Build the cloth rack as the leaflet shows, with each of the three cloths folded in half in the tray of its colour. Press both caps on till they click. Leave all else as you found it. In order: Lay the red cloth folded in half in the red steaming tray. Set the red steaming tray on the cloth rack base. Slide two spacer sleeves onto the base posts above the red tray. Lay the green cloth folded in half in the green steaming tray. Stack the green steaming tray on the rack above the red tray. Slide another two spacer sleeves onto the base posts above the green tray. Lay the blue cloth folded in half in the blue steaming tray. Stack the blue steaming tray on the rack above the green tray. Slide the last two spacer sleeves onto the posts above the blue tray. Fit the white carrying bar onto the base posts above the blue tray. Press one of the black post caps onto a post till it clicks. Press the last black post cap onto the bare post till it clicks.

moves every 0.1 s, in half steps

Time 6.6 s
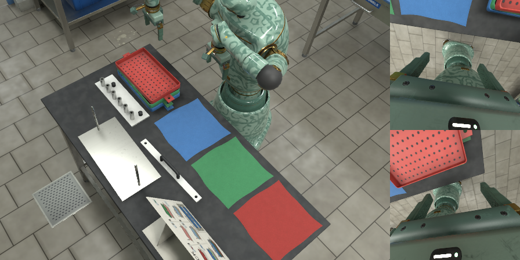C556 R459815595501600500445501583110e459777665 L532821544500600500445500583110e575764485

R502498501
L502500501 B500502500
L502498501 B500506500
B500511501
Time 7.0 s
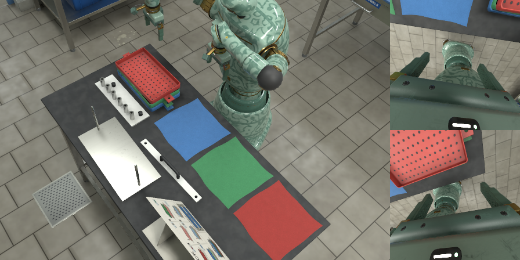C556 R460815594501600500445501583110e460777664 L533821543500600499445500583110e576764484

B500517501
R501500498 B500523501
B500528501
B500533502
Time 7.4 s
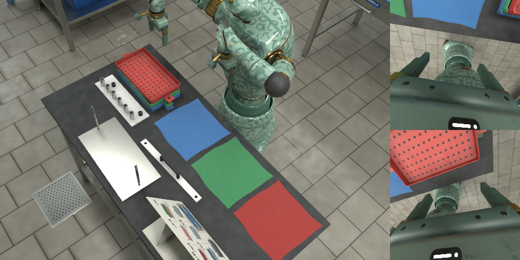C556 R465815587501600500445501583110e465777656 L538821536500600499445501583110e581764477

R503498499 B500538502
B500544502
B500548502
B500551503
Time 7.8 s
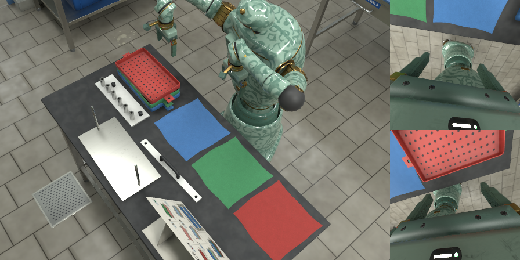C556 R477815568501600500444501583110e475777640 L550821518500600500444500583110e592764462

B500556503
B500558503
B500562503
B501564503
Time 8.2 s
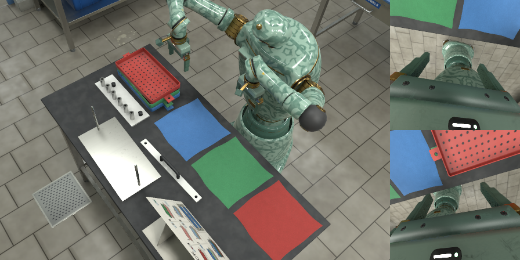C556 R491815546501600500443501582110e488777618 L565821496500600500443500582110e607764441

B501566503
B500568503
B500569503
B500569504
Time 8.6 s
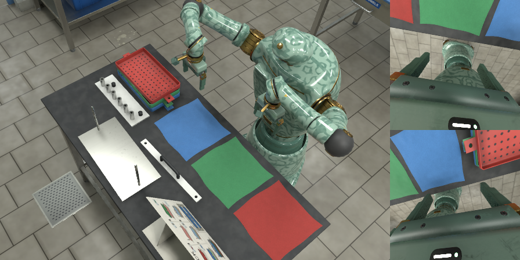C556 R508815520501600500442500582110e504777593 L583821471500600500442500582110e625764417

B500569504
B500569503
B500569503
B500568503
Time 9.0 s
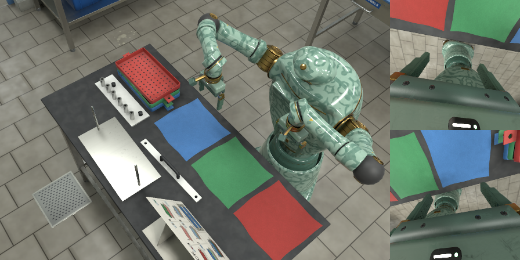C556 R524815498501600500442501581110e521777568 L599821450500600500442500581110e644764392

B500565503
B500563503
B500560503
B500557503
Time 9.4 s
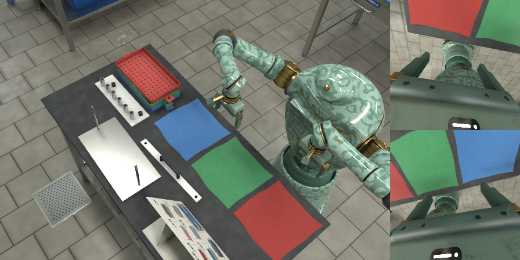C556 R540815474501600500441500581110e537777544 L615821427500600500441500581110e661764370

B500554503
B500550503
B500546502
B500542502
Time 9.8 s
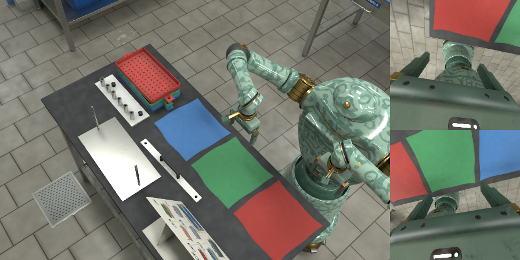C556 R555815454501600500440500580110e549777525 L630821407500600500440500580110e675764352

B500536502
B500531502
B500527501
B500521501
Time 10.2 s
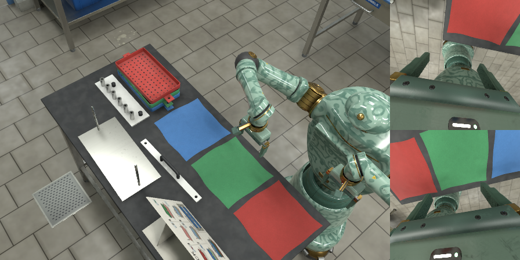C556 R562815443501600500440500580110e558777514 L638821396500600500440500580110e684764341

B500515501
B500509501
hold
hold
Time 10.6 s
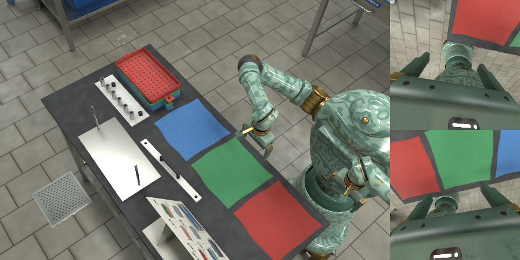C556 R564815440501600500440500580110e560777510 L641821394500600500440500580110e687764337

hold
hold
R504500497498500499500
R508504493497500496500
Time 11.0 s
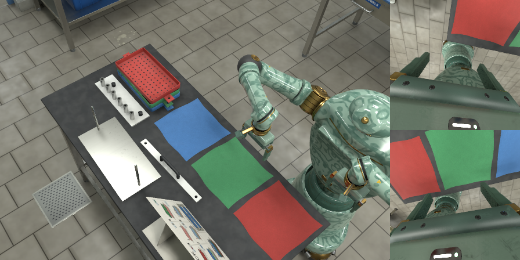C556 R565815440501600499440502580110e560777510 L640821394500600500440500580110e687764338

R516508488496500491500e497504496
R521510482495500488500e498502492
R526512478493502484500e496506491
R534514473491504479500e495510497
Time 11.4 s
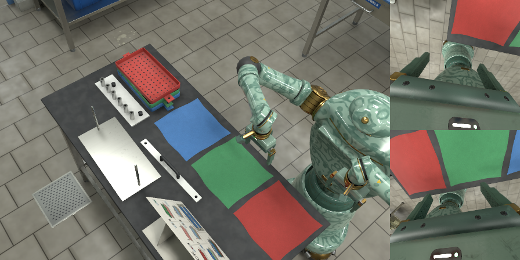C556 R569818436511599495441511580110e559778508 L640821394500600500440500580110e687764338

R541514468489504475500e492514489
R548512463487506470500e492514489
R558510457486510464500e491518491
R565506454486514460500e491520488
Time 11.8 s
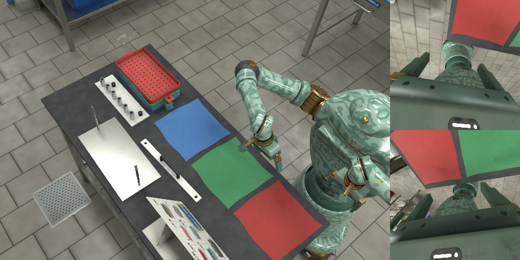C556 R579820428530594486449528581110e558781506 L640821394500600500440500580110e687764338

R568498449485518453500e491522488
R571488443486524447500e492522486
R571478439490530440500e489528487
R568466435493534434500e489530487
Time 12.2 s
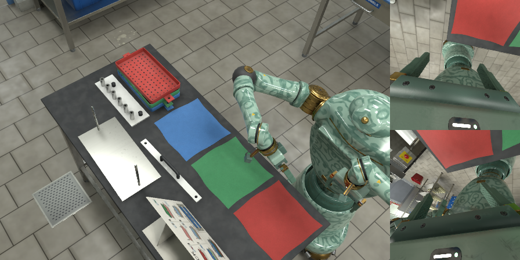C556 R595817414563571469484551585110e556785503 L640821394500600500440500580110e687764338

R560456430497540427500e489534487
R546448427503546421500e491532488
R528444422510550416500e491536488
R507446419517554413500e492538486
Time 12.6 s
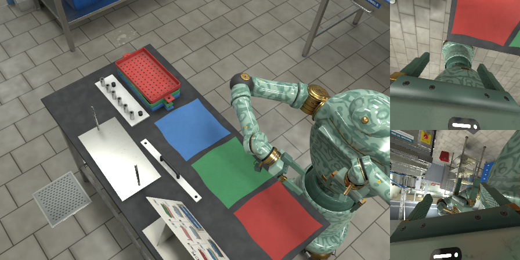C556 R603808400578537449534543583110e554792499 L640821394500600500440500580110e687764338

R481452416524556408500e492540486
R458466415530558405500e492542489
R439486417536558403500e494540485
R425500421542560404500
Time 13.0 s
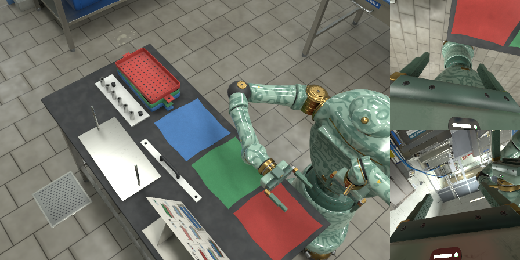C556 R593801380559499419579477557110e552799496 L640821394500600500440500580110e687764338

R418514429545560408500
R419518441544558417500
R427522454545556429500
R437526469546554439500e503482483
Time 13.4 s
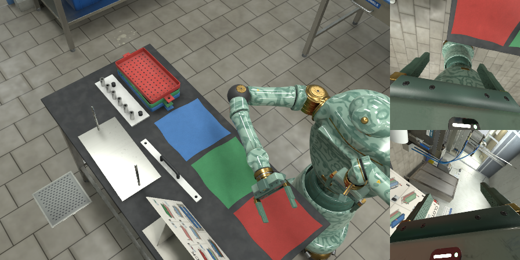C556 R578805369525503403566426515110e552801493 L640821394500600500440500580110e687764338

R449540485548552442500e503486483
R461556501552548444500e504482481
R468566516552548444500e504478484
R474576529555548443500e505478482
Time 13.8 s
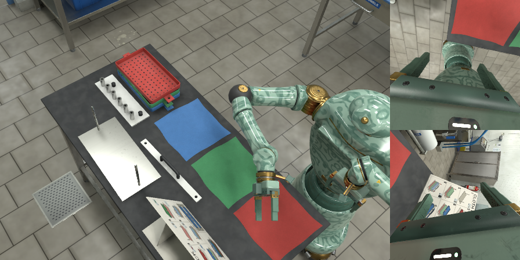C556 R568818370495539408519410461110e553798490 L640821394500600500440500580110e687764338

R485580540556548444500e506480478
R492578551554550448500e506482478
R501572560554548452500e505482482
R509564565553546459500e506482481
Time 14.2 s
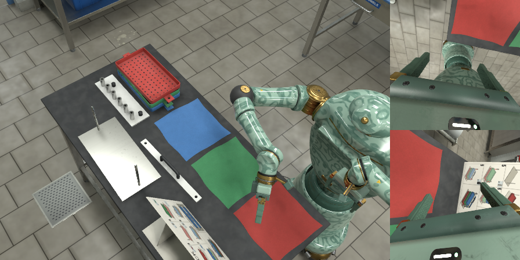C556 R567835381489575434468435432110e554794486 L640821394500600500440500580110e687764338

R516552569550542464500e506484481
R518542570549538470500e505486482
R519532568546534475500e505484487
R521522565541530480500e506486485
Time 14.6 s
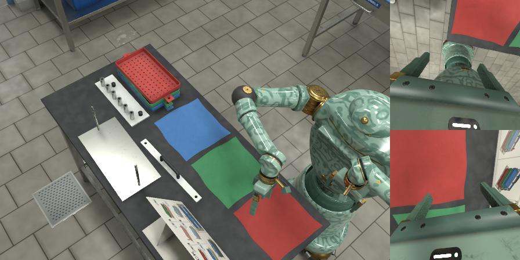C556 R571843395493594466437470428110e555791483 L640821394500600500440500580110e687764338

R521512557536526486500e506488485
R519508552534522489500e504490489
R515504547530518492500e504492489
R512500539525514493500e504494489
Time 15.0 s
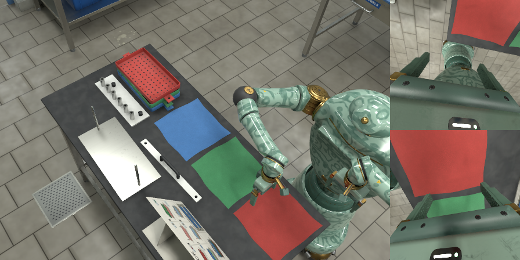C556 R575845406498599489425491435110e556789481 L640821394500600500440500580110e687764338

R512498532521510496500e504490493
R510498524515508497500e503492495
R506498517511506497500e502496497
R505498512507504499500e501498498
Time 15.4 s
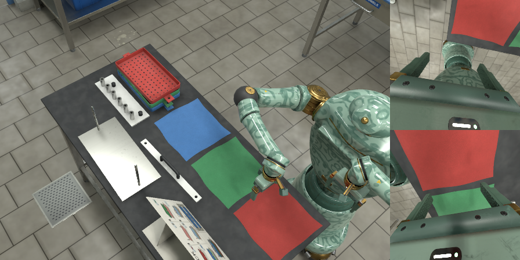C556 R577844411500600499421499438110e556788480 L640821394500600500440500580110e687764338

hold
hold
hold
R500500500500500500497 L495504497500508500497
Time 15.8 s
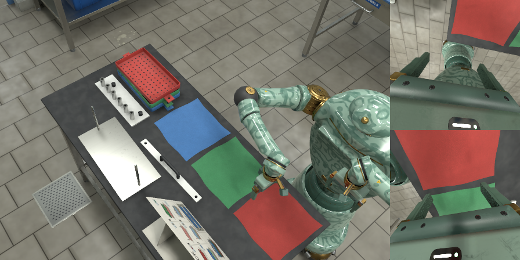C556 R577844411500600500421500439110e556788480 L640821394500600500440500580110e687764338

R500504500500500500492 L491508492500516500492
R500508500 L484514484500524500500
R502508501500500500494 L479516481500530500494
R502508501 L477518480500534500500
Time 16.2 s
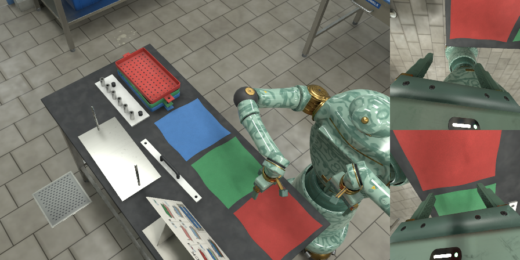C556 R577846411500600500421500439096e556789480 L637824391500600500454500589096e684769335

R500510500500500500495 L475520479499536502495
R500510500 L475520479499534502500
R502508501500500500495 L478518478500534500494
R502508501 L478518478500534500500
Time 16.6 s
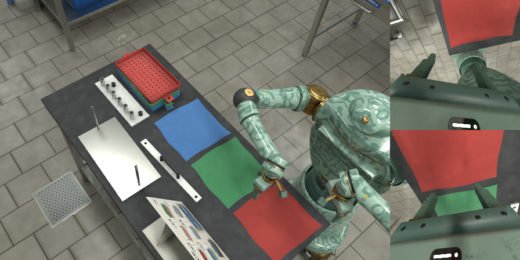C556 R577848411500600500421500439086e556790479 L631828386500600500479500598085e681776332

R500510500500500500494 L477518480500534500495
R500510500 L477520480500534500500
R502510501498498499495 L477520480500534500494
R502510501 L477518480499534502500
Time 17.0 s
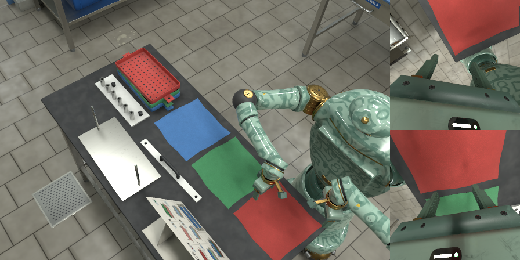C556 R577851411500600500421500438075e556792479 L626833381500600501507499600074e678783330

R502508501500500500494 L477518480499534502495e485538494
R500508500 L477518480500534500500e485540494
R501510498500500500495 L477520480500534500494
R500510500 L475520479497534501500
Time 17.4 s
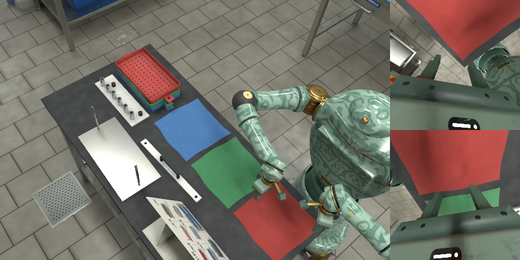C556 R577853411500600500421500438064e555793479 L621836378500600501530499595063e675791329

R502508501500500500495 L477520480499534502495
R502508501 L479522481500534500500
R502510501500500500494 L479530479500534500494
R500510500 L479538481500534500500
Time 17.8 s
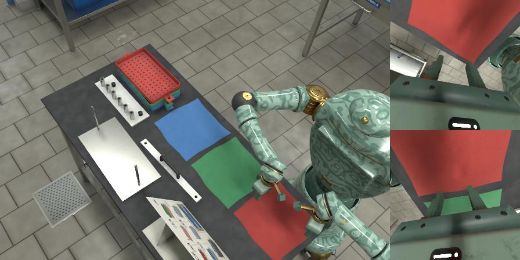C556 R577855411500600500421500438053e555795479 L616842373500600500553499585052e672799328

R500510500500500500495 L479544484500534500496
R502510501 L480552487499534502500
R502510501500500500497 L484558488499534502497e491566504
R500506500 L488552489500528500500
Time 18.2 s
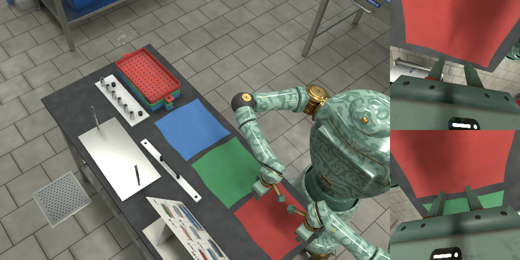C556 R577858411500600500421500438045e555796479 L611854370500600501575499566045e670811329

R500504500 L492538493500518500500
L497520498499510502500
hold
hold
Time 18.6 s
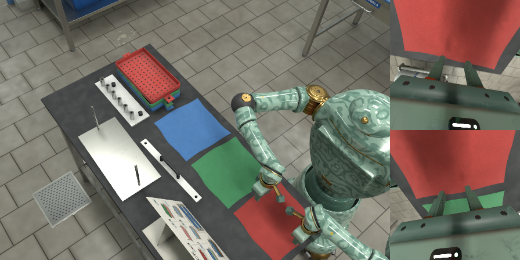C556 R577858411500600500421500438045e555797479 L610858369500600500579500561045e670817329

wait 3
R502498501
hold
hold
R498510503 L502508501
R496520507 L502520501
R493524508 L502526501
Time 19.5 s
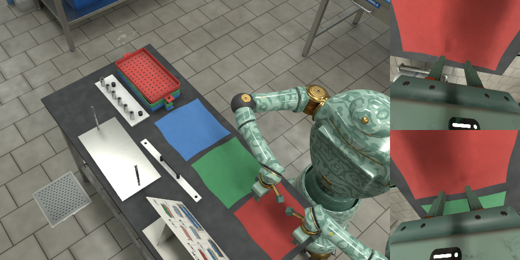C556 R577860412500600500421500438045e554798479 L610860369500600500579500561045e670818329

R492522507 L502522501
R497514505 L502512501
L502504501
hold
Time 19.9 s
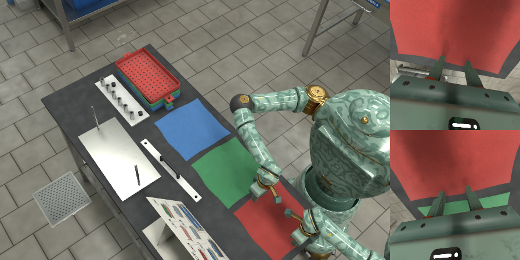C556 R575863412500600500421500438045e554801480 L610863369500600500579500561045e671821329

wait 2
R500500500 L500500500
R500504500 L500504500
R502506501 L502504501
R502504501 L502504501
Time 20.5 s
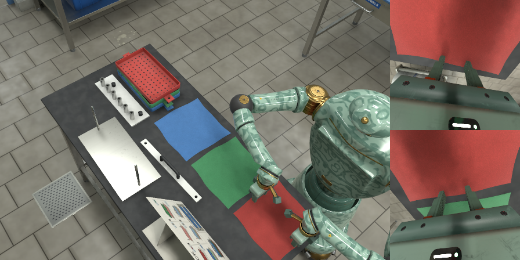C556 R575864412500600500421500438045e554801480 L610864369500600501579500561045e671821329

R502504501 L502504501498500499500
R500504500 L500504500
R499506502 L500504500
R499506502 L502504501
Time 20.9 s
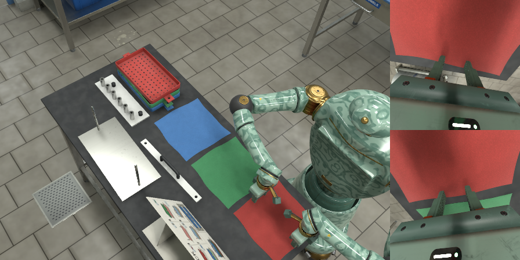C556 R575865412500600500421500438045e554802480 L610865369500600500579500561045e671822330

R502504501 L502504501
R502504501 L500506500
R502504501 L500506500
R500506500500500500495 L500506500500500500493
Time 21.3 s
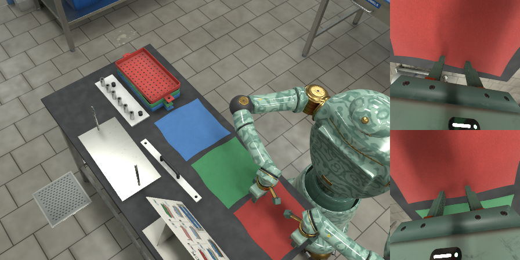C556 R576867413500600500421500438045e554803480 L610866369500600500579500561045e671822330

R500506500
R500504500
R500506500
L502504501
hold
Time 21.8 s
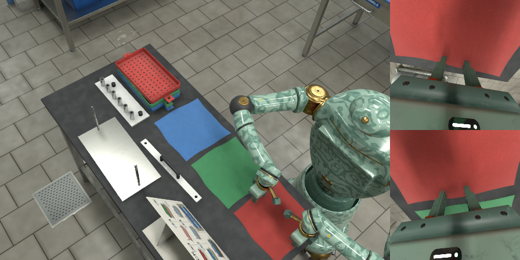C556 R576867413500600500421500438041e554803480 L610866369500600500579500561039e671822330

R500504500500500500492 L502506501500500500495
hold
hold
L500504500
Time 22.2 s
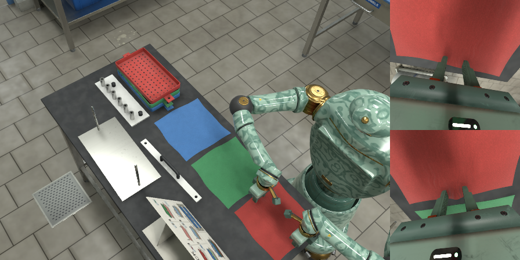C556 R576867413500600500421500438034e554803480 L610866369500600500579501562035e671823330

R500504500500500500495 L500504500501500498494
hold
R500504500500500500493 L500504500500500500494
L502506501
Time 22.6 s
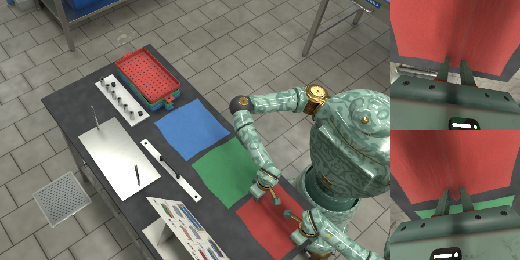C556 R576867413500600500421500438024e554803480 L610866369500600500579500562024e671822330

R500506500500500500495 L502506501500500500495
L502504501
R500504500500500500493 L502504501501500498493
L502506501
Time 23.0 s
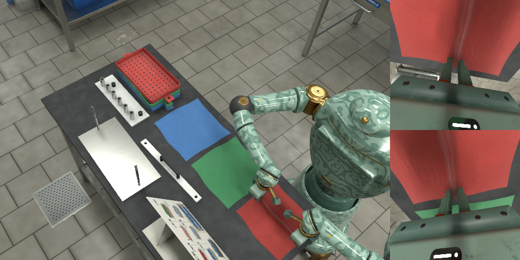C556 R576867412500600500421500438014e554803480 L610866369499600500579501562014e671822330

R499504502500500500495 L502506501501502498495
hold
R500504500500500500497 L503506502501500498497
hold
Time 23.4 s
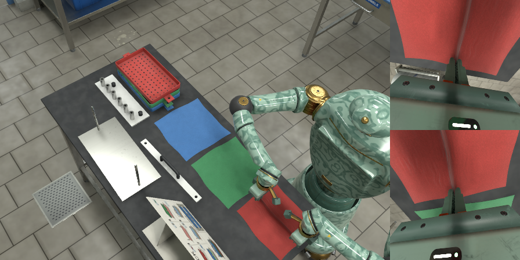C556 R575867412500600500421500438003e554803480 L610866369499600500579500561003e671823330

R502506501 L502504501
hold
R502504501 L502506501
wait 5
L502504501
hold
L502506501
hold
hold
R502506501
hold
hold
R502504501
hold
hold
L502504501
hold
L502506501
hold
hold
R502506501
hold
hold
R502504501
hold
hold
L502504501
hold
L502506501
R502506501
hold
hold
R502504501
hold
hold
L502504501
hold
R502506501 L502506501
hold
R502504501
hold
hold
hold
R502506501 L502504501
hold
L502506501
R502504501
hold
hold
hold
R502500501 L502502501
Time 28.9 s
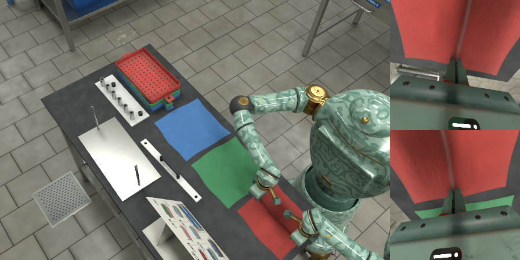C556 R575867412500600500421500438003e554803480 L610866369500600500579500562003e671822330

R501496503 L502496501498500499500
R501486503 L502486501498500499495
R502476501 L501476503
R502468501 L502468501
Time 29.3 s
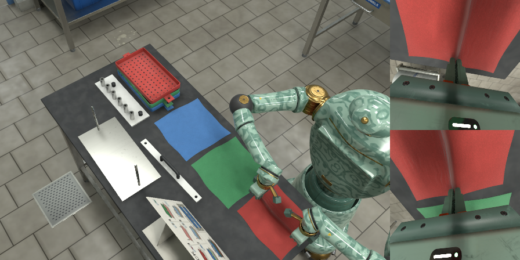C556 R576864413500600500421500438003e554801480 L610863369500600500579500562003e670820329

R500462500 L502462501
R500456500 L502456501
R502454501 L500454500
R502452501 L500452500
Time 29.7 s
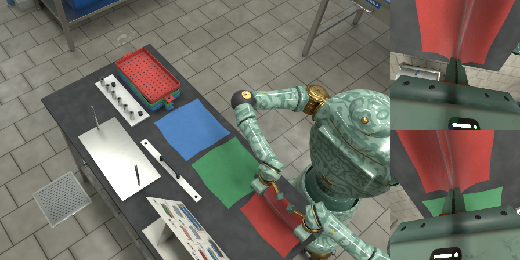C556 R576854413500600500421500438003e554795481 L610853369500600499579500561003e670813329

R500450500 L499450502
R499448502 L499448502502500501500
R502448501 L502446501
R502448501 L502446501e498466503
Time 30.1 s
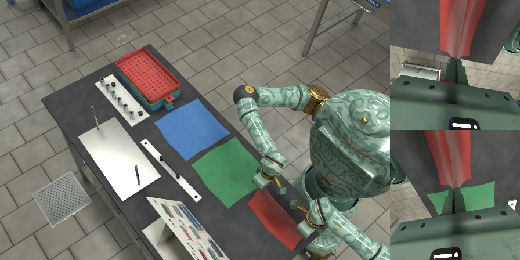C556 R575843412501600500421500438003e556789482 L610842369500600500579500561003e670804329

R502446501 L500444500
R500442500 L499442502
R502442501 L501442503
R502442501502500501500 L502442501
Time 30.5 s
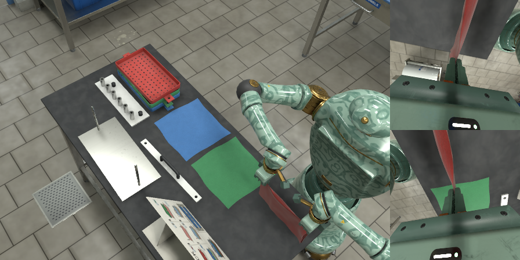C556 R575831412501600500421500438003e558781482 L610830369500600500579500561003e669795331

R499442502 L502442501
R502444501 L500442500
R502448501 L500446500
R502452501 L502452501
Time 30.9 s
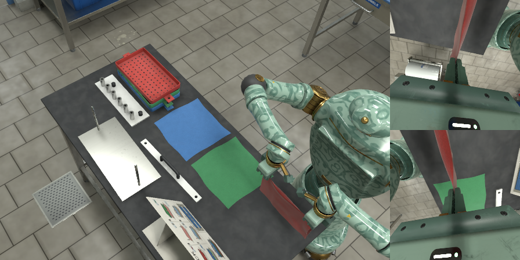C556 R575819412500600500421500438003e562774482 L610818369501600500579500561003e670785333

R502458501 L502458501
R502468501 L502466501
R500476500 L499474502e507474508
R500486500 L499486502
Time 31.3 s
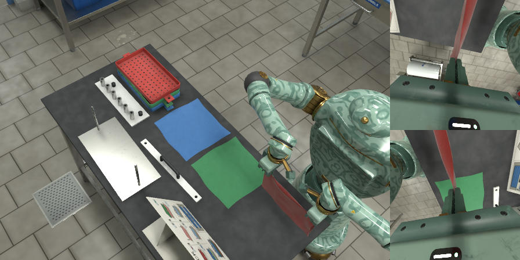C556 R575813412500600500421500438003e564770482 L610812369501600500579500561003e671779335

hold
hold
hold
hold
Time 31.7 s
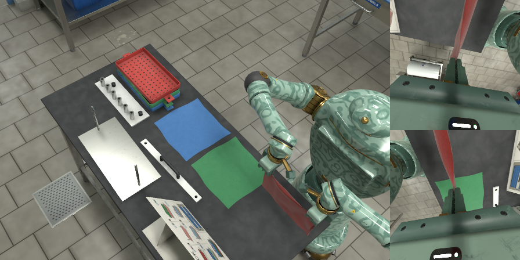C556 R575813412500600500421500438003e564769482 L610812369501600500579500561003e671778335

hold
hold
B500497500
B500492500
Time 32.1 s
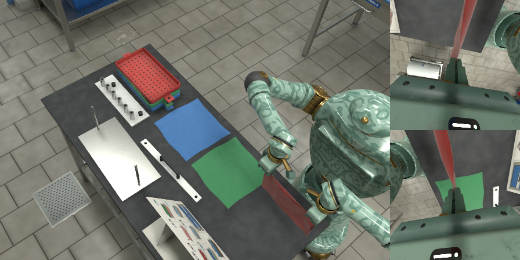C556 R575813412500600500421500438003e564769482 L610812369501600500579500561003e671778336

L501498503 B500487500
B500482500
B500477501
B501473501
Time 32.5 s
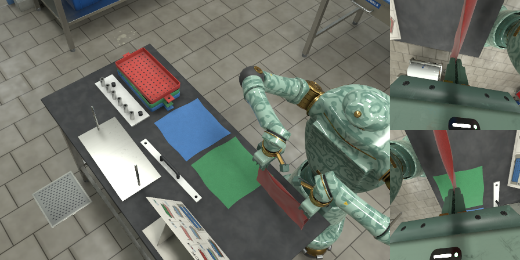C556 R571813418500600500421500438003e559769488 L606812375501600500579500562003e666778341

B501468501
B500464500
B500460501
B501456501
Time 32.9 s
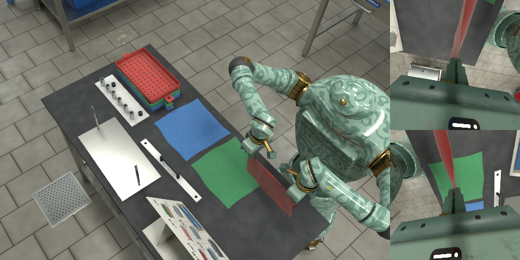C556 R560813432500600500422500438003e550769500 L595812389501600500579500562003e657778353

B501452501
B500448501
B500446501
B501443501
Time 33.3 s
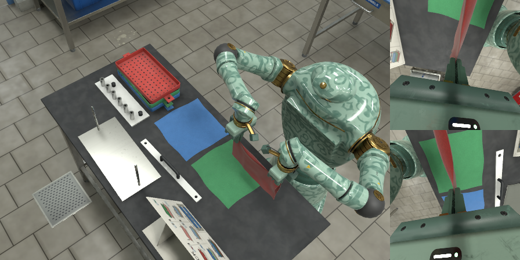C556 R546813449500600500422500438003e537769516 L581812406501600500578500562003e644778370

B501439501
B501437501
B501435501
B501433501
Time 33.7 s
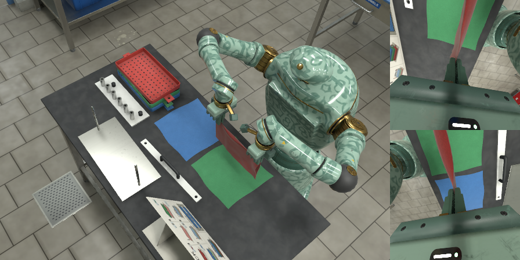C556 R532813468500600500422500438003e520769537 L567812425501600500578500562003e628778391

B501431501
B501430501
B500429502
B500429502
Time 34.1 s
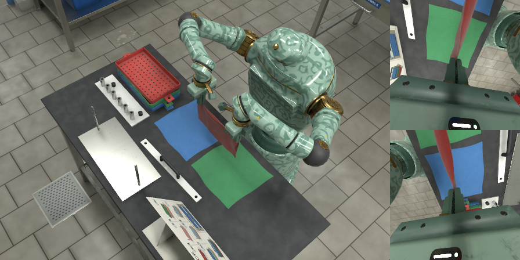C556 R513813491500600500422500437003e501769560 L548812448501600500578500562003e610778415

B501428501
B501428501
B501429501
B501429502
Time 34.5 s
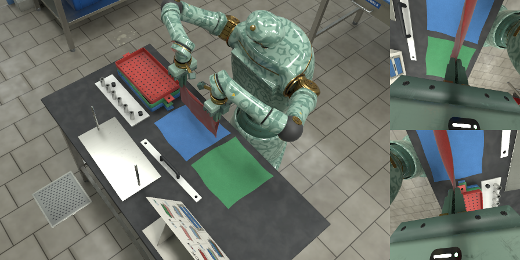C556 R492813517500600500422500437003e482769584 L527812475501600500578500563003e591778439

B501431501
B501432501
B501434501
B501436501
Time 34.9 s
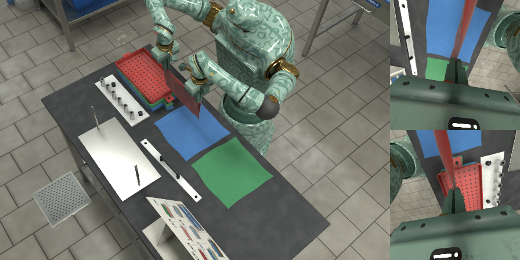C556 R474813539500600500423500437003e463769606 L509812497501600499578500563003e573778462

B501438501
B501441501
B500445501
B500447501
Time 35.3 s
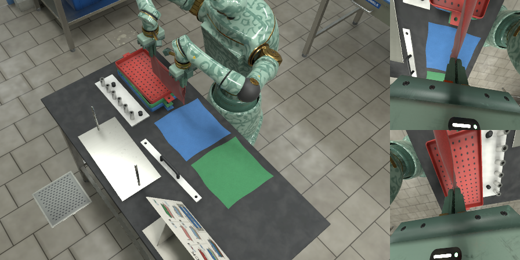C556 R460813556500600500423500436003e447769626 L496812514501600500577500563003e557778481

B501451501
B501455501
B500459501
B500462501
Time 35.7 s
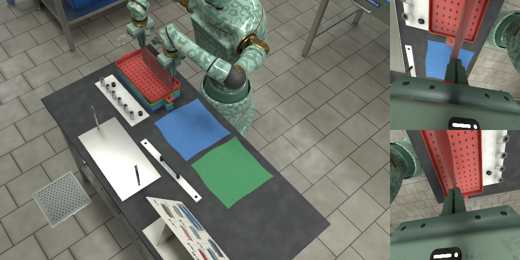C556 R446813573500600500423501436003e435769640 L482812531501600500577500564003e545778497

B500466501
B501471500
B501476500
B500481500
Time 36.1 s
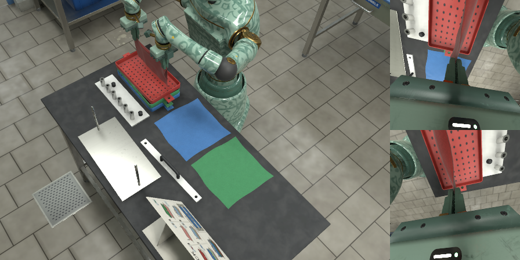C556 R439813582500600500423500436003e426769650 L475812540501600500577500564003e537778506

B500485501
B500490501
B500495500
hold
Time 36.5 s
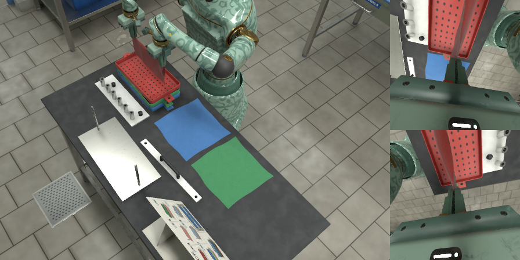C556 R436813585500600500423500436003e423769654 L473812542501600500577500564003e535778510

hold
hold
hold
hold
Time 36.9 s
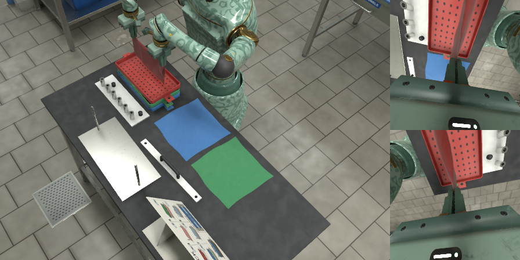C556 R437813584500600500423500436003e423769654 L473812542501600500577500564003e535778510

hold
hold
hold
hold
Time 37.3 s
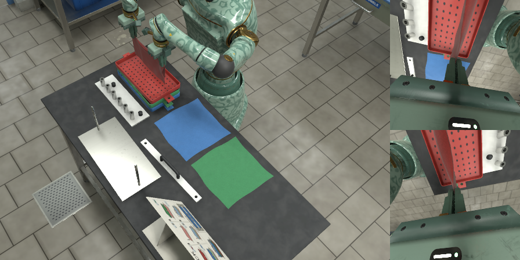C556 R437813584500600500423500436003e423769654 L473812542501600500577500564003e535778510

hold
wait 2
R495498488 L494500490
R488498477 L488500477502498501500
R475500467499498502500 L475502467
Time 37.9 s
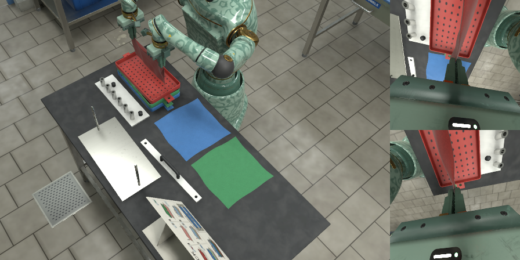C556 R435813582500600500423501436003e424770651 L471812540501600500577499564003e534779510

R463500463 L463500463
R454500460 L454500460
R450500458 L450502458
R450502458 L450504458
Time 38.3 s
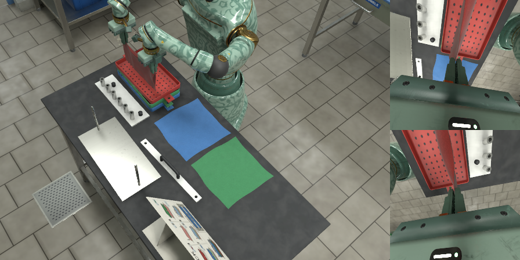C556 R426813574500600500424500435003e425772644 L462812532501600501577499564003e528781512

R454504460 L454504460
R461508467 L461508467
R469512473 L470512472
R479514481 L479514481
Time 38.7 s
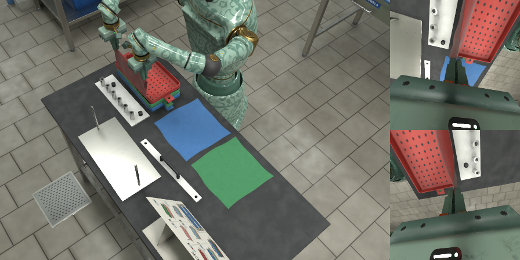C556 R417815566500600501424500435003e427776635 L453814524501600501577499564003e521784515

R488514489 L487516490497500501500
R497514498497500501500 L498514499496500503500
R506512506496500503500 L506512506497500505500
R514510512494500506500 L514510512497500505500
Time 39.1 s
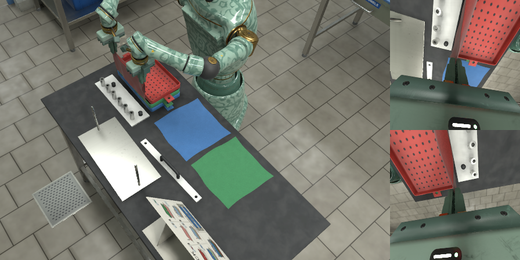C556 R415818565500600500424500435003e426779635 L451817523499600499577501564003e521787514

R522508517493500508500 L520510518494500506500e520514481
R526508524492500509500 L527510522493500508500e526514478
R527510525492500509500 L530510524492500509500e529514477
R529512526492500509500 L530512524492500509500
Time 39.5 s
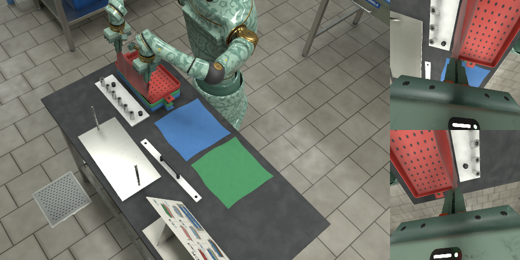C556 R421821569492599494424490436003e422778643 L457820527492600494576510564003e527790510

R529516526491500509500 L529516526492500509500
R527518525490500510500 L527516525490500510500
R527520525492500509500 L527518525490500510500
R527524522492500509500 L527524522492500509500
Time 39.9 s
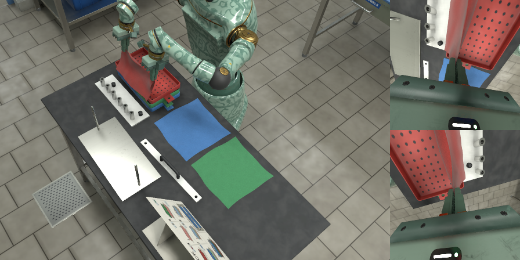C556 R427825574484598487425480437003e419779651 L463824532484598487575521563003e533792506

R525526521492500509500 L525528521492500509500
R525528521492500509500 L523528520491500509500
R525528521491500511500 L525528521490500510500
R522530522490500510500 L523528520491500511500
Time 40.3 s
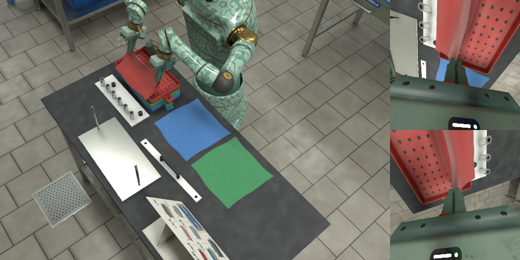C556 R432831579477595480427470439003e417781655 L468830537477595480573530561003e537796504

R521530519492500509500 L523530520491500511500
R520530518492500509500 L521530519491500509500
R521528516492500509500 L521528516491500509500
R520528518492500509500 L517526514491500511500
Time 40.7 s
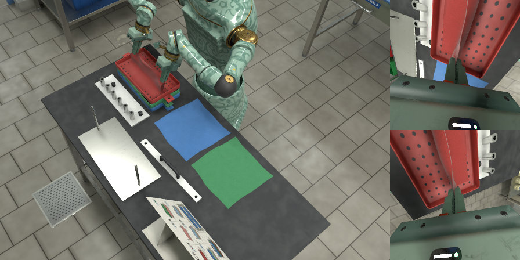C556 R436837582470592475429461441003e416783658 L472836540471592475571539559003e539799502

R516528516491500511500 L517528514491500511500
R515526513490500510500 L515528513491500509500e499522497
R514526512490500510500 L515526513490500510500
R514526512491500511500 L514524512490500510500
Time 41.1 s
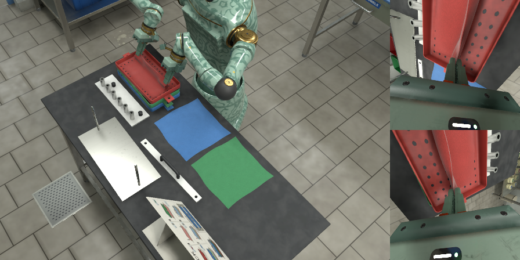C556 R440843585463587468433451444003e415785658 L476843543462587468567549556003e539803502

R512522511491500511500 L511520509491500511500
R509516508493500508500 L508516507492500509500
R506510506494500506500 L508512507493500508500
R505504503
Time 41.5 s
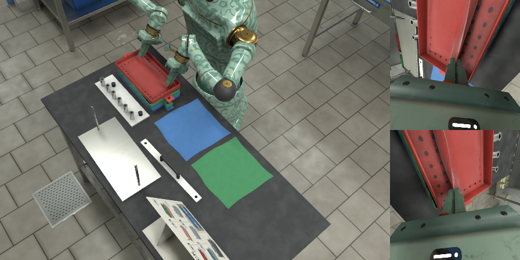C556 R441847587457583464436444447003e415787656 L477846545457583464563556553003e539805502

R503500502499500502500
hold
hold
hold
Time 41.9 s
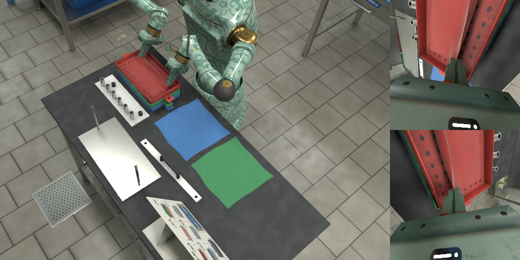C556 R442847587456582463437443447003e415786656 L478847545456582463563557553003e539805502

R500500500500500500510 L502500501500500500510
hold
L500500500
hold
hold
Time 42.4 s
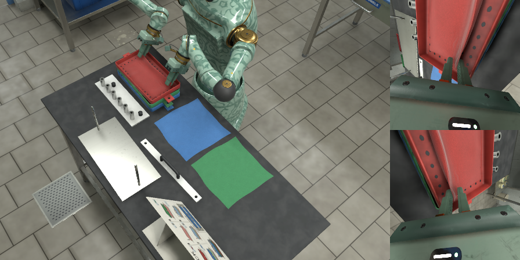C556 R442848587456582463437443447013e415787656 L478847545456582463563557553013e539805502

L502498501
R502496501 L502496501
R502490501503500499500 L502490501502500497500
R504484505506500494503 L504484505506500494503
R509476508509500489500 L509476508509500491500
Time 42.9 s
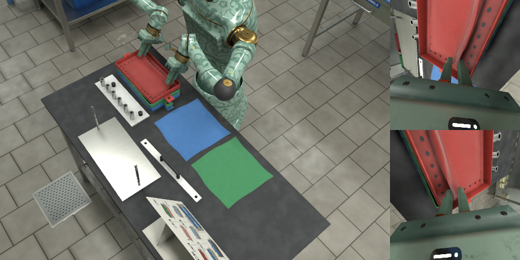C556 R442846587458584465436445446016e416785656 L478845545458584465564555554016e539803502

R512470511512500486503 L512470511511500488503
R515468513516500484500 L515466513515500481500
R520468518519500479500 L520468518520500477500
R523474520521500475500 L521474519521500475500
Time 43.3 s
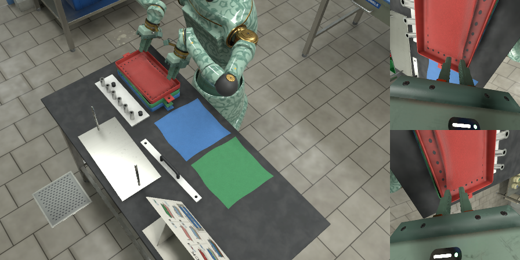C556 R445839590469592474430460441019e417780659 L481839548469592475570540559019e540796502

R523484520521500475500 L523484520521500475500
R521496516521500475500 L520494518521500475500
R516504512521500475500 L515504513521500475500
R511510509521500475500 L510510510520500477500e494514499
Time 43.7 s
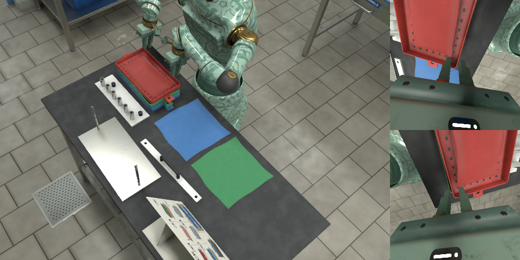C556 R450838593487599489425483436019e418779659 L485837551488599489576516563019e540793503

R506512506519500479500 L506512506518500480500e495520497
R503510504513500485500 L503510502513500485500
R502506501508502491500 L502506501509500489500
L502504501
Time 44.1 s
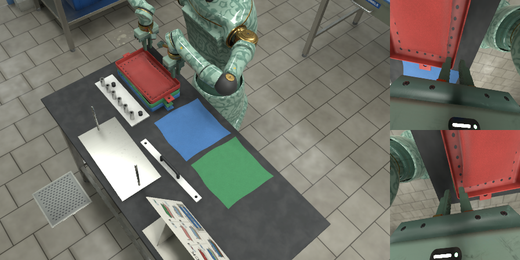C556 R450840594500600500424500436019e417781657 L486839552500600500577500564019e539796503

hold
L502500501
hold
R502502501
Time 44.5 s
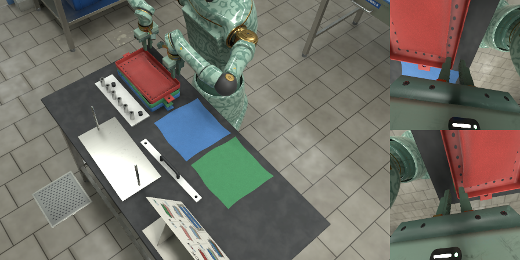C556 R450840594500600500423500436019e417781657 L486840552500600500577500564019e539796503

R502510501 L500510500
R502518501 L502520501
R500526500 L502528501
R500528500 L500530500
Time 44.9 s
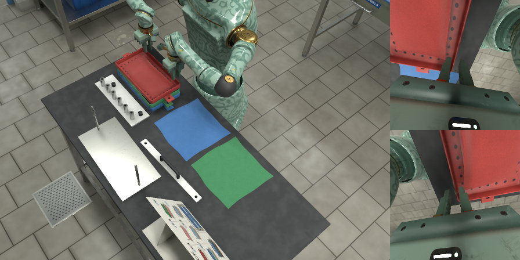C556 R450844594500600500423500436019e416784657 L486843552500600500577500564019e539799502

R500522500 L500524500
R502516501 L502516501
L502508501
hold
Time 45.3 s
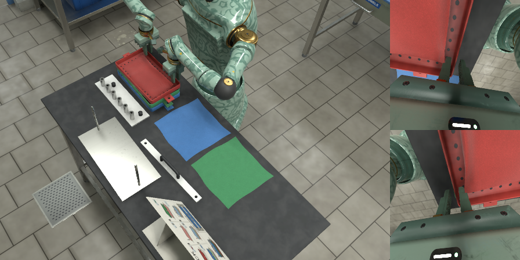C556 R450848594500600500423500436019e415786656 L486848552500600500577500564019e539802502

hold
R500498500500500500481 L502498501500500500481
hold
hold
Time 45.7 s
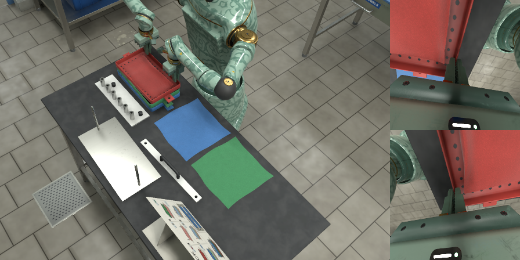C556 R450848594500600500423500436004e415786656 L486848552500600500577500564003e539802502

hold
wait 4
R502494501 L500494500
R501488503 L500488500
R501478503 L500476500
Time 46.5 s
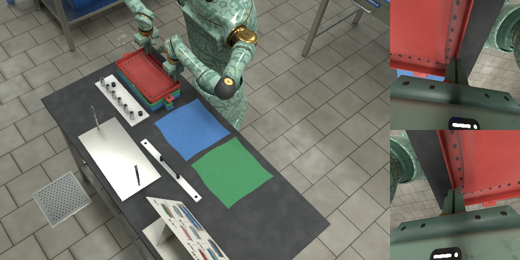C556 R450847594500600500423500436003e416785656 L486847552500600500577500564003e539801502

R500466500 L500466500
R495454497 L495452497
R489444491 L489444491
R479438484 L479438484
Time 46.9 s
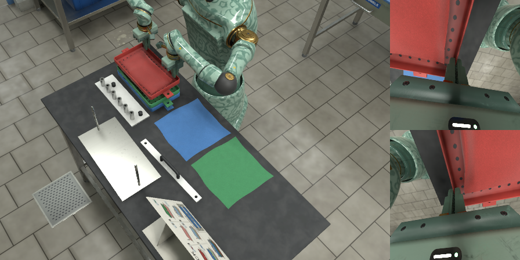C556 R449838593500600500423500436003e417780657 L485838551501600500577500564003e539794503

R473436478 L472434477e492470509
R466438471 L464434471501498503500e489472512
R458440465 L457438467501498503500
R454446460 L453444462
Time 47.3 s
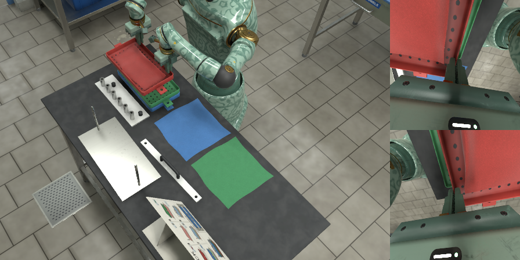C556 R441824587501600500423501436003e420774655 L477824545501600500577499564003e536787506

R450452458 L447452459
R448460457 L447460456
R447468456 L446468458
R448476457 L447476459
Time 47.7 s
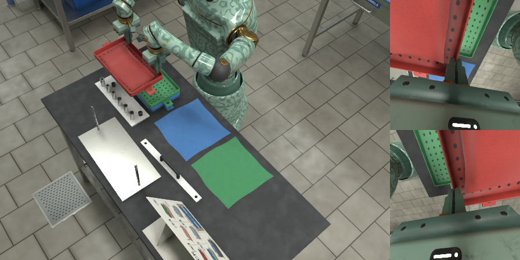C556 R430816578500600501423501436003e424772648 L466816536501600500577499564003e530783510

R452484459 L451482461
R461490467 L460488469
R473494475 L473494478
R488498489 L488498489
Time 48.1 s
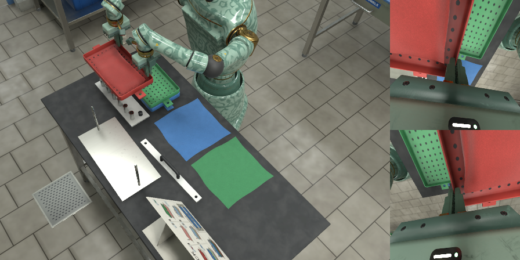C556 R422814571500600501423501436003e426773641 L458813529501600500577499564003e524782514

R497500496 L497498498
R502500501497498501500
R502498501
hold
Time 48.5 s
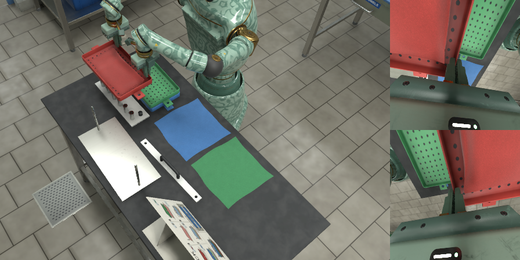C556 R420814571500600500423500436003e426773640 L456813528501600500577500564003e524782514

hold
hold
B501502500
B501504500
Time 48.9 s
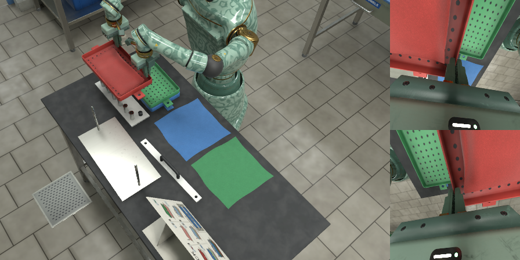C556 R420814570500600500423500436003e426773640 L457813528501600500577500564003e524783514

B502505500
B502506500
B503507499
B503508499
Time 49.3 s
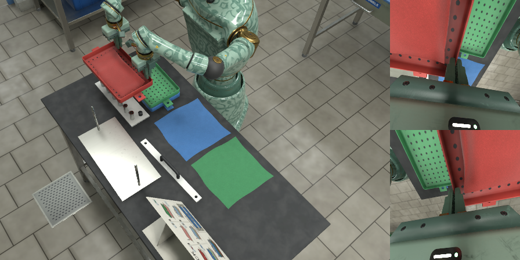C556 R421814568500600500423500436003e427773637 L457813526501600500577500564003e525783511

B503509499
B503510500
B503510500
B503510500
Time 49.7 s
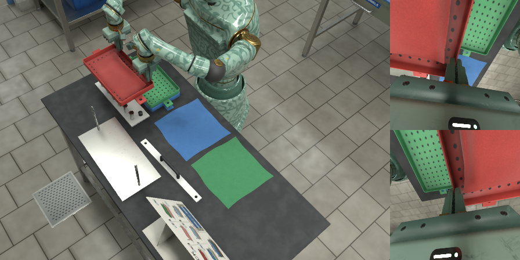C556 R423814564500600500423500436003e428773634 L459813522501600500577500564003e526782507

B504510499
B504509499
B503508499
B502508500
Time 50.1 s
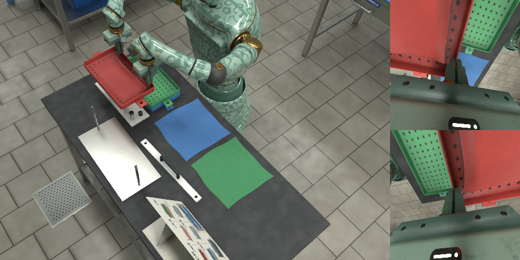C556 R424814560500600500423500436003e430773630 L460813518501600500577500564003e527783503

B502507500
B502506500
B502504500
B501503500
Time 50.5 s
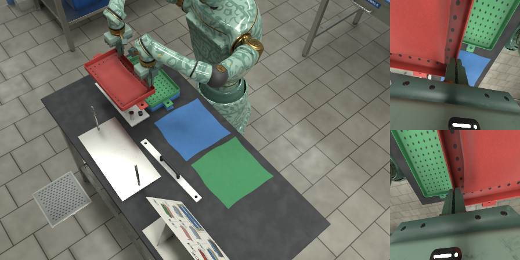C556 R425814557500600500423500436003e430773627 L461813515501600500577500564003e528783501

hold
hold
hold
hold
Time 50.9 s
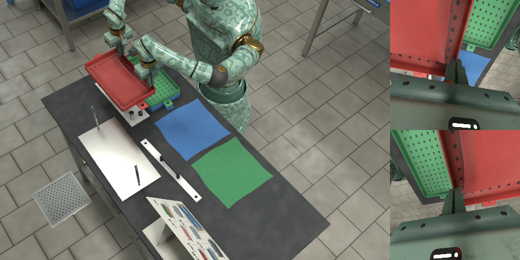C556 R425814557500600500423500436003e431773627 L461813515501600500577500564003e528783501

B501501499
B501502499
B501502500
B500502500
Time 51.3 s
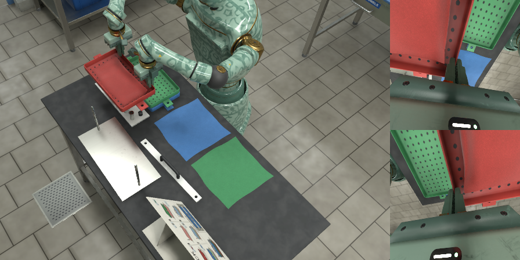C556 R425814557500600500423500436003e431773627 L461813514501600500577500564003e528783500

B501503500
B501503500
B501503500
B501503500
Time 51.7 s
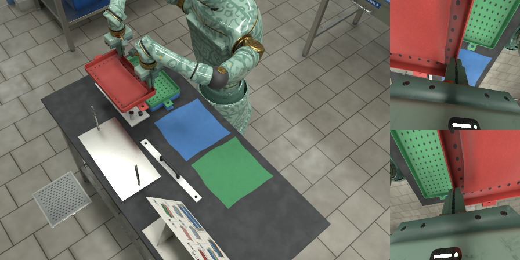C556 R425814555500600500423500436003e431773625 L461813513501600500577500564003e529783499

B501504500
B501504500
B502504500
B502504499
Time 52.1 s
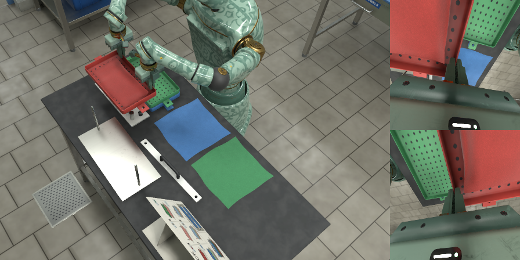C556 R426814554500600500423500436003e432773624 L462813512501600500577500564003e529783497

B502504499
B501505500
B501505500
B502505500
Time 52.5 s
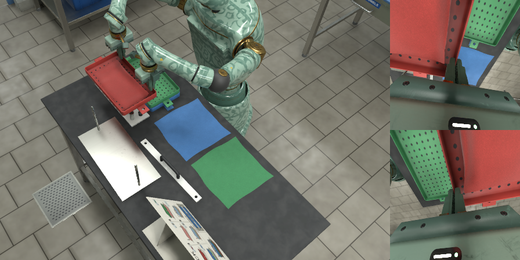C556 R427814552500600500423500436003e433773622 L462813510501600500577500564003e530783495

B502505500
B502505500
L502498501 B502505499
B502505499
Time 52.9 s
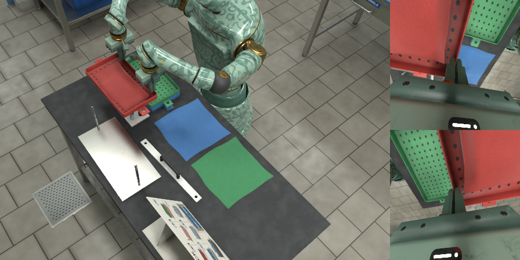C556 R427814550500600500423500436003e433773620 L463813508501600500577500563003e530783493

B501505500
B501505500
B502505500
B502506500
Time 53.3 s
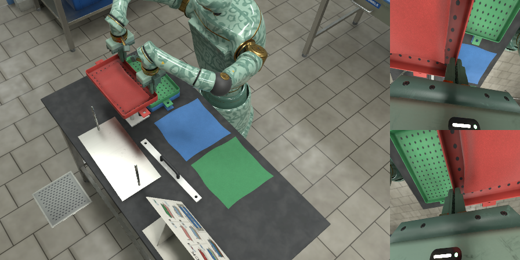C556 R428814548500600500423500436003e434773618 L464813506501600500577500563003e531783491

B502505500
B502505499
B502505499
B501505500
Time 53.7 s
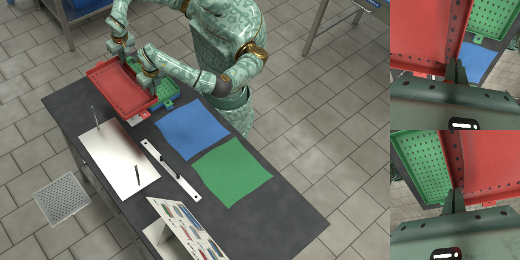C556 R429814546500600500423500437003e435773616 L464813504501600500577500563003e532783489

B501504500
B502504500
B502504500
B501504500
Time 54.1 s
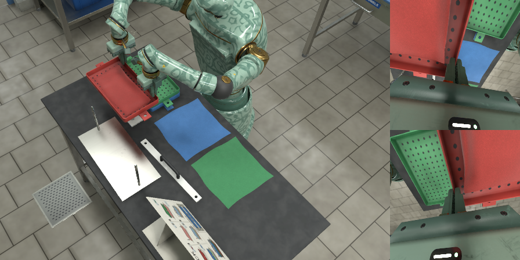C556 R429814544500600500423500437003e435773614 L465813502501600500577500563003e532783487

B501504500
B501503500
B501503499
B501503499
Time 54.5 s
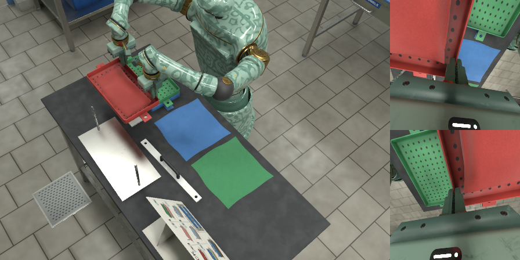C556 R430814543500600500423500437003e436773613 L466813500501600500577500563003e533783485

hold
B501502500
hold
B501501500
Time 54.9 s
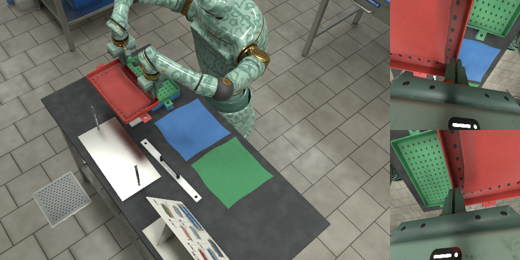C556 R430814542500600500423500437003e436773612 L466813500501600500578500563003e533783485

B500501501
hold
hold
hold
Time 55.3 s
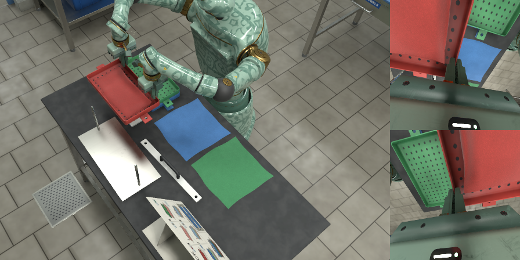C556 R430814542500600500423500437003e436773611 L466813499501600500577500563003e533783484

B501502499
B501503499
B502505500
B502506500
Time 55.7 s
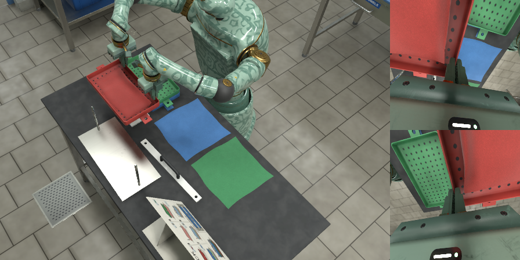C556 R430814541500600500423500437003e437773610 L466813498501600500578500563003e534783483

B502507499
B503508499
B503509500
B503509500
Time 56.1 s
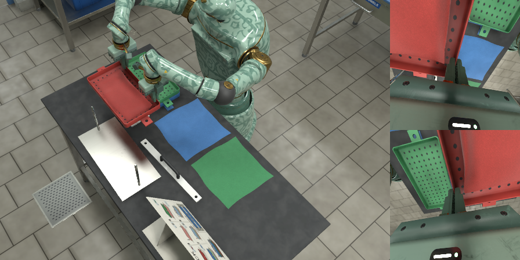C556 R431814538500600500422500437003e438773607 L467813496501600500578500563003e535783480

B503510500
B504510499
B504510499
B503509499
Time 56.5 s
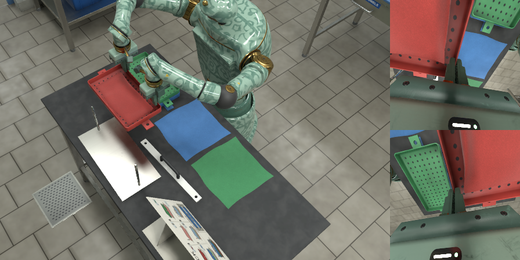C556 R433814533500600500422500437003e439773603 L469813491501600500578500563003e536783475

B503509500
B503508500
B502507500
B502506500
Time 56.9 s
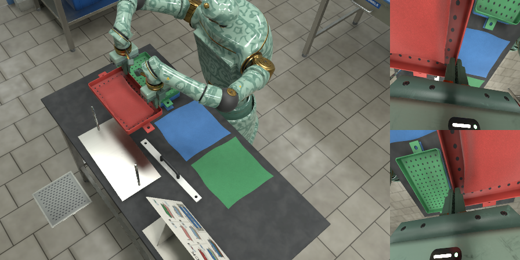C556 R434814530500600500422500437003e441773600 L470813487501600500578500563003e537783472

B502505499
B501503499
B501502500
hold
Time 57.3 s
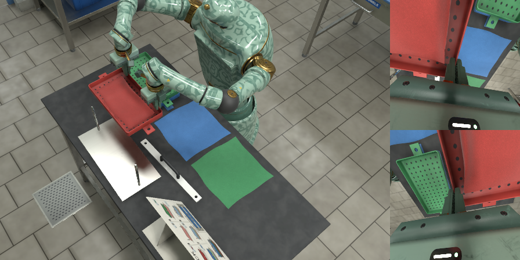C556 R435814529500600500422500437003e441773598 L470813486501600500578500563003e537783470

hold
hold
B500501500
hold
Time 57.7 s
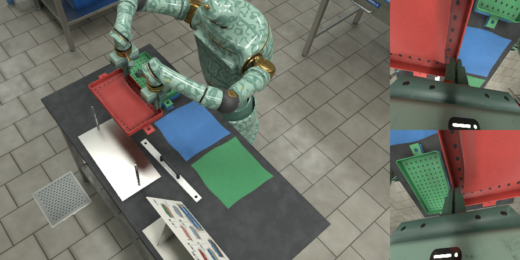C556 R435814528500600500422500437003e441773598 L470813486501600500578500563003e537783470

B500502500
B501502500
B501502500
B501503500
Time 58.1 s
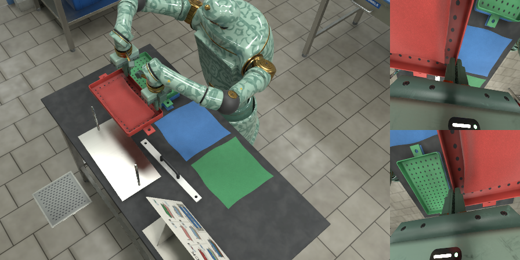C556 R435814528500600500422500437003e441773597 L470813485501600500578500563003e538783469

B501503499
B501503499
B501503500
B501504500
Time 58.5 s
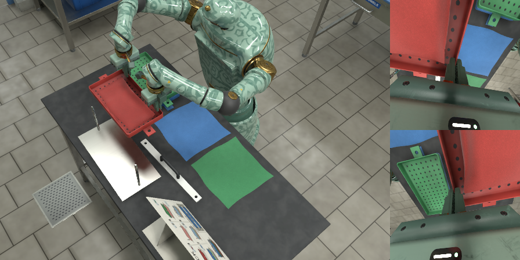C556 R435814526500600500422500437003e442773596 L471813484501600500578500563003e538783468

B502504500
B502505500
B501505500
B501505500
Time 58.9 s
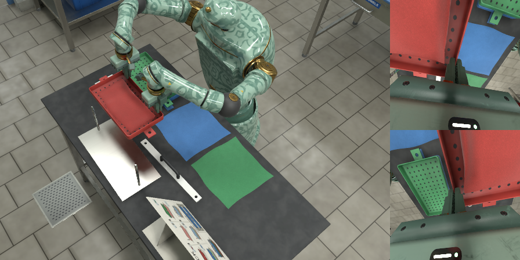C556 R436814524500600500422500437003e443773594 L471813482501600500578500563003e539783466

B502504500
B502504499
B502505499
B502505500
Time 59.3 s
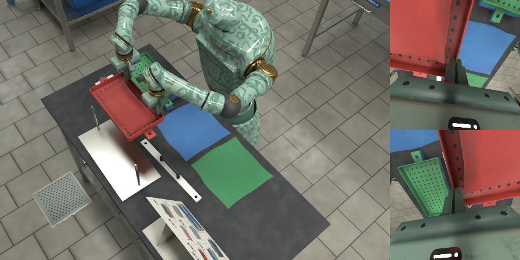C556 R436814523500600500422500437003e443773592 L472813480501600500578500563003e539783464

B502505500
B501505500
B501506500
B502506500
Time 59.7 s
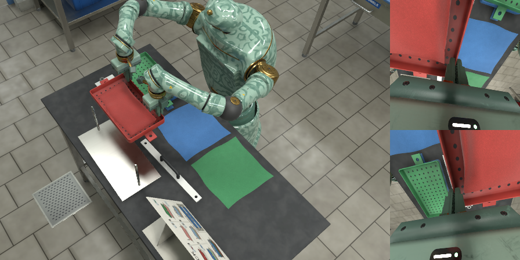C556 R437814521500600500422500437003e444773590 L472813478501600500578500563003e540783462

B502505499
B502505499
B502505500
B502505500
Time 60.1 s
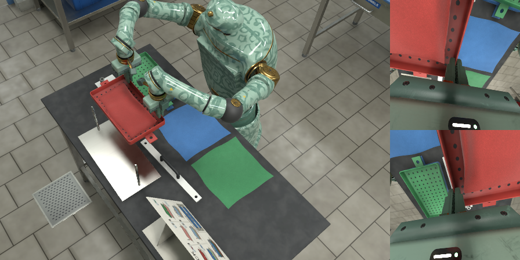C556 R438814518500600500422500437003e445773588 L473813476501600500578500562003e540783460

B501505500
B501505500
B502504500
B502504499
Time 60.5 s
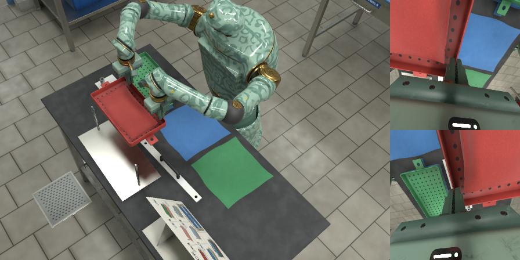C556 R439814516500600500422500437003e445773586 L474813474501600500578500562003e541783458

B502504499
B501504500
B501504500
B501504500
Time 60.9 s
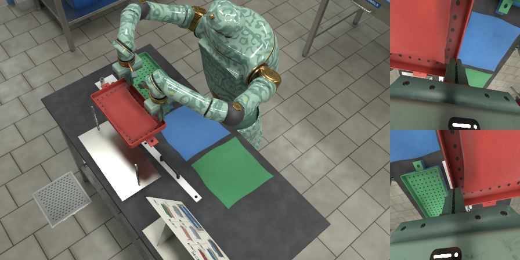C556 R439814515500600500422500438003e446773584 L474813472501600500578500562003e541783456

B501503500
B501502500
B501502500
B501502500
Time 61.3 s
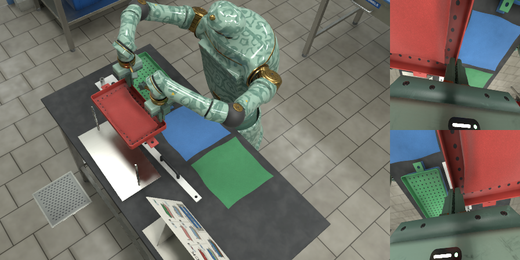C556 R439814514500600500422500438003e446773583 L475813471501600500578500562003e542783455

B501502500
B500502500
hold
hold
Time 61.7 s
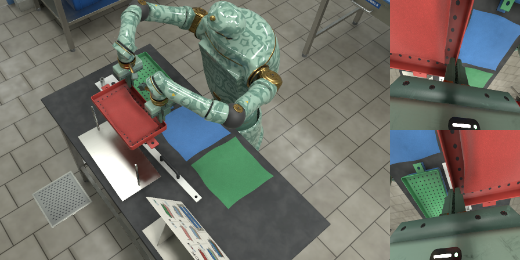C556 R440814513500600500422500438003e447773583 L475813470501600500578500562003e542783454

hold
B501503500
B504511499
B508522498
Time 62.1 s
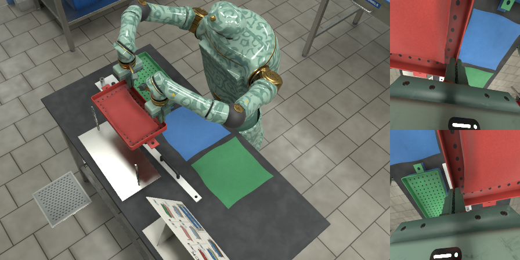C556 R440814512500600500422500438003e447773581 L475813469501600499578500562003e543783452

B510528498
B509525499
B505514500
hold
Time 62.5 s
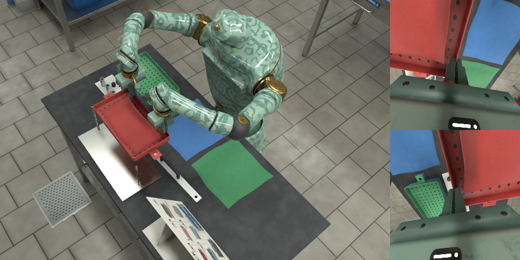C556 R444814501500600501422500438003e451773571 L479814458500600500578499562003e545783443

hold
hold
hold
hold
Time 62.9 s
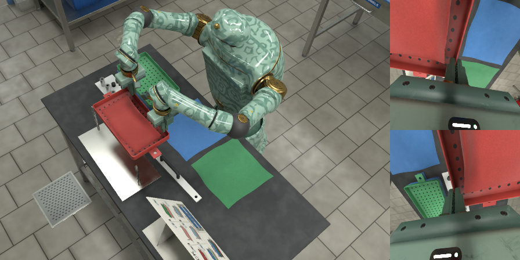C556 R443814502500600500422500438003e450774572 L478813459501600500578500562003e545783443

hold
R496498500500500500500 L494496499500500500500
R488498493 L486498492
R477500487 L478500486
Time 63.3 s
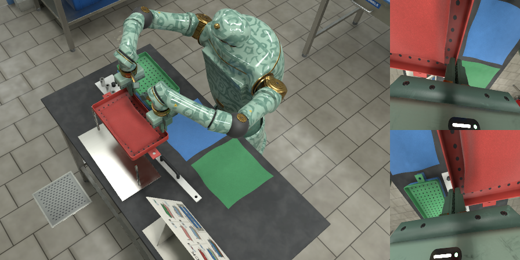C556 R442814501500600501421501438003e451774570 L477813458501600500579499562003e544783444

R472500484499500502500 L471500482499500502500
R467502481499502502500 L464500478499502502500
R463504479 L460502477
R462506478 L460504477
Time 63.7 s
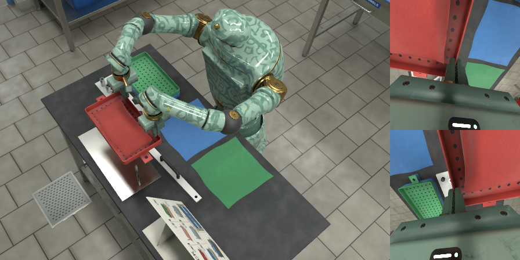C556 R435815497501600501421501439003e452776564 L469814454501600500580499561003e537784449

R464506478498500503500 L464506478499500502500
R470504481 L470506481
R476504486499502502500 L474504485
R483504490 L483504490497500501500
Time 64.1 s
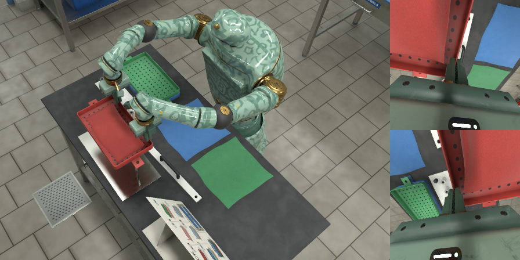C556 R428816493501600501420501440003e456780557 L462816449501600501580499560003e530786456

R487502495 L488502493
L495500497
hold
hold
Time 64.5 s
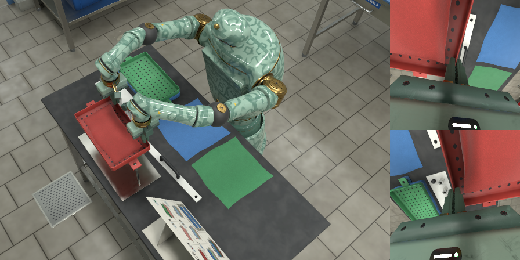C556 R426817492500600501420501440003e457781555 L460816449500600500580499560003e528786458

hold
R502498501 L503500502
R502500501499498502500
R502504501 L503504502
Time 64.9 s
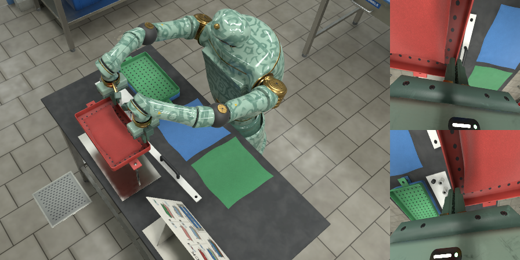C556 R427818492500600500420500440003e456781555 L461817449500600500580500560003e528786457

R499506502 L503508504
R499508502 L501510503
R502508501 L502510501
R502508501 L502508501
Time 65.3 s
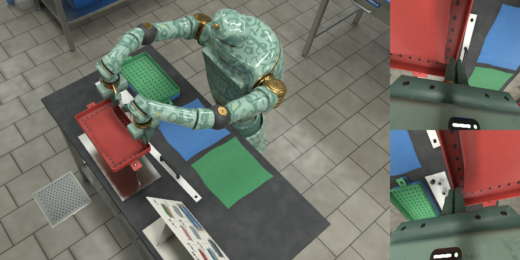C556 R426820492500600500420500440003e455782556 L460819449500600500580500560003e529788456

R502508501 L502508501
R502508501 L502510501
R502508501 L502510501
R502508501 L502508501
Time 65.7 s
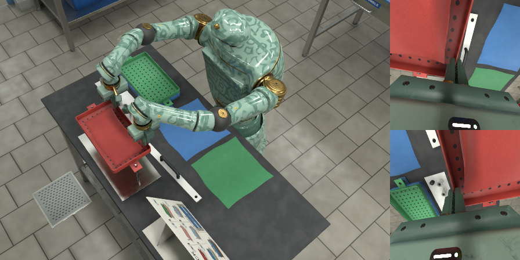C556 R426822492500600500420500440003e454783557 L460822449500600500580500560003e529790455

R502504501 L502506501
hold
hold
hold
R502504501 L502506501
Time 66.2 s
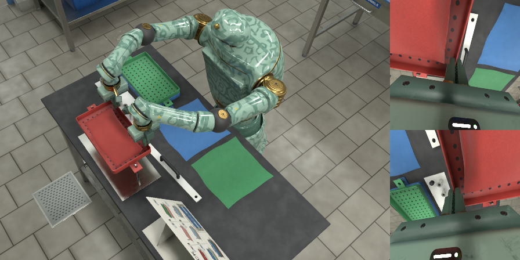C556 R426823492500600500420500440003e454783557 L460822449500600500580500560003e530790454

R502514501 L503514502
R502522501 L503524502
R500528500 L502530501
R500534500 L502536501
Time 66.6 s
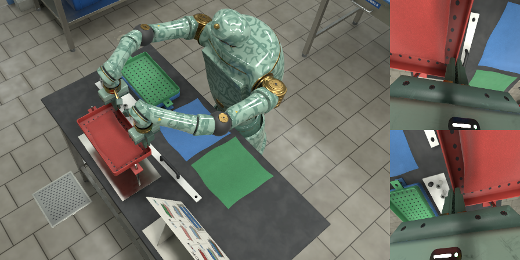C556 R426828493500600501420500439003e452786558 L461827449500600500580500561003e530794452

R502538501 L502538501498500499500
R502538501 L502540501
R502540501 L502542501
R500540500 L502542501
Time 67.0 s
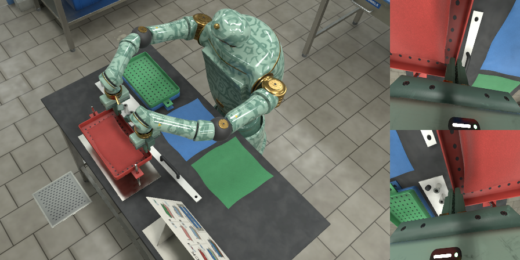C556 R426837493500600501420500439003e450791560 L461837449500600500580500561003e531799450

R500540500 L502542501
R502538501e493516505 L502542501
R502540501e493518505 L502542501
R500538500e494518503 L503542499498500499500
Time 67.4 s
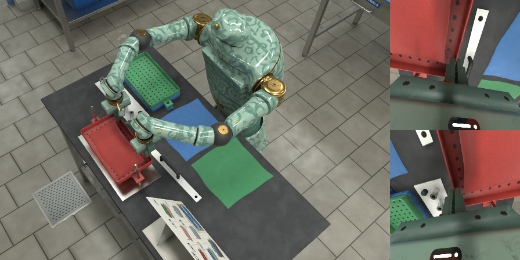C556 R426847493500600501420500439003e448795561 L461846449500600500580500561003e532805448

R500538500 L502540501
R500534500 L502538501
R502530501 L502534501
R502526501 L503528499
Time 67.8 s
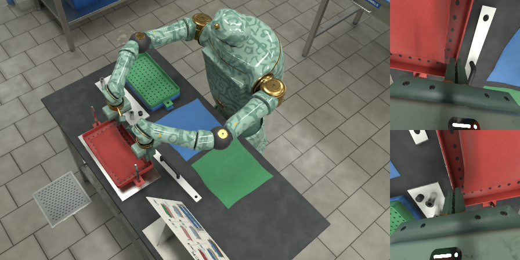C556 R426855493500600501421500439003e447800561 L460854449500600501579500561003e533811448

R502520501 L503522499
R500508500 L502512501
R500500500
hold
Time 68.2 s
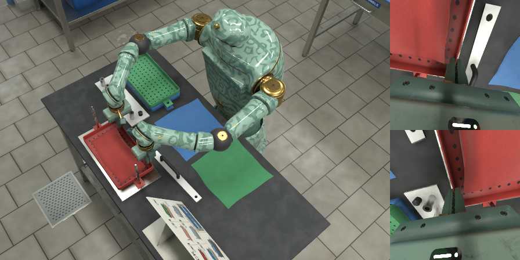C556 R426858493500600501421500439003e447802561 L460858449500600500579500561003e533813448

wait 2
R500498500 L503502499
R500502500 L503504499
R502504501 L503506499
R502504501 L502508501
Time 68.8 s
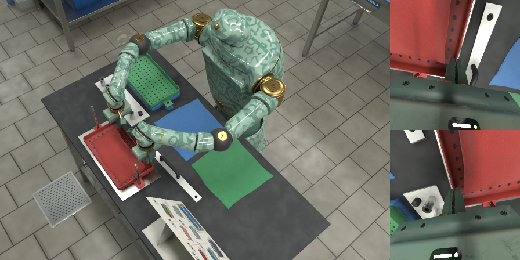C556 R426859493500600501421500439003e447802561 L460859449500600500579500561003e533813448

R500504500 L502508501
R500504500 L502508501
R500504500 L502506501
R502504501 L504506500
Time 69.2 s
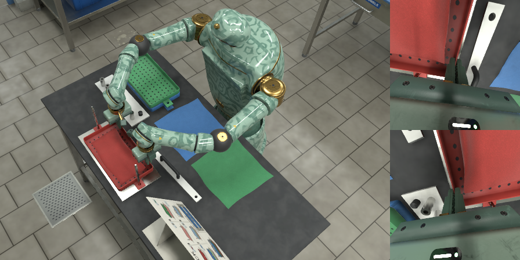C556 R426861492500600501421500439003e447803561 L460860449500600500579500561003e533814448

R502506501498500499500 L503508502
R500506500 L502508501
R500496500500500500500 L502496501
hold
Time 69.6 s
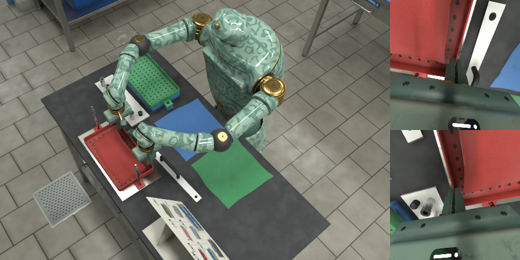C556 R426862493500600501421500439003e447804561 L460861449500600500579500561003e533815448

hold
R502498501
hold
hold
R502498501500500500516 L503500499500500500516
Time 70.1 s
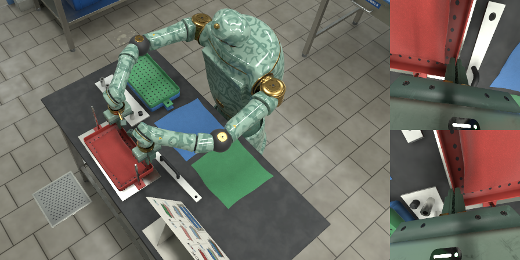C556 R426862493500600501421500439003e447803561 L460861449500600500579500561003e533814448

hold
L502498501
hold
R500498500
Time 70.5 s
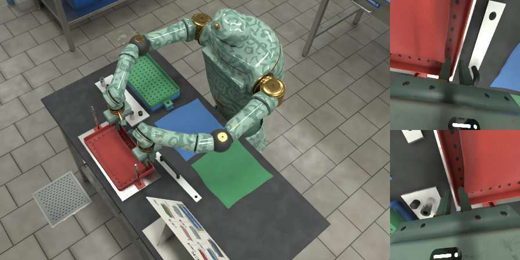C556 R426862493500600501421500439019e447803561 L461861449500600500579500561019e533814448

R500494500 L502494501
R502488501 L502486501
R502476501 L502474501
R502462501500500500503 L502462501500500500503
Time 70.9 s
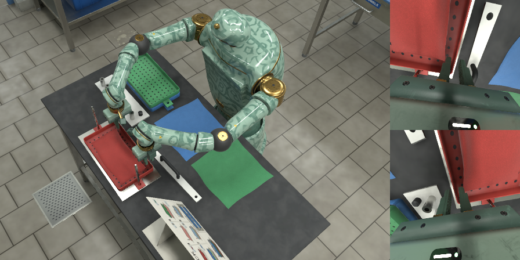C556 R426858492500600501421500439019e447802561 L461857449500600500579500561019e533813447

R505452503 L503452502
R503454506497502501500 L501454507500498500500
R500472512496508500500 L495470518503494504500
R495486520491516500504 L490486531505490507504
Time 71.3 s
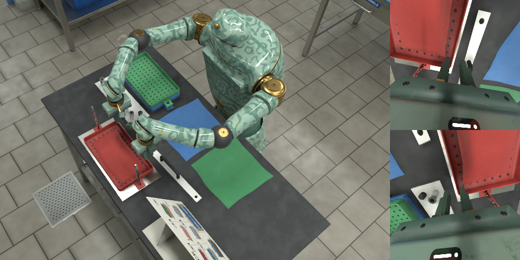C556 R426851494500600498418499442026e446798563 L460850451498600501578501563026e533808448

R493490528485522498500 L484490541507484513500
R491486532482526499500 L480488548507480516500
R492484535482528499500 L479486550507480516500
R492486535483528497504 L479488550507480516504
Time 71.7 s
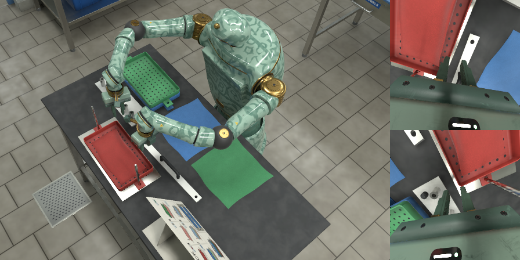C556 R424848501498599485409493460030e441797577 L456847461487599505568505574030e533808447

R489488535481528496500 L479492550507480516500
R489488535480528498500 L479494550509480517500
R490490534482528499500 L479494550509480517500
R490492534482528499504 L479494550507480516504
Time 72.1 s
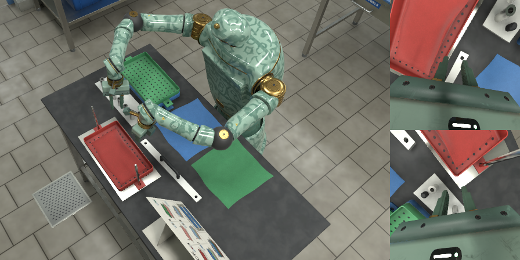C556 R422846507495596474403490479030e438797592 L452846471476597508557507582030e533810447

R489492535482528499500 L479494550507480516500
R489494535482528499500e500500562 L479496550509480517500
R489496533483528497500 L480496548509480517500
R488498534481528496500 L480498548507480516500
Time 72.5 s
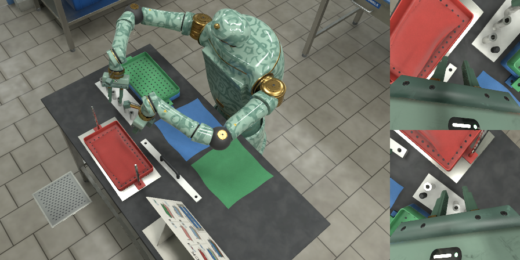C556 R419845515488592462401489504034e437798605 L446845483462592509540508591034e532812448

R487498536482528499500 L479498550507480516500
R488500537482528499500 L479500550507480516500
R489502535482528499500 L480500548507480516500
R489502535482528499503 L480502548509480517503
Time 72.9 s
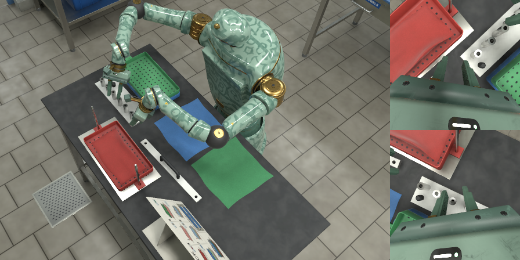C556 R417845523480586453404492527034e439801618 L442845493451587508526506596034e530813451

R487502536482528499500 L478504547509480517500
R487504536480528498500 L480506548506480517500
R487506536480528498500 L481506547506480517500
R490506534485524498500 L483504543507482516500
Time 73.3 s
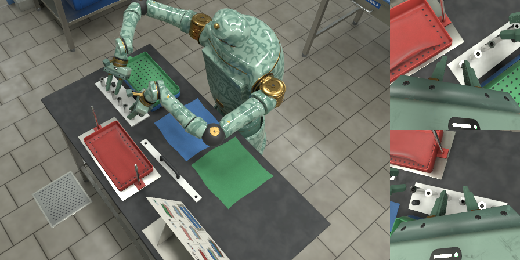C556 R414846530471580447411497545037e442804629 L438847502441581505512503599037e527816455

R493502526488520500500 L486502533505486512500
R496502516491514500500 L493502521503490506500
R498500508 L498502508
L501500503
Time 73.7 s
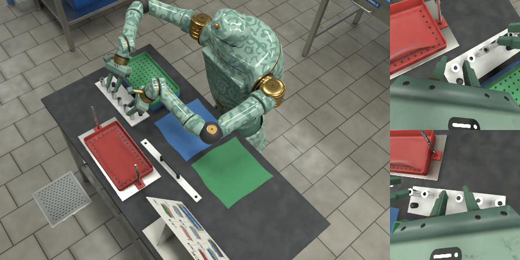C556 R413847534465576445416500554037e444805634 L436847507436577503504500600037e525818458

hold
hold
R501506503 L503504504
R500512504 L503510506
R499522506 L502518508
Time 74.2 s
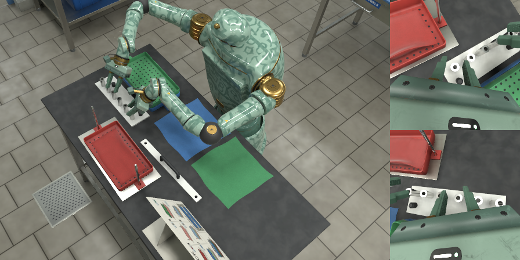C556 R413848534465576446416500554037e445806634 L436848508436577503504500600037e525818458

R500528504 L503522506
R501532503 L503526504
R502534501 L502528501
R500528500 L501524498
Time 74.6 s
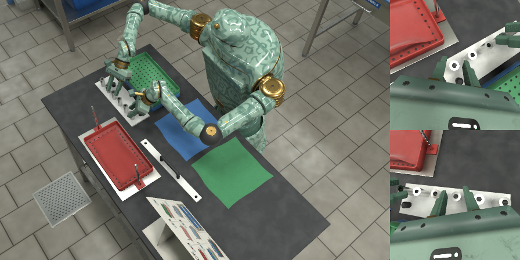C556 R413855535466576446416500554037e445808635 L436854509436577503504500600037e525822459

R500522500 L503518499
R502510501 L502508501
L502502501
R502500501
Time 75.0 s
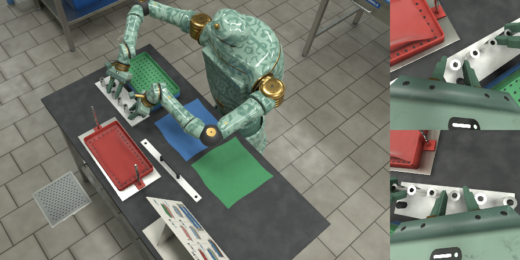C556 R412858535465576446416500554037e445809635 L436856509436577503504500600037e525823459

R500500500500500500492 L502498501500500500492
hold
hold
hold
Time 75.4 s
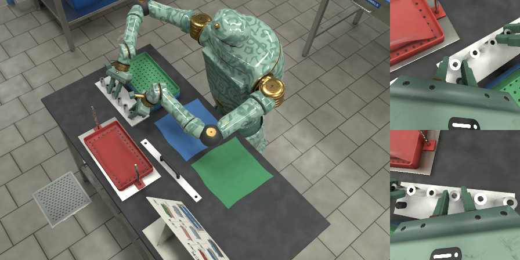C556 R412858535466577446416500554029e445809634 L436856509436577503504500600029e525823459

R502498501500500500494 L500500500500500500494
hold
hold
R502498501500500500489 L502498501499500502489
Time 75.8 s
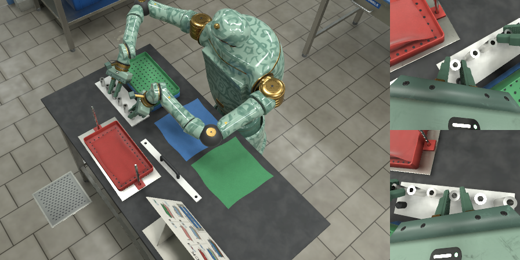C556 R412858535466577446416500554023e445809635 L436856509436577503504500600023e525823459

hold
L502498501500500500500
hold
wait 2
R500494500 L500494500
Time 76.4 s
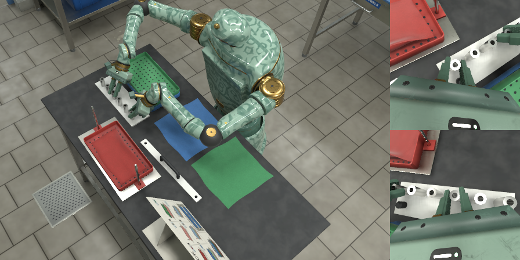C556 R412858535466577446416500554020e445809635 L436856509436577503504500600021e525823459

R500490500 L500488500
R502480501 L502480501
R502472501 L502474501
R502464501 L502464501
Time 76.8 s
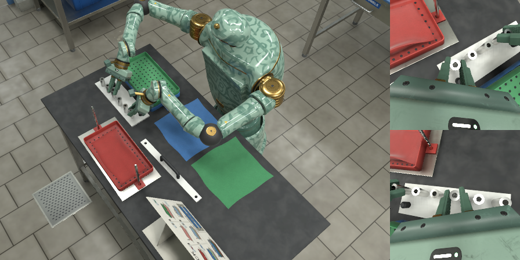C556 R412854535466577446416500554020e445808635 L436852509436577503504500600021e525821459

R502458501e501480498 L500458500
R502454501 L500454500
R503452499 L503450499
R500450496500496500500 L503448490500492500500
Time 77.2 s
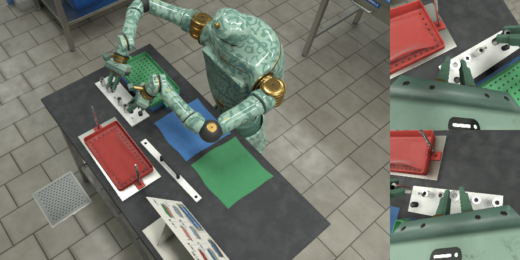C556 R413844535466577445416500553020e445805635 L436842509436577502504500600021e524815459

R499442490500490500500 L505444480500486500500
R498440483500488500500 L507442467500484500500
R499442474499488502500 L510442453499484502500
R496446466499490502500 L511446440499484502500
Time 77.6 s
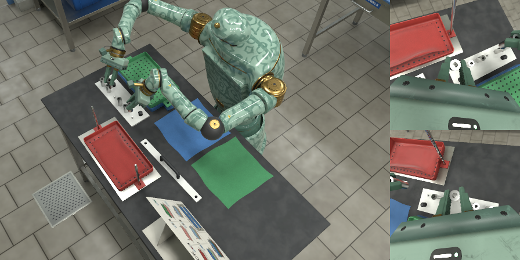C556 R412832530471576443411500546020e444801632 L438831500436577494492501600021e525808457

R492448461499490502500 L512448429500484500500
R491452458500490500500 L515452421500484500500
R490454456500490500500 L516454418500486500500
R490458453499490502500 L518460414500486500500
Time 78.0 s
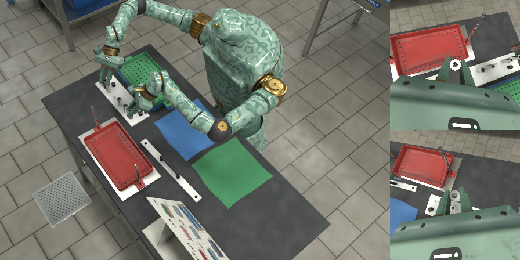C556 R409823521475577441408501539020e441797622 L440821483437577488481500598021e531802450

R490460453499490502500e491476451 L518460411500486500500
R490464453499492502500 L518466411500486500500
R490468453500492500500 L518468411500486500500
R490472453500492500500 L517472413500486500500
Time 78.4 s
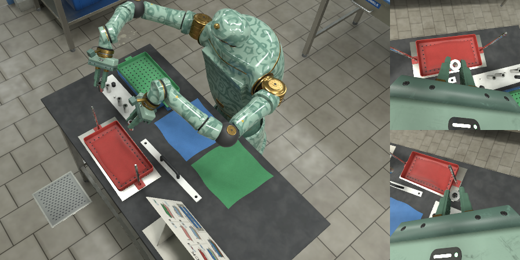C556 R407816510479577439406501533020e439793611 L444814464439577482471500596021e538799444

R490474456499492502500 L517476416500486500500
R490480456499492502500 L517480420499488502500
R491484458499492502500 L517484425499490502500
R491486463500494500500 L515488428500490500500
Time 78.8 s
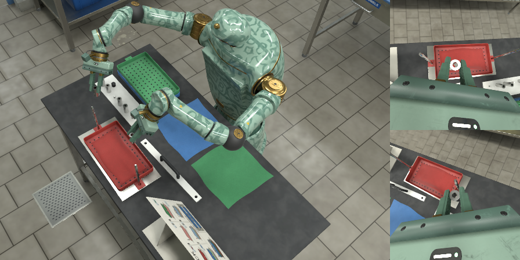C556 R404812501483576438404500527020e438791600 L447811446441577476463500593021e543798440

R492490466500494500500 L514490434500490500500
R493492468500494500500 L514492439498490499500
R495494472499494502500 L511496447498490499500
R496496475499494502500 L511496451499490502500
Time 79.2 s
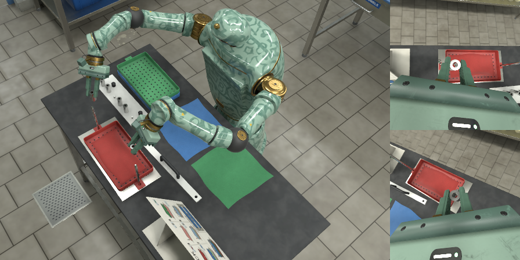C556 R402811494486577437402500522020e439791591 L449810433443577472456500590021e546798438

R497498477 L510498457499492502500
R497500480500496500500 L509500464500494500500
R497502485500496500500 L507502472500494500500
R497502489 L506502478
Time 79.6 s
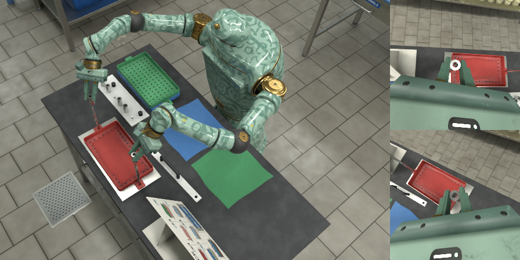C556 R401812490488577437402500519020e440791585 L450810426444577469452500588021e547798437

R499500493499498502500 L504500484500496500500
L505498491
L503498499
hold
hold
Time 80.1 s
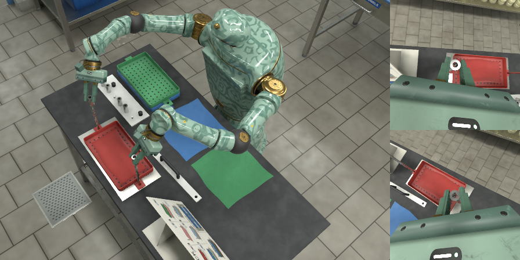C556 R401812489488576437402500518020e440791584 L451811424445577469451500587021e548798437

hold
hold
R501496503
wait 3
L501498503
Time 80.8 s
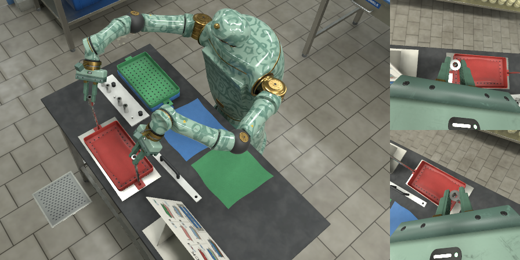C556 R401812489488576437402500518020e440791584 L451811424445577469451500587021e548798437

L501502503
L501506503
L502508501
L502508501
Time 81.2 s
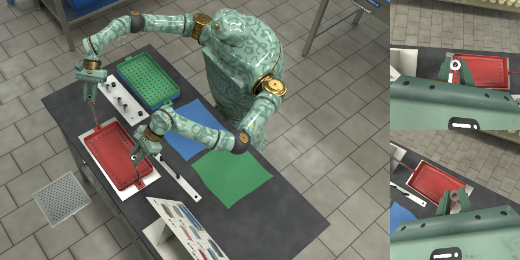C556 R401812489488576437402500518020e440791584 L450812424445577469451500587021e548799437

L502510501
L502510501
L502508501
L502508501
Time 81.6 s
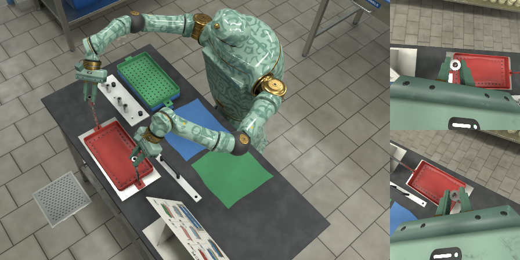C556 R401812489488576437402500518020e440791584 L450815424445577469451500587021e548801436

L502508501
L502510501
L501510503
L501508503
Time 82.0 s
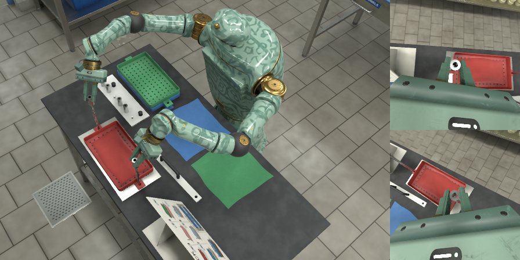C556 R401812489488576437402500518020e440791584 L450817424445577469451500587021e549802436

L502504501
hold
hold
L502498501
L502506501
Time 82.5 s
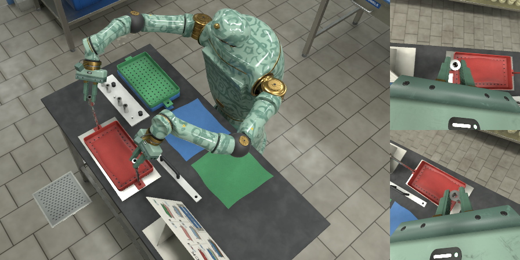C556 R401812489488576437402500518020e440791584 L450818424445577469451500587021e549803436

L502516501
L502528501
L503538502
L503540502
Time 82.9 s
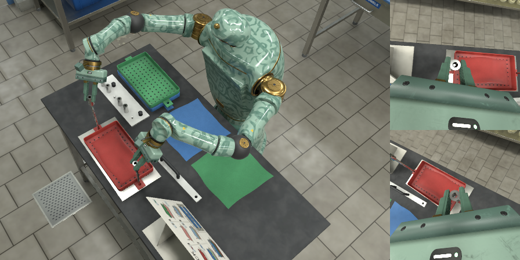C556 R401812489488576437402500518020e440791584 L450824424444577468451500587021e550806435

L502540501
L501540503
L503542502
L503540502
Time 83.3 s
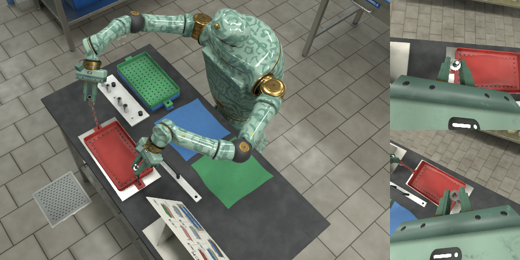C556 R401812489488576437402500518020e440791584 L450833424444577469451500587021e551811434

L503540502
L503538502
L503540502
L503540502
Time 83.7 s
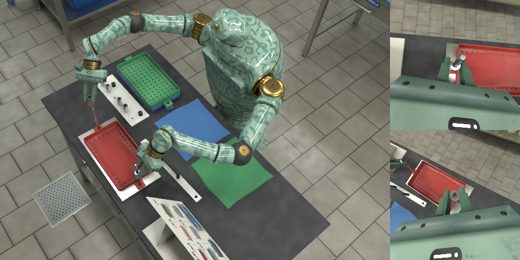C556 R401812489488576437402500518020e440791584 L450842424444577469451500587021e552816434

L503542502
L503540502498500499500
L503538502e504512500
L503532502
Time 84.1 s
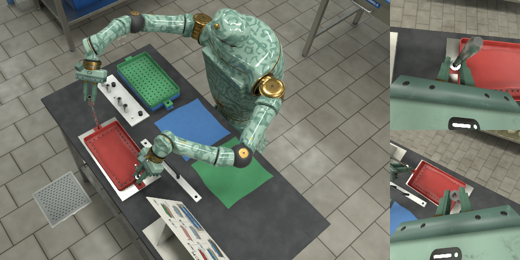C556 R401812489488576437402500518020e440791584 L450852424444577468451501587021e553820434

L503520502
L503510502
hold
hold
R502498501
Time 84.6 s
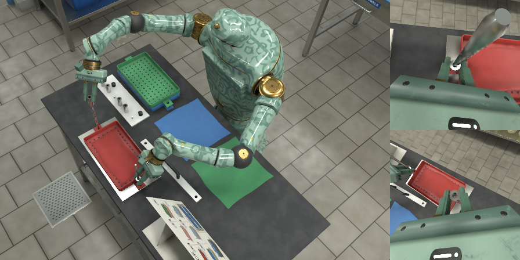C556 R401812489488576437402500518020e440791584 L450855424444577468451500587021e554822434

R500500500
R498502499
R500506500
R502508501
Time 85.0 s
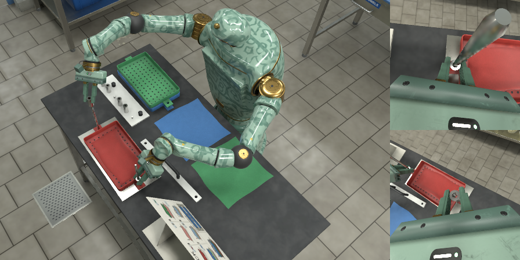C556 R400813489488576437402499518020e440792584 L450855424444577468451500587021e554822434

R502508501
R502508501
R503510502
R503510502
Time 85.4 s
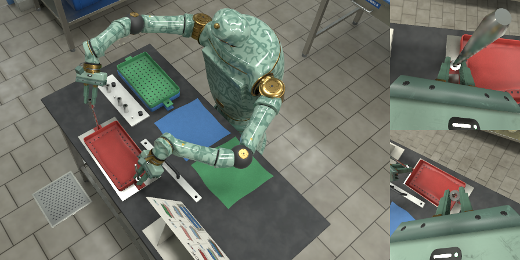C556 R401816489488576437402500518020e439793585 L450855424444577468451500587021e554822434

R502508501
R501508503
R501508503
R502508501
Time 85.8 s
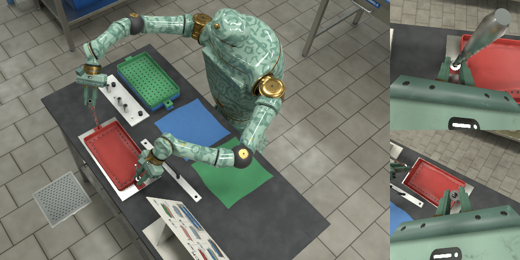C556 R400818489488576437402499518020e439794585 L450855424444577468451500587021e554822434

R502506501
hold
R503498502
hold
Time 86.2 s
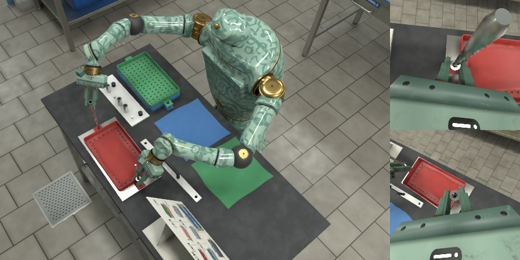C556 R401819489488576437402500518020e439795585 L450855424444577468451500587021e554822434

hold
R502502501
R502510501
R502522501
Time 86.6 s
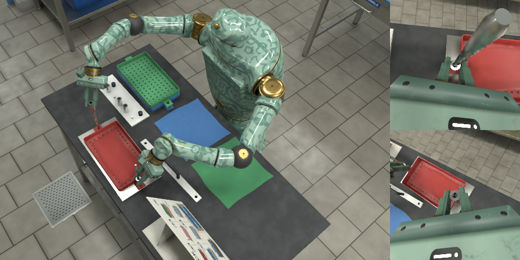C556 R401821489488577437402499518020e439796586 L450855424444577468451500587021e554822434

R502532501e496512507
R502540501e496514507
R502542501
R502540501
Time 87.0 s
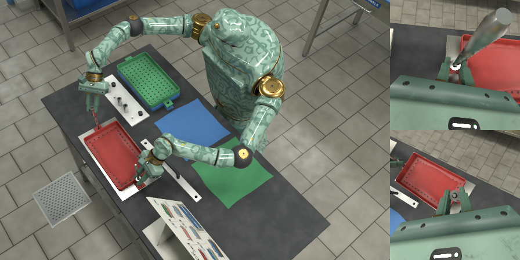C556 R400829489488576437402499518020e438799587 L450855424444577468451500587021e554822434

R502540501
R502540501
R502540501
R502540501
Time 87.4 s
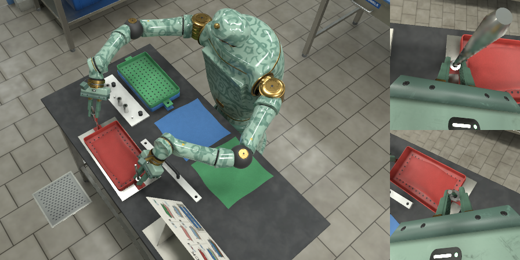C556 R401839489488577437402499518020e437804588 L450855424444577468451500587021e553822434

R502540501499500497500
R502540501
R502540501500500500500
R500538500
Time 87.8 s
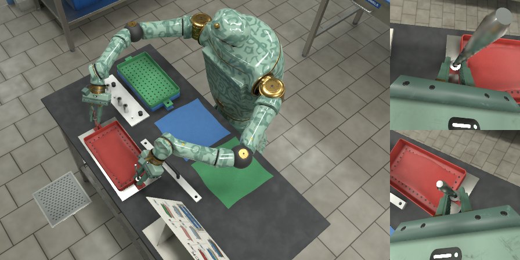C556 R401847489488577437402500518020e437809589 L450855424444577468451500587021e554822434

R500540500
R500534500
R500526500e500508500
R500514500
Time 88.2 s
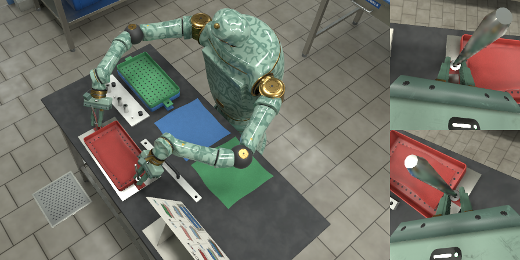C556 R401855489488577437402500518020e437813589 L450855424444577468451500587021e553822434

hold
hold
R502498501 L502498501500500500500
hold
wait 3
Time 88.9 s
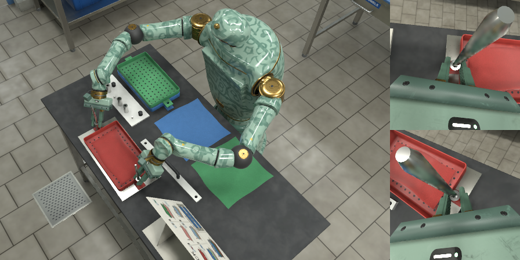C556 R401856489488577437402500518020e437813589 L450855424444577468451500587021e553822434

R502496501500500500516 L502496501500500500515
hold
L502498501
hold
L502498501
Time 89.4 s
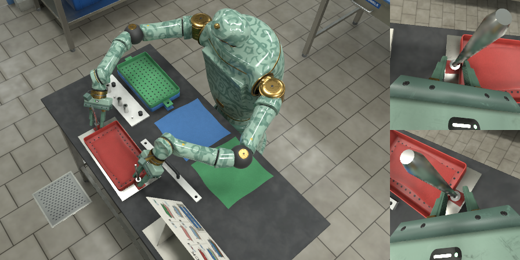C556 R401856489488577437402500518036e437813589 L450855424444577468451500587036e553822434

R501496503 L505496503
R501490507 L509488505
R503480515 L514480508
R505470524 L521470512
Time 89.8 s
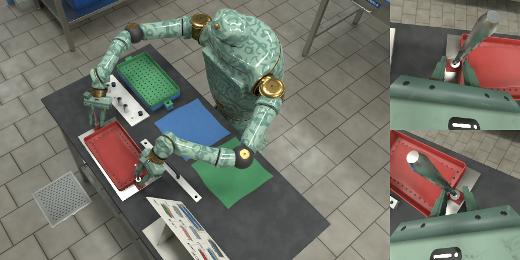C556 R401855490488577437402500518036e437812590 L452853425444577468451500587036e555821434

R507462532 L527462517
R511466529502498501500 L526464519501502498500
R518478521503496502500 L521478519500508496500
R527488513506492501500 L518488521498514492500
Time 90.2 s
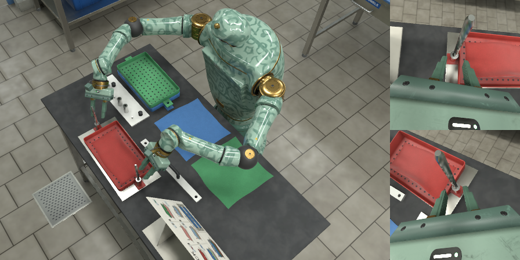C556 R403848496488577437401499517036e437808596 L457846429444577470453501588036e558818432

R537492512511488501500 L521490528497520489500
R544488516514484503503 L526488535499524486503
R548486517514484503500 L530488537499526486500
R546490517514484503500 L528490536499526486500
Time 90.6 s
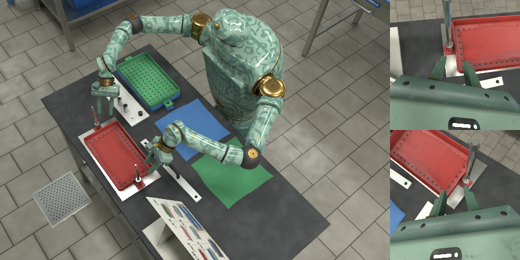C556 R412845499493582443400496507039e437805598 L462844435447582477469507595039e561816430

R544494516514484503500 L524494534499526486500
R542496515514484503500 L524496534497526485500
R541498514512486502500 L527496534497526485500
R542500515512484502503 L527496534499526486500
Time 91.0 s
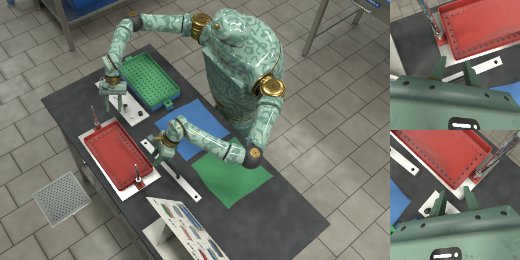C556 R419845501496587450400494496039e437803598 L467843442452586484486511598039e562813430

R541500516514484503500e502480497 L525496533499526486500
R540500515514484503500 L525498533497526485500
R540498515514484503500 L525498533497526485500
R540500515514486503500 L525500533499526486503
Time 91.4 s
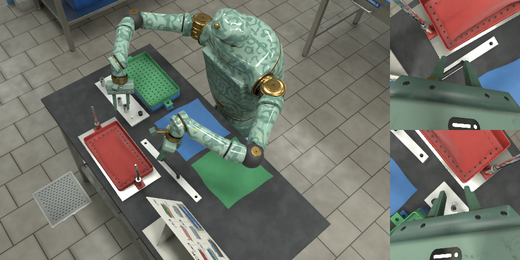C556 R429845505500592460402492483042e437799598 L473843449460591492509513599039e562811430

R541498514514486503500 L526500531499526486500
R540500515514484503500 L526502528499526486500
R539500517514484503500 L525502530497526485500
R540502515515484502500 L524504532497526485500
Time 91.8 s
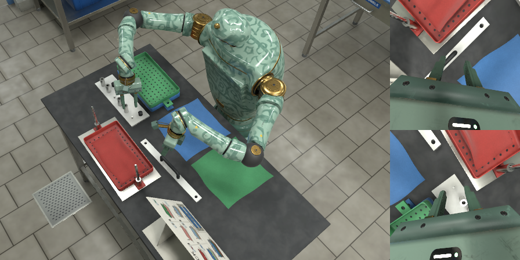C556 R438845508501595470405492471042e437796596 L479844456469595497530513595042e561809430

R540502515512486502500 L525504530498526487500
R538502514512486502500 L526506528499526486500
R537502516514484503500 L526506528497526485500
R535504515514484503500 L524506527497526485500
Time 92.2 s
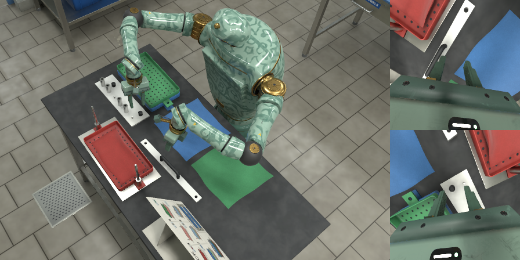C556 R446845511502598479409493459042e438794594 L484845462479598500549510587042e560808430

R536506513514484503500 L524506527497526485500
R536506513514486503500 L524504527498526487500
R537506516514486503500 L526504528498526487500
R535504515514484503503 L527504526497526485503
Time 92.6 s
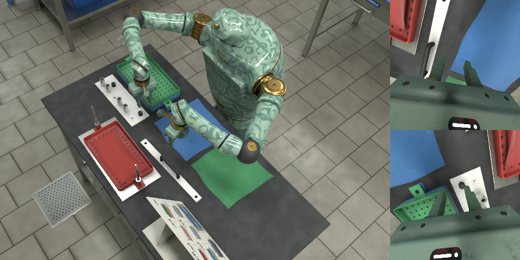C556 R452847513502599488413496450042e439791590 L488846467488599501564507577042e558806431

R535504515514484503500 L526504528497526485500
R533504514512486502500 L523504524498524487500
R526502510509490500500 L517504519499518490500
R517500507506494501500 L512502511499512493500
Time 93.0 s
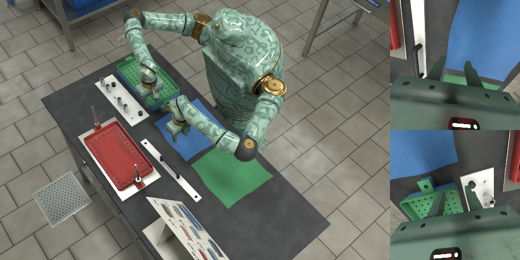C556 R460848516500600498420499440045e440789586 L494848472499600500578501563045e555805432

R507500504
hold
hold
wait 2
R501500498
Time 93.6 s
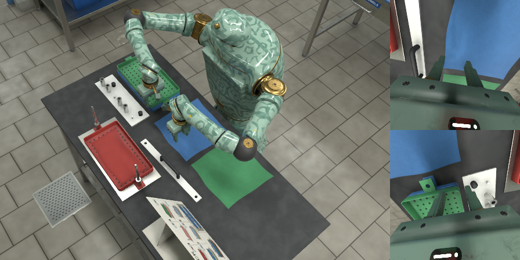C556 R461848517500600500420500440045e440788585 L494848473500600500579500561045e555804433

hold
L501500503
hold
hold
hold
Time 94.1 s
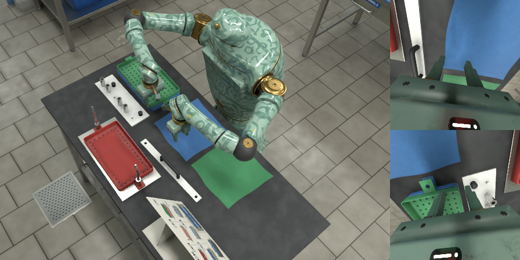C556 R461848516500600500420500440045e440789585 L494848473500600500579500561045e554804433

B499503500
B497510500
L503498499 B494518500
B492526501
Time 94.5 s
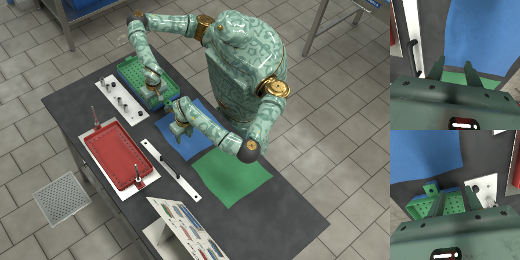C556 R464848514500600500420500440045e444789583 L498848471501600500579500561045e558804430

R504498500 B490533501
B488539501
B486544501
B485549501
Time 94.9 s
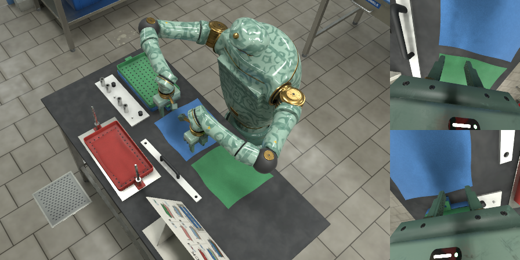C556 R480848502500600500421500439045e458789572 L514848459500600500579500561045e572804420

B484552500
B483554501
B482556501
B483555501
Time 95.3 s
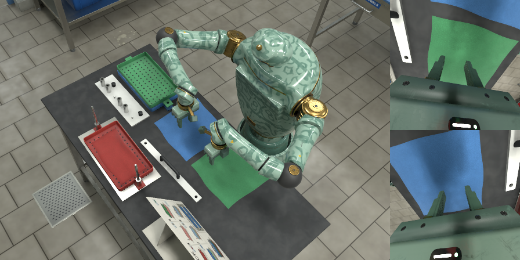C556 R498848490500600500421500439045e477789558 L532848446500600500579500561045e592804406

B483554501
B484552501
B485549501
B486544501
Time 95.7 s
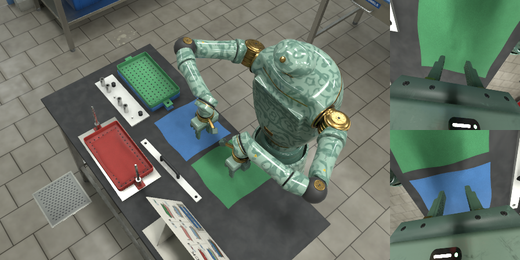C556 R520848474500600500421500439045e497789544 L554848431500600500579500562045e612804393

B488538501
B490533501
B492525500
B494517500
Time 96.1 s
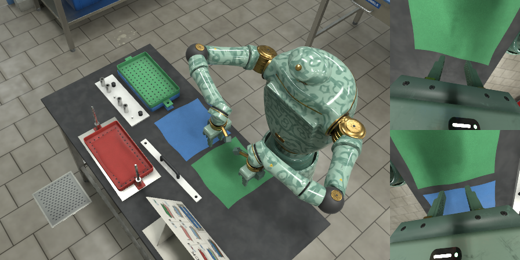C556 R530848467500600500421500439045e509789535 L564848424500600500579500562045e625804384

B497510500
hold
hold
hold
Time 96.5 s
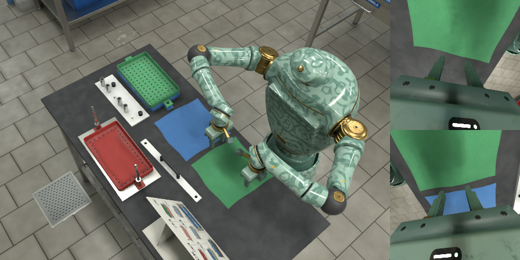C556 R532848465500600500421500439045e511789534 L566848422500600500579500562045e627804383

hold
hold
hold
hold
R502508501 L502506501
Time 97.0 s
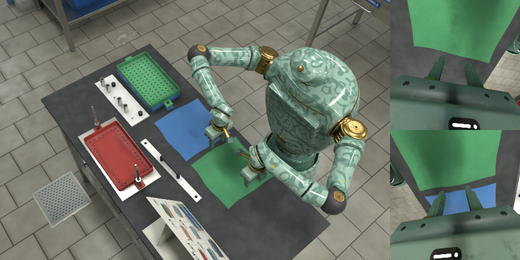C556 R532848465500600500421500439045e511789534 L566848422500600500579500562045e627804383

R502516501 L502516501
R501528503 L502528501
R501536503 L501534503
R501540503 L501538503
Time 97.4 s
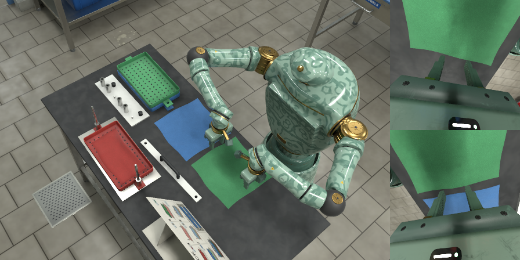C556 R532854466500600500421500439045e510792534 L566853423500600500579500562045e627808382

R502538501 L502538501
R502538501 L502536501
R503538504 L502534501
R501530503 L501530503
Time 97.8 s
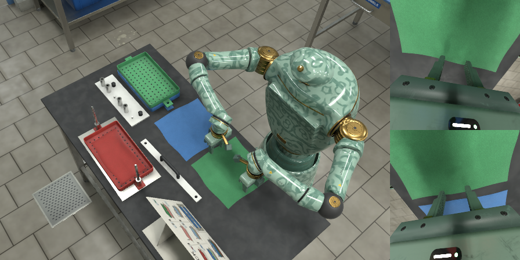C556 R532861466500600500421500439045e509798533 L566861423500600500579500562045e627814382

R502522501 L501522503
R502510501 L502510501
hold
hold
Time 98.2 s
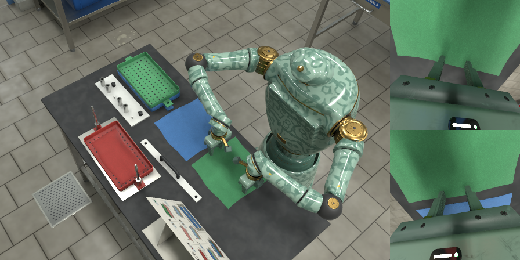C556 R533865466500600500421500439045e509800533 L566864423500600500579500562045e627816383

hold
R500500500 L500500500
R500502500 L500502500
R502504501 L502504501
R502506501 L502506501
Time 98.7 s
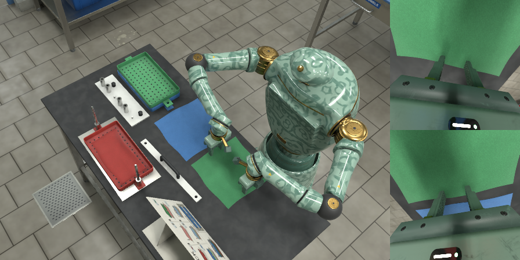C556 R532866466500600500421500439045e509800533 L566865423500600500579500562045e627816383

R502506501 L502506501
R500504500 L500504500
R500504500 L500504500
R500504500 L502504501
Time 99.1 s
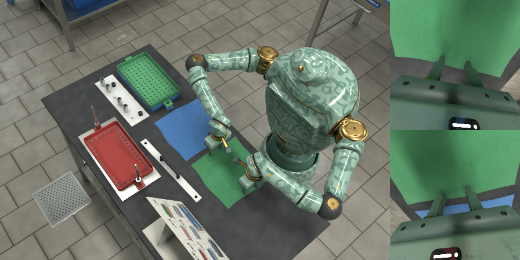C556 R533867466500600500421500439045e509801533 L566866423500600500579500562045e628817383

R500506500 L500506500
L500504500500500500497
R500504500500500500492 L500504500500500500492
hold
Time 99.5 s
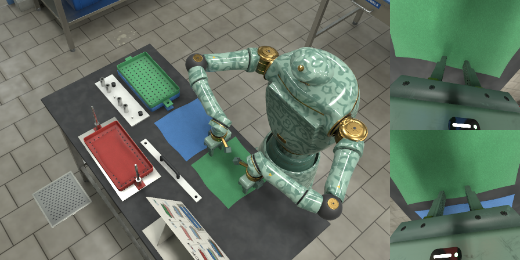C556 R533867466500600500421500439045e509801533 L566866423499600500579500562038e628817383

hold
hold
R500506500500500500494 L502504501500502500494
hold
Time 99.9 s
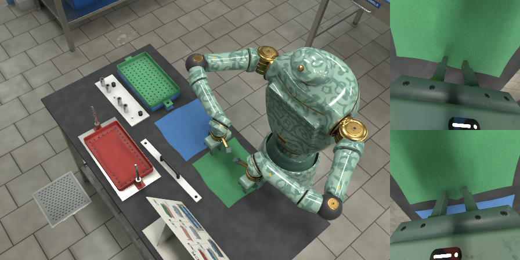C556 R533867466500600500421500439033e509801533 L566866423499600500579501562033e628817383

R500504500
L500506500
R500504500500500500494 L500504500501500498494
hold
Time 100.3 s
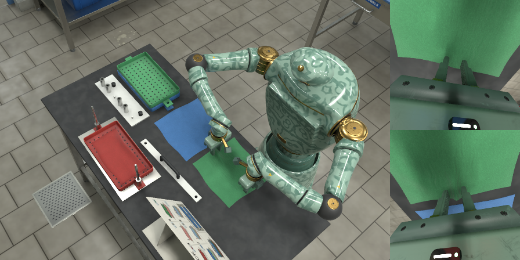C556 R533867466500600500421500439028e509801533 L566866423500600500579500561027e628817383

hold
L502506501
R499506502499500502493 L502506501500500500494
L502504501
R499504502
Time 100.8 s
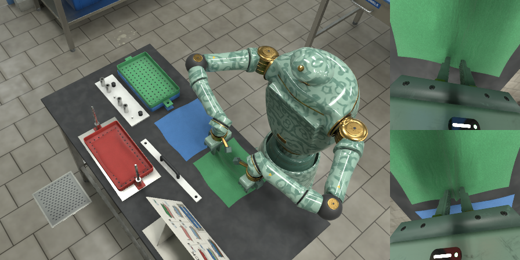C556 R533867466500600499421499439021e509801533 L566866423499600500579500562022e628817383

hold
R498504499500500500494 L502506501500500500493
hold
L500504500
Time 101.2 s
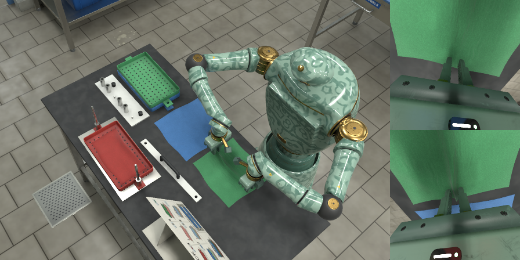C556 R533867466500600500421500439016e509801533 L566866423499600500579501562016e628817383

R499506502
R499506502500500500494 L500504500501500498494
L500506500
R498504499
hold
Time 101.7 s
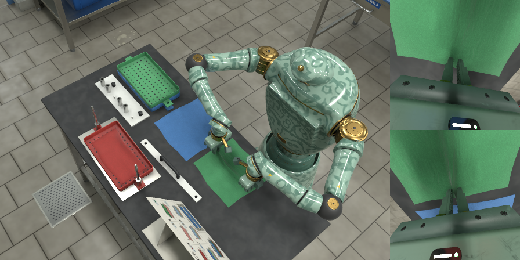C556 R533867466500600500421500438011e509801533 L566866423500600500579500562010e628817383

R498506499502500501496 L500504500500500500497
hold
R497504501500500500503 L502504501500500500503
hold
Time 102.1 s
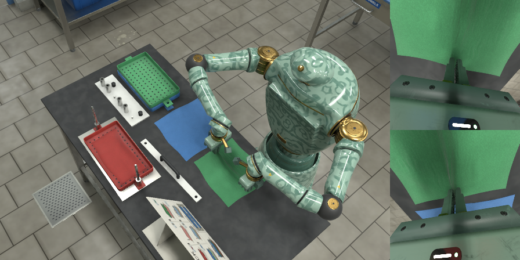C556 R533867466500600500421500438005e509801533 L566866423499600500579500562005e628817383

R500506500499500502495 L500506500500500500495
hold
R499504502500500500500 L502504501
hold
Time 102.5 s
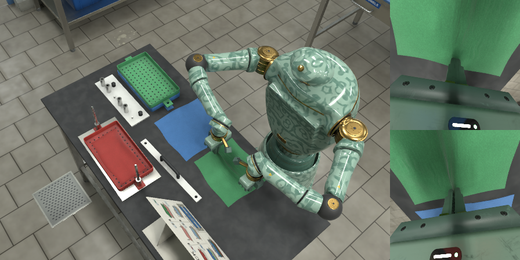C556 R533867466500600500421500438003e509801533 L566866423499600500579501562000e628817383

hold
R499506502 L502506501
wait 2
L502494501499500497500
L502484501500500496540
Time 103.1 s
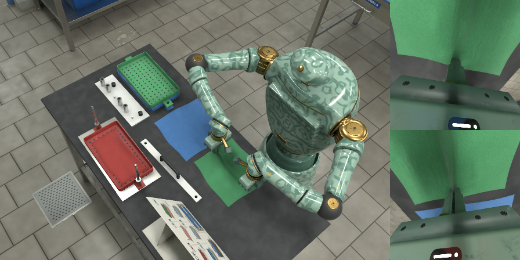C556 R533867466500600500421500438003e509801533 L566866423500600500579500562000e627817383

L501484498501500498540
L501492494500500500540
L501500494500500500515
L501502498
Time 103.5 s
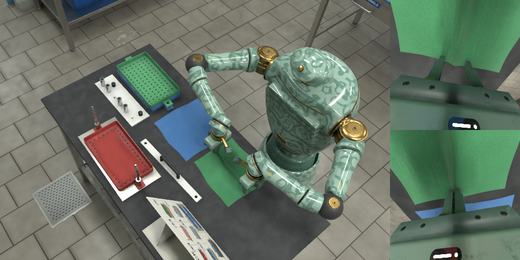C556 R533867466500600500421500438003e509801533 L567864422501600500579500562045e628815382

hold
hold
L500500500
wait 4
L498502499
hold
hold
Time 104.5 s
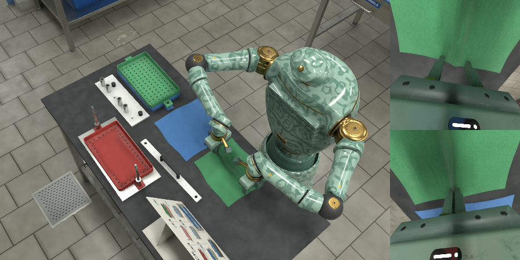C556 R533867466500600500421500438003e509801533 L567864422501600500579499562045e628816382

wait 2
L500502500
L500506500
L500506500
L500506500
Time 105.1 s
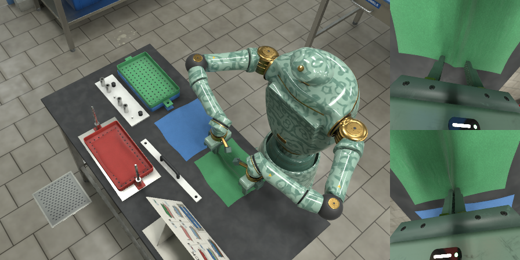C556 R533867466500600500421500438003e509801533 L567865422501600500579499562045e628816382

L500506500
L500506500
L500506500
hold
hold
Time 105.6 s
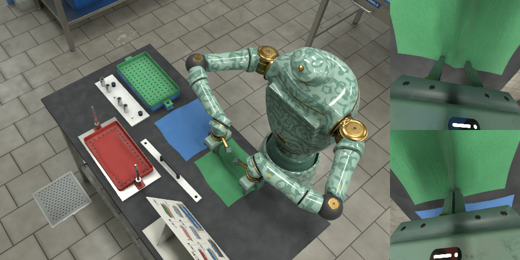C556 R533867466500600500421500438003e509801533 L567866422500600500579500562045e628817383

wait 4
L502506501501500498494
hold
L502504501
hold
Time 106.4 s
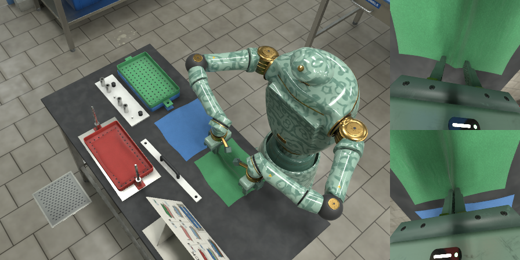C556 R533867466500600500421500438003e509801533 L566866422500600500579500562040e628817382

L502506501501502498496
hold
hold
hold
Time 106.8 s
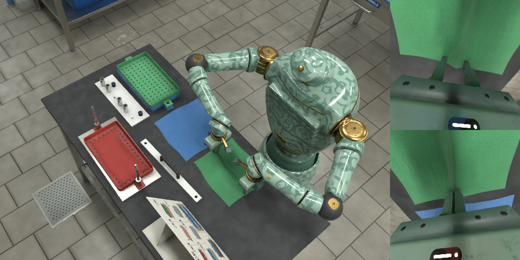C556 R533867466500600500421500438003e509801533 L566866422500600500579500561037e628817382

L501504503501500498495
hold
hold
L502506501
L502506501501500498495
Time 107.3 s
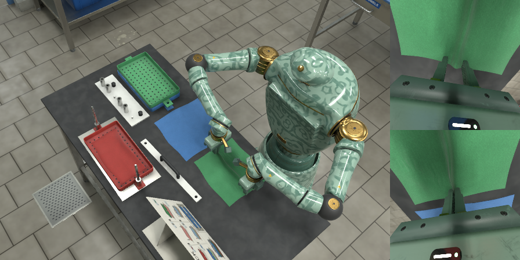C556 R533867466500600500421500438003e509801533 L566866422500600500579500561029e628817382

hold
L503506504
hold
L503504504501500498495
hold
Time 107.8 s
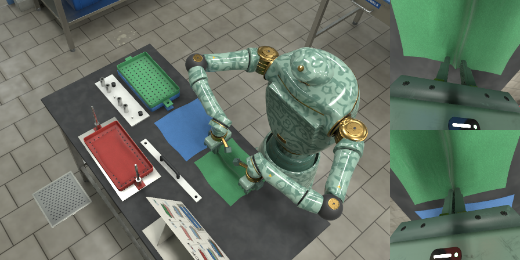C556 R533867466500600500421500438003e509801533 L566866422500600500579500561024e628817382

hold
L502506501
L502506501501500498495
hold
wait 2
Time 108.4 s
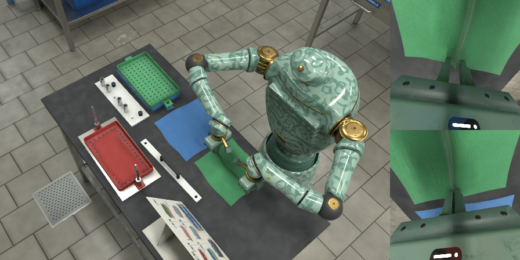C556 R533867466500600500421500438003e509801533 L566866422500600500579500561020e628817382

L503504504501500498495
hold
L503506502
hold
L502506501501500498495
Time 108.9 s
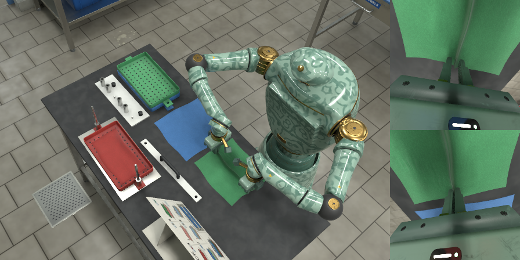C556 R533867466500600500421500438003e509801533 L566866422500600500579500561012e628817382

hold
hold
hold
L503504502499500497497
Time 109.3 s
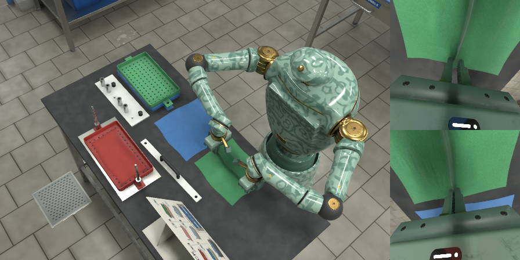C556 R533867466500600500421500438003e509801533 L566866422500600500579500562009e628817382

L503506502499500497505
L501506503500500500490
hold
L502504501501500498504
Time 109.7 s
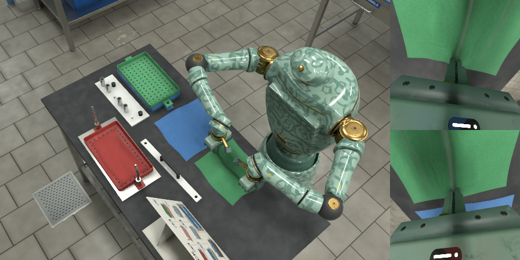C556 R533867466500600500421500438003e509801533 L567866422500600500579500562003e628817382

hold
L500506500501500498495
hold
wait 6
R499502502 L500502500
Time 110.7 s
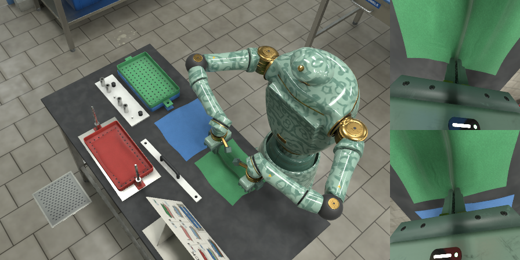C556 R533867466500600500421500438003e509801533 L567866422501600500579499562003e628817383

R499498502 L500496500
R500490500 L500488500
R502480501 L501480503
R502470501 L501472503
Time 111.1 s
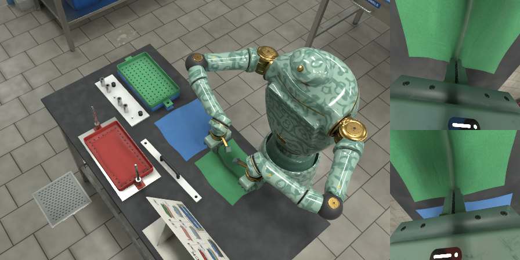C556 R532865466500600500421500438003e509799533 L566864422501600500579499562003e628815382

R502466501 L502466501
R500464500 L502462501
R500460500 L500460500
R502456501 L500456500
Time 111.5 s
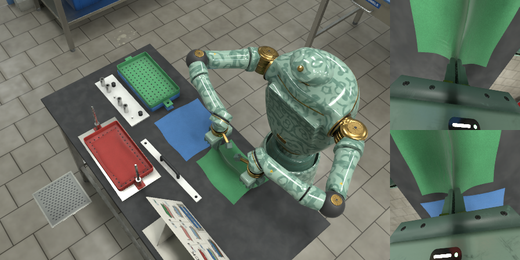C556 R532857466500600500421500438003e510794534 L567856422501600500579499562003e627809382

R501456503 L501454503
R502456501 L501454503
R500456500 L501456503
R500454500 L500454500
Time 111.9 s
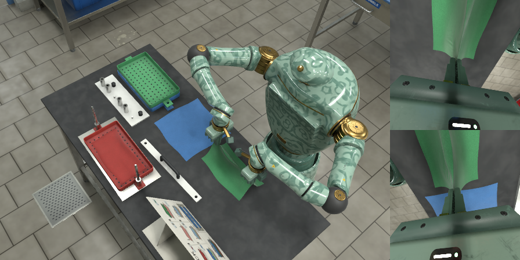C556 R533849466500600500421500438003e511788534 L567848422501600500579499562003e627802383

R502452501 L500452500
R502450501 L501448503
R502448501 L501448503
R500448500502500501500 L500450500
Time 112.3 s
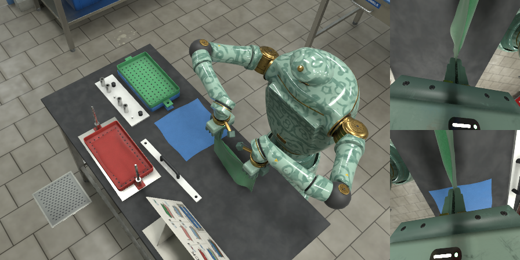C556 R533838466500600500421500438003e513782535 L567837422501600500579499562003e627793384

R502450501 L500450500e502474505
R502452501 L502450501
R502454501 L502452501
R500458500 L502458501499500502500
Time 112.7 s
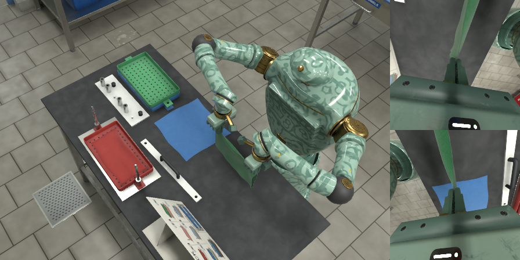C556 R533827466500600500421500438003e516775535 L567825422502600500579499562003e627787386

R500464500 L500464500
R502472501 L500472500
R502478501 L499476502
R502488501 L501486503
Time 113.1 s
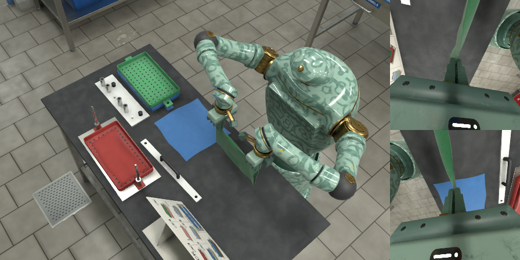C556 R533820466500600500421500438003e517772536 L566819422501600500579500562003e628782387

R500494500
hold
hold
hold
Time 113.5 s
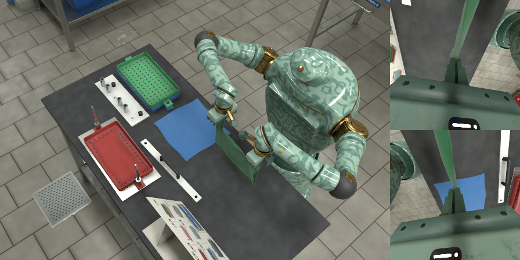C556 R532820466500600500421500438003e518771535 L566818422501600499579500562003e628782387

hold
hold
hold
B500499500
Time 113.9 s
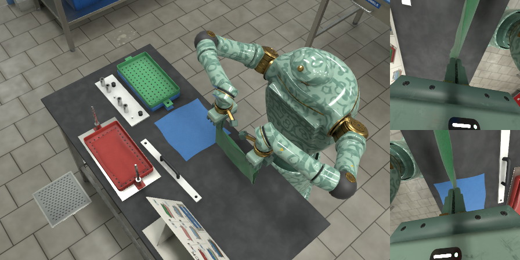C556 R532820466500600500421500438003e518771535 L566818422501600499579500562003e628782387

B500495500
B500488500
B500481500
B501474500
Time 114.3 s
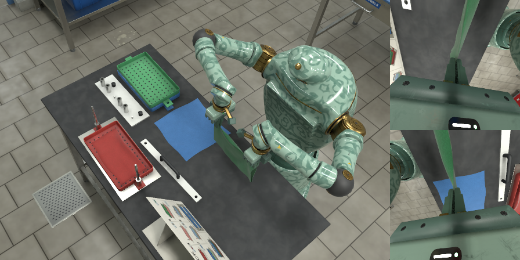C556 R530820469500600500421500438003e515771539 L564819426501600500579500562003e625782391

B501468500
B501462500
B500457499
B501452499
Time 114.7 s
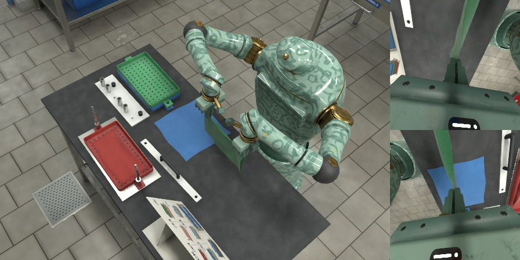C556 R520820482500600500421500438003e505771552 L554819438501600500579500562003e615782403

B501447500
B501443500
B501439499
B501436499
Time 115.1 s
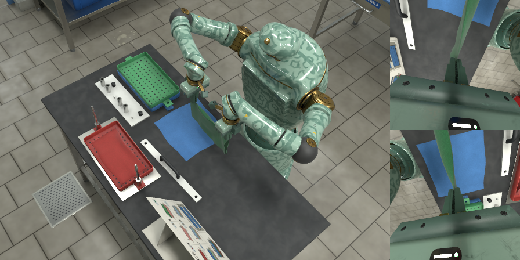C556 R506820498500600500421500439003e490771571 L540819454501600500579500562003e599782422

B501433500
B501431500
B501432499
B501430499
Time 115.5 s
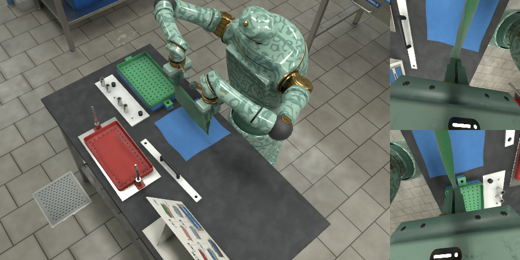C556 R488820521500600500421500439003e471771594 L522819477501600499579500561003e581782445

B502431499
B502432500
B501434500
B501435499
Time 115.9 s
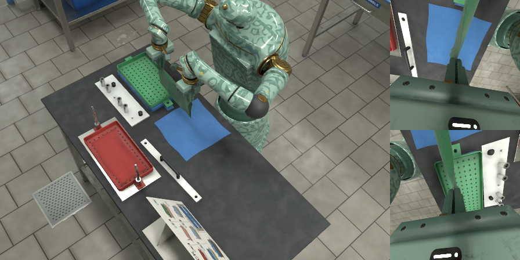C556 R468820547500600500421500439003e453771617 L501819503501600500579500561003e562782468

B501438499
B501443499
B501447500
L504500497502500501500 B501451500
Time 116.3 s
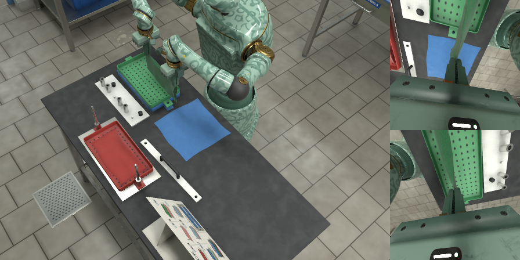C556 R452820567500600500421500439003e437771637 L485819523501600499579500561003e546782488

B500457500
B500462499
B501468500
L502498501 B501474500
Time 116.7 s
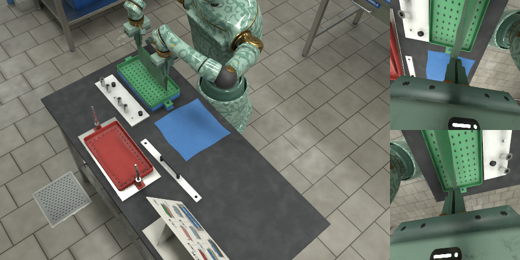C556 R442820579500600500421500439003e427771650 L476819535501600500579499561003e536782501

B500481500
B500487500
hold
hold
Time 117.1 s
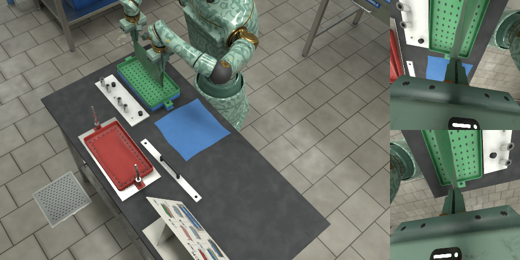C556 R437820585500600500421500439003e423771655 L471818541501600500579500561003e532782505

hold
hold
hold
hold
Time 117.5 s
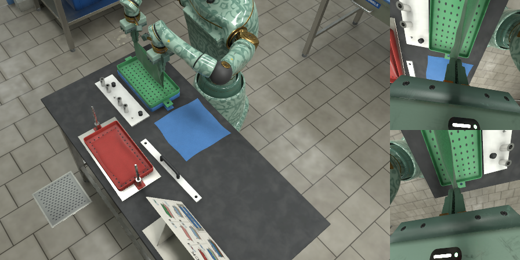C556 R438820585500600500421500439003e423771654 L471819541501600500579499561003e533782505

hold
hold
hold
hold
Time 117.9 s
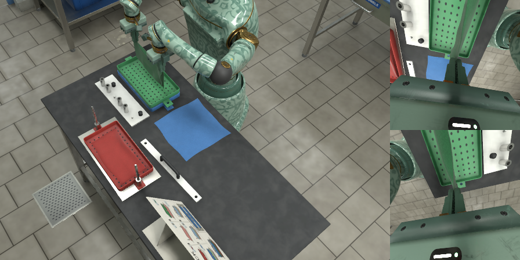C556 R438820585500600500421500439003e423771654 L471819541501600500579499561003e533782505

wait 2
R500500500 L500500500
R496502491 L498504492
R488504480 L490506481
R475502470 L475504470499500502500
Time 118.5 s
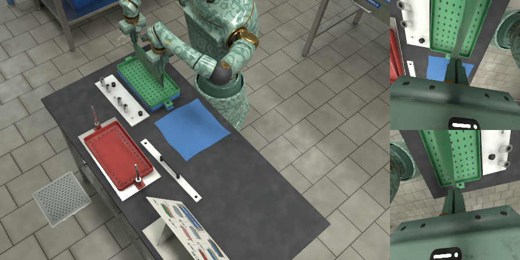C556 R437820583500600500421500439003e423772652 L470819539501600500579499561003e532783505

R461500467 L461500467
R452500464 L452500464
R447500459 L448502462
R449502460 L450504458
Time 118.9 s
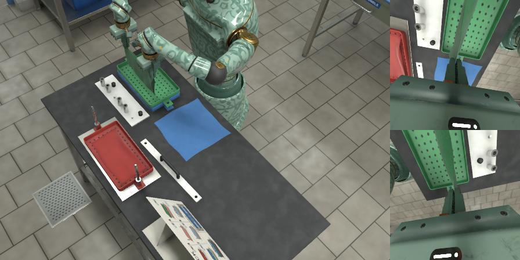C556 R427821575500600501421501439003e424775645 L460820531501600500579500561003e527785507

R453504462 L453506462
R460508469 L460508469
R466512474 L466510474
R478514483497500501500 L478514483
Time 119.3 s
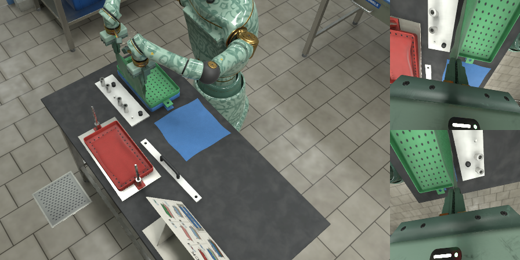C556 R417823568500600501421501439003e425779638 L451822524500600500579500561003e520788510

R488514489 L487516490
R498514499498500503500 L498516499499500502500
R507512504497500505500 L506514506498500503500
R515510511495500504500 L515510511496500507500
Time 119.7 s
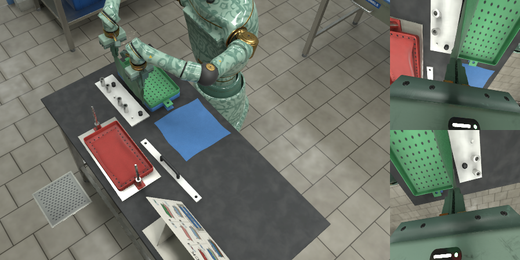C556 R416826567498600499421498439003e424781638 L450826523499600499579501561003e520791510

R521508516494500506500 L521508516494500506500
R527510522493500508500 L528508520493500508500e525514480
R530510524492500509500 L530510524492500509500
R530512524492500509500 L530512524491500511500
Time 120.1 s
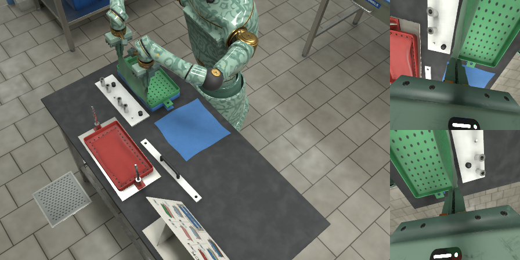C556 R421828571492600494421490439003e421781645 L455828527492600494579510561003e526793505

R530514524491500511500 L530516524492500509500
R528518523491500511500 L529518521492500509500
R528520523491500511500 L529520521491500511500
R527524522492500509500 L527522522491500511500
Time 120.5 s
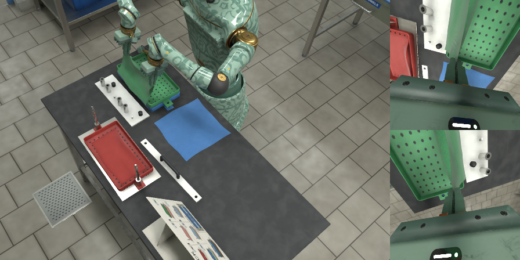C556 R427832575484598487422480440003e419781652 L461832531484598488578520560003e531796502

R527526522492500509500 L527526522492500509500
R525528521492500509500 L525528521492500509500
R525530521491500511500 L524530518491500511500
R524530518491500511500 L524530518490500510500
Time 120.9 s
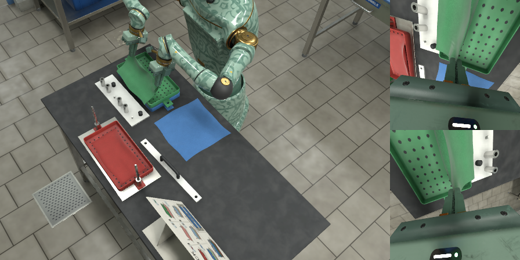C556 R433838580476595481424470442003e418783656 L467838536476595482575530558003e535799499

R522530517492500509500 L524530518491500509500
R521528516492500509500 L522528517492500509500
R521530516491500511500 L521530516491500511500
R521528516491500511500 L520528513491500511500
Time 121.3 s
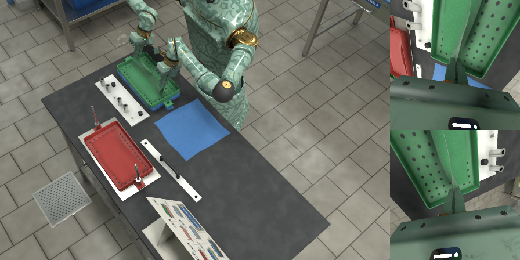C556 R437845583469592476427460444003e417785657 L471844539468592476573540556003e537803498

R517526514491500511500 L518526513491500511500
R515526513491500511500 L515526513491500511500e501524498
R515528513493500512500 L515526513490500510500
R515524511493500512500 L515524511490500510500
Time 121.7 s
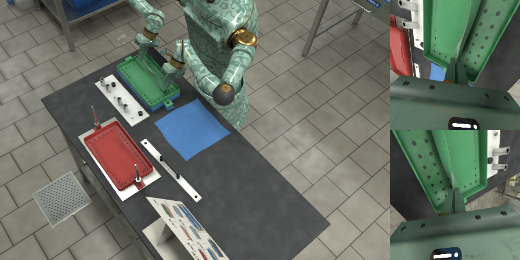C556 R441851586461587470431451447003e417787655 L475850542461587470569549553003e537807498

R511520509491500511500 L511522509491500511500
R508516507492500509500 L509516508492500509500
R506512506493500508500 L508510507494500506500
R504506505
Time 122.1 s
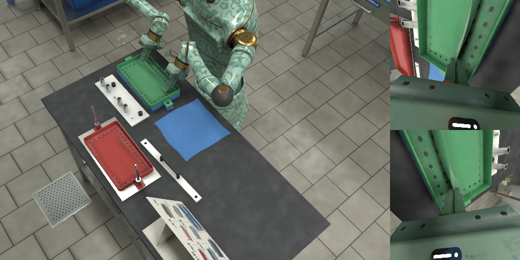C556 R443855587455582465435443450003e417789653 L477854544455582465565557550003e537809498

L502502501499500502500
hold
hold
hold
R500498500500500500510 L502498501500500500510
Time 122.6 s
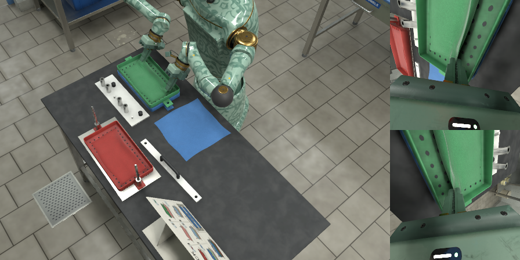C556 R443855587455582465435443450003e417789652 L477854544455582465565557550003e537810498

hold
L500500500
R502500501
hold
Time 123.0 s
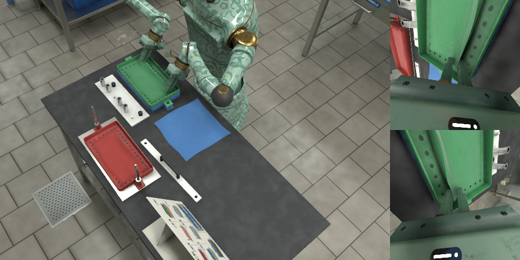C556 R443855587455582465435443450013e417789652 L477854544455582465565557550013e537810498

R502498501 L501498503
R502496501 L501494503
R502490501504500497500 L503488502502500497500
R505482503506500494503 L505482503507500492503
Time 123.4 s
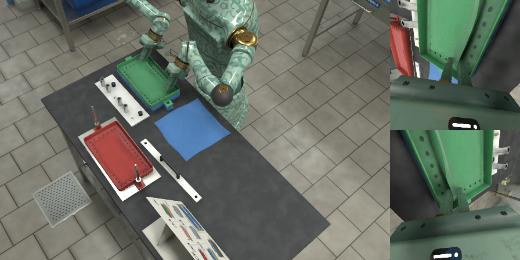C556 R443854587456583467434445449013e417788652 L477853544456583466566555551014e537809498

R509474508509500489500 L509474508509500489500
R514470512511500485506 L514470512511500485503
R517466514516500479500 L517466514515500481500
R521468516518500476500 L521468516520500477500
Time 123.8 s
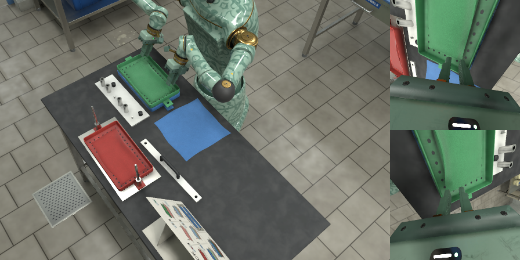C556 R446847590467591475428458445020e418783656 L480847546467591474572542555019e537802498

R524476518519500474500 L524476518522500473500
R524488518521500475500 L523486520522500473500
R520496513522500473500 L518496517521500475500
R516504512519500474500 L514504512521500475500
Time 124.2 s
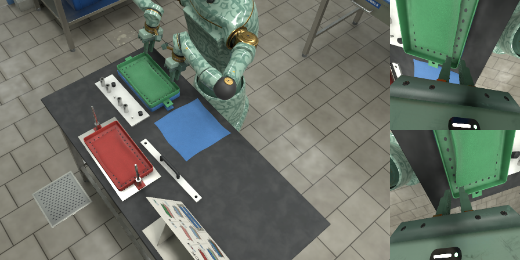C556 R451845593486598489422482440020e419781657 L485844550485598489578518560019e538798499

R509510508518500476500 L511510509518500476500e497514498
R506512506516502479500 L506512506516500479500e493518501
R503510502511502485500 L503510502511500485500
R502506501507500492500 L503508499507500492500
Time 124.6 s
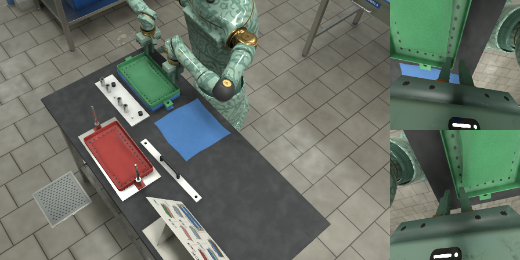C556 R452848594499600499420499439020e418784657 L486847550499600499579501561019e537800499

L502502501502500497500
hold
R500500500500500500500
hold
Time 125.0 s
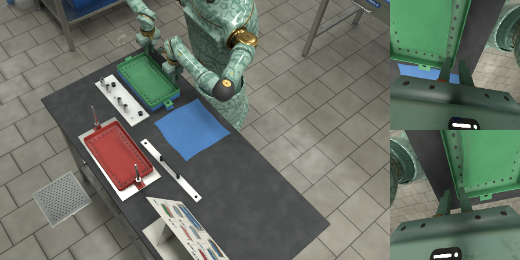C556 R452848594500600500421500439020e418784656 L486847550500600500579500561019e537801499

R502502501 L502504501
R502512501 L502512501
R502520501 L500522500
R500526500 L500530500
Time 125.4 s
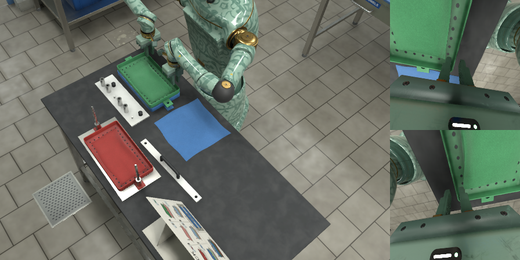C556 R452851594500600500421500439020e417786656 L486851550500600500579500561019e537802499

R500526500 L502530501
R502522501 L502524501
R502514501 L502514501
hold
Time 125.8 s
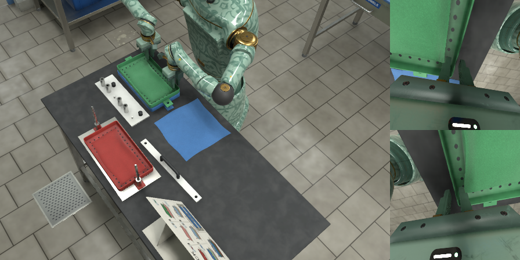C556 R452855594500600500421500439020e416789655 L486855551500600500579500561019e537806498

hold
R500500500500500500480 L500500500500500500481
hold
hold
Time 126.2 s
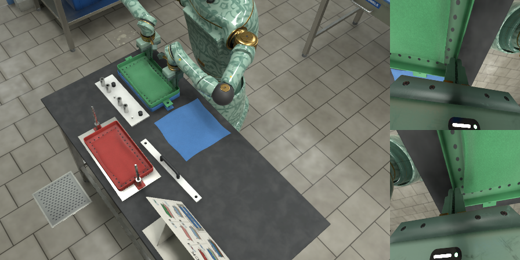C556 R452855594500600500420500439003e416789655 L486855551500600500580500560003e537806498

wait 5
R502494501 L500494500
R502488501 L500488500
R502476501 L500476500
R500466500 L500466500
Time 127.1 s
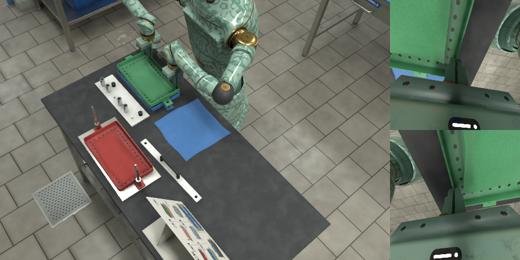C556 R452853594500600500420500440003e417788655 L486853550500600500580500560003e537805498

R497450498 L497450498
R493438496 L492438493
R485432489 L484430488
R479432484 L478432483e499462506
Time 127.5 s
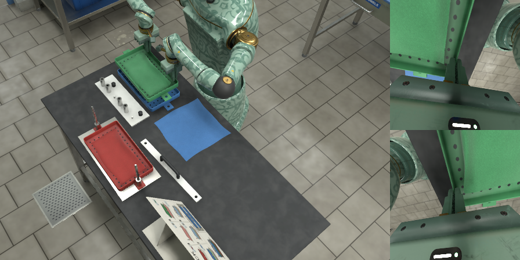C556 R450841593500600500420500439003e419780657 L484841549501600500580500560003e537796499

R472432477 L470432476e495466509
R466436471 L465434473
R460438469 L459438468
R455444466 L455444466501498503500
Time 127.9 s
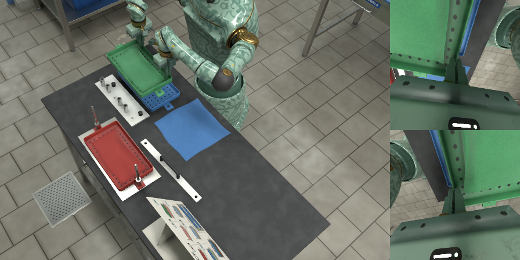C556 R442827587500600501420501439003e422774655 L476827543501600500580499560003e535788502

R453450462 L451450461
R451456461 L449456460
R451464461 L448462462
R451470461 L450468463
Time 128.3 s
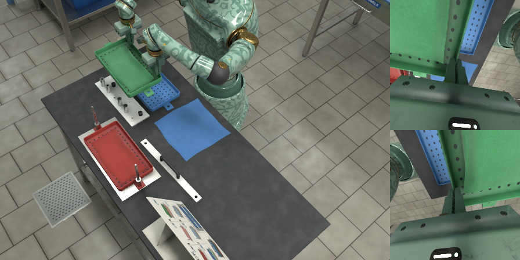C556 R433819580500600501420501440003e425771649 L467819536501600500580499560003e529783506

R454476463 L454476463
R458482465 L457482467
R466490471 L465488473
R476494482 L476494482
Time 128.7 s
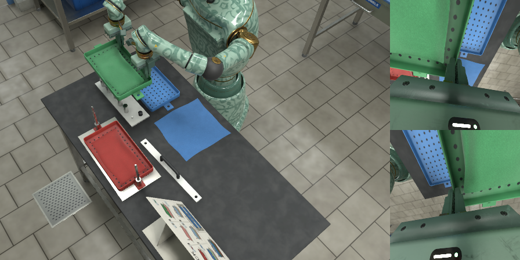C556 R422814571500600501420501439003e427772641 L456814528501600500580499560003e523782511

R489496491 L487496490
R497498496
hold
hold
hold
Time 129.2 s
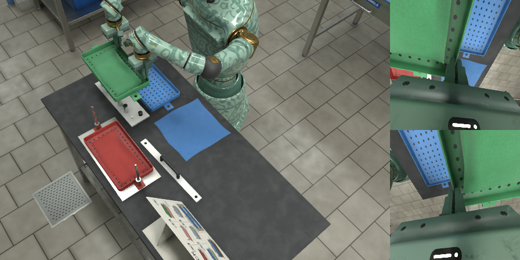C556 R420814570500600501420500440003e427772640 L454814526501600500580500561003e522782511

B501506500
B501518500
B502531500
B503541500
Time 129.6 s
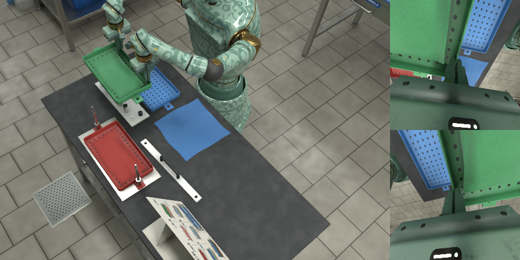C556 R423814567500600500420500440003e431773634 L457814523501600499580500561003e526782506

B504550500
B505558499
B505562499
B505564500
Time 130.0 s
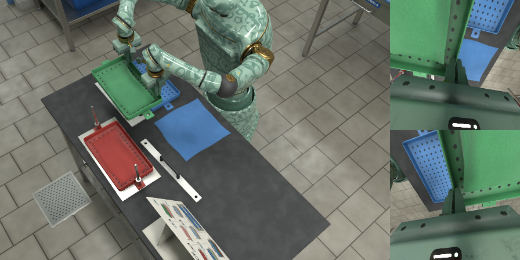C556 R437814544500600501420500440003e444772614 L471814500501600500580500560003e539782485

B505563500
B505560500
B504553500
B504544500
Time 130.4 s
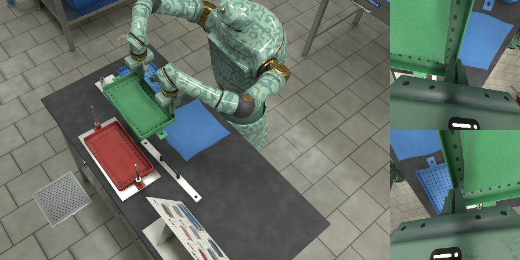C556 R451814522500600501420500440003e458772592 L485814478501600500580500560003e553782464

B503534500
B502523500
hold
B502502500
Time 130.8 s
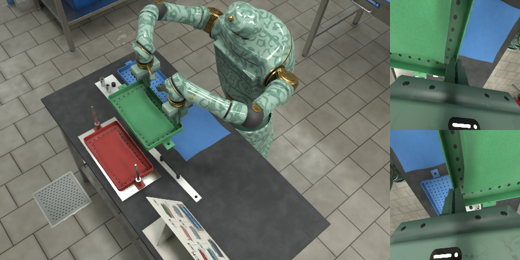C556 R457814513500600501420500440003e464772583 L491814469500600500580500560003e558782455

B504499500
B508500500
B511500500
B514501500
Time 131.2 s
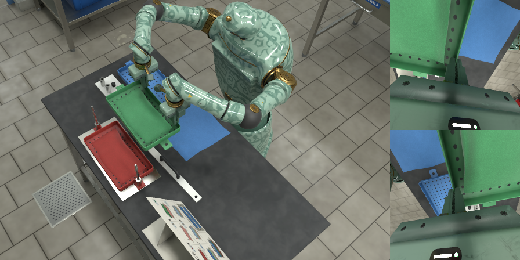C556 R455814512500600501420500440003e461772582 L489814469501600500580500560003e556782453

B516501500
B518501500
B518500500
B517500500
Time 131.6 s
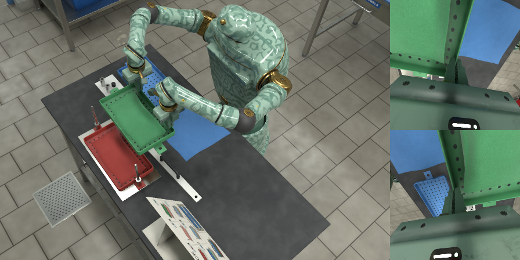C556 R449814507500600501420500440003e456772577 L482814463501600500580500560003e550782448

B515501500
B513501500
B511500500
B508500500
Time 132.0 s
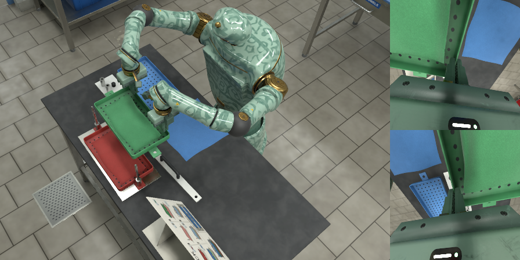C556 R445814504500600501420500440003e451772573 L478814460501600500580500560003e546782445

hold
hold
hold
hold
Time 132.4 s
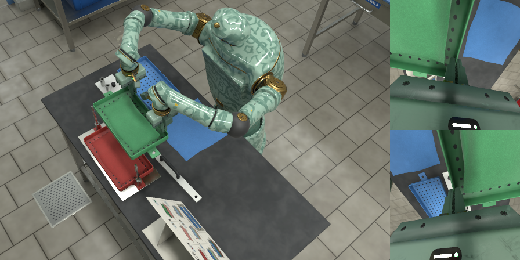C556 R444814503500600501420500440003e450772573 L478814459501600500580500560003e545782444

hold
hold
hold
R495498497500500500500 L497498498500500500500
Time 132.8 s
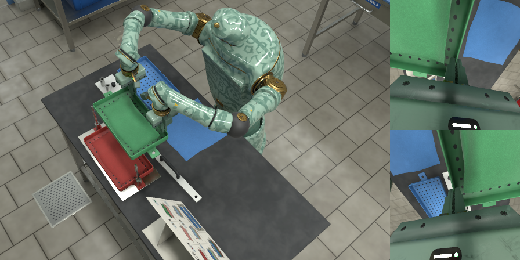C556 R443814503500600501420500440003e450772573 L477814459501600500580500560003e545782444

R488500493 L488500493
R478500486 L478500486
R471498482 L473500483
R468500480 L468500480499498502500
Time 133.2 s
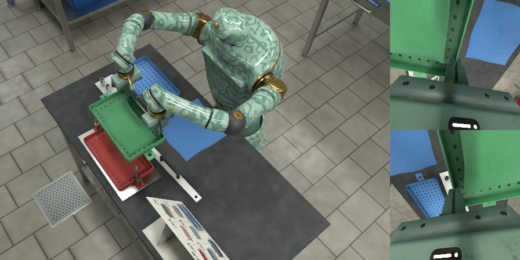C556 R440814501501600501420501440003e452774568 L474814457501600500580499560003e541783447

R464502478 L464502478
R463504477499498502500 L464504478
R465504476 L466506479
R471504479 L471506482
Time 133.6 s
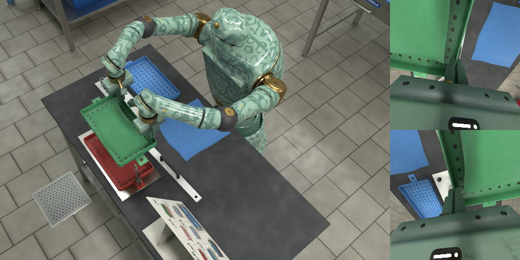C556 R432816496501600502421502439003e454778560 L466815452501600501580499561003e534784453

R475504484 L477504485
R484504488 L484504491497498501500
R490502494e506514485 L490502494
R497498498499500502500
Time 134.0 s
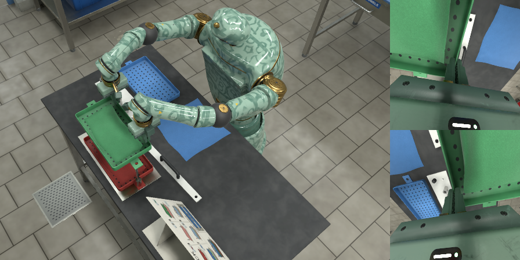C556 R427817493501600501421501439003e457781554 L461817449501600501579499561003e529786457

hold
hold
R502496501 L502498501
hold
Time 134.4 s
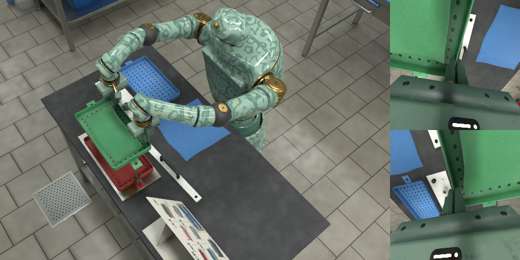C556 R427817492500600501421501439003e457781554 L461817449501600500579499561003e529786457

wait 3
L502496501
hold
L502496501
hold
L502496501
hold
hold
R499500502 L499498502
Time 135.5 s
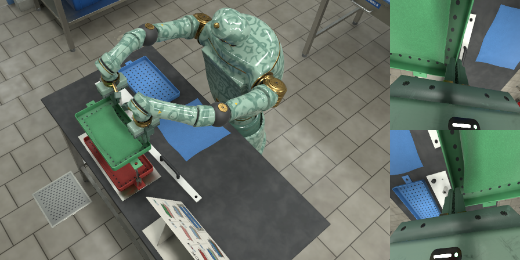C556 R427817492501600501421501439003e457781554 L461817449501600500579499561003e529785458

R499502502 L499502502
R500506500 L499506502
R502508501 L502508501
R502508501 L502508501
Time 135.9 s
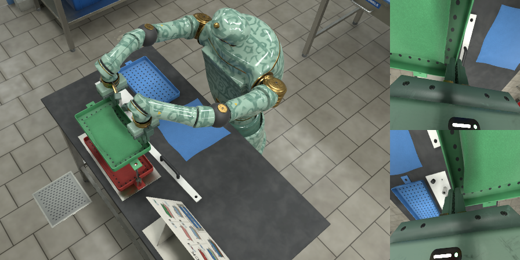C556 R426819492501600501421501439003e456782555 L461818449501600500579499561003e529786457

R502508501 L502508501
R502510501 L502510501
R502510501 L502510501
R502510501 L502510501
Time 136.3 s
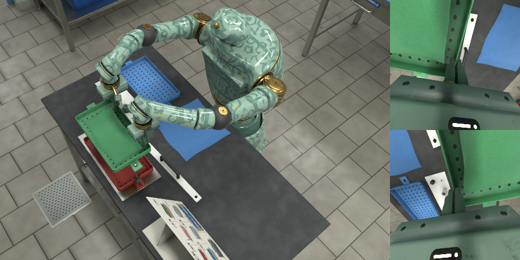C556 R426821492501600501421501439003e455783556 L461821449501600500579500561003e530788456

R502508501 L502508501
R502504501 L502506501
hold
hold
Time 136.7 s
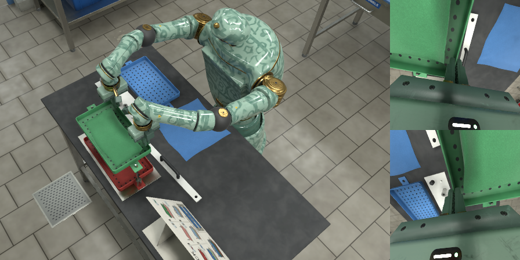C556 R426823492500600501421501439003e455784556 L461823449501600500579499561003e530789455

R502506501 L501506503
R502516501 L501516503
R502528501 L502528501
R502536501 L502536501
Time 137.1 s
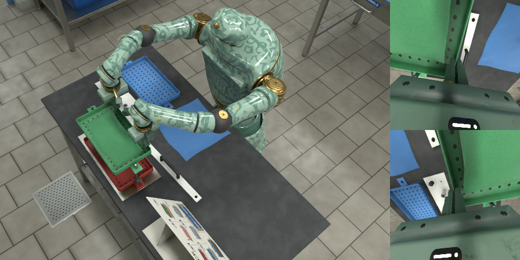C556 R426827492500600501421501439003e453786557 L461826449500600500579500561003e530791453

R502540501 L502542501
R502540501 L502542501
R502540501 L502542501
R502540501 L502540501
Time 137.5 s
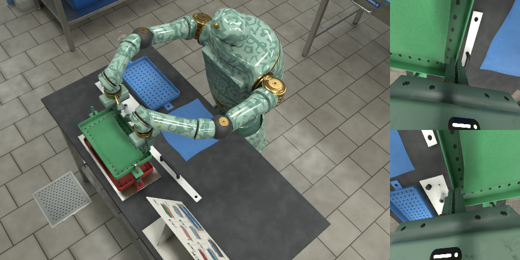C556 R426835492500600501421501439003e450791559 L461834449500600500579500561003e532797451

R502540501 L502540501498500499500
R500538500 L502538501
R500530500 L502532501
R502520501 L502522501
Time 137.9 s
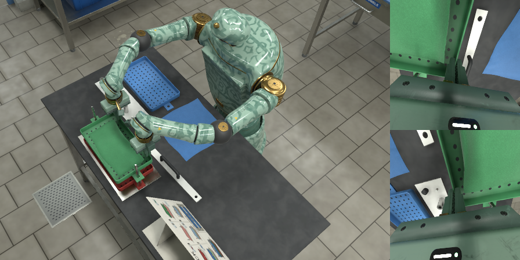C556 R426844492500600501421501439003e449796560 L460843449501600500579500561003e532803449

L503510502
hold
R502496501 L502498501
hold
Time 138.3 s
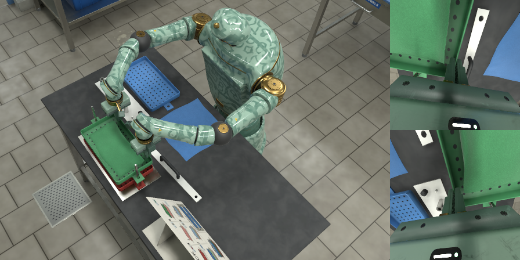C556 R426846492500600501421501439003e448796560 L461845449500600500579500561003e532804449

R502496501497500501500
hold
hold
R500496500
hold
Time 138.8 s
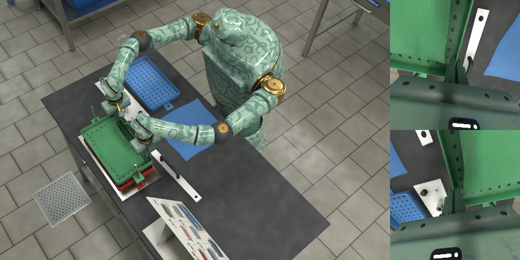C556 R426846492500600501421501439003e448796560 L461845449500600500579500561003e532804449

R502498501 L502500501
R502502501 L502504501
R502504501 L502506501
R500504500 L502508501
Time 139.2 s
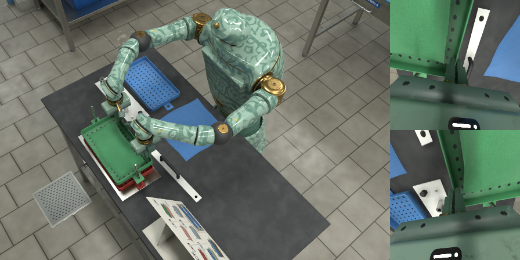C556 R426847492500600501421501439003e448797560 L460847449500600500579500561003e532804449

R500504500 L502508501
R502504501 L502506501
R502504501 L503506502
R502504501 L502506501
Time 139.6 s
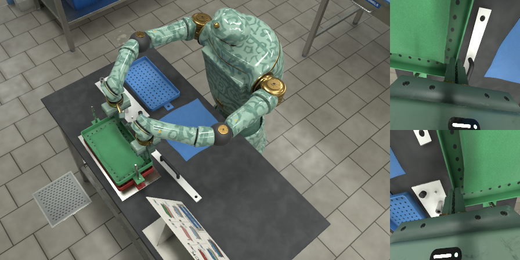C556 R426849492500600501421500439003e448798561 L460848449500600500579500561003e533805449

R502504501 L502508501
R502504501 L502508501
R500498500 L500498500500500500500
L502496501
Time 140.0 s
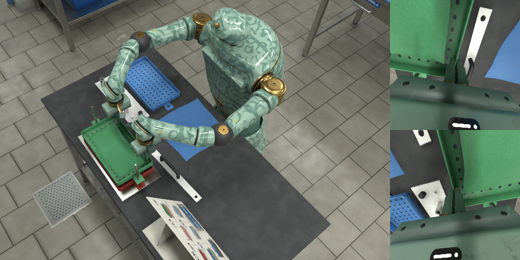C556 R426849492500600501421500439003e448798561 L460849449500600499579500561003e533806448

L502498501
hold
hold
hold
R502498501500500500516 L502498501501500498516
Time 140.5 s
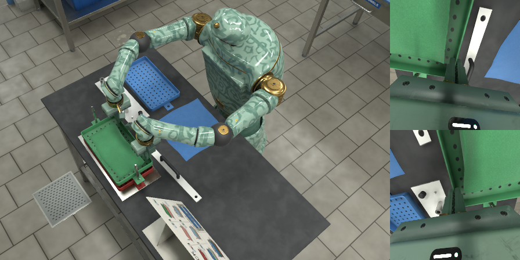C556 R426849492500600501421500439003e448798561 L461849449500600500579500561003e533806448

hold
hold
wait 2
R502496501 L502496501
R502494501 L502492501
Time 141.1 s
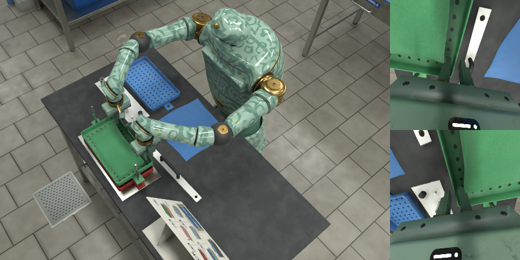C556 R426849492500600501421500439019e448798561 L461848449501600500579499561019e532805449

R502482501 L502482501
R502470501500500500503 L502470501500500500503
R503460502 L503460502
R504458505 L504456505
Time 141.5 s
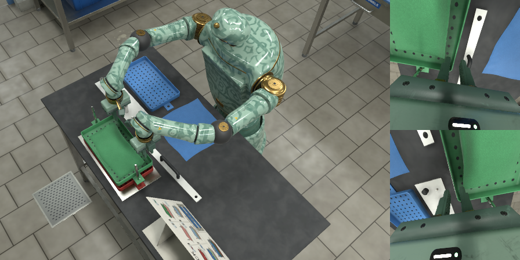C556 R427843493500600501421500439022e448795560 L461842449501600500579499561022e532802449

R503468511497506501500 L499468513501496503500
R498486520494512499504 L493486526503492506504
R492498530489518499500 L485498542506488510500
R487500539485524498500 L479500554507482513500
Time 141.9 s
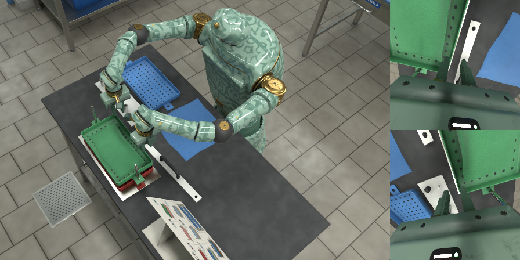C556 R426840497500600495415497448026e445793567 L459839456495600503575502566026e533800449

R486498545482528499500 L476498562507480516500
R487496548480528498504 L475498564507480516504
R488498546480528498500 L475500561507480516500
R488500546482528499500 L475502561509480517500
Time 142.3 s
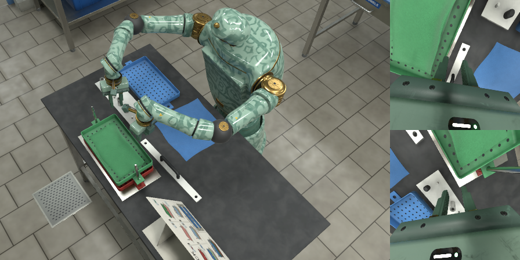C556 R423840507497598481406491468030e439795585 L453839469483598506563506577030e532801449

R486502545482528499500 L475502561509480517500
R484502544483528497504 L474504559507480516504
R484502544483528497500 L474504559507480516500
R483504543482528499500 L474504559507480516500
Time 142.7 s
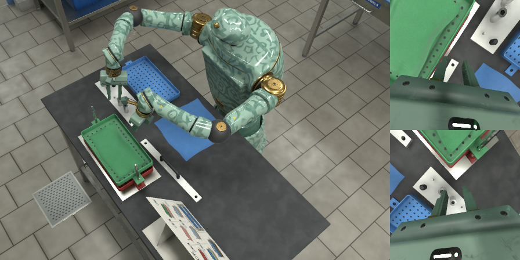C556 R419841516493595469401489490034e437797601 L447840482471595509550508586034e531804451

R483504543482528499500 L474504559509480517500
R482506545480528498500 L472506558509480517500
R480506544482526499500 L470506557507480516500
R480508544482528499500 L472506558507480516500
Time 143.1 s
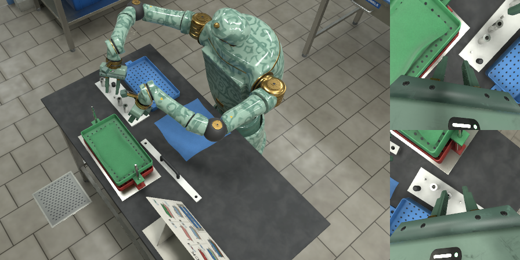C556 R415842526485590459401489512034e438801616 L441841495459591509535507593034e527806454

R479506541482528499500 L473504556507480516500
R481508542482528499503 L473506556507480516503
R478510543482528499500e521508560 L470508557508480518500
R477512545482528499500 L469510556508480518500
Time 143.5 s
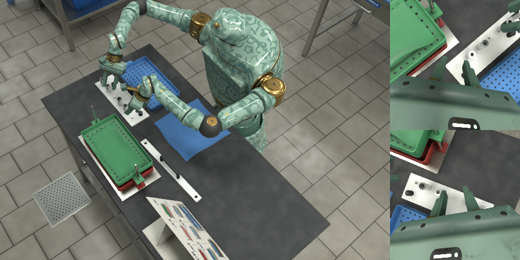C556 R410844535476584451406493534037e442804629 L435843507447584507520504598037e523808459

R478510543482528499500 L470510554507480516500
R478512543482528499500 L471510552507480516500
R480510535485522498500 L476510544506484515500
R485506526489516499500 L484506532505488512500
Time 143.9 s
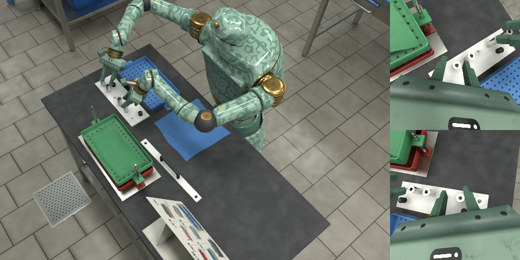C556 R406847543468578447413498550037e447807639 L429845516439579504508501600037e519810467

R492502514494510499500 L492502518503492506500
L497500505
hold
hold
L502498501
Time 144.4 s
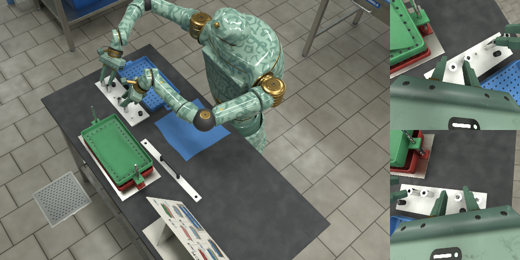C556 R405847544466577446416500554037e448807641 L428846519436577503504500600037e518811469

hold
R502502501 L502500501
R501508503 L502506501
R501514503 L502514501
R499522502 L502522501
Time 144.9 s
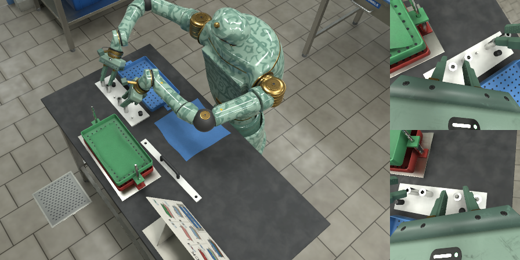C556 R405849545466577446416500554037e448808642 L428847519436577503504500600037e518812469

R500528500 L503528502
R502534501 L503532502
R502532501 L503532499
R502526501 L503526499
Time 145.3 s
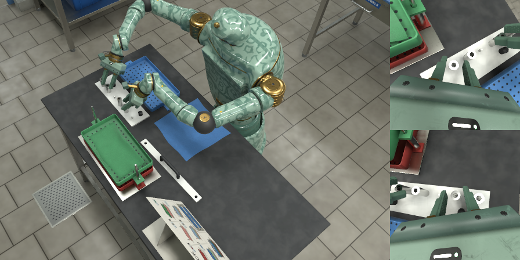C556 R405856545466577446416500554037e448810642 L429854519436577503504500600037e518816469

R500516500 L500518500
R502508501
hold
hold
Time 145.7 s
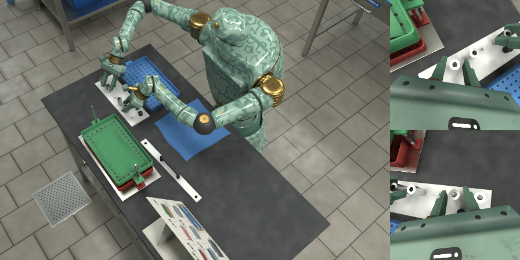C556 R405858545466577446416500554037e448810642 L428856519436577503504500600037e519817469

R500498500499500502492 L503498499500500500492
hold
R502498501
hold
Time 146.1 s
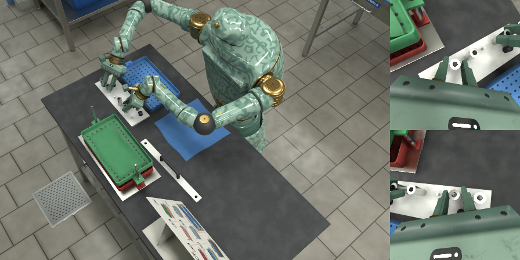C556 R405858545465577446416500554029e448810642 L429856519436577503504499600029e519817469

R503498499500500500494 L502498501500500500494
hold
R500498500500500500489 L500500500500500500489
hold
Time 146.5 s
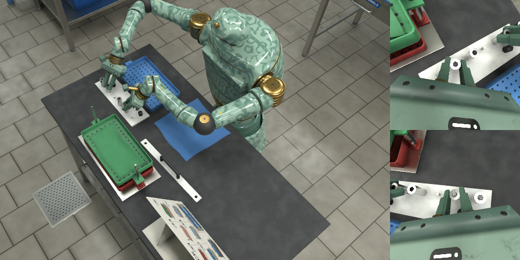C556 R405858545465577446416500554020e448810642 L429856519436577503504499600021e519817469

hold
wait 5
R502494501 L502496501
R502490501 L502490501
R502480501 L500480500
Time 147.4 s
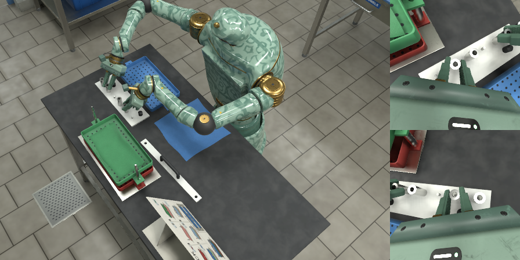C556 R405857545465577446416500554020e448810642 L429856519436577503504500600021e519817469

R502472501 L501470503
R502464501 L501462503
R502460501 L502458501
R502454501 L502454501
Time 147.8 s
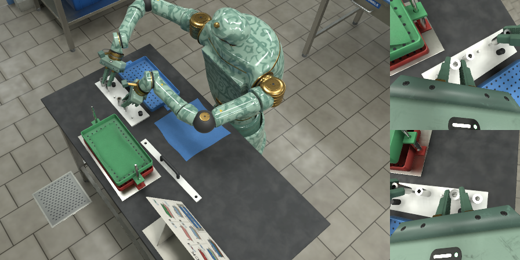C556 R405852545465577446416500554020e448809642 L429850519437577503504500600021e518813469

R503452499 L501450498
R501448494500496500500 L502450492500494500500
R501446489500492500500 L504446481499488502500
R502446480500490500500 L508446465499484502500
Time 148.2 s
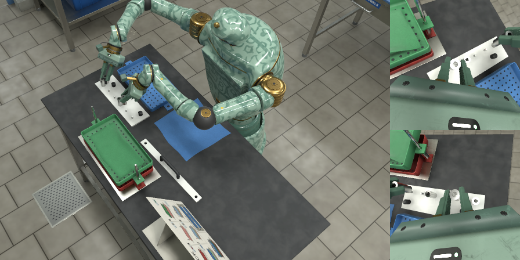C556 R405840544467577445414500551020e447806641 L429838517436577500500500600021e518807469

R500446472500490500500 L513446452500484500500
R500448463500490500500e484476468 L515448440500484500500
R500450459500490500500 L518452432500486500500
R500452454499490502500 L521454422500486500500
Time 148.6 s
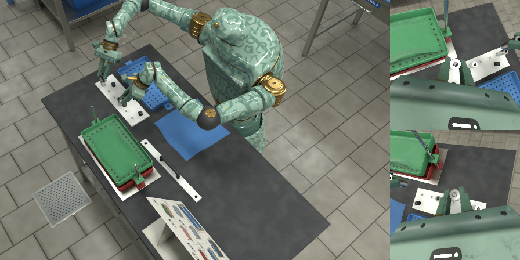C556 R404829537472577443411500545020e444802634 L432828505437577493489500599021e522800463

R498456451499490502500 L522454416500486500500
R497458448499490502500 L522458412500486500500
R498462446500490500500 L523462410500486500500
R498464446500492500500 L523466405500486500500
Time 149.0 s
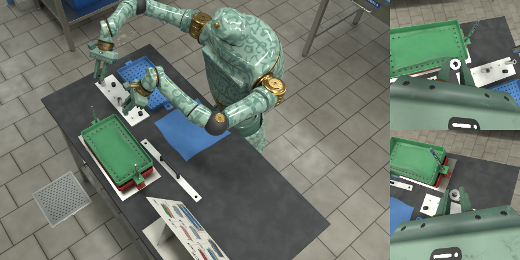C556 R403821525476577441407500538020e440798623 L436819486438577486478500598021e529796454

R498466446499492502500 L525468406500488500500e537482463
R498470446499492502500 L524472408498488499500
R498474446500492500500 L523476410498488499500
R499478449500492500500 L523478414500488500500
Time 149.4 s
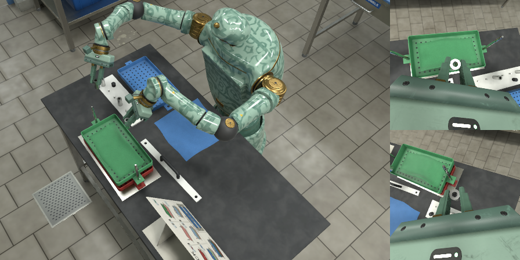C556 R403815513480577439405500532020e438795610 L440813465440577480470500595021e537794446

R497482452499494502500 L523480419500490500500
R498484455499494502500 L521484422500490500500
R498486458499494502500 L520488424500488500500
R498490458500494500500 L520490428499490502500
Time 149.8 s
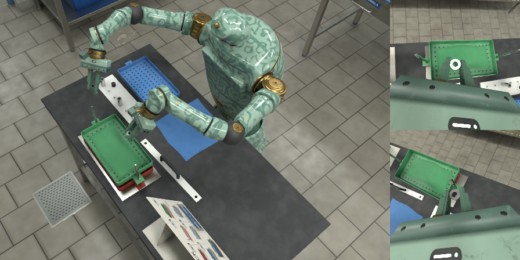C556 R402812503483577438404500527020e438793599 L445810448441577476462500593021e543793442

R498492462500494500500 L518492435499490502500
R501494466499494502500 L516496443500492500500
R499496469497494501500 L516496447498492499500
R499498474 L515498453500492500500
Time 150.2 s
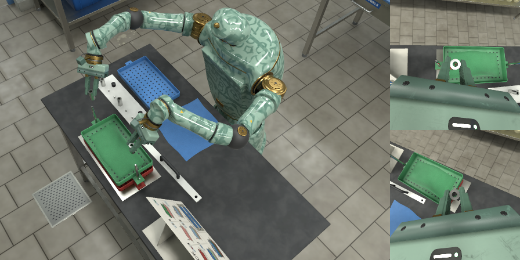C556 R401811495486577437402500522020e438792591 L448809435443577472456500590021e546794439

R500500475500496500500 L512500458500492500500
R501500478500496500500 L511500465500494500500
R501500482500496500500 L510500469499494502500
R500500488 L508500477499496502500
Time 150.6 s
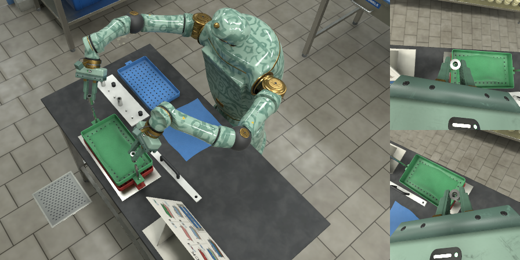C556 R401812490488577437402500519020e439793585 L450810426444577469452500588021e548795438

R502500492499498502500 L506500485
L504500493500498500500
hold
hold
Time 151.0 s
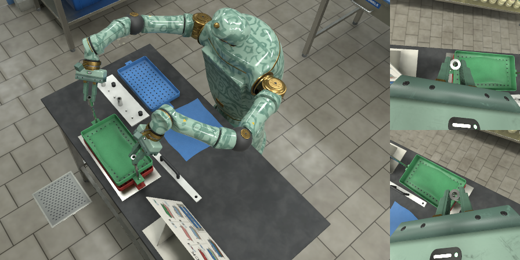C556 R401812489488577437402500518020e439793584 L450810424444577469451500587021e549795437

hold
R500498500
R500500500 L501500503
R500504500 L501504503
R502506501 L503508502
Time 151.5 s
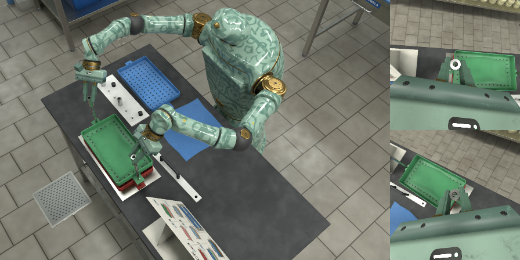C556 R401812489488577437402500519020e439793584 L450811424444577469451500587021e549796437

R502508501 L503508502
R502510501 L502508501
R501510503e498498503 L502508501
R501510503 L502510501
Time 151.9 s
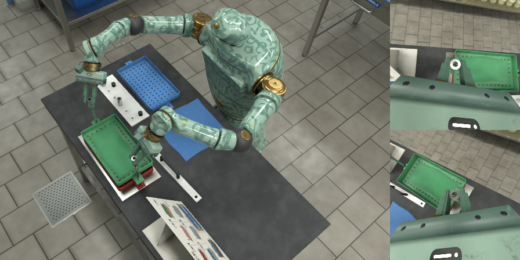C556 R400815489488577437402500519020e439794584 L450813424444577469451500587021e549797437

R502508501 L502510501
R502508501 L502510501
R502508501 L502510501
R502510501 L502508501
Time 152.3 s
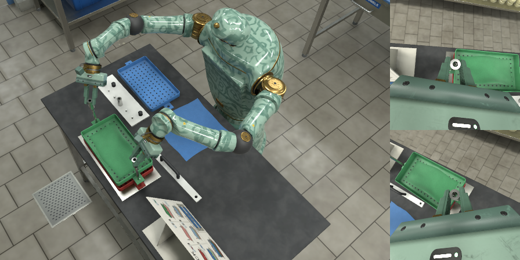C556 R400817489488577437402500519020e439795585 L450816424444577469451500587021e550798436

R502510501 L502508501
R502506501 L502506501
hold
hold
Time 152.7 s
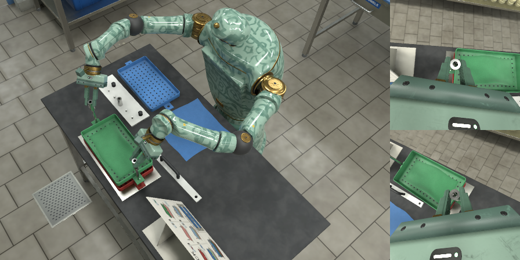C556 R401819489488577437402500519020e439796585 L450817424444577469451500587021e550799436

hold
hold
R502508501 L501508503
R502518501 L501520503
R502532501 L502532501
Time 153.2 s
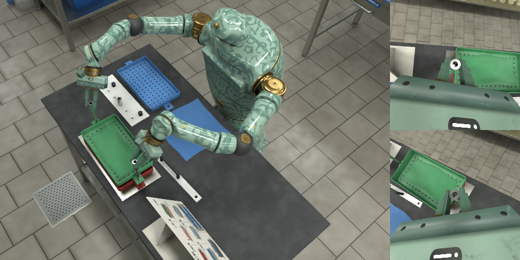C556 R401822489488577437402500519020e438797586 L450821424444577469451500587021e550801436

R502540501 L502538501
R502544501 L502544501
R502544501 L502544501
R502544501 L502544501
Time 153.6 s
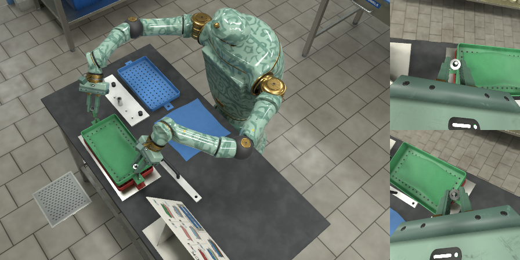C556 R401832489488577437402500518020e437802587 L450830424444577469451500587021e552806435

R502544501 L502544501498500499500e506516497
R502544501 L502544501
R501542503 L502540501
R501534503 L502534501
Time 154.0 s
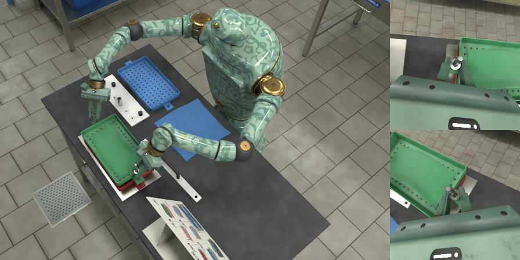C556 R401841489488577437402500518020e437807589 L450839424445577468451500587021e553810434

R502524501 L502524501
R502512501 L502510501
hold
hold
L502498501
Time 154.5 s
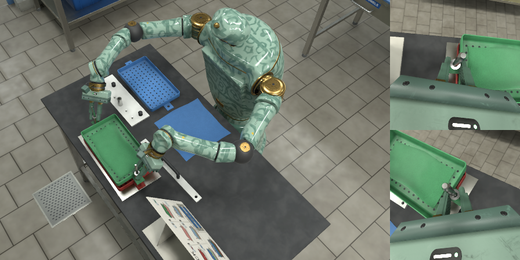C556 R401844489488577437402500519020e437809589 L450842424445577468451500587021e553812434

R502498501501500498516 L502498501500500500515
hold
L502498501
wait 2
R501496503 L503496502
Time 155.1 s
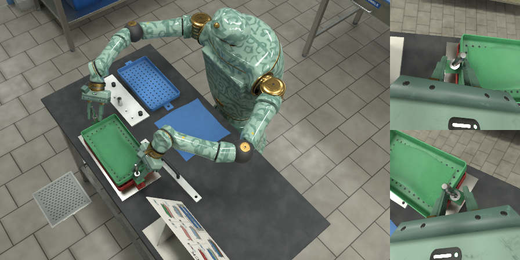C556 R401844489488577437402500518036e437809588 L451842424445577468451500587036e553812434

R502492505 L505492503
R504484514 L512484507
R504474521 L519476511
R507464529e499478531 L525464516
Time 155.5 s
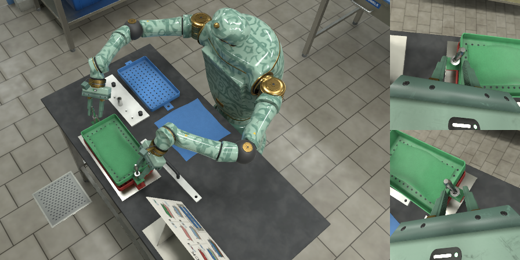C556 R401840492488577437402500519036e437808591 L453839426445577468451500587036e555810433

R509462533 L529460518
R519474524502496501500 L529472518499506497500
R529492514506492501500 L528492520499512493500
R543500510508490502500 L534500526500518488500
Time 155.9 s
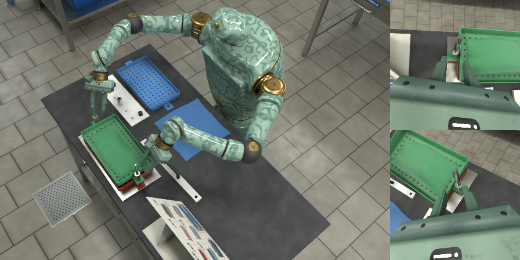C556 R406836497490578439401499515036e436804596 L460835430445579471456502590036e559807431

R557500513510488503503 L544500536498524487503
R562500516512486502500 L549498539498526487500
R561502518512486502500 L550500537499526486500
R560504515512486502500 L548504536500526484500
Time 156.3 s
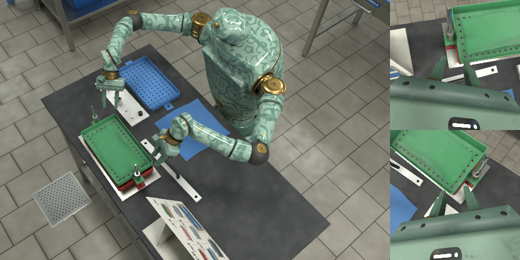C556 R417836500493582444400496506039e436802599 L469834437448583478472507596039e566806429

R560504515512486502500 L548508536497526485500
R562506516512486502500 L548508536497526485500
R562510516512486502500 L547508535499526486500
R559510517514486503500 L547508535500526484500
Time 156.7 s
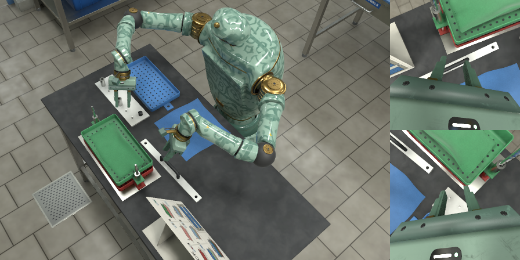C556 R432838503497588452400494495039e437800600 L480836445454588487494511599039e571806428

R557508516512486502503e502482497 L545508534497526485500
R559508517512484502500 L545508534497526485500
R559510517514484503500 L545510534499526486503
R559512517516484504500 L546512533499526486500
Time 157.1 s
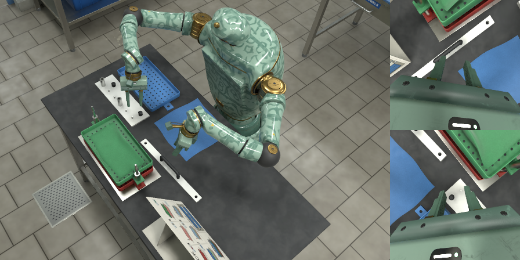C556 R444840507500592460402492483042e437797599 L490839452462592493514513598042e575805427

R560512515515484502500 L546512533499526486500
R559512517515482502500 L544512532497526485500
R558512519514482503500 L542514531497526485500
R559512517514484503500 L542514531497526485500
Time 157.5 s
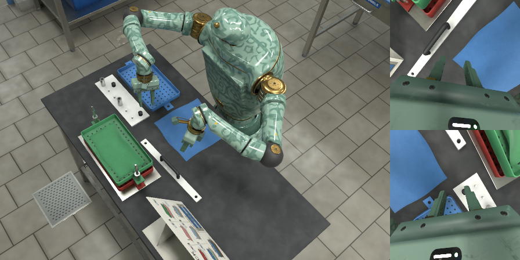C556 R457843510502596470405492469042e438794596 L499842459471596498535513593042e578804427

R557514516514484503500 L542514531499526486500
R557514516516484504500 L542514531500526484500
R557514516517484503500 L543516529497526485500
R557516516515484502500 L543516529497526485500
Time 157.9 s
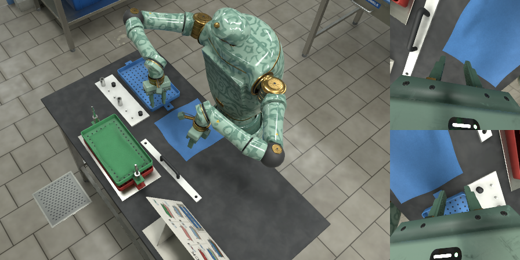C556 R469846513502598482410494457042e439791590 L508845465482598500553510584042e579804426

R558518519514482503503 L543516529499526486500
R556516518514484503500 L542514531499526486500
R556516518514484503500 L542514528497526485503
R557516516514484503500 L542514528497526485500
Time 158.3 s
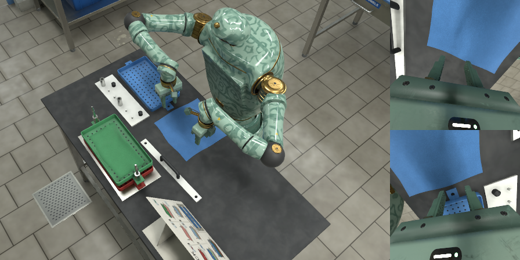C556 R481850517501600492416497446045e441789582 L517849471493600501569504572045e579803426

R555516517514484503500 L542514528499524486500
R545512514512486502500 L535512524500520488500
R531508510508490502500 L525508516498514492500
R518504505504496500500 L513504510498508495500
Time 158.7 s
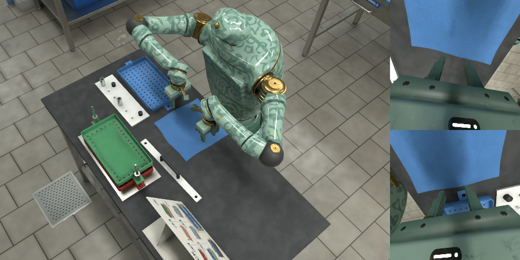C556 R490853519500600500421500439045e444787574 L524851475500600500578500562045e578803427

hold
L500498500
hold
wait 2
L500500500
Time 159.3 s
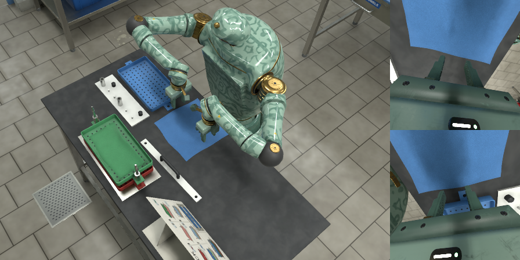C556 R490853519500600500421500439045e444787573 L524851475501600500579499562045e578803427

L500502500
hold
hold
hold
R499506502 L501506503
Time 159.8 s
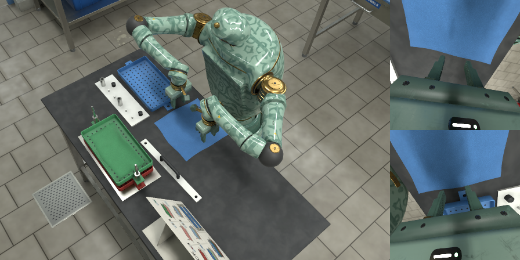C556 R490853519500600500421500439045e444787573 L524852475501600500579499562045e578803427

R499516502 L501514503
R500526500 L502526501
R500530500 L502532501
R500534500 L502536501
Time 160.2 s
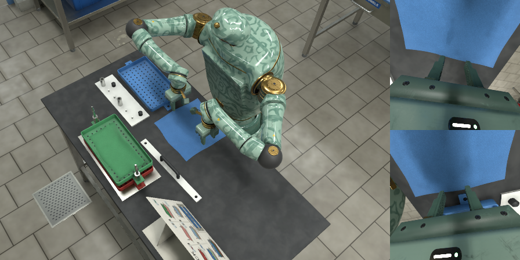C556 R490859519500600500421500439045e444790572 L524858476501600500579499562045e578807427

R499534502 L499534502
R501528503 L499528502
R502520501 L502520501
R502510501 L502510501
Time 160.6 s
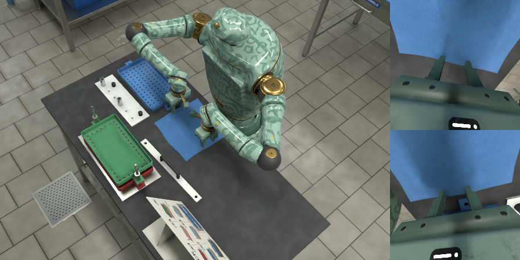C556 R490864519500600501421500439045e443795571 L524863476501600500579499562045e578811427

hold
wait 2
R500500500 L502500501
R500504500 L502502501
L500504500
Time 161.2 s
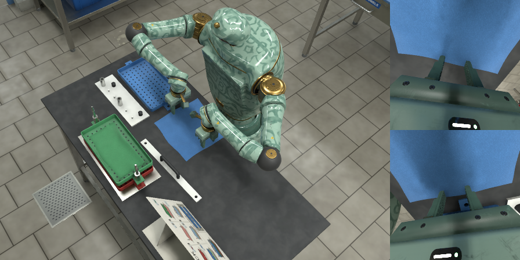C556 R490865519500600500421500439045e443795571 L524863476501600500579499562045e578812427

R502504501 L500506500
R502504501
R502506501 L502504501
R502504501 L502504501
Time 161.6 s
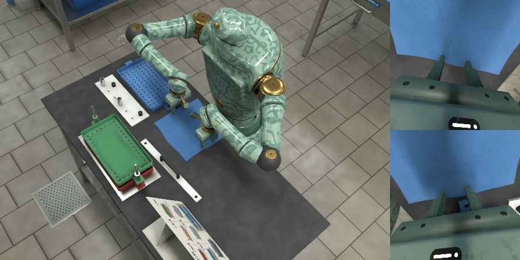C556 R490866519500600500421500439045e443796571 L524865476501600500579499562045e578812427

R502504501 L502506501
R500504500
R500504500 L500504500
R500504500 L500504500
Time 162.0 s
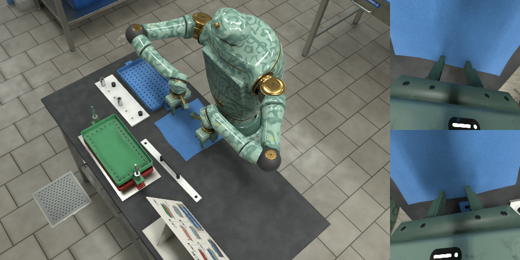C556 R490867519500600501421500439045e443797571 L524866476501600500579499562045e578813427

L500506500
R500504500 L502506501
R500504500500500500494 L502506501500500500494
hold
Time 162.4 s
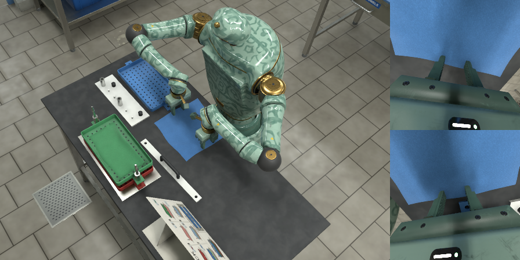C556 R490867519500600500421500439040e443797571 L524866476500600500579500562040e578813427

L502504501
hold
R500504500500500500496 L502504501501500498496
hold
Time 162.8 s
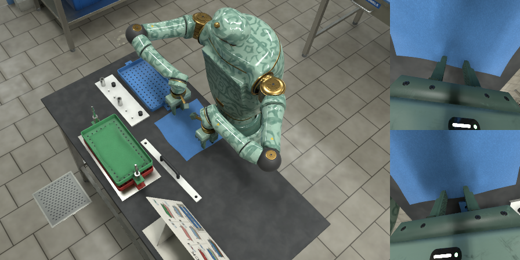C556 R490867519500600501421500439037e443797571 L524866476500600500579500562037e578813427

R500504500500500500494 L502504501501500498494
hold
R500504500500500500495 L501504503501500498495
hold
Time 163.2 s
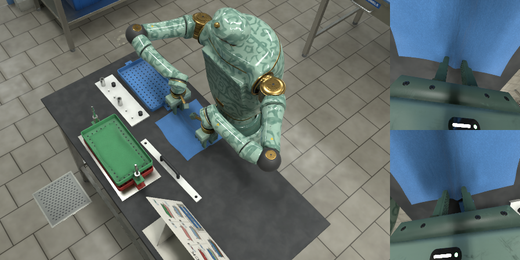C556 R490867519500600501421500439029e443797571 L524866476500600500578500562028e578813427

R500502500500500500495 L503504502501502498495
hold
R500504500500500500495 L503504502501500498495
hold
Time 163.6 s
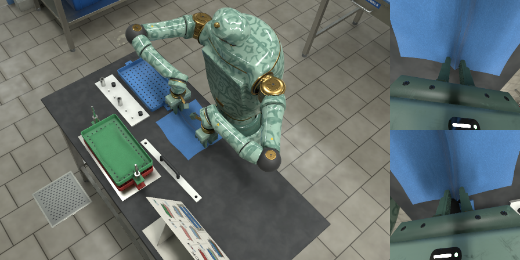C556 R490867519500600501421501439020e443797571 L524866476500600500579500562020e578813427

R499504502500500500495 L503506502501500498495
hold
R500504500500500500495 L503504502501500498495
hold
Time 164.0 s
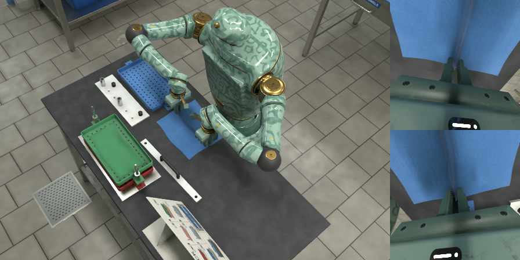C556 R490867519500600500421501439012e443797571 L524866476500600500579500562012e578813427

R499504502500500500496 L502504501500500500497
hold
R500504500500500500497 L502506501501500498497
hold
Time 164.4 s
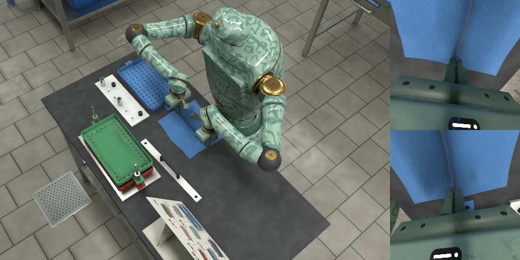C556 R490867519500600500421500439003e443797571 L524866476500600500579500562003e578813427

L502504501
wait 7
L502506501
hold
L502504501
hold
hold
hold
hold
hold
L502506501
hold
L502504501
hold
hold
hold
hold
L502506501
hold
L502504501
hold
hold
hold
hold
L502506501
hold
L502504501
hold
hold
hold
L502506501
hold
L502504501
hold
hold
hold
L502506501
hold
L502504501
hold
hold
hold
L502506501
hold
L502504501
hold
hold
hold
R499502502 L502502501
R499498502 L502498501
R502492501 L502492501
R502484501 L501484503
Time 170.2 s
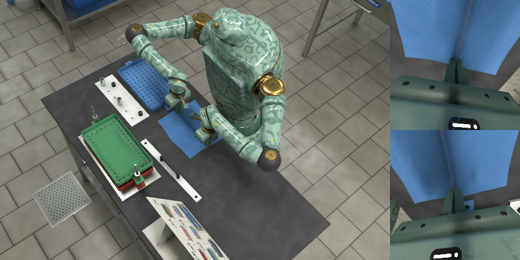C556 R490866519501600500421501439003e443796571 L524866476501600501579499562003e578813427

R502476501 L499476502
R501472503 L500470500
R499468502 L500468500
R500466500 L500466500
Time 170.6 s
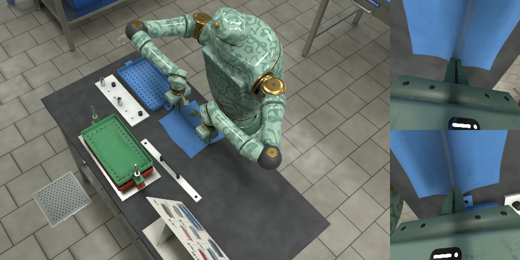C556 R490860519501600500421501439003e443792572 L524860476501600500579499562003e578809427

R500464500 L500464500
R502462501 L501462503
R502462501 L501460503
R502462501 L500460500
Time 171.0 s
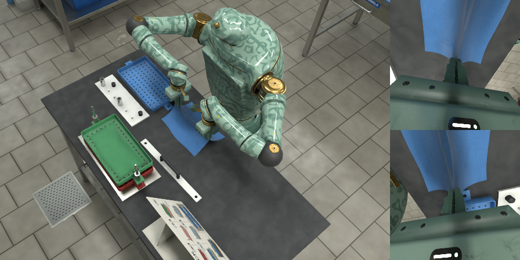C556 R490853519501600500421501439003e444786574 L524852476501600500579499562003e577803427

R500460500 L500460500
R500460500 L502460501
R502460501 L501458503
R502456501 L499458502
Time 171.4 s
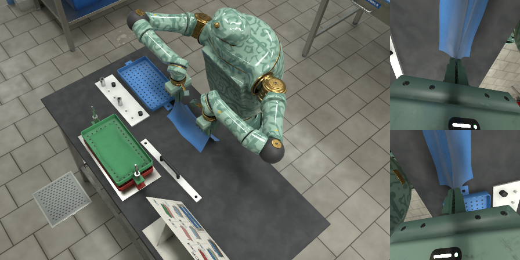C556 R490845519501600500421501439003e446780575 L524844476501600500579499562003e578796427

R501456503 L500458500
R501458503 L500456500
R502458501 L502458501
R502460501 L502460501502500501500
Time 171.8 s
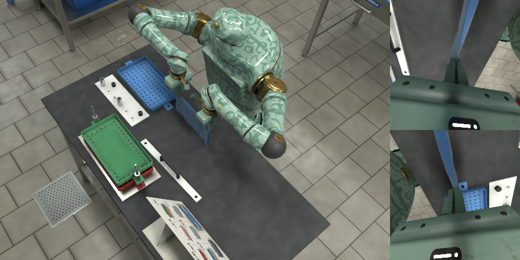C556 R490836519501600500421501439003e448774577 L524835476501600500579499562003e578790429

R502466501 L500464500
R500470500 L500468500
R500476500 L499476502
R502480501 L501482503
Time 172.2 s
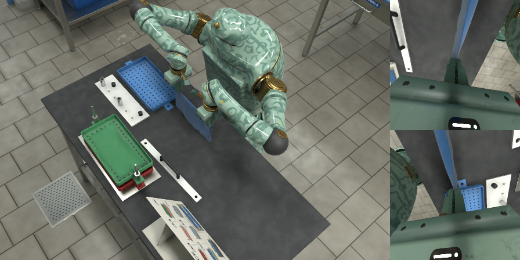C556 R490828519501600500421501439003e449770579 L524827476501600501579499562003e579786430

L502490501
hold
R500500500
hold
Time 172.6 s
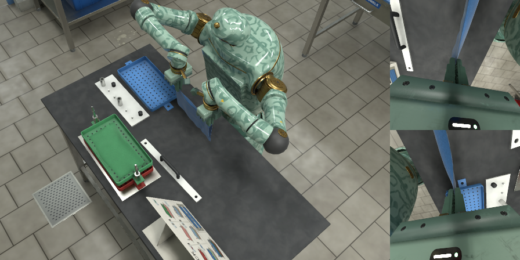C556 R490827519501600500421501439003e450770579 L524826476501600501579499562003e579785430

hold
hold
hold
B499498500
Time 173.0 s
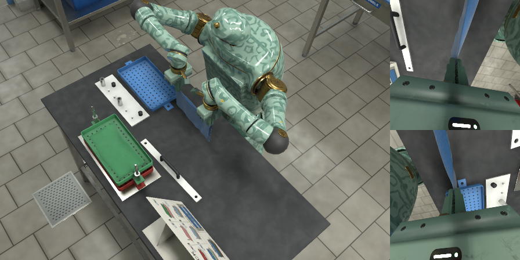C556 R490827519501600500421501439003e450770579 L524826476501600501579499562003e579785430

B497491500
B494483501
R499498506499500502500 B490474501
B487466502
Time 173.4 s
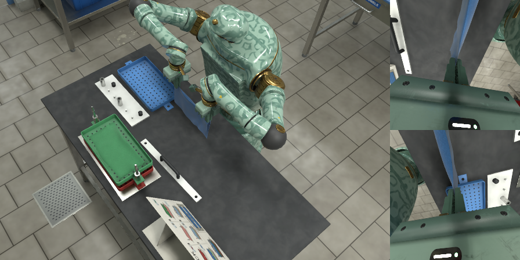C556 R488827526500600500421500439003e448769585 L522826482501600501579499562003e577785437

B485460502
B483455502
B482451502
B481448503
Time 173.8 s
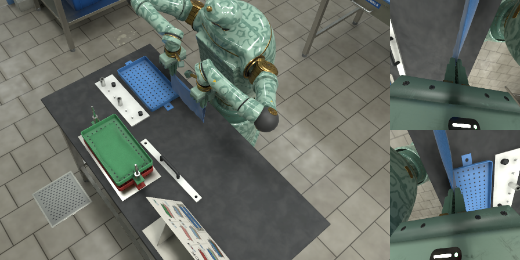C556 R482827545500600500421500438003e442769604 L517826501501600501578499562003e572785456

B480446503
B480447502
B481450502
B482452502
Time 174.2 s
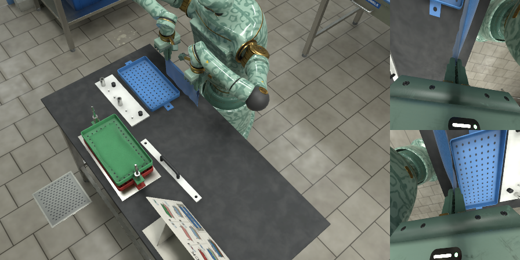C556 R475827568500600500422500438003e435769626 L510826524501600501578499563003e566785479

B484457502
B486463502
B489470501
B492478501
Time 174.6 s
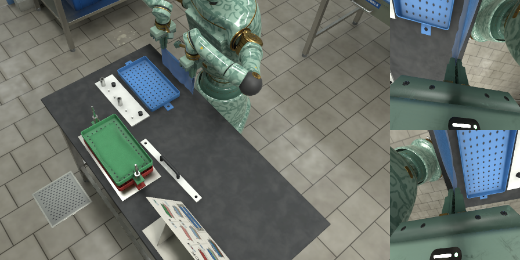C556 R470827584500600500422500437003e429769642 L505826541501600500577499563003e561785496

B495487501
hold
hold
hold
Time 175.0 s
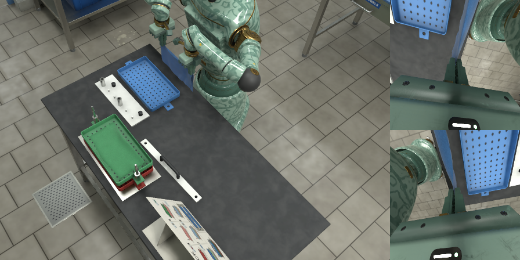C556 R469827587500600500422500437003e428769645 L504826544501600501577499563003e560785499

hold
hold
hold
hold
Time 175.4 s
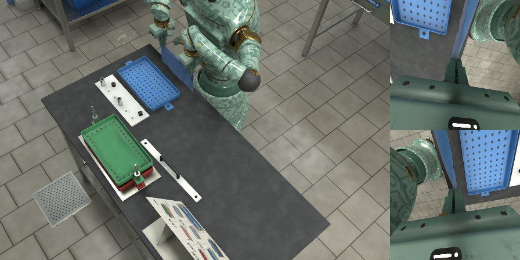C556 R469827587500600500422500437003e428769645 L504826544501600501577499563003e560785499

hold
hold
hold
hold
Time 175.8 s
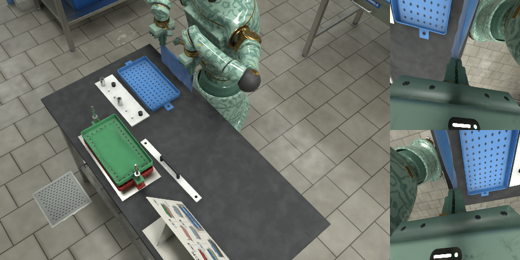C556 R469827587500600500422500437003e428769645 L504826544501600501577499563003e560785499

hold
hold
hold
hold
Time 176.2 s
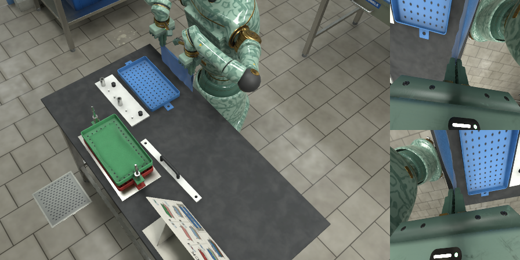C556 R469827587500600500422500437003e428769645 L504826544501600501577499563003e560785499

hold
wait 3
R493500501 L491498500499502502500
R484500500500502500500 L481498496
R468500496 L466500495
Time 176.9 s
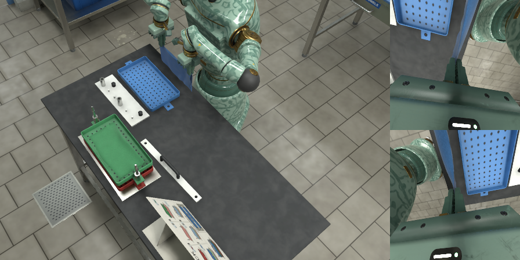C556 R468827587500600500422500437003e428770646 L503826544500600500578500563003e559785499

R454500492 L454502492
R440500489 L441502490
R431502489 L431502489
R425500486 L425502486
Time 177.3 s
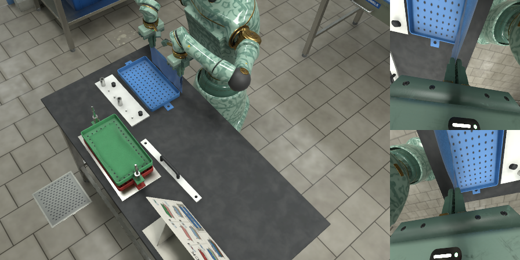C556 R455827585500600500422500438003e425774649 L490827542500600501578499563003e549786501

R426500484 L425502483499502502500
R426500481 L427500479
R428500478 L428500478
R432500474 L432500474
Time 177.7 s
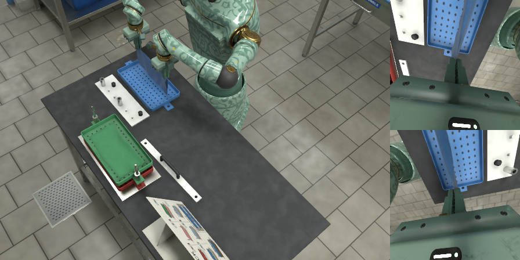C556 R441828581501600501422501438003e422778650 L476827538500600501578499562003e538787505

R437500469 L437500469
R443500466 L442500468
R450500467 L448502466e461516517
R453502465 L452502464e463520516
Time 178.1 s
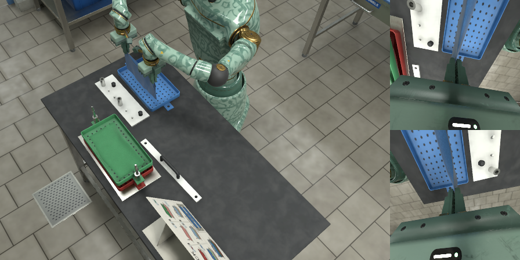C556 R426828574500600501422501438003e423781645 L461827531500600501578499562003e529789509

R454504463497500501500 L453506462
R461508467 L461508467
R470510472 L469512473
R482512483 L480512482
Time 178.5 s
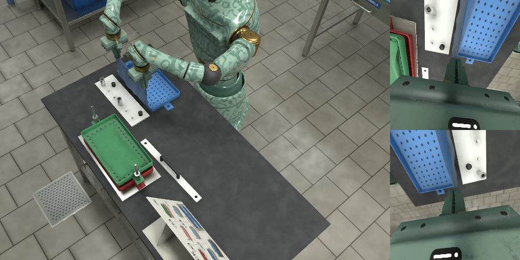C556 R417830567501600500422501438003e424785637 L452829524500600501578499562003e522793512

R493514492 L491516492497500501500
R499516497498500503500 L498514499
R503514502497500505500 L503512502495500504500
R511510509494500506500 L511510509496500507500
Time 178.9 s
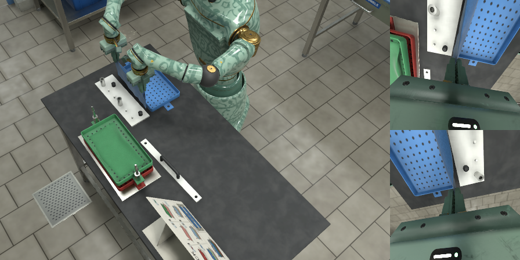C556 R416834566499600499422499438003e423787637 L451833523499600499578502562003e522795512

R519508515494500506500 L521510516493500508500
R527508522493500508500 L527508522493498508500
R529510526491500511500 L530510524492500509500
R529512526491500511500 L530512524491500511500
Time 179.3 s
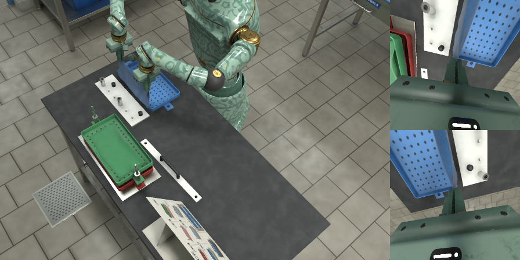C556 R421836570492600494422490438003e421787644 L456835527492600494578510562003e528797507

R530514524492500509500 L530514524491500511500
R528518523492500509500 L528518523492500509500
R528522523491500511500 L528522523492500509500
R527524522491500511500 L527524522492500509500
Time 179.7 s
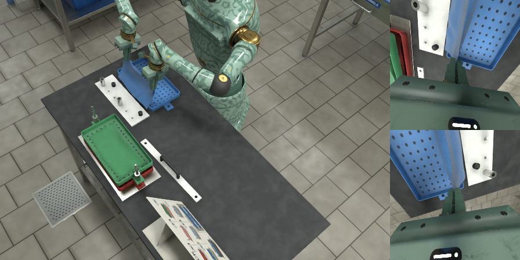C556 R427840575484598488423480439003e418788651 L462839532484598487576520561003e534800504

R527526522492500509500 L527526522492500509500
R525528521492500509500 L525528521490500510500
R523528520492500509500 L523530520490500510500
R523528520492500509500 L524528518492500509500
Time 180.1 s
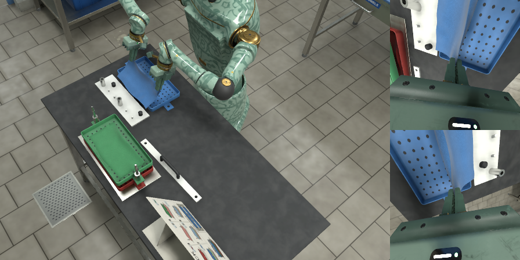C556 R432846579476595481425470441003e417791655 L467845536476595481574531559003e537803502

R523530520491498511500 L524530518492500509500
R522530517491498511500 L522530517492500509500
R521528516492500509500 L521528516491500509500
R519528515492500509500 L519528515490500510500
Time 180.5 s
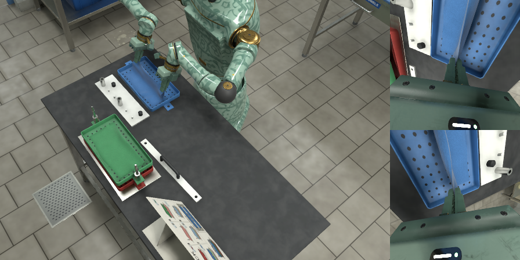C556 R437852583469592475428460442003e416793656 L472852540469592475572539557003e540807501

R517528514491500511500 L517526514491500511500e503526499
R515528513491500511500 L516526512491500511500
R514526512491500511500 L515526511491500511500
R512524511491500511500 L513526510490500510500
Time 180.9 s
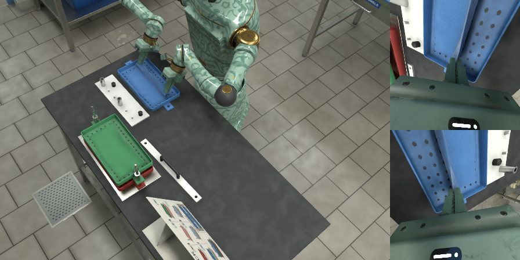C556 R440858585463588470431452445003e416797656 L475857542462588470568548555003e540812500

R512520511491500511500 L513522510491500509500
R509516508492500509500 L509516508492500509500
R506512506493500508500 L506510506493500508500
L503506502
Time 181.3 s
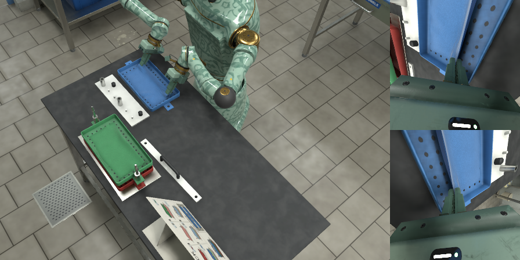C556 R442862587456582464436443449003e416800654 L477861544456582465564557552003e540815501

hold
R502500501 L502500501
hold
hold
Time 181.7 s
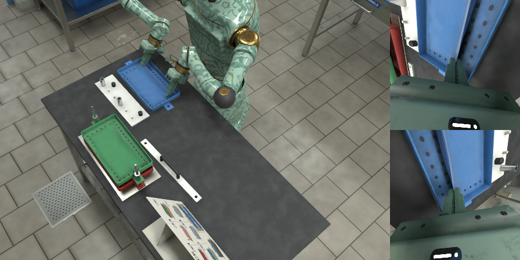C556 R443863587455582464436443449003e416800654 L477862544456582464564557551003e540815501

hold
R500498500500500500510 L500498500499500502510
R499498502 L499498502
L501498503
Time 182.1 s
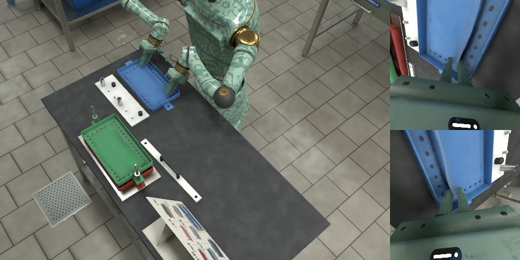C556 R442863587455582464436443449013e416800654 L477862544455582464564558551013e539815501

R501496503 L501496503
R502490501501500498500 L503490502502500497500
R503484502506500494503 L505484503506500494503
R508476507509500489500 L508476507509500489500
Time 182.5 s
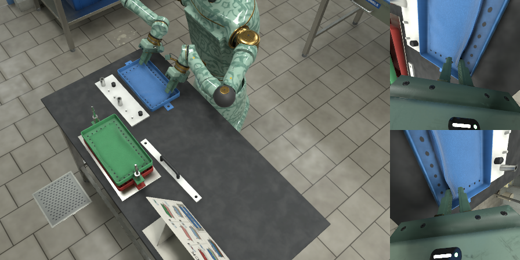C556 R443860587458584466434446447016e416798654 L478860545458584466566554553016e539813501

R513470510511502485503 L510470510512500486503
R517468514514502483500 L515466513515500481500
R522468517519500479500 L521468516520500477500
R523476520521500475500 L523476520521500475500
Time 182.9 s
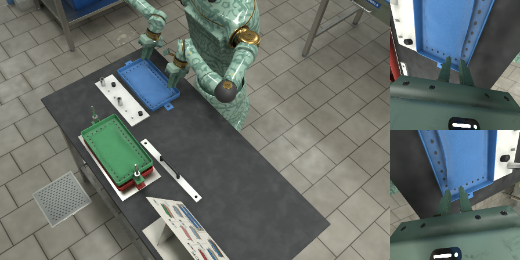C556 R446854590468592475428460443019e417791657 L481854547469592475572540557019e540805501

R523484520522500473500 L523484520521500475500
R521494516520500472500 L520494518521500475500
R516502512519500474500 L515502513521500475500
R511510509520500477500 L511508509520500477500
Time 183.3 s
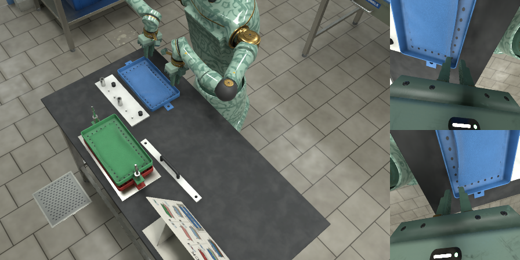C556 R450853593487599489423484439019e417790658 L485852550487599490577517561019e540803501

R507512504519500479500 L506512506517500478500
R503510502513500485500 L503510502513500485500
R502506501508500491500 L502508501508500491500
R502502501
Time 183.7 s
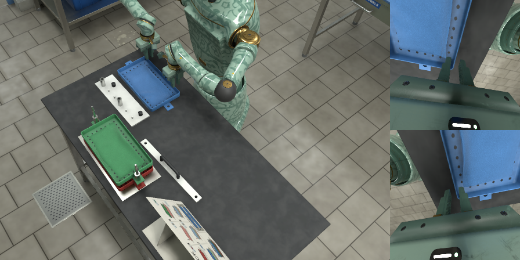C556 R451855594500600500422500438019e417792656 L486854551499600500578501562019e539804501

L502500501501500498500
R499500502
hold
hold
hold
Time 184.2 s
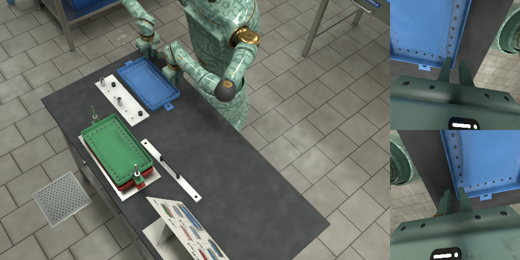C556 R451855594500600500422500438019e416792656 L486855551500600500578500562019e539804501

R502510501 L502510501
R502520501 L502522501
R502526501 L500530500e500530500
R500528500 L500530500
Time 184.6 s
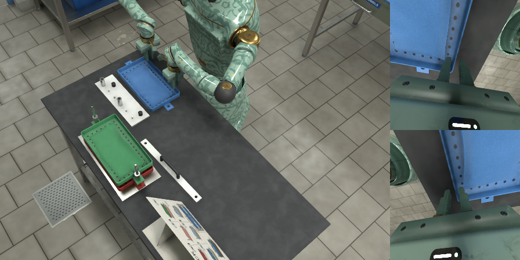C556 R451859594500600500422500438019e416795656 L486859551500600500578500562019e539808501

R500524500 L500524500
R500516500 L502516501
L502508501
hold
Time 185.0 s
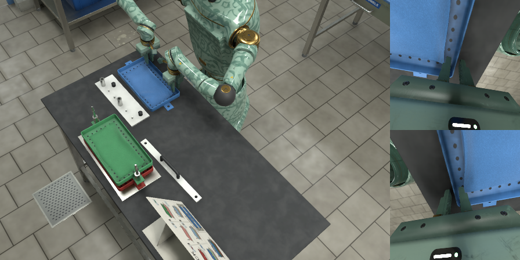C556 R451863594500600500422500438019e416797655 L486863551500600500578500562019e539811501

R502498501
R502500501500500500481 L500498500500500500481
hold
hold
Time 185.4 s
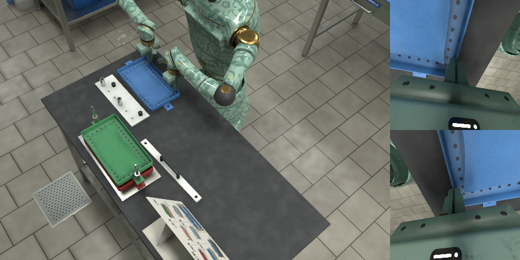C556 R451863594500600500422500438002e416797655 L486863551500600500578500562003e539811501

hold
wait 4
R502494501 L502494501
R502488501 L502488501
R500476500 L500476500
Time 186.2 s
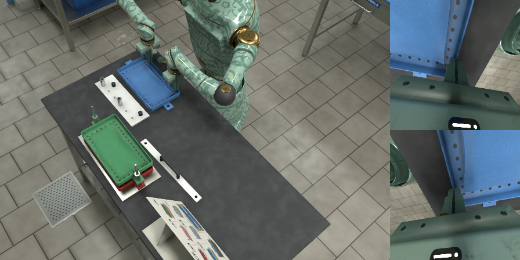C556 R451861594500600500421500438003e416796655 L486861551500600500579499562003e539810501

R500464500 L500464500
R498444499 L497444498
R493426496 L491428495
R487418490 L485418489
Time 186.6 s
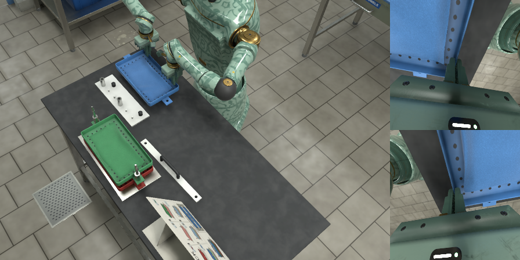C556 R450849593500600501421500438003e417789656 L485849550500600500579499562003e539802501

R481418485 L479416484
R473420478 L473420478
R467422472 L466422474e491462511
R463426468 L460424469e488464514
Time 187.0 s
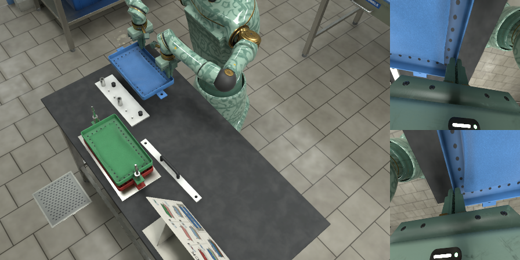C556 R443832588500600501422501438003e420780656 L478832545501600500579499562003e538791504

R460432466 L457430467501498503500
R456440464 L453438465
R455446461 L453446462
R455454461 L453456462
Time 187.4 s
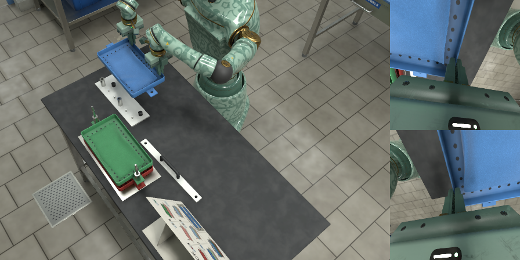C556 R435821581500600501422501438003e424774651 L470821538501600500579499562003e533784508

R455464461 L454462463
R456472464 L455470466
R461480467 L460478469
R471488474 L468486475
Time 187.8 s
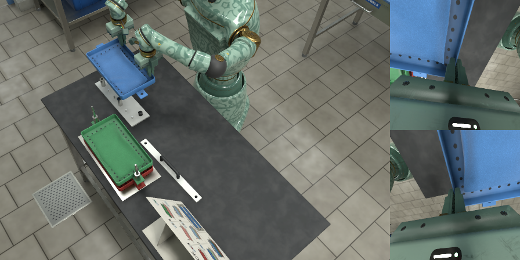C556 R424814573500600501422501438003e427773643 L459814530501600500579499562003e527781512

R479494481 L476492482
R490498490497498501500 L487496490
L497498498
hold
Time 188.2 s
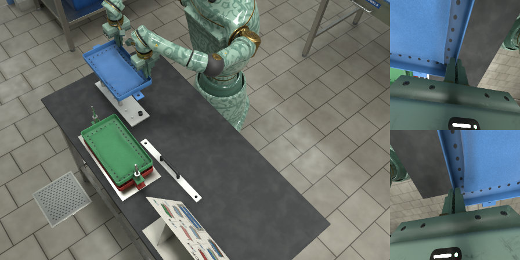C556 R422814571500600501421500438003e428774640 L457814528501600500579499562003e525781514

hold
R502500501 B500503500
B502511500
B503523499
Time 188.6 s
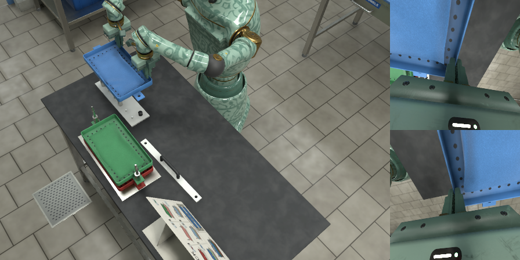C556 R423814569500600500422500438003e429774639 L458813526501600499578500562003e526781512

B505536499
B506546499
B507554499
B508560499
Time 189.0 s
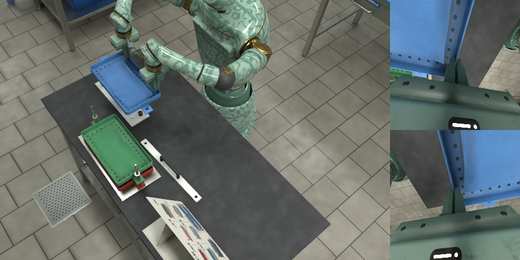C556 R434814551500600501421500438003e438774623 L469814508501600500579500562003e535781496

B509563498
B509564498
B508562499
B507558499
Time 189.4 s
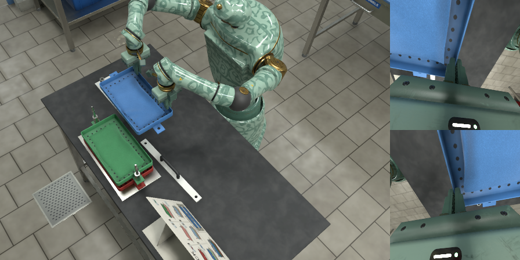C556 R447814528500600501421500439003e452774600 L482814484501600500579499561003e548781473

B506551499
B505541499
B504531499
B503518500
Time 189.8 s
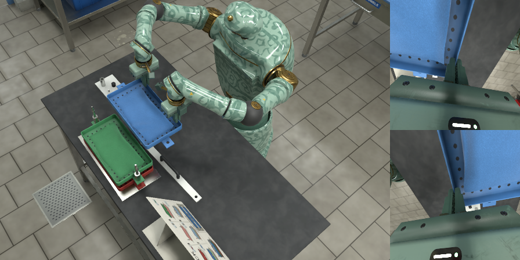C556 R456814514500600501421500439003e462774585 L490814470501600500579499561003e558781457

hold
B502500500
B506499500
B509500500
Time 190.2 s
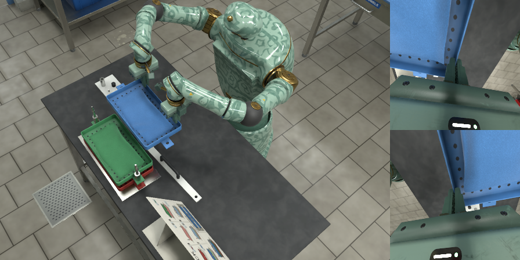C556 R455814513500600500421500439003e462774583 L489813470501600499579500561003e557781455

B512501500
B515501500
B516501500
R502498501 B517501500
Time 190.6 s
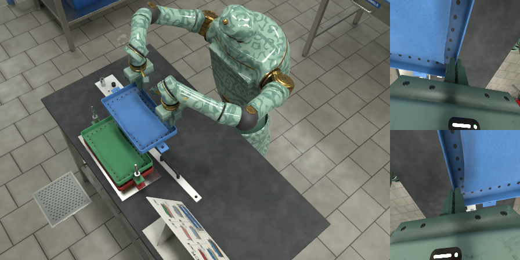C556 R451814509500600501421500439003e457774579 L485814466501600500579500561003e553781451

B517500500
B517500500
B515501500
B513501500
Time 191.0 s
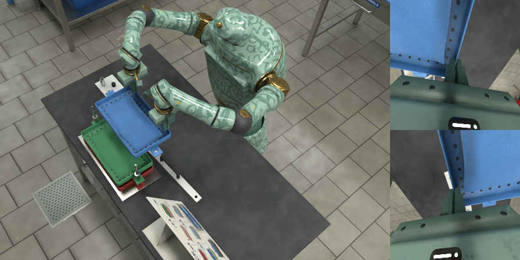C556 R445814504500600501421500439003e452774574 L479814460501600500579499561003e548781447

B510500500
B507500500
hold
hold
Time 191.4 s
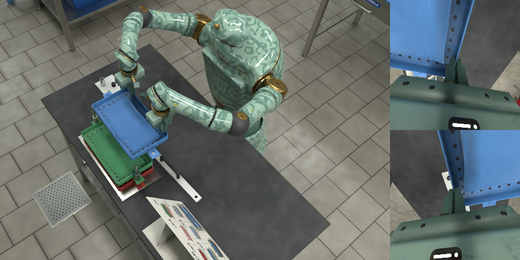C556 R443814502500600501421500439003e449774572 L477814459501600500579499561003e545781445

hold
hold
hold
hold
hold
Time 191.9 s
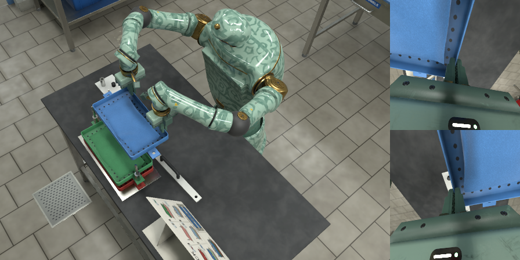C556 R443814502500600501421500439003e449774572 L477814459501600500579499561003e545781445

R495498497500500500500 L495498497500500500500
R488498493 L488500493
R479500488 L479500488
R473498483 L473500483
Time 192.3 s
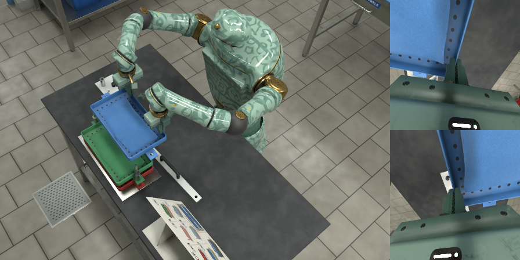C556 R440814501501600501421501439003e450775570 L475814457501600500579499561003e543782446

R468500480 L468502480
R464502478 L464504478
R463504477 L462506478
R464504478 L465506480
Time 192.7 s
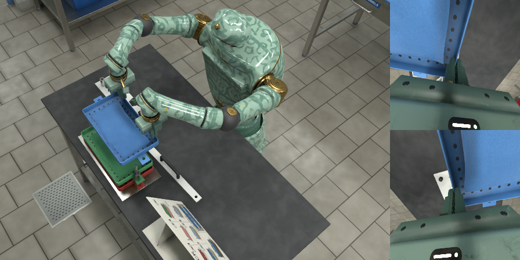C556 R434815497501600501421501439003e452777563 L468815453501600501579498561003e536783452

R471504482 L470506483
R477504485 L476504486
R483504490 L483504490
R490502494 L490502494
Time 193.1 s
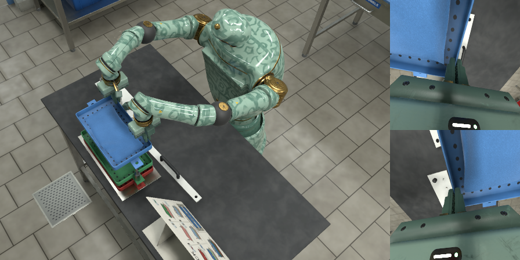C556 R427817493501600501421501439003e455780556 L461817450501600501579499561003e529785458

R495500497
L500498500
hold
hold
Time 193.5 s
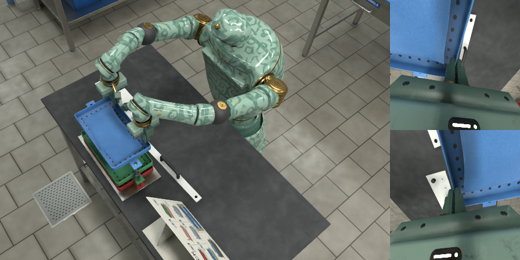C556 R426817493501600501421501439003e456781555 L460817449501600500579499561003e528785459

R502496501
hold
R502498501 L502500501
R502504501 L502504501
R502508501 L502508501
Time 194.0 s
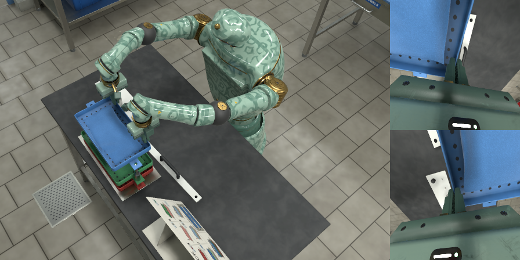C556 R426818493500600501421501439003e455781555 L461818449501600500579499561003e529785459

R502508501499498502500 L502510501
R502508501 L502510501
R502508501 L502508501
R502508501 L502508501
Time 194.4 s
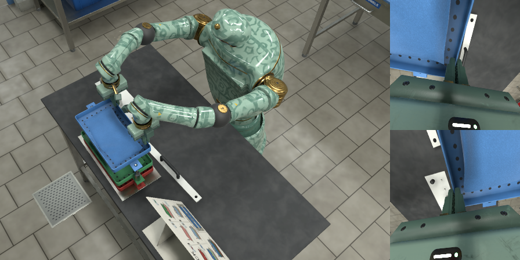C556 R426820493500600501421501439003e454782557 L461820449501600500579499561003e529787457

R502508501 L502510501
R502508501 L502510501
R502508501 L502508501
hold
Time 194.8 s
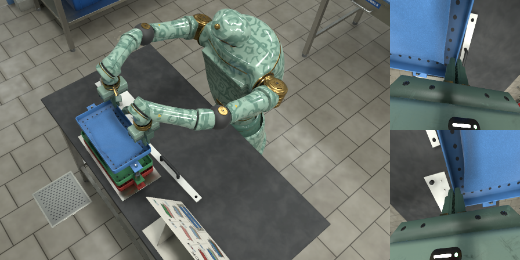C556 R426823493500600501421501439003e453783557 L461823449501600500579499561003e530788456

hold
L502498501
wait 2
R502504501 L502504501
R502512501499500502500 L502512501
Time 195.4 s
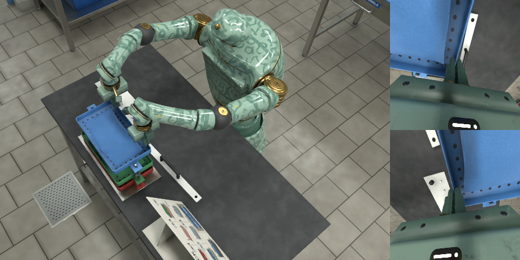C556 R426823493500600501421500439003e453784557 L461823449501600500579499561003e530789456

R502522501 L502524501
R502528501 L502530501
R502532501 L502532501
R500530500 L502530501
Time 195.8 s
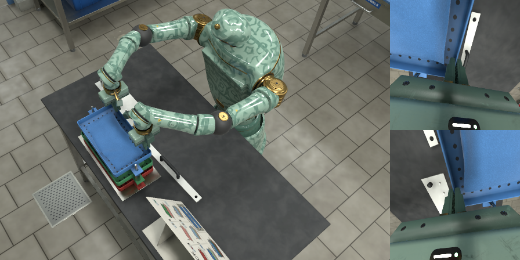C556 R426831493500600501421500439003e451787559 L461830449501600500579499561003e531793453

R502524501 L502524501
R502516501 L502518501498500499500
R502506501 L502508501
hold
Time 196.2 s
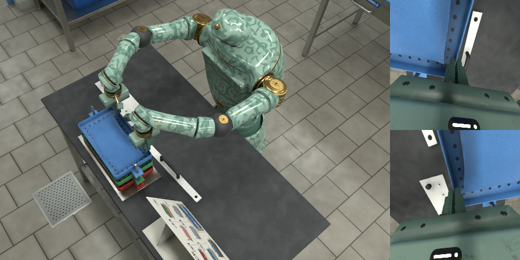C556 R426834493500600501421500439003e449789560 L461834449501600500579499561003e531795452

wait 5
R501496503
hold
hold
hold
L502500501
R502500501 L502504501
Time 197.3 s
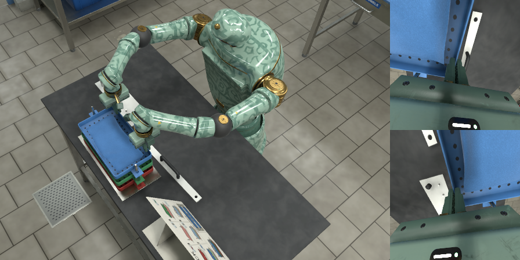C556 R426834493500600501421500439003e449789560 L460834449501600500579499561003e531796452

R502504501 L503506499
R502506501 L503506499
R500504500 L502506501
R500504500 L502506501
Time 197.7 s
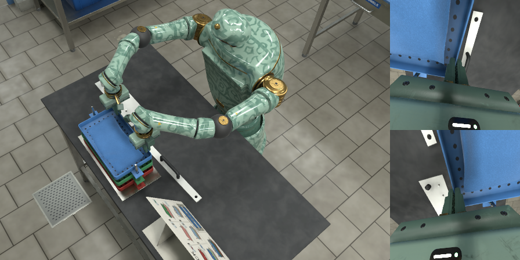C556 R426836493500600501421500439003e449790560 L460836449501600500579499561003e531797452

R502504501 L503506499
R502506501 L502508501
R502498501 L502498501498500499500
hold
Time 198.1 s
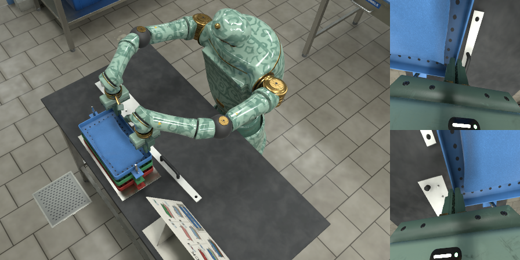C556 R426837493500600500421500439003e448791560 L460836449501600499579500561003e532797451

hold
L502498501
hold
hold
R502496501500500500516 L502498501500500500516
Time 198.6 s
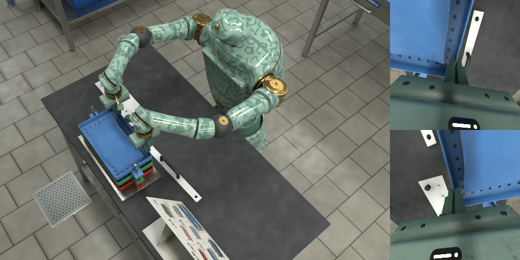C556 R426836493500600500421500439003e449791560 L461836449501600499579500561003e532797452

R502498501
hold
hold
hold
R502496501
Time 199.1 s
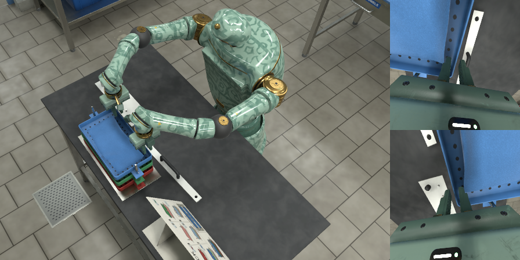C556 R426836493500600500421500439019e449791560 L461836449501600499579500561019e532797452

R502494501 L502494501
R502484501 L502484501
R501472503500500500503 L500472500500500500503
R503462502 L501462503
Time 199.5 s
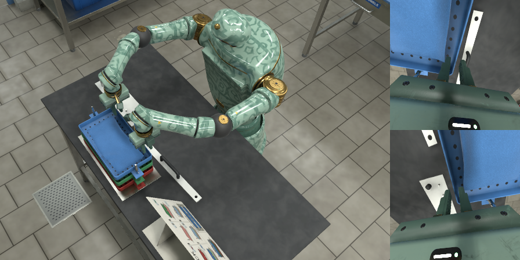C556 R426834493500600500421500439019e449789560 L461834449501600499579500561021e531795452

R505456503 L504456505
R502466508497502501500 L502464513501496503500
R497486517496508500503 L494486522504494505503
R491500529491514500500 L484500537505490507500
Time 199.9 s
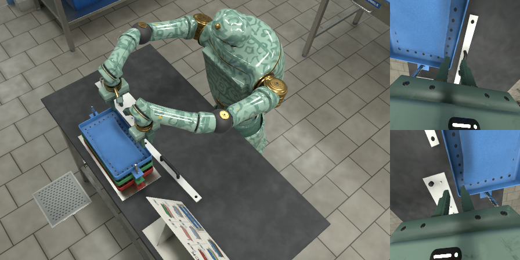C556 R426827494500600499419499441025e449786562 L460827451499600501578500563025e531791454

R485504540487520499500 L478504552505486512500
R483502546485522498500 L475502561506482515500
R485502547485524498504 L475502561507482513504
R484504544485524498500 L473504560508482514500
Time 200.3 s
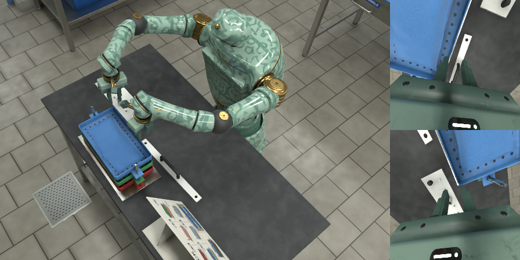C556 R423828502499599490412494453029e442787578 L456827462491600504571504570029e531792454

R482506545485524498500 L473506560508482514500
R482506545485524498500 L473508560508482514500
R482506545485524498504 L471508560507482513504
R482508545485522498500 L472510558506484515500
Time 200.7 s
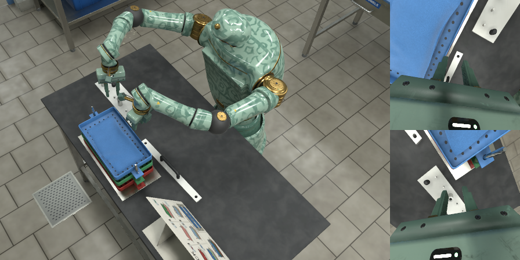C556 R419829512497598479405491471033e438790593 L450829475480598507560506580033e529794455

R482510545485522498500 L472510558507484516500
R482510545485524498500 L472510558508482514500
R480510544485524498500 L470510557507482513500
R478512543485524498500 L470512557506482515500
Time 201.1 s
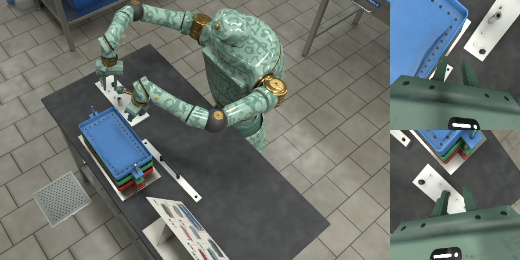C556 R415832522492594467401489492033e438794608 L442832489468594509547507588033e526797458

R478514543485524498503 L471512555506484515503
R478514543485524498500e511512561 L472514553507484513500
R478514543484524500500e514512561 L471514555507482513500
R478514543484522500500e514520556 L471514555506484515500
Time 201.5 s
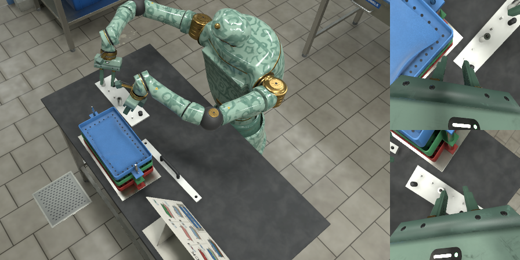C556 R410835531486590458401490511036e440798621 L436835501458590509534507594036e523799462

R477518545485522498500 L471514555506484515500
R477520542485524498500 L471516552508484514500
R477520542487524499500 L471516552508484514500
R476520544485524498500 L471520552506482515500
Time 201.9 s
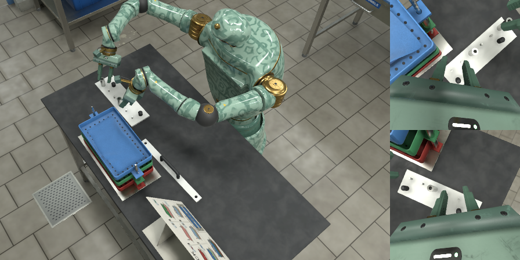C556 R405839540479586453404492527036e444803632 L430838511450586508524505597036e519801469

R474522543484524500500 L469520551506482515500
R476522544484524500500 L469520551506484515500
R476522544485524498500 L470520550507484513500
R479518537487520499500 L476516544505486512500e484506541
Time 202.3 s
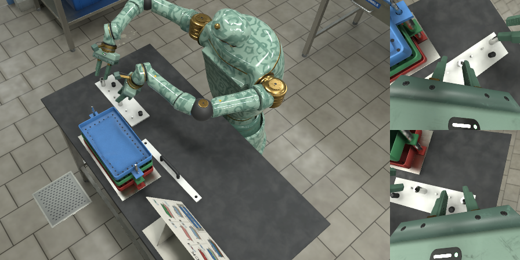C556 R399845550470579447412497547036e449806642 L423843523440580504509502600036e515805478

R483514530491516500500 L480512535504488509500e491502532
R490508517496508500500 L488506521503494506500
R497504505497504501500
hold
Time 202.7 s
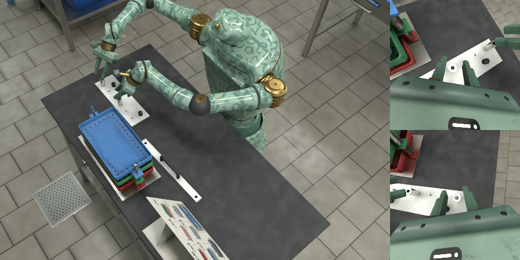C556 R396847554466577446415500553036e451807646 L420845528436577503504499600036e513805482

R502498501500500500500
hold
hold
R503502499 L503504499
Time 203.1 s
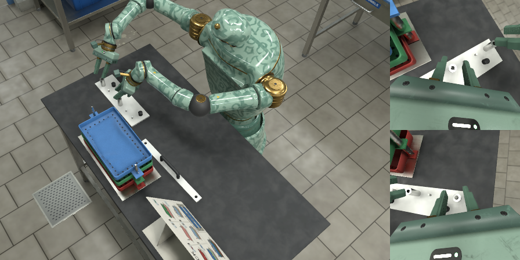C556 R396847554466577446415500553036e452807646 L420845528436577503504499600036e513805482

R504508500 L504510500
R503516502 L506518501
R503524504 L505526503
R503530502 L503532502
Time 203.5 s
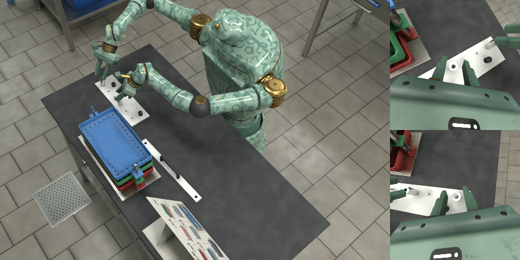C556 R397850555466577446415500553036e452808646 L421849528436577503504499600036e514807481

R503534502 L502534501
R502530501 L502530501
R500524500 L502526501
R500514500 L502516501
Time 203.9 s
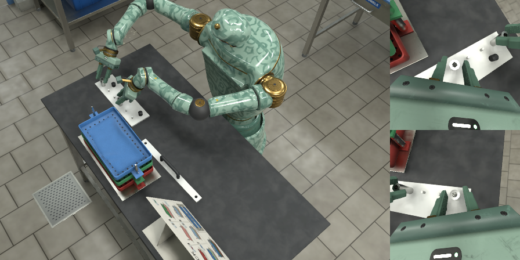C556 R397857555466577446415500553036e452809646 L421856529436577503504499600036e514811482

hold
hold
R503498499500500500493 L501498498500500500493
hold
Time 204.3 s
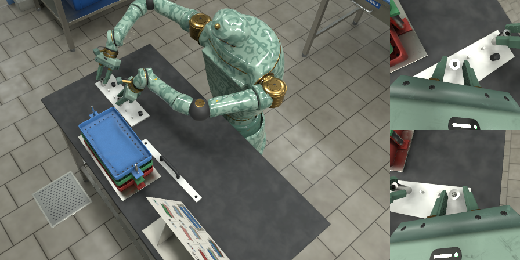C556 R397858555466577446415500553036e452810646 L421857529436577503504499600036e514812482

hold
hold
R502498501500500500494 L502498501500500500494
hold
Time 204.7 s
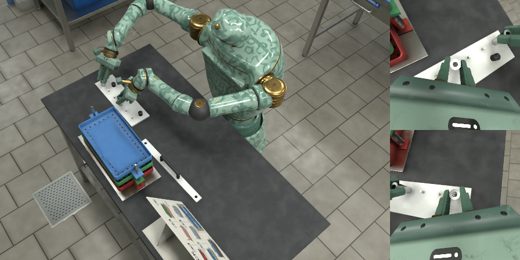C556 R397858555466577446415500553023e452810646 L421857528436577503504499600023e514812481

R500498500500500500489 L502498501499500502489
hold
hold
R502498501
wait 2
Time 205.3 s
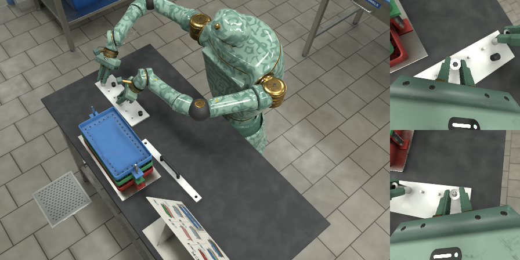C556 R397858555466577446415500553020e452810646 L421857529436576503504500600021e514812481

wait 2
R502494501 L500494500
R502488501 L500490500
R502480501 L502480501
R502472501 L502472501
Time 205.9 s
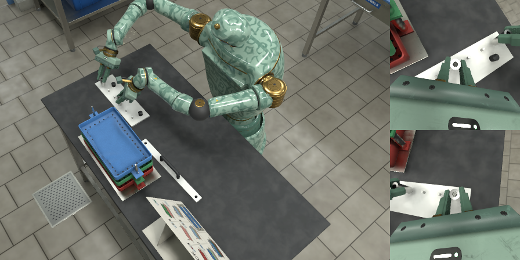C556 R397856555466577446415500553020e452809646 L421855529436576503504500600021e514811481

R502464501 L502464501
R501458498 L502458501
R501454498 L502454501
R503452499 L501450498500498500500
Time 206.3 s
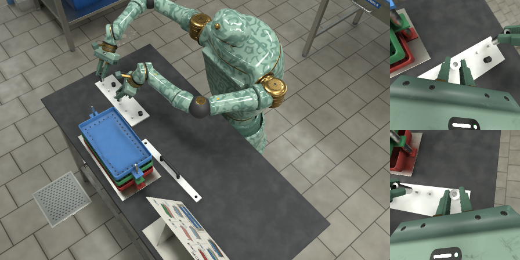C556 R397848555466577446415500553020e452808646 L421847529436576503504500600021e514807481

R502446497500496500500 L502438492500494500500e504458500
R503440490500492500500 L507426483500488500500
R505440480499490502500 L511428467500486500500
R505444471499490502500 L515434453500486500500
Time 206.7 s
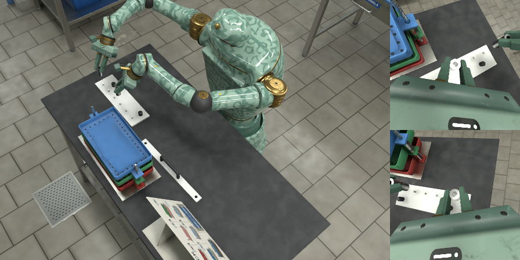C556 R397837553468577445413500550020e450805644 L422834526436577499498500600021e515797481

R504448463500490500500e479478468 L518440439500486500500
R504448456500490500500 L520446431500486500500
R504450452500490500500 L523452421500486500500
R506458448500492500500 L526456416500486500500
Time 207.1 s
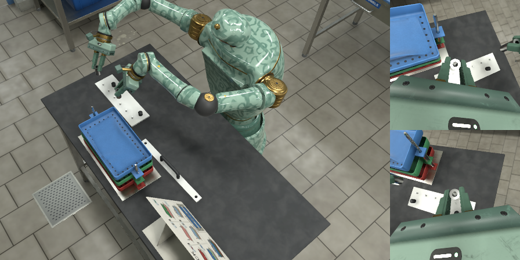C556 R398825543473577442410500543020e446801636 L426821510436577492487500599021e519791472

R506460444499492502500 L528460410500486500500
R505462441499492502500 L530466406500488500500
R504468440499492502500 L530472406500488500500
R505472441500492500500 L530476406500488500500
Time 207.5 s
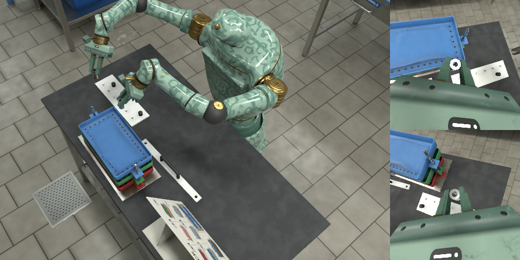C556 R398818531476577440407500537020e441797625 L432814490437576486477499597021e527788460

R506472439500492500500 L529478404500488500500e540490454
R505474441499492502500 L530480405500488500500e541492456
R505478443499492502500 L530484409500490500500e536498461
R504482445500494500500 L528488413500490500500e534502464
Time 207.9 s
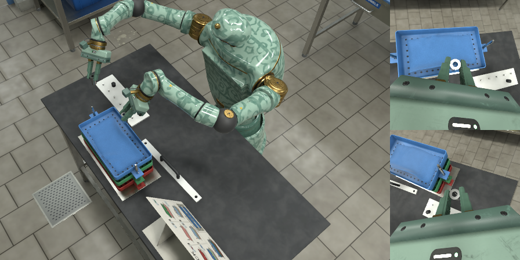C556 R399813518480577439405500531020e439794613 L437810470439576481469499595021e536787450

R505486446500494500500 L526490413500490500500e535504467
R506488448499494502500 L527492414500490500500e533502470
R506490453499494502500 L525494422500490500500
R505490455499494502500 L525496427500490500500
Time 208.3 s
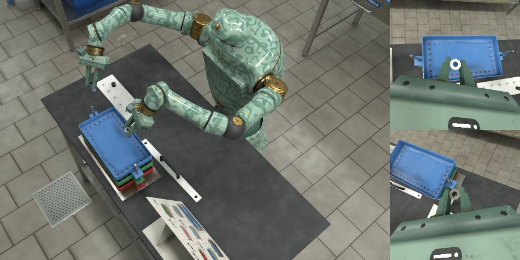C556 R400811508482577438404500527020e438792602 L442809453440577477463499593021e543788444

R504494456500494500500 L522498432498490499500
R504496461500494500500 L520500436498490499500
R503498465498496499500 L519500442500492500500
R504498468497496501500 L518500448500494500500
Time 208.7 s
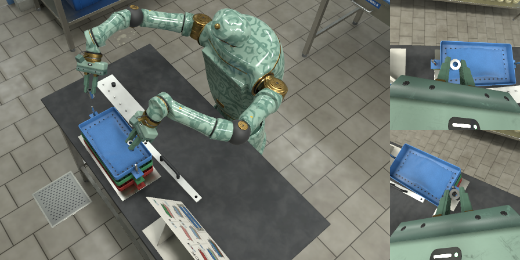C556 R400810498485577438403500523020e438791593 L446809438442577472457500590021e547789440

R503500470499496502500 L517502454500494500500
R503500474500496500500 L514502459500492500500
R503500479500496500500 L512502466
R503500483500496500500 L511500472499496502500
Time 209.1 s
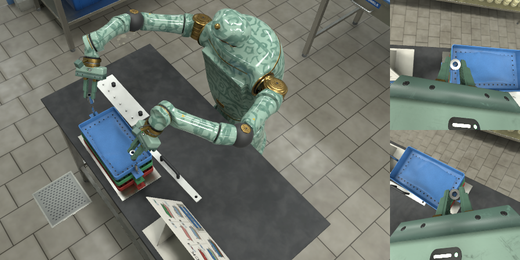C556 R401811491488577437402500519020e439791586 L449810428444577470452500588021e550791438

R502500488 L510500478499496502500
R503500490499498502500 L507500483500496500500
hold
L503498499
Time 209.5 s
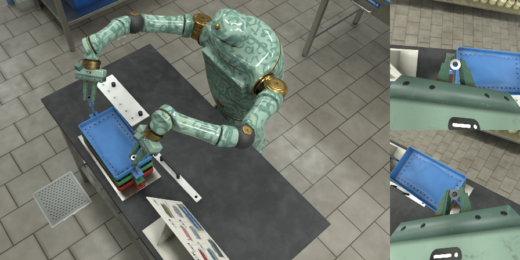C556 R401811489488577437402500518020e439792584 L450810424444577468450499587021e551791438

hold
hold
hold
R502502501 L503502504
R502504501 L502504505
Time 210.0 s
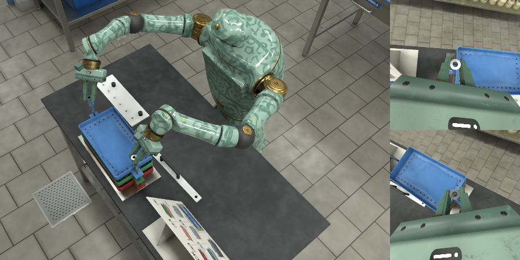C556 R401812489488576437402500518020e439792584 L451811424444577468450500587021e551791437

R501506503 L503506504
R499508502 L502508501
R502510501 L502510501
R502510501 L502510501
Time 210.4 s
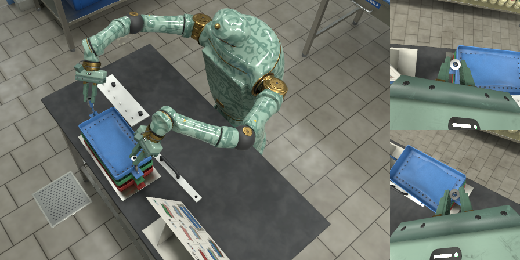C556 R401814489488576437402500518020e439793585 L451813424444577468450499587021e551792437

R502508501 L502508501
R502508501 L502508501
R502508501 L502508501
R502510501 L502510501
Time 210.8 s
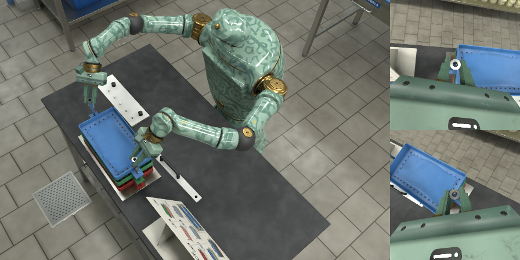C556 R401816489488576437402500518020e439794585 L451815424444577469450499587021e552794436

R502510501 L502510501
R502510501e500496504 L502510501
R502506501e499498502 L502506501
hold
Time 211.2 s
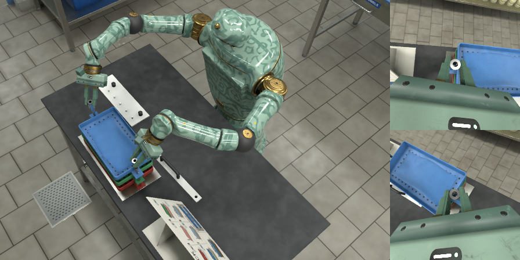C556 R401818489488576437402500518020e438794586 L450818424444577468450499587021e552795436

hold
hold
hold
hold
R501508503 L502506501
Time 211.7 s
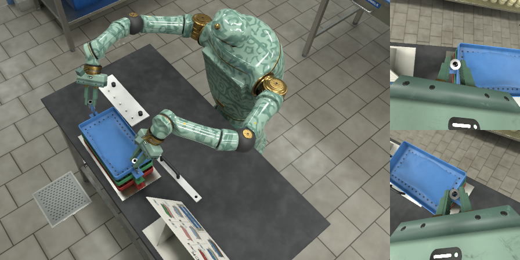C556 R401819489488577437402500518020e438795586 L451818424444577469450499587021e552795436

R501516503 L502516501
R502526501 L502528501
R502534501 L502534501
R502538501 L502538501
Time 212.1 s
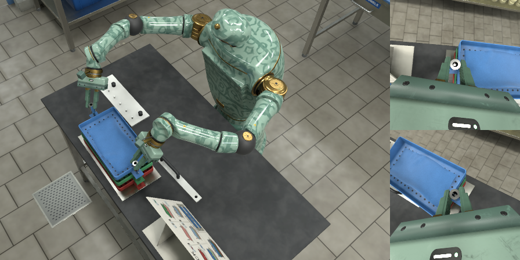C556 R401824489488576437402499518020e438798587 L451823424444577469450499587021e553798435

R502536501 L501536503
R502528501 L502528501
R502520501501500498500 L502520501
R502508501 L502510501
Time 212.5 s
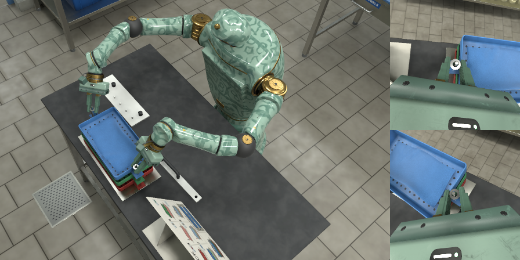C556 R401831489489577437402500518020e437801588 L450830424444577469450499587021e553802434

Le500494500
hold
hold
R502498501500500500510 L502498501500500500510
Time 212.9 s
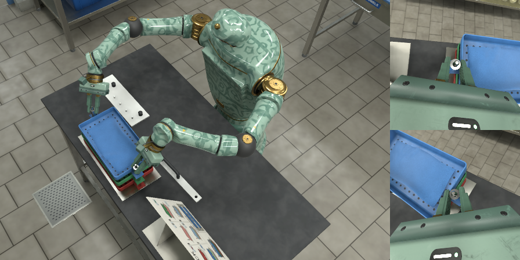C556 R401831489489577437402500518020e437801588 L451831424444577469450499587021e553801434

R502496501500500500508 L502496501500500500507
R502494501 L502492501
R501492503 L502490501
R502486513499500502504 L509486508500500500504
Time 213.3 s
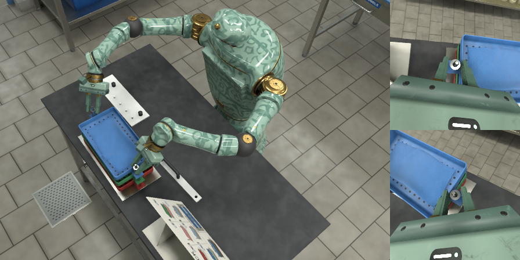C556 R401831489489577437402500518028e437801588 L451830424444577469450499587028e553800434

R505478524499500502508 L520478513500500500508
R507466532 L528466516
R508460534 L530462517
R507476532501502498500e500480528 L524474514497504498500
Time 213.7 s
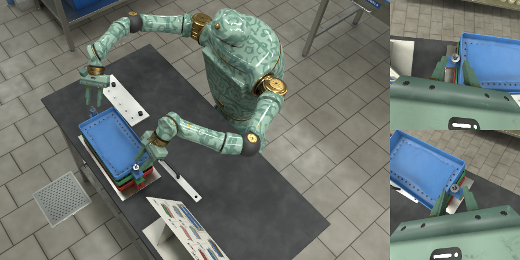C556 R402825495488576437402500518036e437799594 L456824427444577469450499587036e557797433

R504494530504504497500e501486526 L519490511493510496500
R504506534505504498500 L520500509491518495500
R506510542505506498500 L524502511490522494500
R509510546506508497500 L525502512488524493500
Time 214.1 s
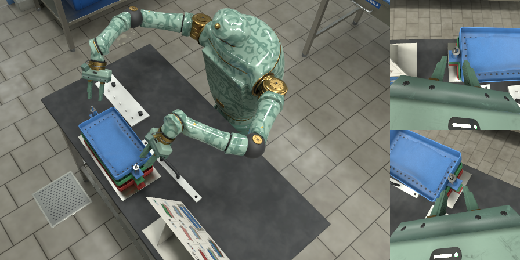C556 R403825503487578439402500522036e437797601 L460823429443576470461507592036e562797431

R508510548506508497500 L526502515486524492500
R506512547506508497500 L525506512486524492500
R507516545506508497500 L525510512487524495500
R506520542506506497500 L524514511487524495500
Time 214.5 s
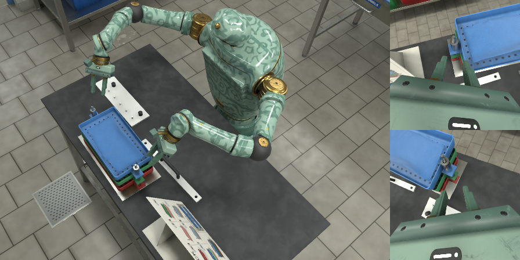C556 R404827511485581443404501527036e437797609 L465824432442576472476517596036e567799429

R506522542505506498500 L525514512488526493503
R506524542505508498500 L523514513488526493500
R507524541506508497500 L524516511486524492500
R507524541508508498500 L524518511486524492500
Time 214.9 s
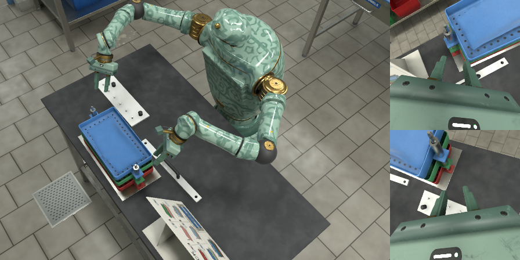C556 R405832520483583447405501532036e439799616 L470827434440576476495527596039e572801428

R506524542508508498500 L524518511488524493500
R506522542506508497500 L523520513488524493500
R506520542506506497500 L523520513488524493500
R506520542506506497500 L524524511488524493500
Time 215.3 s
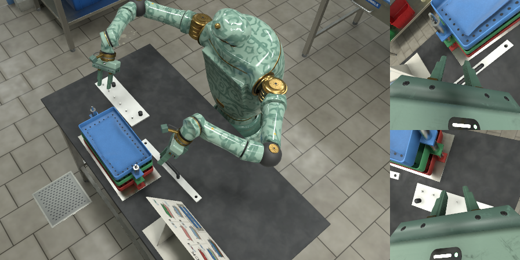C556 R406837529482586453408501538036e440800623 L475831436440577479514537592039e577804427

R506520542506508497500 L524526511488524493500
R506524542505508498500 L524526511485524494500
R507526541505508498500 L522526510485524494500
R507526541506508497500 L522528510488524493500
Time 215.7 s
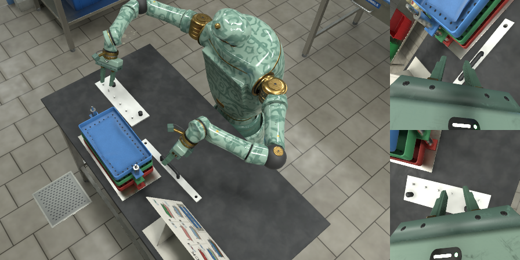C556 R408843540481589458410501544036e442802629 L480838439440578481534546582039e582807426

R505526540506508497500 L522528510488524493500
R506528538506508497500 L523528513488524493500
R505528540508508498500 L524526511488524493500
R505528540508508498500 L524528511488524493500
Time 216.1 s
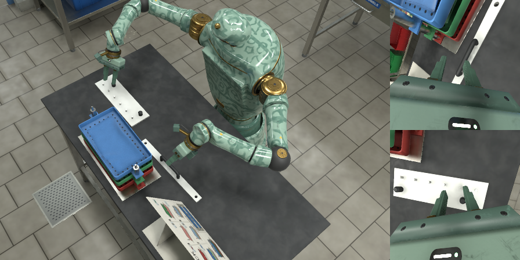C556 R409849548480591464413501549036e445804635 L485844441441579485550551570039e586809426

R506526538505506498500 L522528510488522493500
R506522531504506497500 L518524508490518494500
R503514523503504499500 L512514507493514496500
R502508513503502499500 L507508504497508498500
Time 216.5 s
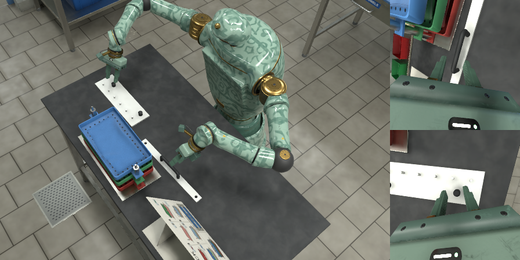C556 R410854555480592468415500553036e447805639 L488849443442580487561554558039e590811426

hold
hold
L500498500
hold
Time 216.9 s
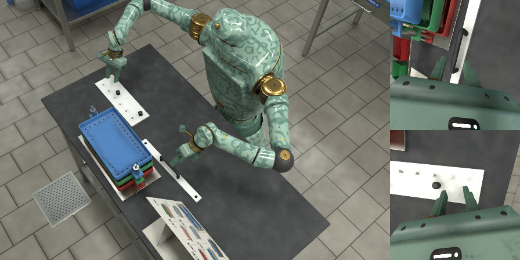C556 R410855555480593468415500553036e447805639 L489850443442580487562554557039e590812426

hold
hold
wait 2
R507500488 L497500505500500500497
R515500474 L492504509500500500495
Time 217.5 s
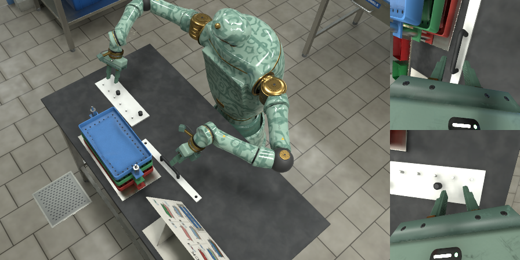C556 R411855554480593468415500553036e447805638 L488849443442580487562554557038e589812426

R522502462 L488508509
R524502456 L486512508500500500497
R524504461e486488472 L486512504
R520506468e489490475 L488512500e488500500
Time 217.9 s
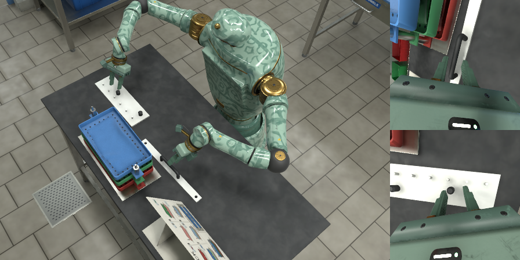C556 R416856545480593469415500553036e444804632 L485852445442581487562554557031e586813426

R513510477 L489514499
R507514488 L490514497
R503518495 L489516499
R503520499 L491514500
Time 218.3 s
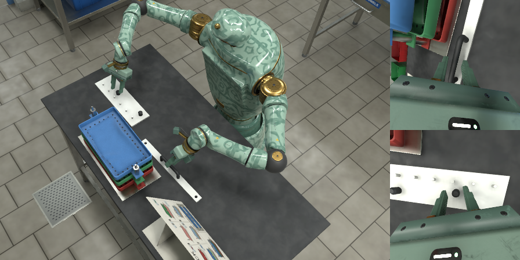C556 R417859542480593468415500553036e442804629 L483856444442580488562554557031e584814426

R502520501 L492512498
R502518501 L495508497
R500514500 L496506500
R500510500
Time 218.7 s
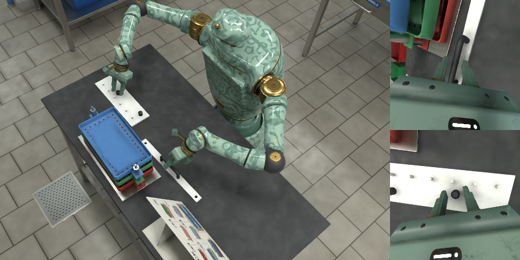C556 R417863542480593468415500553036e442806629 L481858444442580487562554557031e582815426

R502506501
L500498500
hold
R500498500500500500493 L500500500498500499492
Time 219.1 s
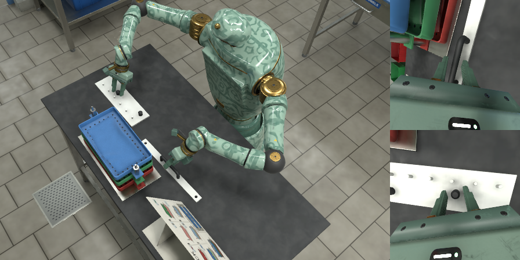C556 R417864542480593468415500553036e442806629 L481858444442580487562554557029e582815426

hold
L502498501
hold
hold
R500498500500500500495 L500500500499500502495
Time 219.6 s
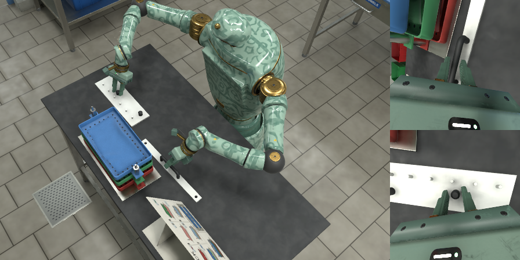C556 R417864542480593468415500553029e442806629 L481858444442581487562554557023e582815426

hold
L502498501
hold
R501500503500500500496 L502498501500500500495
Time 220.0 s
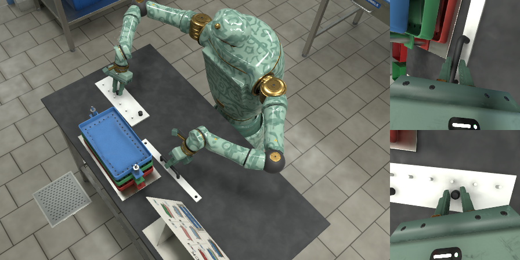C556 R417863542480593469415500553024e442806629 L481858444442580486562555556018e582815426

hold
R502498501500500500491 L500500500500500500493
hold
hold
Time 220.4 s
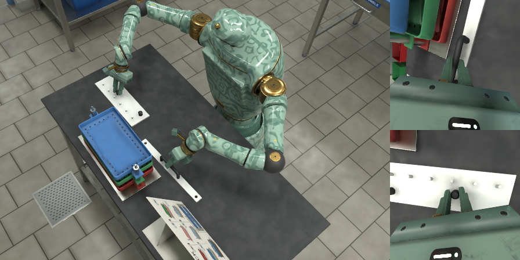C556 R417863542480593469415500553019e442806629 L481858444442580487562555556013e582815426

R500500500
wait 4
R502494501 L500496500
R502490501 L499490502
R500482500 L501482503
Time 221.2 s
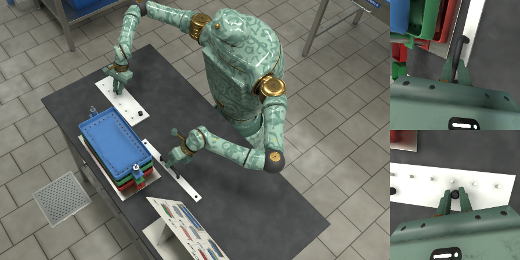C556 R417863542480593469415500553019e442806629 L481857444442580487562554556013e582815426

R500474500 L500474504
R501464498 L500464504
R499456497 L496456507500502500500
R497448496500498500500 L496452511
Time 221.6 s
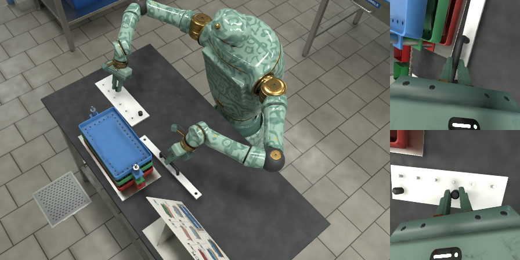C556 R417856542480593468415500553019e442804629 L481850445442580487562554556013e581812426

R495442493 L492446514
R495438488 L487440518
R494434483500498500500 L484436521502502501500
R491430479 L479434525
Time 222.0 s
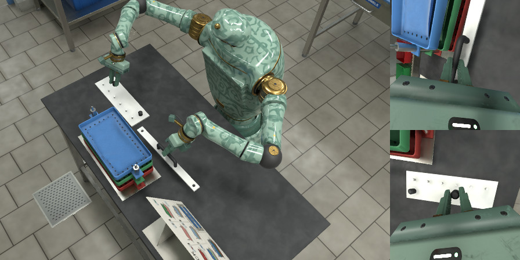C556 R415842539481593468415500552019e441799626 L478838448442580488563554556013e577805426

R490430474499498502500 L475432527500502500500
R486430467499498502500 L467432530
R484432463500498500500e494462453 L462434531499502502500
R483436456502498501500e495460447 L456438533
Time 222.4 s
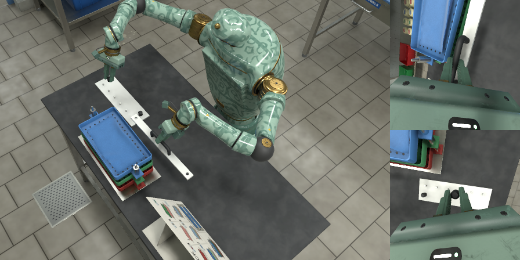C556 R412828532482593468414500550019e440792617 L471824455442581488564554555013e567797429

R483438452501498503500e498464442 L453442531501502503500e447462525
R483444449499496502500e499470440 L448448528e444462530
R482448446 L444452526500502500500
R484458443500498500500 L442462522
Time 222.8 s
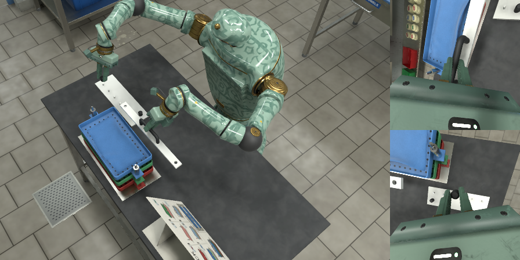C556 R408816521482593468413500548019e440785604 L460813461442581489564554554013e555789436

R483464440500498500500 L438470516499502502500
R485472441499498502500 L440476510
R487478445499498502500 L439482507501502503500
R488484448499498502500 L442488502
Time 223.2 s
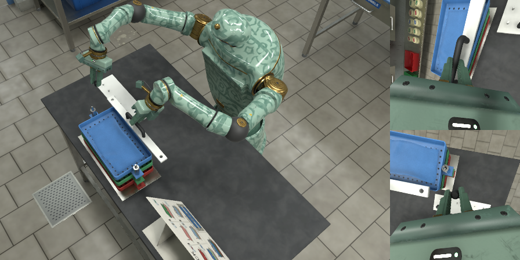C556 R404810508483593468412500547019e442781588 L447808463442581490565554554013e544787443

R488488448499498502500 L443494495499502502500
R490494453499498502500 L448498491
R493498459 L451502489499502502500
R495498465499498502500 L457504487
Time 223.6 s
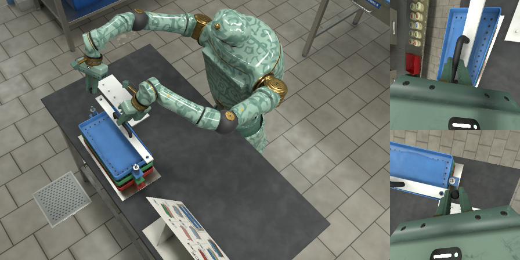C556 R402808498483593467411500546019e445781575 L435808462442581491566554552013e534788451

R495500468 L464506487
R497500473 L468506487499500502500
R497502477 L473506487
R498502483 L481504489
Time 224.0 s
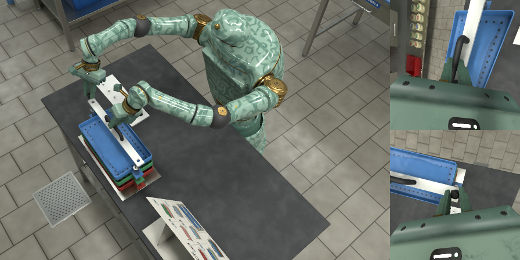C556 R401809492483593467411500545019e449781566 L427810459441580491566554552013e528789458

R501500487 L486504492
R500498491499498502500 L492502493
L495500497500502500500
L498498499
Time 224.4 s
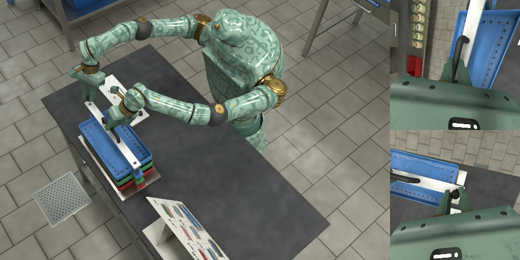C556 R400809490483593467410500544019e450782563 L425810458441580491566554552013e526790460

hold
R502498501
hold
hold
L503500504
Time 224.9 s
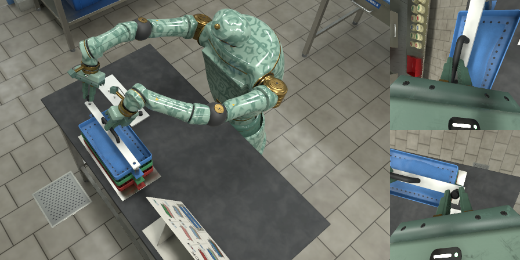C556 R400809490483593466410500544019e450782563 L425811458441580492566554552013e526790460

L504504505498500499500
L506506506
L504506505
L503506502
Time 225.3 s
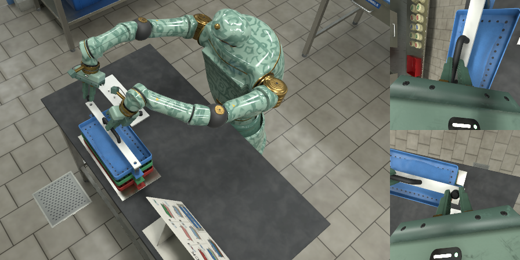C556 R400809490483593466410500544019e450782563 L425812459442581491567554551013e527790459

L502504501
hold
L502498501
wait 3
L503498502
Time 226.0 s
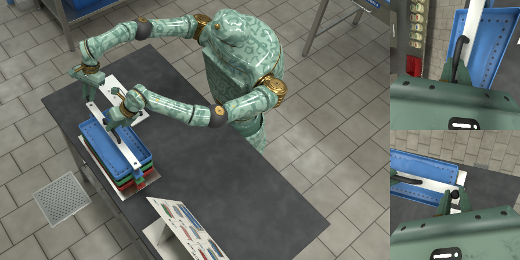C556 R400809490483593466410500544019e450782563 L425813459442581491567554551013e527791459

L503500502
L503504502
L502506501
L502508501
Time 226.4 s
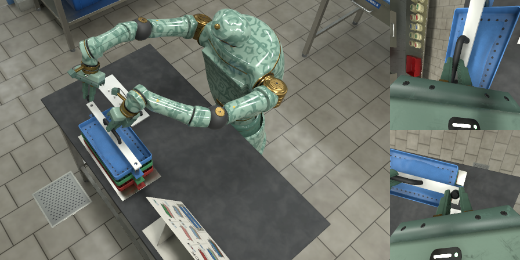C556 R400809490483593466410500544019e450782563 L426814459442581491567554551013e527792458

L502508501
L502506501
L502506501
L502508501
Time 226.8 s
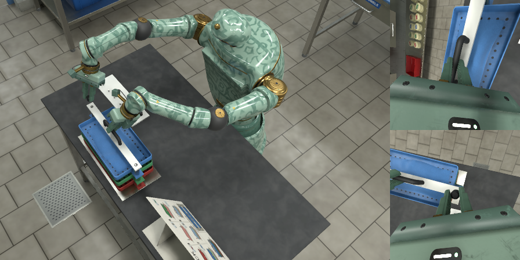C556 R400809490483593466410500544019e450782563 L426816459441581491567554551013e527793457

L502508501
L502506501
L502506501
L502506501
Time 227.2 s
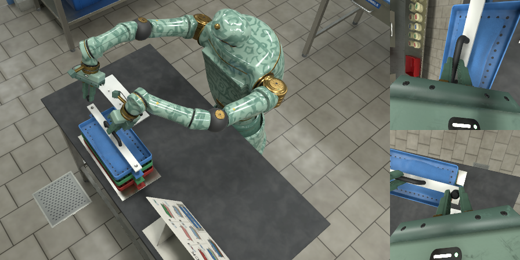C556 R400809490483593466410500544019e450782563 L426818459442581491567554551013e528794457

L502506501
L502506501
L502508501
L502498501
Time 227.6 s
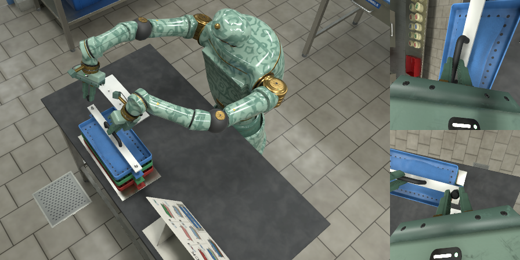C556 R400809490483593466410500544019e450782563 L426819459441580491566555551013e528795456

hold
hold
hold
hold
L502498501500500500500
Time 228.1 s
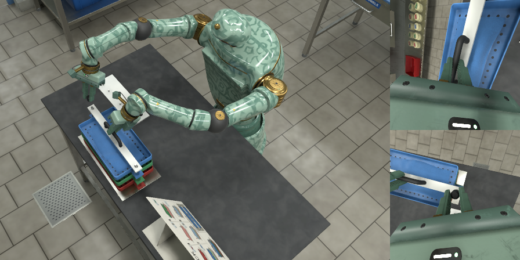C556 R400809490483593466410500544019e450782563 L426819459442581491567554551013e528795456

L501498503500500500510
L501498503500500500507
hold
hold
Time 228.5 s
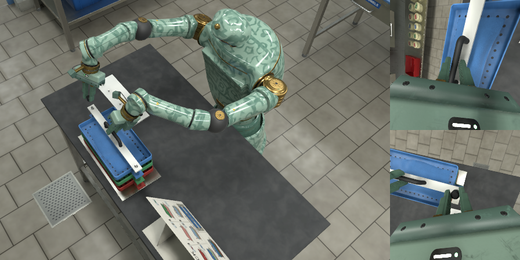C556 R400809490483593466410500544019e450782563 L426819459442581491567554551020e528795457

L503498499500500500510
L503496499
L506492501500500500510
L511484504
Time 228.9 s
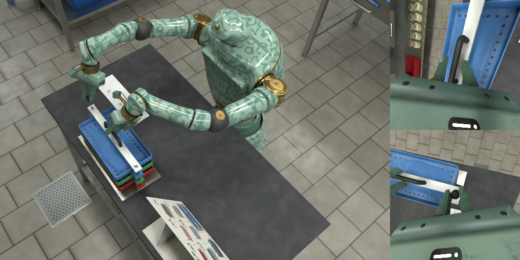C556 R400809490483593466410500544019e450782563 L426818459442581491567554551032e528794456

L519474504
L528462504
L534462510503496499504
R502500501 L537474521508486498500
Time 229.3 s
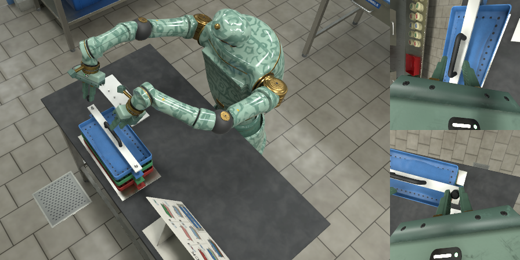C556 R400809490483593466410500544019e450782563 L431812460442581491566554552036e532791453

R502502501 L538488530514476496500
R502506501 L538500539516472495500
R502510501 L536508546516472495500
R502512501 L532516550515472497500
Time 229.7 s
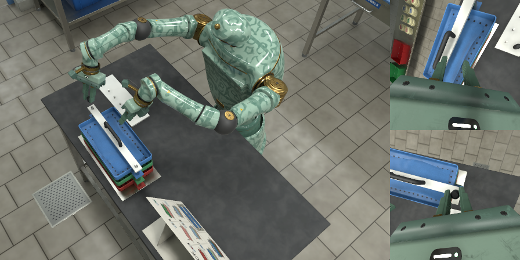C556 R400811490483593466410499544019e449782564 L440812469446583489554544571036e535788451

R502514501 L527522554515472497500
R501516503 L523526557516474495500
R499518502 L521530557516476495500
R500516500 L517534560515476497500
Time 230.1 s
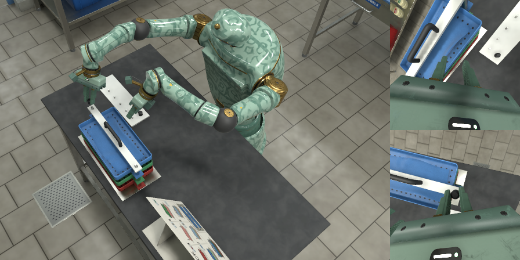C556 R400815490483593466410499544019e448784566 L445818481450586489540534585036e535786452

R503516499 L515538559514476496500
R502516501 L513540558514476496500
R501514503 L510540556514476496500
R502510501 L506542554514478496500
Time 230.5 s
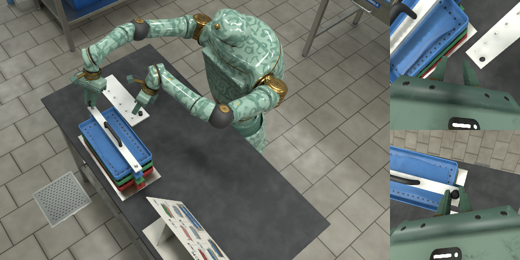C556 R400819490483593466410499544019e446786567 L447827493455588489524524594036e531786455

R502508501 L506542551513480498500
R502504501 L505544549513480498500
R502502501 L501544547513480498500e483504522
L500542541513480498500e483504522
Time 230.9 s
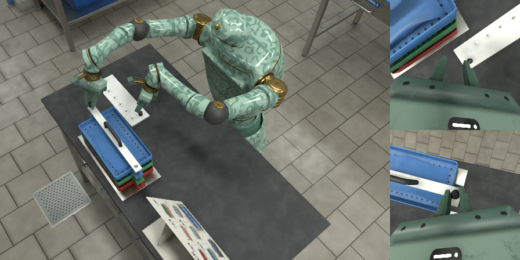C556 R400820490483593467410499544019e446787568 L448836502458590491512516598036e527787460

L499540538511480497500e480514523
L499540534511482497500e482518520
L497538530510484499500
L497536526510486499500
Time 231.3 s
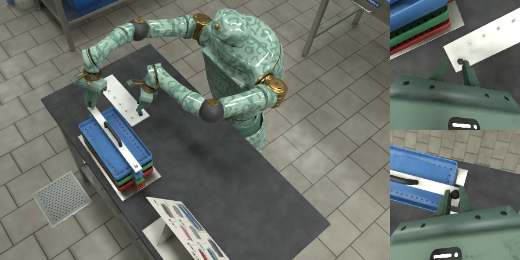C556 R400820490483593466410499544019e446787568 L447845510461592492498508600036e523790465

L497534521508486498500
L495530518507486499500
L497526514507488499500
L499522511505490498500
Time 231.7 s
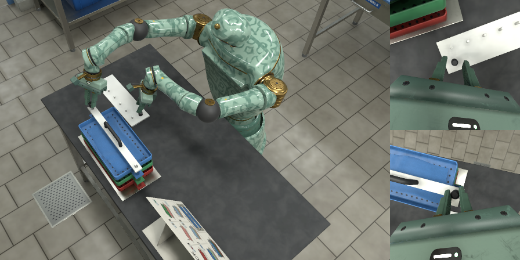C556 R400820490483593466410499544019e446787568 L446852514463593494487501599036e521794468

L498514508503494499500
L500506504502498501500
hold
hold
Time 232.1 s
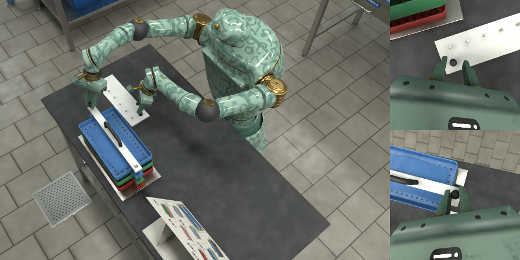C556 R400820490483593466410499544019e446787568 L446854514463593494485500599036e520795468

hold
L500504500
R502500501 L498512499
R501502503 L498520499
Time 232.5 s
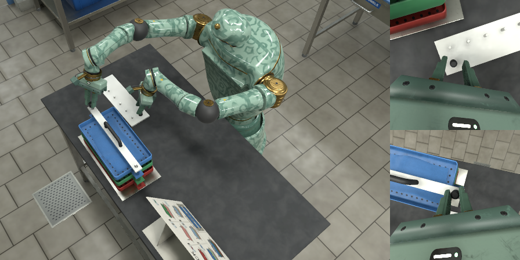C556 R401820490483593466410499544019e446787568 L445856514463593494486500599036e520796468

R501502503 L498524499
R501502503 L500528500
R502502501 L502528501
R502502501 L502522501
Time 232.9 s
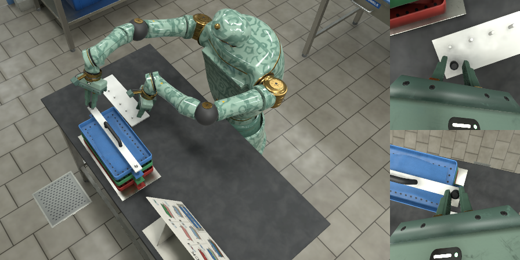C556 R400821490483593466410499544019e445787569 L445861514463593494486500599036e519800468

L500514500
R502500501
L502500501
L502498501500500500493
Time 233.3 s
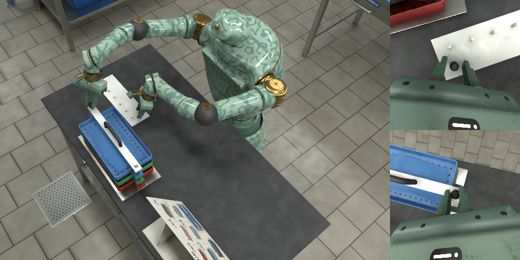C556 R400821490483593466410499544019e445788569 L445863514463593495486500599036e519801468

hold
hold
hold
L502498501500500500495
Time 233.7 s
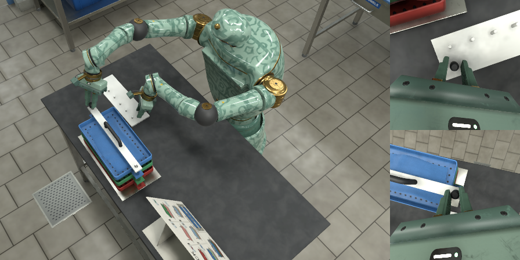C556 R400821490483593466410499544019e445788569 L445863514463593495486500599024e519801468

hold
L500498500500500500496
hold
hold
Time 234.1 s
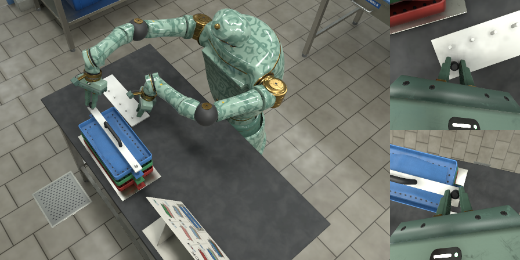C556 R400821490483593466410499544019e445788569 L445863514463593495486500599020e519801468

L502500501500500500490
hold
hold
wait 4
R502502501
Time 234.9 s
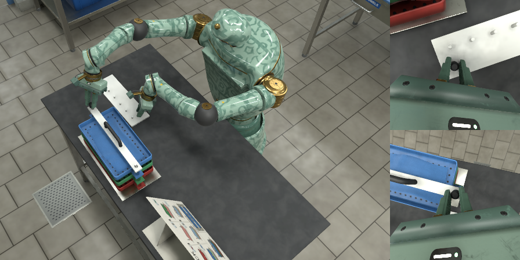C556 R400821490483593466410499544019e445788569 L445863514463593495486500599019e519801468

R500504500
R500504500
R502504501
R502504501
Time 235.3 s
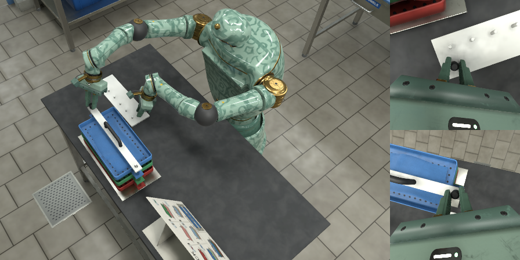C556 R401822490483593467410499544019e445788569 L445863514463593495486500599019e519801468

R500504500
R500504500
R502504501
R502504501
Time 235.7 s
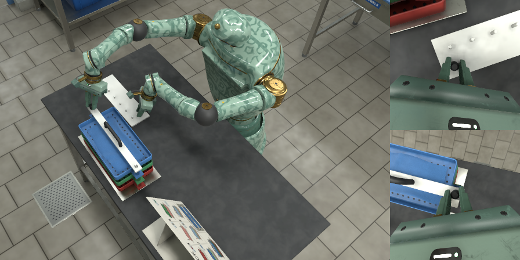C556 R400824490483593467410499544019e444789569 L445863514463593495486500599019e519801468

R502504501
R502504501
R502504501
R500506500
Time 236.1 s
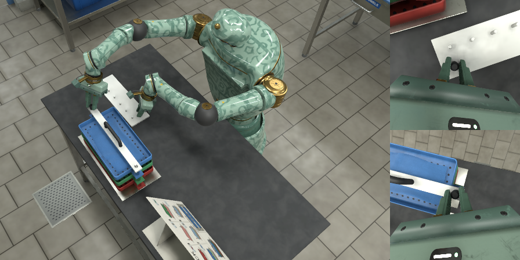C556 R401824490483592466410499544019e444789570 L445863514463593495486500599019e519801468

R500498500
hold
hold
R502500501
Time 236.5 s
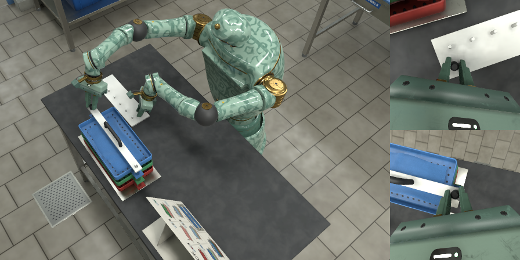C556 R400824490483593467410499544019e444789569 L445863514463593495486500599019e519801468

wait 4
R500502500
R500504500
hold
R500506500
R500508500
hold
R500510500
R500512500
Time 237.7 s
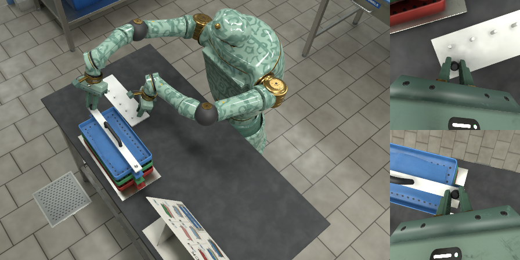C556 R401824490483592466410499544019e444790570 L445863514463593495486500599019e519801468

R500514500
hold
R499514497
R499516497
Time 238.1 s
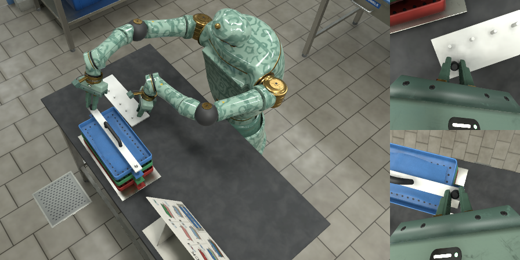C556 R400824490483592466410499544019e444790570 L445863514463593495486500599019e519801468

hold
R498518499
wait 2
R500514500
R500508500
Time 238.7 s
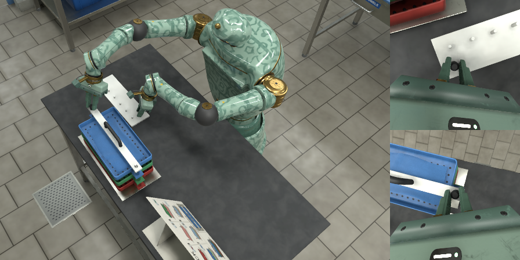C556 R400824490482592466410499544019e444790570 L445863514463593495486500599019e519801468

R500504500
R502502501
R502498501
R502496501
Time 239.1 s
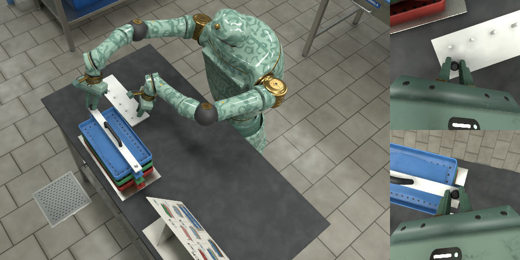C556 R400824490483593466410499544019e444790570 L445863514463593495486500599019e519801468

R502494501
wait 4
R502496501 L502496501
R502498501500500500511 L502492501
L502486501500498500500
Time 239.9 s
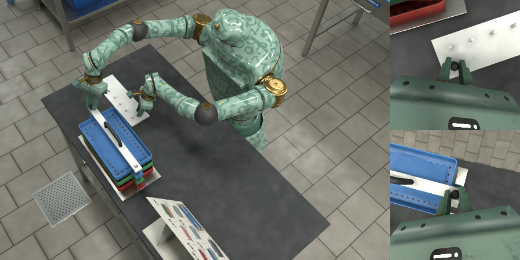C556 R400824490483593467410499544021e444790570 L445862514463593495486500599019e519801468

R502498501500500500515 L503480499
L502474497500498500500
R502500501500500500504 L504468493500498500500
R501496503 L506462490500496500500
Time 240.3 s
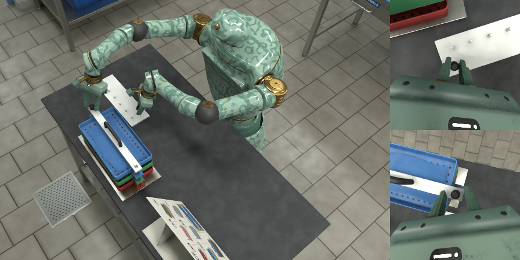C556 R401824490483593467410499544040e444790570 L445857513463593494484500599019e520797468

R503488506500500500504 L507456488500496500500
R506476510 L511450481500494500500
R508468511 L515448474500494500500
R507472513 L517446466500494500500
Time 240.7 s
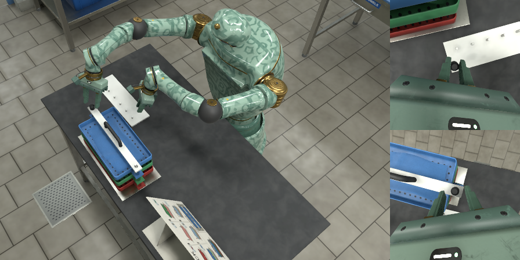C556 R401820492483593467410499544044e444787571 L447847509463593493480500598019e523791465

R507478513500500500504 L517442457500494500500
R507482516 L520442447500494500500
R509482517 L522444441500494500500
R510484519 L522444432500492500500
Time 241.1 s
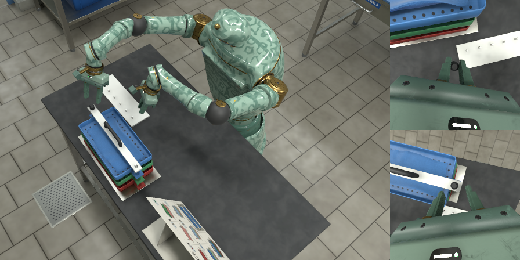C556 R403816495483593466410499544048e444786574 L451835498463593491476500597019e530784458

R511484525500500500503 L522444423501492498500
R512486527 L522448416498492499500
R514488528 L519452412498492499500
R515488531 L517456409500492500500
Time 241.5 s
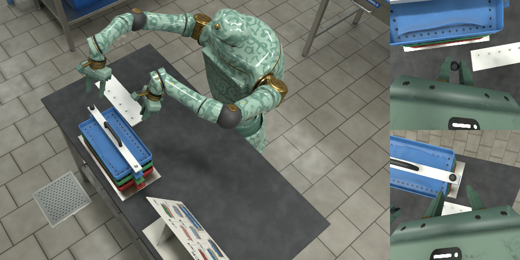C556 R405813499483593466410499544051e442784581 L455825482464593489471500596019e539780450

R514490533 L515462408500492500500
R514490536 L512466406500492500500
R515490538500500500504 L508472408500492500500
R517492539 L504478411500492500500
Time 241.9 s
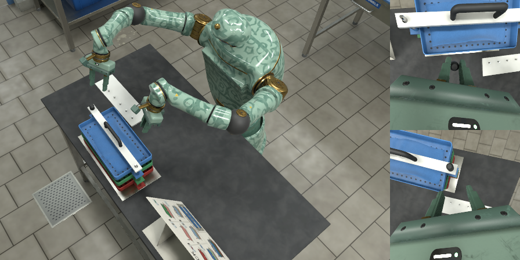C556 R408811506483592466410499544051e441783590 L457817462465593487465500594019e545780445

R517494539501500498504 L499484417498492499500
R517494539 L497488420497492501500
R516494541 L494492425499492502500
R518494542 L492496433500492500500
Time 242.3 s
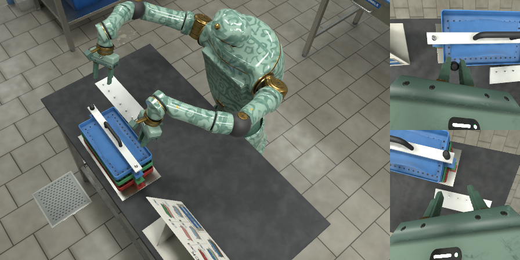C556 R411810515483592466410500544056e440783599 L457814444466593485460500592019e546782444

R516496541e503496540 L488500443500492500500
R516496541e504496541 L486502451497494501500
R517496539500500500503e505496540 L488504456497494501500
R518496538 L487506465
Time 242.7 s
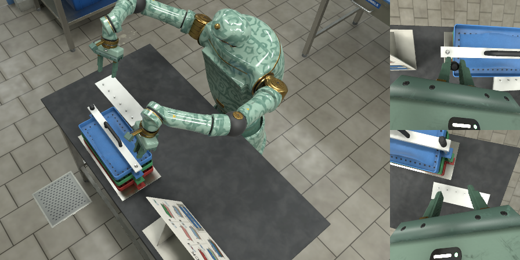C556 R415809524483592466410500544059e441783608 L454815431467593483455500589019e542784446

R516496537 L486506472499496502500
R514498536 L488506477499496502500
R514498533 L491506483500496500500
R513498530 L492504489500496500500
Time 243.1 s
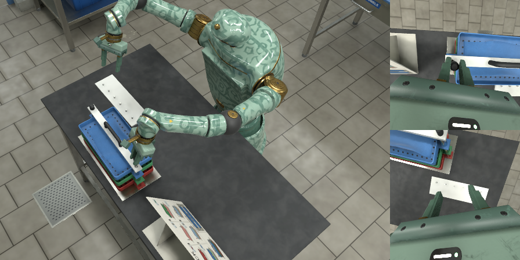C556 R418809532483592466410500544059e442784616 L451816425467593482452500588019e538785449

R512498527 L493504492
R510498524 L497502494
R507498516 L499500497
R504498509
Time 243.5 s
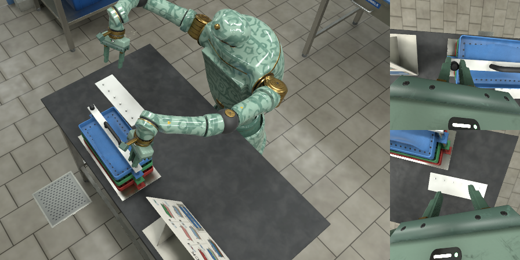C556 R420809537483592466410500544059e443784620 L450817424467593482451500587019e536786450

L500500500
R502500501
hold
hold
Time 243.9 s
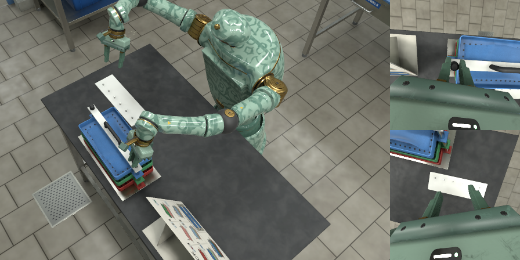C556 R420809537483592466410500544059e443784621 L450817424467593482451500587019e536786450

L503500502
L503504502
L504506500
L504508500
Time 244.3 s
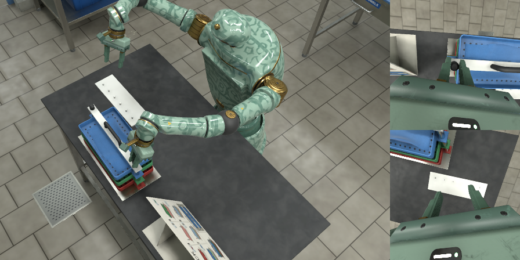C556 R420809537483593466410500544059e443784621 L450818424467593482451500587019e537786449

L502508501
L502508501
L502508501
L502506501
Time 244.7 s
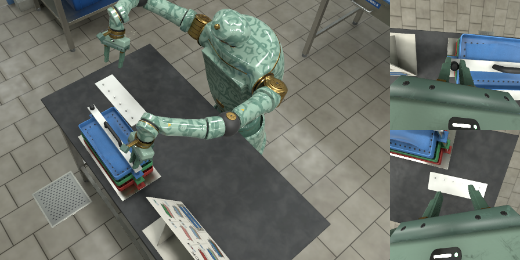C556 R420809537483593466410500544059e443784621 L450821424467593482451500587019e538787448

L502506501
L502506501
L500506500
L502504501
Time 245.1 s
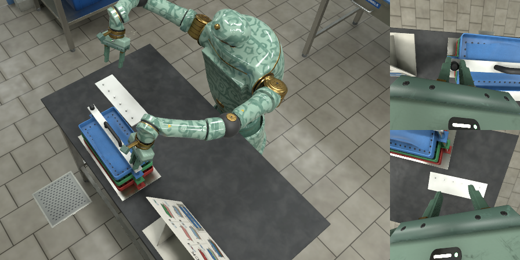C556 R420809537483593466410500544059e443784621 L450822424467593482451500587019e538788448

L502504501
L502504501
L502504501
L502504501
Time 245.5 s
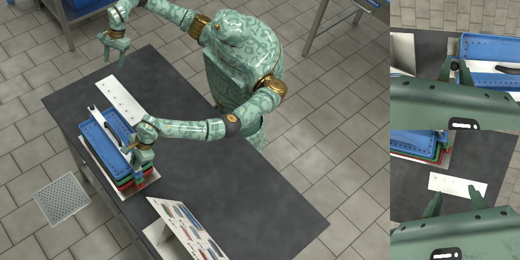C556 R420809537483593466410500544059e443784621 L450823424467593482452500587019e538789447

L502504501
L502498501
hold
hold
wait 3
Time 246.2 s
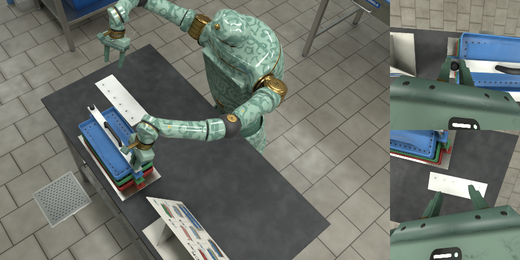C556 R420809537483593466410500544059e443784621 L450823424467593482452500587019e538789447

hold
L502500501
hold
L502502501
L502504501
L500506500
hold
L500508500
L500510500
hold
L500512500
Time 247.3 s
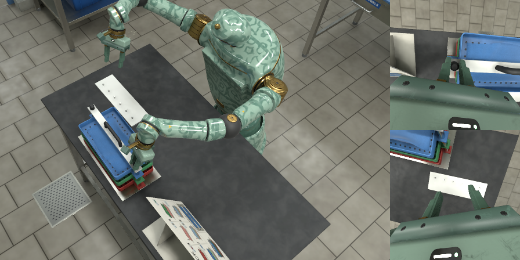C556 R420809537483592466410500544059e443784621 L450823424467592482451500587019e538789447

L500514500
L498516499
hold
L500516500
L498518499
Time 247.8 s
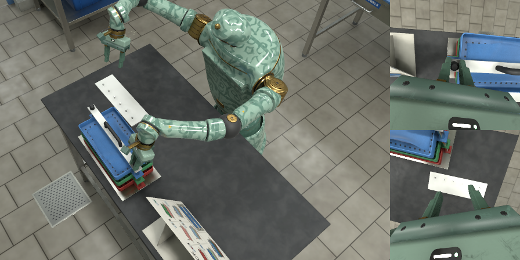C556 R420809537483592466410500544059e443784620 L450823424467592481451500587019e538789447

L498520499
hold
hold
L500514500
L500510500
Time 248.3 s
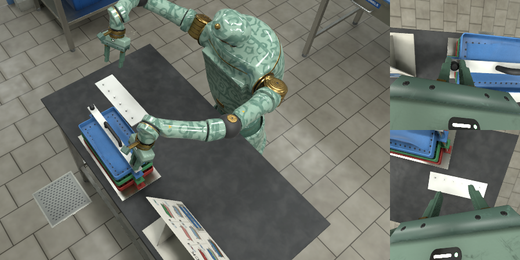C556 R420809537483592466410500544059e443784620 L450823424467592482451500587019e538789447

L502506501501500498500
L502502501
L502498501
L502496501
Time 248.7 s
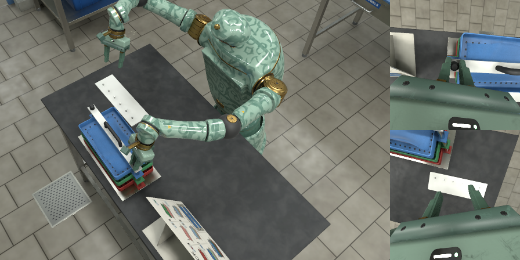C556 R420809537483593466410500544059e443784621 L450823424467593482451500587019e538789447

hold
L502494501
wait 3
L502496501
L502498501500500500511
hold
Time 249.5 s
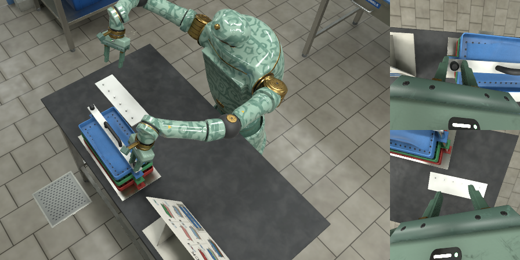C556 R420809537483592466410500544059e443784621 L450823424467593482451500587029e538789447

hold
hold
L502502501500500500506
hold
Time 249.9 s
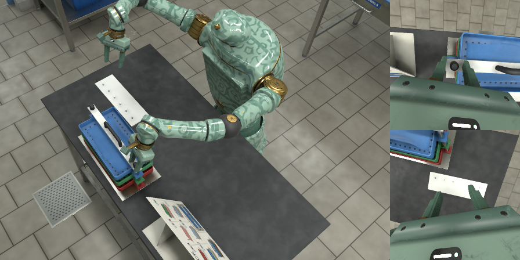C556 R420809537483593466410500544059e443784621 L450823424467593482451500587036e538789447

L502498501500500500504
L502494501
L505486503500500500504
L509476505
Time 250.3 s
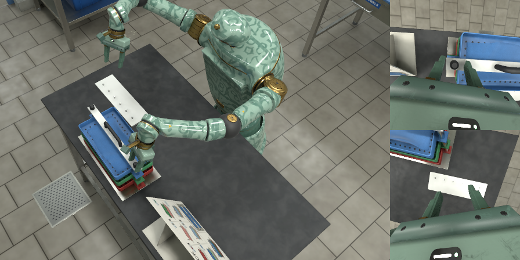C556 R420809537483593466410500544059e443784621 L451822424467593482451500587044e538789447

L512468507500500500503
L515468511
L517472514
L522474517
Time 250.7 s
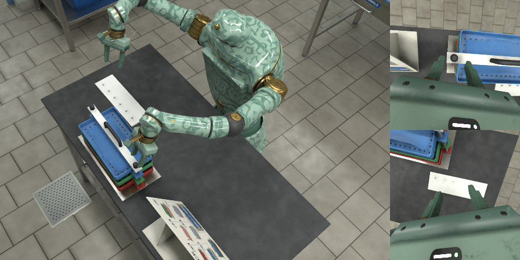C556 R420809537483593466410500544059e443784621 L454815427467593482451500587047e541785446

L529476521500500500504
L534478526
L536480529
L539482536
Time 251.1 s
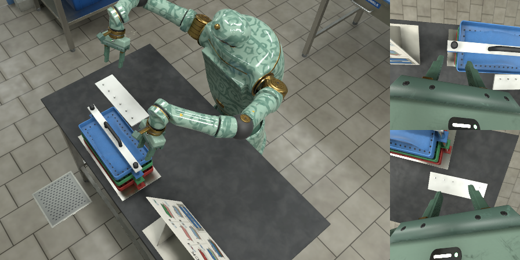C556 R420809537483593466410500544059e443784621 L460811431467593482451500587051e548782442

L543484538500500500504
L545486539
L546488540
L548490541
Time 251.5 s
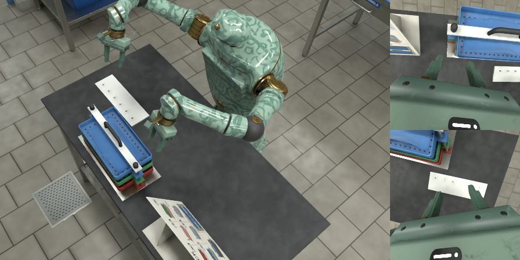C556 R420809537483593466410500544059e443784621 L471808441467592481451500587055e557779438

L547490543501500498503
L545492542
L543494538
L541494537
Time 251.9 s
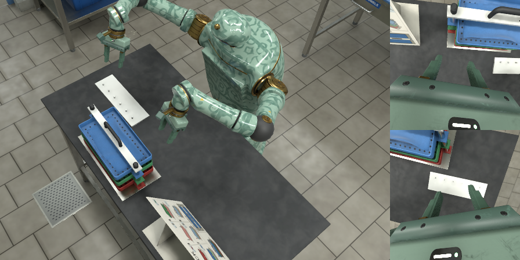C556 R420809537483593466410500544059e443784621 L480807449467593481451500587058e565776437

L538494535
L530496528
L523498520501500498503
L512498511
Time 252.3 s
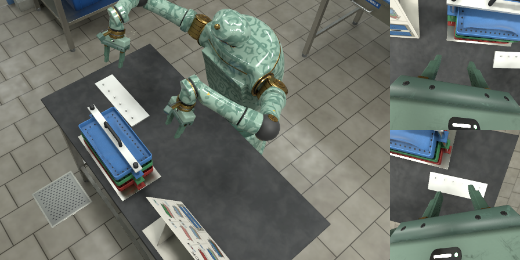C556 R420809537483593466410500544059e443784621 L486806454468593481451501587061e569774436

hold
L502500501
hold
hold
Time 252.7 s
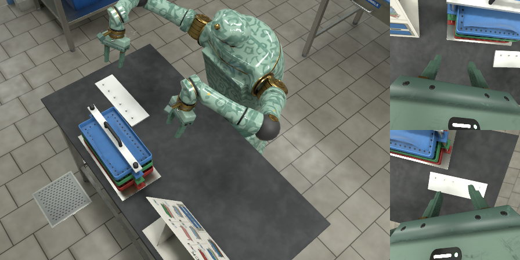C556 R420809537483593466410500544059e443784621 L487806454468593481451500587061e570773436

hold
hold
hold
hold
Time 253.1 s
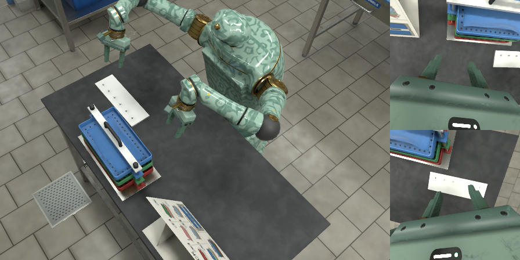C556 R420809537483593466410500544059e443784621 L487806454468593482451500587061e570774436

done
